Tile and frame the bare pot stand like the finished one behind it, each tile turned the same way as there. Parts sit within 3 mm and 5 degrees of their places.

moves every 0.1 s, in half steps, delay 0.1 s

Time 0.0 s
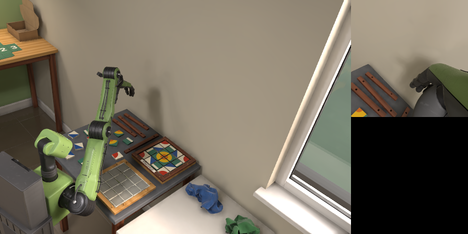C535 R453746631500600500553500585096t515488623i521606624m504606625r487607622e437747556

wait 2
Ri501500500r500489501
Ri502500500m501500500r500458494
Ri502500500m502500500r502437467
Rm502500500r503451448
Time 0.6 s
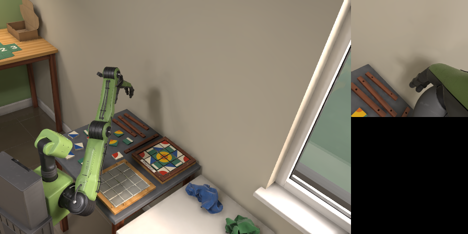C535 R453746631500600500553500585096t515488623i523605624m505606625r488561612e437747556

Rr502480459
Rr501497481
Rr500499493
Rr500500494
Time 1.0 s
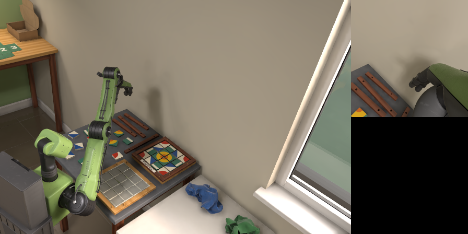C535 R453746631500600500553500585096t515488623i523606624m506606625r490539570e437747556

R500496500r500501496
R500490500e500490500
R500478500e500478500
R500468500e500468500
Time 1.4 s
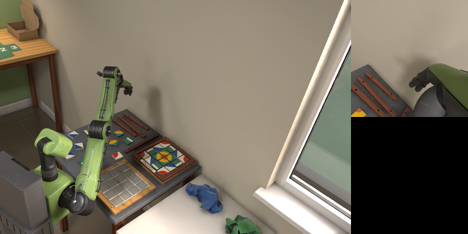C535 R453743631500600500553500585096t515488623i523606624m506606625r490540566e437744556

R500460500e498460499
R500450500e499454497
R499442502e498448495
R499444502e497450496
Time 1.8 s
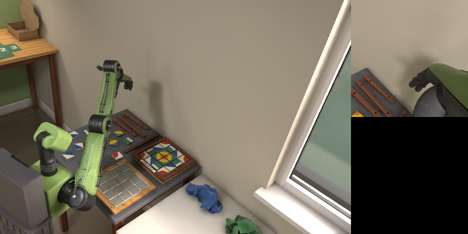C535 R453733631501600501553499585096t515488623i523606624m506606625r490540566e437735555

R501452503e498454499
R501454503e500456500
R501454503e500456500
R499452502e500454500
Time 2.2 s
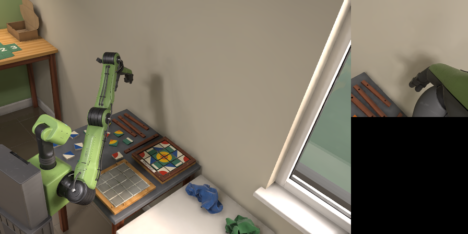C535 R453723631501600501553499585096t515488623i523606624m506606625r490540566e437724555

R499454502e500456500
R501450503e498454499
R501452503e499454497
R499454502e500456500
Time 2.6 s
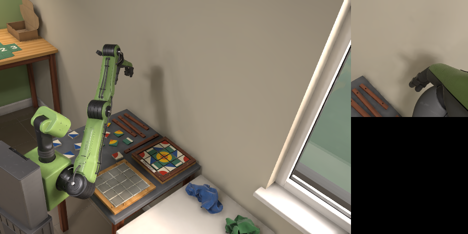C535 R454713631501600501553499585096t515488623i523606624m506606625r490540566e437714555

R499452502e500456500
R501450503e498454499
R501452503e498454499
R501452503e500454500
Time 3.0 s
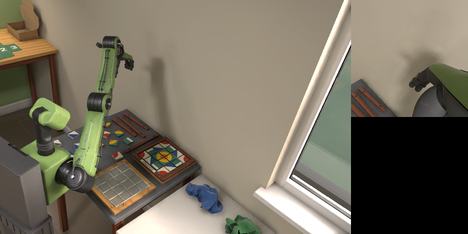C535 R453703631501600501553499585096t515488623i523606624m506606625r490540566e437704555

R499452502e500456500
R499454502e500456500
R499460502e499458502
R501468503e503464504
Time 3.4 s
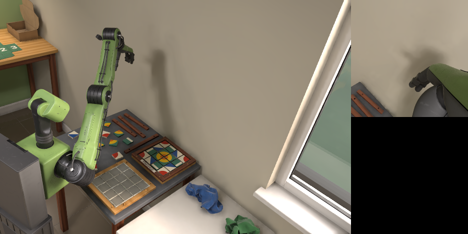C535 R453693631500600500553499585096t515488623i523606624m506606625r490540566e437695556

R501478503e501476503
hold
hold
hold
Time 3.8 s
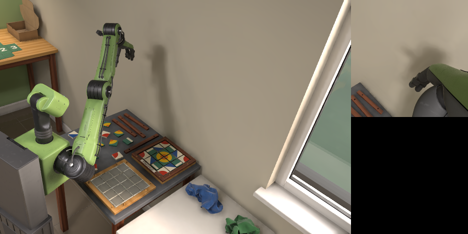C535 R454691631500600500553500585096t515488623i523606624m506606625r490540566e438692556

hold
hold
B500500498
B499500493
B498500485
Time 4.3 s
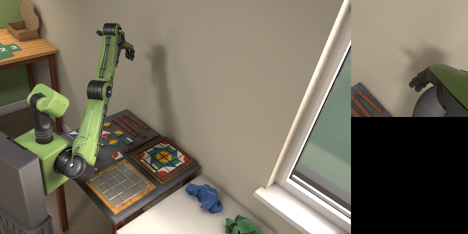C535 R454691631500600500554500584096t515488623i523606624m506606625r490540566e438692555

B497500478
B497500472
R501498498 B496500467
B495500461
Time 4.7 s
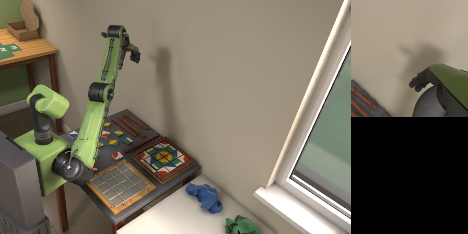C535 R462691625500600500559500580096t515488623i523606624m506606625r490540566e440692552

R501500498 B494500455
B494500450
B494500445
B493500439
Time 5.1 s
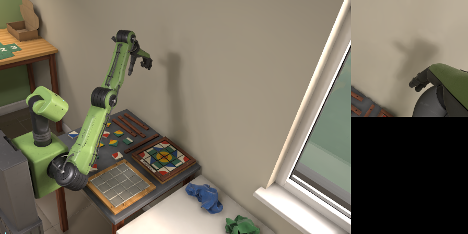C535 R480691608500600500571500570096t515488623i523606624m506606625r490540566e447692539

B492501435
R501498498 B491501431
B491501428
B491501424
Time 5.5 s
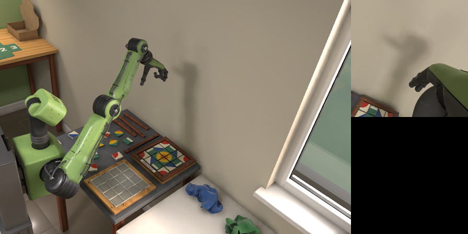C535 R498691583500600500584500554096t515488623i523606624m506606625r490540566e452692522

B490501421
B490501420
B490501418
R498498499 B490501416
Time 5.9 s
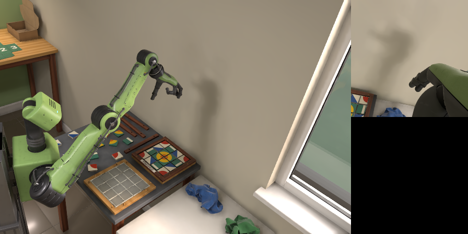C535 R511691554500600500594500535096t515488623i523606624m506606625r490540566e453692507

B490501415
B489501414
B489501415
B490501415
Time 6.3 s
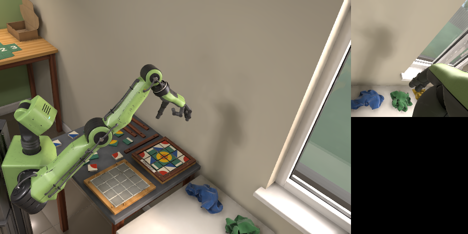C535 R518691511500600500600500507096t515488623i523606624m506606625r490540566e448692480

B490501415
B490501418
B490501420
B491501422
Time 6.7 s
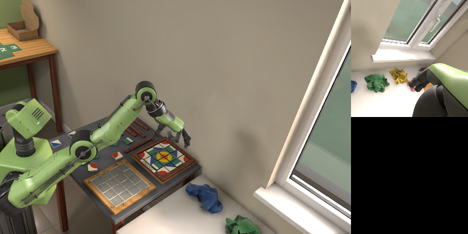C535 R515691474500600500598500482096t515488623i523606624m506606625r490540566e439692462

B491501425
B491501428
B492501433
R499500502 B492501436
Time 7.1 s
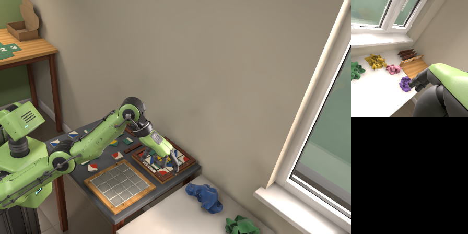C535 R504691443500600500592500461096t515488623i523606624m506606625r490540566e427692447

B493501441
R501500503 B494501446
B494501451
B495501457
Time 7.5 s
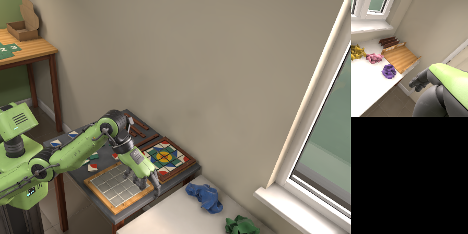C535 R491691422500600500584500446096t515488623i523606624m506606625r490540566e416692439

B495501463
B496501468
B497501474
R501500503 B498501481
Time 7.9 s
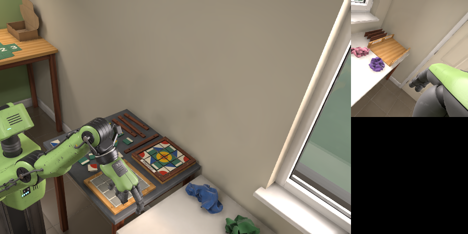C535 R482691411500600500578500438096t515488623i523606624m506606625r490540566e409692434

B499501487
B499501493
B497501502
B489500517
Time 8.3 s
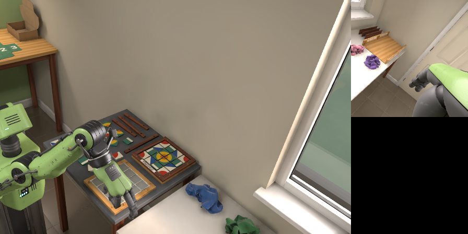C535 R480691408500600500577500436096t515488623i523606624m506606625r490540566e407692434

B477500535
R497498510 B466499553
B459498567
R497496510 B455497575
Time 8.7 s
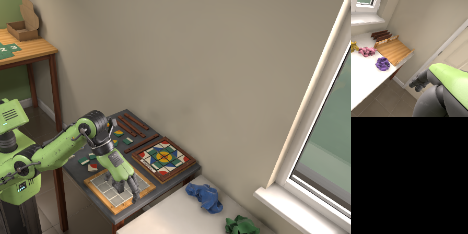C535 R479691432500600500584500446096t515488623i523606624m506606625r490540566e404692448

B453496576
B455496573
B460497564
B467497551
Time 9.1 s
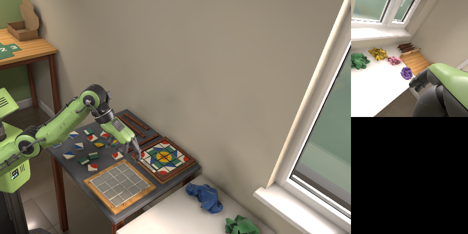C535 R473691470500600500593500464096t515488623i523606624m506606625r490540566e397691470

B477498536
R505502494 B488499518
B497499506
R506502492 B501499506
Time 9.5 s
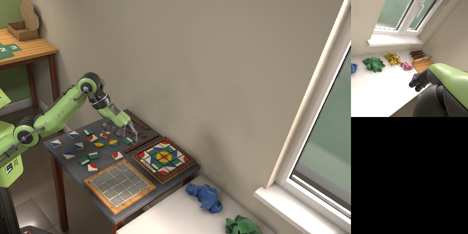C535 R470690482500600500596500471096t515488623i523606624m506606625r490540566e393691477

B501499514
R499500502 B500499524
B500499532
R498500504 B500499539
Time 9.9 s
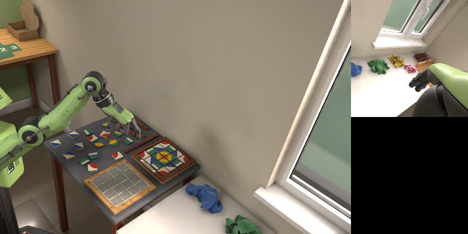C535 R472691491500600500597500477096t515488623i523606624m506606625r490540566e396692481

R501502503 B500499545
B499499552
B500499558
B500499563
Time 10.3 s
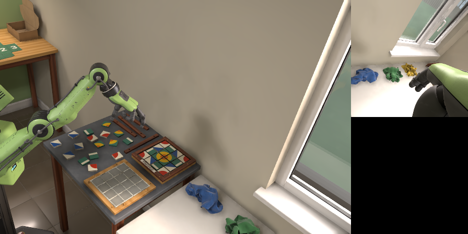C535 R473691514500600500600500492096t515488623i523606624m506606625r490540566e400692493

B500499568
R502500501 B500499572
B500499576
B500499580
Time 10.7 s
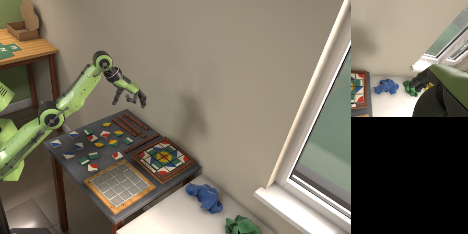C535 R470691546500600500599500514096t515488623i523606624m506606625r490540566e402692509

B500499582
B500499583
B500499584
B501499584
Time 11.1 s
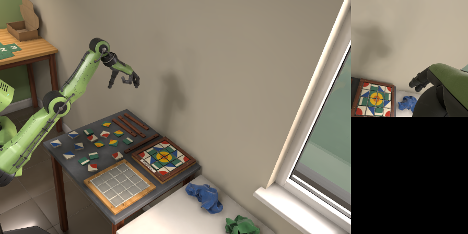C535 R457691581500600500593500538096t515488623i523606624m506606625r490540566e400692529

B501499584
R499500502 B501499583
B500499580
B500499578
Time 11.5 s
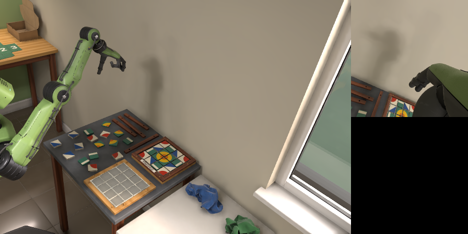C535 R436691612500600500580500560096t515488623i523606624m506606625r490540566e394692547

B500499574
B501499569
B501498565
R503500499 B501498560
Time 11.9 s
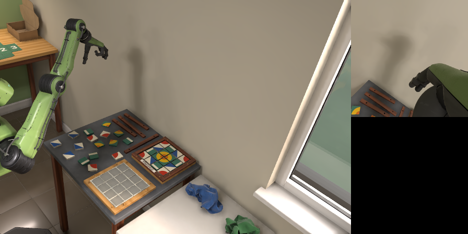C535 R412691633500600500566500575096t515488623i523606624m506606625r490540566e385691561

B501498555
R501498498 B501498548
B501498542
B500498534
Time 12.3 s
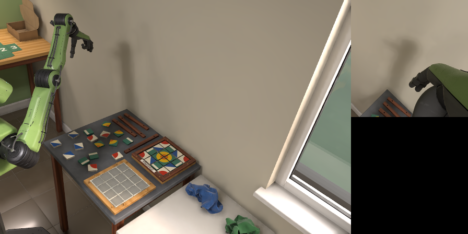C535 R394691645500600500554500584096t515488623i523606624m506606625r490540566e377691570

B500498527
R501500498 B501498519
B501498511
R504500500
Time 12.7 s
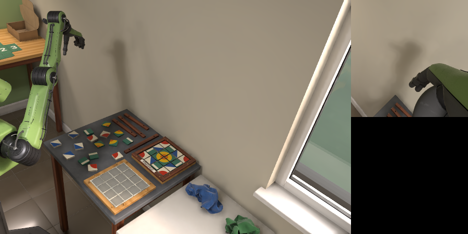C535 R385691649500600500549500587096t515488623i523606624m506606625r490540566e374691573

hold
hold
hold
hold
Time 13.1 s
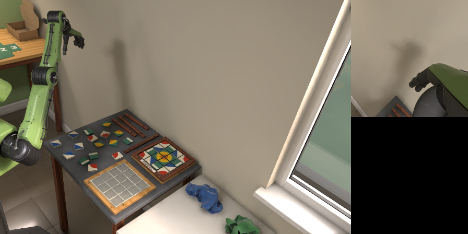C535 R386691649500600500548500587096t515488623i523606624m506606625r490540566e374692573

R503506504t500501500i500498501m500499500 B500500500
R511536519495496502500t500509501i500488501m500491500
R523572536491494505500t500512501i500486501m500488500
R529596545488492507500t500514501i501489500m500488500
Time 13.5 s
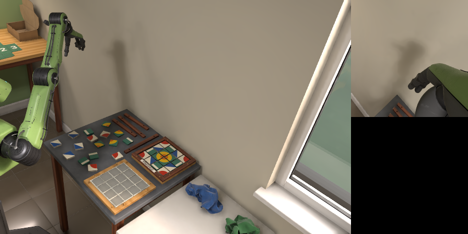C535 R388698653499600497546504589085t515496624i523594626m506598625r490540566e376696577

R532602545490490506500t500510500i501490499m500488500
R530600539491490505500t500509500i500496500m500490500
R527600536493490505500t500504500i500496500m500495500
R526602533494488504500t500503500i500497500
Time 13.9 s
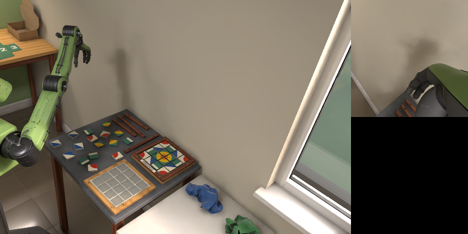C535 R394720661494599489539512591063t515508624i524586625m506586625r490540566e382711585

R528604534496488504500t500511500i500492500m500496500r500500498
R527602531498490504500t500503500i500499500m500498500r500499500
R526604528499490502500t500499500i500502500m500499500r500500501
R526604528500490500500r500500501
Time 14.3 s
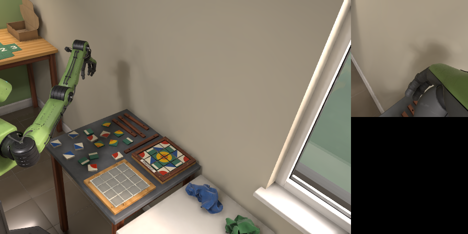C535 R400743668493599486531515594056t515512624i524583625m506584625r490540566e387728589

R525604526502490501500t500497500
R524604523504490500500
R524606523504492500500
R525604521505492498500
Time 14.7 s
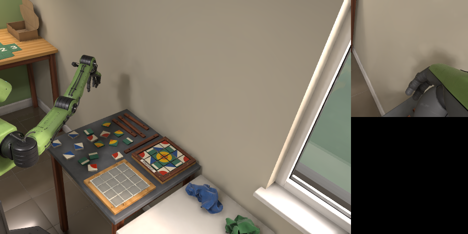C535 R405765673494599488525513596060t515510624i524584625m506584625r490540566e389744591

R524606519506492496500
R522606518508492497500
R522606515509494495500
R522606513509494495500
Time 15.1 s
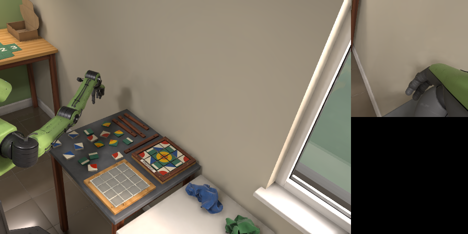C535 R410789677497600493519508598060t515509624i524584625m506584625r490540566e391759589

R521606512509496495500
R520606510509498495500
R518596504509498495500
R511558501506498496500
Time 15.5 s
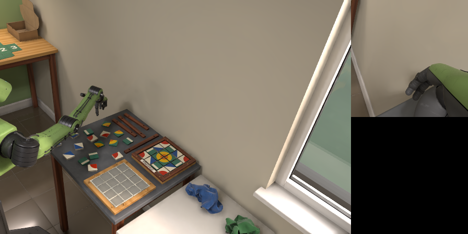C535 R414811679501600499517501598060t515509624i524584625m506584625r490540566e391771586

R504518500
hold
hold
hold
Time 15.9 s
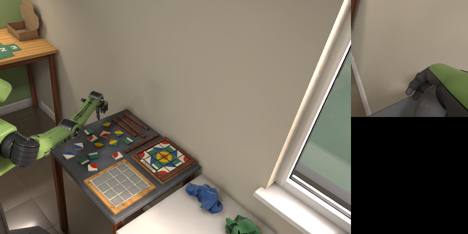C535 R415813679502600500517500599060t515509624i524584625m506584625r490540566e391773585

R499500502
B500500495
B500500482
B500500467
R504500496 B500500463
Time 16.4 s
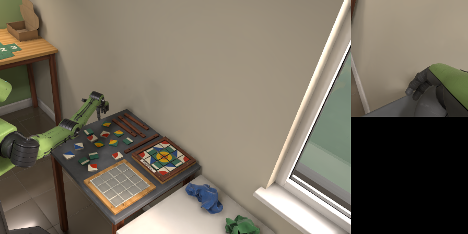C535 R420813676502600500520500598060t515509624i524584625m506584625r490540566e395772582

B500500473
R497500501
hold
hold
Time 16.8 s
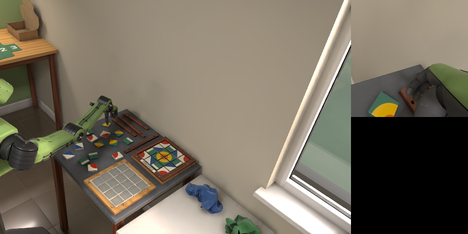C535 R431813669501600500527500596060t515509624i524584625m506584625r490540566e398773579

hold
hold
R500500500
hold
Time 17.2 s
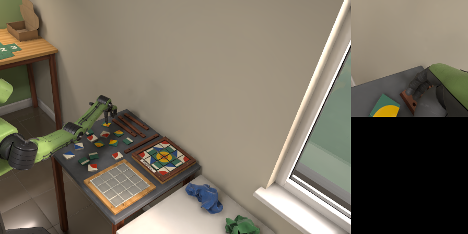C535 R431813670502600500526500596060t515509624i524584625m506584625r490540566e398773579

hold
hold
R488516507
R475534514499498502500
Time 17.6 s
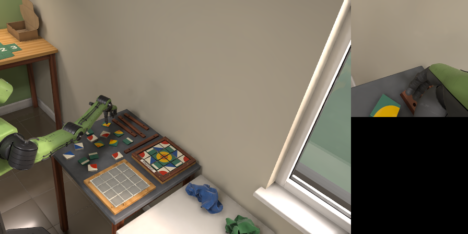C535 R430814670502600500526500597060t515509624i524584625m506584625r490540566e398772579

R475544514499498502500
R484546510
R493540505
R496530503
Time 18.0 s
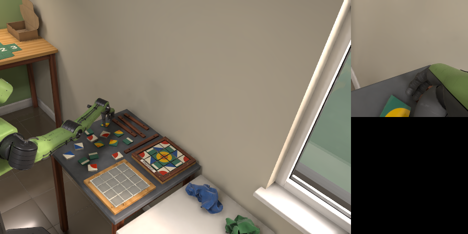C535 R426823673500600499525501597060t515509624i524584625m506584625r490540566e397769580

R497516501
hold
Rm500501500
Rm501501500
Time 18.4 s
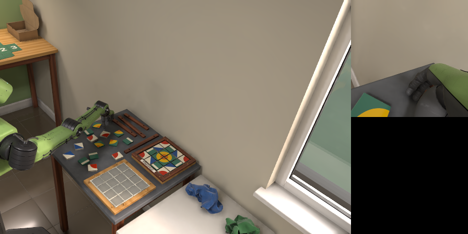C535 R425825673501600500525500597060t514509624i524584625m506583625r490540566e397767581

hold
R500500500t501500500m501502500
R500492500
R500476500
R500464500m499500500
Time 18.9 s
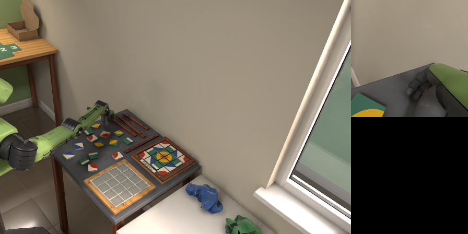C535 R425824673500600500525500597061t515509624i524584625m507585625r490540566e397769581

R498454499m499499500
R498454499500500500500
R500472500
R500490500500500500500
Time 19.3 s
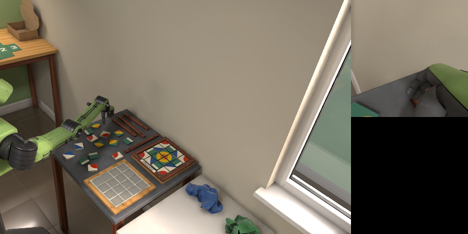C535 R425815673500600500525500597060t515509624i524584625m506585625r490540566e396769581

hold
hold
hold
R498492499e500494500
R500478500e500480500
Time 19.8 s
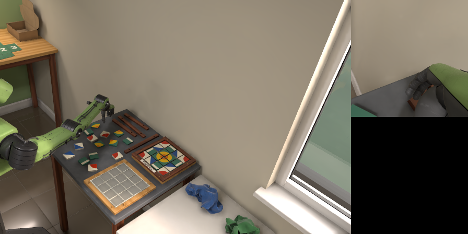C535 R425814673500600500525500597060t515509624i524584625m506585625r490540566e396769581

R500472500e500472500
R500478500e500476500
Re501488498
hold
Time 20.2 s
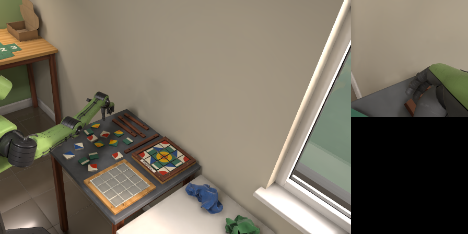C535 R425809673500600500525500597060t515509624i524584625m506585625r490540566e396764581

hold
hold
hold
R510504480
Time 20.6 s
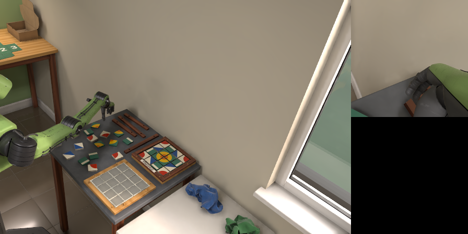C535 R425810673500600500525500597060t515509624i524584625m506585625r490540566e396764581

R521510457498502499500
R526514439497504501500
R526512433498504499500
R522514433499504497500
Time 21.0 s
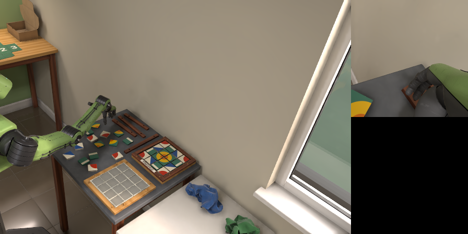C535 R430812661500600499527501596060t515509624i524584625m506585625r490540566e396780574

R518510440501504498500
R511506465501502498500
R504502488
hold
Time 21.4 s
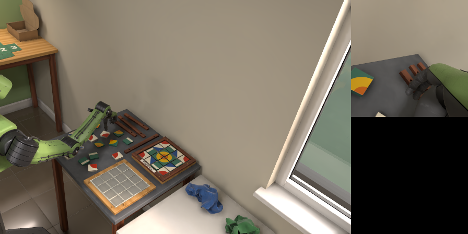C535 R433814653502600500529500596060t515509624i524584625m506585625r490540566e395789569

hold
R502498501
hold
R502498501
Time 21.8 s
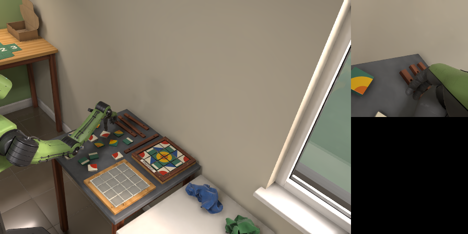C535 R433813653502600499529500596060t515509624i524584625m506585625r490540566e395788569

R502498501500500500500
hold
R500500500
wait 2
B500500505
B500500519
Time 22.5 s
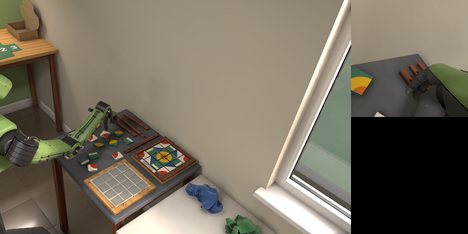C535 R433813653502600499529500596060t515509624i524584625m506585625r490540566e395788569

R499500502 B500500536
R496500503 B500500545
R496500503 B500500540
R500500500 B500500524
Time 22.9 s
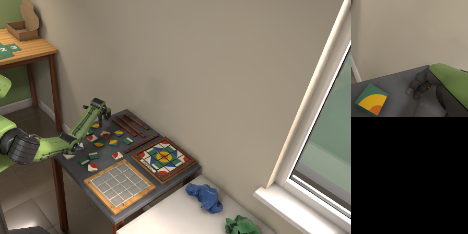C535 R420813663502600500520500598060t515509624i524584625m506585625r490540566e390788575

hold
R504500496
R501500498
hold
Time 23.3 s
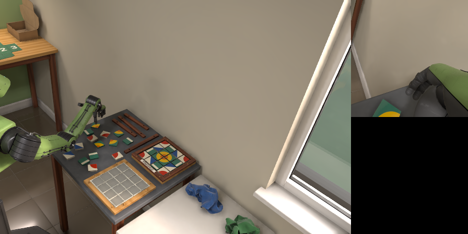C535 R414813667502600500516500599060t515509624i524584625m506585625r490540566e388788578

hold
hold
R498502499
R488518501501500503500
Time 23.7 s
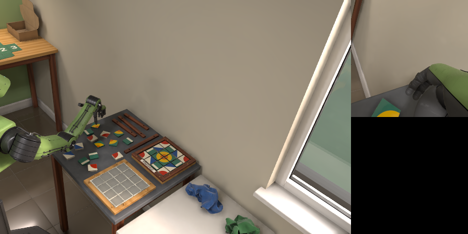C535 R414813666502600500516500599060t515509624i524584625m506585625r490540566e388788578

R479536501500500504500
R479546501
R484544501501500503500
R491538500
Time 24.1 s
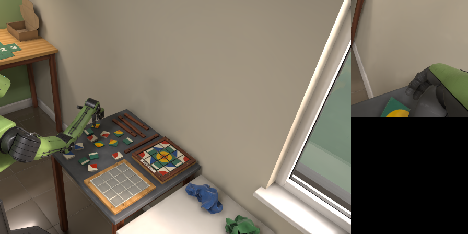C535 R410821667500600500516500599060t515509624i524584625m506585625r490540566e385792576

R496528500
R498516499
hold
hold
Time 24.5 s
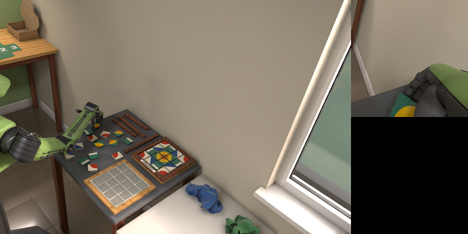C535 R409825667499600500516500599060t515509624i524584625m506584625r490540566e385793575

R500500500t500504500i500496500m500496500
R500496500t500512500i500488500m500488500
Ri500488500
R500496500t500510500i500490500m500490500
Rt500505499i499500499m500500499r500500499
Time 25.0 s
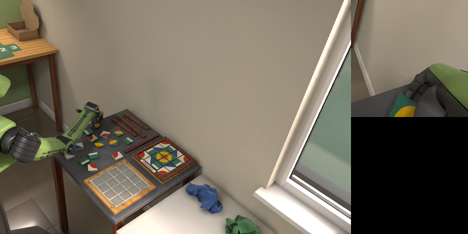C535 R409825667499600500516500599045t515516625i524575626m506576625r490540566e385792575

Rt501512498i499498499m500498499r500500497
Rt501518497i499495499m500496498
Rt501515497i499492499m500493498r500500497
Rt501516497i499489499m500490498r500500497
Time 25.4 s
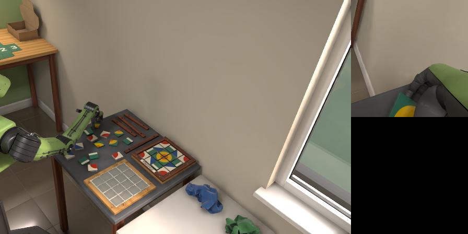C535 R409825667499600500516500599044t515518624i524577625m506577625r490540563e385792575

Rt501516497r500500497
R498500499r500500497
Rt501517497r500501497
hold
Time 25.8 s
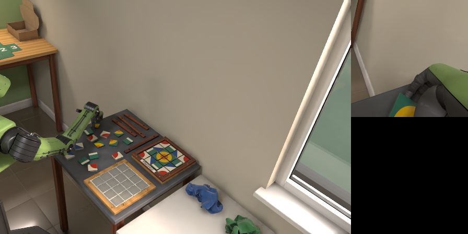C535 R409825667499600500516500599043t515518624i524576626m506576625r490540559e385793575

hold
R500496500r500501498
R500486500e500488500
R500472500e500474500
R498460499r500501499e500462500
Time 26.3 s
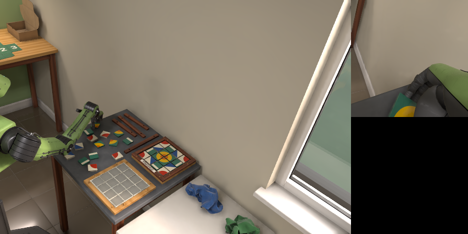C535 R409823667499600500516500599043t515518624i524576626m506576625r490542556e385790575

R498450499e500456500
R500448500e499454502
R500452500e500456500
R500456500e500458500
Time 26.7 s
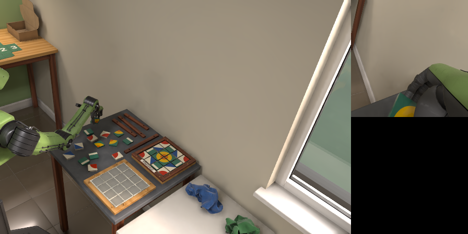C535 R409812667499600500516500599043t515518624i524576626m506576625r490543556e385780576

R500462500e500460500
R500462500e500460500
R500460500e500460500
R500460500e500460500
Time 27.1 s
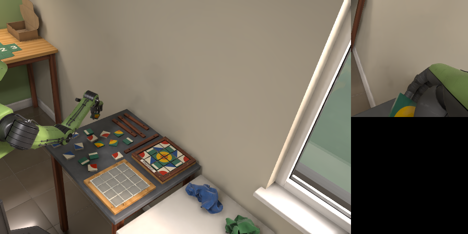C535 R409803667499600500516500599043t515518624i524576626m506576625r490543556e385771576

R500460500e500460500
R500458500e500460500
R500460500e500462500
R500462500e498462499
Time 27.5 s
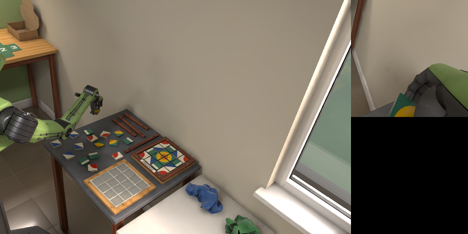C535 R409795667499600500516500599043t515518624i524576626m506576625r490543556e385763576

R498472499e499464497
R498486499e499476497
hold
R500500500
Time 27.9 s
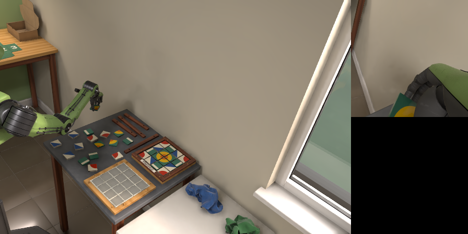C535 R409790666499600500516500599043t515518624i524576626m506576625r490543556e384758575

hold
hold
R502500496500502500500
R518512482499514506500
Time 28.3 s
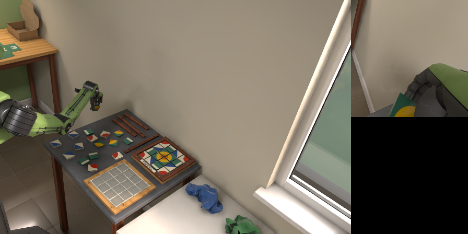C535 R409790667499600500516500599043t515518624i524576626m506576625r490543556e385758575

R537524467496528512500
R550528453496534513500
R555526442496536513500
R558526437495536511500
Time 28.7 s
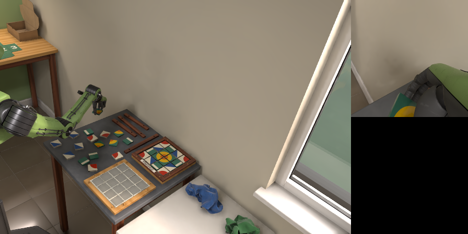C535 R417795659491600499535504593043t515518624i524576626m506576625r490543556e389764569

R560526434496536509500
R563526431496538509500
R562526428494538508500
R563526426495536506500
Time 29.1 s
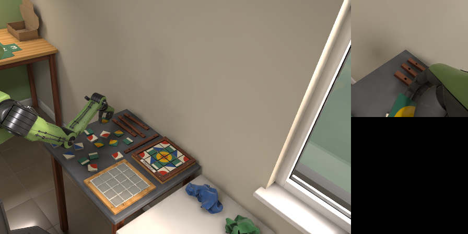C535 R430801644483599499560511579043t515518624i524576626m506576625r490543556e395770559

R562526424494536504500
R562524424494538504500
R560522423494538504500
R559520422495538502500
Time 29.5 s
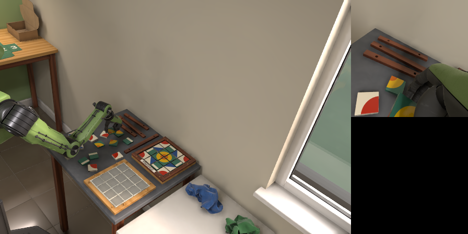C535 R442806628480598500579516559043t515518624i524576626m506576625r490543556e402775548

R554520422495538502500
R552518421495538502500
R551514420494538499500
R548512421494538499500
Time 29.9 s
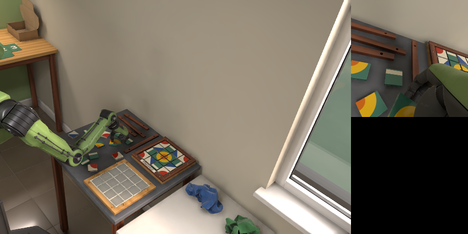C535 R454810611479598503592519534043t515518624i524576626m506576625r490543556e408777537

R543510421494538499500
R538508418494538499500
R534504418495538497500
R531502419496536496500
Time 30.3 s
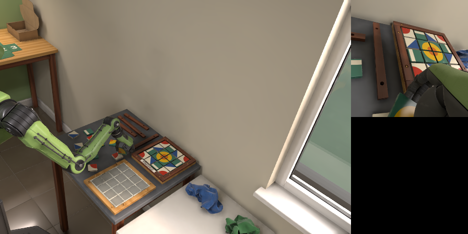C535 R462812597480598504598519509043t515518624i524576626m506576625r490543556e412777528

R528502420496536496500
R524502420496538496500
R519502420495538493500
R517500421495536493500
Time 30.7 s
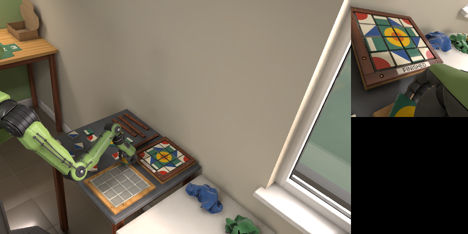C535 R469813577486599506596515477043t515518624i524576626m506576625r490543556e417777514

R514500422495536491500
R514498422495538491500
R513498424494536490500
R509496428494534490500
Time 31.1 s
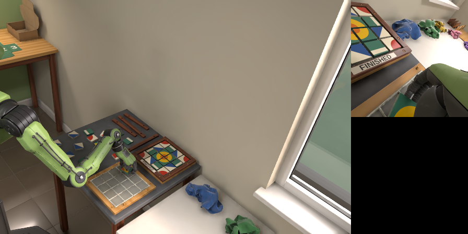C535 R472813561495600506587507451043t515518624i524576626m506576625r490543556e419775503

R507494432494532490500
R505494440493530492500
R504494451493524492500
R503496472496514496500
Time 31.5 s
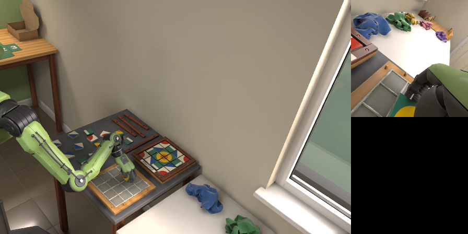C535 R474813547502600501574499432043t515518624i524576626m506576625r490543556e421773497

hold
R498500499
hold
R500500500
R500508504499498502500
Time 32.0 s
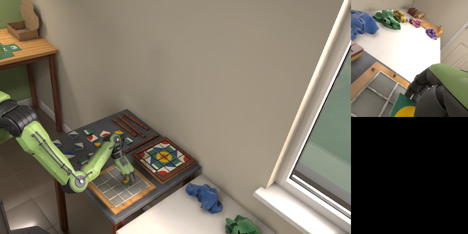C535 R474812544504600500571497430043t515518624i524576626m506576625r490543556e421772496

R500518509499496506500
R500522509
R500520504502500501500
R499518502504500500500
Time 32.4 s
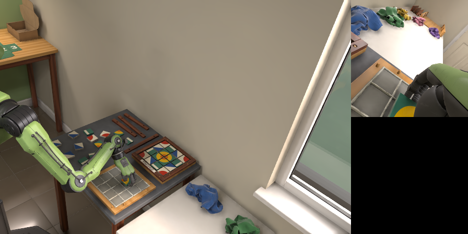C535 R474816546500600500572500431043t515518624i524576626m506576625r490543556e420773498

R499516502
R499512502
R499508502
hold
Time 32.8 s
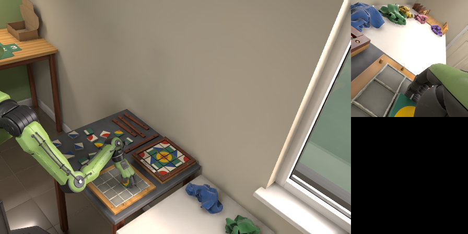C535 R474819546500600502572501431043t515518624i524576626m506576625r490543556e419774498

hold
Rt500509499i500495499m499495499
Rt500501500i500500501m499500500
Rt500499500i500502500m500502500
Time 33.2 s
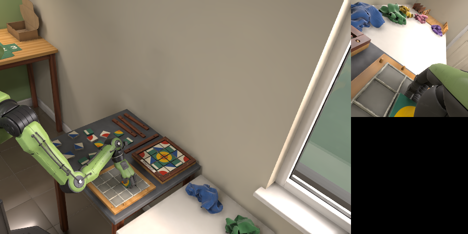C535 R474819546500600502572501431044t515517625i524576626m506576625r490543556e419774498

Rt500498500i500503500m501503500
Rt500497500i500504500m501504500
Rt500493500i500507500m500507500r500499502
Rm500505500r500499505
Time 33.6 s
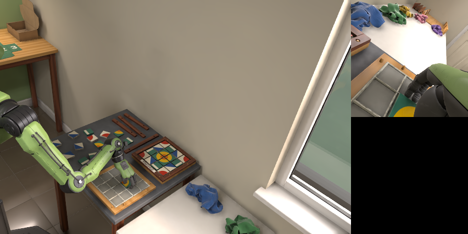C535 R474819546500600502572501431050t515515625i524579626m506579625r490543556e419774498

Rt500496500i500503499r500499505
Rt500499500r500499506
Rr500499505
R500496500r500499504
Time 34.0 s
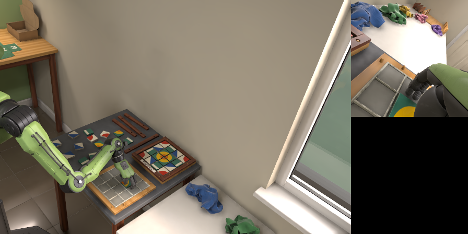C535 R474819546500600502572501431060t515509625i524584625m506584625r490541563e419774498

R500490500
R500480500498500499500
R499468502496500500500r500500501
R487470491496496498500
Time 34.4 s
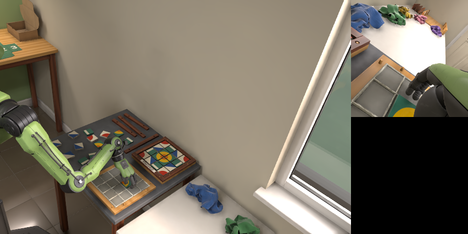C535 R474816546501600501572500431060t515509625i524584625m506584625r490540565e420773498

R464486473496490496500
R443498454496484494500
R429502440497480492500
R423502435498478495500
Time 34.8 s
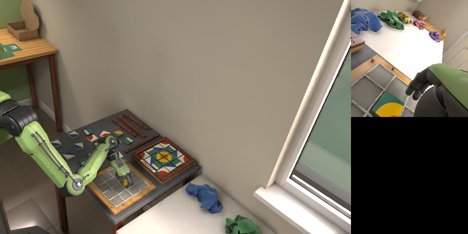C535 R465814539505600498578495437060t515509625i524584625m506584625r490540566e417772483

R422502437497476496500
R428500442498478499500
R436498448500482500500
R453500464499488502500
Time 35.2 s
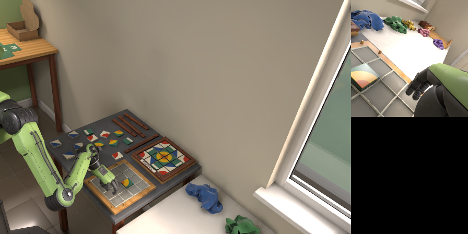C535 R449813525508600498587492451060t515509625i524584625m506584625r490540566e413762463

R477500484499494502500
hold
hold
hold
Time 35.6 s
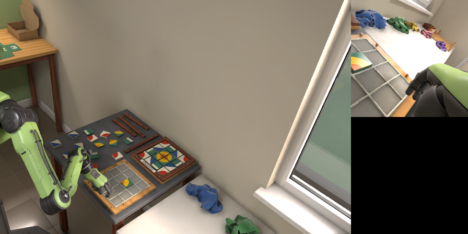C535 R445813522507600498589493455060t515509625i524584625m506584625r490540566e413760460

hold
hold
B500500506
B500500515
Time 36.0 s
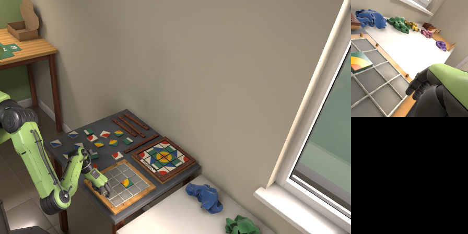C535 R445813522507600498589493455060t515509625i524584625m506584625r490540566e413761461

B500500527
R501500503 B500500538
B500500548
R499500502 B500500556
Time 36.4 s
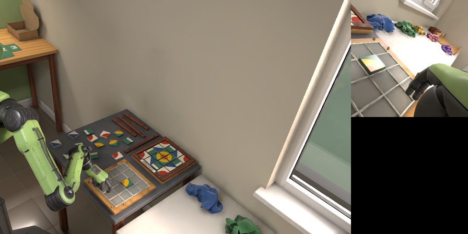C535 R444813533507600499593493463060t515509625i524584625m506584625r490540566e418761471

B500500564
R499500502 B500500570
B500500574
B500500577
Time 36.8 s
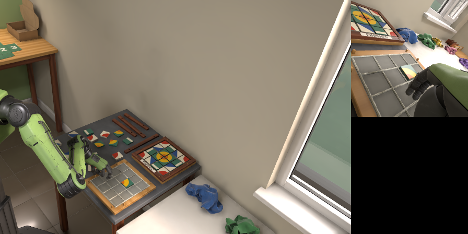C535 R439813553507600500598493480060t515509625i524584625m506584625r490540566e423761485

B500500580
B500500580
B500500579
B500500575
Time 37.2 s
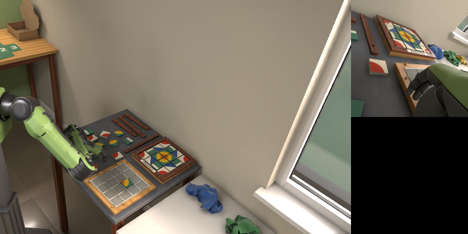C535 R424813582507600502600493506060t515509625i524584625m506584625r490540566e427761516

B500500570
B500500565
B500500558
B500500549
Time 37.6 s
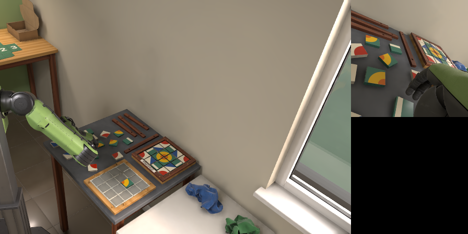C535 R410813600506600503597493524060t515509625i524584625m506584625r490540566e425761532

B500500539
B500500529
R501500498 B500500518
hold
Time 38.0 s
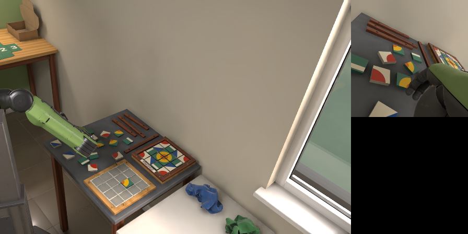C535 R398813610506600504593493536060t515509625i524584625m506584625r490540566e422761544

R501500498
hold
hold
hold
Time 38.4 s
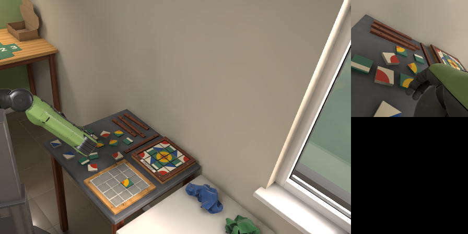C535 R397813610506600504593493537060t515509625i524584625m506584625r490540566e422761545

R495518511496498503500
R491536518495498506500
R491544518495500506500
R494544513496500507500
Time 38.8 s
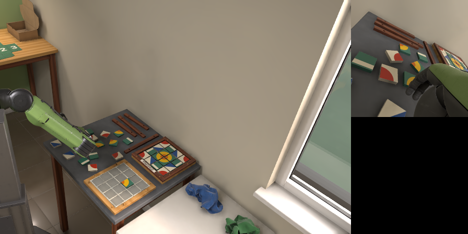C535 R396818613503600502592496538060t515509625i524584625m506584625r490540566e418765545

R496536507497500505500
R499526502498500504500
R500512500
R500504500
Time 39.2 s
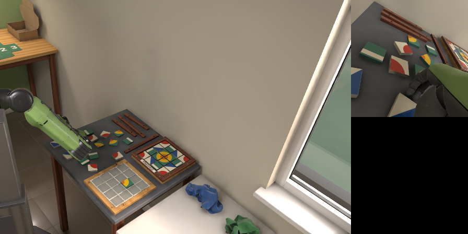C535 R395825614500600499592501538060t515509625i524584625m506584625r490540566e415768544

hold
hold
R500500500t500504500i500495501m500496501
R498496499t500511500i500488501m500488501
Rt500511500i500488500m500488500
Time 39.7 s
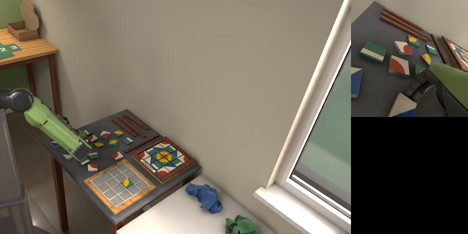C535 R396825614500600500592500538051t515513625i524579626m506579626r490540566e416767544

Rt500511500i500494500m500494500
Rt500503499i500497499m500499499
Rt501509498i499494498m500496498r500500498
Rt501516497i499490498m500492497r500500497
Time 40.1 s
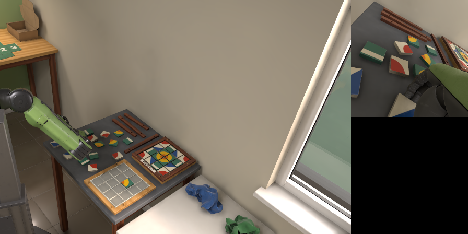C535 R395825614500600500592500538045t515515624i524574625m506575625r490540566e416768544

R500498500t501518497m500492498r500500497
R500494500501500498500t501519497i499490499m500491498r500500497
R500486500r500500497
R500474500502500496500t502518497i499490498r500500497
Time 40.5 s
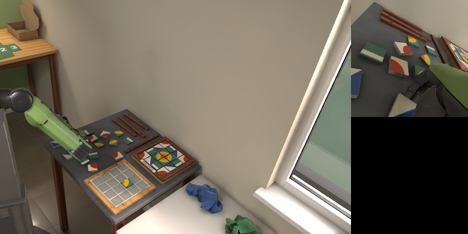C535 R395823614500600500592500538043t515516624i524574626m507574625r490540561e416767545

R501466507503500495500m499492498r500500497
R507468544502508492500
R517474582502518492500r500501497
R522482605501526494500
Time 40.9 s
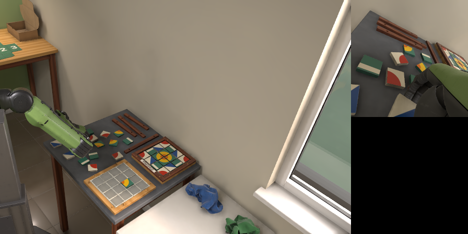C535 R397817623505600502595494532043t515516624i524574626m506574625r490541558e414769553

R526486609499528497500
R530484606497530501500r500501499
R532482603498530504500
R528484592499526506500
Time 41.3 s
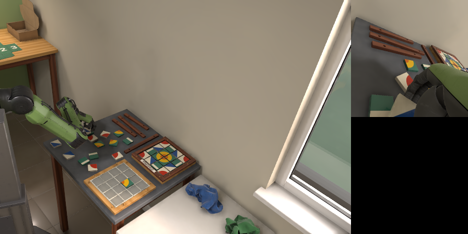C535 R403814646505600498599495511043t515516624i524574626m506574625r490542556e402771575

R525486575499522506500
R517490542501512503500
R507494512502504501500
hold
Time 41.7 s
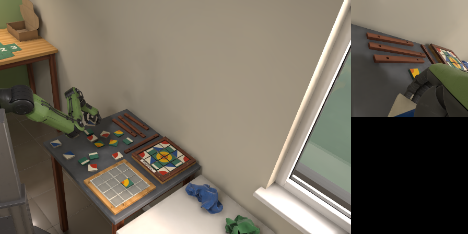C535 R407812656502600497600498500043t515516624i524574626m506574625r490542556e398769585

hold
R500500500
B500500495
B500500485
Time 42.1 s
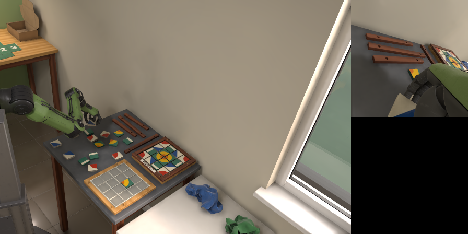C535 R407812656502600498600498500043t515516624i524574626m506574625r490542556e398769585

B500500472
R502500496 B500500460
B500500450
R503500499 B500500442
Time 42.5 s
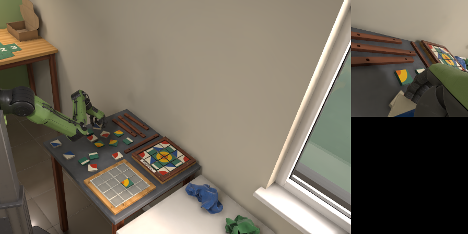C535 R422812646502600497599498489043t515516624i524574626m506574625r490542556e406769576

B500500435
B500500429
B500500425
R498498499500502500500 B500500422
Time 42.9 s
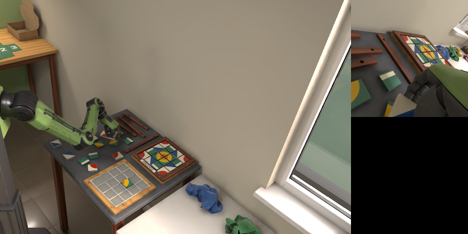C535 R448812622501600497595498468043t515516624i524574626m506574625r490542556e417769557

B500500422
R500500500 B500500421
B500500423
B500500428
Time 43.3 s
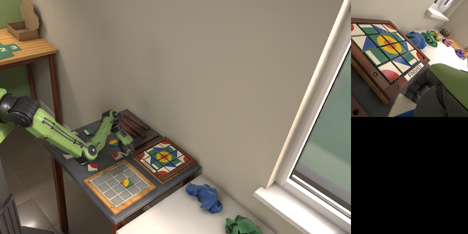C535 R470812590500600497584498446043t515516624i524574626m506574625r490542556e425769535

R498498499 B500500435
B500500442
B500500450
B500500459
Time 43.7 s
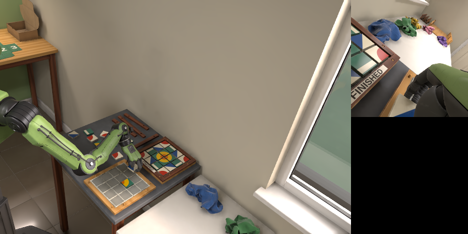C535 R482812562500600497573498432043t515516624i524574626m506574625r490542556e427769516

R499498502 B500500470
R499498502500498500500 B500500481
hold
R499500502
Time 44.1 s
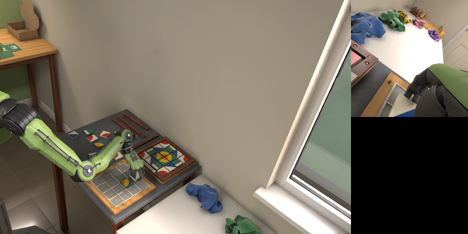C535 R484812552500600497570498428043t515516624i524574626m506574625r490542556e427769509

hold
hold
hold
hold
R497508505503500499500
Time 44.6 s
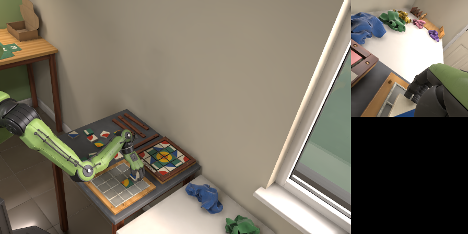C535 R484812553500600497570498428043t515516624i524574626m506574625r490542556e427769510

R496516512505498498500
R496522512505498498500
R496522507504500500500
R498520504
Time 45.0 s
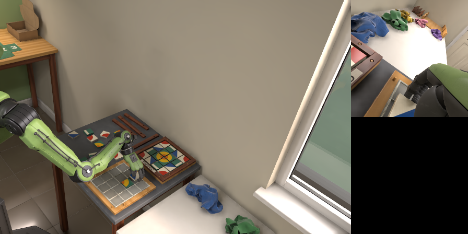C535 R484816555500600500570500429043t515516624i524574626m506574625r490542556e425770510

R499516502503500499500
R499510502
R499508502
hold
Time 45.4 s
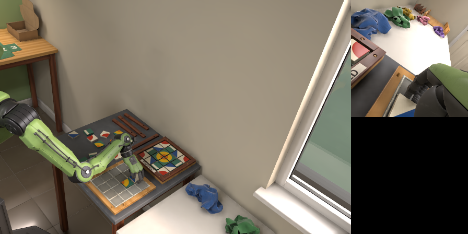C535 R484819555500600502570501429043t515516624i524574626m506574625r490542556e424771510

hold
Rt502514498i499493499m500495499r500501500
Rt500505500i500498500m500498500r500501500
R500502500500500500500t500499500i500501500m500501500r500499500
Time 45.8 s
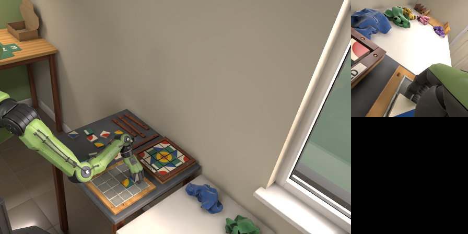C535 R484819555500600502570501429044t515515625i524574626m506574625r490543556e424771510

Rt500498500i500502500m500502500r500499500
Rt500497500i500503500m500504500
Rt500496500i500504500m500504500
R499500502t500494500i500509500m500508500r500499504
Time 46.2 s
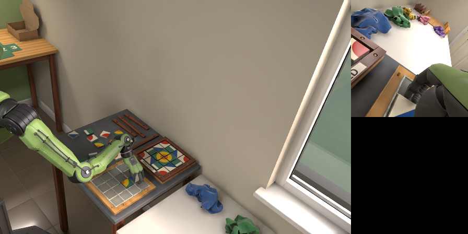C535 R484819555500600502570501429050t515512625i524577626m506577625r490542556e424771510

Rt500497500i500507500r500498506
Rt500499500r500498506
Rt500501500r500500505
R500498500r500500504
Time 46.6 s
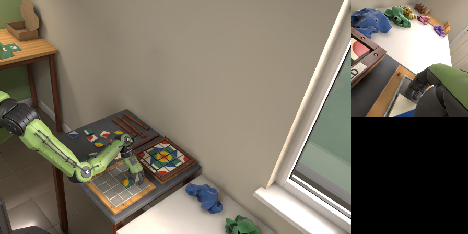C535 R484819555500600502570502429060t515509625i524584626m506584625r490540563e424771510

R500492500
R499484502498500499500
R499474502497500501500
R503466499496502500500
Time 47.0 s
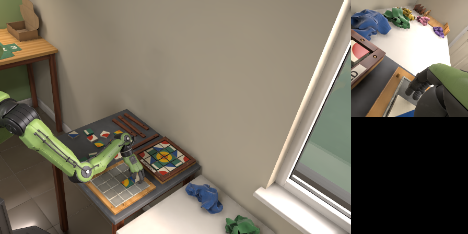C535 R484817555500600502570501429060t515509625i524584626m506584625r490540566e425771510

R514470489493510501500
R529480477492518503500
R543486468492526503500
R548488461491532505500
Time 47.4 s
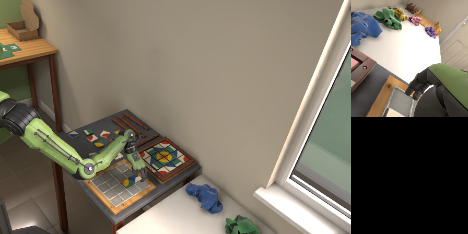C535 R489811551499600496561498421060t515509625i524584626m506584625r490540566e429767514

R551490456491534505500
R550492453494534504500
R547492450496532503500
R542492451496530503500
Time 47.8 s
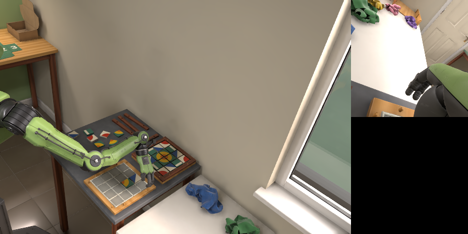C535 R500810541493600493539496408060t515509625i524584626m506584625r490540566e436759520

R534492454499526502500
R528494462500522500500
R513496478500512500500
R504498493500504500500
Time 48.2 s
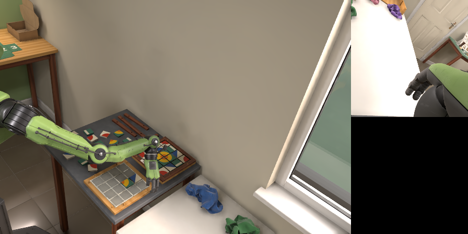C535 R506808533491599494525496403060t515509625i524584626m506584625r490540566e440752523

hold
hold
hold
B500500507
B500500519
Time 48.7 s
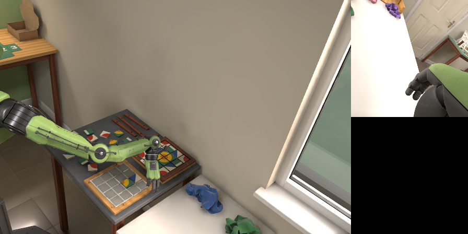C535 R506808534491599494525496403060t515509625i524584626m506584625r490540566e440752524

B500500534
R498498504 B500500546
B500500557
R498500504 B500500565
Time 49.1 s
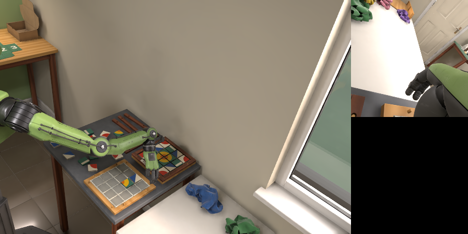C535 R502808553492599493535496406060t515509625i524584626m506584625r490540566e439752534

B500500571
B500500574
B500500576
B500500574
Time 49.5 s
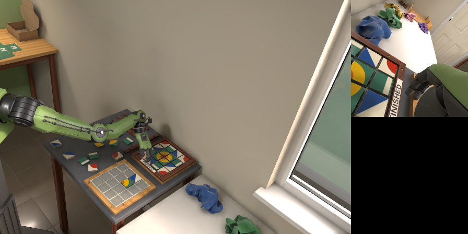C535 R487809596494599491556496418060t515509625i524584626m506584625r490540566e429752563

B500500571
B500500564
B500500554
B500500543
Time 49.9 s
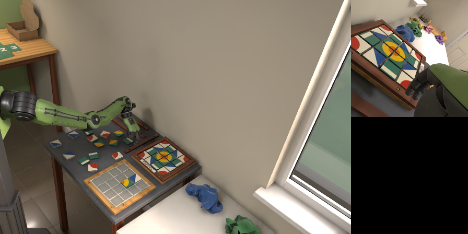C535 R468809626496599490571496430060t515509625i524584626m506584625r490540566e418752583

R501498498 B500500530
B500500517
R504500497
hold
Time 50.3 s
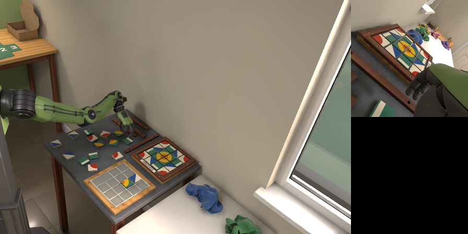C535 R461808634496599490576496435060t515509625i524584626m506584625r490540566e413752588

hold
hold
hold
hold
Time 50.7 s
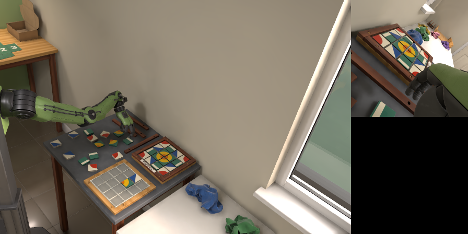C535 R462808634496599490575496434060t515509625i524584626m506584625r490540566e413752588

R500508500e500508500
R500520500e500522500
R500528500e500530500
R500522500e500522500
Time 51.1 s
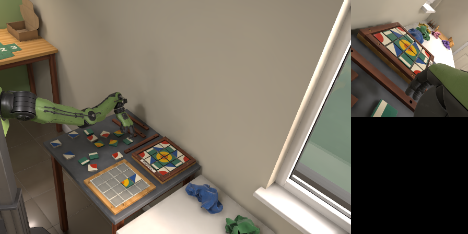C535 R462812634496599490575496434060t515509625i524584626m506584625r490540566e413756588

hold
hold
R504516504505500498500
R511536510511498496500
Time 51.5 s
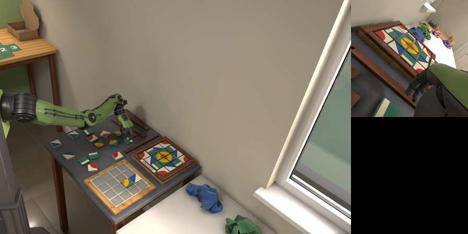C535 R462814634497599490575496434060t515509625i524584626m506584625r490540566e413757588

R511546510512498495500
R508544506509498495500
R504534502508498497500
R500524500505500498500
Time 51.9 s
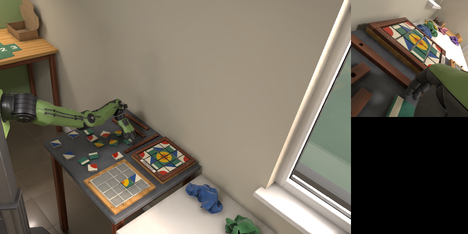C535 R464824636500600498576499435060t515509625i524584626m506584625r490540566e412759588

R500514500
hold
hold
R500498500t500504500i500497500m500496501
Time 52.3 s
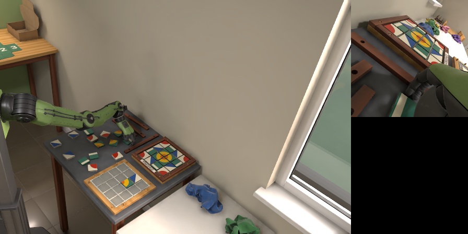C535 R464825636500600500576500435060t515509625i524584626m506584625r490540566e411759588

R500494500t500511500i500489500m500488501
R500494500t500511500i500489500m500488500
Rt500511500i500489500m500494500
Rt500502500i500498500m500498499
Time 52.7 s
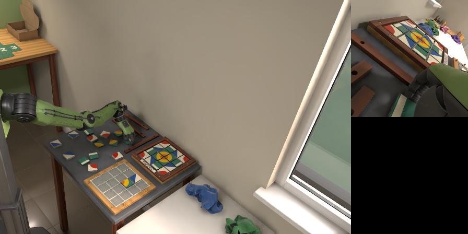C535 R464824636500600499576499435045t515516625i524575626m506575626r490540566e411759588

Rt501509498i499496499m500495498r500500499
R500498500t502516497i499493498m500492497r500500497
Rt502519496i499492498m500491497
Rt501519496i499490498m500490497r500500497
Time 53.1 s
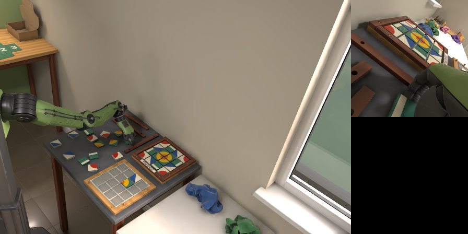C535 R464824636500600499576499435043t515516624i524575625m507575625r490540563e412759588

R500490500r500500497e500494500
R500478500m499490498e500480500
R498464499500500500500t501518497r500500497e500464500
R498452499e500456500
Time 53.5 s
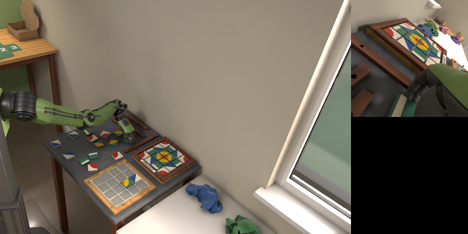C535 R464820636500600499576499435043t515517624i524575625m506574626r490540560e412755588

R498444499r500501497e503454499
R498442499e503454499
R499452497e500456500
R501456498r500501499e500456500
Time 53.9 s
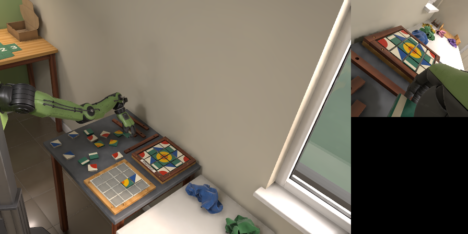C535 R464808636500600499576499435043t515516624i523574625m506574626r490541557e412744588

R501454498e500456500
R498452499e500456500
R498454499r500501499e500456500
R498458499e499456502
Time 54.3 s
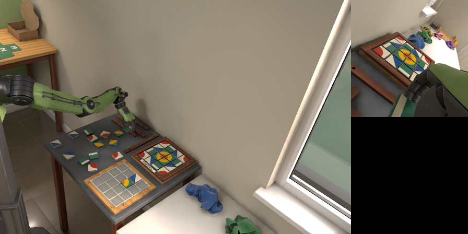C535 R464798636500600499576499435043t515516624i523574625m506574626r490542556e412734588

R498468499e497458501
R498482499e497474501
hold
hold
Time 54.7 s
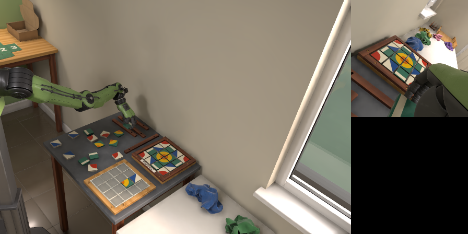C535 R464794636500600499576499435043t515516624i523574625m506574626r490543556e411729588

hold
hold
hold
R488518483496494496500
R475540465494488490500
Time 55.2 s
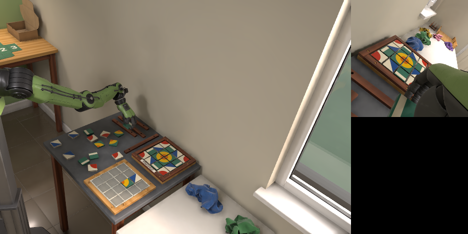C535 R464794636500600499576499435043t515516624i523574625m506574626r490543555e412730586

R466550447493484488500
R461546438493482488500
R457544430494482490500
R456542427495482491500
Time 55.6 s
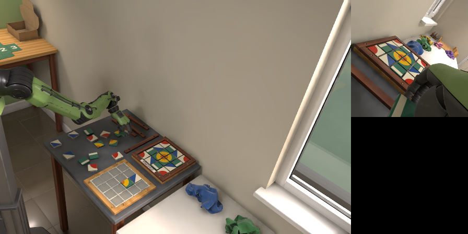C535 R457805624510599494583488446043t515516624i523574625m506574626r490543555e412742568

R461536434498482495500t500518497
R467528446499484497500
R480516468
R492506489500498500500
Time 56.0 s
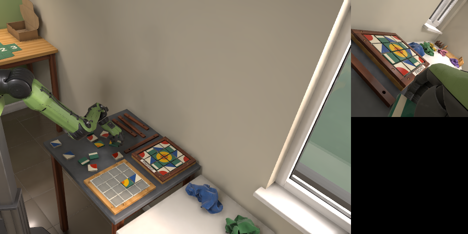C535 R449811610514599494589484456043t514516624i523574625m506574626r490543555e414746552

hold
hold
hold
hold
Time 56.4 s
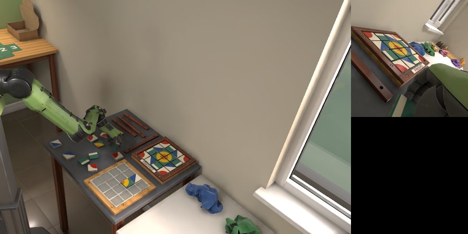C535 R449812610514599494589484457043t514516624i523574625m506574626r490543555e414746552

B500500496
B500500483
B500500465
R503500499 B500500449
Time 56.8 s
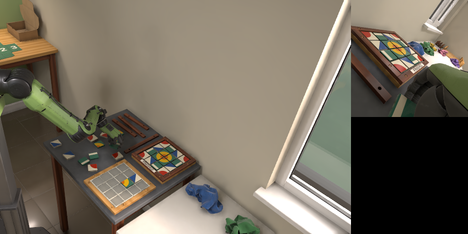C535 R452812606514599494587484454043t514516624i523574625m506574626r490543555e416746548

R504500497 B500500439
B500500435
B500500437
B500500445
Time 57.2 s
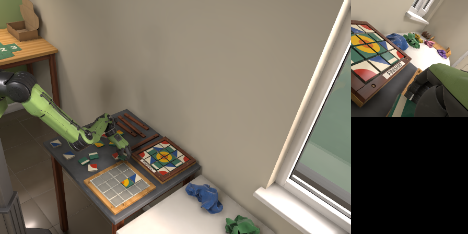C535 R467812581513599491578484439043t514516624i523574625m506574626r490543555e421746530

B500500457
B500500475
hold
R498498504
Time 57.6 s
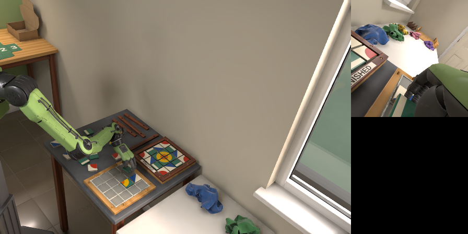C535 R474812564512599490570485431043t514516624i523574625m506574626r490543555e422746522

hold
hold
hold
hold
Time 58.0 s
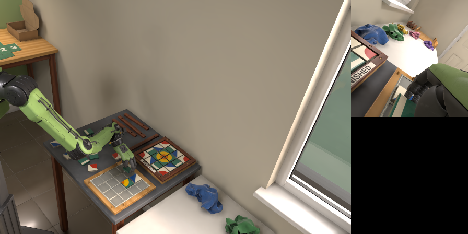C535 R473812566512599490571485431043t514516624i523574625m506574626r490543555e422746522

R501508498
R503518499501502503500
R503520499
R503518499501500503500
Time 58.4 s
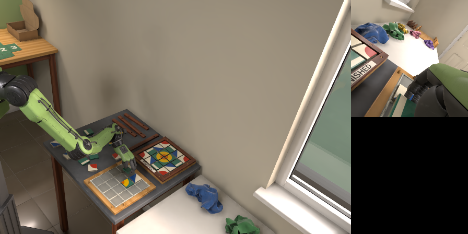C535 R473814565510599490570486430043t514516624i523574625m506574626r490543555e421747524

R503516499501500503500
R500514500
R499510502
R500506500500500500500
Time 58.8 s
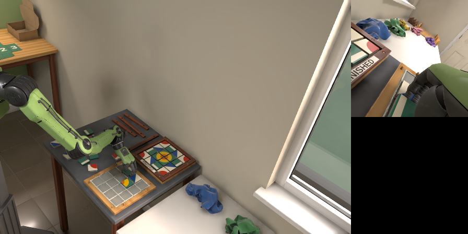C535 R474818565509599491570487430043t514516624i523574625m506574626r490543555e421748525

R500502500500500500500
hold
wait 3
R498502499
hold
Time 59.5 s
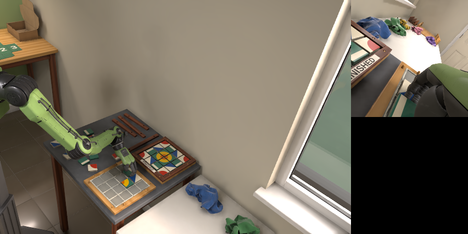C535 R474818565509599491570488430043t514516624i523574625m506574626r490543555e420748525

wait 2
R499502502t501514498i500493499m500493498
Rt500505500i500498500m500498500
Rt500499500i500501500m500501500
Rt500498500i500502500m500502500
Rt500497500i500504500m500503500
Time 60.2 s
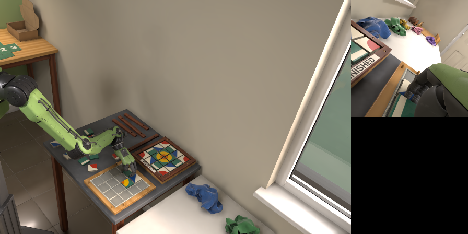C535 R474818565509599491570488430047t514514625i524575625m506576626r490543555e420748525

Rt500497500i500505500m500504500
Rt500495500i500510500m500511500r500498505
Ri500509500m500512500r500497506
Rt501498500i500504500m500512500r500498506
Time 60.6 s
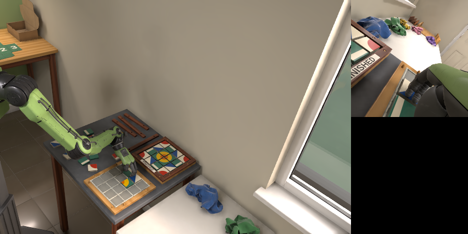C535 R474818565508599491570488430060t514509625i524585625m506584626r490541560e420748525

Rm500506499r500500505
Ri500499500m500499500r500500504
R499494502i500499500m500496500r500500503
R499484502499500497500
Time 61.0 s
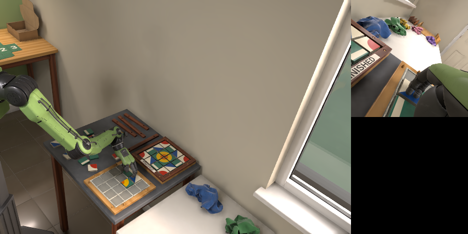C535 R474818565509599491570488430062t515509625i524585625m506587625r490540565e420748525

R498474499497500496500
R495468502498502495500m500499500
R471474522504512497500
R444488541509524500500
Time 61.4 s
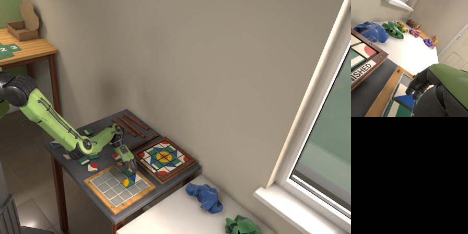C535 R471812567511599491567486427061t515509625i524585625m506585625r490540566e421747524

R423498556514532503500
R418504562514534503500
R420506559513532504500
R430508550512528504500
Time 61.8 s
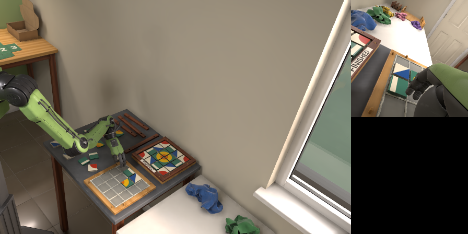C535 R455813579508600499548496413061t515509625i524585625m506585625r490540566e413752534

R458506531506518501500
R486502511502506501500
hold
hold
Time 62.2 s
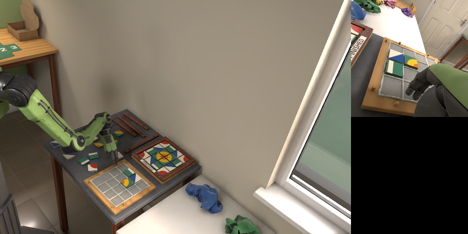C535 R449813583507600502541499409061t515509625i524585625m506585625r490540566e410753538

B500500501
R499500502 B500500509
B500500525
B500500544
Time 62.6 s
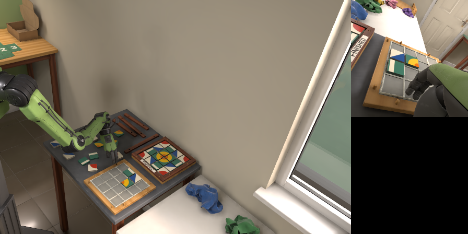C535 R447814587507600502544499410061t515509625i524585625m506585625r490540566e409753541

R498500504 B500500557
B500500564
B500500565
R498498499500500500500 B500500561
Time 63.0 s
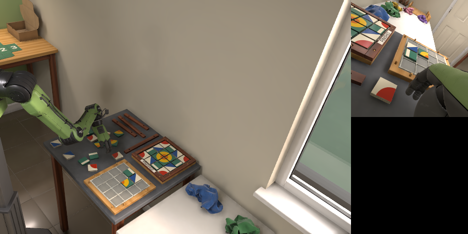C535 R431814609506600503560499420061t515509625i524585625m506585625r490540566e403753556

B500500551
R501500498 B500500537
B500500520
hold
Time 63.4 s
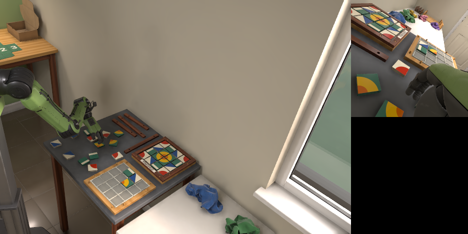C535 R419813621506600504569499427061t515509625i524585625m506585625r490540566e397753565

R504500497
hold
R500500500500500500500
hold
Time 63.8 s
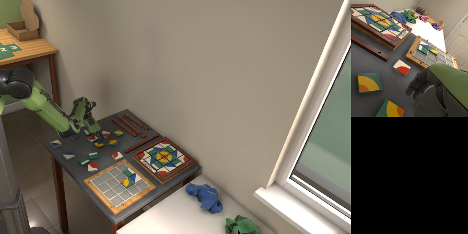C535 R420813620506600504569499427061t515509625i524585625m506585625r490540566e397753565

hold
hold
R502502501
R509518504496502503500
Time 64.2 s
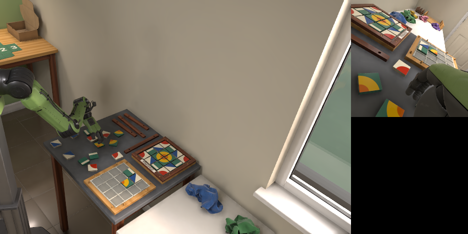C535 R420814620506600504569499427061t515509625i524585625m506585625r490540566e397753565

R515534510496504504500
R515544510496504504500
R513542506497502505500
R507534504
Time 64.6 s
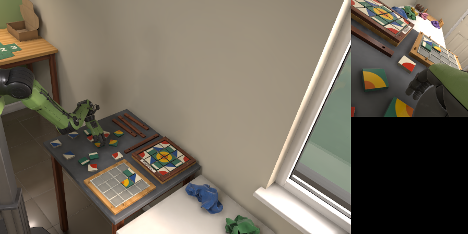C535 R423822622502600500567499426061t515509625i524585625m506585625r490540566e395752571

R502524501500500504500
R500514500
hold
hold
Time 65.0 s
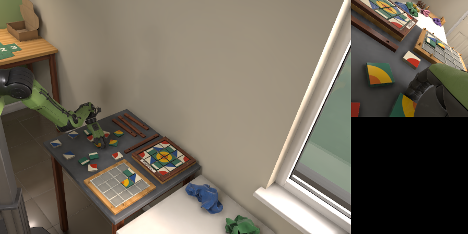C535 R423825622500600500567500426060t515510624i524585625m506585625r490540566e394751574

R501500498t500504500i500496500m500496500
R501496498501500498500t500511500i500488500m500488500
R501494498t500511500i500488500m500488500
Rt500511500i500490500m500489500
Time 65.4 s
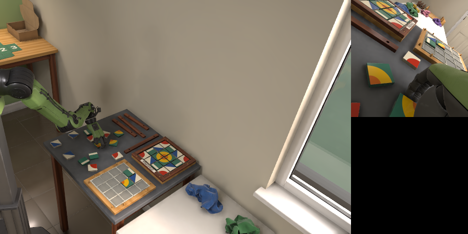C535 R423825622501600500567499426045t515516625i524576626m506576625r490540566e394752573

Rt501504499i500499499m500500499
Rt501512498i499497499m500498499r500500497
Rt502518497i499494499m500495498
Rt501516497i499492499r500500497
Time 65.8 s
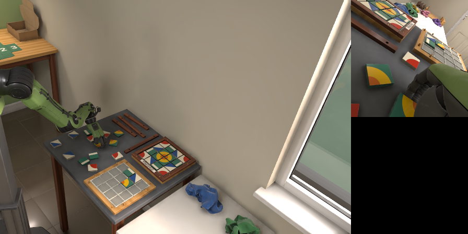C535 R423824622501600500567499426044t515518624i524576625m506577625r490540563e394751572

R500494500t501517497i499489498m500490498r500500497
R498488499501500498500i499488498
R498476499500500496500i499489498r500500497
R502464496500498496500r500501497
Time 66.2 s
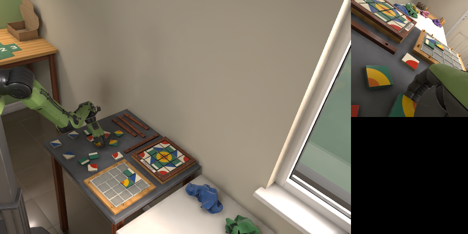C535 R423822622503600501567499426043t515518624i524575625m506576625r490540560e395752571

R514466485498490495500
R527474469498480495500
R536478455496474494500t501518497r500501498
R541482449495470493500
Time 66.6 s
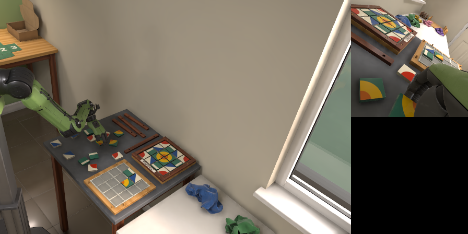C535 R428816617507600500576495435043t515518625i524575625m506575625r490541557e402752561

R544484448495468493500
R543486450493468492500r500501499
R538488454493472492500
R530492461495476493500
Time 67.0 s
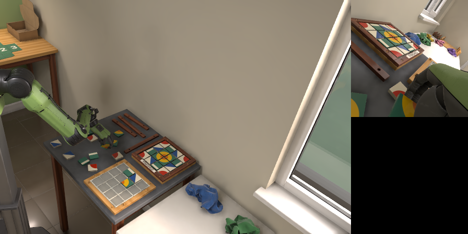C535 R438813606513599497588487454043t515517625i524575625m506575625r490543556e412749547

R517496479497486496500
R505498494
hold
hold
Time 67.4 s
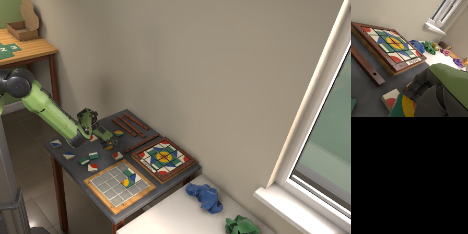C535 R440812603515599497591485460043t515517625i524575625m506575625r490543556e415747543

B500500496
B500500484
B500500466
R500500496 B500500450
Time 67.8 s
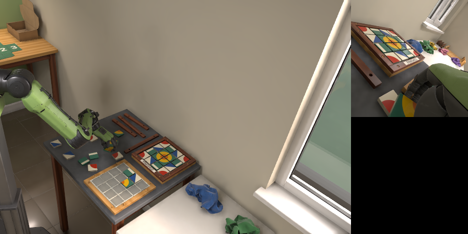C535 R444812598515599496588485456043t515517625i524575625m506575625r490543556e416747539

B500500440
B500500434
R500500500 B500500433
B500500436
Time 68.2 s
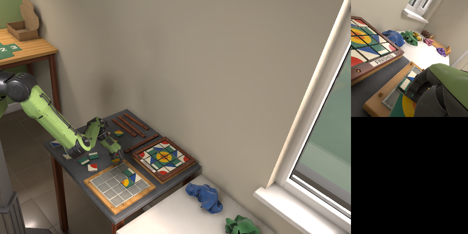C535 R456812576514599494580485442043t515517625i524575625m506575625r490543556e419747526

B500500445
B500500460
R499498502 B500500477
hold
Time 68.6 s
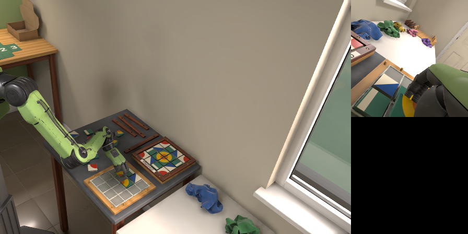C535 R464812555513599492570485430043t515517625i524575625m506575625r490543556e419747509

R498498504
hold
hold
hold
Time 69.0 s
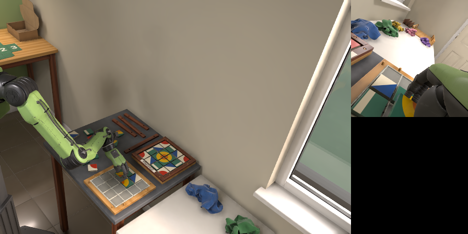C535 R464812555513599492570485430043t515517625i524575625m506575625r490543556e419747509

R499508502499500502500
R500516504500500504500
R500520504
R501518503501502503500
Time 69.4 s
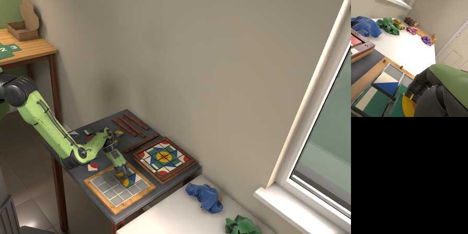C535 R464815556511599492570487430043t515517625i524575625m506575625r490543556e418748510

R500516500501502503500
R500512500499500502500
R500508500499500502500
R499506502
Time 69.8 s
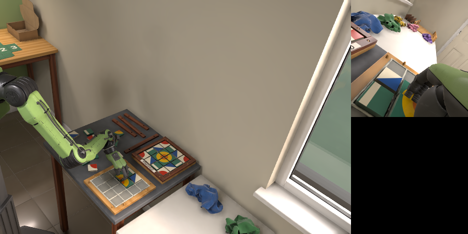C535 R464818556509599492570488430043t515517625i524575625m506575625r490543556e418749512

hold
R500500500500500500500
R500500500
hold
Rt501514497i500493499m500493498
Rt500505500i500498500m500498500
Rt500499500i500501500m500501500
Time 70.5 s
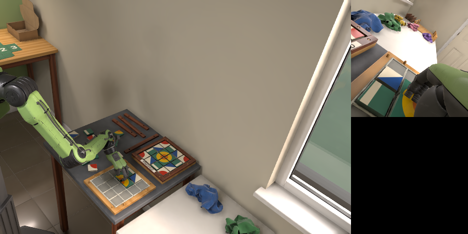C535 R464818556508599492570488430043t515517624i524575625m506575625r490543556e418749512

Rt500498500i500502500m500502500
Rt500498500i500504500m500503500
Rt500497500i500504500m500504500
Rt500494500i500507500m500508500r500498504
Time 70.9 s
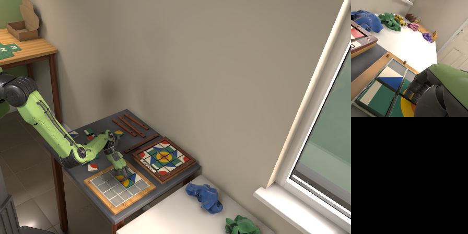C535 R464818556508599492570488430049t515514625i524578625m506577625r490543556e418749512

Rm500509500r500497506
Rm500506500r500498508
Rm500501500
Rm500499500r500500504
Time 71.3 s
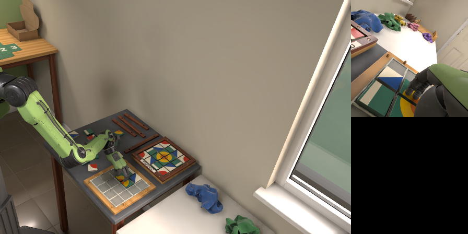C535 R464818556508599492570488430061t515509625i524584625m506586625r490540563e418749512

R498494499
R498484499499500497500t500501500m500499500
R500474500500498496500
R503468504501496494500
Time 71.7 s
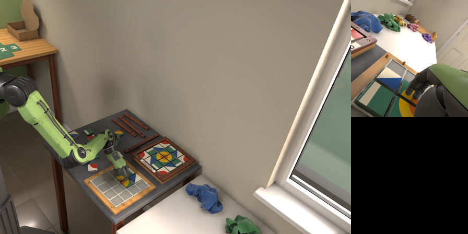C535 R464816556510599492570487430061t515509625i524584625m506585625r490540566e418748511

R514474518501488498500
R528488534500478504500
R541498547498472508500
R544504551497470510500
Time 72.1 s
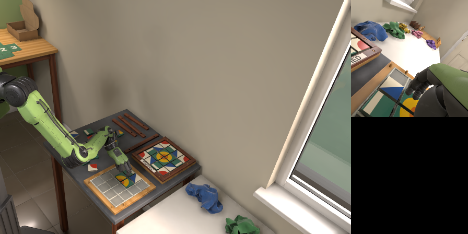C535 R468812561510599493578488438060t515509625i524584625m506585625r490540566e421747513

R540506549498470508500
R533506541499474506500
R519502525500484504500
hold
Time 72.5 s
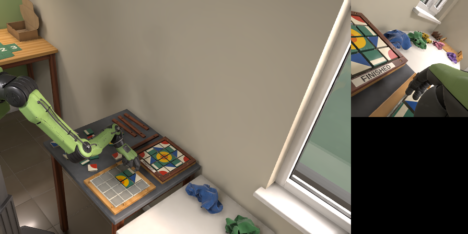C535 R476813571505600493589492455060t515509625i524584625m506585625r490540566e423746520

R500500500
hold
B500500501
B500500509
B500500523
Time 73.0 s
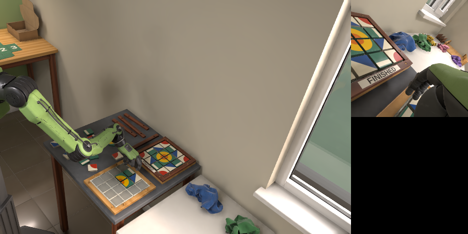C535 R477813571505600493590493457060t515509625i524584625m506585625r490540566e423746520

B500500541
R496498503 B500500555
R496498504 B500500564
B500500569
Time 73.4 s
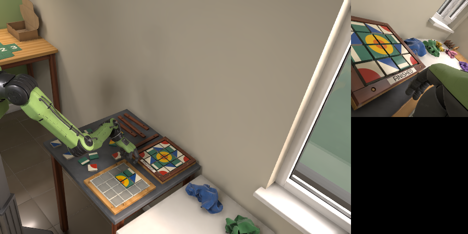C535 R468813591506600494595493469060t515509625i524584625m506585625r490540566e420746535

R500500500 B500500568
B500500563
B500500554
B500500543
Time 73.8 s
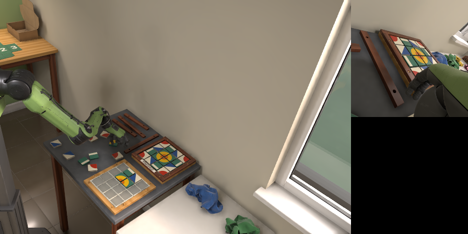C535 R449813618507600495599493488060t515509625i524584625m506585625r490540566e414746553

B500500527
R501500498
R502500496
hold
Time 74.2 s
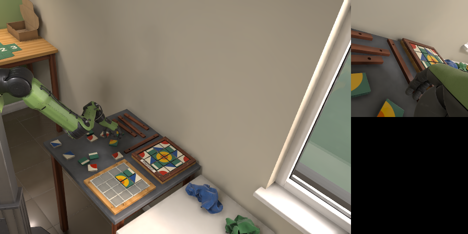C535 R442813626507600496600493495060t515509625i524584625m506585625r490540566e412746557

hold
hold
R499502502
R504520506503500504500
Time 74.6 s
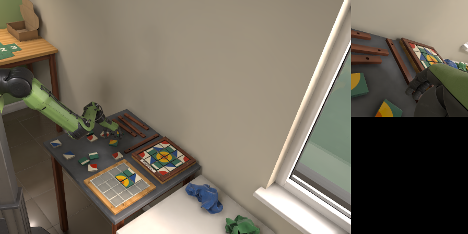C535 R442813626507600496600493494060t515509625i524584625m506585625r490540566e412746557

R505538512505500507500
R505544512505500507500
R505542509505500507500
R502534505
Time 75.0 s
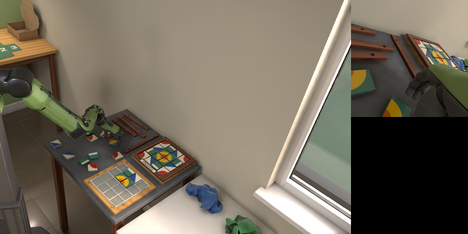C535 R443821628503600499600497494060t515509625i524584625m506585625r490540566e409748560

R501524503503500504500
R502512501
hold
Rt501500500
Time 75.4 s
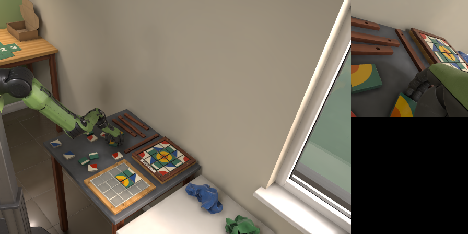C535 R443825629500600500600500494060t514509625i524584625m506585625r490540566e408748562

hold
Rt501503500i500496500m500496500
R501498498t501511500i500488500m500488500
R501496498i500488500
R501496498498500499500t500511500i499493500m500489500
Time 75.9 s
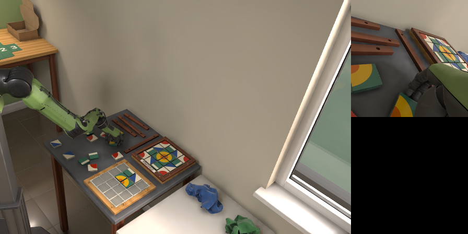C535 R443825628501600500600500494047t515515625i524577625m506577625r490540566e408748561

R500496500t500502500i499499500m500499500
Rt501509498i499496499m500497498r500501499
Rt501516497i499493499m500494498r500500497
Rt501518497i499492499m500493498
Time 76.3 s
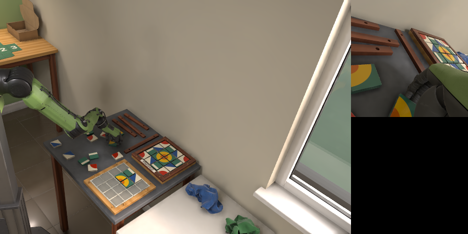C535 R444825628501600500600499494044t515516624i524575625m506575625r490540565e408748561

R500498500t501518497i499490498m500491498r500500497
R500494500i499489498r500500497
R500488500501500498500m499490498r500500497
R497474501499500497500t501518497r500500497
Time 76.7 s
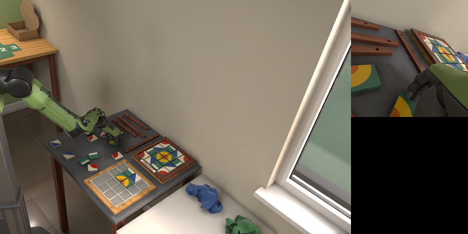C535 R444824628501600500600499494043t515517624i524574625m507575625r490540561e409748561

R495464497496502496500
R478466482497504496500r500501497
R456472467502506496500
R440476455503508499500
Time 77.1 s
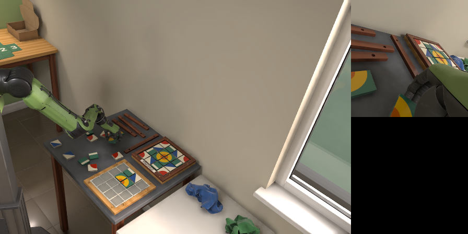C535 R442818627504600498600496493043t515516624i523574625m506574625r490541558e410747559

R436478448503510499500i500490498r500501499
R438482449504510502500
R447488458504508502500
R469494476
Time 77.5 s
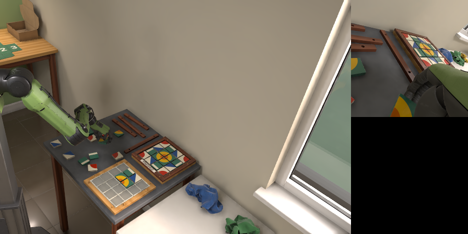C535 R428812616504600501599496485043t515516624i524574625m506574625r490542556e411749546

R487500494499502502500
hold
hold
R500500500
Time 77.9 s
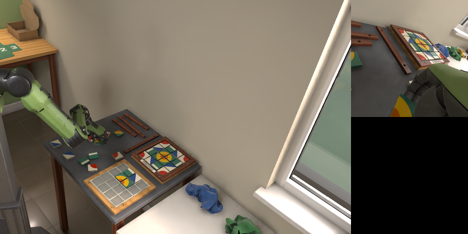C535 R425812614503600501599497484043t515516624i524574625m506574625r490542556e411749545

hold
B500500497
B500500488
B500500475
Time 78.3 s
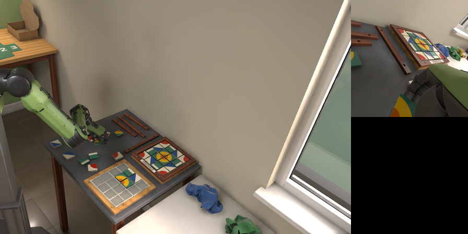C535 R426812613504600501598497483043t515516624i524574625m506574625r490542556e411749544

B500500462
B500500451
R502500496 B500500441
B500500433
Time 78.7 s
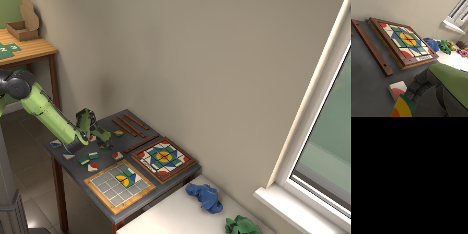C535 R439812597504600501595497469043t515516624i524574625m506574625r490542556e415749532

B500500428
B500500425
B500500424
B500500425
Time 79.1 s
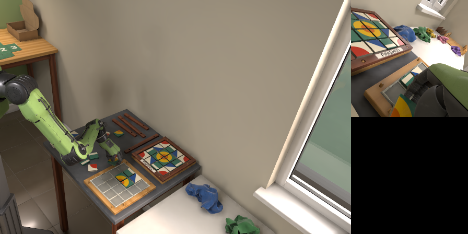C535 R455812569504600500586497449043t515516624i524574625m506574625r490542556e417749511

B500500428
B500500434
B500500443
B500500453
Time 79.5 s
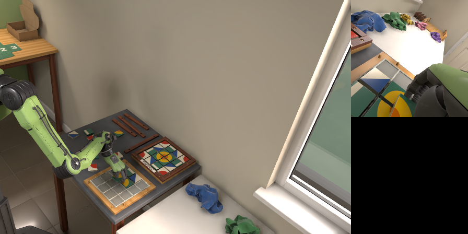C535 R464812542504600499574497433043t515516624i524574625m506574625r490542556e415749492

R499498502 B500500463
B500500476
B500500489
R499498502
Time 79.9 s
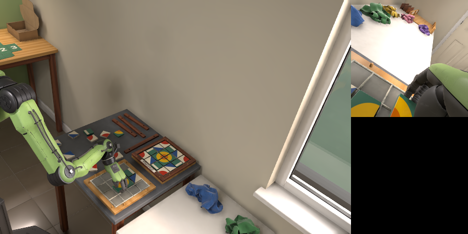C535 R465812531504600499568497427043t515516624i524574625m506574625r490542556e413749485

hold
hold
hold
hold
R498506513501496503500
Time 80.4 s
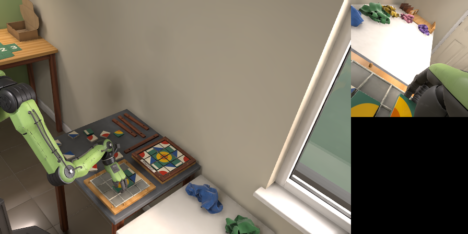C535 R465812531504600499569497427043t515516624i524574625m506574625r490542556e413749485

R498514526503494508500
R498518526503496508500
R499520520502498505500
R499520511502500505500
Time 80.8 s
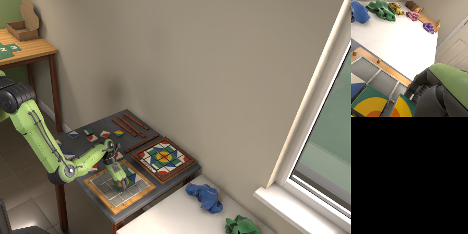C535 R465815536499600500571501429043t515516624i524574625m506574625r490542556e412751490

R500518504
R500516500502500501500
R499512502502500501500
hold
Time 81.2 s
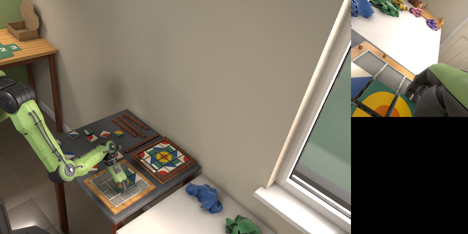C535 R465819536497600501571503429043t515516624i524574625m506574625r490542556e411752492

hold
hold
Rt500513498i499494499m500493498r500501500
Rt500504500i500498500m500498500r500501500
Rt500499500i500501500m500501500r500499500
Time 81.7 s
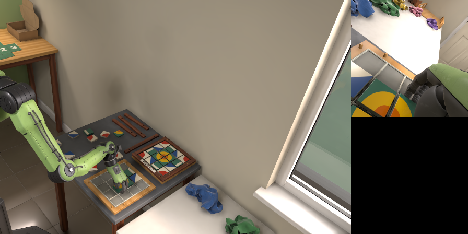C535 R465819537497600501570503429043t514516624i524574625m506574625r490543556e411752492

Rt500498500i500502500m500502500r500499500
Rt500497500i500504500m500503500
Rt500496500i500505500m500505500
R500500500t501495500i500508500m500508500r500499505
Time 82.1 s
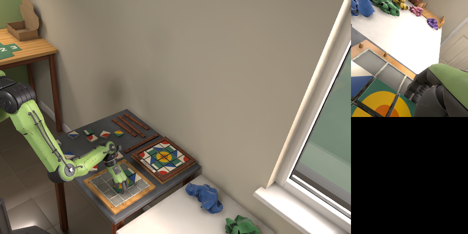C535 R465819537497600502571503429050t514513625i524577625m506577625r490542556e411752492

Rr500498506
Rt500499500r500498506
Rr500500505
R500498500
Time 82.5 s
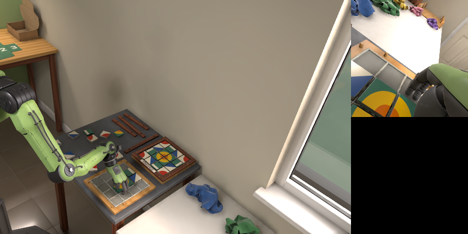C535 R465820537497600502571503429060t515509625i524584625m506584625r490540562e411752492

R498492499r500501503
R498484499498500499500
R499472502499500497500r500500501
R503468504499498497500
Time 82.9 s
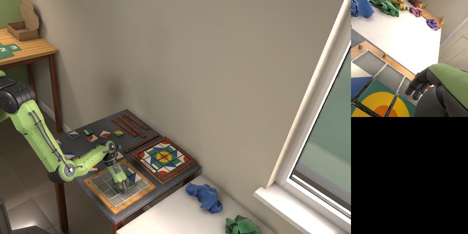C535 R465817537497600501571502429060t515509625i524584625m506584625r490541566e411752491

R516476517501486498500
R530490530503474499500
R540498542504468500500
R544502551506464501500
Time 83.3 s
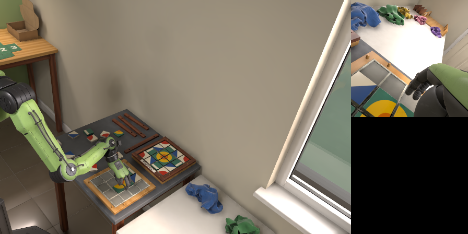C535 R469813541499600502579502439060t515509625i524584625m506584625r490541566e414751492

R542504554504462500500
R538504559504462500500
R534502562504462500500
R531500564503462499500
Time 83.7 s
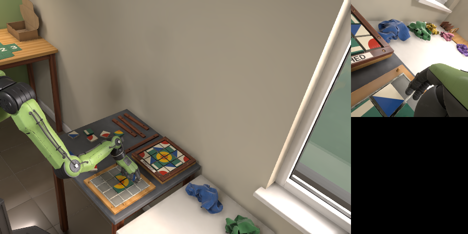C535 R478814554497600505593505463060t515509625i524584625m506584625r490541566e416751500

R525500566501462498500
R521498571501462498500
R516498572499462497500
R509498572499462497500
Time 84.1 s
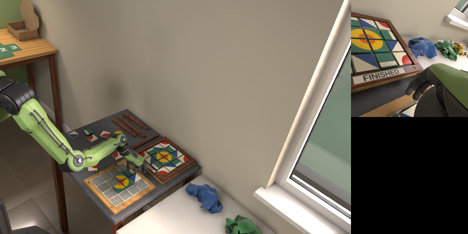C535 R483814568496600504600504491060t515509625i524584625m506584625r490541566e417751510

R509496572497462496500
R507498572497462496500
R506498574496462496500
R506500574496464496500
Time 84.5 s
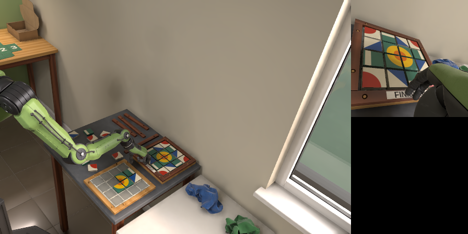C535 R485814584498600501598502520060t515509625i524584625m506584625r490541566e417750522

R506498570496468496500
R504498564496470496500
R503498557496474496500
R500498545497478496500
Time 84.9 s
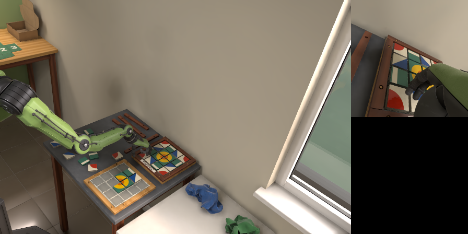C535 R487813599501600497590500543060t515509625i524584625m506585625r490541566e418746536

R499498524499488497500
hold
R501500498500500500500
hold
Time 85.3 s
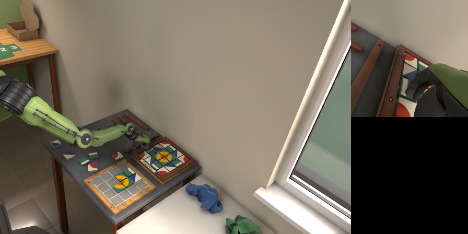C535 R487813603503600496587499549060t515509625i524584625m506585625r490541566e418745538

hold
hold
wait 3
B500500501
B500500511
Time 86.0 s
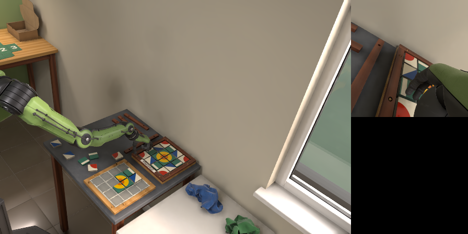C535 R487813603503600496587500549060t515509625i524584625m506585625r490541566e418745538

B500500527
R498500504 B500500545
B500500557
R498498504 B500500564
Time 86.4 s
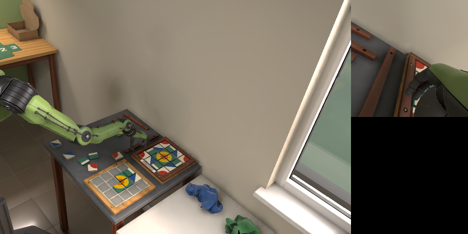C535 R478813618503600496582500557060t515509625i524584625m506585625r490541566e415745550

B500500565
R500498500 B500500560
B500500549
R501500498 B500500533
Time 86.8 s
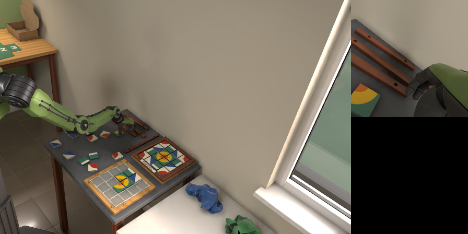C535 R455813645504600497570500572060t515509625i524584625m506585625r490541566e407745565

B500500515
R502500496
R502500496
hold
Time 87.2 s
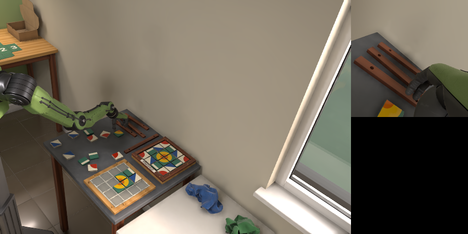C535 R450813650504600497567500574060t515509625i524584625m506585625r490541566e405745567

hold
hold
R495520506501500503500
R491538509504500504500
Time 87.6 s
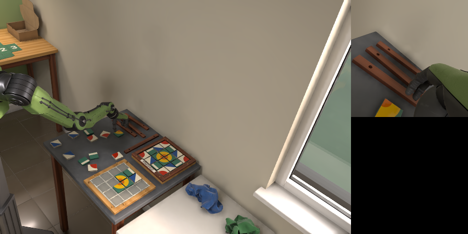C535 R450814650504600497567499574060t515509625i524584625m506585625r490541566e405744568

R491546509504500504500
R495544506503498504500
R497536505503498504500
R497524501
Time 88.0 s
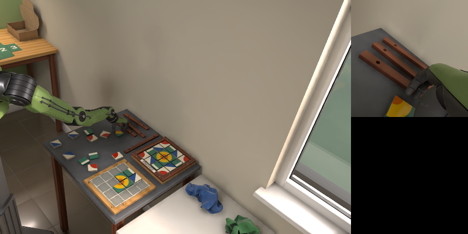C535 R448823652501600499566500575060t515509625i524584625m506585625r490541566e403738577

R498512499
hold
hold
hold
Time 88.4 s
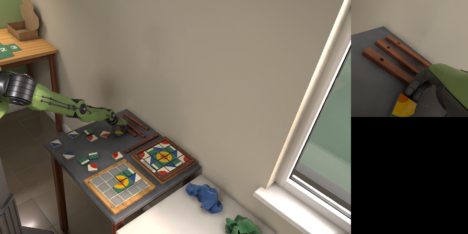C535 R448825652500600501566500575060t515509625i524584625m506585625r490541566e404735580

R501500498t500507500i499492500m500492500
R499496497t500511500i499488500m500488500
Rt500511500i500488500m500488500
R501496498t500509500i500495500m500495500
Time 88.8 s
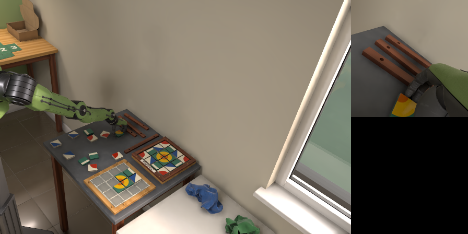C535 R448825652500600500566500575045t515516625i523576626m506576626r490541566e403738577

Rt501505499i500499499m500499499r500500499
Rt501512498i499496499m500496498r500500497
Rt502517496i499492498m500492497
Rr500500497
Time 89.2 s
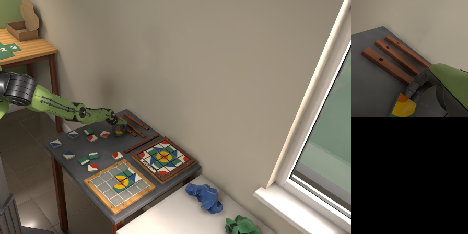C535 R448824652500600500566500575044t515517625i524576625m506576625r490541565e403738577

R500494500500500500500t501518497i499489499m500490498r500500497
R499488502r500500497
R499474502498500499500r500500497
R501464498498504499500
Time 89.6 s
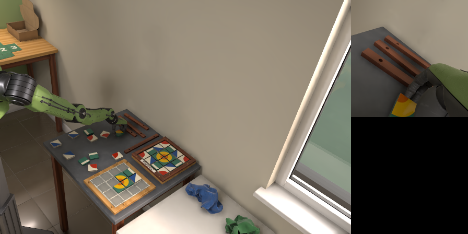C535 R448823652501600500567500575043t515517624i524575626m506575625r490541561e404741574

R510470480501516503500i499491498r500501497
R521484461503528508500
R530494448502536510500
R533498443503538508500r500501498
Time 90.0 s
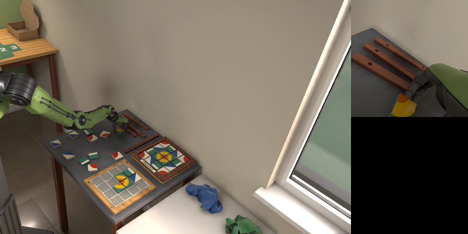C535 R451817647497600500577502564043t515517625i523574626m506574625r490542557e407746565

R532502435501538507500
R531500428500538504500
R527496422498538504500
R522492419495538502500
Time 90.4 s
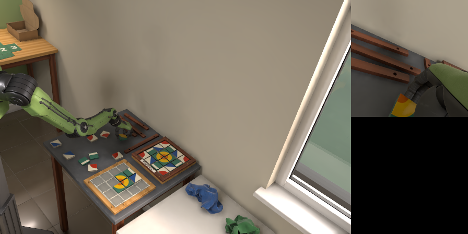C535 R458817632493600503592505540043t515517625i523574626m506575625r490542556e411749553

R519488416491538500500
R514484413489538499500
R508486412490536497500
R504490411491536496500
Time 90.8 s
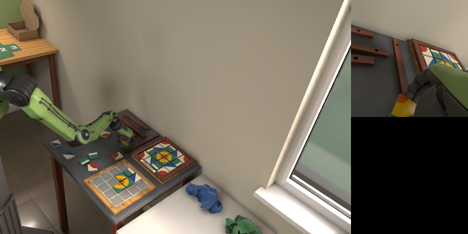C535 R461815614493600499599507512043t515517625i523574626m506574625r490542556e415750540

R499496408494538495500
R492498407496538494500
R485500403500538491500
R482496402499536488500
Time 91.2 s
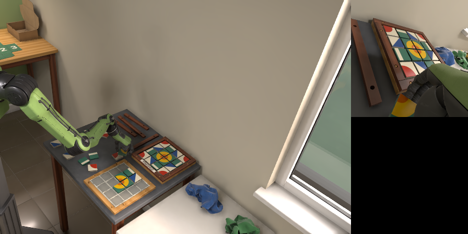C535 R461814594497600497599503484043t515517625i523574626m506574625r490542556e418749526

R478496400498536490500
R477496402497538487500
R476496408497536487500
R474496413497536487500
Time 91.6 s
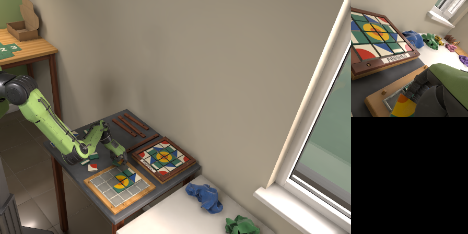C535 R457813572505600496590494458043t515517625i523574626m506574625r490542556e419747512

R476496421500536487500
R479496434500534487500
R487498462500522491500
hold
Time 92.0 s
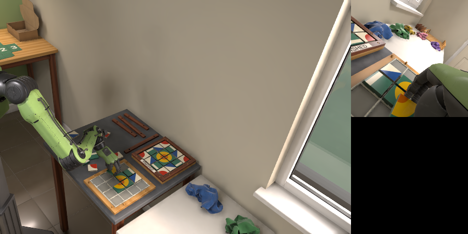C535 R452812556513599494576486437043t515517625i523574626m506574625r490542556e418746505

hold
R499500502
B500500499
B500500490
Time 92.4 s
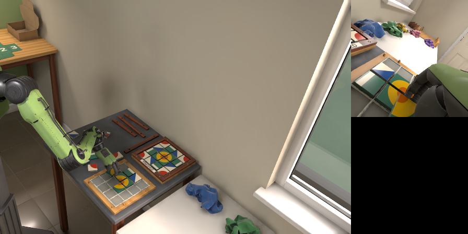C535 R452812556514599494575486436043t515517625i523574626m506574625r490542556e418746505

B500500477
R501500498 B500500468
B500500474
hold
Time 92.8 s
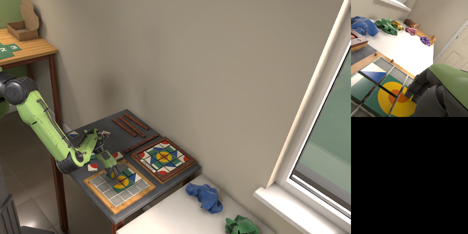C535 R455812547513599493571485431043t515517625i523574626m506574625r490542556e417746498

R498500504
hold
hold
hold
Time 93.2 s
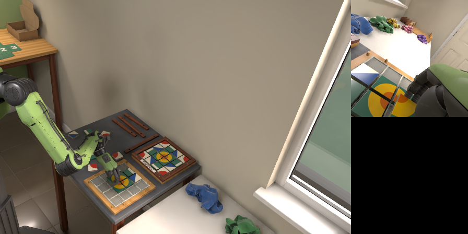C535 R455812546513599493570486430043t515517625i523574626m506574625r490542556e417746498

hold
R500508500499500502500
R499518502498500504500
R498520504500500504500
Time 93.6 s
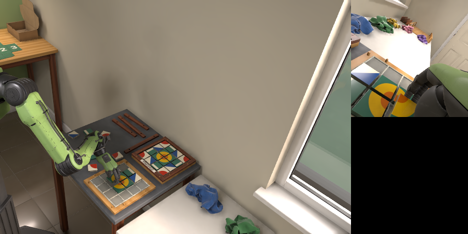C535 R455813546512599492570486430043t515517625i523574626m506574625r490542556e416747499

R499518502500500504500
R500514500
R500512500499502502500
R498510499499502502500
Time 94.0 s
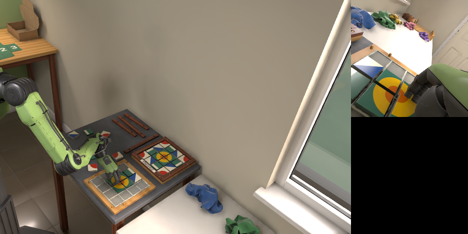C535 R455817547510599492571488430043t515517625i523574626m506574625r490542556e415748500

R498506499499500502500
R499502502
hold
hold
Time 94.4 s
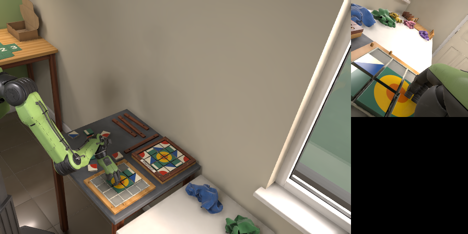C535 R455818546509599492570488430043t515517625i523574625m506575625r490542556e415749501

Rt500514498i500493499m500493498r500501500
Rt500505500i500498500m500498500r500501500
Rt500499500i500501500m500501500r500499500
R500502500t500498500i500502500m500502500r500499500
Rt500497500i500504500m500503500
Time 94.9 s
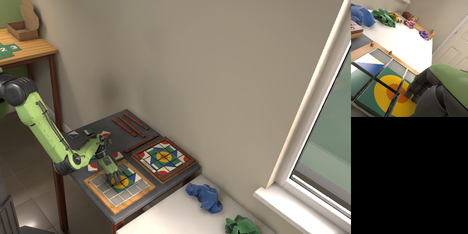C535 R455818547509599492570488430046t515514625i524575626m506576626r490542556e415749501

Rt500497500i500505500m500504500
R500502500t500495500i500510500m500510500r500499504
Ri500507500m500511500r500499506
Rt500498500i500503500m500512500r500500507
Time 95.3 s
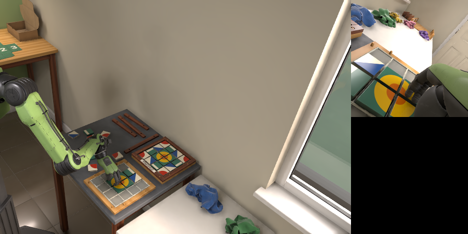C535 R455818547509599492570488430057t515510625i524583626m506580625r490541558e415749501

Rr500499506
Rm500499500
R499492502501500498500r500499502
R497484501m500496501r500500501
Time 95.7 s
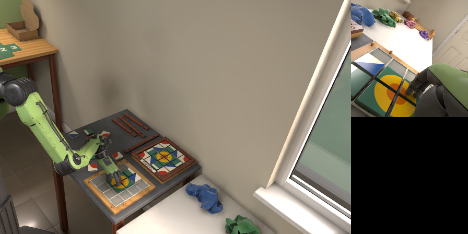C535 R455818546509599492570488430062t515509625i524584626m506587625r490540565e415749501

R498474499500498496500m500498500
R499468497501496494500
R503474486503488495500
R506486474504480496500
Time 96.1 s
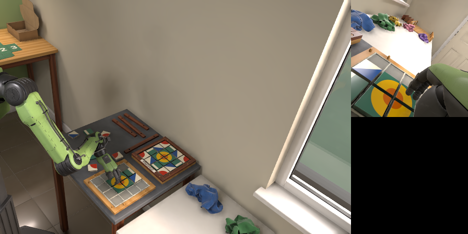C535 R455813546512599493572486432061t515509625i524584626m506585625r490540566e417745496

R506496465504472497500
R508500461504468500500
R510504458504464502500
R511504456503464504500
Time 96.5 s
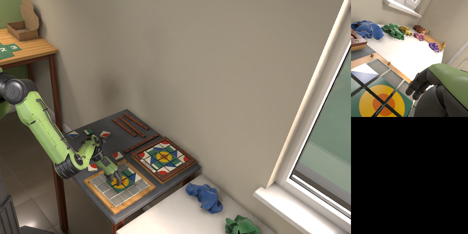C535 R457812539515599499585487448061t515509625i524584626m506585625r490540566e422734484

R511504454502464505500
R513504455503464508500
R511504459502466510500
R511504463499470511500
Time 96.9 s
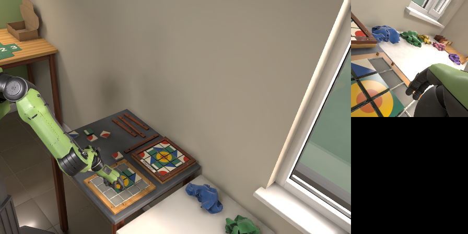C535 R459813529510599504596492473061t515509625i524584626m506585625r490540566e431717477

R511502468497474510500
R508502475497478510500
R504500487499488506500
R501500494
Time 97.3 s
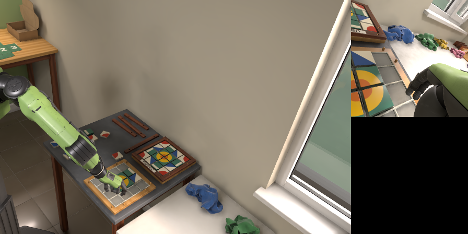C535 R461813523501600504600499491061t515509625i524584626m506585625r490540566e437707479

hold
hold
hold
hold
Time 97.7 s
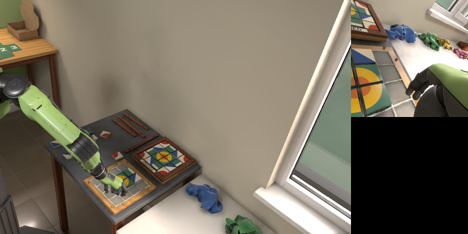C535 R461813523501600504600499491061t515509625i524584626m506585625r490540566e437707479

B500500502
B500500508
B500500518
B500500528
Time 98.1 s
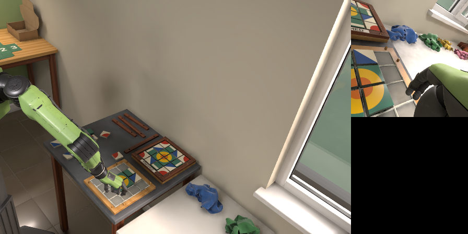C535 R461813526501600504600499493061t515509625i524584626m506585625r490540566e438707481

R498500504 B500500537
B500500545
R499500502 B500500553
B500500560
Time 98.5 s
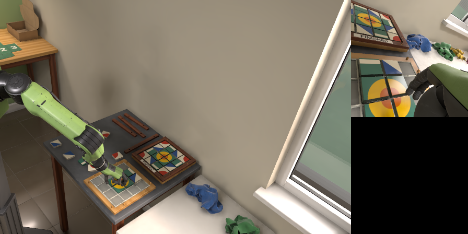C535 R458813544501600504600499507061t515509625i524584626m506585625r490540566e441707496

R499498502500498500500 B500500566
B500500571
R499500502 B500500576
B500500579
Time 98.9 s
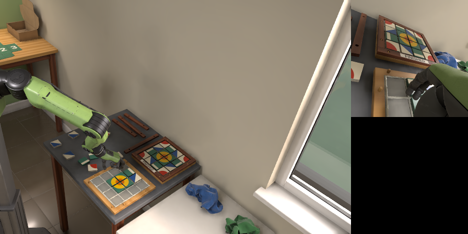C535 R448813572500600504596499528061t515509625i524584626m506585625r490540566e442707522

B500500581
B500500582
B500500582
B500500581
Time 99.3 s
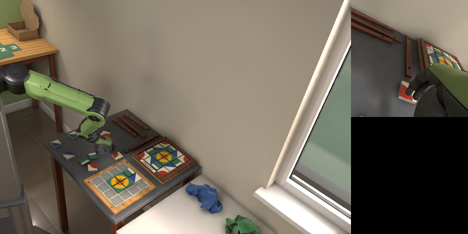C535 R430813600499600504586499551061t515509625i524584626m506585625r490540566e436707550

B500500578
B500500575
B500500571
B500500565
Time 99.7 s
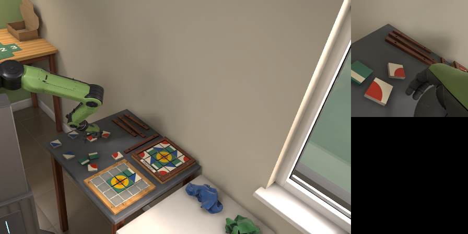C535 R408813622498600503573499569061t515509625i524584626m506585625r490540566e425707574

B500500558
B500500551
R501498498 B500500543
B500500535
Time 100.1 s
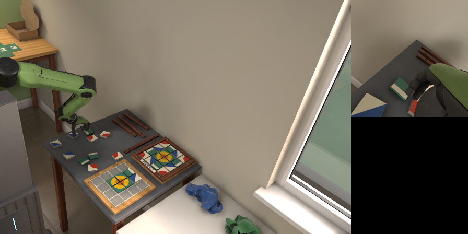C535 R390813634497600503561499579061t515509625i524584626m506585625r490540566e414707590

B500500525
B500500516
R503500499 B500500507
hold
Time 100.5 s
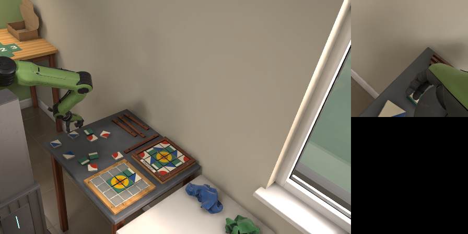C535 R383813637497600503556499583061t515509625i524584626m506585625r490540566e409706595

hold
hold
R496520504501502498500
R494540508499504497500
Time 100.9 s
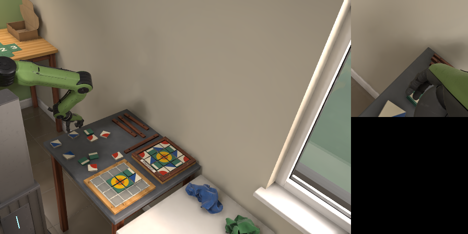C535 R383815638498600503557499582061t515509625i524584626m506585625r490540566e410709592

R492548507498504499500
R495544506496502498500
R496534504497502496500
R496522503497500496500
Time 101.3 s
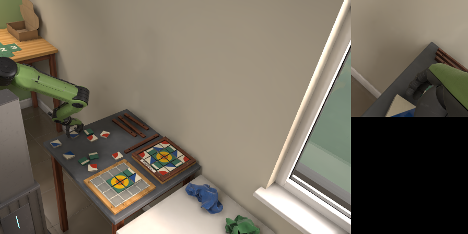C535 R382824639499600501559500581061t515509625i524584626m506585625r490540566e406723584

R497510501
R500504500
Rt501504500i500497500m500497500r500500499
Rt501508500i500494500m500494500r500500497
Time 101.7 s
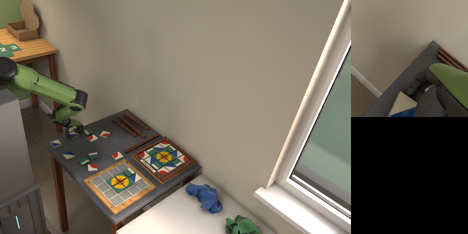C535 R382825638500600500558500581060t515510625i524585625m506585625r490540566e406725583

Rt501509500
R502500505t501515498i499491499m500492499r500500497
R502496505t501518498i499490499m500492499r500500497
R502496505502500501500t501516497i499490499m500491498
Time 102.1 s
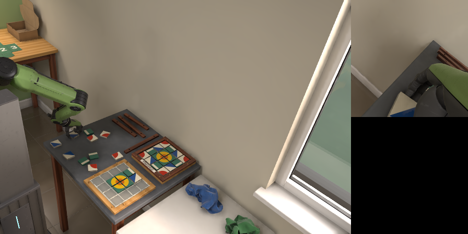C535 R382825639500600500558500581044t515519624i523578625m506578625r490540561e406724583

Rt501514497i500490499m500490498r500500497
Rt501515497i500490499
Rr500501497
Ri499492499
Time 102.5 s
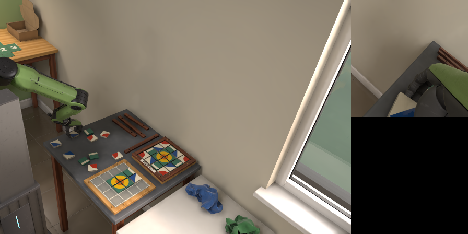C535 R382825639499600500558500581043t515518624i524576625m507576625r490541558e406724583

R500498500m499492499
R500494500r500501499
R501488498502500501500
R501474498504500502500
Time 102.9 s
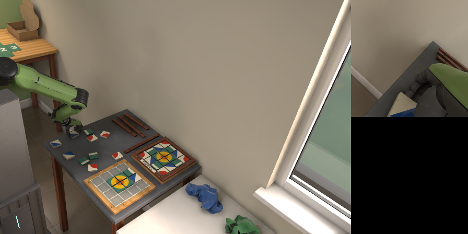C535 R382823639499600501558500581043t515518624i523576625m506576625r490542556e407722584

R504466502503498504500
R524476514499486506500
R549492527494476508500
R567500535488470505500
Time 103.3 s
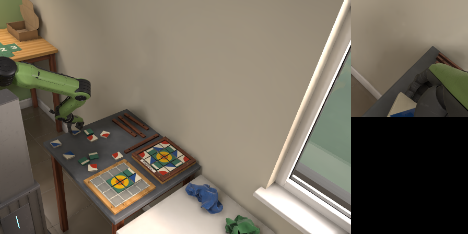C535 R387819642495600500550502586043t515518624i523576625m506576625r490542556e409710592

R574500539488466501500
R578498536487466498500
R579496530487466498500
R581496517487466498500
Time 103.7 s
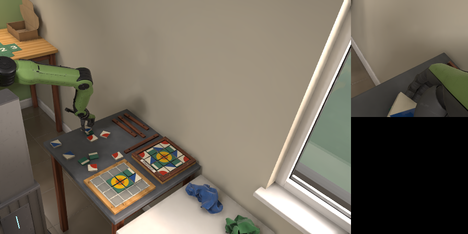C535 R404818649496599489527511596043t515518624i523576625m506576625r490542556e408703599

R584496501488466501500
R583496481487466503500
R579496461489464504500
R575498439490464506500
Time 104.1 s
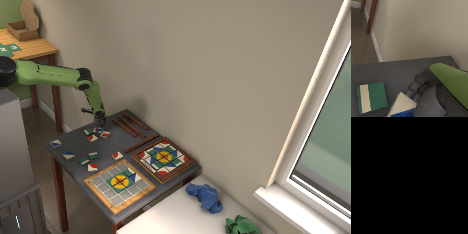C535 R422818646499598480501520598043t515518624i523576625m506576625r490542556e410704595

R569496418490466511500
R554496404491466513500
R540494397494466517500
R528494393497468519500
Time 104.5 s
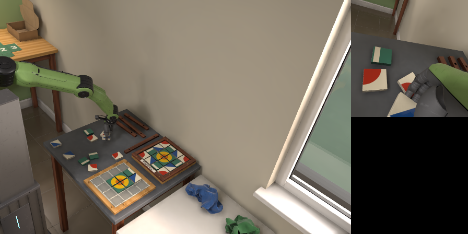C535 R433817629497596474477525594043t515518624i523576625m506576625r490542556e412708588

R523492391500468518500
R517492388504466515500
R514490391506466514500
R510488389510466512500
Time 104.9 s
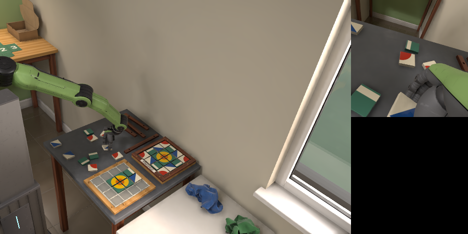C535 R439816602491596474449518584043t515518624i523576625m506576625r490542556e414714574

R511488387513466511500
R509488386514470507500
R507490387515472505500
R505492386517474502500
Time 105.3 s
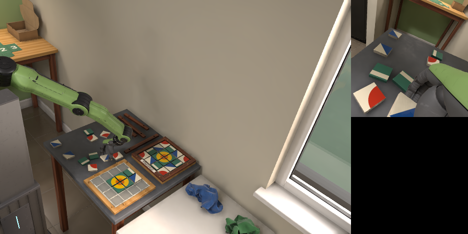C535 R441814578490598482430506571043t515518624i523576625m506576625r490542556e414718561

R503492385518478500500
R500492386516482499500t500516497m500492497r499501499
R499494394514486498500
R499496435
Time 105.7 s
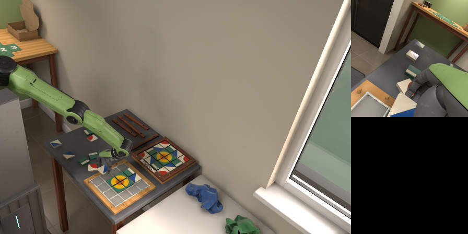C535 R442812555493600494421498561043t515518624i523576625m506576625r489543556e412721548

R500498478
hold
hold
hold
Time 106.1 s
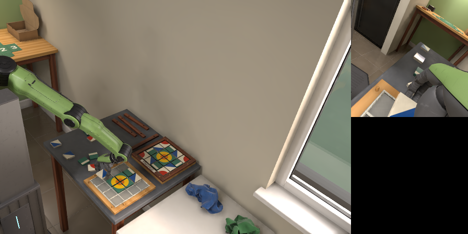C535 R442812552493600494421498561043t515518624i523576625m506576625r489543555e412721546

B500500490
B500500473
R502500496 B500500458
B500500457
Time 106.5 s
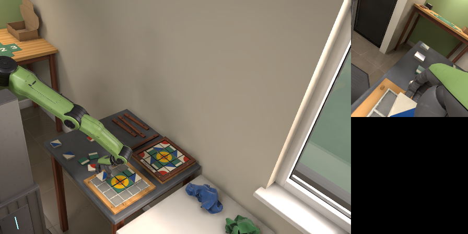C535 R444812544493600494425498566043t515518624i523576625m506576625r489543555e414721540

B500500470
B500500488
R496498504
hold
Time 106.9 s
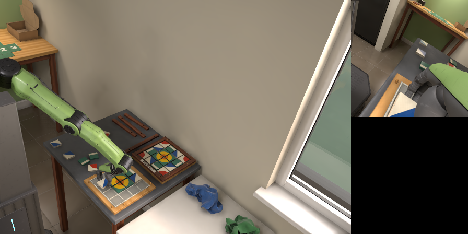C535 R445812537492600495429498570043t515518624i523576625m506576625r489543555e415721535

hold
R501500498
hold
hold
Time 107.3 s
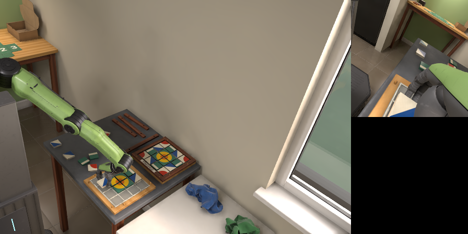C535 R446812537492600495428498570043t515518624i523576625m506576625r489543555e415721536

hold
R500510500502500496500
R500520500504498493500
R498522499504500493500
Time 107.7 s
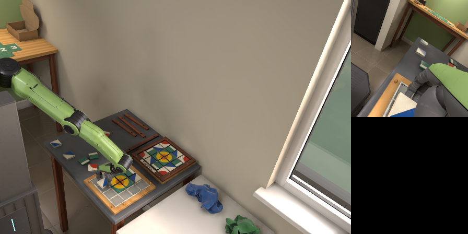C535 R446814537494600496428499569043t515518624i523576625m506576625r489543555e415723536

R498520499504500493500
R498518499505500494500
R498514499504502496500
R500510500502502496500
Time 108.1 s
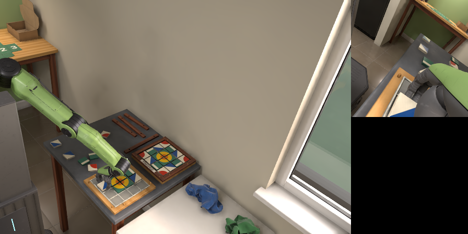C535 R445818537499600499429499570043t515518624i523576625m506576625r489543555e411728536

R500508500
R500504500501500498500
hold
hold
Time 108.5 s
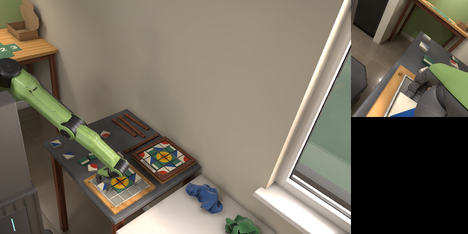C535 R445819537500600500429500570043t515518624i523576625m506576625r489543555e411729536

Rt501512498i500494499m500494498
Rt500504500i500498500m500498500
Rt500499500i500501500m500501500
Rt500498500i500502500m500502500
Rt500497500i500504500m500503500
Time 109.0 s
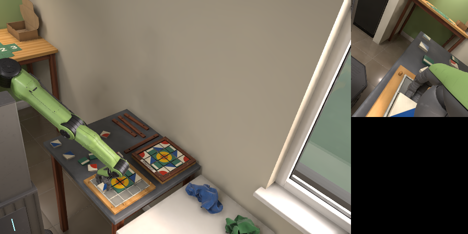C535 R445819537500600500429500570047t515516624i523578625m506578625r489543555e411729536

Rt500496500i500504500m500504500
Rt500494500i500505500m500505500r500498504
Ri500504500r501497506
Rm500503500r501498508
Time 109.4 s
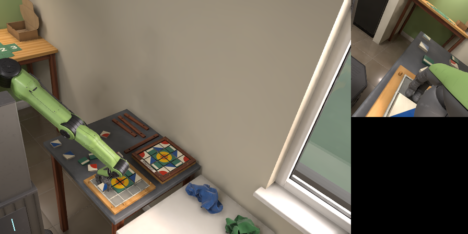C535 R445819537500600500429500570056t514511624i524583625m506582625r489542558e411729536

R500500500
Rm500501501r500500504
R500494500499500502500
R500486500497498505500
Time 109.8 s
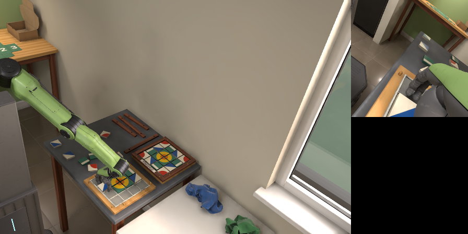C535 R445819537500600500429500570060t514509624i524584625m506584625r490540565e411729536

R502474501494498508500r500500501
R498468508492500512500
R481478542490506520500
R463494580487514527500
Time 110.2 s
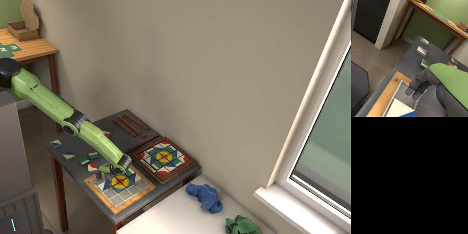C535 R444814541490599494429497571060t515509624i524584625m506584626r490540566e416721537

R450502598485518530500
R443502597483516530500
R439500592487508527500
R436500589491502522500
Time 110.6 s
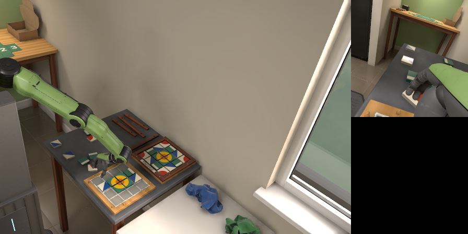C535 R431814561468594485438492578060t515509624i524584625m506584626r490540566e419718546

R431504586497496516500
R427508584501490512500
R426512582502488505500
R425516579504488500500
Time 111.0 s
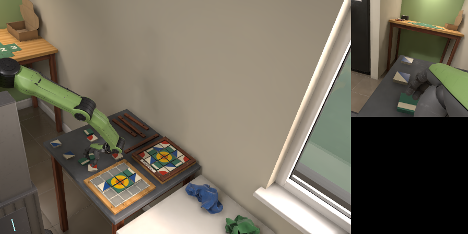C535 R418815577461590482436487575060t515509624i524584625m506584626r490540566e420716553

R422518577505488494500
R420518576503488490500
R418512576502492487500
R415506574500494487500
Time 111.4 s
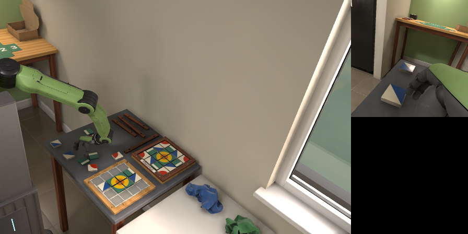C535 R399819596468593480428490569060t514509624i524584625m506584626r490540566e421712566

R412500570499496484500
R410496565497498483500
R409490562498500481500
R412484557500502482500
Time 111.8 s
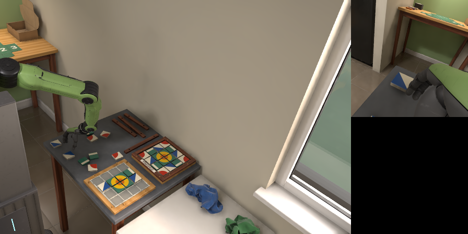C535 R380818610481596478426501567060t514509624i524584625m506584626r490540566e420706579

R421480548502506483500
R433478536503506484500
R462486519504504491500
R488496507
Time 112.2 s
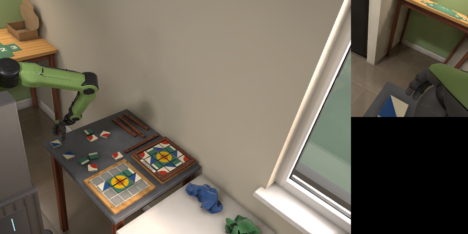C535 R366814618491597480429508570060t515509624i524584625m506584626r490540566e418703589

hold
R501500498500500500500
R500500500
hold
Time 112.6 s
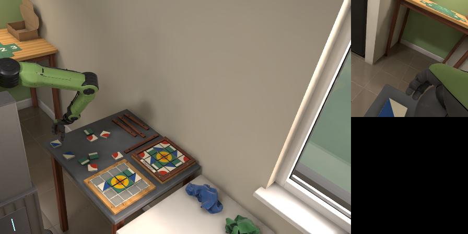C535 R366814618491598480429507570060t515509624i524584625m506584626r490540566e418703588

B500500504
B500500507
B500500507
hold
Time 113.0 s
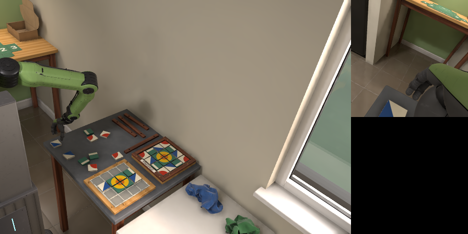C535 R365814619491598480428507569060t515509624i524584625m506584626r490540566e417703590

hold
hold
R494518490514502494500
R487536480525506486500
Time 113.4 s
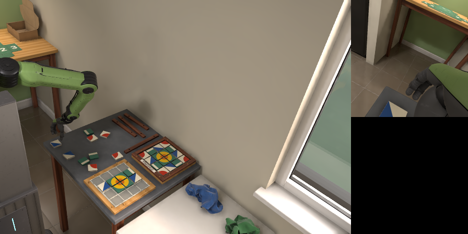C535 R364815619492598484429506570060t514509624i524584625m506584626r490540566e417705587

R486542478524506487500
R488542483520504492500
R493536492514504494500
R496526498
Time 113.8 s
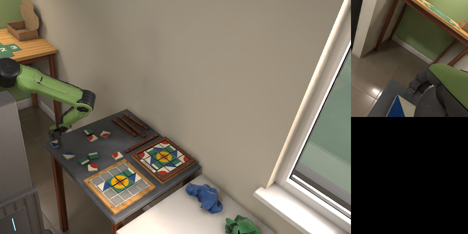C535 R362823615499600498432500573060t515509624i524584625m506584626r490540566e417717572

R498514499504500497500
hold
R504504497500500500500t501501500
R503504499
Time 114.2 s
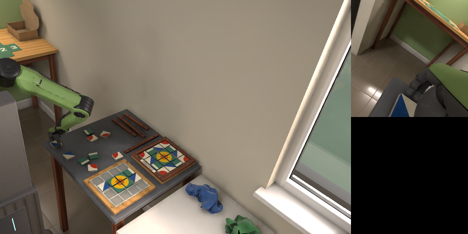C535 R362825616500600501432499573060t514508624i523584625m506583625r490540566e415722567

Rt501505500i501496500m500496500
R503500499497500501500t501513500i500488500m500488500
R504496497i500488500
R503496499t500512500i500490500m500494500
R500496500t500502500i500499500m500499500
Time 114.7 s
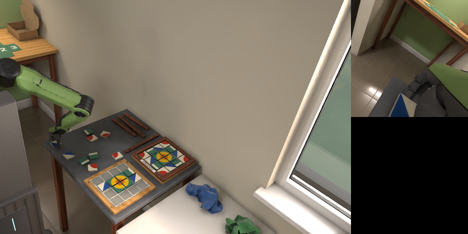C535 R362825615500600500432500573045t515515624i524575626m506575626r490540566e416721568

Rt501509499i499497499m500496499r500500498
Rt502516497i499494498m500493497r500500497
Rt502517497i499492498m500492497r500500497
R500498500t501518497i499490499m500490498r500500497
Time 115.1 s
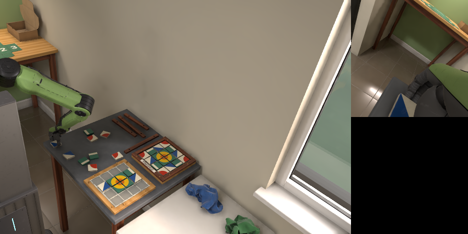C535 R362825615500600500432500573043t515517624i523575625m506575625r490540564e416721568

R500494500497500501500m500490498r500500497
R500488500496500503500r500500497
R501476503492498503500r500500497
R505466503487496505500
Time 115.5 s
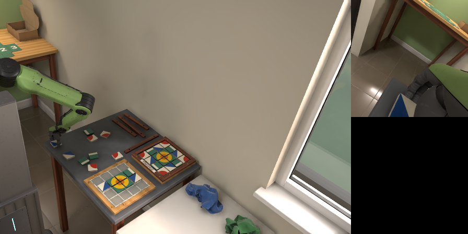C535 R362823615499600498432501573043t515516624i523574626m506574625r490540560e417717572

R525474503484490510500r500501497
R551488505484488514500
R572496502486488515500
R584496497488488512500i500491498r500501499
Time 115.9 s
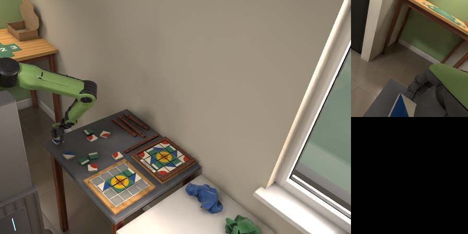C535 R369818616491599486426503568043t515516624i523574626m506574625r490541557e418707582

R593498488492492512500
R598498482496494513500
R604498471499498511500
R604498460502500510500
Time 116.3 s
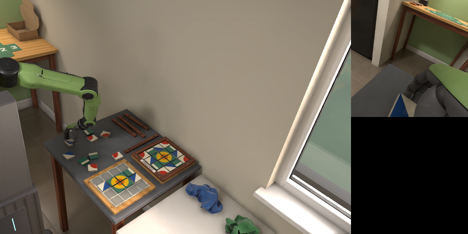C535 R390818613483597480422499563043t515516624i524574625m507574625r490542556e419707579

R600496451504502506500
R596494445504502504500
R594492441504502500500
R591492438504504497500
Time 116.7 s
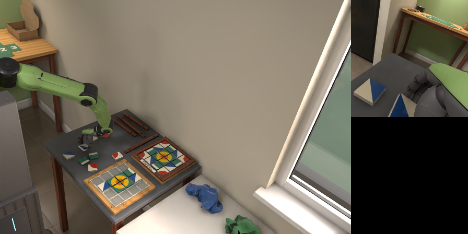C535 R411817603478596483423494564043t515516624i524574625m507574625r490542556e420711570

R587490436504504496500
R588486434504504493500
R586486433504504488500
R581486431503504486500
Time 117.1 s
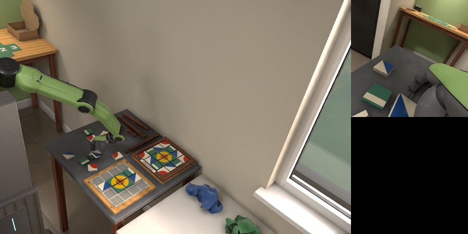C535 R428815591481597486425495566043t515516624i524574625m507574625r490542556e420713564

R577490424502506483500
R575494421501506480500
R571496419500506478500
R563494422500506478500
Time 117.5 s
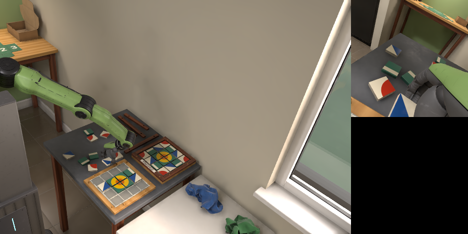C535 R446813575492599489428502569043t515516624i524574625m507574625r490542556e420716556

R538496450498504486500
hold
R502500501
hold
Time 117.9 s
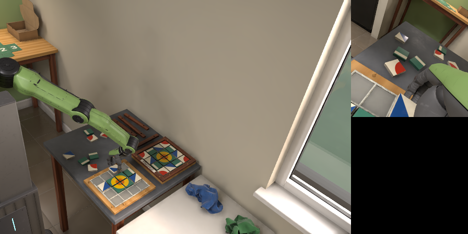C535 R455812564502599488430510571043t515516624i524574625m507574625r490542556e419717551

B500500501
B500500504
B500500508
B500500507
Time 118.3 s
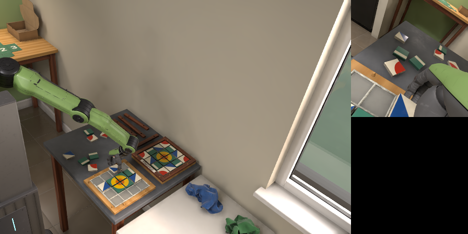C535 R455812565503599488430510570043t515516624i524574625m507574625r490542556e419717552

hold
hold
hold
R500508500502500496500
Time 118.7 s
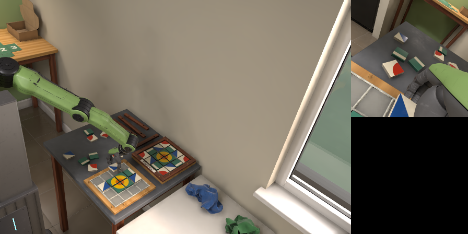C535 R454812566503599488429510570043t515516624i524574625m507574625r490542556e419717553

R497518501501500494500
R497520501503500495500
R497518501503500495500
R498516499504500496500
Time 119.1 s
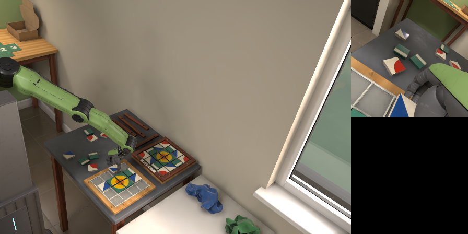C535 R454816566506599490429512570043t515516624i524574625m507574625r490542556e418719552

R498512499
R500508500502500496500
R500506500
hold
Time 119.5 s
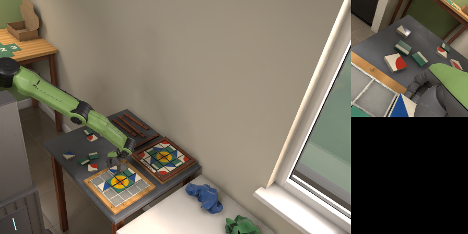C535 R454818566509599491430512570043t515516624i524574625m507574625r490542556e417720552

hold
Rt502514498i499494499m499493498r500501500
Rt500505500i500498500m500498500
R500500500t500499500i500501500m500501500r500499500
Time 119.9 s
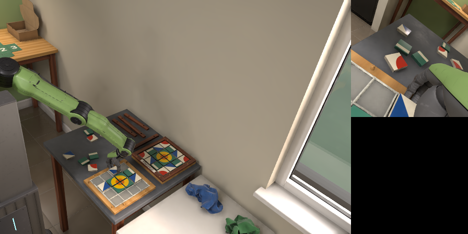C535 R454818566509599491430512570043t516516625i524574625m506574625r490543556e417720552

Rt500498500i500502500m500502500r500499500
Rt500497500i500503500m500504500
Rt500497500i500504500m500505500
R499500502t500495500i500508500m500511500r500499504
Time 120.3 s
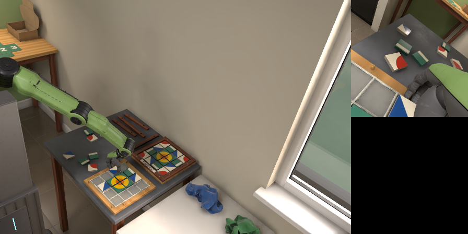C535 R454818566509599491430512570049t515513625i524577625m506576625r490542556e417720552

R500500500t500497500m500508500r500498506
Rm500504500r500499507
Rr500500506
hold
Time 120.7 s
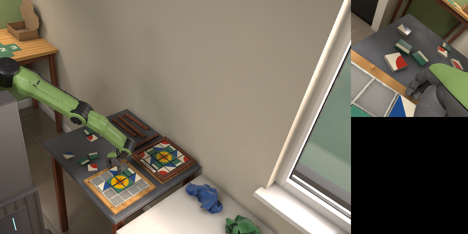C535 R454818566509599491430513570060t515509625i524584625m506585625r490540563e417720552

R500494500499500502500r500500502
R500484500498500504500
R502472501496500507500
R503468508496502509500
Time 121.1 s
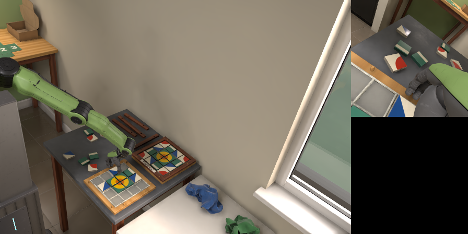C535 R454816566507599490429512570061t515509625i524584625m506585625r490540566e418719552

R499482547493510505500
R496502589491518500500
R492514612488526496500
R491518614488534492500
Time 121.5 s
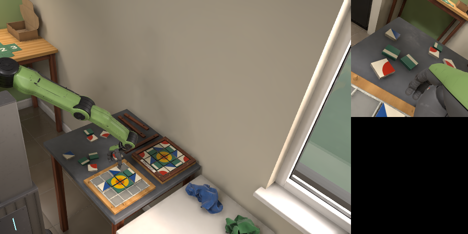C535 R454813576503599485434513574061t515509625i524584625m506585625r490540566e419716558

R487516612491536491500
R484512608494536490500
R482508609496536489500
R479504610499538488500
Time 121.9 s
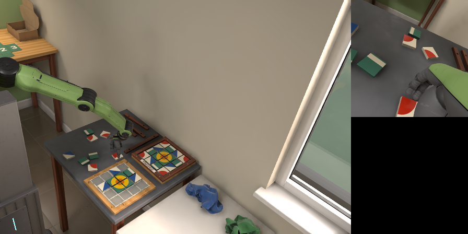C535 R451817603504597476459523588061t515509625i524584625m506585625r490540566e419711572

R473502609502538487500
R463502607506536487500
R453502600508536488500
R443500592512536490500
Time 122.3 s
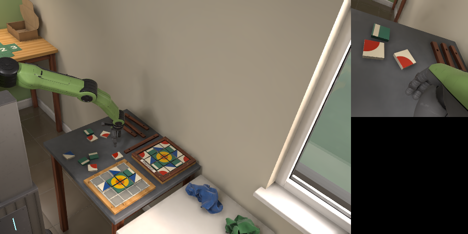C535 R444817626506597476487524596061t515509625i524584625m506585625r490540566e418706583

R436496589515534492500
R432490584518532491500
R429484581521532490500
R433480572521528493500
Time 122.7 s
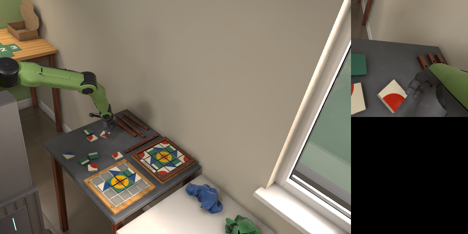C535 R430816645508599486513513598061t515509625i524584625m506585625r490540566e415702593

R456484543515516496500
R486494515505506498500
hold
hold
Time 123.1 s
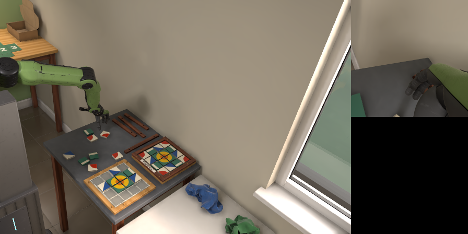C535 R422813653509599494524504597061t515509625i524584625m506585625r490540566e414701595

hold
hold
R498500499500500500500
R496500498
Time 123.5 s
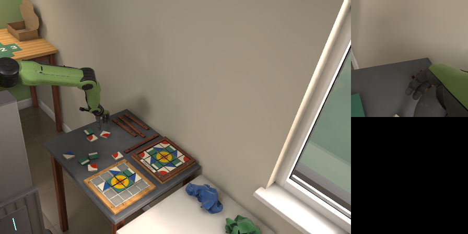C535 R423813653509599494524504597061t515509625i524584625m506585625r490540566e414701595

hold
hold
hold
B500500496
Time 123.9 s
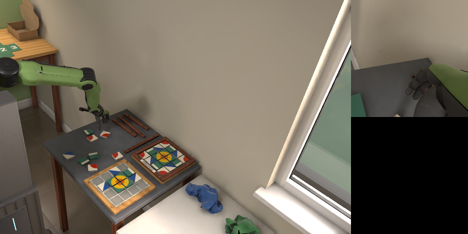C535 R422813653509599494524504597061t515509625i524584625m506585625r490540566e414701595

B500500486
B500500475
R503500499 B500500475
hold
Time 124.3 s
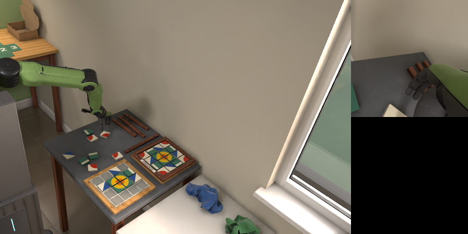C535 R430813647509599493530504595061t515509625i524584625m506585625r490540566e418701590

hold
hold
hold
hold
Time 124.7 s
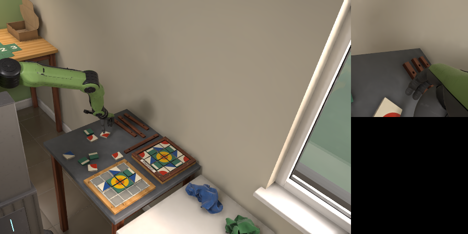C535 R430813647509599493530504595061t515509625i524584625m506585625r490540566e419701590

R501500498
hold
hold
R497502501
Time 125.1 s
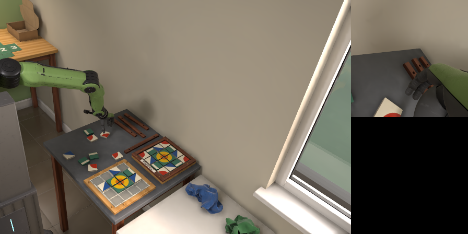C535 R430813647509599493530504595061t515509625i524584625m506585625r490540566e419701590

R495518502504498506500
R491536500507498512500
R489544499508498511500
R491544500507498508500
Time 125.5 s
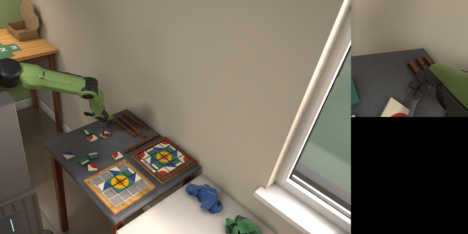C535 R429820647503600497528502596061t515509625i524584625m506585625r490540566e418711583

R495536502506498505500
R497526501
R497512501502500501500
hold
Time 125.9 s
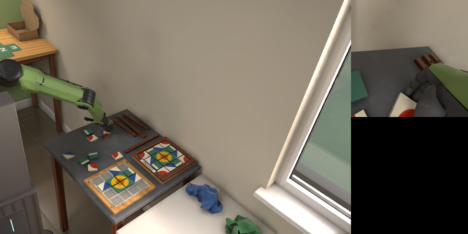C535 R428825647500600500527500596061t515509625i524584625m506585625r490540566e415719580

hold
R500500500t500503500i500496500m500496500
R500496500t500511500i500488500m500488500
Ri500488500
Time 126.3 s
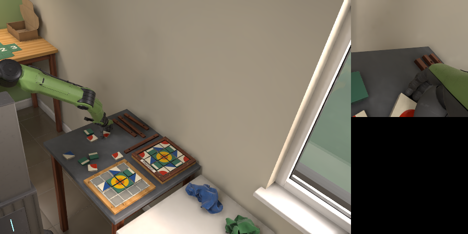C535 R428825647500600500528500596052t515512625i524579626m506580625r490540566e416719580

R500496500t500510500i500493500m500490500
Rt500502500i499499500m500499500
Rt501509498i499496499m500498499r500500499
Rt501516497i499493499m500495498r500500497
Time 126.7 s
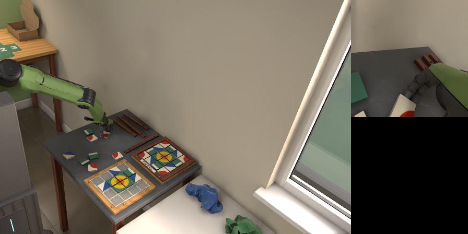C535 R428825647500600500528500596045t515515625i524575626m506575626r490540566e416718580

Rt501518496i499491498m500492497
Rt501518497i499489498m499490498r500500497
Rr500500497
R501498498
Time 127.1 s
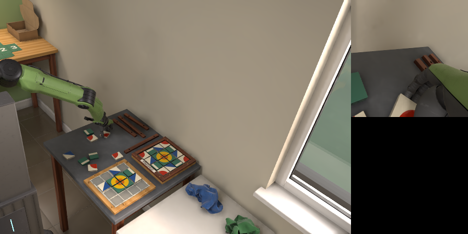C535 R428825647500600500528500596043t515517624i524574625m506575625r490540561e416718580

R501498498500500500500r500500497
hold
R500498500r500501497
hold
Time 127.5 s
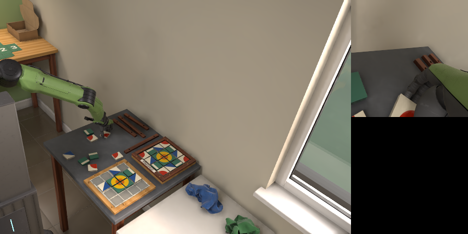C535 R428824647500600500528500596043t515516624i524574625m506574626r490541558e416718580

hold
R500494500m500491497r500501499
R500484500e500484500
R498474499e498476499
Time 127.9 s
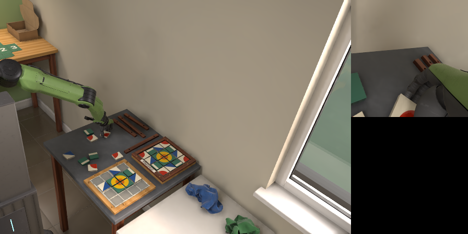C535 R428823648500600500528501596043t515516624i524574625m506574625r490542557e416716580

R499476497e499476497
R499488497
hold
hold
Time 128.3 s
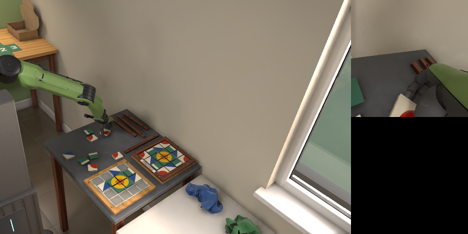C535 R428820647500600500528500596043t515516624i524574625m506574625r490542556e416713580

hold
hold
R498494499
R494488499498498499500
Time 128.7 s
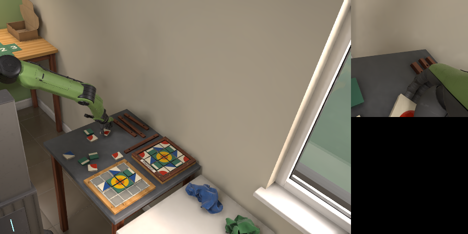C535 R428820647500600499528501596043t515516624i524574625m506574625r490542556e416713580

R472486497496490498500
R446488496494480499500
R425490494494470499500
R411488492495466502500
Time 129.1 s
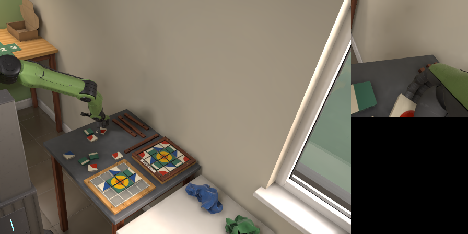C535 R418817647501600496514504599043t515516624i524574625m506574625r490542556e418708582

R405488489495464502500
R402488487497462501500
R402486485499462502500
R408484483499464502500
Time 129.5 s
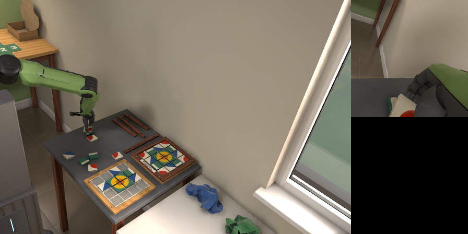C535 R397815644502600494487507599043t515516624i524574625m506574625r490542556e418705585

R420484485501470503500
R435486488501474503500
R461492492501484503500
hold
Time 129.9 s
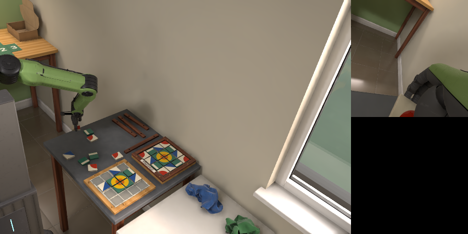C535 R383812641502600494468506595043t515516624i524574625m506574625r490542556e418704586

hold
hold
Rt500518497r499501499
hold
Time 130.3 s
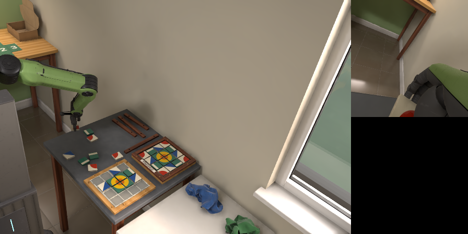C535 R383812641502600494468506595043t515516624i524574625m506574625r490543556e418704586

B500500496
B500500488
B500500477
B500500468
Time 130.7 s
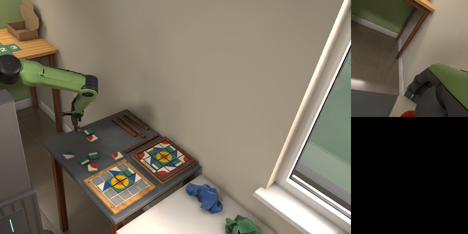C535 R387812639501600494471506596043t514516624i524574625m506574625r489543555e420704583

B500500460
R501498498 B500500453
B500500446
R501500498 B500500439
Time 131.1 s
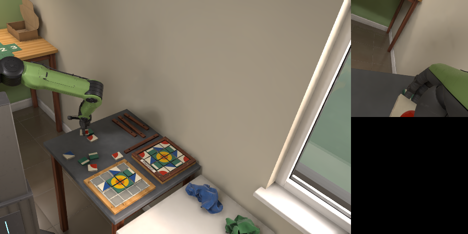C535 R404812629501600494485506599043t514516624i524574625m506574625r489543555e429704569

B500500433
B500500428
B500500424
B500500421
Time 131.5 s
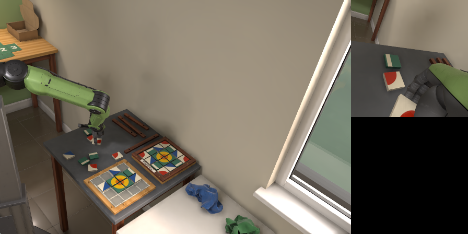C535 R427812609499600494506506600043t514516624i524574625m506574625r489543555e438704546

B500500418
B500500417
B500500417
B500500418
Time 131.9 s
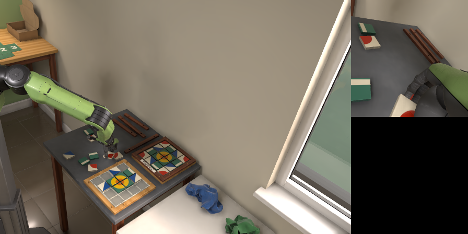C535 R448812581498600494530506595043t514516624i524574625m506574625r489543555e443704516

B500500421
B500500423
B500500427
B500500432
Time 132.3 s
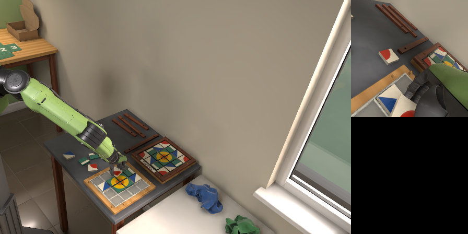C535 R460812550496600495552506585043t514516624i524574625m506574625r489543555e440704489

B500500438
B500500444
B500500452
R499498502 B500500459
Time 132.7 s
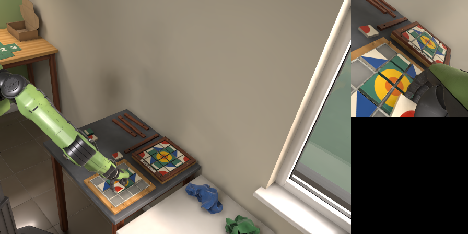C535 R464812527496600496565506575043t514516624i524574625m506574625r489543555e435704469

Rt502518497 B500500468
B500500476
B500500486
R498498504 B500500494
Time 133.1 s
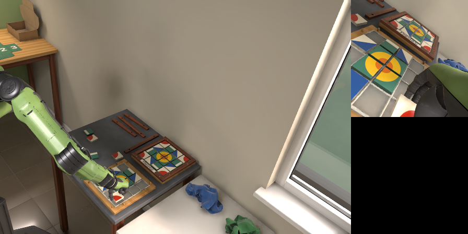C535 R465812516495600496571506570043t515516624i524574625m506574625r489543555e431704462

hold
hold
hold
hold
R499508506502498496500
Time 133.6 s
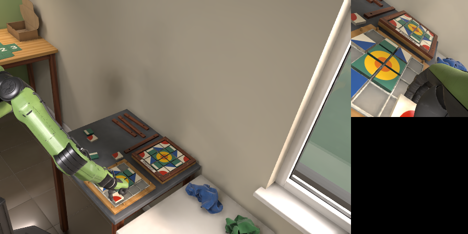C535 R465812516495600496571506570043t515516624i524574625m506574625r489543555e431704461

R498518513505498494500
R497522510505500494500
R496520507503500495500
R497518505503500495500
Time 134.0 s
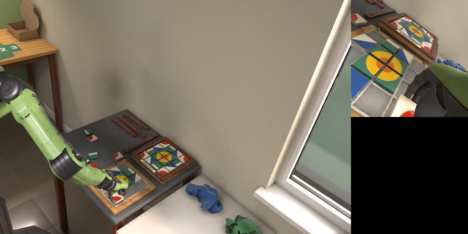C535 R465815518499600499571501571043t515516624i524574625m506574625r489543555e425712459

R500516504
R499514502
R499510502501500498500
hold
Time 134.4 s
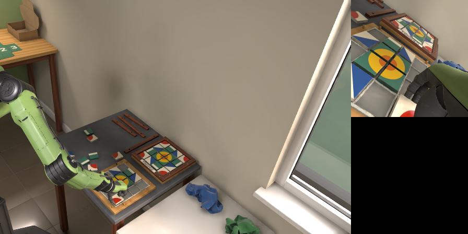C535 R464819519501600500571499571043t515516624i524574625m506574625r489543555e422717459

hold
hold
Rt501509499i500495499m500495499
Rt500501500i500499500m500499500
Rt500499500i500502500m500502500
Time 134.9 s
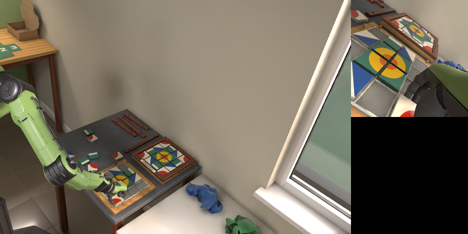C535 R465819519502600500571499571044t515515625i524574625m506574625r489543555e421717459

Rt500498500i500503500m500503500
Rt500497500i500504500m500504500
Rt500493500i500508500m500508500r500499502
Rt500496500r500499505
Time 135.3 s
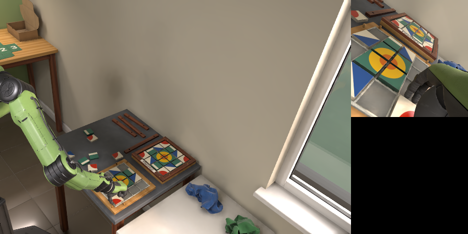C535 R465819519502600500571499571051t515512625i524578626m506578625r489543556e422717459

Rr500499506
Rr501499505
Rr501499505
R500496500r500499504
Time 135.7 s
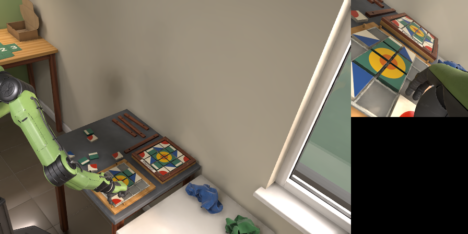C535 R465819519502600500571499571060t515509625i524584626m506584625r490541562e422717459

R500490500499500502500r500499503
R500480500498500504500
R502470501497500505500
R493470496498492508500
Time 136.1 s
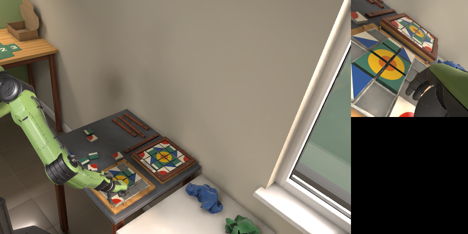C535 R465816519500600499571500571060t515509625i524584626m506584625r490540566e426711459

R477482484498480513500
R462496472502472514500
R455502464505468516500
R449502459508466515500
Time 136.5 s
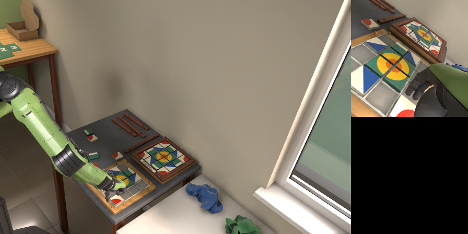C535 R459813515491600499559506581060t515509625i524584626m506584625r490540566e430703459

R446502456509464513500
R448500456510468512500
R451498458511472510500
R464498469508480506500
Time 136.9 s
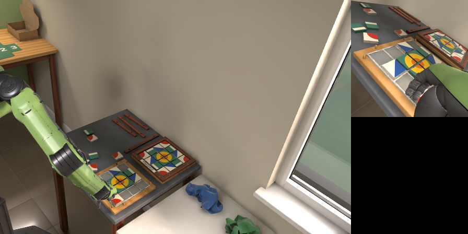C535 R447814506482598502536505593060t515509625i524584626m506584625r490540566e427702456

R483498485
hold
R500498500500500500500
hold
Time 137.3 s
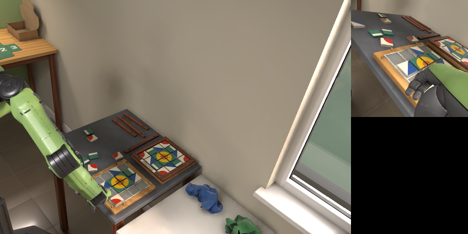C535 R444814503480598504530503595060t515509625i524584626m506584625r490540566e427701455

R500500500
B500500503
B500500511
B500500525
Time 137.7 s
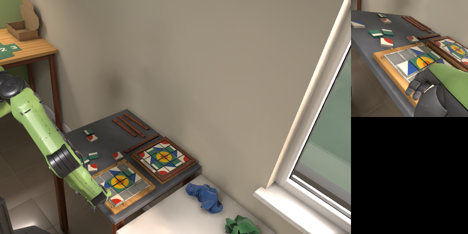C535 R444814503480598504529502596060t515509625i524584626m506584625r490540566e427702456

R500498504 B500500538
B500500550
B500500559
B500500568
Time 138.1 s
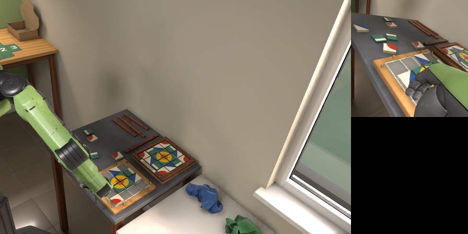C535 R444813518479598501517502598060t515509625i524584626m506584625r490540566e434701471

B500500572
R499498502 B500500575
B500500576
B500500574
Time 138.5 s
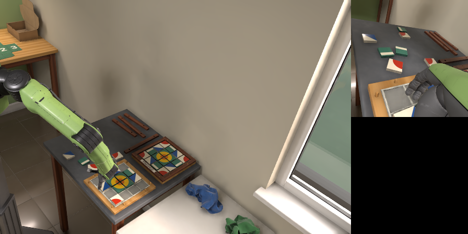C535 R440813545480598497496503600060t515509625i524584626m506584625r490540566e441701497

B500500571
B500500565
B500500556
R499500497 B500500545
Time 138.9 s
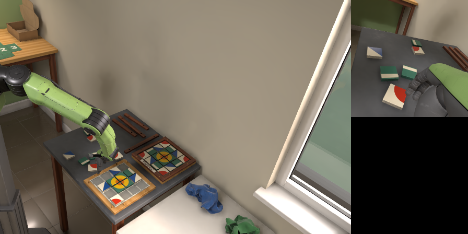C535 R431813568481598492475503597060t515509625i524584626m506584625r490540566e442701520

B500500534
R501500498 B500500522
R501500498
R501500498
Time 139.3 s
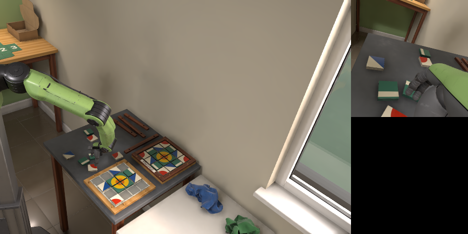C535 R426813577482598491466503594060t515509625i524584626m506584625r490540566e441701529

hold
hold
hold
hold
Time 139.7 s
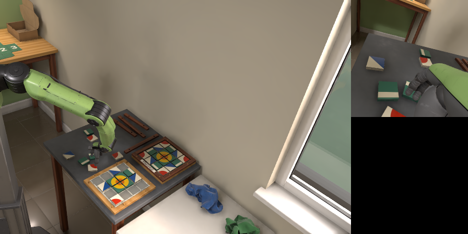C535 R426813577481598491467502594060t515509625i524584626m506584625r490540566e441701528

R494518490502504492500
R486536482506508483500
R486544479510508480500
R489542486509504482500
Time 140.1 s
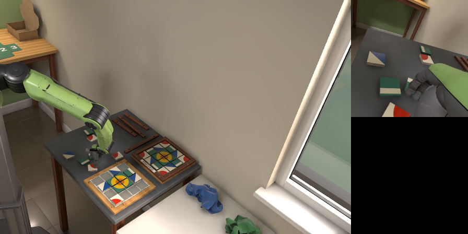C535 R425819575489599494470502596060t515509625i524584626m506584625r490540566e437708521

R493534492507504486500
R495526497505502489500
R497514501
R500504500
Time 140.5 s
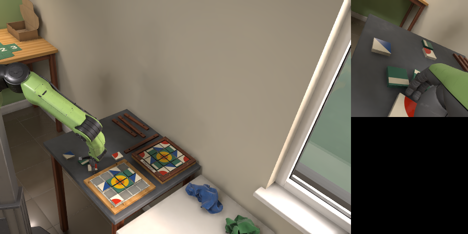C535 R423825574498600500472500596060t515508624i524583625m506583625r490540566e433714516

hold
Rt501502500i500501500m501502501
Rt501504500i500496500m501497501
R502500496t500512500i500488500m500489501
R502496496496500503500m500489501
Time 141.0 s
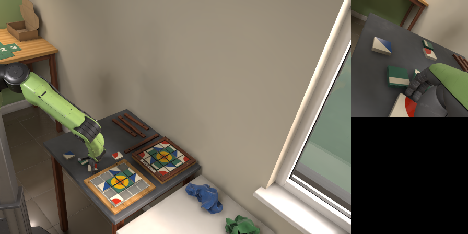C535 R423825574499600500472500596059t515508624i524582625m506582625r490540566e433714516

R503496495t500512500i500493500m500488500
Rt500498500i499500500m500498500
Rt501506499i499496499m500498499r500500499
Rt501513498i499492499m500495498r500500497
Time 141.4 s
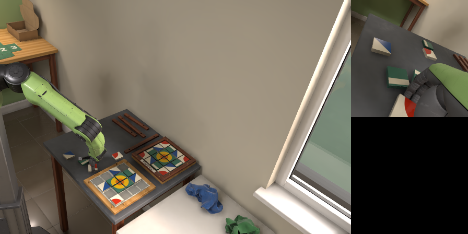C535 R423825574498600499472500596046t515514625i524575626m506575626r490540566e433713516

Rt502519496i499491498m500493497
Rt501518497i499491498m500493498r500500497
R499494502499500502500t501519497i499489498m500491498r500500497
R500486500497498505500t501518497
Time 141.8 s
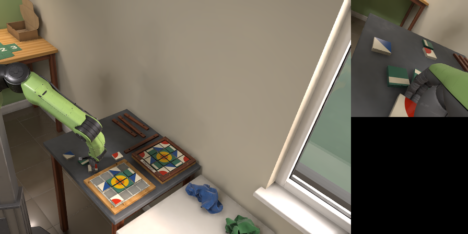C535 R424825573498600498472501596043t515516624i524574625m506574625r490540563e433713516

R502474501495498511500r500500497
R507466504492498516500
R525464512487506513500r500501497
R548468521484514510500
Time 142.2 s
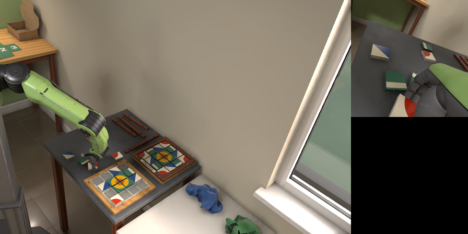C535 R425819574489599494471503596043t515516624i524574625m507574625r490540559e439705523

R566474528483522507500
R577478529485528504500r500501499
R585484526487534498500
R588490521492536494500
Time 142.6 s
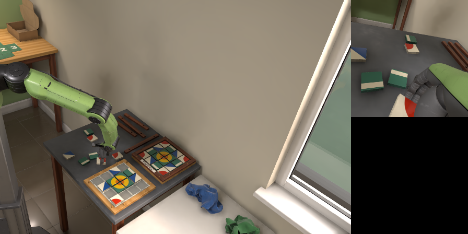C535 R439813579483597484489514598043t515516624i524574625m507574625r490542557e442699534

R590494516497538492500r500501499
R589496508500538491500
R588500503503538490500
R586500502504536487500
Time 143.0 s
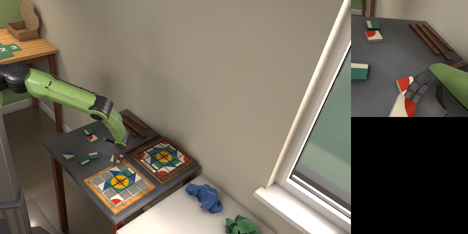C535 R459812582484598487517516597043t515516624i524574625m507574625r490543556e442700535

R582500500504536487500
R576500500506536487500
R565502499506534487500
R555500498505528489500
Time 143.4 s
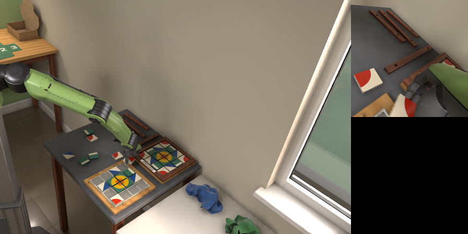C535 R476812582489599494544510589043t515516624i524574625m507574625r490543556e441704533

R531500500504516493500
hold
R500500500
R500498500500500500500
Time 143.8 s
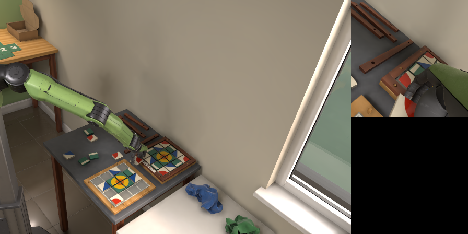C535 R482812582493600497553506585043t515516624i524574625m507574625r490543556e440706533

hold
B500500499
R498500499 B500500489
B500500472
R500500496 B500500454
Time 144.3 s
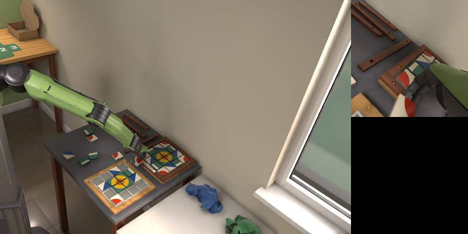C535 R484812577493600497556507583043t515516624i524574625m507574625r490543556e441706529

R503500495 B500500444
B500500444
B500500453
B500500470
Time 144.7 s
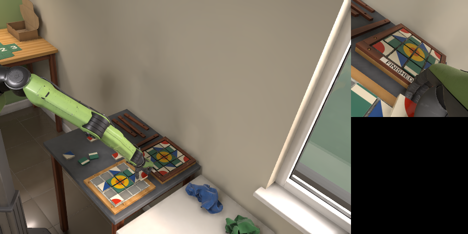C535 R493812550492600499568506573043t515516624i524574625m507574625r490543556e442706510

R497498505 B500500488
R496498507
hold
hold
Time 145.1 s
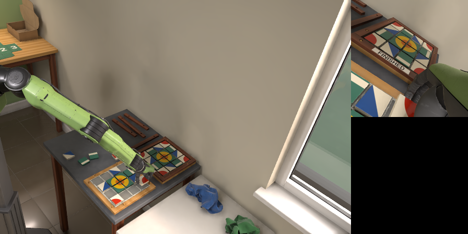C535 R493812547492600499570506571043t515516624i524574625m507574625r490543556e442706508

hold
R501510498502502496500
R500520500503502495500
R499522502504502493500
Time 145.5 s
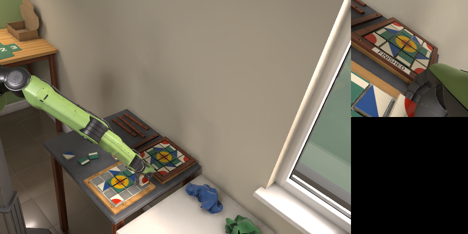C535 R493814547494600500571504571043t515516624i524574625m507574625r490543556e440709507

R500520500
R498518499502500496500
R498514499502500496500
R498510499
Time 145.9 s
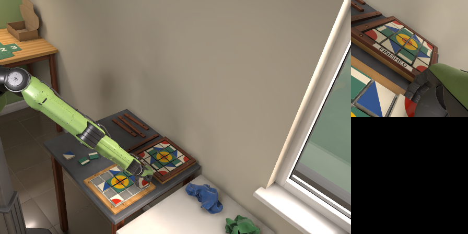C535 R493818547498600501571501570043t515516624i524574625m507574625r490543556e437714507

R500506500499500497500
hold
hold
R500502500
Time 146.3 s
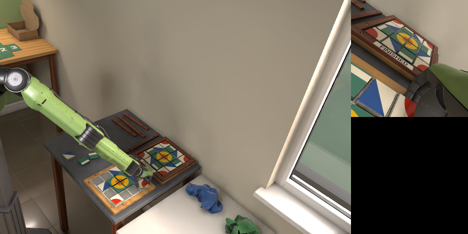C535 R493819547499600501571500570043t515516624i524573625m507574625r490543556e437715507

hold
hold
Rt501514498i500493499m499494499
Rt500505500i500498500m500498500
Rt500499500i500501500m500501500
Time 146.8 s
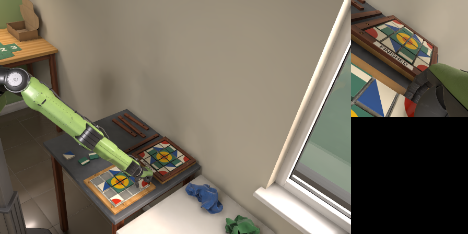C535 R493819547499600501571500570043t515515624i524573626m506573625r490543556e437716507

Rt500498500i500502500m500502500
Rt500498500i500504500m500504500
Rt500497500i500504500m500505501
Rt500495500i500509500m500509501r500498504
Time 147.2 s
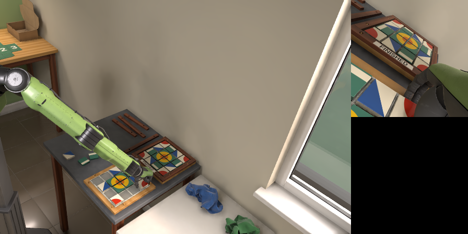C535 R493819547499600501571500570049t515512625i524576626m506576625r490543556e437716507

Rt500497500m500507500r500497506
Rr500498508
hold
R499498502r500500504
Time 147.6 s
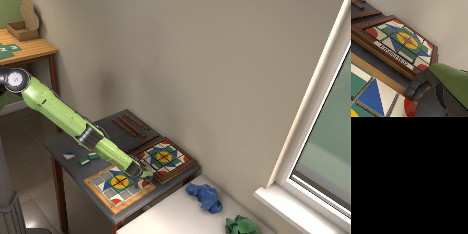C535 R493819547499600501571500570060t515509625i524584626m507584625r490540562e437716507

R500492500499500502500
R502484501500500504500
R502474501499500506500t500501500
R500468504496500507500
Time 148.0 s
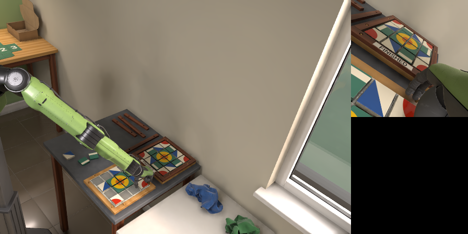C535 R494817547497600501571501570061t515509625i524584626m507584625r490540566e439712507

R488476521494504504500
R474488539495508497500
R463498553497512492500
R456502561499518488500
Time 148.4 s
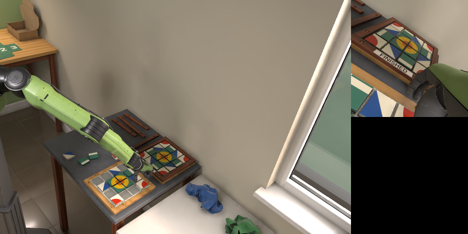C535 R490813553496600497574504567060t515509625i524584626m507584625r490540566e442705509

R453502564505526489500
R452502566510532489500
R449502566512534490500
R445500571511534492500
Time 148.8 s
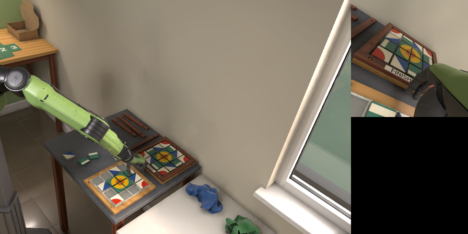C535 R480814567504600502586495551060t515509625i524584626m507584625r490540566e440711509

R438498576507530495500
R430498579504526497500
R432498574498520499500
R439498564495516502500
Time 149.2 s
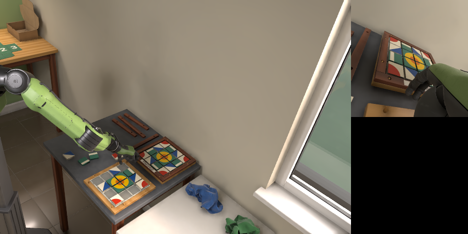C535 R467813583509599505595490531060t515509625i524584626m507584625r490540566e431727513

R449500553494514504500
R462500541494510504500
R477500524496506503500
hold
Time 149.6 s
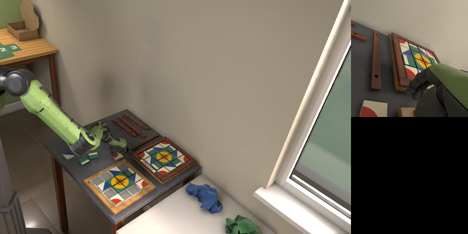C535 R457813594507600500597493523060t515509625i524584626m507584625r490540566e424736520

hold
hold
hold
hold
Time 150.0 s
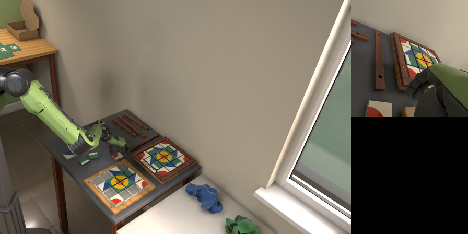C535 R456813594507600500597494522060t515509625i524584626m507584625r490540566e424737520

R500502500
R501502498
hold
hold
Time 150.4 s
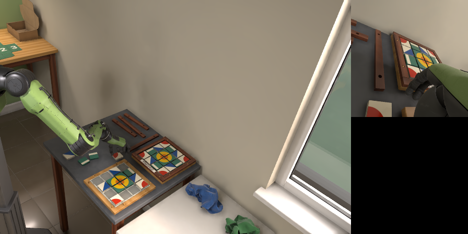C535 R456814594506600500597494522060t515509625i524584626m507584625r490540566e424737520

hold
B500500503
B500500514
B500500529
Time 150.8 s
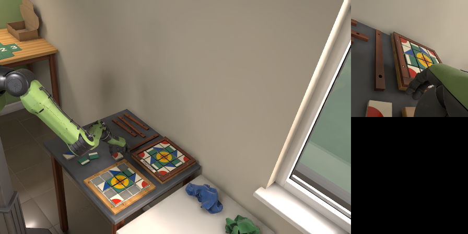C535 R456814594506600500597494523060t515509625i524584626m507584625r490540566e424737520

R498498504 B500500545
B500500557
B500500565
R497500501 B500500569
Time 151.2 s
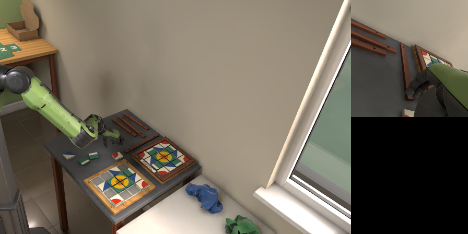C535 R440813616506600501592494539060t515509625i524584626m507584625r490540566e422737537

R497500501 B500500572
B500500571
B500500565
B500500557
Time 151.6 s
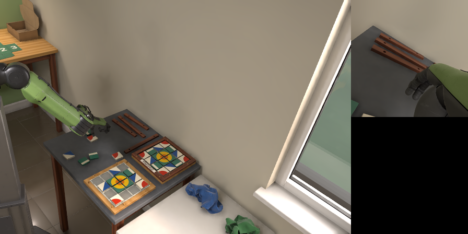C535 R419813636506600502583494555060t515509625i524584626m507584625r490540566e416737553

R501500498 B500500545
B500500531
B500500516
R504500497
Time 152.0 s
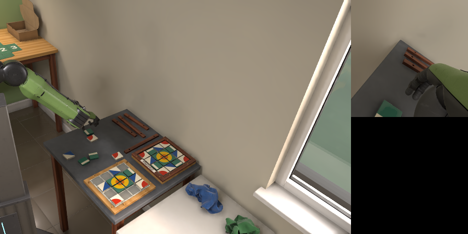C535 R403813647506600503576494565060t515509625i524584626m507584625r490540566e409737566

hold
hold
hold
hold
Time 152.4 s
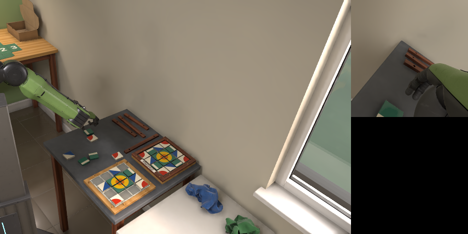C535 R403813647506600503576494565060t515509625i524584626m507584625r490540566e409737566

R496518507498500504500
R492538512496502504500
R492546512495502506500
R494542508497500505500
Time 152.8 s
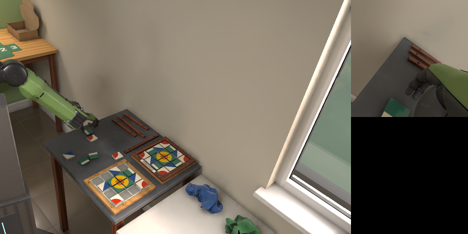C535 R402820648503600500576498564060t515509625i524584626m507584625r490540566e404741568

R498532504499500506500
R500524500
hold
R500502500
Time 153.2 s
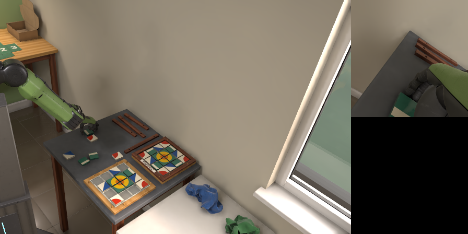C535 R402825649500600500576500565060t515509625i524584626m506584625r490540566e401743569

hold
Ri499500500
Rt501504500i500496500m500496501
R500500500t501511500i500488500m500488501
R500496500t500512500m500488500
Rt500511500m500492500
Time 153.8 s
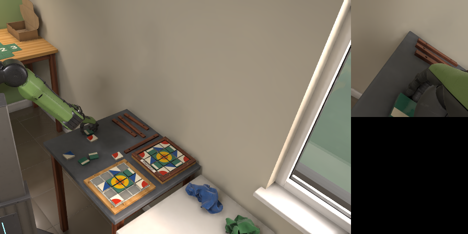C535 R402825649500600500576500565046t515516625i524577626m506577626r490540566e401743568

Rt500502499i499498499m500499499
Rt501509498i499495499m500496498r500500498
Rt501516497i499492498m499492497r500500497
Rt501518497i499492499m499492498r500500497
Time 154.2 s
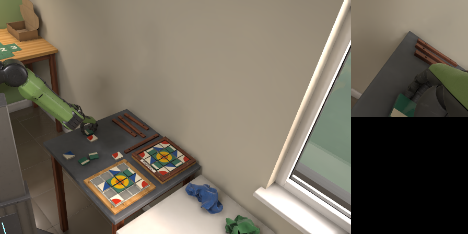C535 R402825649500600500576500564044t515516624i524575625m507575625r490540565e401743568

R500498500t501518497i499490499m500491498r500500497
R500494500r500500497
R500486500501500498500r500500497
R498474499500500496500r500501497
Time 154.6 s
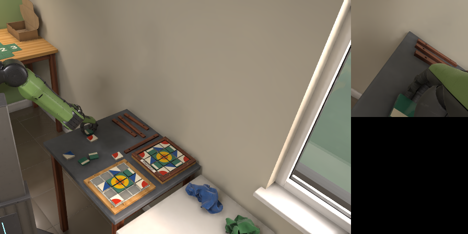C535 R402824649500600500576499564043t515517624i524574626m507575625r490540561e402742568

R496466498501498494500
R495474497502484496500r500501498
R489488495503472499500
R485496495502464501500r500501498
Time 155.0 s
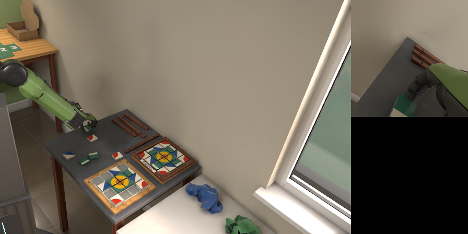C535 R401818649503600502571496570043t515516624i524574626m507575625r490541558e407739566

R481498493502462501500
R480496490503462499500
R478494487501462498500
R476494486503462499500
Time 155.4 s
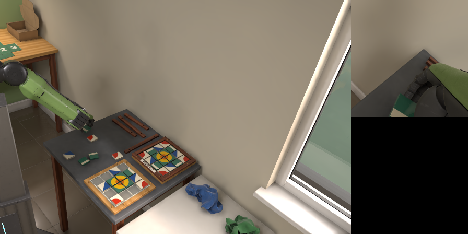C535 R397817647503600504549495587043t515516624i524574626m507575625r490542556e411735563

R475494483502462501500
R472494480502462501500
R471492477502462501500
R469492476504464502500
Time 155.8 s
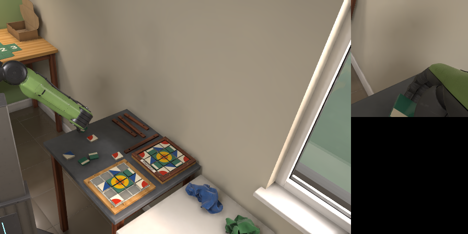C535 R392816643502600506523494597043t515516624i524574626m507575625r490542556e416731559

R469490473504464502500
R466490470504462502500
R465488467504462502500
R466488465504464502500
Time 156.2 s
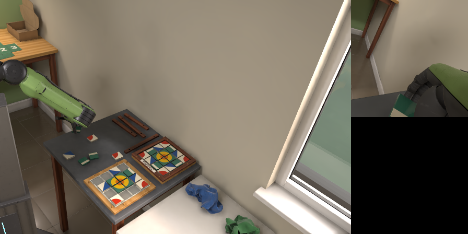C535 R386814639499600508498492600043t515516624i524574626m507575625r490542556e419728557

R469488467504466502500
R482492478503478504500
hold
hold
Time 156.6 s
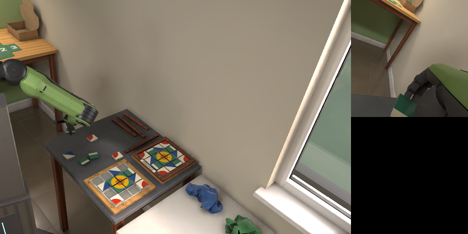C535 R379812633495599510475489596043t515516624i524574626m507575625r490542556e422724555

R500498500
hold
B500500496
B500500487
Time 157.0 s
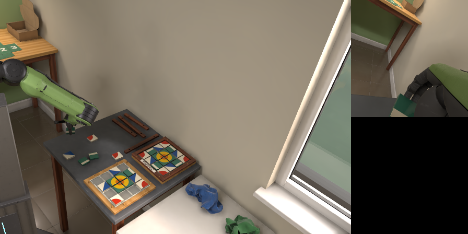C535 R379812633495599510475489596043t515516624i524574626m507575625r490542556e423723555

B500500477
R501500498 B500500467
B500500459
R501500498 B500500451
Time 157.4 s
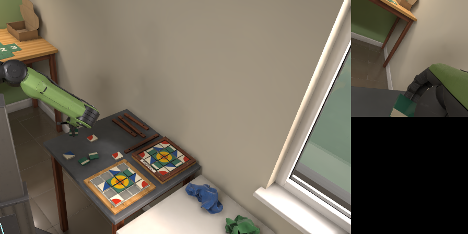C535 R388812628496599510483489598043t515516624i524574626m507575625r490542556e426723546

B500500444
B500500437
B500500432
R503500499 B500500427
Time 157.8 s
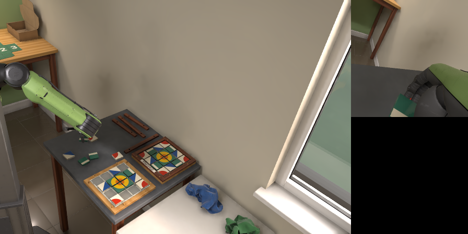C535 R407812615498599511500489599043t515516624i524574626m507575625r490542556e430723527

B500500423
B500500420
R498498499498502499500 B500500418
B500500418
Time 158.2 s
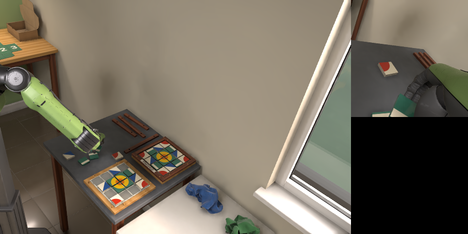C535 R427812596500599511520489597043t515516624i524574626m507575625r490542556e431723508

B500500419
R499500502 B500500421
B500500422
B500500426
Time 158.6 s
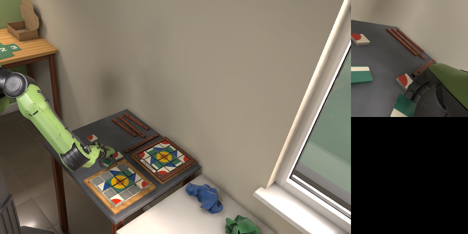C535 R445812565503599510547490588043t515516624i524574626m507575625r490542556e425723476

Rt502518497i500491498m499492498r500501499 B500500432
B500500438
B500500444
B500500451
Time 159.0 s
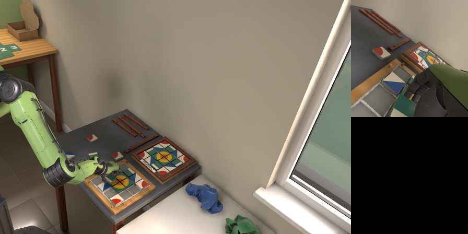C535 R453812539505599509563489577043t515516624i524574625m506575625r490543555e416723457

B500500460
B500500469
B500500477
R498500504500498500500 B500500486
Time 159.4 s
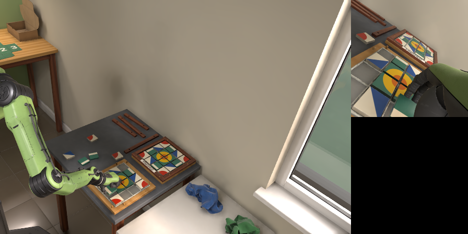C535 R455812524506599509572489569043t515516624i524574625m506575625r490543555e410723448

hold
R501498503500500500500
hold
hold
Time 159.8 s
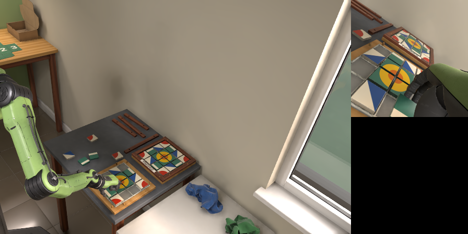C535 R455812523507599509572489568043t515516624i524574625m506575625r490543555e409724448

hold
R496506512498498495500
R496512522497496492500
R496516522499498493500
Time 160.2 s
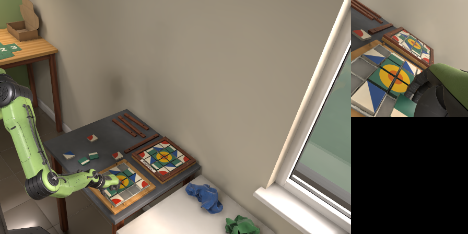C535 R455813524509599508571488569043t515516624i524574625m506575625r490543555e406727449

R497518514
R500518509499500497500
R499516506
R499512502
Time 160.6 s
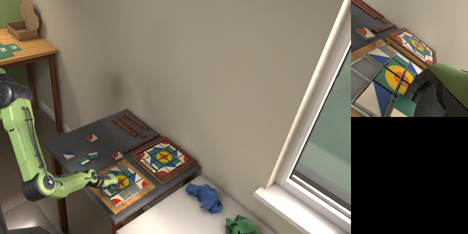C535 R455817527511599508570486570043t515516624i524574625m506575625r490543555e403733452

R500508500
R499504502500500500500
hold
hold
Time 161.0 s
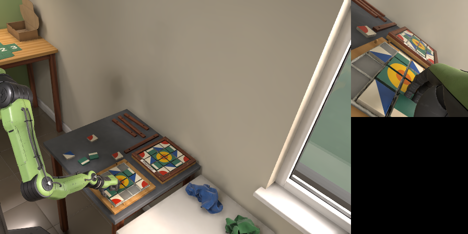C535 R455818528512599508571486570043t515516624i524574625m506575625r490543555e402734453

hold
Rt501509499i499495499m500496499
R500500500t500501500i500499500m500499500
Rt500499500i500501500m500502500
Rt500498500i500503500m500503500
Rt500497500i500504500m500504500
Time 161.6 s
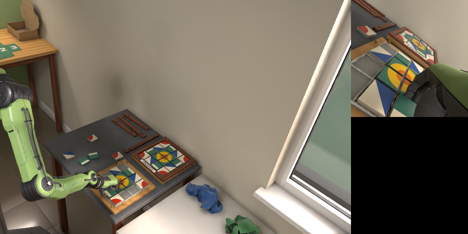C535 R455818528512599508570486570047t515514625i524575625m506576625r490543555e402734453

Rt500493500i500510500m500508500r500499503
Rt500495500i500508500r500499505
R500500500t500498500r500499506
Ri500501500r500499505
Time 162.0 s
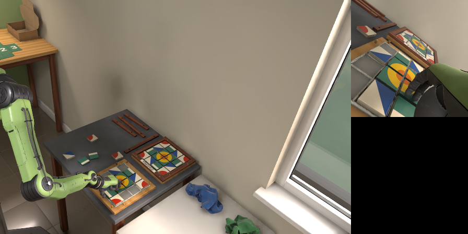C535 R455818528512599508570486570060t515509625i524584625m506584625r490542559e402734453

Rr500499505
R500496500r500499504
R500490500
R500480500
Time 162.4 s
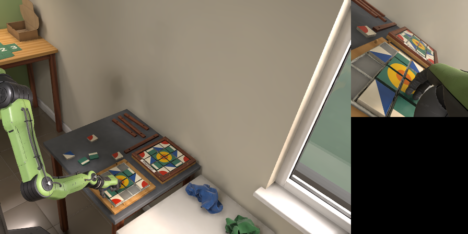C535 R455818528512599508570486570061t515509625i524585625m506584625r490541565e402733452

R500468500501500503500
R504468515500504500500
R511480541501510498500
R518492567500516496500
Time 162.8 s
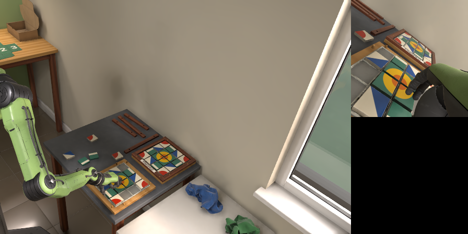C535 R456812530512599508572486568061t515509625i524585625m506584625r490541566e405732453

R523500585497518496500
R526504597496518498500
R531506604495518502500
R534506604492516507500
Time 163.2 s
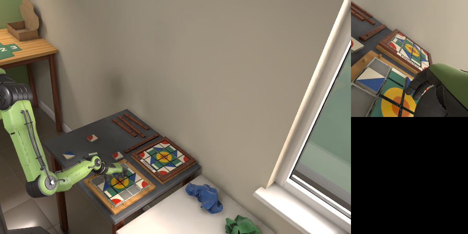C535 R461812548514599504580486558061t515509625i524585625m506584625r490541566e400748473

R534504602493514510500
R532502594494512513500
R527498580494510513500
R517496555496506509500
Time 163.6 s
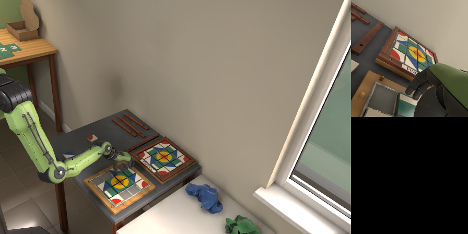C535 R467814569506600498586496550061t515509625i524585625m506584625r490541566e403754499

R508498524
hold
hold
hold
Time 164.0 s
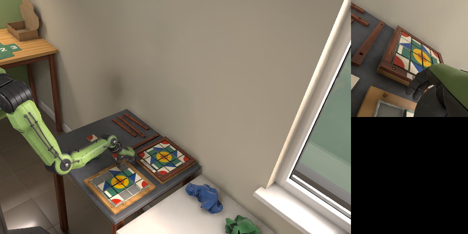C535 R469813574503600496587499549061t515509625i524585625m506584625r490541566e404754504

hold
B500500501
B500500511
B500500528
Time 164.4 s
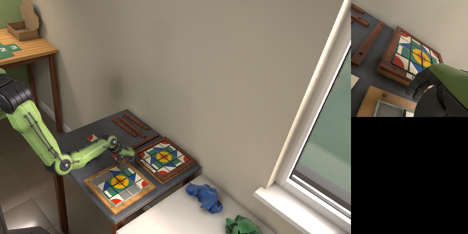C535 R469813574503600496587499549061t515509625i524585625m506584625r490541566e404754504

R498498504 B500500545
B500500553
B500500550
B500500536
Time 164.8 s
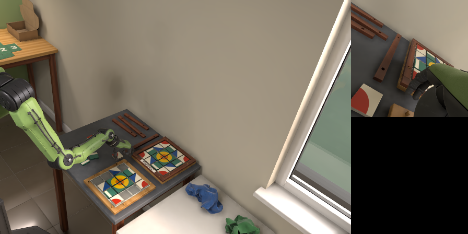C535 R461813590503600497581499558061t515509625i524585625m506584625r490541566e404754513

B500500517
R503500495
hold
hold
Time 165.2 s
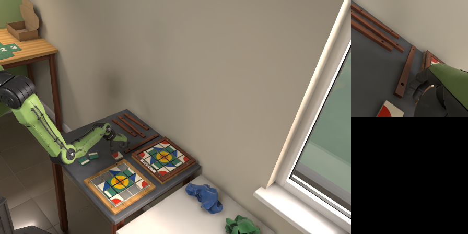C535 R455813599504600497577499564061t515509625i524585625m506584625r490541566e404754518

hold
hold
R495518506501500503500
R491538509504500504500
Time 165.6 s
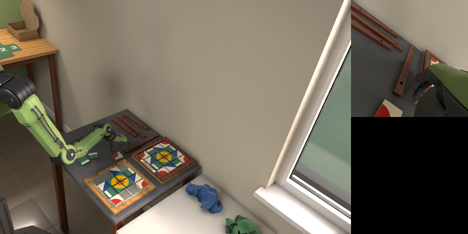C535 R455813599504600497577499564061t515509625i524585625m506584625r490541566e404754518

R491546509504500504500
R493544505503500504500
R496536504503500504500
R499526502
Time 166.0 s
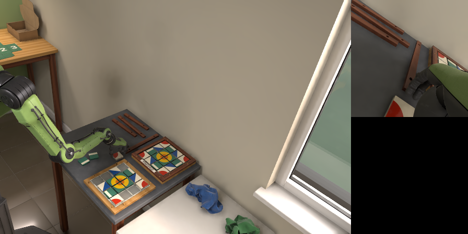C535 R453823601500600499577500564061t515509625i524585625m506584625r490541566e402754522

R500512500
hold
hold
R498504499500500500500
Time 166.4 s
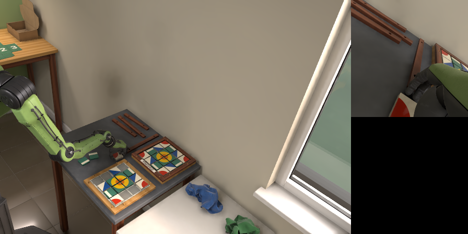C535 R453825601500600501577500564060t515509625i524585625m506584625r490541566e402754523

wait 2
R500500500t500504500i499496500m500496500
R500496500t500512500i499488500m500488500
Ri500488500
Rt500511500i500489500
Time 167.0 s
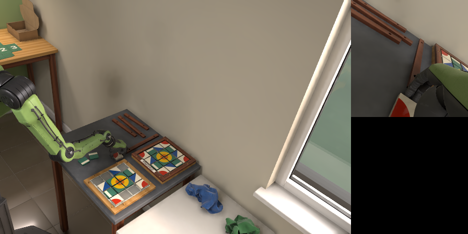C535 R453825601500600500577500564045t515516625i524576626m506576626r490541566e402754523

Rt500502499i500499499m500499499
R500498500t501509498i499497499m500496499r500500499
Rt502516497i499494499m500493498r500500497
R500498500t501518497i499492499m500492498
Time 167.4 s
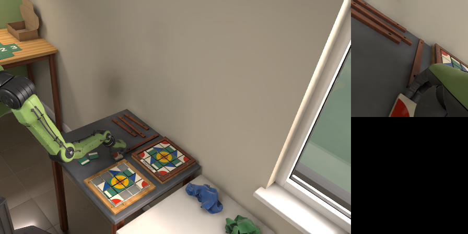C535 R453825601500600500577500564044t515517624i523576625m506576625r490541564e402754523

R500494500t501518497i499490499m500490498r500500497
R500488500i499490498r500500497
R500474500498500499500
R496464494r500500497
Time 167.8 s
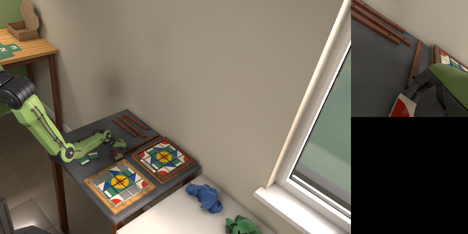C535 R454822601500600500577500563043t515517624i523575625m506575625r490541561e402754522

R483460467499498497500
R469464431500498496500r500501497
R464472406500498496500
R464480397502496496500
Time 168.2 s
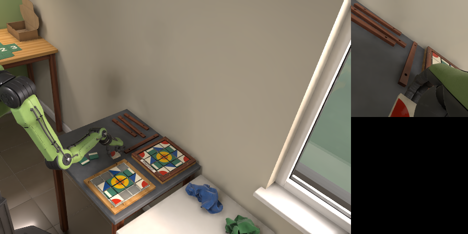C535 R449814589503600499577498564043t515517624i523575625m506575625r490542557e402754505

R464488397502496496500r500501499
R464494397503494499500
R465498396502494501500
R465498394500492504500
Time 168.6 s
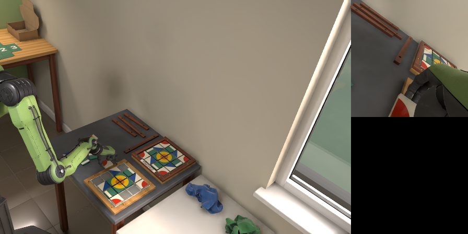C535 R441812566505600501574496567043t515517624i523575625m506575625r490542556e403746479

R467500399499492506500
R471500410496492507500
R480502446
R491502482
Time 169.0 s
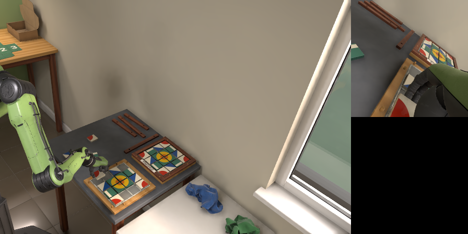C535 R436812548501600500570499571043t515517624i523575625m506575625r490542556e408733464

R496500498500500500500
hold
R498500499500500500500
R500502500
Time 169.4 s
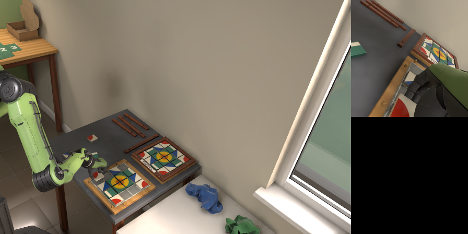C535 R435812548500600500570500571043t515517624i523575625m506575625r490542556e408732463

R501510498
R502518496499502502500
R502522496
R502522496
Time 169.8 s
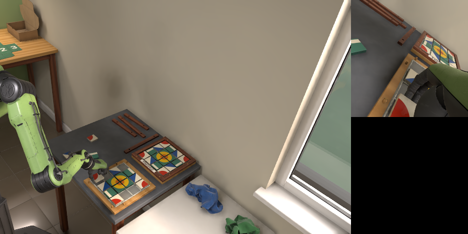C535 R436815547500600500571500571043t515517624i523575625m506575625r490542556e406734464

R501518498
R501514498
R500510500
R500508500
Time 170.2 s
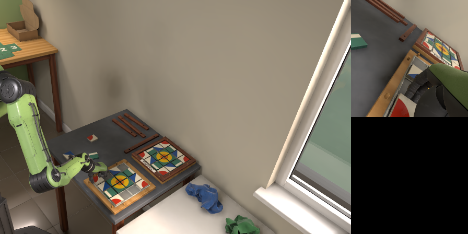C535 R436819547499600500571501571043t515517624i523575625m506575625r490542556e404736465

hold
hold
Rt501514498i500494499m500493498
Rt500505500i500498500m500498500
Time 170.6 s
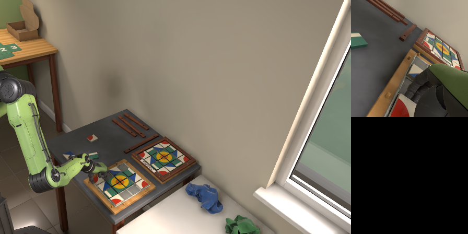C535 R436819547500600500571500571043t515516624i523575625m506574625r490542556e404737465

Rt500499500i500501500m500501500
Rt500498500i500502500m500503500
Rt500498500i500504500m500504500
Rt500497500i500504500m500504500
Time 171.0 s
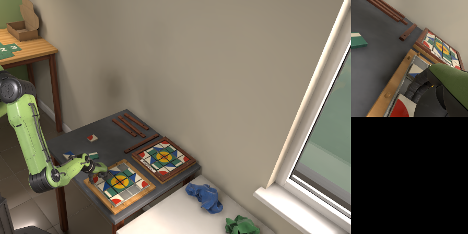C535 R436819547499600500571500571048t515514625i524577625m506577625r490542556e404737465

Rt500495500i500507500m500507500r500499504
Rr500498506
Rr500498506
Rr500499505
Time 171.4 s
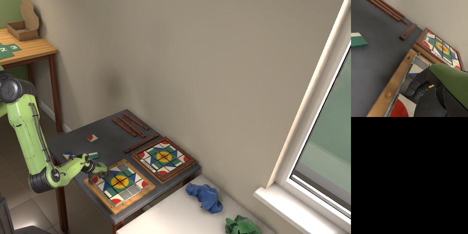C535 R436819547499600500571501571060t515509625i524584625m506584625r490540562e404737465

Rr500500504
R499494502
R499486502
R500474500
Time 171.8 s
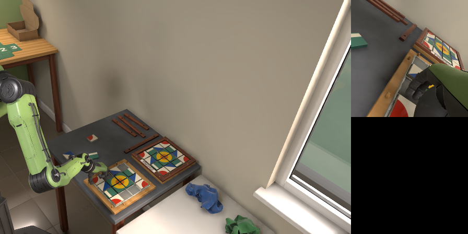C535 R436818547500600500571500571060t515509625i524584625m506584625r490540566e405736465

R503468499500502500500
R519472494500510500500
R536482486499520502500
R549492482499530502500
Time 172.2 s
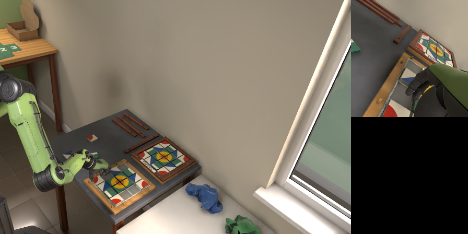C535 R440812545499600500576501565060t515509625i524584625m506584625r490540566e411731464

R557498479499536502500
R563500476498538499500
R564502474499538497500
R564502474502538496500
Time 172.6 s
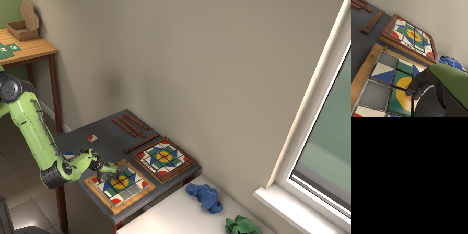C535 R452812540499600500591501542060t515509625i524584625m506584625r490540566e416728466

R565502472502538496500
R563502471503538495500
R560502474503536495500
R552500476503532495500
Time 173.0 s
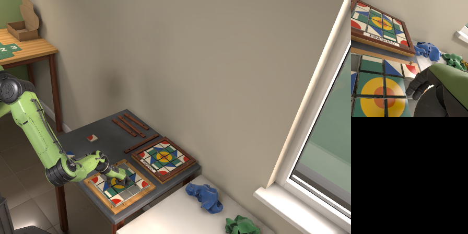C535 R466813534502600502599498515060t515509625i524584625m506584625r490540566e420727469

R541500480503528495500
R525500490502516496500
hold
R501498498498500499500
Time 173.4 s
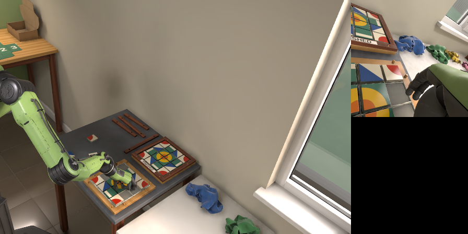C535 R472814531505600503600495502060t515509625i524584625m506584625r490540566e421728470

hold
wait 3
R499500502
R498500504
hold
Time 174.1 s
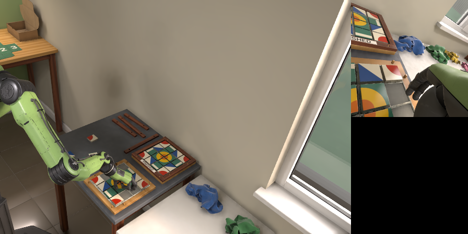C535 R472813531505600502600495502060t515509625i524584625m506584625r490540566e421728470

hold
hold
B500500503
B500500511
B500500522
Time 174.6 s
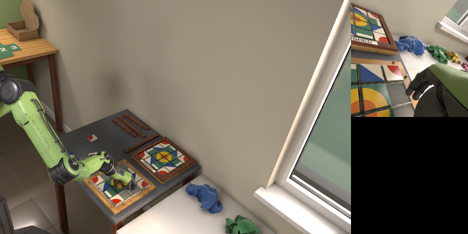C535 R471813533505600502600495503060t515509625i524584625m506584625r490540566e421728472

B500500534
R500500504 B500500544
B500500553
B500500561
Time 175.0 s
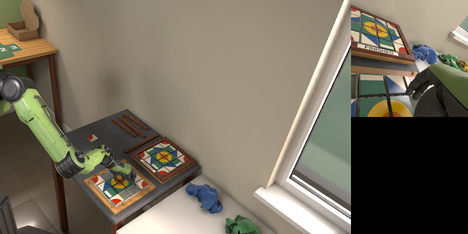C535 R468814552504600503599495515060t515509625i524584625m506584625r490540566e425729484

B500500568
B500500573
R499498502 B500500577
B500500579
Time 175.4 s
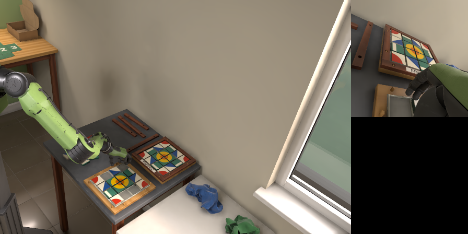C535 R456813582504600504593495536060t515509625i524584625m506584625r490540566e429729507

B500500579
R498500499 B500500577
R498500499 B500500574
B500500569
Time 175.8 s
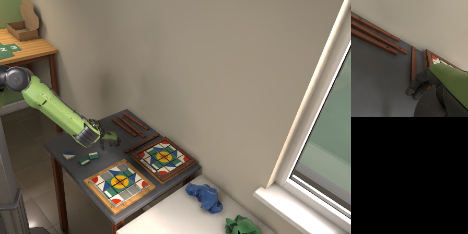C535 R436813611503600504582495557060t515509625i524584625m506584625r490540566e428729531

B500500563
B500500556
R501500498 B500500546
B500500536
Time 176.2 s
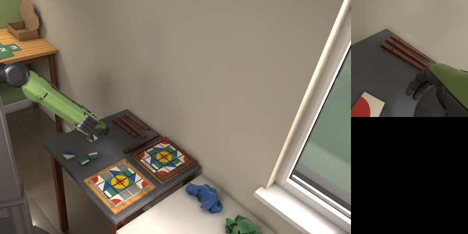C535 R418813629502600505571495570060t515509625i524584625m506584625r490540566e423729549

B500500525
B500500514
R504500497
hold
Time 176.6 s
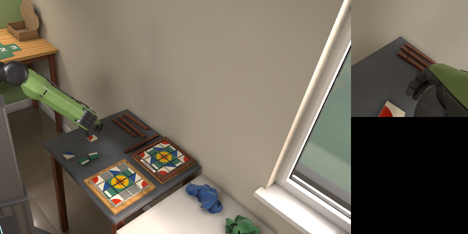C535 R412814633502600505568495573060t515509625i524584625m506584625r490540566e421728554

hold
hold
hold
R495518506497502501500
R490538511494502499500
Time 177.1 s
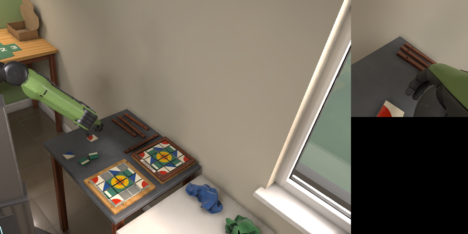C535 R413814633502600505568495573060t515509625i524584625m506584625r490540566e420730554

R488546512493500501500
R491542509496500503500
R497532505498500504500
R499522502499500502500
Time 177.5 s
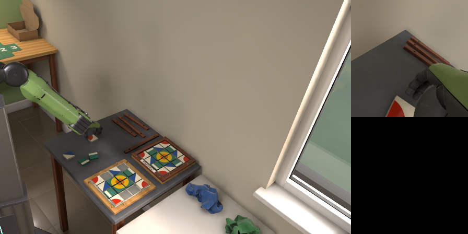C535 R411823635500600501569499573060t515509625i524584625m506584625r490540566e412738555

R500512500
R500502500500500500500
R500502500t500501500i500501500
hold
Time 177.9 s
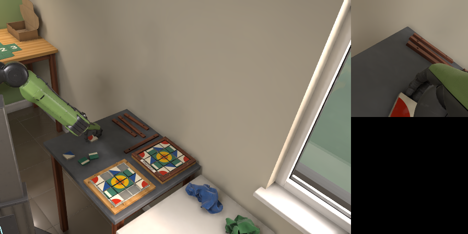C535 R411825635500600500568500573060t515509625i524584625m506584625r490540566e411739555

Rt500504500i500496500m500496501
R500498500t500511500i500488500m500488501
R500496500t500511500i500488500m500488500
Rt500511500i500493500m500493500
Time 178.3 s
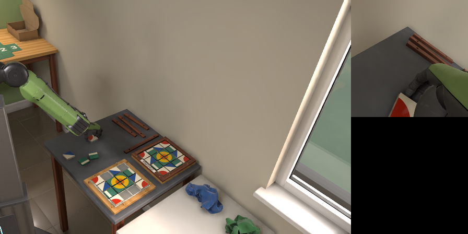C535 R411825635500600500568500573046t515515625i524576625m506577626r490540566e412739555

Rt500502499i500499499m500499499
Rt501509498i500496499m500496498r500500498
Rt501515497i499493499m500492497r500500497
R500498500t501518497i499492499m500492498r500500497
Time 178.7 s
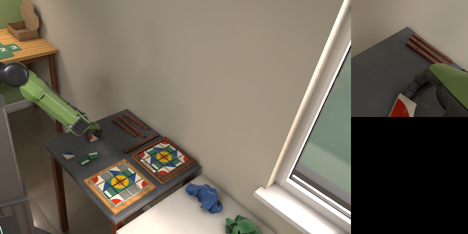C535 R411825635500600500568500573044t515516624i524575625m506575625r490540565e412738555

R500498500500500500500t501518497i499491499m500490498r500500497
R500494500r500500497
R500488500501500498500r500500497
R498474499i499491498r500500497
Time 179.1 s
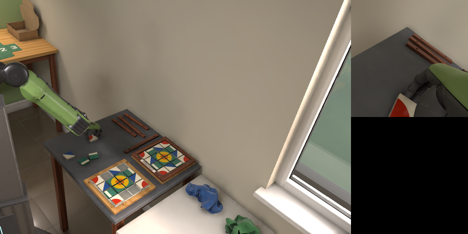C535 R411824635500600500568500573043t515516624i524574625m507574625r490541561e413738555

R501466498502504496500
R507474504504516497500r500501498
R516488508503528499500
R518498509501536498500
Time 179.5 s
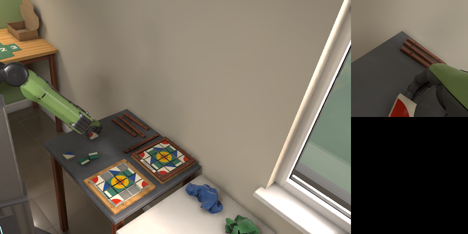C535 R412818635502600502574497567043t515516624i524574625m507574625r490541558e414736556

R519498507501538498500r500501499
R518496504502538496500
R517494502502538496500
R513494500502538496500r500501499
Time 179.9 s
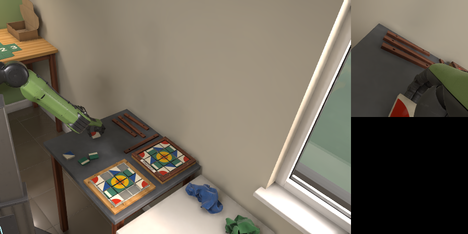C535 R416818637505600502590495544043t515516624i524574625m507574625r490542557e410739560

R512492499502538496500
R508492497502536496500
R508490497502536496500
R504488496503538495500
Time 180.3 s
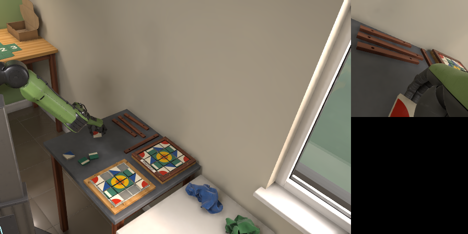C535 R419817636508600502598492517043t515516624i524574625m507574625r490543556e406741565

R504488493501538494500
R499488493501538494500
R498486495501538494500
R496486494501534494500
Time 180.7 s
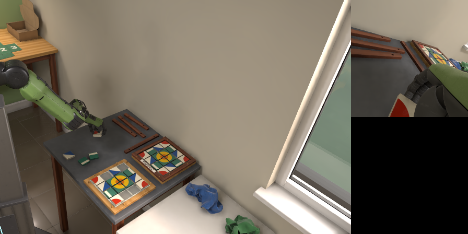C535 R419814635512599501599488488043t515516624i524574625m507574625r490543556e401743570

R495486493500528496500
R496492496499516497500
hold
R500498500500502500500
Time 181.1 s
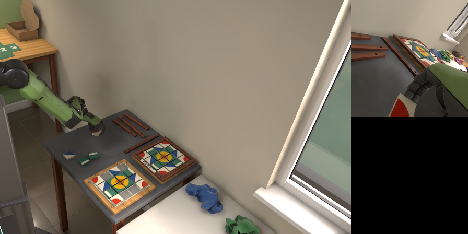C535 R418812634515599498595485472043t515516624i524574625m507574625r490543556e399744573

R500498500
hold
hold
B500500492
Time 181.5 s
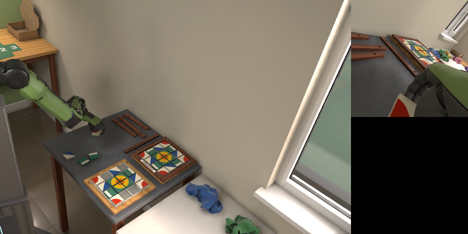C535 R418812634515599498595485471043t515516624i524574625m507574625r490543556e399744573

B500500479
B500500463
B500500450
R504500497 B500500439
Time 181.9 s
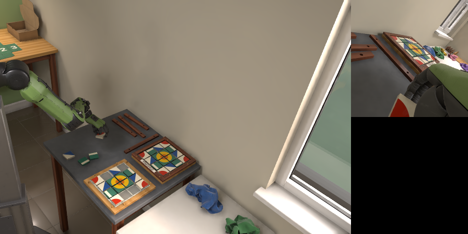C535 R430812624515599497591485462043t515516624i524574625m507574625r490543556e404744565

B500500431
R501500498500500500500 B500500427
Rt502518497m499491498 B500500427
B500500430
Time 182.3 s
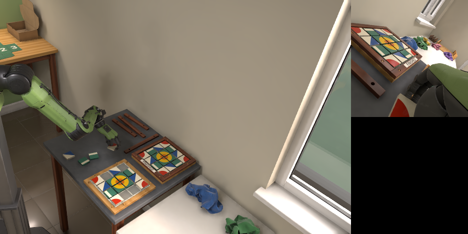C535 R451812599514599494581485444043t515516624i524574625m507574625r490543556e414744547

B500500436
B500500446
R497498501 B500500458
B500500472
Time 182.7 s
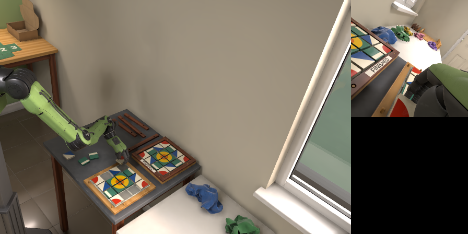C535 R464812576513599491571485431043t516516624i524574625m506574626r490543556e418744532

B500500487
R498498504
hold
hold
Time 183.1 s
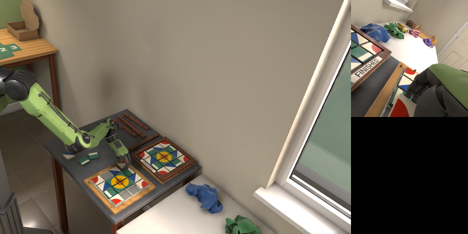C535 R465812574512599491569485429043t516516624i524574625m506574626r490543556e418744529

hold
hold
R498508504501498503500
R496516507500496504500
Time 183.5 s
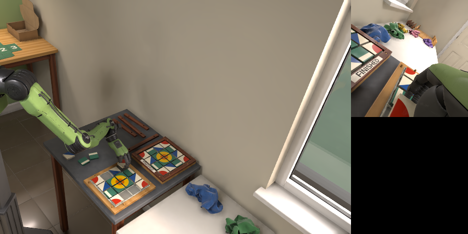C535 R465813574512599491570486430043t516516624i524574625m506574626r490543556e418744530

R496518507499498506500
R497518505500500504500
R498516504501500503500
R497514501501500503500
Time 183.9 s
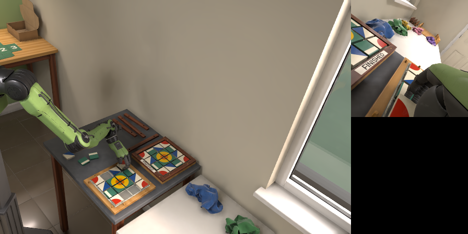C535 R464817575508599492571488430043t516516624i524574625m506574626r490543556e417745532

R498510499
R500506500
Rt500519497
R500502500
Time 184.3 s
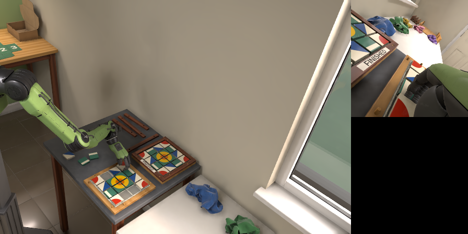C535 R464818575507599492571489430043t516516624i523574625m506574626r490543556e416745533

hold
hold
Rt501514498i500494499m500494498
Rt500505500i500498500m500498500
Rt500499500i500501500m500501500
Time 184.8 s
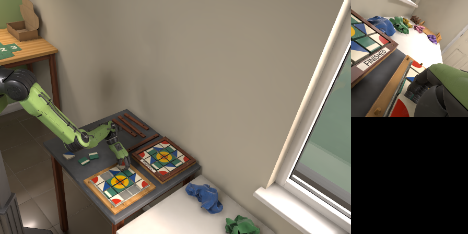C535 R464818575508599492571489430044t515515624i524574625m506574626r490543556e416745533

Rt500498500i500502500m500502500
Rt500497500i500504500m500503500
Rt500497500i500505500m500505500
Rt500495500i500510500m500511500r500498504
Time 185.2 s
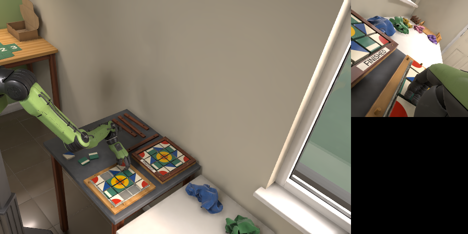C535 R464818575507599492571489430050t515512625i524578625m506576625r490543556e416745533

Rt500497500i500507500m500512500r500499505
Rt500497500m500512500r500499505
Rm500506499r500499506
R499500502500500500500m500499500
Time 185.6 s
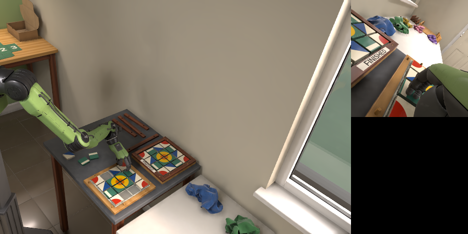C535 R464818575507599492571489430063t515509625i524585625m506589625r490541562e416745533

Rm500496500r500499504
hold
Rm500497500
Rt499500499
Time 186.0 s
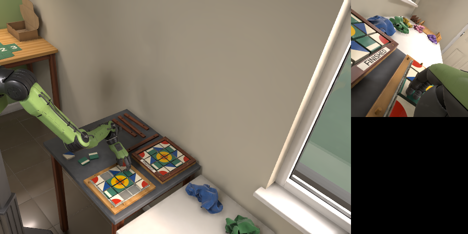C535 R464818575507599492571489430061t515509624i524585625m506585625r490540566e416745533

R498498499
R498490499e500490500
R500478500e500478500
R500472500e500470500
R501476498e500476500
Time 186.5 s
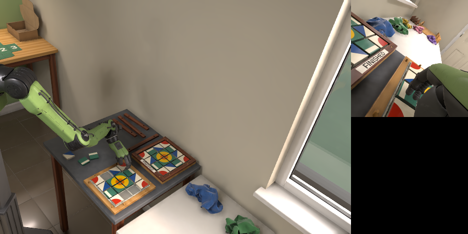C535 R464814575507599492571489430061t515509624i524585625m506584625r490540566e416742533

hold
hold
hold
R499500502
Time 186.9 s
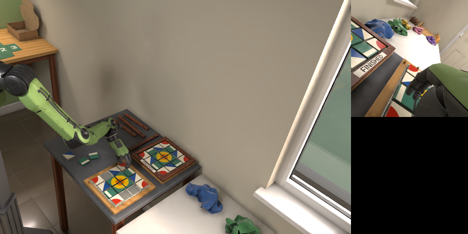C535 R464813575507599492571489430061t515509624i524585625m506584625r490540566e416740533

hold
R485500504502504501500
R453502515506512501500
R421504525511520501500
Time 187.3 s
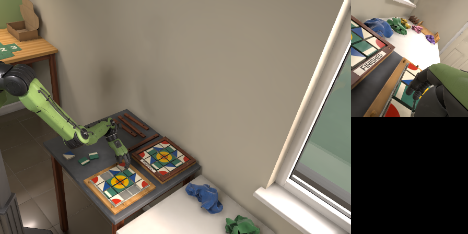C535 R460813576507600494568491427061t515509624i524585625m506584625r490540566e415741533

R400506531513528502500
R395504533513530502500
R393502532515532501500
R396498529513530500500
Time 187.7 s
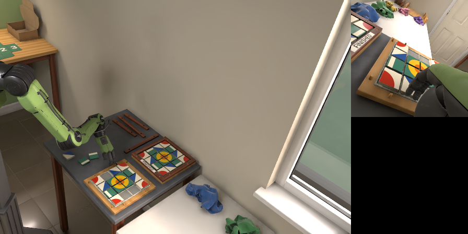C535 R438814583506600502551499414061t515509624i524585625m506584625r490540566e405747535

R405496525513526502500
R426496519508520502500
R462500510504512502500t500501501
hold
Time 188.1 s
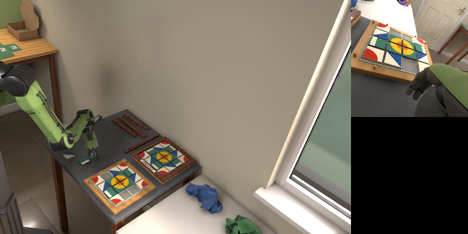C535 R423813587506599508537505407061t515509624i524585625m506584625r490540566e397750537

R500502500
hold
B500500503
B500500514
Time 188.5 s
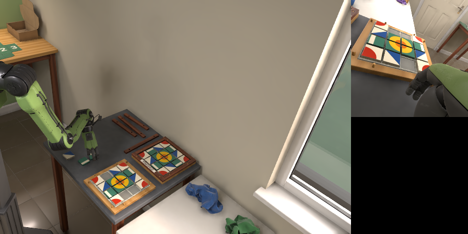C535 R423813587506600508537505407060t515510625i524585625m506584625r490540566e397750537

B500500528
R499500502 B500500534
B500500524
hold
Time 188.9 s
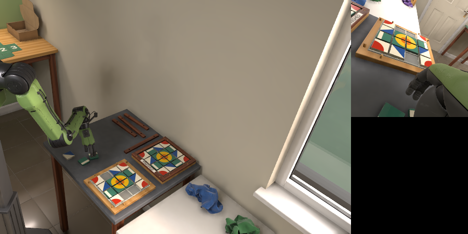C535 R416814595505600508544505411060t515510625i524585625m506584625r490540566e395750543

hold
hold
hold
hold
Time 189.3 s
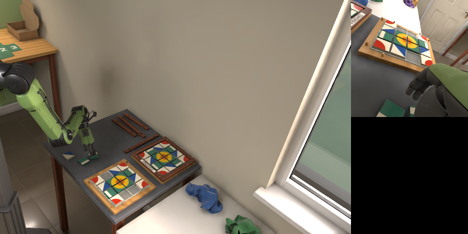C535 R417814595505600508544505411060t515510625i524585625m506584625r490540566e395750543

hold
R508518506492502503500
R517536511486504506500
R516544512488504507500
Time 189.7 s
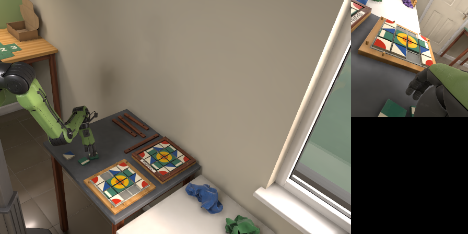C535 R418817596503600503543501410060t515510625i524585625m506584625r490540566e394749549

R510542507495502506500
R505534503
R503524499501500503500
R500512500
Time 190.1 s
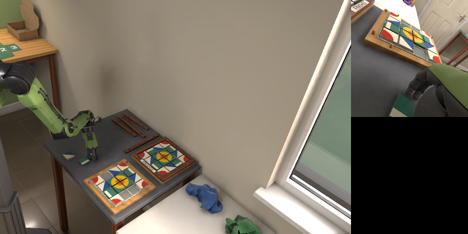C535 R420825597500600500542500409060t515510625i524585625m506584625r490540566e393748555

hold
hold
R500498500t500503500i500495501m500496501
R500496500t500511500i500487501m500488501
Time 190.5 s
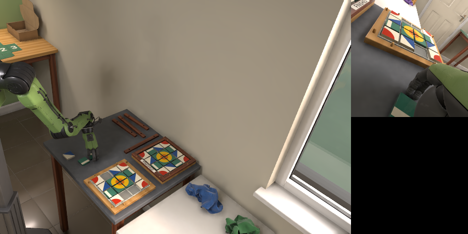C535 R420825597500600500542500409058t515510625i524584625m506584625r490540566e393748555

Ri500488500m500488500
Rt500511500i500494500m500493500
Rt501503499i500497499m500499499
R500498500t501509498i499494498m500496498r500500498
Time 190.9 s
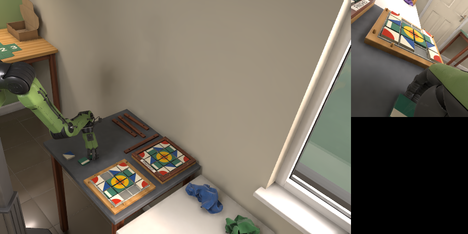C535 R420825597500600500542500409045t515516625i524576626m506576626r490540566e393748554

Rt501516497i499490498m500492497r500500497
R500498500500500500500t501518497r500500497
R500494500t501519497i499490499m500492499r500500497
R500488500501500498500m500492498r500500497
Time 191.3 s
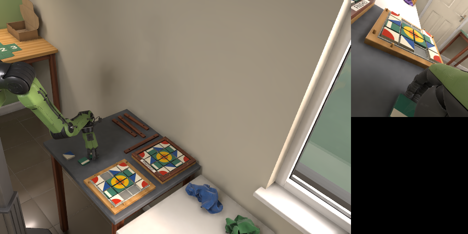C535 R420824597500600500542500409043t515516624i524574626m506575625r490540563e393748554

R498474499t502518497i499490498r500500497
R501464494500498496500r500500497
R518466473498490495500
R536474446496482496500r500501497
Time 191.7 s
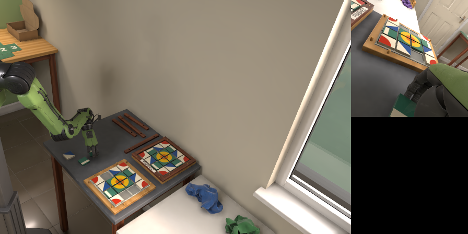C535 R421818595503600500545499411043t515516624i524574625m507574625r490540559e396749549

R550480426494474495500
R555484416495470493500
R558484410493468492500r500501499
R554486413492468494500
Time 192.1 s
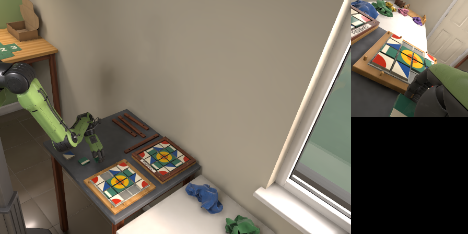C535 R433814577508600497563492422043t515516624i524574625m507574625r490542557e405746529

R549488424492470494500
R541490435494476495500r499501499
R523492462496486496500
R508496488
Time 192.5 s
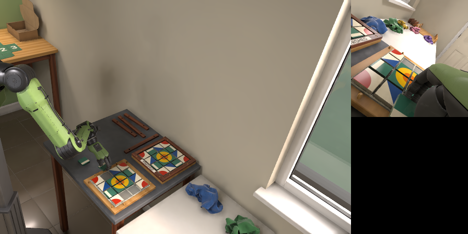C535 R441812564512599494575487435043t515516624i524574625m507574625r489543555e413740515

hold
R499500502
B500500499
B500500491
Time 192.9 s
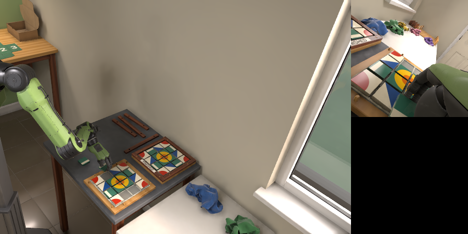C535 R442812564513599494575486435043t515516624i524574625m507574625r489543555e413740515

B500500479
R501500498 B500500473
B500500480
R500500500
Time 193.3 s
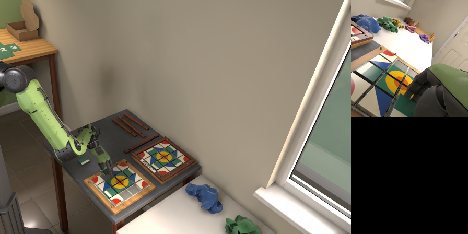C535 R445812556512599493571486431043t515516624i524574625m507574625r489543555e413740510

hold
hold
hold
hold
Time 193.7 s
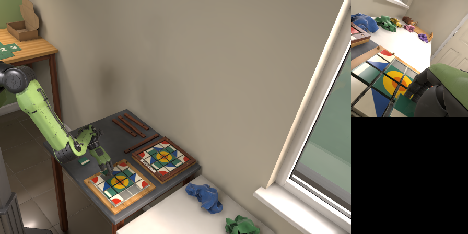C535 R445812556512599493571486431043t515516624i524574625m507574625r489543555e413740510

hold
R501508498500502500500
R502518501499506502500
R502520501
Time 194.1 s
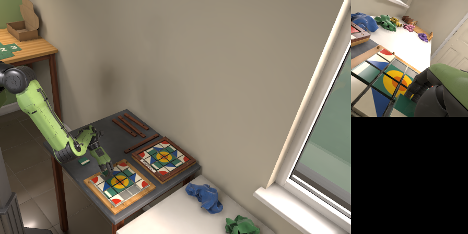C535 R445814556512599493569486429043t515516624i524574625m507574625r489543555e412741511

R501518498499502502500
R501516498498500504500
R500512500
R500508500
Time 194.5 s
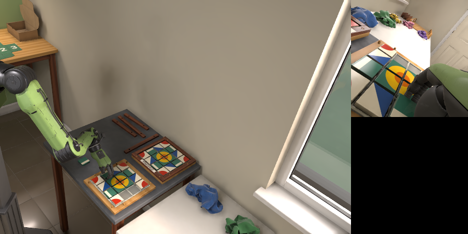C535 R445817556510599491569487429043t515516624i524574625m507574625r489543555e411742513

R500506500
R500504500500502500500
hold
hold
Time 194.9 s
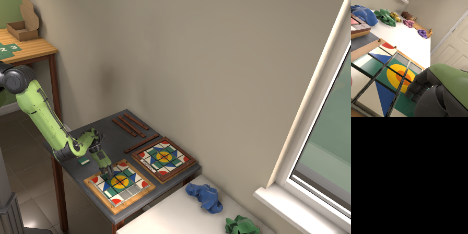C535 R445818556510599491569487428043t515516624i524574625m507574625r489543555e411742513

Rt502514498i499493499m499494499
Rt501505500i500498500m500498500
Rt500499500i500501500m500501500
Rt500498500i500502500m500502500
Rt500497500i500503500m500504500
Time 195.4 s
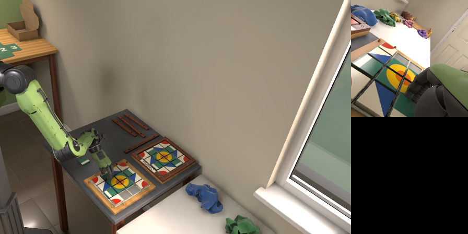C535 R445818556510599491569487428046t515514625i524575626m506575625r489543555e411742513

Rt500497500i500504500m500505500
Rt500494500i500510500m500510500r500498505
Rt500497500i500507500m500511500r500499505
Rr501499505
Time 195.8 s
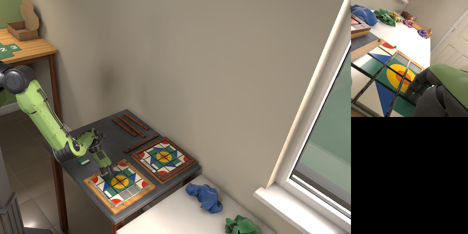C535 R445818556510599491569487428058t515510625i524583626m506583625r489542558e411742513

Rm500501500r501499505
R499498502m500498500r500499505
R497492501r500499504
R498484499501498498500
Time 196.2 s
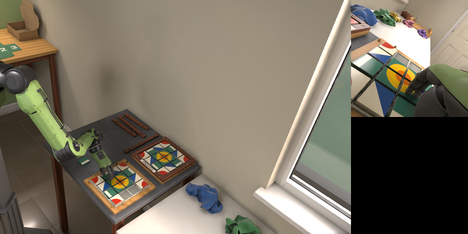C535 R445818556510599491569487428061t515509625i524584626m506586625r490540565e411742513

R499474497502498496500m500499500
R494468499503498495500
R471476506505504498500
R444488510507510504500
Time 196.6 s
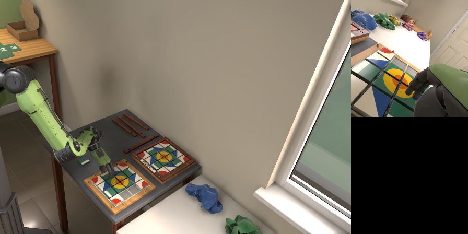C535 R444813556513599493569486429060t515509625i524584626m506585625r490540566e412741510

R422498513508514506500
R414504516509516509500
R417508515508516511500
R429508512506514510500
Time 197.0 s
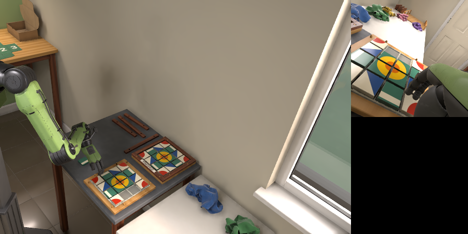C535 R428812559507600499561495421060t515509625i524584626m506585625r490540566e403746510

R458504508505508507500
R485502504
hold
hold
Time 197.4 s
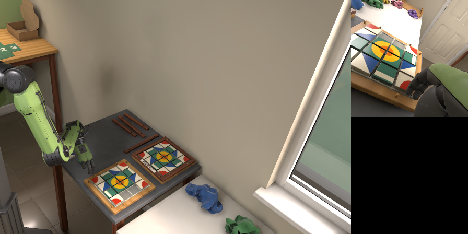C535 R420813561503600501558499418060t515509625i524584626m506585625r490540566e400747510

R498500499500500500500
hold
B500500505
B500500518
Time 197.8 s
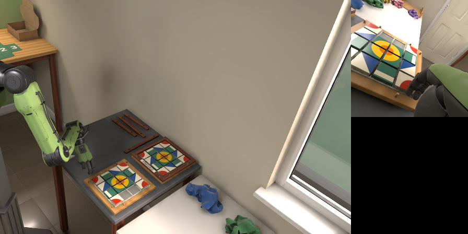C535 R420813560503600501558499418060t515509625i524584626m506585625r490540566e400747510

R499500502 B500500537
B500500552
B500500559
R499500502 B500500556
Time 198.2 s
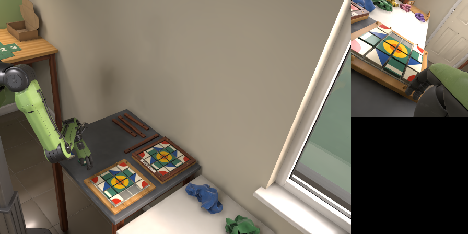C535 R414813572503600502567499426060t515509625i524584626m506585625r490540566e399747521

B500500546
B500500529
hold
R501500498
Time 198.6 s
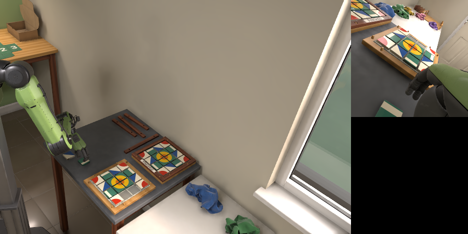C535 R406813582503600502575499434060t515509625i524584626m506585625r490540566e398747528

hold
hold
hold
hold
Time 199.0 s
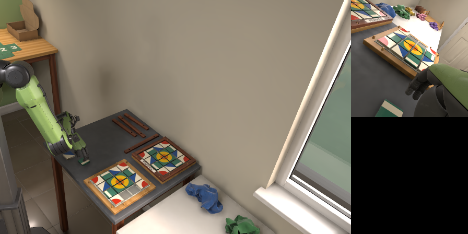C535 R406813582503600502575499434060t515509625i524584626m506585625r490540566e398747528

R506518505
R513538513499502502500
R513544513496502503500
R508542511498500504500
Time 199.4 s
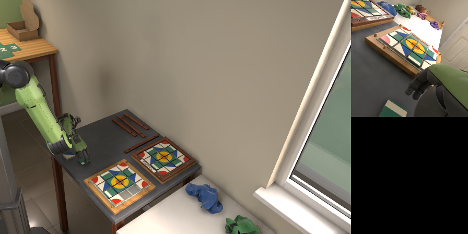C535 R408818583502600501574499433060t515509625i524584626m506585625r490540566e397748531

R504536504498500504500
R504526502
R502512501
hold
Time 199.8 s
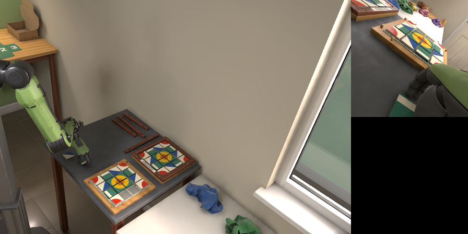C535 R409825584500600500574500433060t515509625i524585626m506585625r490540566e395749534

R500504500
Ri499499500
R500502500t500503500i499496500m500496501
R500498500t500511500i500488500m500488501
R500496500m500488500
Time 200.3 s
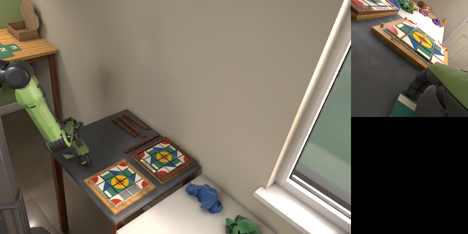C535 R409825584500600500574500433057t515511625i523582626m506584625r490540566e395749534

R500496500t500511500i500489500m500488500
Rt500502499i499499499m500498499
Rt501510498i499497499m500497498r500501498
Rt502517496i499494498m499494497r500500497
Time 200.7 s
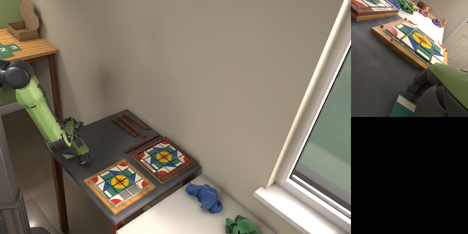C535 R409825584500600500574500433045t515515625i524575625m507575626r490540566e396749533

Rt501518497i499492499m499492498r500500497
Rt501518497i499490499m500490498r500500497
R500494500t501517497r500500497
R500488500501500498500r500500497
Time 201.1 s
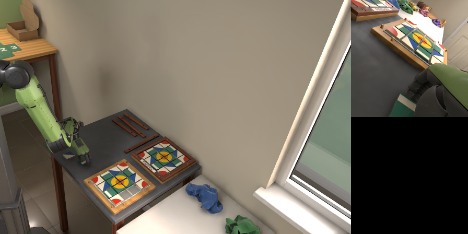C535 R409824584500600500574500433043t515517624i523575626m506575625r490540562e396749533

R498476499502500496500r500501497
R502466505504498497500
R513476542502486501500m499491498r500501498
R527492580501474507500
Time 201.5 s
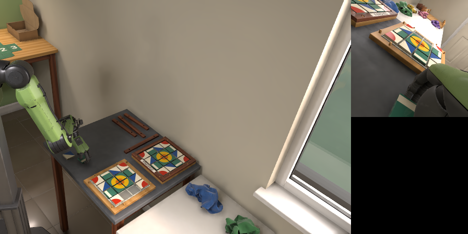C535 R410819586502600502576500435043t515517624i523575626m507575625r490541558e398748534

R534500604500468509500r500501498
R536498607502464510500
R535492604503462508500
R540484600504462506500
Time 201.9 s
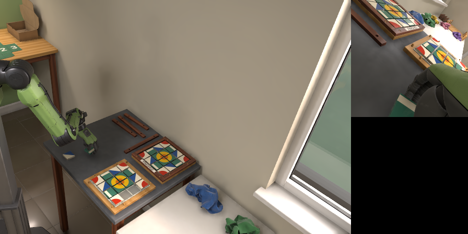C535 R417819607495600502589506455043t515517624i523575626m506575626r490542556e400747549

R543478599502462505500
R543474595501462503500
R540476587501464503500
R535478573499470502500
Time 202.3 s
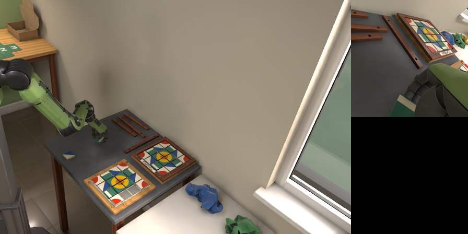C535 R425814628491600500598509482043t515517624i523575626m506575626r490542556e401742563

R520486541500482500500
R507492512t500518497i500491498r500501500
hold
hold
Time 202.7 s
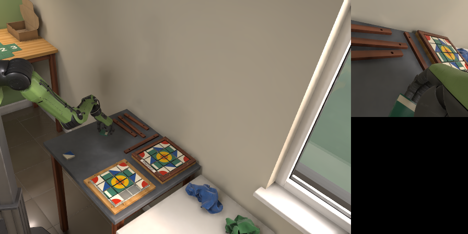C535 R429812636490600499599510493043t515517624i524575625m506575626r490543556e402741567

hold
hold
B500500497
B500500489
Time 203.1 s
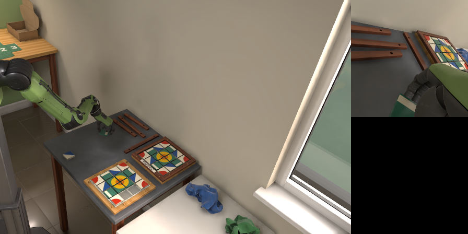C535 R429812636490600499599510493043t514517624i524575625m506575626r490543556e402741566

B500500477
R501500498 B500500464
B500500452
R501500498 B500500442
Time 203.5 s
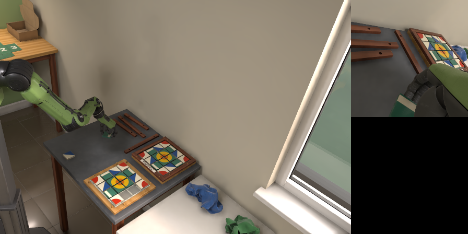C535 R439812627490600500598509485043t514517624i524575625m506575626r490543556e407741558

R501500498 B500500435
B500500429
B500500425
B500500423
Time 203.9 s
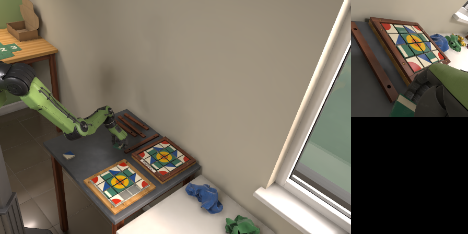C535 R459812602491600502593509466043t514517624i524575625m506575626r490543556e414741540

B500500422
R499500497 B500500424
B500500428
R500498500 B500500434
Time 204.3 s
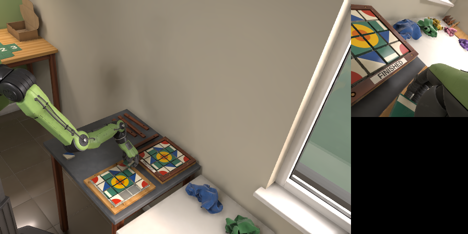C535 R476812568491600504583509445043t514517624i524575625m506575626r490543556e418741518

B500500442
R499498502 B500500451
B500500462
Rt502518497 B500500473
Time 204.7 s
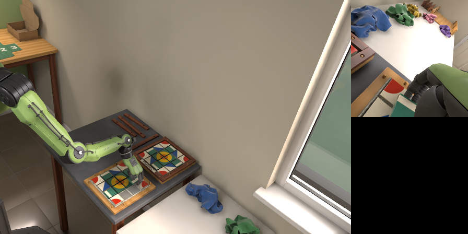C535 R483812542492600505573510432043t514517624i524575625m506575626r490543556e418741504

R499498502 B500500486
R498498504
hold
hold
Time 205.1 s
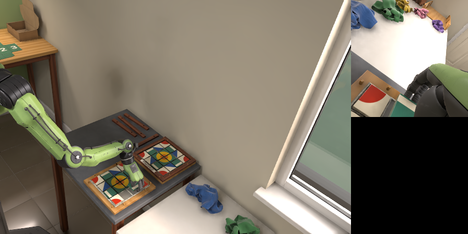C535 R484812536492600506570510430043t514517624i524575625m506575626r490543556e417741502

hold
hold
R500508500502500501500
R500518500503502499500
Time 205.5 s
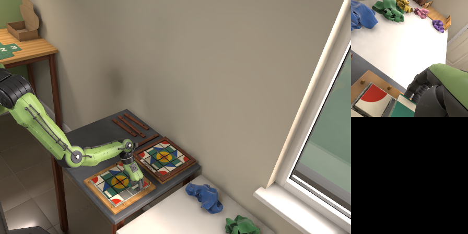C535 R484812537492600506570510430043t514517624i524575625m506575626r490543556e417741502

R499522502504502500500
R500520500
R500514500
R500512500502500501500
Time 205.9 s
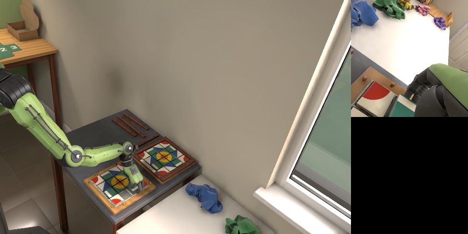C535 R484817537492599508570511429043t514517624i524575625m506575626r490543556e417741504

R500510500
R497506501
hold
R498502499
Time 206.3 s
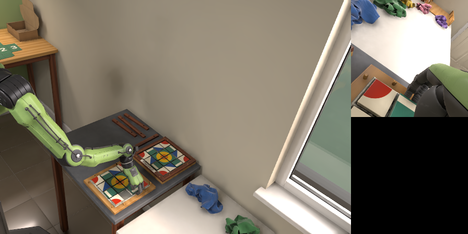C535 R484818537491599509570512429043t514517624i524575625m506575626r490543556e417741505

hold
hold
Rt502513498i499493499m500494498
Rt501505500i500498500m500498500
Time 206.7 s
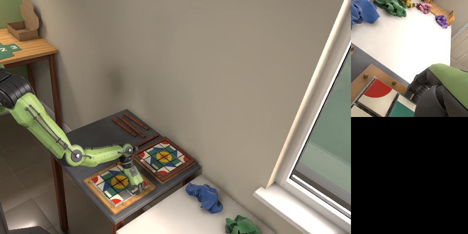C535 R484818537491599509570512429043t515517624i524575625m506574625r490543556e417741504

Rt500499500i500501500m500501500
Rt499498500i500502500m500503500
Rt499498500i500504500m500504500
Rt499497500i500504500m500505501
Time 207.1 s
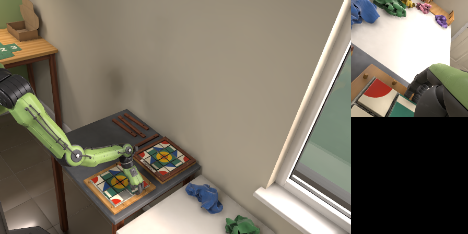C535 R484818537491599509570512429048t515514625i524577625m506577625r490543556e417741504

Rt500495500i500507500m500509500r500498504
Rm500506500r500499505
Rr500499505
Rr500499505
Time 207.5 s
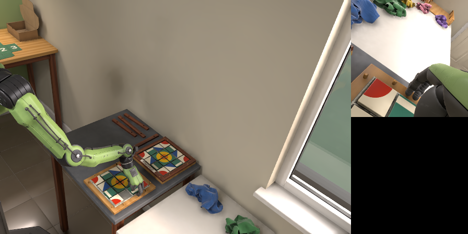C535 R484818537491599509570512429060t515509625i524584625m506584625r490542561e417741504

Rr500499504
R500492500r500499503
R499484502498500499500r500499502
R500474500496500498500
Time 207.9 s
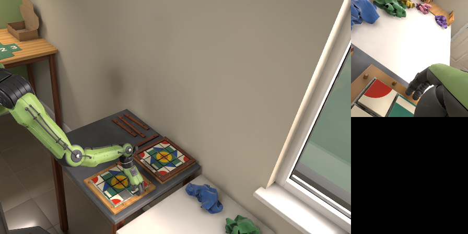C535 R484817537492599508570512429060t515509625i524584625m506584625r490540565e417741504

R496468500496502498500t500501500
R468474493496514498500
R437486482496526498500
R412496474499534497500
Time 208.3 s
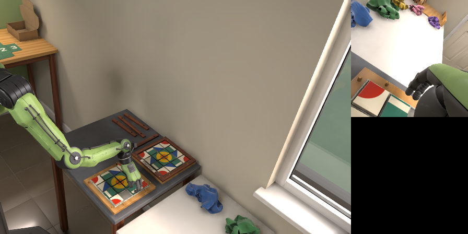C535 R477812535494600507563509422060t515509625i524584625m506584625r490540566e414743499

R400500473500536496500
R393504472502538496500
R392506471502538496500
R392506471502538496500
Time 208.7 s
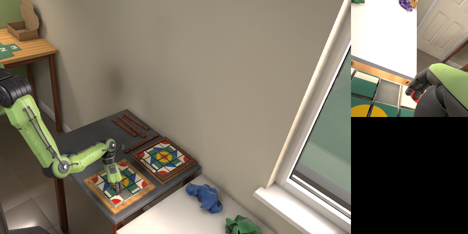C535 R455812529500600509539508408060t515509625i524584625m506584625r490540566e403747489

R392506471502540496500
R392506471502538496500
R392506471502538496500
R401504474502536496500
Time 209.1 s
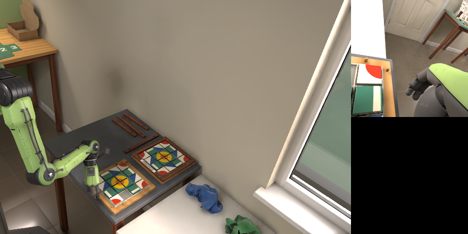C535 R433813522506599510512509401060t515509625i524584625m506584625r490540566e390749481

R417504479501532498500
R453504488501520498500
hold
hold
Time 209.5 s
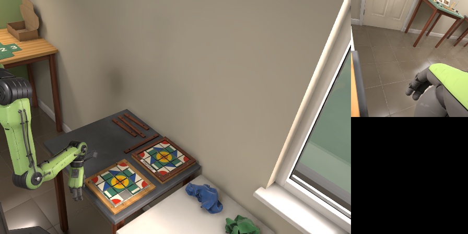C535 R421813518509599509496510401060t515509625i524584625m506584625r490540566e382750478

R500500504
hold
B500500505
B500500515
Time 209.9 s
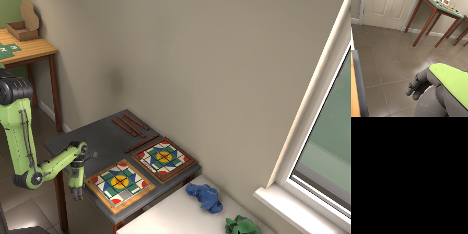C535 R421813519509599510497510401060t515509625i524584625m506584625r490540566e382750478

R500500500 B500500527
B500500537
B500500546
B500500555
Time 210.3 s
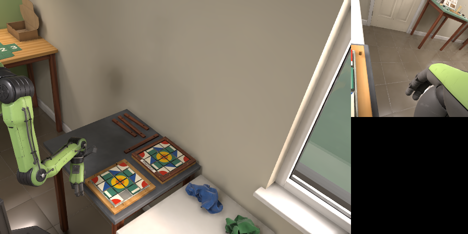C535 R420813529508599510507510401060t515509625i524584625m506584625r490540566e386750485

R499500502 B500500563
B500500569
B500500574
B500500578
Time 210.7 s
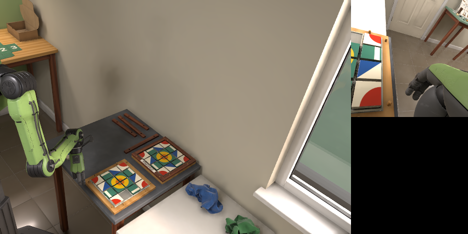C535 R415813549505599512527510404060t515509625i524584625m506584625r490540566e390750498

B500500580
B500500580
B500500579
B500500576
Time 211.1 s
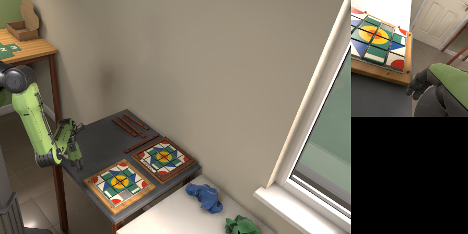C535 R404813569502599513549510413060t515509625i524584625m506584625r490540566e392750514

B500500572
B500500567
B500500561
B500500553
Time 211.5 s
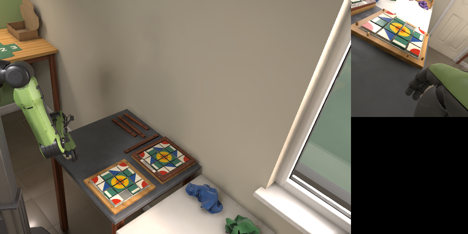C535 R391813585500599513566510425060t515509625i524584625m506584625r490540566e390750528

B500500543
B500500533
B500500523
B500500512
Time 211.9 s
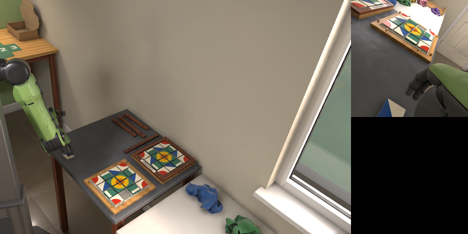C535 R383813591498599513573510433060t515509625i524584625m506584625r490540566e388750535

R501500498
hold
hold
hold
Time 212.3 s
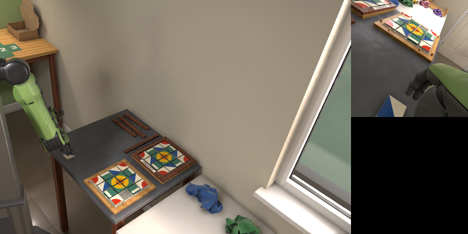C535 R382813591498599513574510433060t515509625i524584625m506584625r490540566e388750535

hold
R508518506493504496500
R517536511486506493500
R516544512485506495500
R512542508487504498500
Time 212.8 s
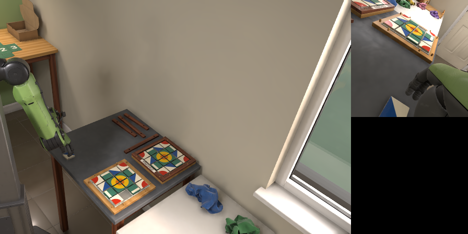C535 R385818592501600506572503430060t515509625i524584625m506584625r490540566e386751541

R507534504
R504524500497500501500
R503514499
hold
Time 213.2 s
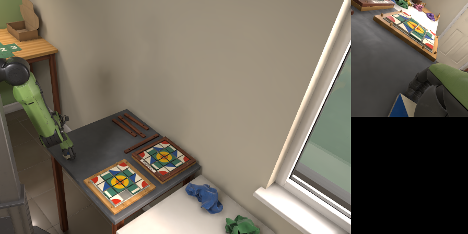C535 R386825593502600501571500429059t515509625i524584625m506584625r490540566e384752544

hold
R499498502t500504500i500496500m500496500
R499496502t500511500i500488500m500488500
R500496500t500511500i500488500m500488500
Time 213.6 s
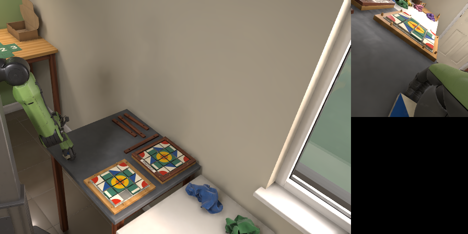C535 R386825593501600501571500430055t515512625i524581625m506582625r490540566e384752544

Rt500511500i500495500m500493500
R500498500t501503499m500500499
Rt501510498i499496499m500497498r500501498
Rt501516497i499492499m500493498r500500497
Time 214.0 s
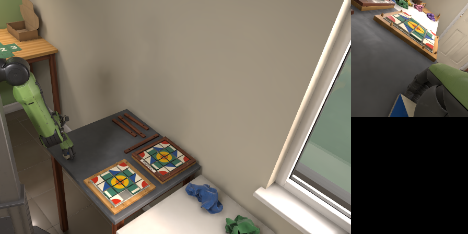C535 R386825593502600501571500430045t515516625i524576626m506576625r490540566e384752544

R500498500t501517497i499491498m500492498r500500497
R500494500t501518497i499489498m500490498r500500497
R500488500501500498500r500500497
R501476498504500497500r500500497
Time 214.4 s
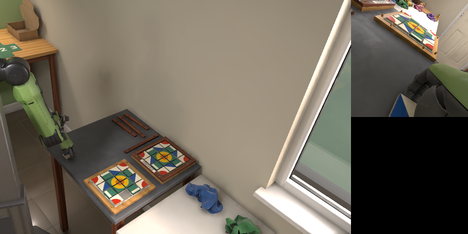C535 R386824593502600502571500430043t515517624i524575625m507575625r490540562e384752544

R502466501507496499500m499492498r500501497
R507468517506488501500
R515476537504478504500i499491499r500501497
R522484555502468505500
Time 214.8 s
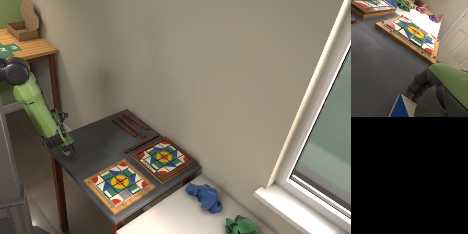C535 R387817596501600506575503434043t515517624i524574625m506575625r490541558e388750543

R525488566499464506500
R529490572499464506500r500501499
R529492572500462504500
R528492574500462504500
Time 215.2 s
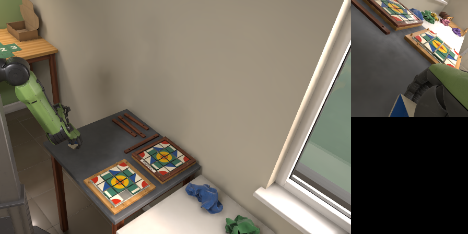C535 R392815608496600505588506453043t515517624i524575626m506575625r490542556e392749549

R527492576500462504500
R527494576501462503500
R526492573501462503500
R524492568502462501500
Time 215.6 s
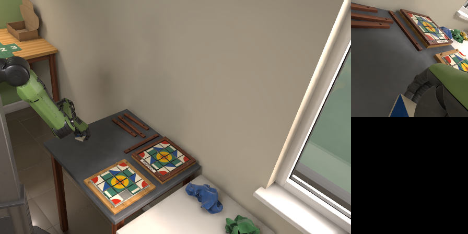C535 R399814627491600503598509483043t515517624i524575626m506575625r490543556e395746560

R522490564502464501500
R518492554500468500500
R514492545501472498500
R507496526503484499500
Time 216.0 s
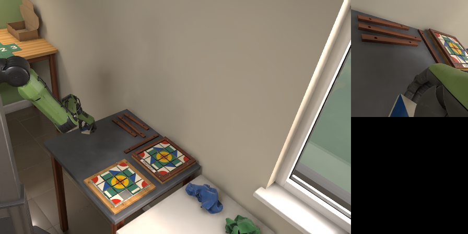C535 R403812639490600500599510509043t515517624i524575626m506575625r490543556e396744566

hold
R501498498500500500500
hold
hold
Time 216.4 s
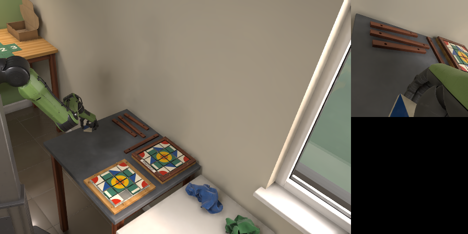C535 R404812641490600500599510514043t515517624i524575626m506575625r490543556e396744566

hold
B500500495
B500500486
B500500474
R501500498 B500500464
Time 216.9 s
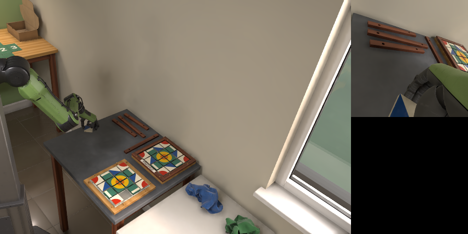C535 R406812640490600500599510512043t515517624i524575626m506575625r490543556e397744565

B500500455
R501500498 B500500447
B500500439
B500500433
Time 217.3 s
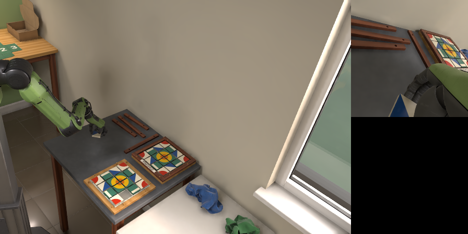C535 R424812626491600502599509497043t515517624i524575626m506575625r490543556e405744551

R501500498 B500500427
B500500423
B500500421
B500500420
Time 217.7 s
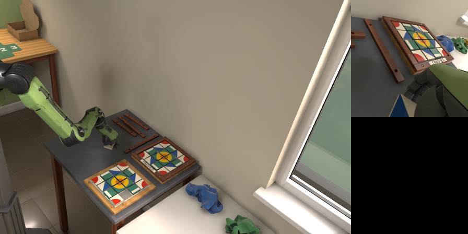C535 R447812601491600504596509475043t515517624i524575626m506575625r490543556e412743532

B500500419
B500500421
B500500424
R500498500500500500500 B500500429
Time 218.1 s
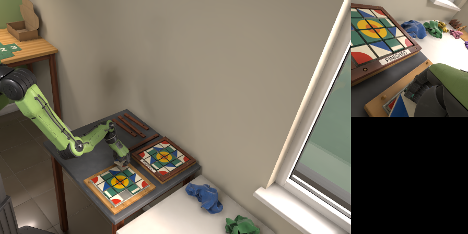C535 R464812569492600506588510453043t515517624i524575626m506575625r490543556e414744511

B500500434
B500500441
B500500449
B500500457
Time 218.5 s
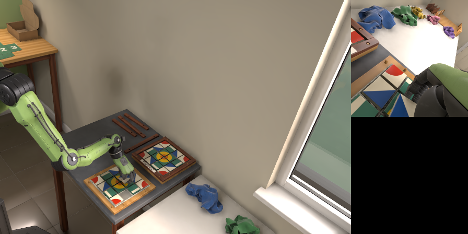C535 R472812542494600507577510437043t515517624i524575626m506575625r490543556e412744495

R499498502 B500500466
B500500476
B500500487
R499498502
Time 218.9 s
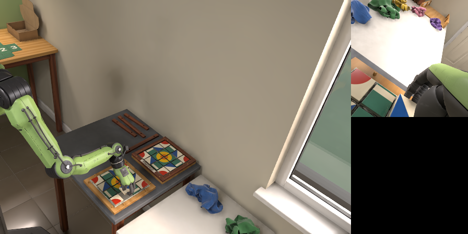C535 R474812528494600508571510430043t515517624i524575626m506575625r490543556e410744488

hold
hold
hold
R500500500
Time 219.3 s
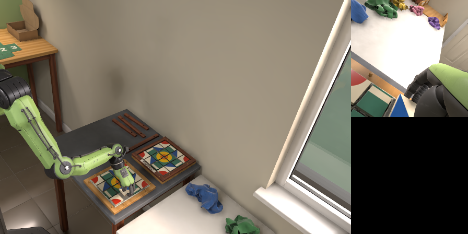C535 R474812528494600508571510430043t515517624i524575626m506575625r490543556e410744488

hold
hold
R499508497500502500500
R500518496503502499500
R499520497
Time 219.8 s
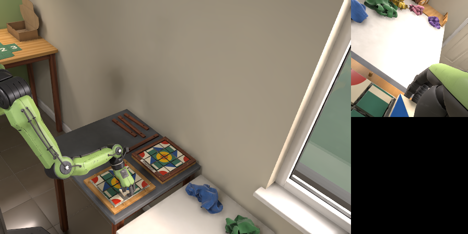C535 R474814527494599509570510429043t515517624i524575626m506575625r490543556e410744488

R499518497502500501500
R501516498
R500514500502500501500
R500510500
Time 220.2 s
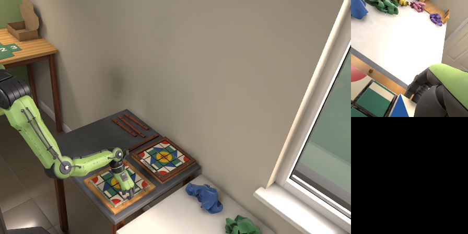C535 R474818527494599510570511429043t515517624i524575626m506575625r490543556e409744489

R500506500
hold
hold
Rt501513498i499492499m500494499
Rt500505500i500497500m500498500
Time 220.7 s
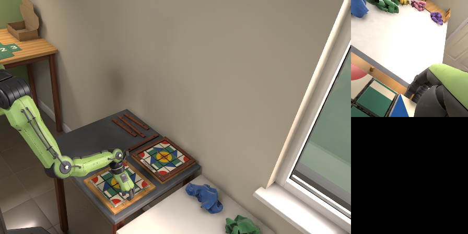C535 R474818527494599510570512430043t515517624i524575626m506575625r490543556e409744490

R500500500t500499500i500501500m500501500
Rt500498500i500502500m500502500
Rt500497500i500503500m500503500
Rt500496500i500504500m500504500
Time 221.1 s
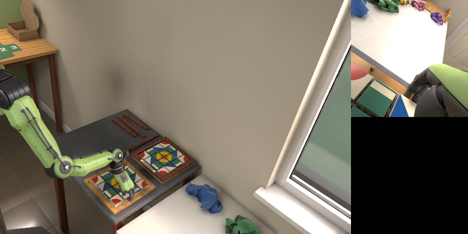C535 R474818527493599510570512430047t514515624i524577626m506577626r490543556e409744490

Rt500492500i500508500m500507500r500498504
Rt501492500r500499505
Rt501497500r500499505
Rt500501500i500500499r500499506
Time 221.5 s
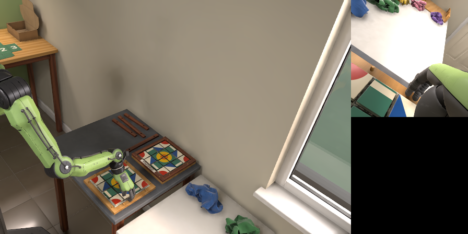C535 R474819527493599510570512430062t515507624i524584626m506584626r490541560e409744490

R500498500t500502500r500499505
R500492500
R500484500498500499500
R499472502496500498500r500500501
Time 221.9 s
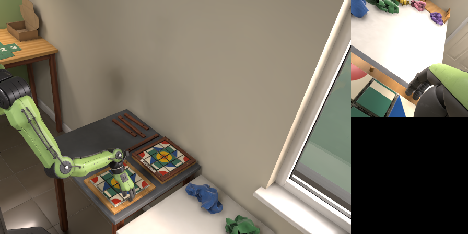C535 R474817527494599510570511429060t515509624i524584625m506584625r490540565e409744489

R497466501
R497476501499500497500
hold
hold
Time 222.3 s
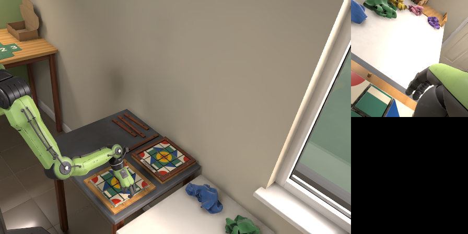C535 R474812527495600508570509429060t515509624i524584625m506584625r490540566e410743487

R502500501
hold
hold
R515490523499490502500t500508500i500491500m500491500
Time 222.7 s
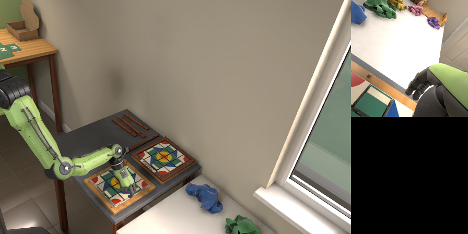C535 R474812527495600508570509429060t515509624i524584625m506584625r490540566e410743487

R532480549500478504500t500512500i500488500m500488500
R541474570499468506500t500511500i500490500m500489500
R546470578500464504500t500503500
R548464584503464504500t500503500
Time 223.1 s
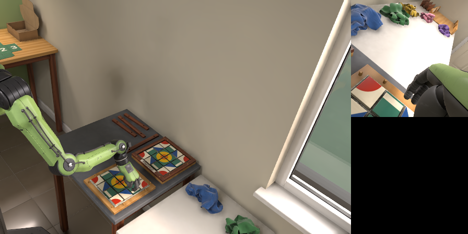C535 R481808538491599507581512443037t515520625i524572625m506572626r490540566e415742497

R549462587504462502500t500502499i500499500m500498499
R546458587503462499500t501508498i499496499m500496498r500500498
R543454588504462497500t500502500i500499500m500499500r500500499
R541450589504462497500t500499501m500502501r500500501
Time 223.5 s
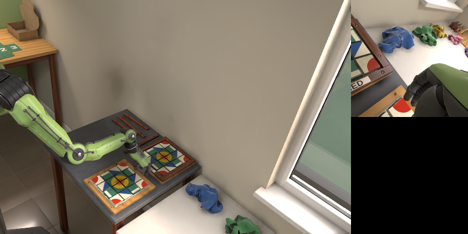C535 R491799557488599506594514468029t516525623i524570625m506569624r490540565e421738512

R537448587503462495500i500502501r500500501
R534444586503462495500
R529442586501462494500
R527440585500462491500
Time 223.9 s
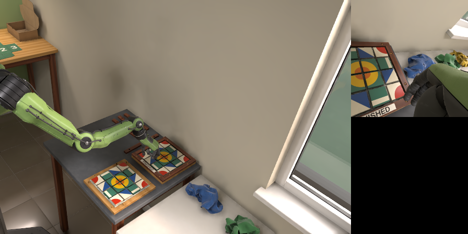C535 R499788575489599504599511496034t515522625i524571626m506571625r490540566e426731525

R525442579500462491500
R521444575497464492500
R518444571495464491500
R514450563495464488500
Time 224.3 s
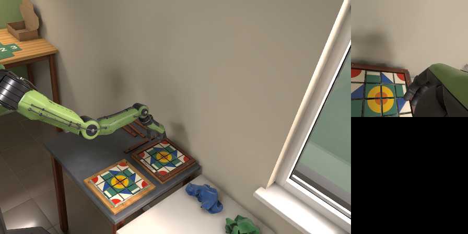C535 R505775592495600500597505524034t515522625i524571626m506571625r490540566e429722538

R510460552495466488500
R506476529495480491500
R502492510499492497500
hold
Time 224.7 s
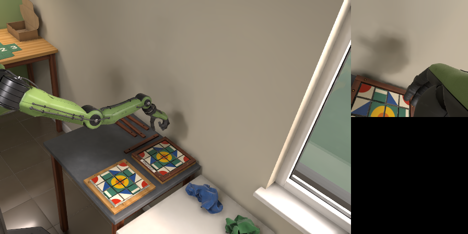C535 R507768601502600496591500542034t515522625i524571626m506571625r490540566e430717542

hold
hold
hold
B500500504
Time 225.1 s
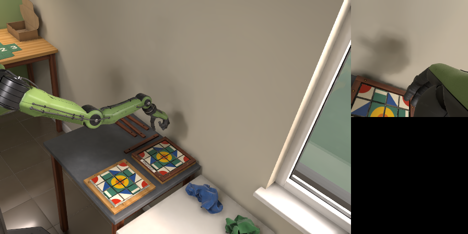C535 R507768601502600496591500542034t515522625i524571626m506571625r490540566e430717542

B500500515
R498500499500500500500 B500500532
R496498503 B500500549
R495498506 B500500561
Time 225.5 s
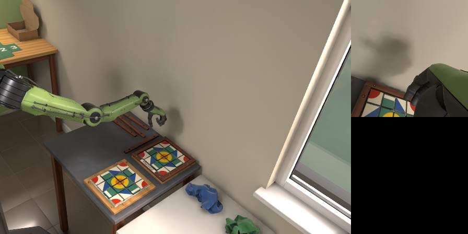C535 R499768616502600497587500550034t515522625i524571626m506571625r490540566e427717551

B500500567
R499500502 B500500569
B500500567
B500500561
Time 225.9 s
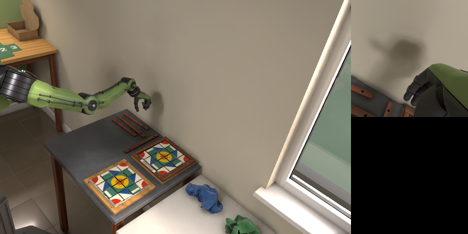C535 R474768650503600497575500566034t515522625i524571626m506571625r490540566e417717571

B500500551
B500500536
R501500498 B500500519
hold
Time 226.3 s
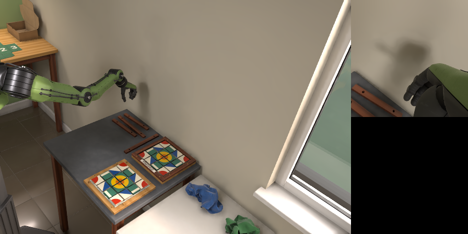C535 R457768666503600497567500574034t515522625i524571626m506571625r490540566e410717582

R504500496
hold
hold
hold
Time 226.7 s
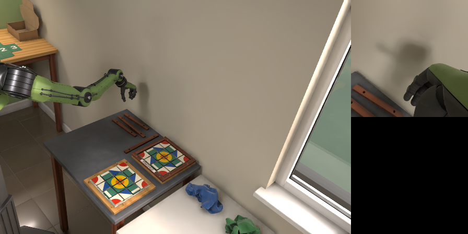C535 R458768666503600497567500574034t515522625i524571626m506571625r490540566e410718581

R499500502
R501506498e500506500
R501516498e501518498
R501528498e500530500
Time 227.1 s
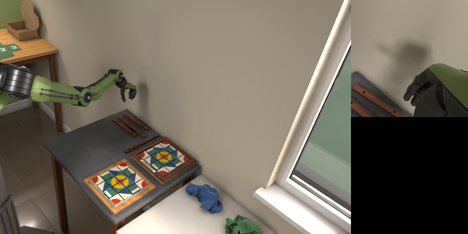C535 R458770665503600497567500574034t515522625i524571626m506571625r490540566e410719581

R500538500e500538500
R499548502e499540502
R499552502e499542502
R500548500e500544500
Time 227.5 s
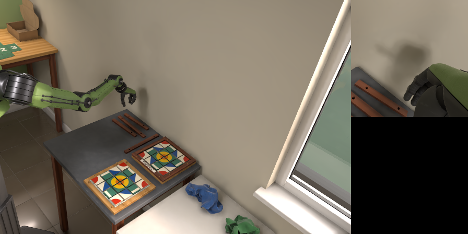C535 R458780666503600497567500574034t515522625i524571626m506571625r490540566e410727581

R498542499e500544500
R498540499e500542500
R500538500e500540500
R500540500e500540500
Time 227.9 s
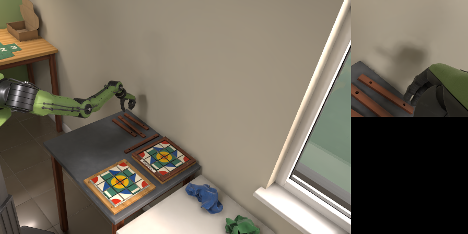C535 R458789665503600497567500574034t515522625i524571626m506571625r490540566e410737581

R500542500e500540500
R500538500e500540500
R500538500e500540500
R499538502e500540500
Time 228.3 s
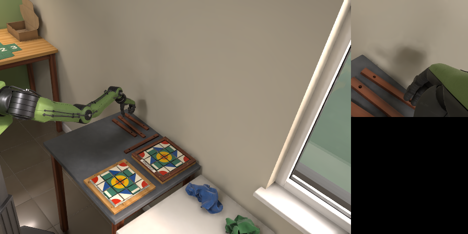C535 R458798666503600497567500574034t515522625i524571626m506571625r490540566e410745581

R500542500e500542500
R500542500e500542500
R500540500e500542500
R500540500e500542500
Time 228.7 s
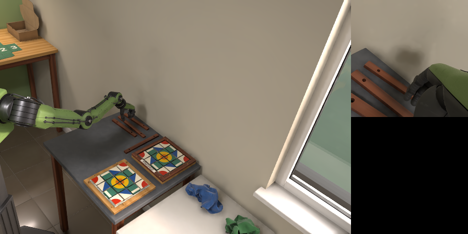C535 R458807666503600497567500574034t515522625i524571626m506571625r490540566e410754581

R498538499e500542500
R498530499e501540498
R500516500e500528500
R500504500
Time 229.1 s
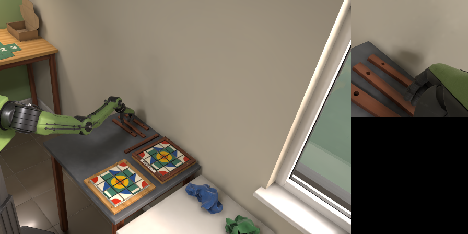C535 R458813665503600497567500574034t515522625i524571626m506571625r490540566e410761581

hold
hold
hold
hold
R490518506501500503500
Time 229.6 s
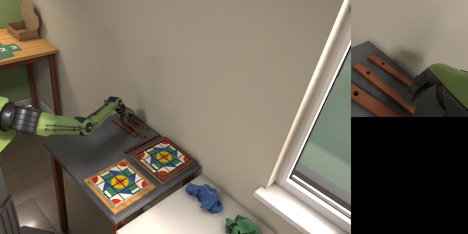C535 R458813666503600497567500574034t515522625i524571626m506571625r490540566e410763581

R479534512503500504500
R479542510503498504500
R488542507504498502500
R493534505
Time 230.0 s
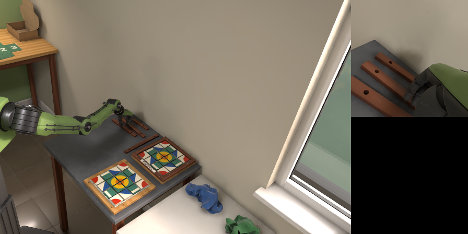C535 R455820667501600499566500575034t515522625i524571626m506571625r490540566e408762583

R495526502
R497514501500500500500
hold
R500502500500500500500
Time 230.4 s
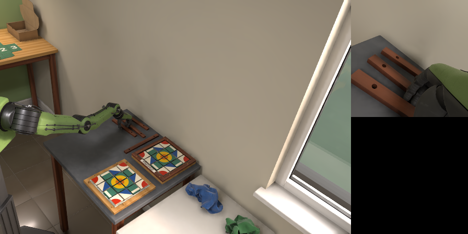C535 R454825668500600500566500575034t515522625i524571626m506571625r490540566e407761584

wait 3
R500502500
Rm501500500
hold
R500502500
R500502500
hold
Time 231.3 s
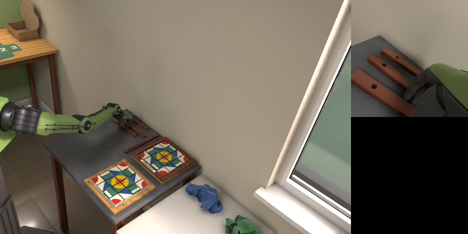C535 R454825668501600500566499575034t515522625i524571626m507571625r490540566e407761584

Rt500509500i500491500m499491500
Rt500513500i500487500m499488500
Rt500512500i500488500m499488500
Rt500505499i500497499m500499499
Rt501511496i499496498m500498498r500500498
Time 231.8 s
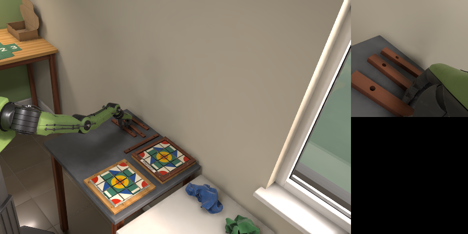C535 R454825668500600500566499575018t515529626i524562627m506563626r490540566e407761584

Rt502518493i498494496m500495496r500500497
Ri498492497m500493497r500500497
Rt502518495i499490497m499491497r500500497
R500496500t501517495r500500497
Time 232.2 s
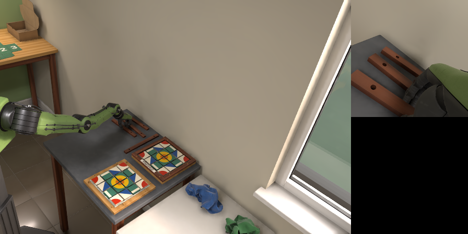C535 R454825668500600500566500575017t515531624i523563625m507564625r490540563e407761584

R500492500r500500497
R500480500501500498500r500500497
R500466500502500496500
R504466488503508499500r500501498
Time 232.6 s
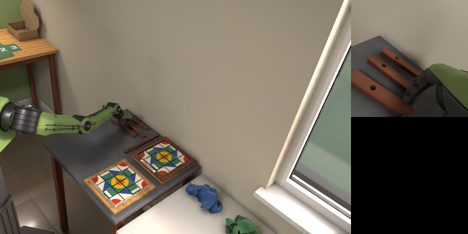C535 R454822668501600500566499575017t515531624i524563625m506563625r490540559e407763582

R511476470502520505500
R517486453500528509500
R520492441496534512500r500501498
R518496433495536511500
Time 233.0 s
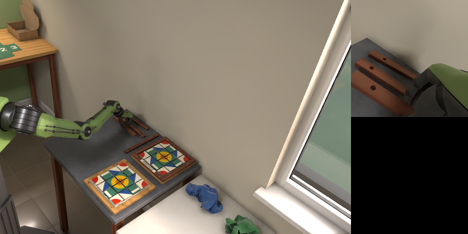C535 R456817661497600501577501564017t515531624i524563625m506563625r490541557e410769575

R518494428496538509500
R514494427496538507500
R513492424496538504500
R509492422494536504500
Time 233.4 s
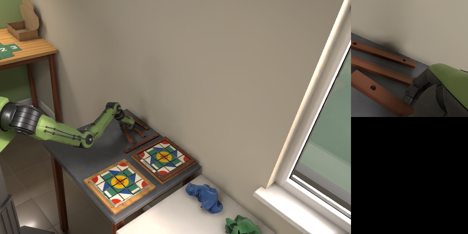C535 R460816645491600500591508540017t515531624i524563625m506563625r490542556e414774565

R508490421494538504500
R503488421495538502500
R499488421496538498500
R495488420497538496500
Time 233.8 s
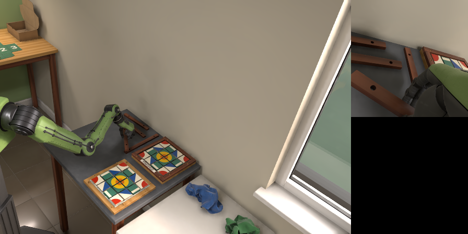C535 R461814630490599500598510516017t515531624i524563625m506563625r490542556e417777557

R489486419497538496500
R484484423497536496500
R484484429498534495500
R487488449498526495500
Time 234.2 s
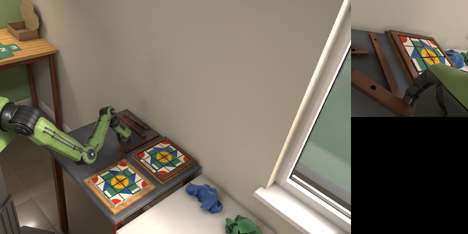C535 R459811613493600501599507488017t515531624i524563625m506563625r490542556e421779545

R495494475
hold
hold
hold
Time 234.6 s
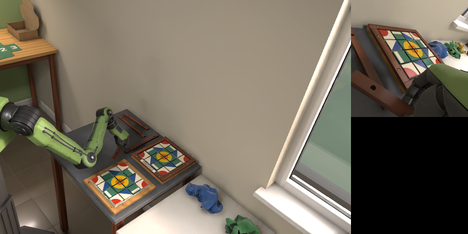C535 R457810606496600501597505476017t515531624i524563625m506563625r490542556e422780541

R499500502
hold
Rt503518494i498490497m500491496r500501500
R499500502
R499498502500502500500
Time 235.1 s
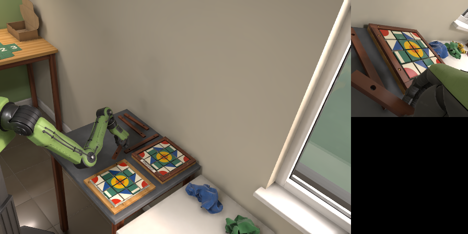C535 R457810607495600501597505476017t515531624i524563625m506563625r490543556e422780541

hold
R499500502500500500500
B500500497
B500500487
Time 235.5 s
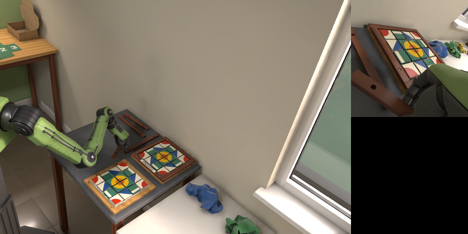C535 R457810607495600501597505476017t516531624i524563625m506563625r490543556e422780541

B500500472
R502498496 B500500458
B500500446
B500500437
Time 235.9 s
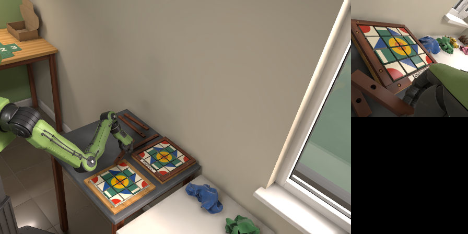C535 R467810591495600501593505465017t516531624i524563625m506563625r490543556e424780530

R498500499 B500500430
R498500499 B500500427
B500500426
B500500429
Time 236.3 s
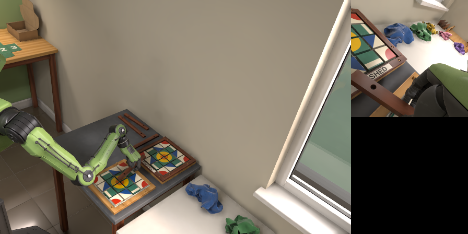C535 R480810558496600502584505446017t516531624i524563625m506563625r490543556e426780508

Rt501517495m500492497 B500500433
B500500442
B500500452
B500500465
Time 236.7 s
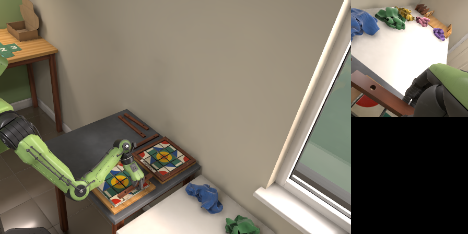C535 R486810529496600503573505431017t515531624i524563625m507563625r490543556e423780490

B500500479
R499500502
R500500504
hold
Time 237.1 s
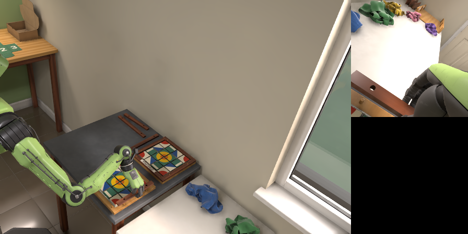C535 R486810523496600504570505429017t515531624i524563625m507563625r490543556e422780486

R500498500
hold
hold
hold
R498510504502500501500
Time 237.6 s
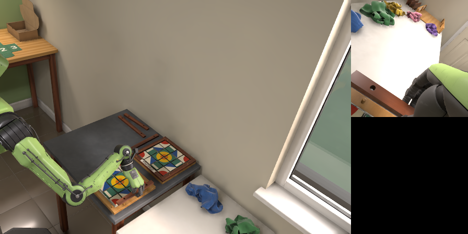C535 R486810524496600504570505429017t515531624i524563625m507563625r490543556e422780486

R497522505
R496526503
R499524502501500503500
R498520504
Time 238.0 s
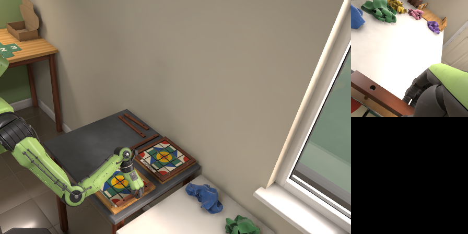C535 R486815524495600505570507429017t515531624i524563625m507563625r490543556e421781487

R498516504502500501500
R499512502
R500508500
R500504500
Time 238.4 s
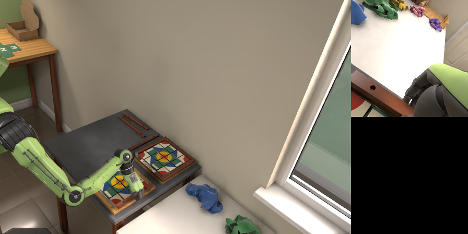C535 R486818525494600506570508429017t515531624i524563625m507563625r490543556e420782487

hold
hold
Rt501509498i499495499m500496499
Rt501500500i500499500m500499500
Rt500498500i500501500m500501500
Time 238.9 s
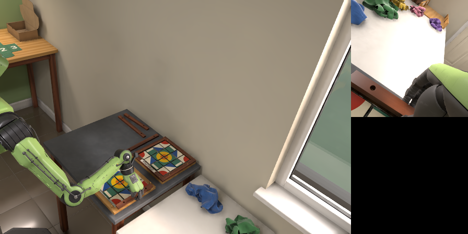C535 R486818525494600506570508429018t515531625i524563626m507563626r490543556e420782487

Rt500497500i500503500m500503500
Rt500497500i500504500m500504500
Rt500492500i500507500m500507500r500499502
Rt500492500m500505500r500498506
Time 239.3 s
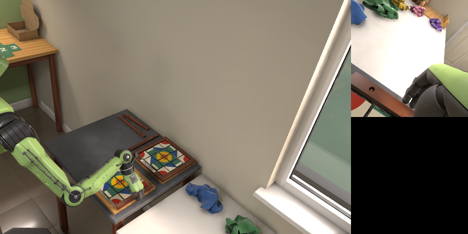C535 R486818525494600506570508429024t515528624i524567626m507567626r490543556e420782487

Rt500493500r500497507
Rt500496500r500498506
Rt500498500r500500504
Rt500501500r500500503
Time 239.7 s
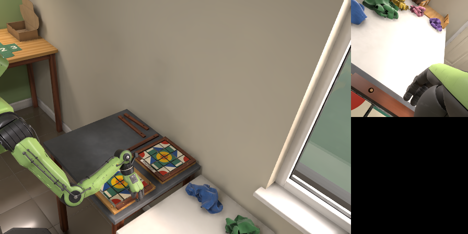C535 R486818525494600506570508429037t515520624i524572626m507571626r490540564e420782487

Rt500502500
R500500500t500502500r500500501
hold
Rt500501500
hold
Rt500502500
hold
R499500497
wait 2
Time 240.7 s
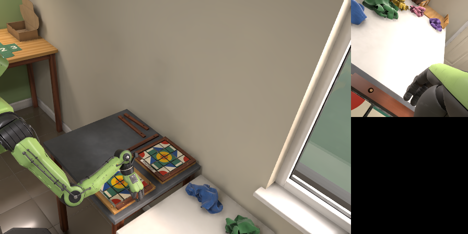C535 R486818524495600506570508429034t515523625i524572626m507571626r490540566e420782487

hold
R500494500
R500486500
R500472500497500501500
R500464500t500499500
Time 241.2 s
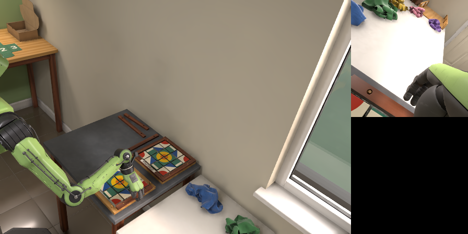C535 R486815524494600505570507429034t515523625i524572626m507571626r490540566e421781487

R499456502499500493500
R497452501503498486500
R496450498505496480500
R496450498506496479500
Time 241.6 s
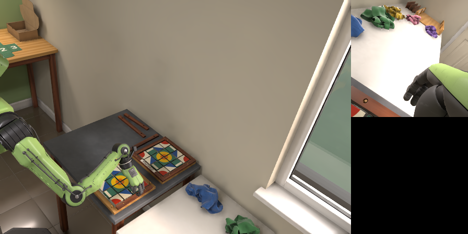C535 R486805524503600506571502430034t515522625i524572626m507571626r490540566e422779484

R496450498506498479500
R496456500507500481500
R497472501504500487500
hold
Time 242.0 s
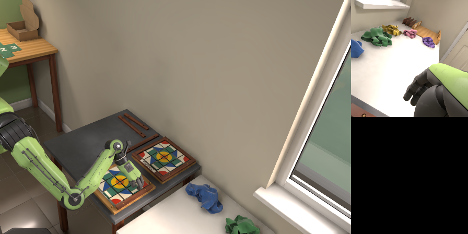C535 R486796524517598511572495431034t515522625i524572626m507571626r490540566e422778478

R500498500500500500500
hold
B500500499
B499500492
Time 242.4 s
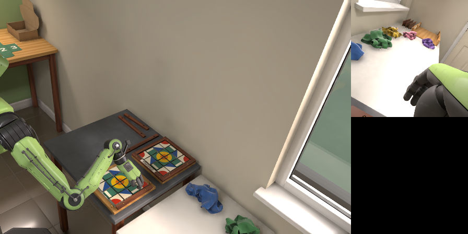C535 R486796524517598511572495431034t515522625i524572626m507571626r490540566e422778478

B499500480
B498500464
B497500451
R499500497 B496500440
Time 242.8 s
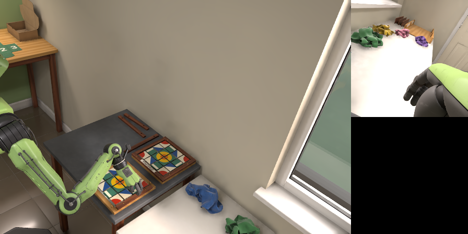C535 R486796508518598509565495424034t515522625i524572626m507571626r490540566e418778468

B495500433
B495500427
B495500427
R500500500 B496500429
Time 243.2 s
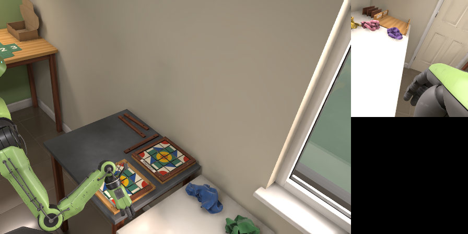C535 R479796473519598505547495412034t515522625i524572626m507571626r490540566e405778448

R500500500 B496500434
B496500441
B496500453
B498500466
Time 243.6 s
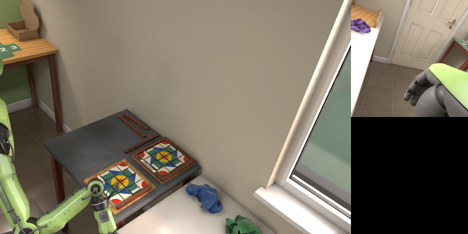C535 R470796447520598502533495406034t515522625i524572626m507571626r490540566e394778436

B499500480
R503500504 B502500493
B513500500
B529500501
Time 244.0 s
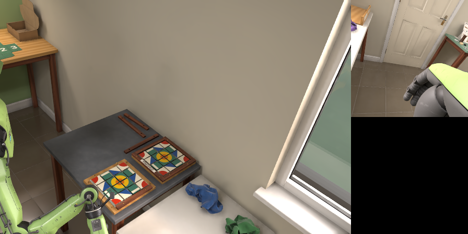C535 R467795440520598501528495404034t515522625i524572626m507571626r490540566e390778432

B543500501
B550500501
B551500501
B545500501
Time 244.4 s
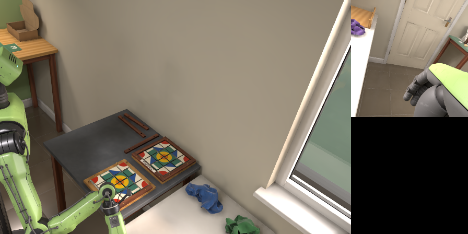C535 R487796447520598501528495404034t515522625i524572626m507571626r490540566e409778438

B533500500
B517500500
B504500503
B499500509
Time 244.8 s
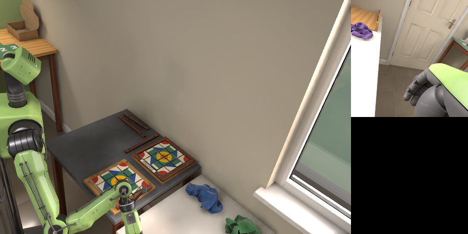C535 R497796450520598501528495404034t515522625i524572626m507571626r490540566e418778441

B499500517
B500500526
R504502504 B500500534
B500500542
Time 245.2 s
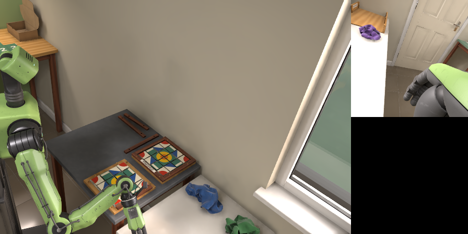C535 R500796461520598503535495406034t515522625i524572626m507571626r490540566e423778447

R499498502 B500500549
B500500556
B500500561
B500500567
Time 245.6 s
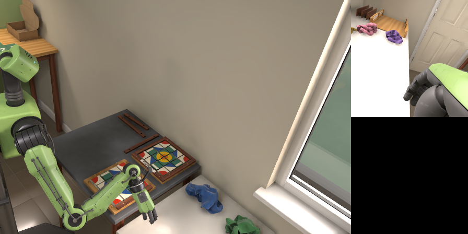C535 R508796486519598506550496413034t515522625i524572626m507571626r490540566e434778460

R499500502500498500500 B500500572
B500500576
B500500578
B500500581
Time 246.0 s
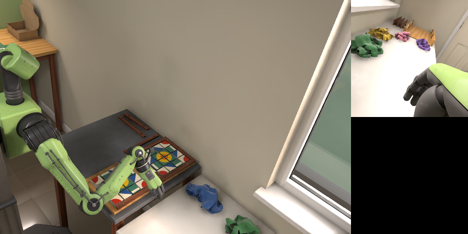C535 R511796523517598510569496427034t515522625i524572626m507571626r490540566e445778480

B500500583
B500500583
R499498502 B500500583
B500500582
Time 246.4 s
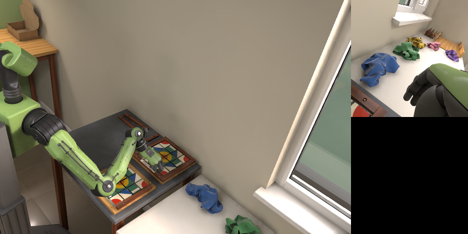C535 R506796563514598514584496446034t515522625i524572626m507571626r490540566e452778505

B500500580
B500500576
B500500573
B501500569
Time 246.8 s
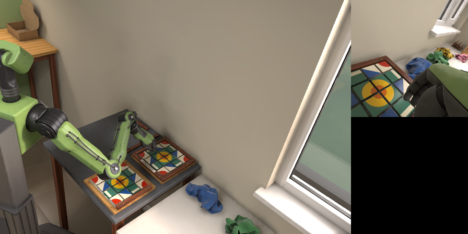C535 R492796598510598517594496468034t515522625i524572626m507571626r490540566e453778530

B501500564
R500500500 B500500557
B500500550
B500500544
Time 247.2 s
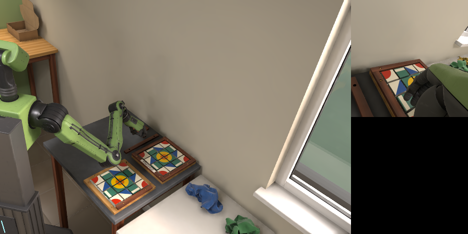C535 R476796622507598518599495485034t515522625i524572626m507571626r490540566e450778548

R501500498 B500500537
B500500528
R501500498500502500500 B500500520
B500500512
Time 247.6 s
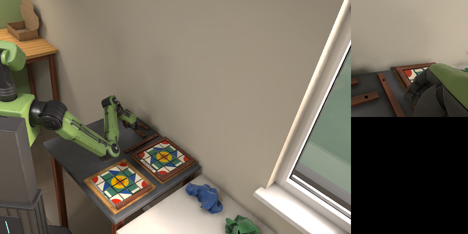C535 R466796633506598519600495493034t515522625i524572626m507571626r490540566e447778557

hold
hold
hold
R501506521497490501500t500495500i500505500m500505500 B500500500
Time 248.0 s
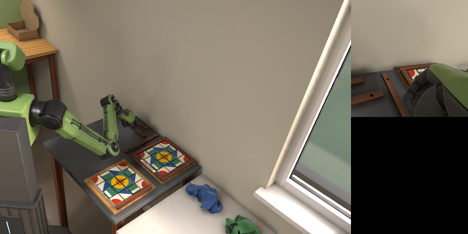C535 R465796634506598519600495494034t515522625i524572626m507571626r490540566e447778558

R504514542492478503500t500487500i500513500m500514500
R505522558489470504500t500479500i500520500m500521500
R505524567489466504500t500475499i500524499m500524499
R504526573490462502500t500478498i500518499m499521499
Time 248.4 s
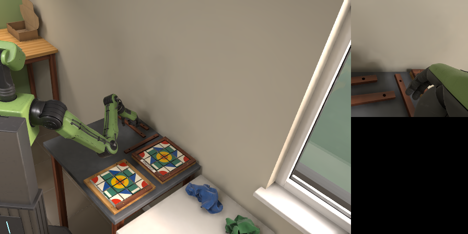C535 R466800645500599512599498514077t515501625i524593626m507593626r490540566e443778565

R504526573490462502500
R501526574491462500500i500506499m500506500
R499526573492462498500
R499528571495462497500
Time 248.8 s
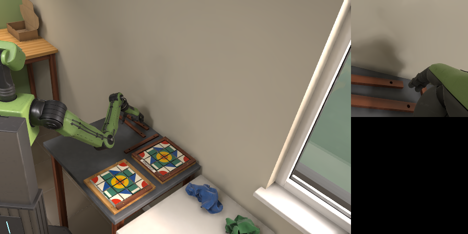C535 R467806661497600504591501541096t515488623i524605624m506606625r490540566e437777577

R497526570495462497500
R495524564494462495500
R493522559495462493500
R492520552494464490500
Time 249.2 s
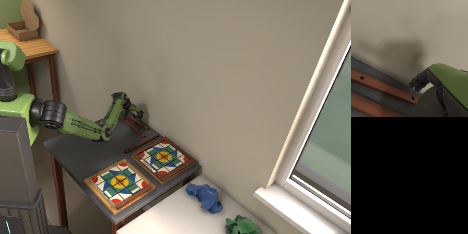C535 R466811675500600499576501565096t515488623i524605625m507606625r490540566e431773587

R492516543494466490500
R495510524496480494500
hold
hold
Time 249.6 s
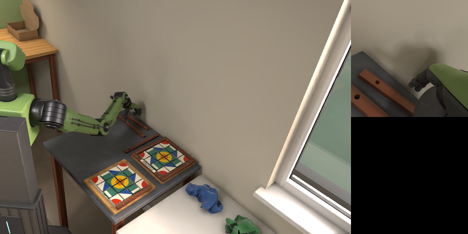C535 R465814680505600496565500576096t515488623i524605625m507606625r490540566e429770592

hold
hold
B500500496
B500500493
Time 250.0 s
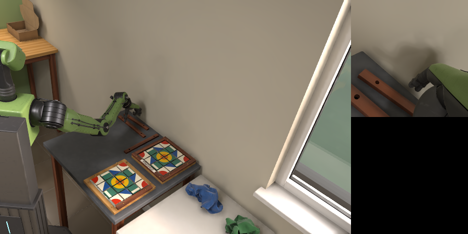C535 R465813680505600496565500576096t515488623i524605625m507606625r490540566e429770591

B500500493
hold
hold
R497500501
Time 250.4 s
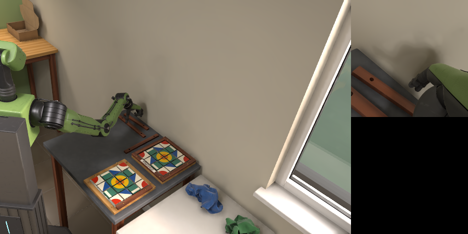C535 R467814678505600496566500575096t515488623i524605625m507606625r490540566e430770590

hold
hold
hold
hold
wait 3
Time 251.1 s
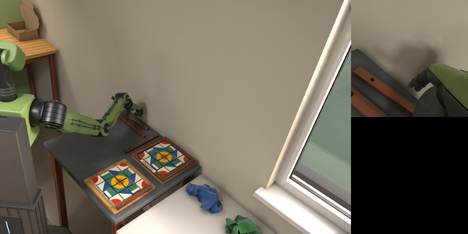C535 R467814678505600496566500575096t515488623i524605625m507606625r490540566e430770590

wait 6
Rt500505502i500498501m500498500
Rt500515502i500489501m500490500
Rt500516501i500488501m500488500
Rt500511500i500490500m500488500
Ri500491499m500488500
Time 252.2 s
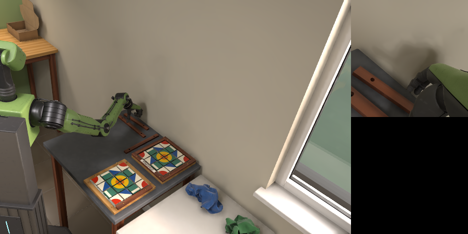C535 R467814678505600496566500575078t515501625i524593626m506596625r490540566e430770590

Ri500490499m500488500
Rt500502498i500489500m500488500
Rt500509499i500487500m500488500
Rt500511500i500489500m500489500
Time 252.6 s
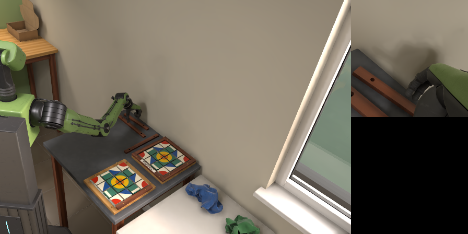C535 R467814678505600496566500575055t515508624i524578625m506579626r490540566e430770590

Rt500512500i500495500m500495500
Rt500502500
Rt500504500i500496500m500497499r500500499
Rt500503500i500499500m500498500r500501500
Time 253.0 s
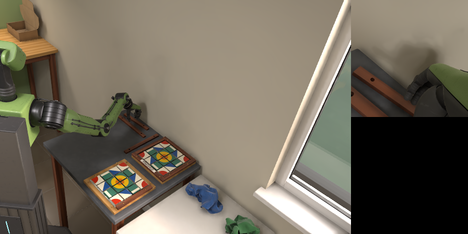C535 R467814678505600496566500575041t515516624i524572625m506573625r490540566e430770590

Rt500505500r500500501
Ri500499500m500499500r500500501
Rt501509499i500496499m500496499r500500498
Rt500502500i500501500m500501500r500500499
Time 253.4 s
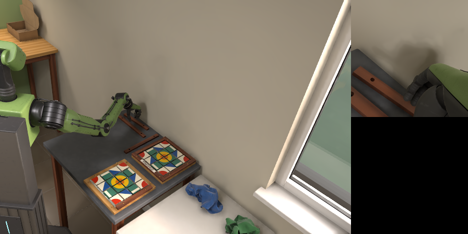C535 R467814678505600496566500575032t515523624i524569625m506570625r490540566e430770590

Ri500502500m500502500
Rr500500501
hold
R506506514502500501500t500499500
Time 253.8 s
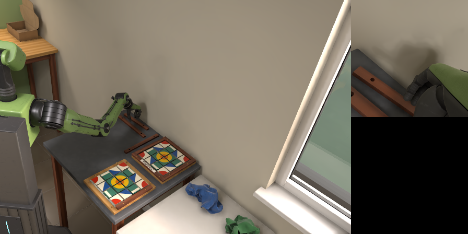C535 R467814678505600496566500575034t515523624i524571625m506572625r490540566e430770590

R514514531505500503500
R517522537504500504500
R515530532503498504500
R509534522503498504500
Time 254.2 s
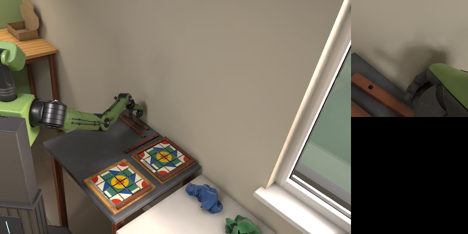C535 R470818685502600498566500576034t515522624i524571625m506572625r490540566e429762598

R507534512503498504500
R505530507504498502500
R503524504504498502500
R502516501
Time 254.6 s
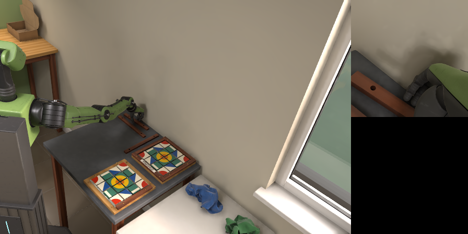C535 R471825688500600501564500576034t515522624i524571625m506572625r490540566e428755604

hold
hold
hold
R500498500t500506500i500495500m500495500
R498494499498500499500t500512500i500489500m500489500
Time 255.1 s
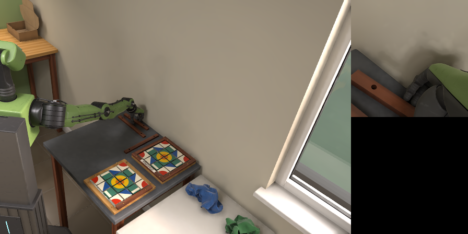C535 R471825688500600501564499577035t515522624i524571625m506572625r490540566e428753605

R499494497t500512500i500489500m500488500
R501496498t500502500i500499500m500499500
Rt501507498i499499499m500499499r500500499
Rt501514495i499496498m499496497r500500497
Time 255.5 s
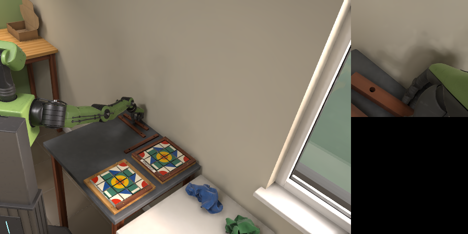C535 R471824688500600500564500577020t515529625i524564626m507564626r490540566e428755604

Rt502516495i499492498m499493497
Rt501514495i499492497r500500497
R498498499t501515495i499490497m500491497r500500497
hold
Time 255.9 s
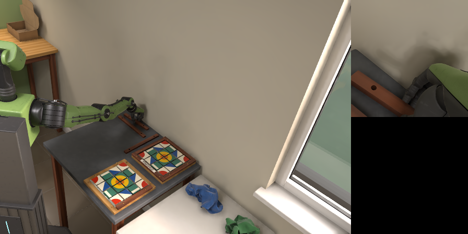C535 R471824688500600500564500577017t515532624i524564625m506564625r490541562e428755603

R498498499r500500497
R500490500e500488500
R500476500r500501497e499474502
R500462500e500462500
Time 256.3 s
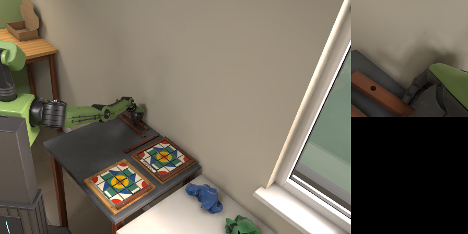C535 R471823688500600500564500577017t515531624i524563625m506563625r490541559e428753603

R499456497e501462498
R499446497r500501499e501464494
R501446498e501464494
R500448500e501458498
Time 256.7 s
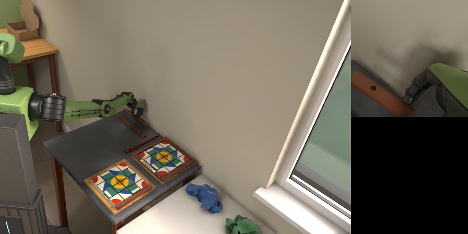C535 R471812688500600500565500576017t515531624i524563625m506563625r490542557e428745602

R500454500e500456500
R498456499e500456500
R498454499e500458500
R500454500e500456500
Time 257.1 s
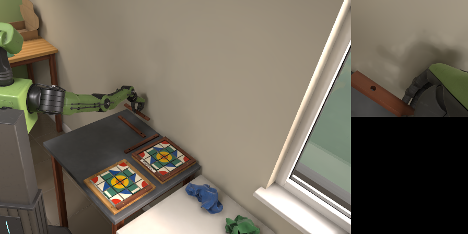C535 R471802688500600500565500576017t515531624i524563625m506563625r490542557e428735602

R500458500e499456502
R500458500e500456500
R500456500e500456500
R500454500e501458498
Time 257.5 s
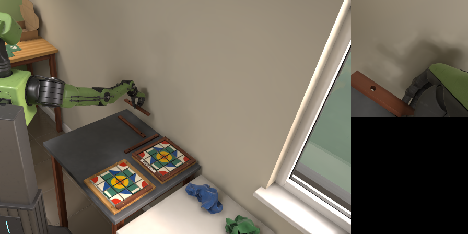C535 R471793688500600500565500576017t515531624i524563625m506563625r490542557e428725603

R498456499e500458500
R499456497e500458500
R501458498e499454502
R500466500e499446506
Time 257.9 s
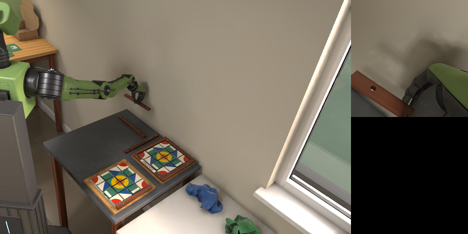C535 R471783688500600500565500576017t515531624i524563625m506563625r490542557e428715603

R500478500e499462506
hold
hold
hold
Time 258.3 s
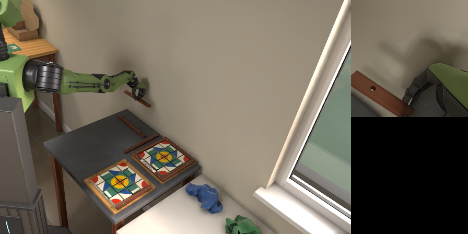C535 R471779687500600500564500577017t515531624i524563625m506563625r490542557e428711603

hold
hold
R505518480499514506500
R511538459496526512500
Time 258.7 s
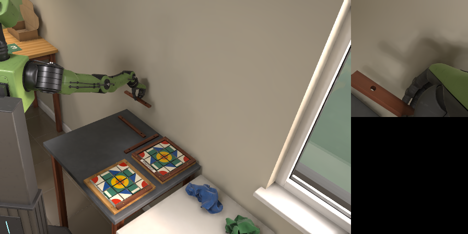C535 R471780687500600500565500576017t515531624i524563625m506563625r490542557e428711603

R516546441496532512500
R517542435495536511500
R513546424495538511500
R509544419495538506500
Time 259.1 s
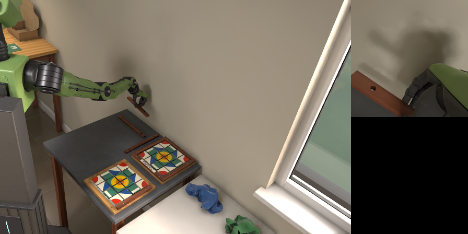C535 R474789674490600498582509557017t515531624i524563625m506563625r490542557e431722593

R504544411493536505500
R502540410494536504500
R498542405494538504500
R496538404495538502500
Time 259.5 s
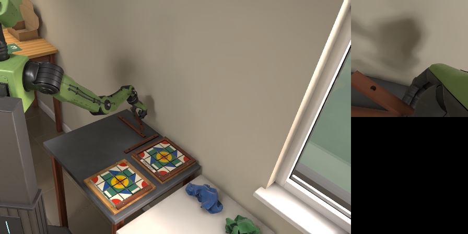C535 R475799655486599498594514532017t515531624i524563625m506563625r490542557e433734578

R491536400493538501500
R487534400491538500500
R482530397492538498500
R480526396493538496500
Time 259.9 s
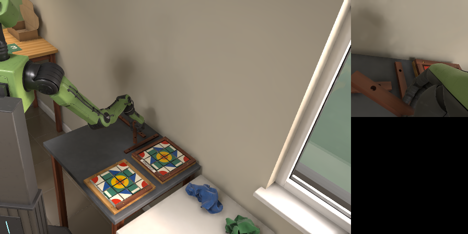C535 R473807634485599497599515503017t515531624i524563625m506563625r490542557e434741561

R476522395493538496500
R472518395494538495500
R467514395495536493500
R466510396495536491500
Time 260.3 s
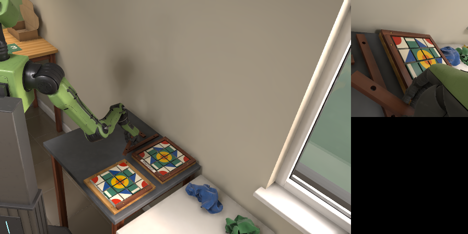C535 R467811611488599497596511475017t515531624i524563625m506563625r490542557e435744545

R465504396495538491500
R462500396498538490500
R459498397499536488500
R460498396499536488500
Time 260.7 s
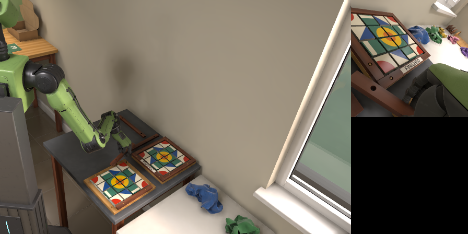C535 R460812588495600498586503449017t515531624i524563625m506563625r490542557e433745528

R460494396497536487500
R461492398497536487500
R461492403497534487500
R464494411499528488500
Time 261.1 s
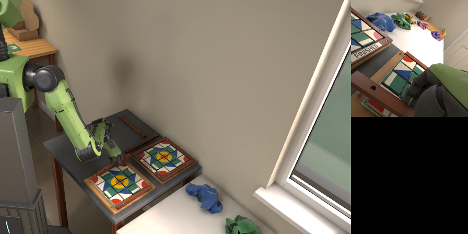C535 R452810565504600497570495429017t515531624i524563625m506563625r490542557e431743513

R478496445499516493500
R492498480499506497500
hold
hold
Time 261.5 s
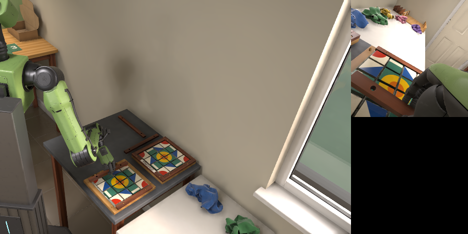C535 R448809555508600496561492422017t515531624i524563625m506563625r490542557e430742508

hold
hold
B500500505
B500500519
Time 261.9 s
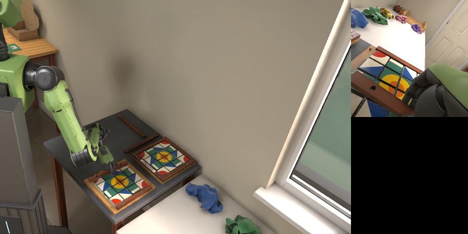C535 R448809555508600496562492422017t515531624i524563625m506563625r490542557e430742508

B500500536
R498500504 B500500546
B500500543
B500500528
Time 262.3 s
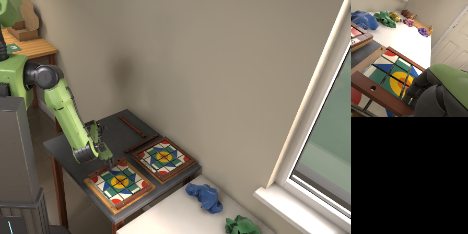C535 R444810566508600497569492429017t515531624i524563625m506563625r490542557e430742518

hold
R502500496
hold
Rt502515496m499491496r500501499
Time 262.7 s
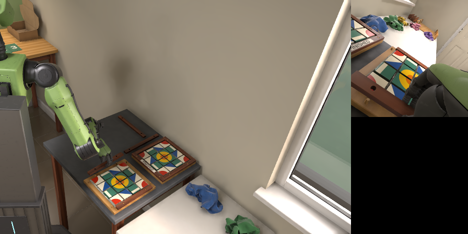C535 R443810569509600497572492431017t515531624i524563625m506563625r490542557e430742519

hold
hold
R500512500496502500500
R500524500492506503500
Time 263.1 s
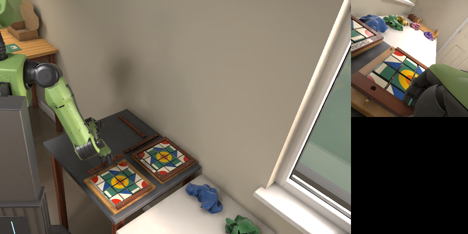C535 R443810569509600497572491431017t515530624i524563625m506563625r490543556e430742520

R498526499492506503500
R499522502
R500520500499502502500
R498518499501500503500
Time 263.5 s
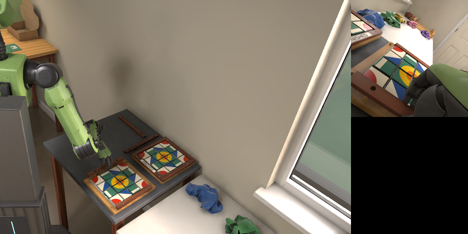C535 R443815569507599492569489429017t515530624i524563625m506563624r490543556e428745523

R499512497
R500508500502500501500
R500504500
hold
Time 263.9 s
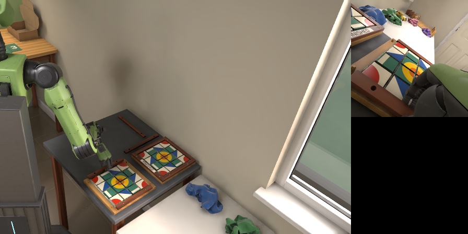C535 R443818569506600493570491429017t515530624i524562625m506563624r490543556e427745523

Rt502517495i498493498m500493497
hold
Rt501513496i499495499m500495498
Rt501504499i500498499m500498499
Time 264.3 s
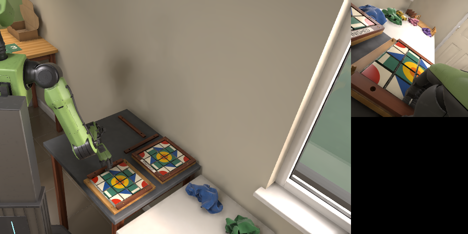C535 R443818569506600493570491429017t515530624i523562625m506563625r490543556e427745523

Rt500499500i501501500m500501500
Rt500498500i501502500m500502500
Rt500497500i500503500m500503500
Rt500496500i500505500m500504500
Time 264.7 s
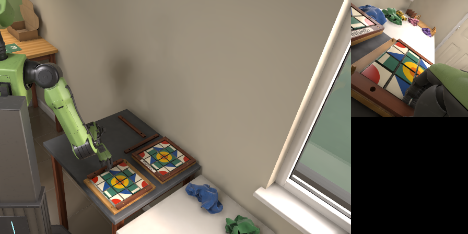C535 R443818569506600493570491429021t515528625i524563625m506564625r490543556e427745523

Rt500494500i500509501m500505501r500498504
Rt500496500i500509501m500504501r500497506
Ri500506500m500503500r500498508
Rm500503500
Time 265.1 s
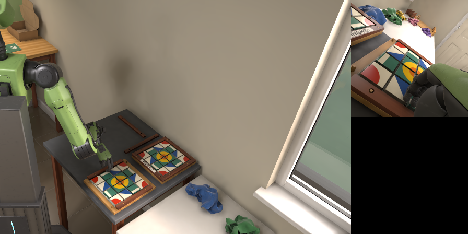C535 R443818569506600493569491429034t515523625i524573626m506569625r490541560e427745523

Ri500498500r500500504
hold
hold
R500494500
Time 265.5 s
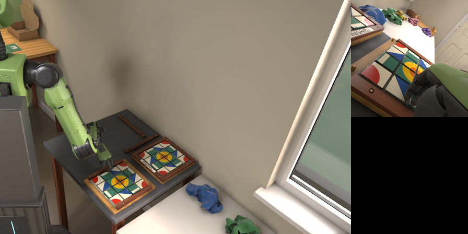C535 R443818569506600493569491429035t515522625i524572625m506572625r490540566e427745523

R500486500501500498500i500499500
R498474499502498496500
R501466503504498496500
R516474530504498496500
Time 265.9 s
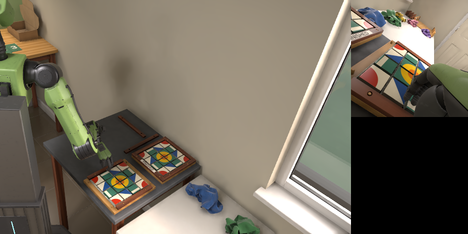C535 R443814569507600494570491429034t515522625i524571625m506572625r490540566e429743521

R533488561500496496500
R545492585497496496500
R551490596496496498500
R555482596496496498500
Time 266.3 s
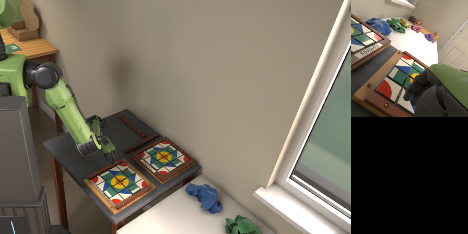C535 R450811582510599494571489431034t515522625i524571625m506572625r490540566e431745535

R555474592
R554464589498498499500
R553458586
R554450585499498502500
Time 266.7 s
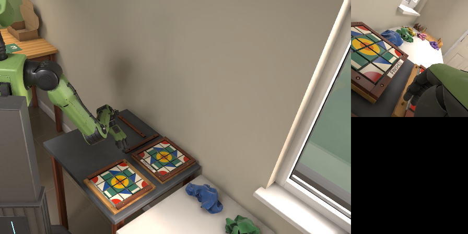C535 R462805602511599492572487432034t515522625i524571625m506572625r490540566e434742554

R554446580
R552442575500500504500
R548440570500500504500
R544438564501502507500
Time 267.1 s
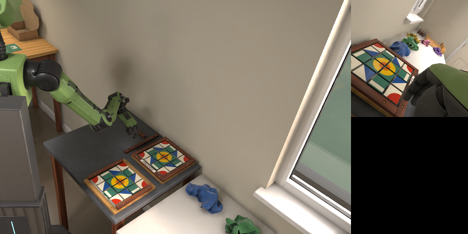C535 R473793620508599491573488433034t515522625i524571625m506572625r490540566e437735571

R542438559501502507500
R534444548503502508500
R529454537504502506500
R517474520503502504500
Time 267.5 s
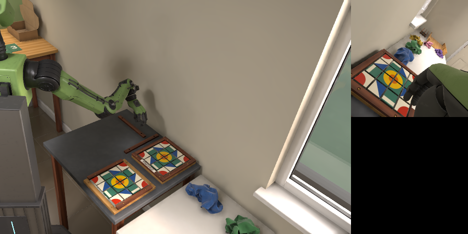C535 R481782631502600492573493432034t515522625i524571625m506572625r490540566e439728581

R504490506
R498498499500500500500
hold
hold
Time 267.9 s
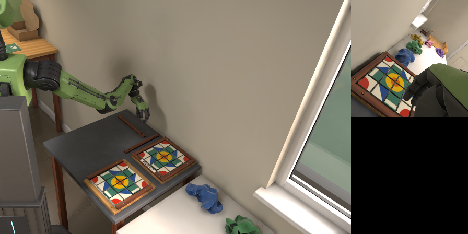C535 R483778633501600493572495431034t515522625i524571625m506572625r490540566e440726584

B500500498
B500500495
hold
hold
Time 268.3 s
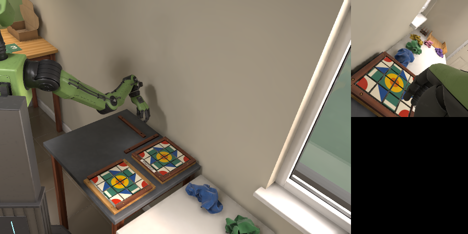C535 R484778632501600493571494430034t515522625i524571625m506572625r490540566e440726583

hold
hold
R500502500
R500510500e500510500
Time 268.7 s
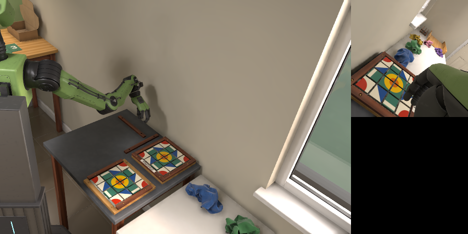C535 R484779632501600493571495430034t515522625i524571625m506572625r490540566e440726583

R498522499e500524500
R498536499e500536500
R500548500e497542501
R500552500e497544501
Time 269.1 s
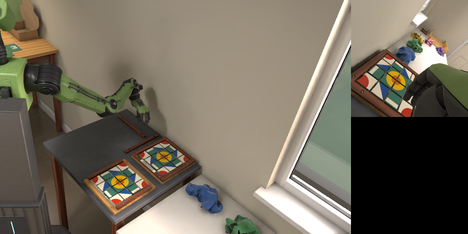C535 R484786632500600493571495430034t515522625i524571625m506572625r490540566e440733583

R499546502e499542502
R499542502e500542500
R500544500e500544500
R500542500e500544500
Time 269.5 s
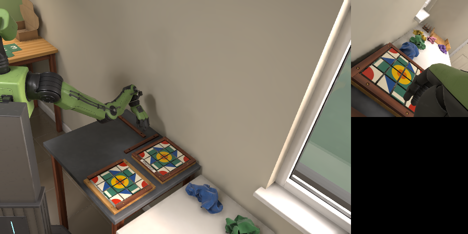C535 R484796632500600493571495430034t515522625i524571625m506572625r490540566e440742583

R500544500e500544500
R499544502e500544500
R500544500e500544500
R500544500e500544500
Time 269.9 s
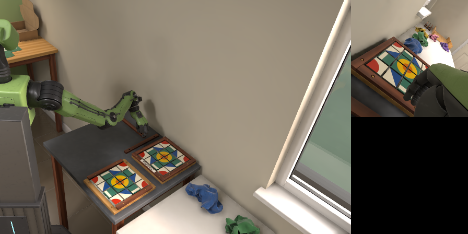C535 R484806632500600493571495430034t515522625i524571625m506572625r490540566e440752583

R500540500e500544500
R500534500e503542499
R500520500e503530499
hold
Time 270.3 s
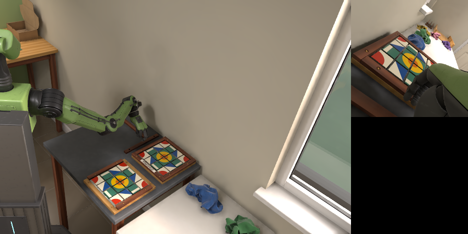C535 R484813632501600493571494430034t515522625i524571625m506572625r490540566e440761583

hold
hold
hold
hold
R505520507504500500500
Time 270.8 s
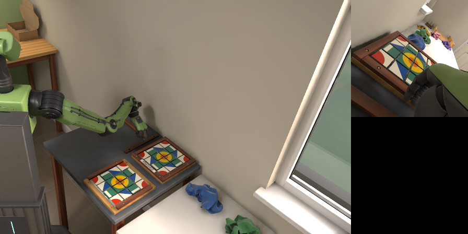C535 R484813632501600493571494430034t515522625i524571625m506572625r490540566e440761583

R510538512510500498500
R510546512509500500500
R507546508508500502500
R504538506
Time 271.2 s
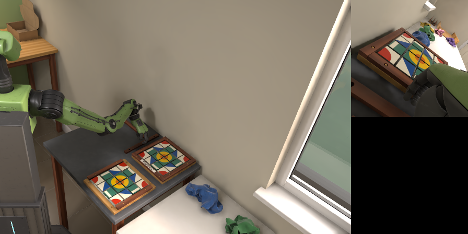C535 R485820634501600498571498430034t515522625i524571625m506572625r490540566e439761584

R501526503504498502500
R500512500
hold
hold
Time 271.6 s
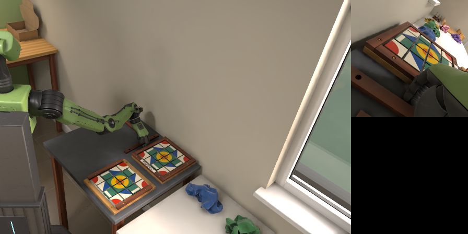C535 R486825634500600501572501431034t515522625i524571625m506572625r490540566e438761586

R500500500t500505500i500496500m500496500
R500496500t500512500i500488500m500488500
Rt500512500i500488500m500488500
R500496500500500500500t501503499i500498499m500499499
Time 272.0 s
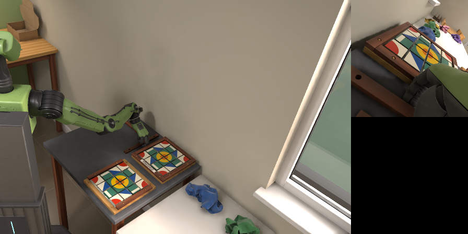C535 R486825635500600500572500431020t515529625i524564626m506564626r490540566e438761586

Rt501508497i499498498m500499498r500500499
Rt502515495i498495498m500496497r500500497
Rt502516495i498493498m500493498
Ri499491498r500500497
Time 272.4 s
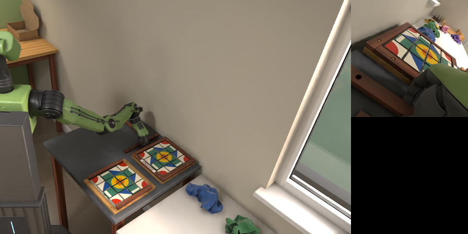C535 R486824635500600500572500431018t515532624i523564625m507564625r490541564e438761586

Rm499492497r500500497
R498490499t501514496e500490500
R500474500r500500497e500474500
R500458500e500460500
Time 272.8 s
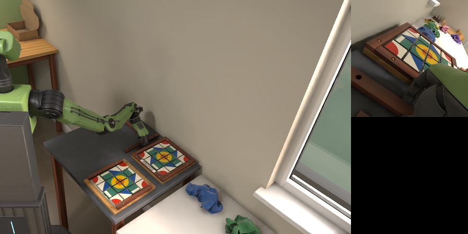C535 R486823635500600500572500431017t515531624i524564625m506564625r490541560e438758586

R499448497t501515495r500501497e503456499
R499442497e503454499
R499448497e502454501
R500452500r500501499e500454500
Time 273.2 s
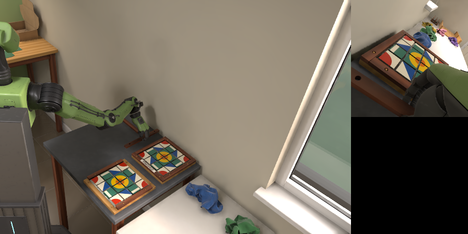C535 R486812635500600500572500431017t515531624i524563625m506564625r490541557e438748585

R498460499e499456502
R498472499e496462503
Re496482503
hold
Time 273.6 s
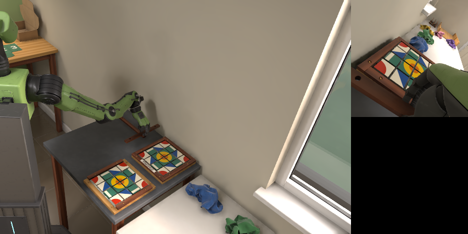C535 R486804634500600500572500431017t514531624i524563625m506564625r490542556e438741586

hold
hold
hold
R508510493499484497500
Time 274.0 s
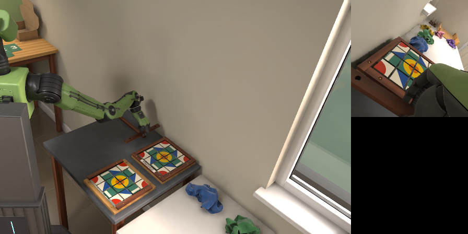C535 R486805635500600500572500431017t514531624i524563625m506564625r490542556e438741586

R516522486501470494500
R520526478500464491500
R519520476500462491500
R516518472498462490500
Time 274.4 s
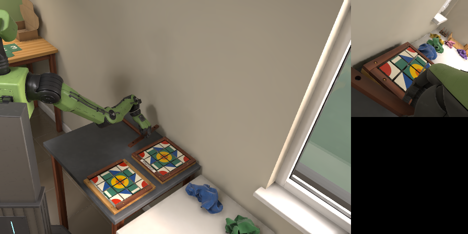C535 R490809631504600500585497448017t514531624i524563625m506564625r490542556e441746574

R514516471498462490500
R511512470498462490500
R506508465498464490500
R502506459498464490500
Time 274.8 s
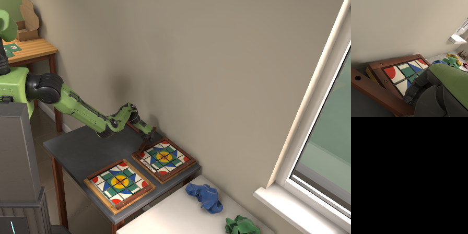C535 R492812625512599501596489474017t514531624i524563625m506564625r490542556e446747558

R500504455498464490500
R495502451498462490500
R493500447499462493500
R489502445500462496500
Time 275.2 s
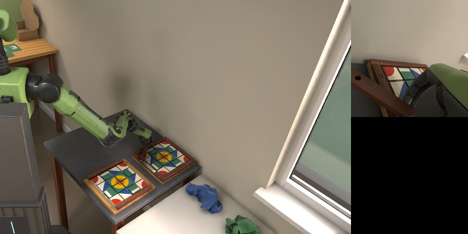C535 R493812616518598503598482498017t514531624i524563625m506564625r490542556e452744545

R487504445498462499500
R487504445496462503500
R485504450494464504500
R479502456492464507500
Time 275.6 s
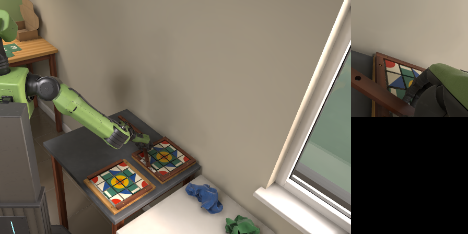C535 R490813603517598507594482529017t514531624i524563625m506564625r490542556e463727529

R477500462489464508500
R473498469488464507500
R469496473485466508500
R466494479485466508500
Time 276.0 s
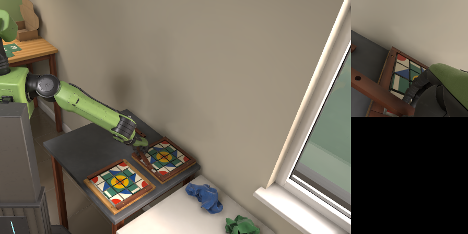C535 R485812596510599503583490555017t514531624i524563625m506564625r490542556e470712530

R463494484483466507500
R465494489483466507500
R470496492483468507500
R482498496489480504500
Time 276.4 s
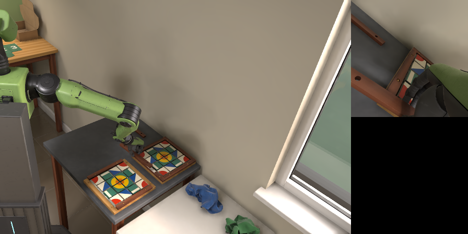C535 R477811592505600492567502574017t514531624i524563625m506564625r490542556e473700540

hold
Ri499491497m500494498r500501499
hold
B500500498
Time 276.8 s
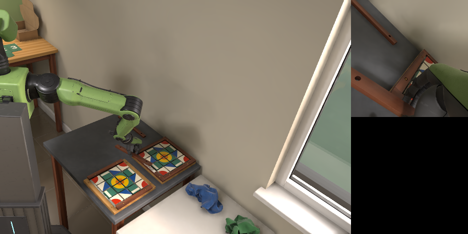C535 R476811592505599490562505578017t514531624i524563625m506564625r490543556e474699541

B500500488
B500500471
R499500497 B500500455
R500500496 B500500447
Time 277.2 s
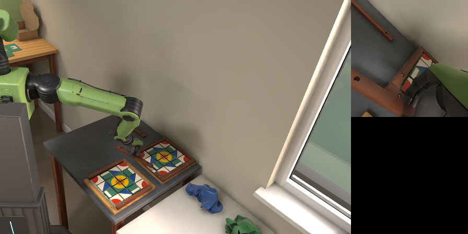C535 R480811585504599489567505574017t514531624i524563625m506564625r490543555e475699532

R502500496500500500500 B500500451
R500498500 B500500465
B500500485
R497498505
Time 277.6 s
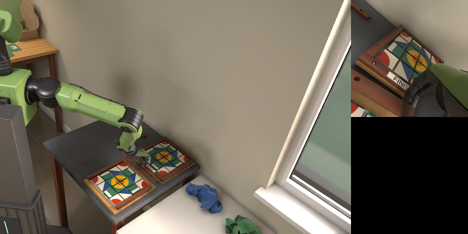C535 R487811567503599489576505565017t514531624i524563625m506564625r490543555e475699518

hold
hold
hold
R498500499
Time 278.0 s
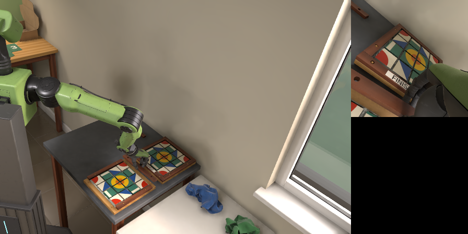C535 R487811568503599489575505565017t514531624i524563625m506564625r490543555e475699519

hold
hold
hold
hold
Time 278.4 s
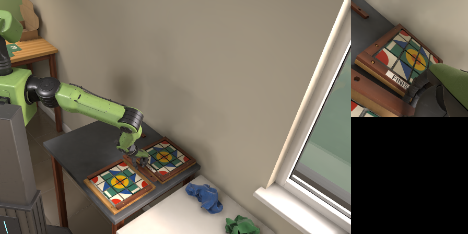C535 R486811568503599489575505566017t514531624i524563625m506564625r490543555e475699519

R500510500505498513500
R502518501509496522500t503515496m500493497
R503520499509498513500
R498520499508498502500
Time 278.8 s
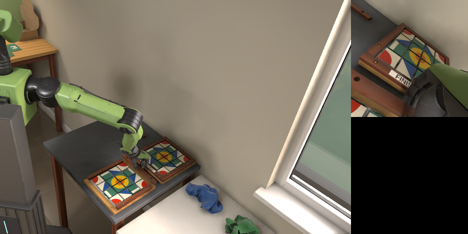C535 R487814568493600493574509567017t515531624i524563625m507564625r490543555e474701515

R496518500506500496500
R497514501
R499512502502500496500
R499510502
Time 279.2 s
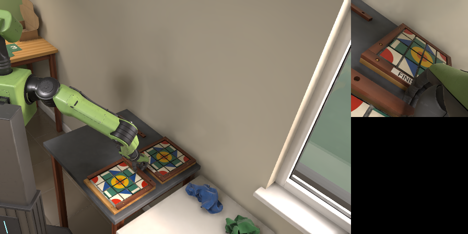C535 R486817568496600497574506568017t515531624i524563625m507564625r490543555e470710508

hold
hold
hold
Rt501508498i499496499m499497499
Rt500501500i500500501m500499500
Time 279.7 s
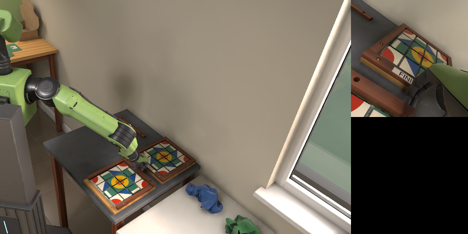C535 R486818568496600497573505568017t515531624i524563625m507564625r490543555e469710507

Rt500498500i500501500m500501500
Rt500497500i500502500m500502500
Rt500496500i500503499m500503499
Rt500492500i500506499m500506499r500499503
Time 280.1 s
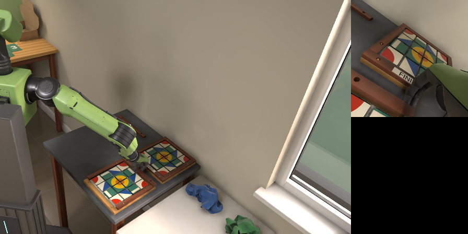C535 R486818568496600497573505568021t514530624i524566626m507566625r490543555e469710507

Rt500491500m500506500r500499505
Rt501491501m500503501r500499505
Rt501493501i499501501r500499505
Rr500499505
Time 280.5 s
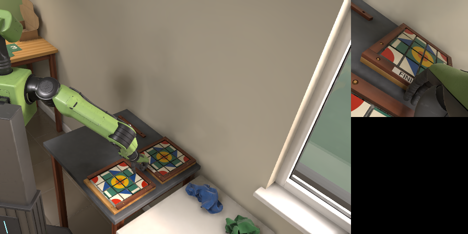C535 R486818568496600497574505568035t515521624i524571625m507572625r490542561e469711507

Rr500499504
Rt500498500r500499503
Rt500499500
Rt501500500
Rt500501500
R500498500
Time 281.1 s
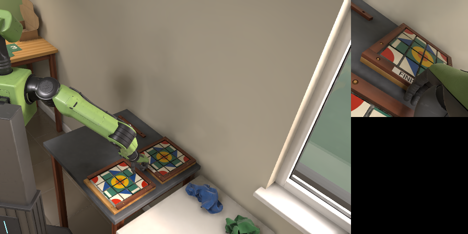C535 R486818568496600497573505568037t515519624i523571626m507572625r490540566e469710507

R501490503498500499500t500502500
R501480503495502497500
R498468504490502493500t500502500
R499468515492502489500e525454553
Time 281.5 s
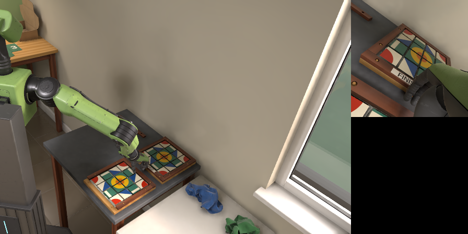C535 R486815568497600494574506567035t515521624i523571626m507572625r490540566e473704513

R503474535502502487500e508494520
R507484553511504487500
R509492567516506486500
R512500580516506486500
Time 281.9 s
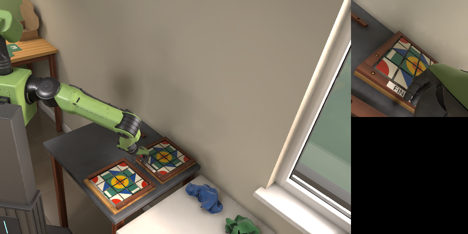C535 R488810577507600497576497565034t516522624i523571626m507571625r490540566e471711511

R511506595513506487500
R514510607510508489500
R514510616506508492500
R516508617500508496500
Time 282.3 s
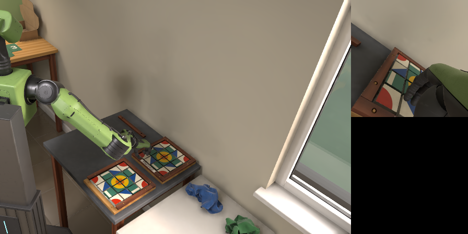C535 R490812597515599505579485560034t516522624i523571626m507571625r490540566e457738515

R515506614498508499500
R516504613496508503500
R516502608493506505500
R513500605492506507500
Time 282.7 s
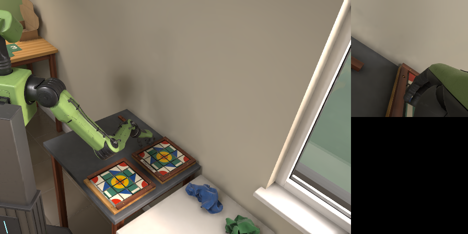C535 R493814622515599501582487555034t515522624i523571626m507571625r490540566e446752541

R512500597493504510500
R509498585495502511500
R505494572496502509500
R503494548498502508500
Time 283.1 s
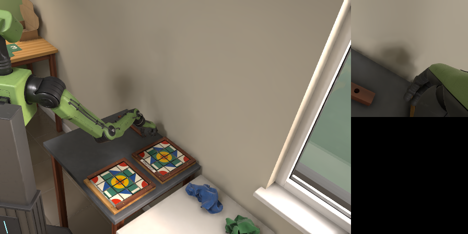C535 R495814642507600495584496554034t516522624i523571626m507571625r490540566e441749567

R501496521
R501498503500500500500
R502498496
hold
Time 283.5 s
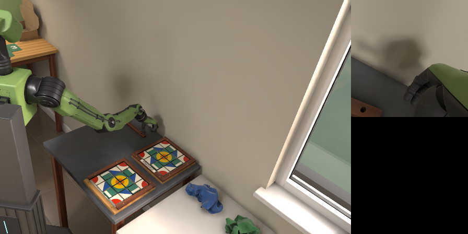C535 R495813646505600495584499554034t516522624i523571626m507571625r490540566e440747571

hold
B500500501
B500500511
B500500529
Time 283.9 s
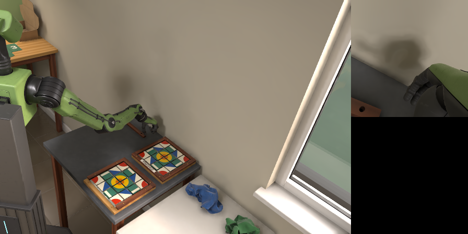C535 R495813646505600495584499554034t515522624i523571626m507571625r490540566e440747571

R496500503 B500500546
B500500555
B500500552
R500498500 B500500541
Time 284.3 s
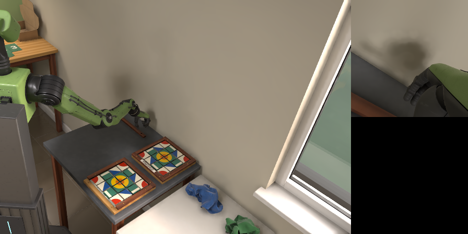C535 R476814665505600495576499565034t515522624i523571626m507571625r490540566e431747584

B500500523
R504500497
R504502497
hold
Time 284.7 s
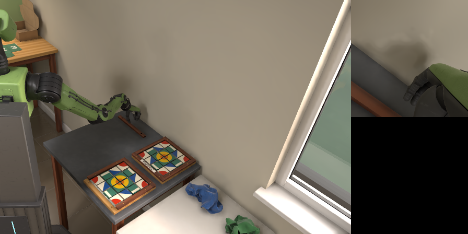C535 R467813672506600496572499569034t515522624i523571626m507571625r490540566e429747588

hold
hold
R497502501
R496518504503500504500
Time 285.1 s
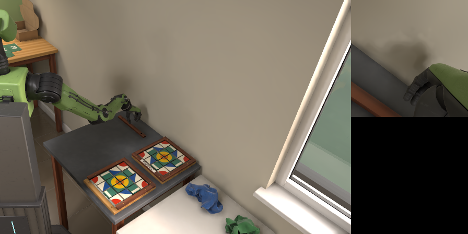C535 R468814672506600496572499569034t515522624i523571626m507571625r490540566e429747588

R491536509506500505500
R490544511505500507500
R491542509504498506500
R496534504503498504500
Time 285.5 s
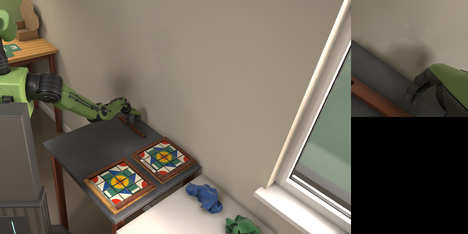C535 R466821674501600499572500569034t515522624i523571626m507571625r490540566e425744593

R499524502503498504500
R500512500
hold
Ri501501500
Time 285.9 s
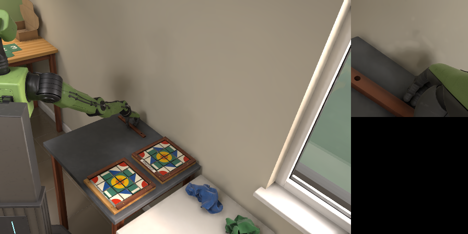C535 R466825675500600501571500570034t515522624i523571626m507571625r490540566e424742597

hold
Rt500504500i500495500m500496500
R499498497498500499500t500512500i500487500m500488500
R499494497m500488500
R501494498t500510500m500494500
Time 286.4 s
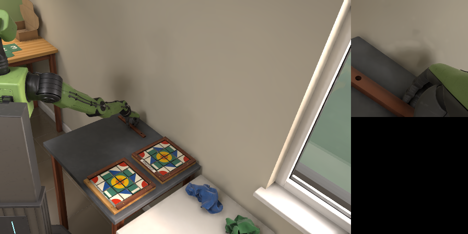C535 R465825674500600500572500570019t515528625i524562626m507563626r490540566e424743596

Rt500504499i499497499m499499499
Rt501511496i499494497m499496497r500500498
Rt502517494i498491497m499492496r500500497
R500498500500500500500t503519494i498490497r500500497
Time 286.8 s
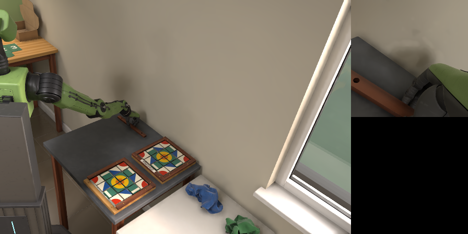C535 R465824674500600500572500570017t514529624i524561626m506562625r490540564e424743595

Rr500500497
R500494500503500499500t502517494r500500497
R498486499504500497500r500500497
R499474497504500496500
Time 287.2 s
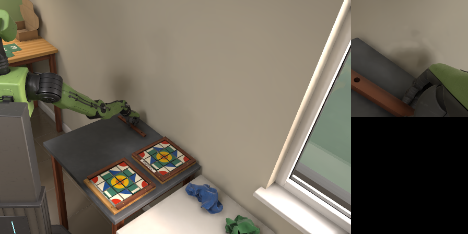C535 R465823674501600501572498570017t515530624i524561626m506562625r490540560e425745593

R496466496504500496500t502517495r500501497
R480474481504498496500
R460488463502494496500
R445500444501490498500r500501498
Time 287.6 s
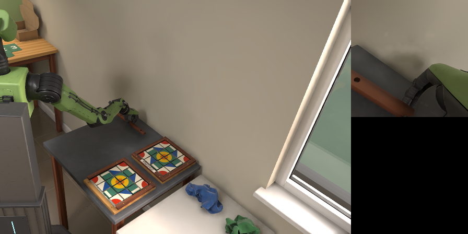C535 R462818670504600504570495571017t515530624i524561626m506562625r490541558e428752580

R437502433501486498500
R430502425501482498500
R426502419501478498500
R426502415500476500500
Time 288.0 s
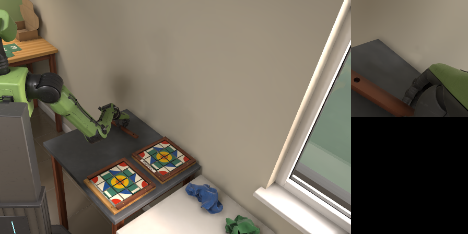C535 R448818654505600505560493579017t515530624i524561626m506562625r490542556e431758559

R427500413500474500500
R431496410501470498500
R433494409501468498500
R434494407500466500500
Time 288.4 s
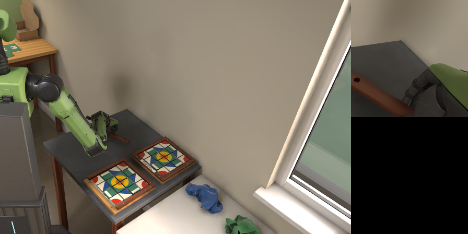C535 R434817635505600506542492590017t515530624i524561626m506562625r490542556e435757538

R434492407500466500500
R437490406500466500500
R438488405499466502500
R440484404499466502500
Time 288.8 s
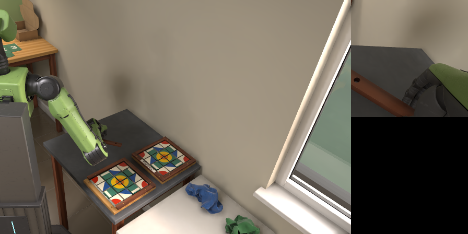C535 R421814615504600507518492598017t515530624i524561626m506562625r490542556e439751519

R445482404498468504500
R447480405496472504500
R452482412496476504500
R472488444498486504500
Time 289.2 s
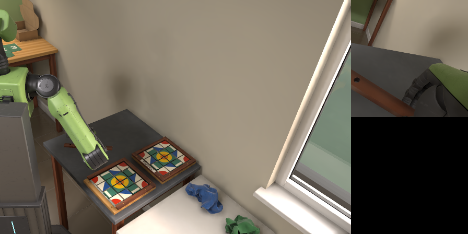C535 R410810596500600506497494600017t515530624i524561626m506562625r490542556e442741505

hold
R500498496
R501500498
R501500498500500500500
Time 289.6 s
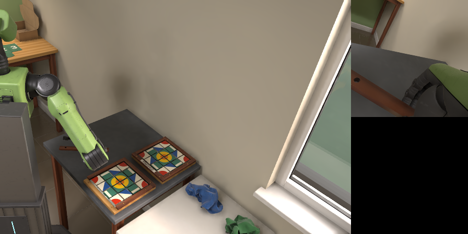C535 R408809593499600505495495600017t515530624i524561626m506562625r490542556e442739503

B500500495
B500500485
B500500472
B500500461
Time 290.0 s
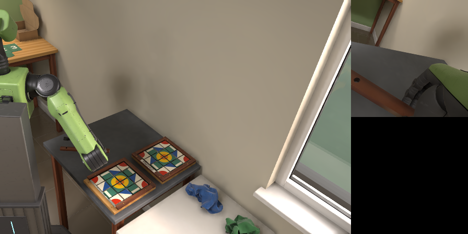C535 R411809590499600505499495600017t515530624i524561626m506562625r490542556e442739500

B500500452
R501500498 B500500444
B500500436
B500500430
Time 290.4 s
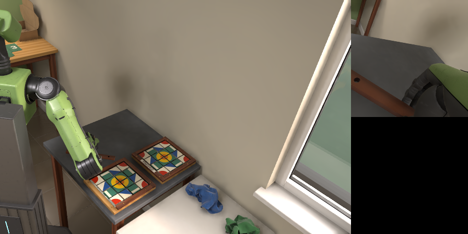C535 R422809579500600505516495599017t515530624i524561626m506562625r490542556e437739485

B500500426
B500500423
B500500421
B500500421
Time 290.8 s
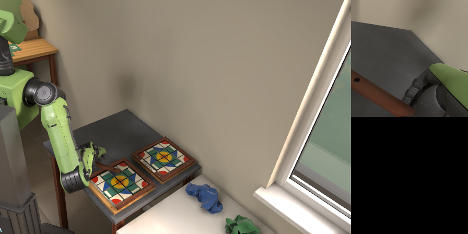C535 R434810561501600505538495592017t515530624i524561626m506562625r490542556e427739465

B500500423
Ri498489496r499501500 B500500425
B500500431
B500500437
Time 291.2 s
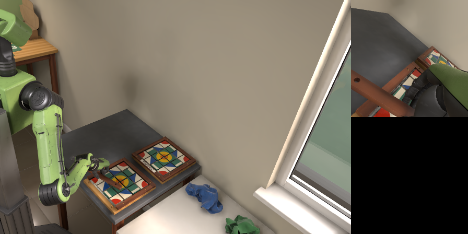C535 R440809541502600505557495582017t514530624i523561626m506562625r489543556e413739450

B500500444
B500500453
B500500464
B500500475
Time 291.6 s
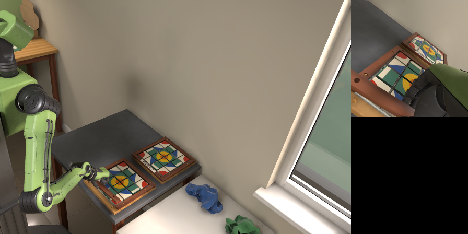C535 R442809528503600505569495572017t514529624i523561626m506562625r489543556e402739441

B500500485
hold
hold
R499500502
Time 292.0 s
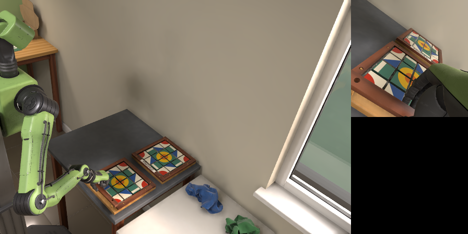C535 R443809525503600504571495571017t514529624i523561626m506562625r489543556e399739440

hold
hold
R500498500
hold
hold
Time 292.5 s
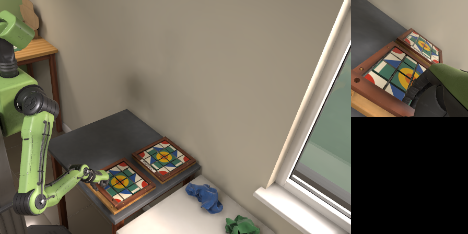C535 R443809525503600504571495571017t514529624i523561626m506562625r489543556e399739440

R500512500500504500500
R500524500499506502500
R499528502500504500500
R501524503
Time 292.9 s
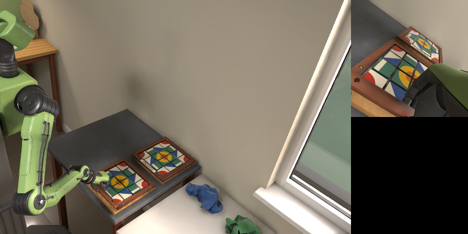C535 R442813525503600504572495569017t514530624i523561626m506562625r489543556e396742442

R500520500
R500516500
R500512500
R500508500
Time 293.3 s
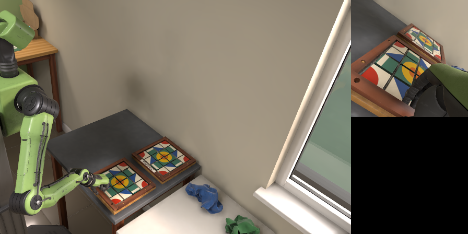C535 R443817525503600504573495569017t514529624i523561626m506562625r489543556e394744444

R499504502502500501500
hold
R500500500500500500500
hold
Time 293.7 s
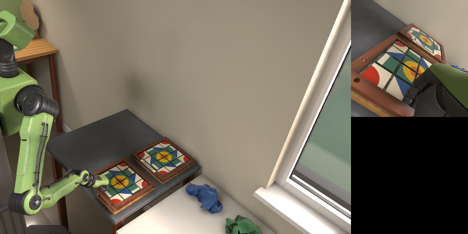C535 R443818525503600505573494569017t514529624i523561626m506562625r489543556e393744444

Rt502513496i499492497m500495498
R500500500t501504499i500497499m500498499
Rt500499500i500501500m500501500
Rt500498500i500502500m500502500
Rt500498500i500504500m500504500
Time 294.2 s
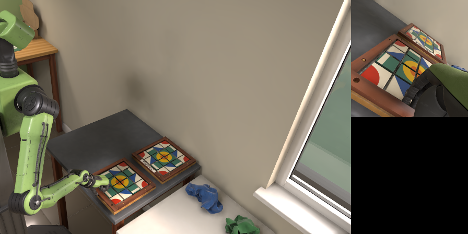C535 R442818525503600505573494569020t514527624i524561626m506563625r489543556e393744444

Rt500497500i500505500m500505500
Rt501494500i500511500m500507500r500498504
Rt501496500i500512500m500507500r500499505
Rt501498500i500509500m500504500r501499505
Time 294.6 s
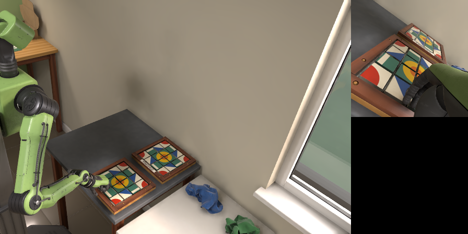C535 R443818525503600505573494569032t515522624i523569625m506569625r489542558e393744444

Ri500501500r501499505
Ri500498500r500499505
Ri500497500
Rt500501500
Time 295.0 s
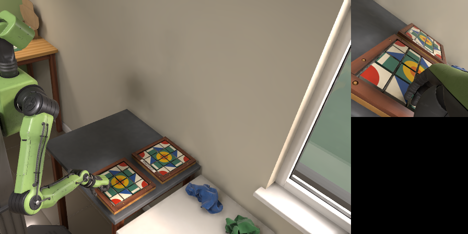C535 R443818525503600505573494569035t515522624i523573625m506571625r490541565e393744444

hold
Rm500500501
hold
R500494500
R500486500
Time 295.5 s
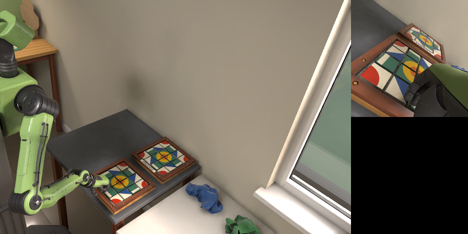C535 R443817526503600505573494569034t515522624i523571625m506571626r490541566e393744444

R500474500502500501500
R500464500
R498454499501500503500
R500446500501498503500
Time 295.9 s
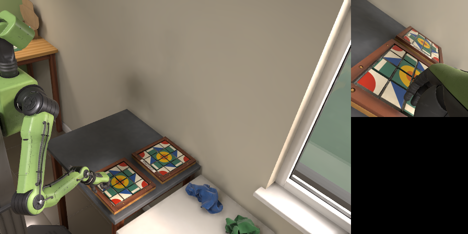C535 R443810526502600506573495569034t515522624i523571625m506572626r490541566e399739440

R500442500498498504500
R502440501
R501442503495500502500
R499446502
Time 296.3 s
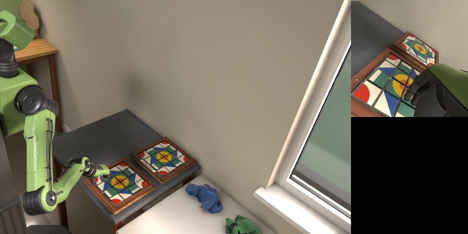C535 R443797526500600504572497569034t515522624i523571625m506572626r490541566e413730436

R500466500496500500500
hold
R498500499
hold
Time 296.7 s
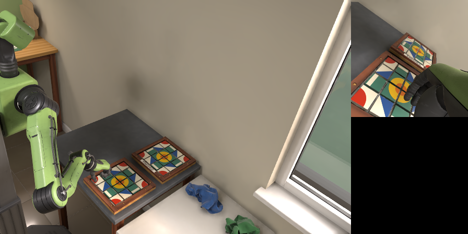C535 R443793526500600502572499569034t515522624i523571625m506572626r490541566e418726436

hold
hold
hold
hold
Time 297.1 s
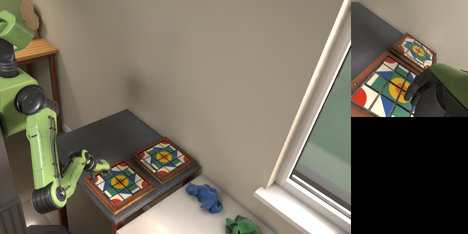C535 R443793526500600502572499569034t515522624i523571625m506572626r490541566e418726436

hold
hold
hold
hold
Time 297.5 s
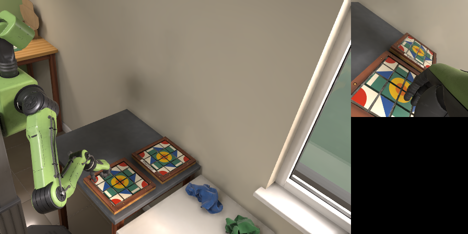C535 R443793526500600502572499569034t515522624i523571625m506572626r490541566e418726436

done
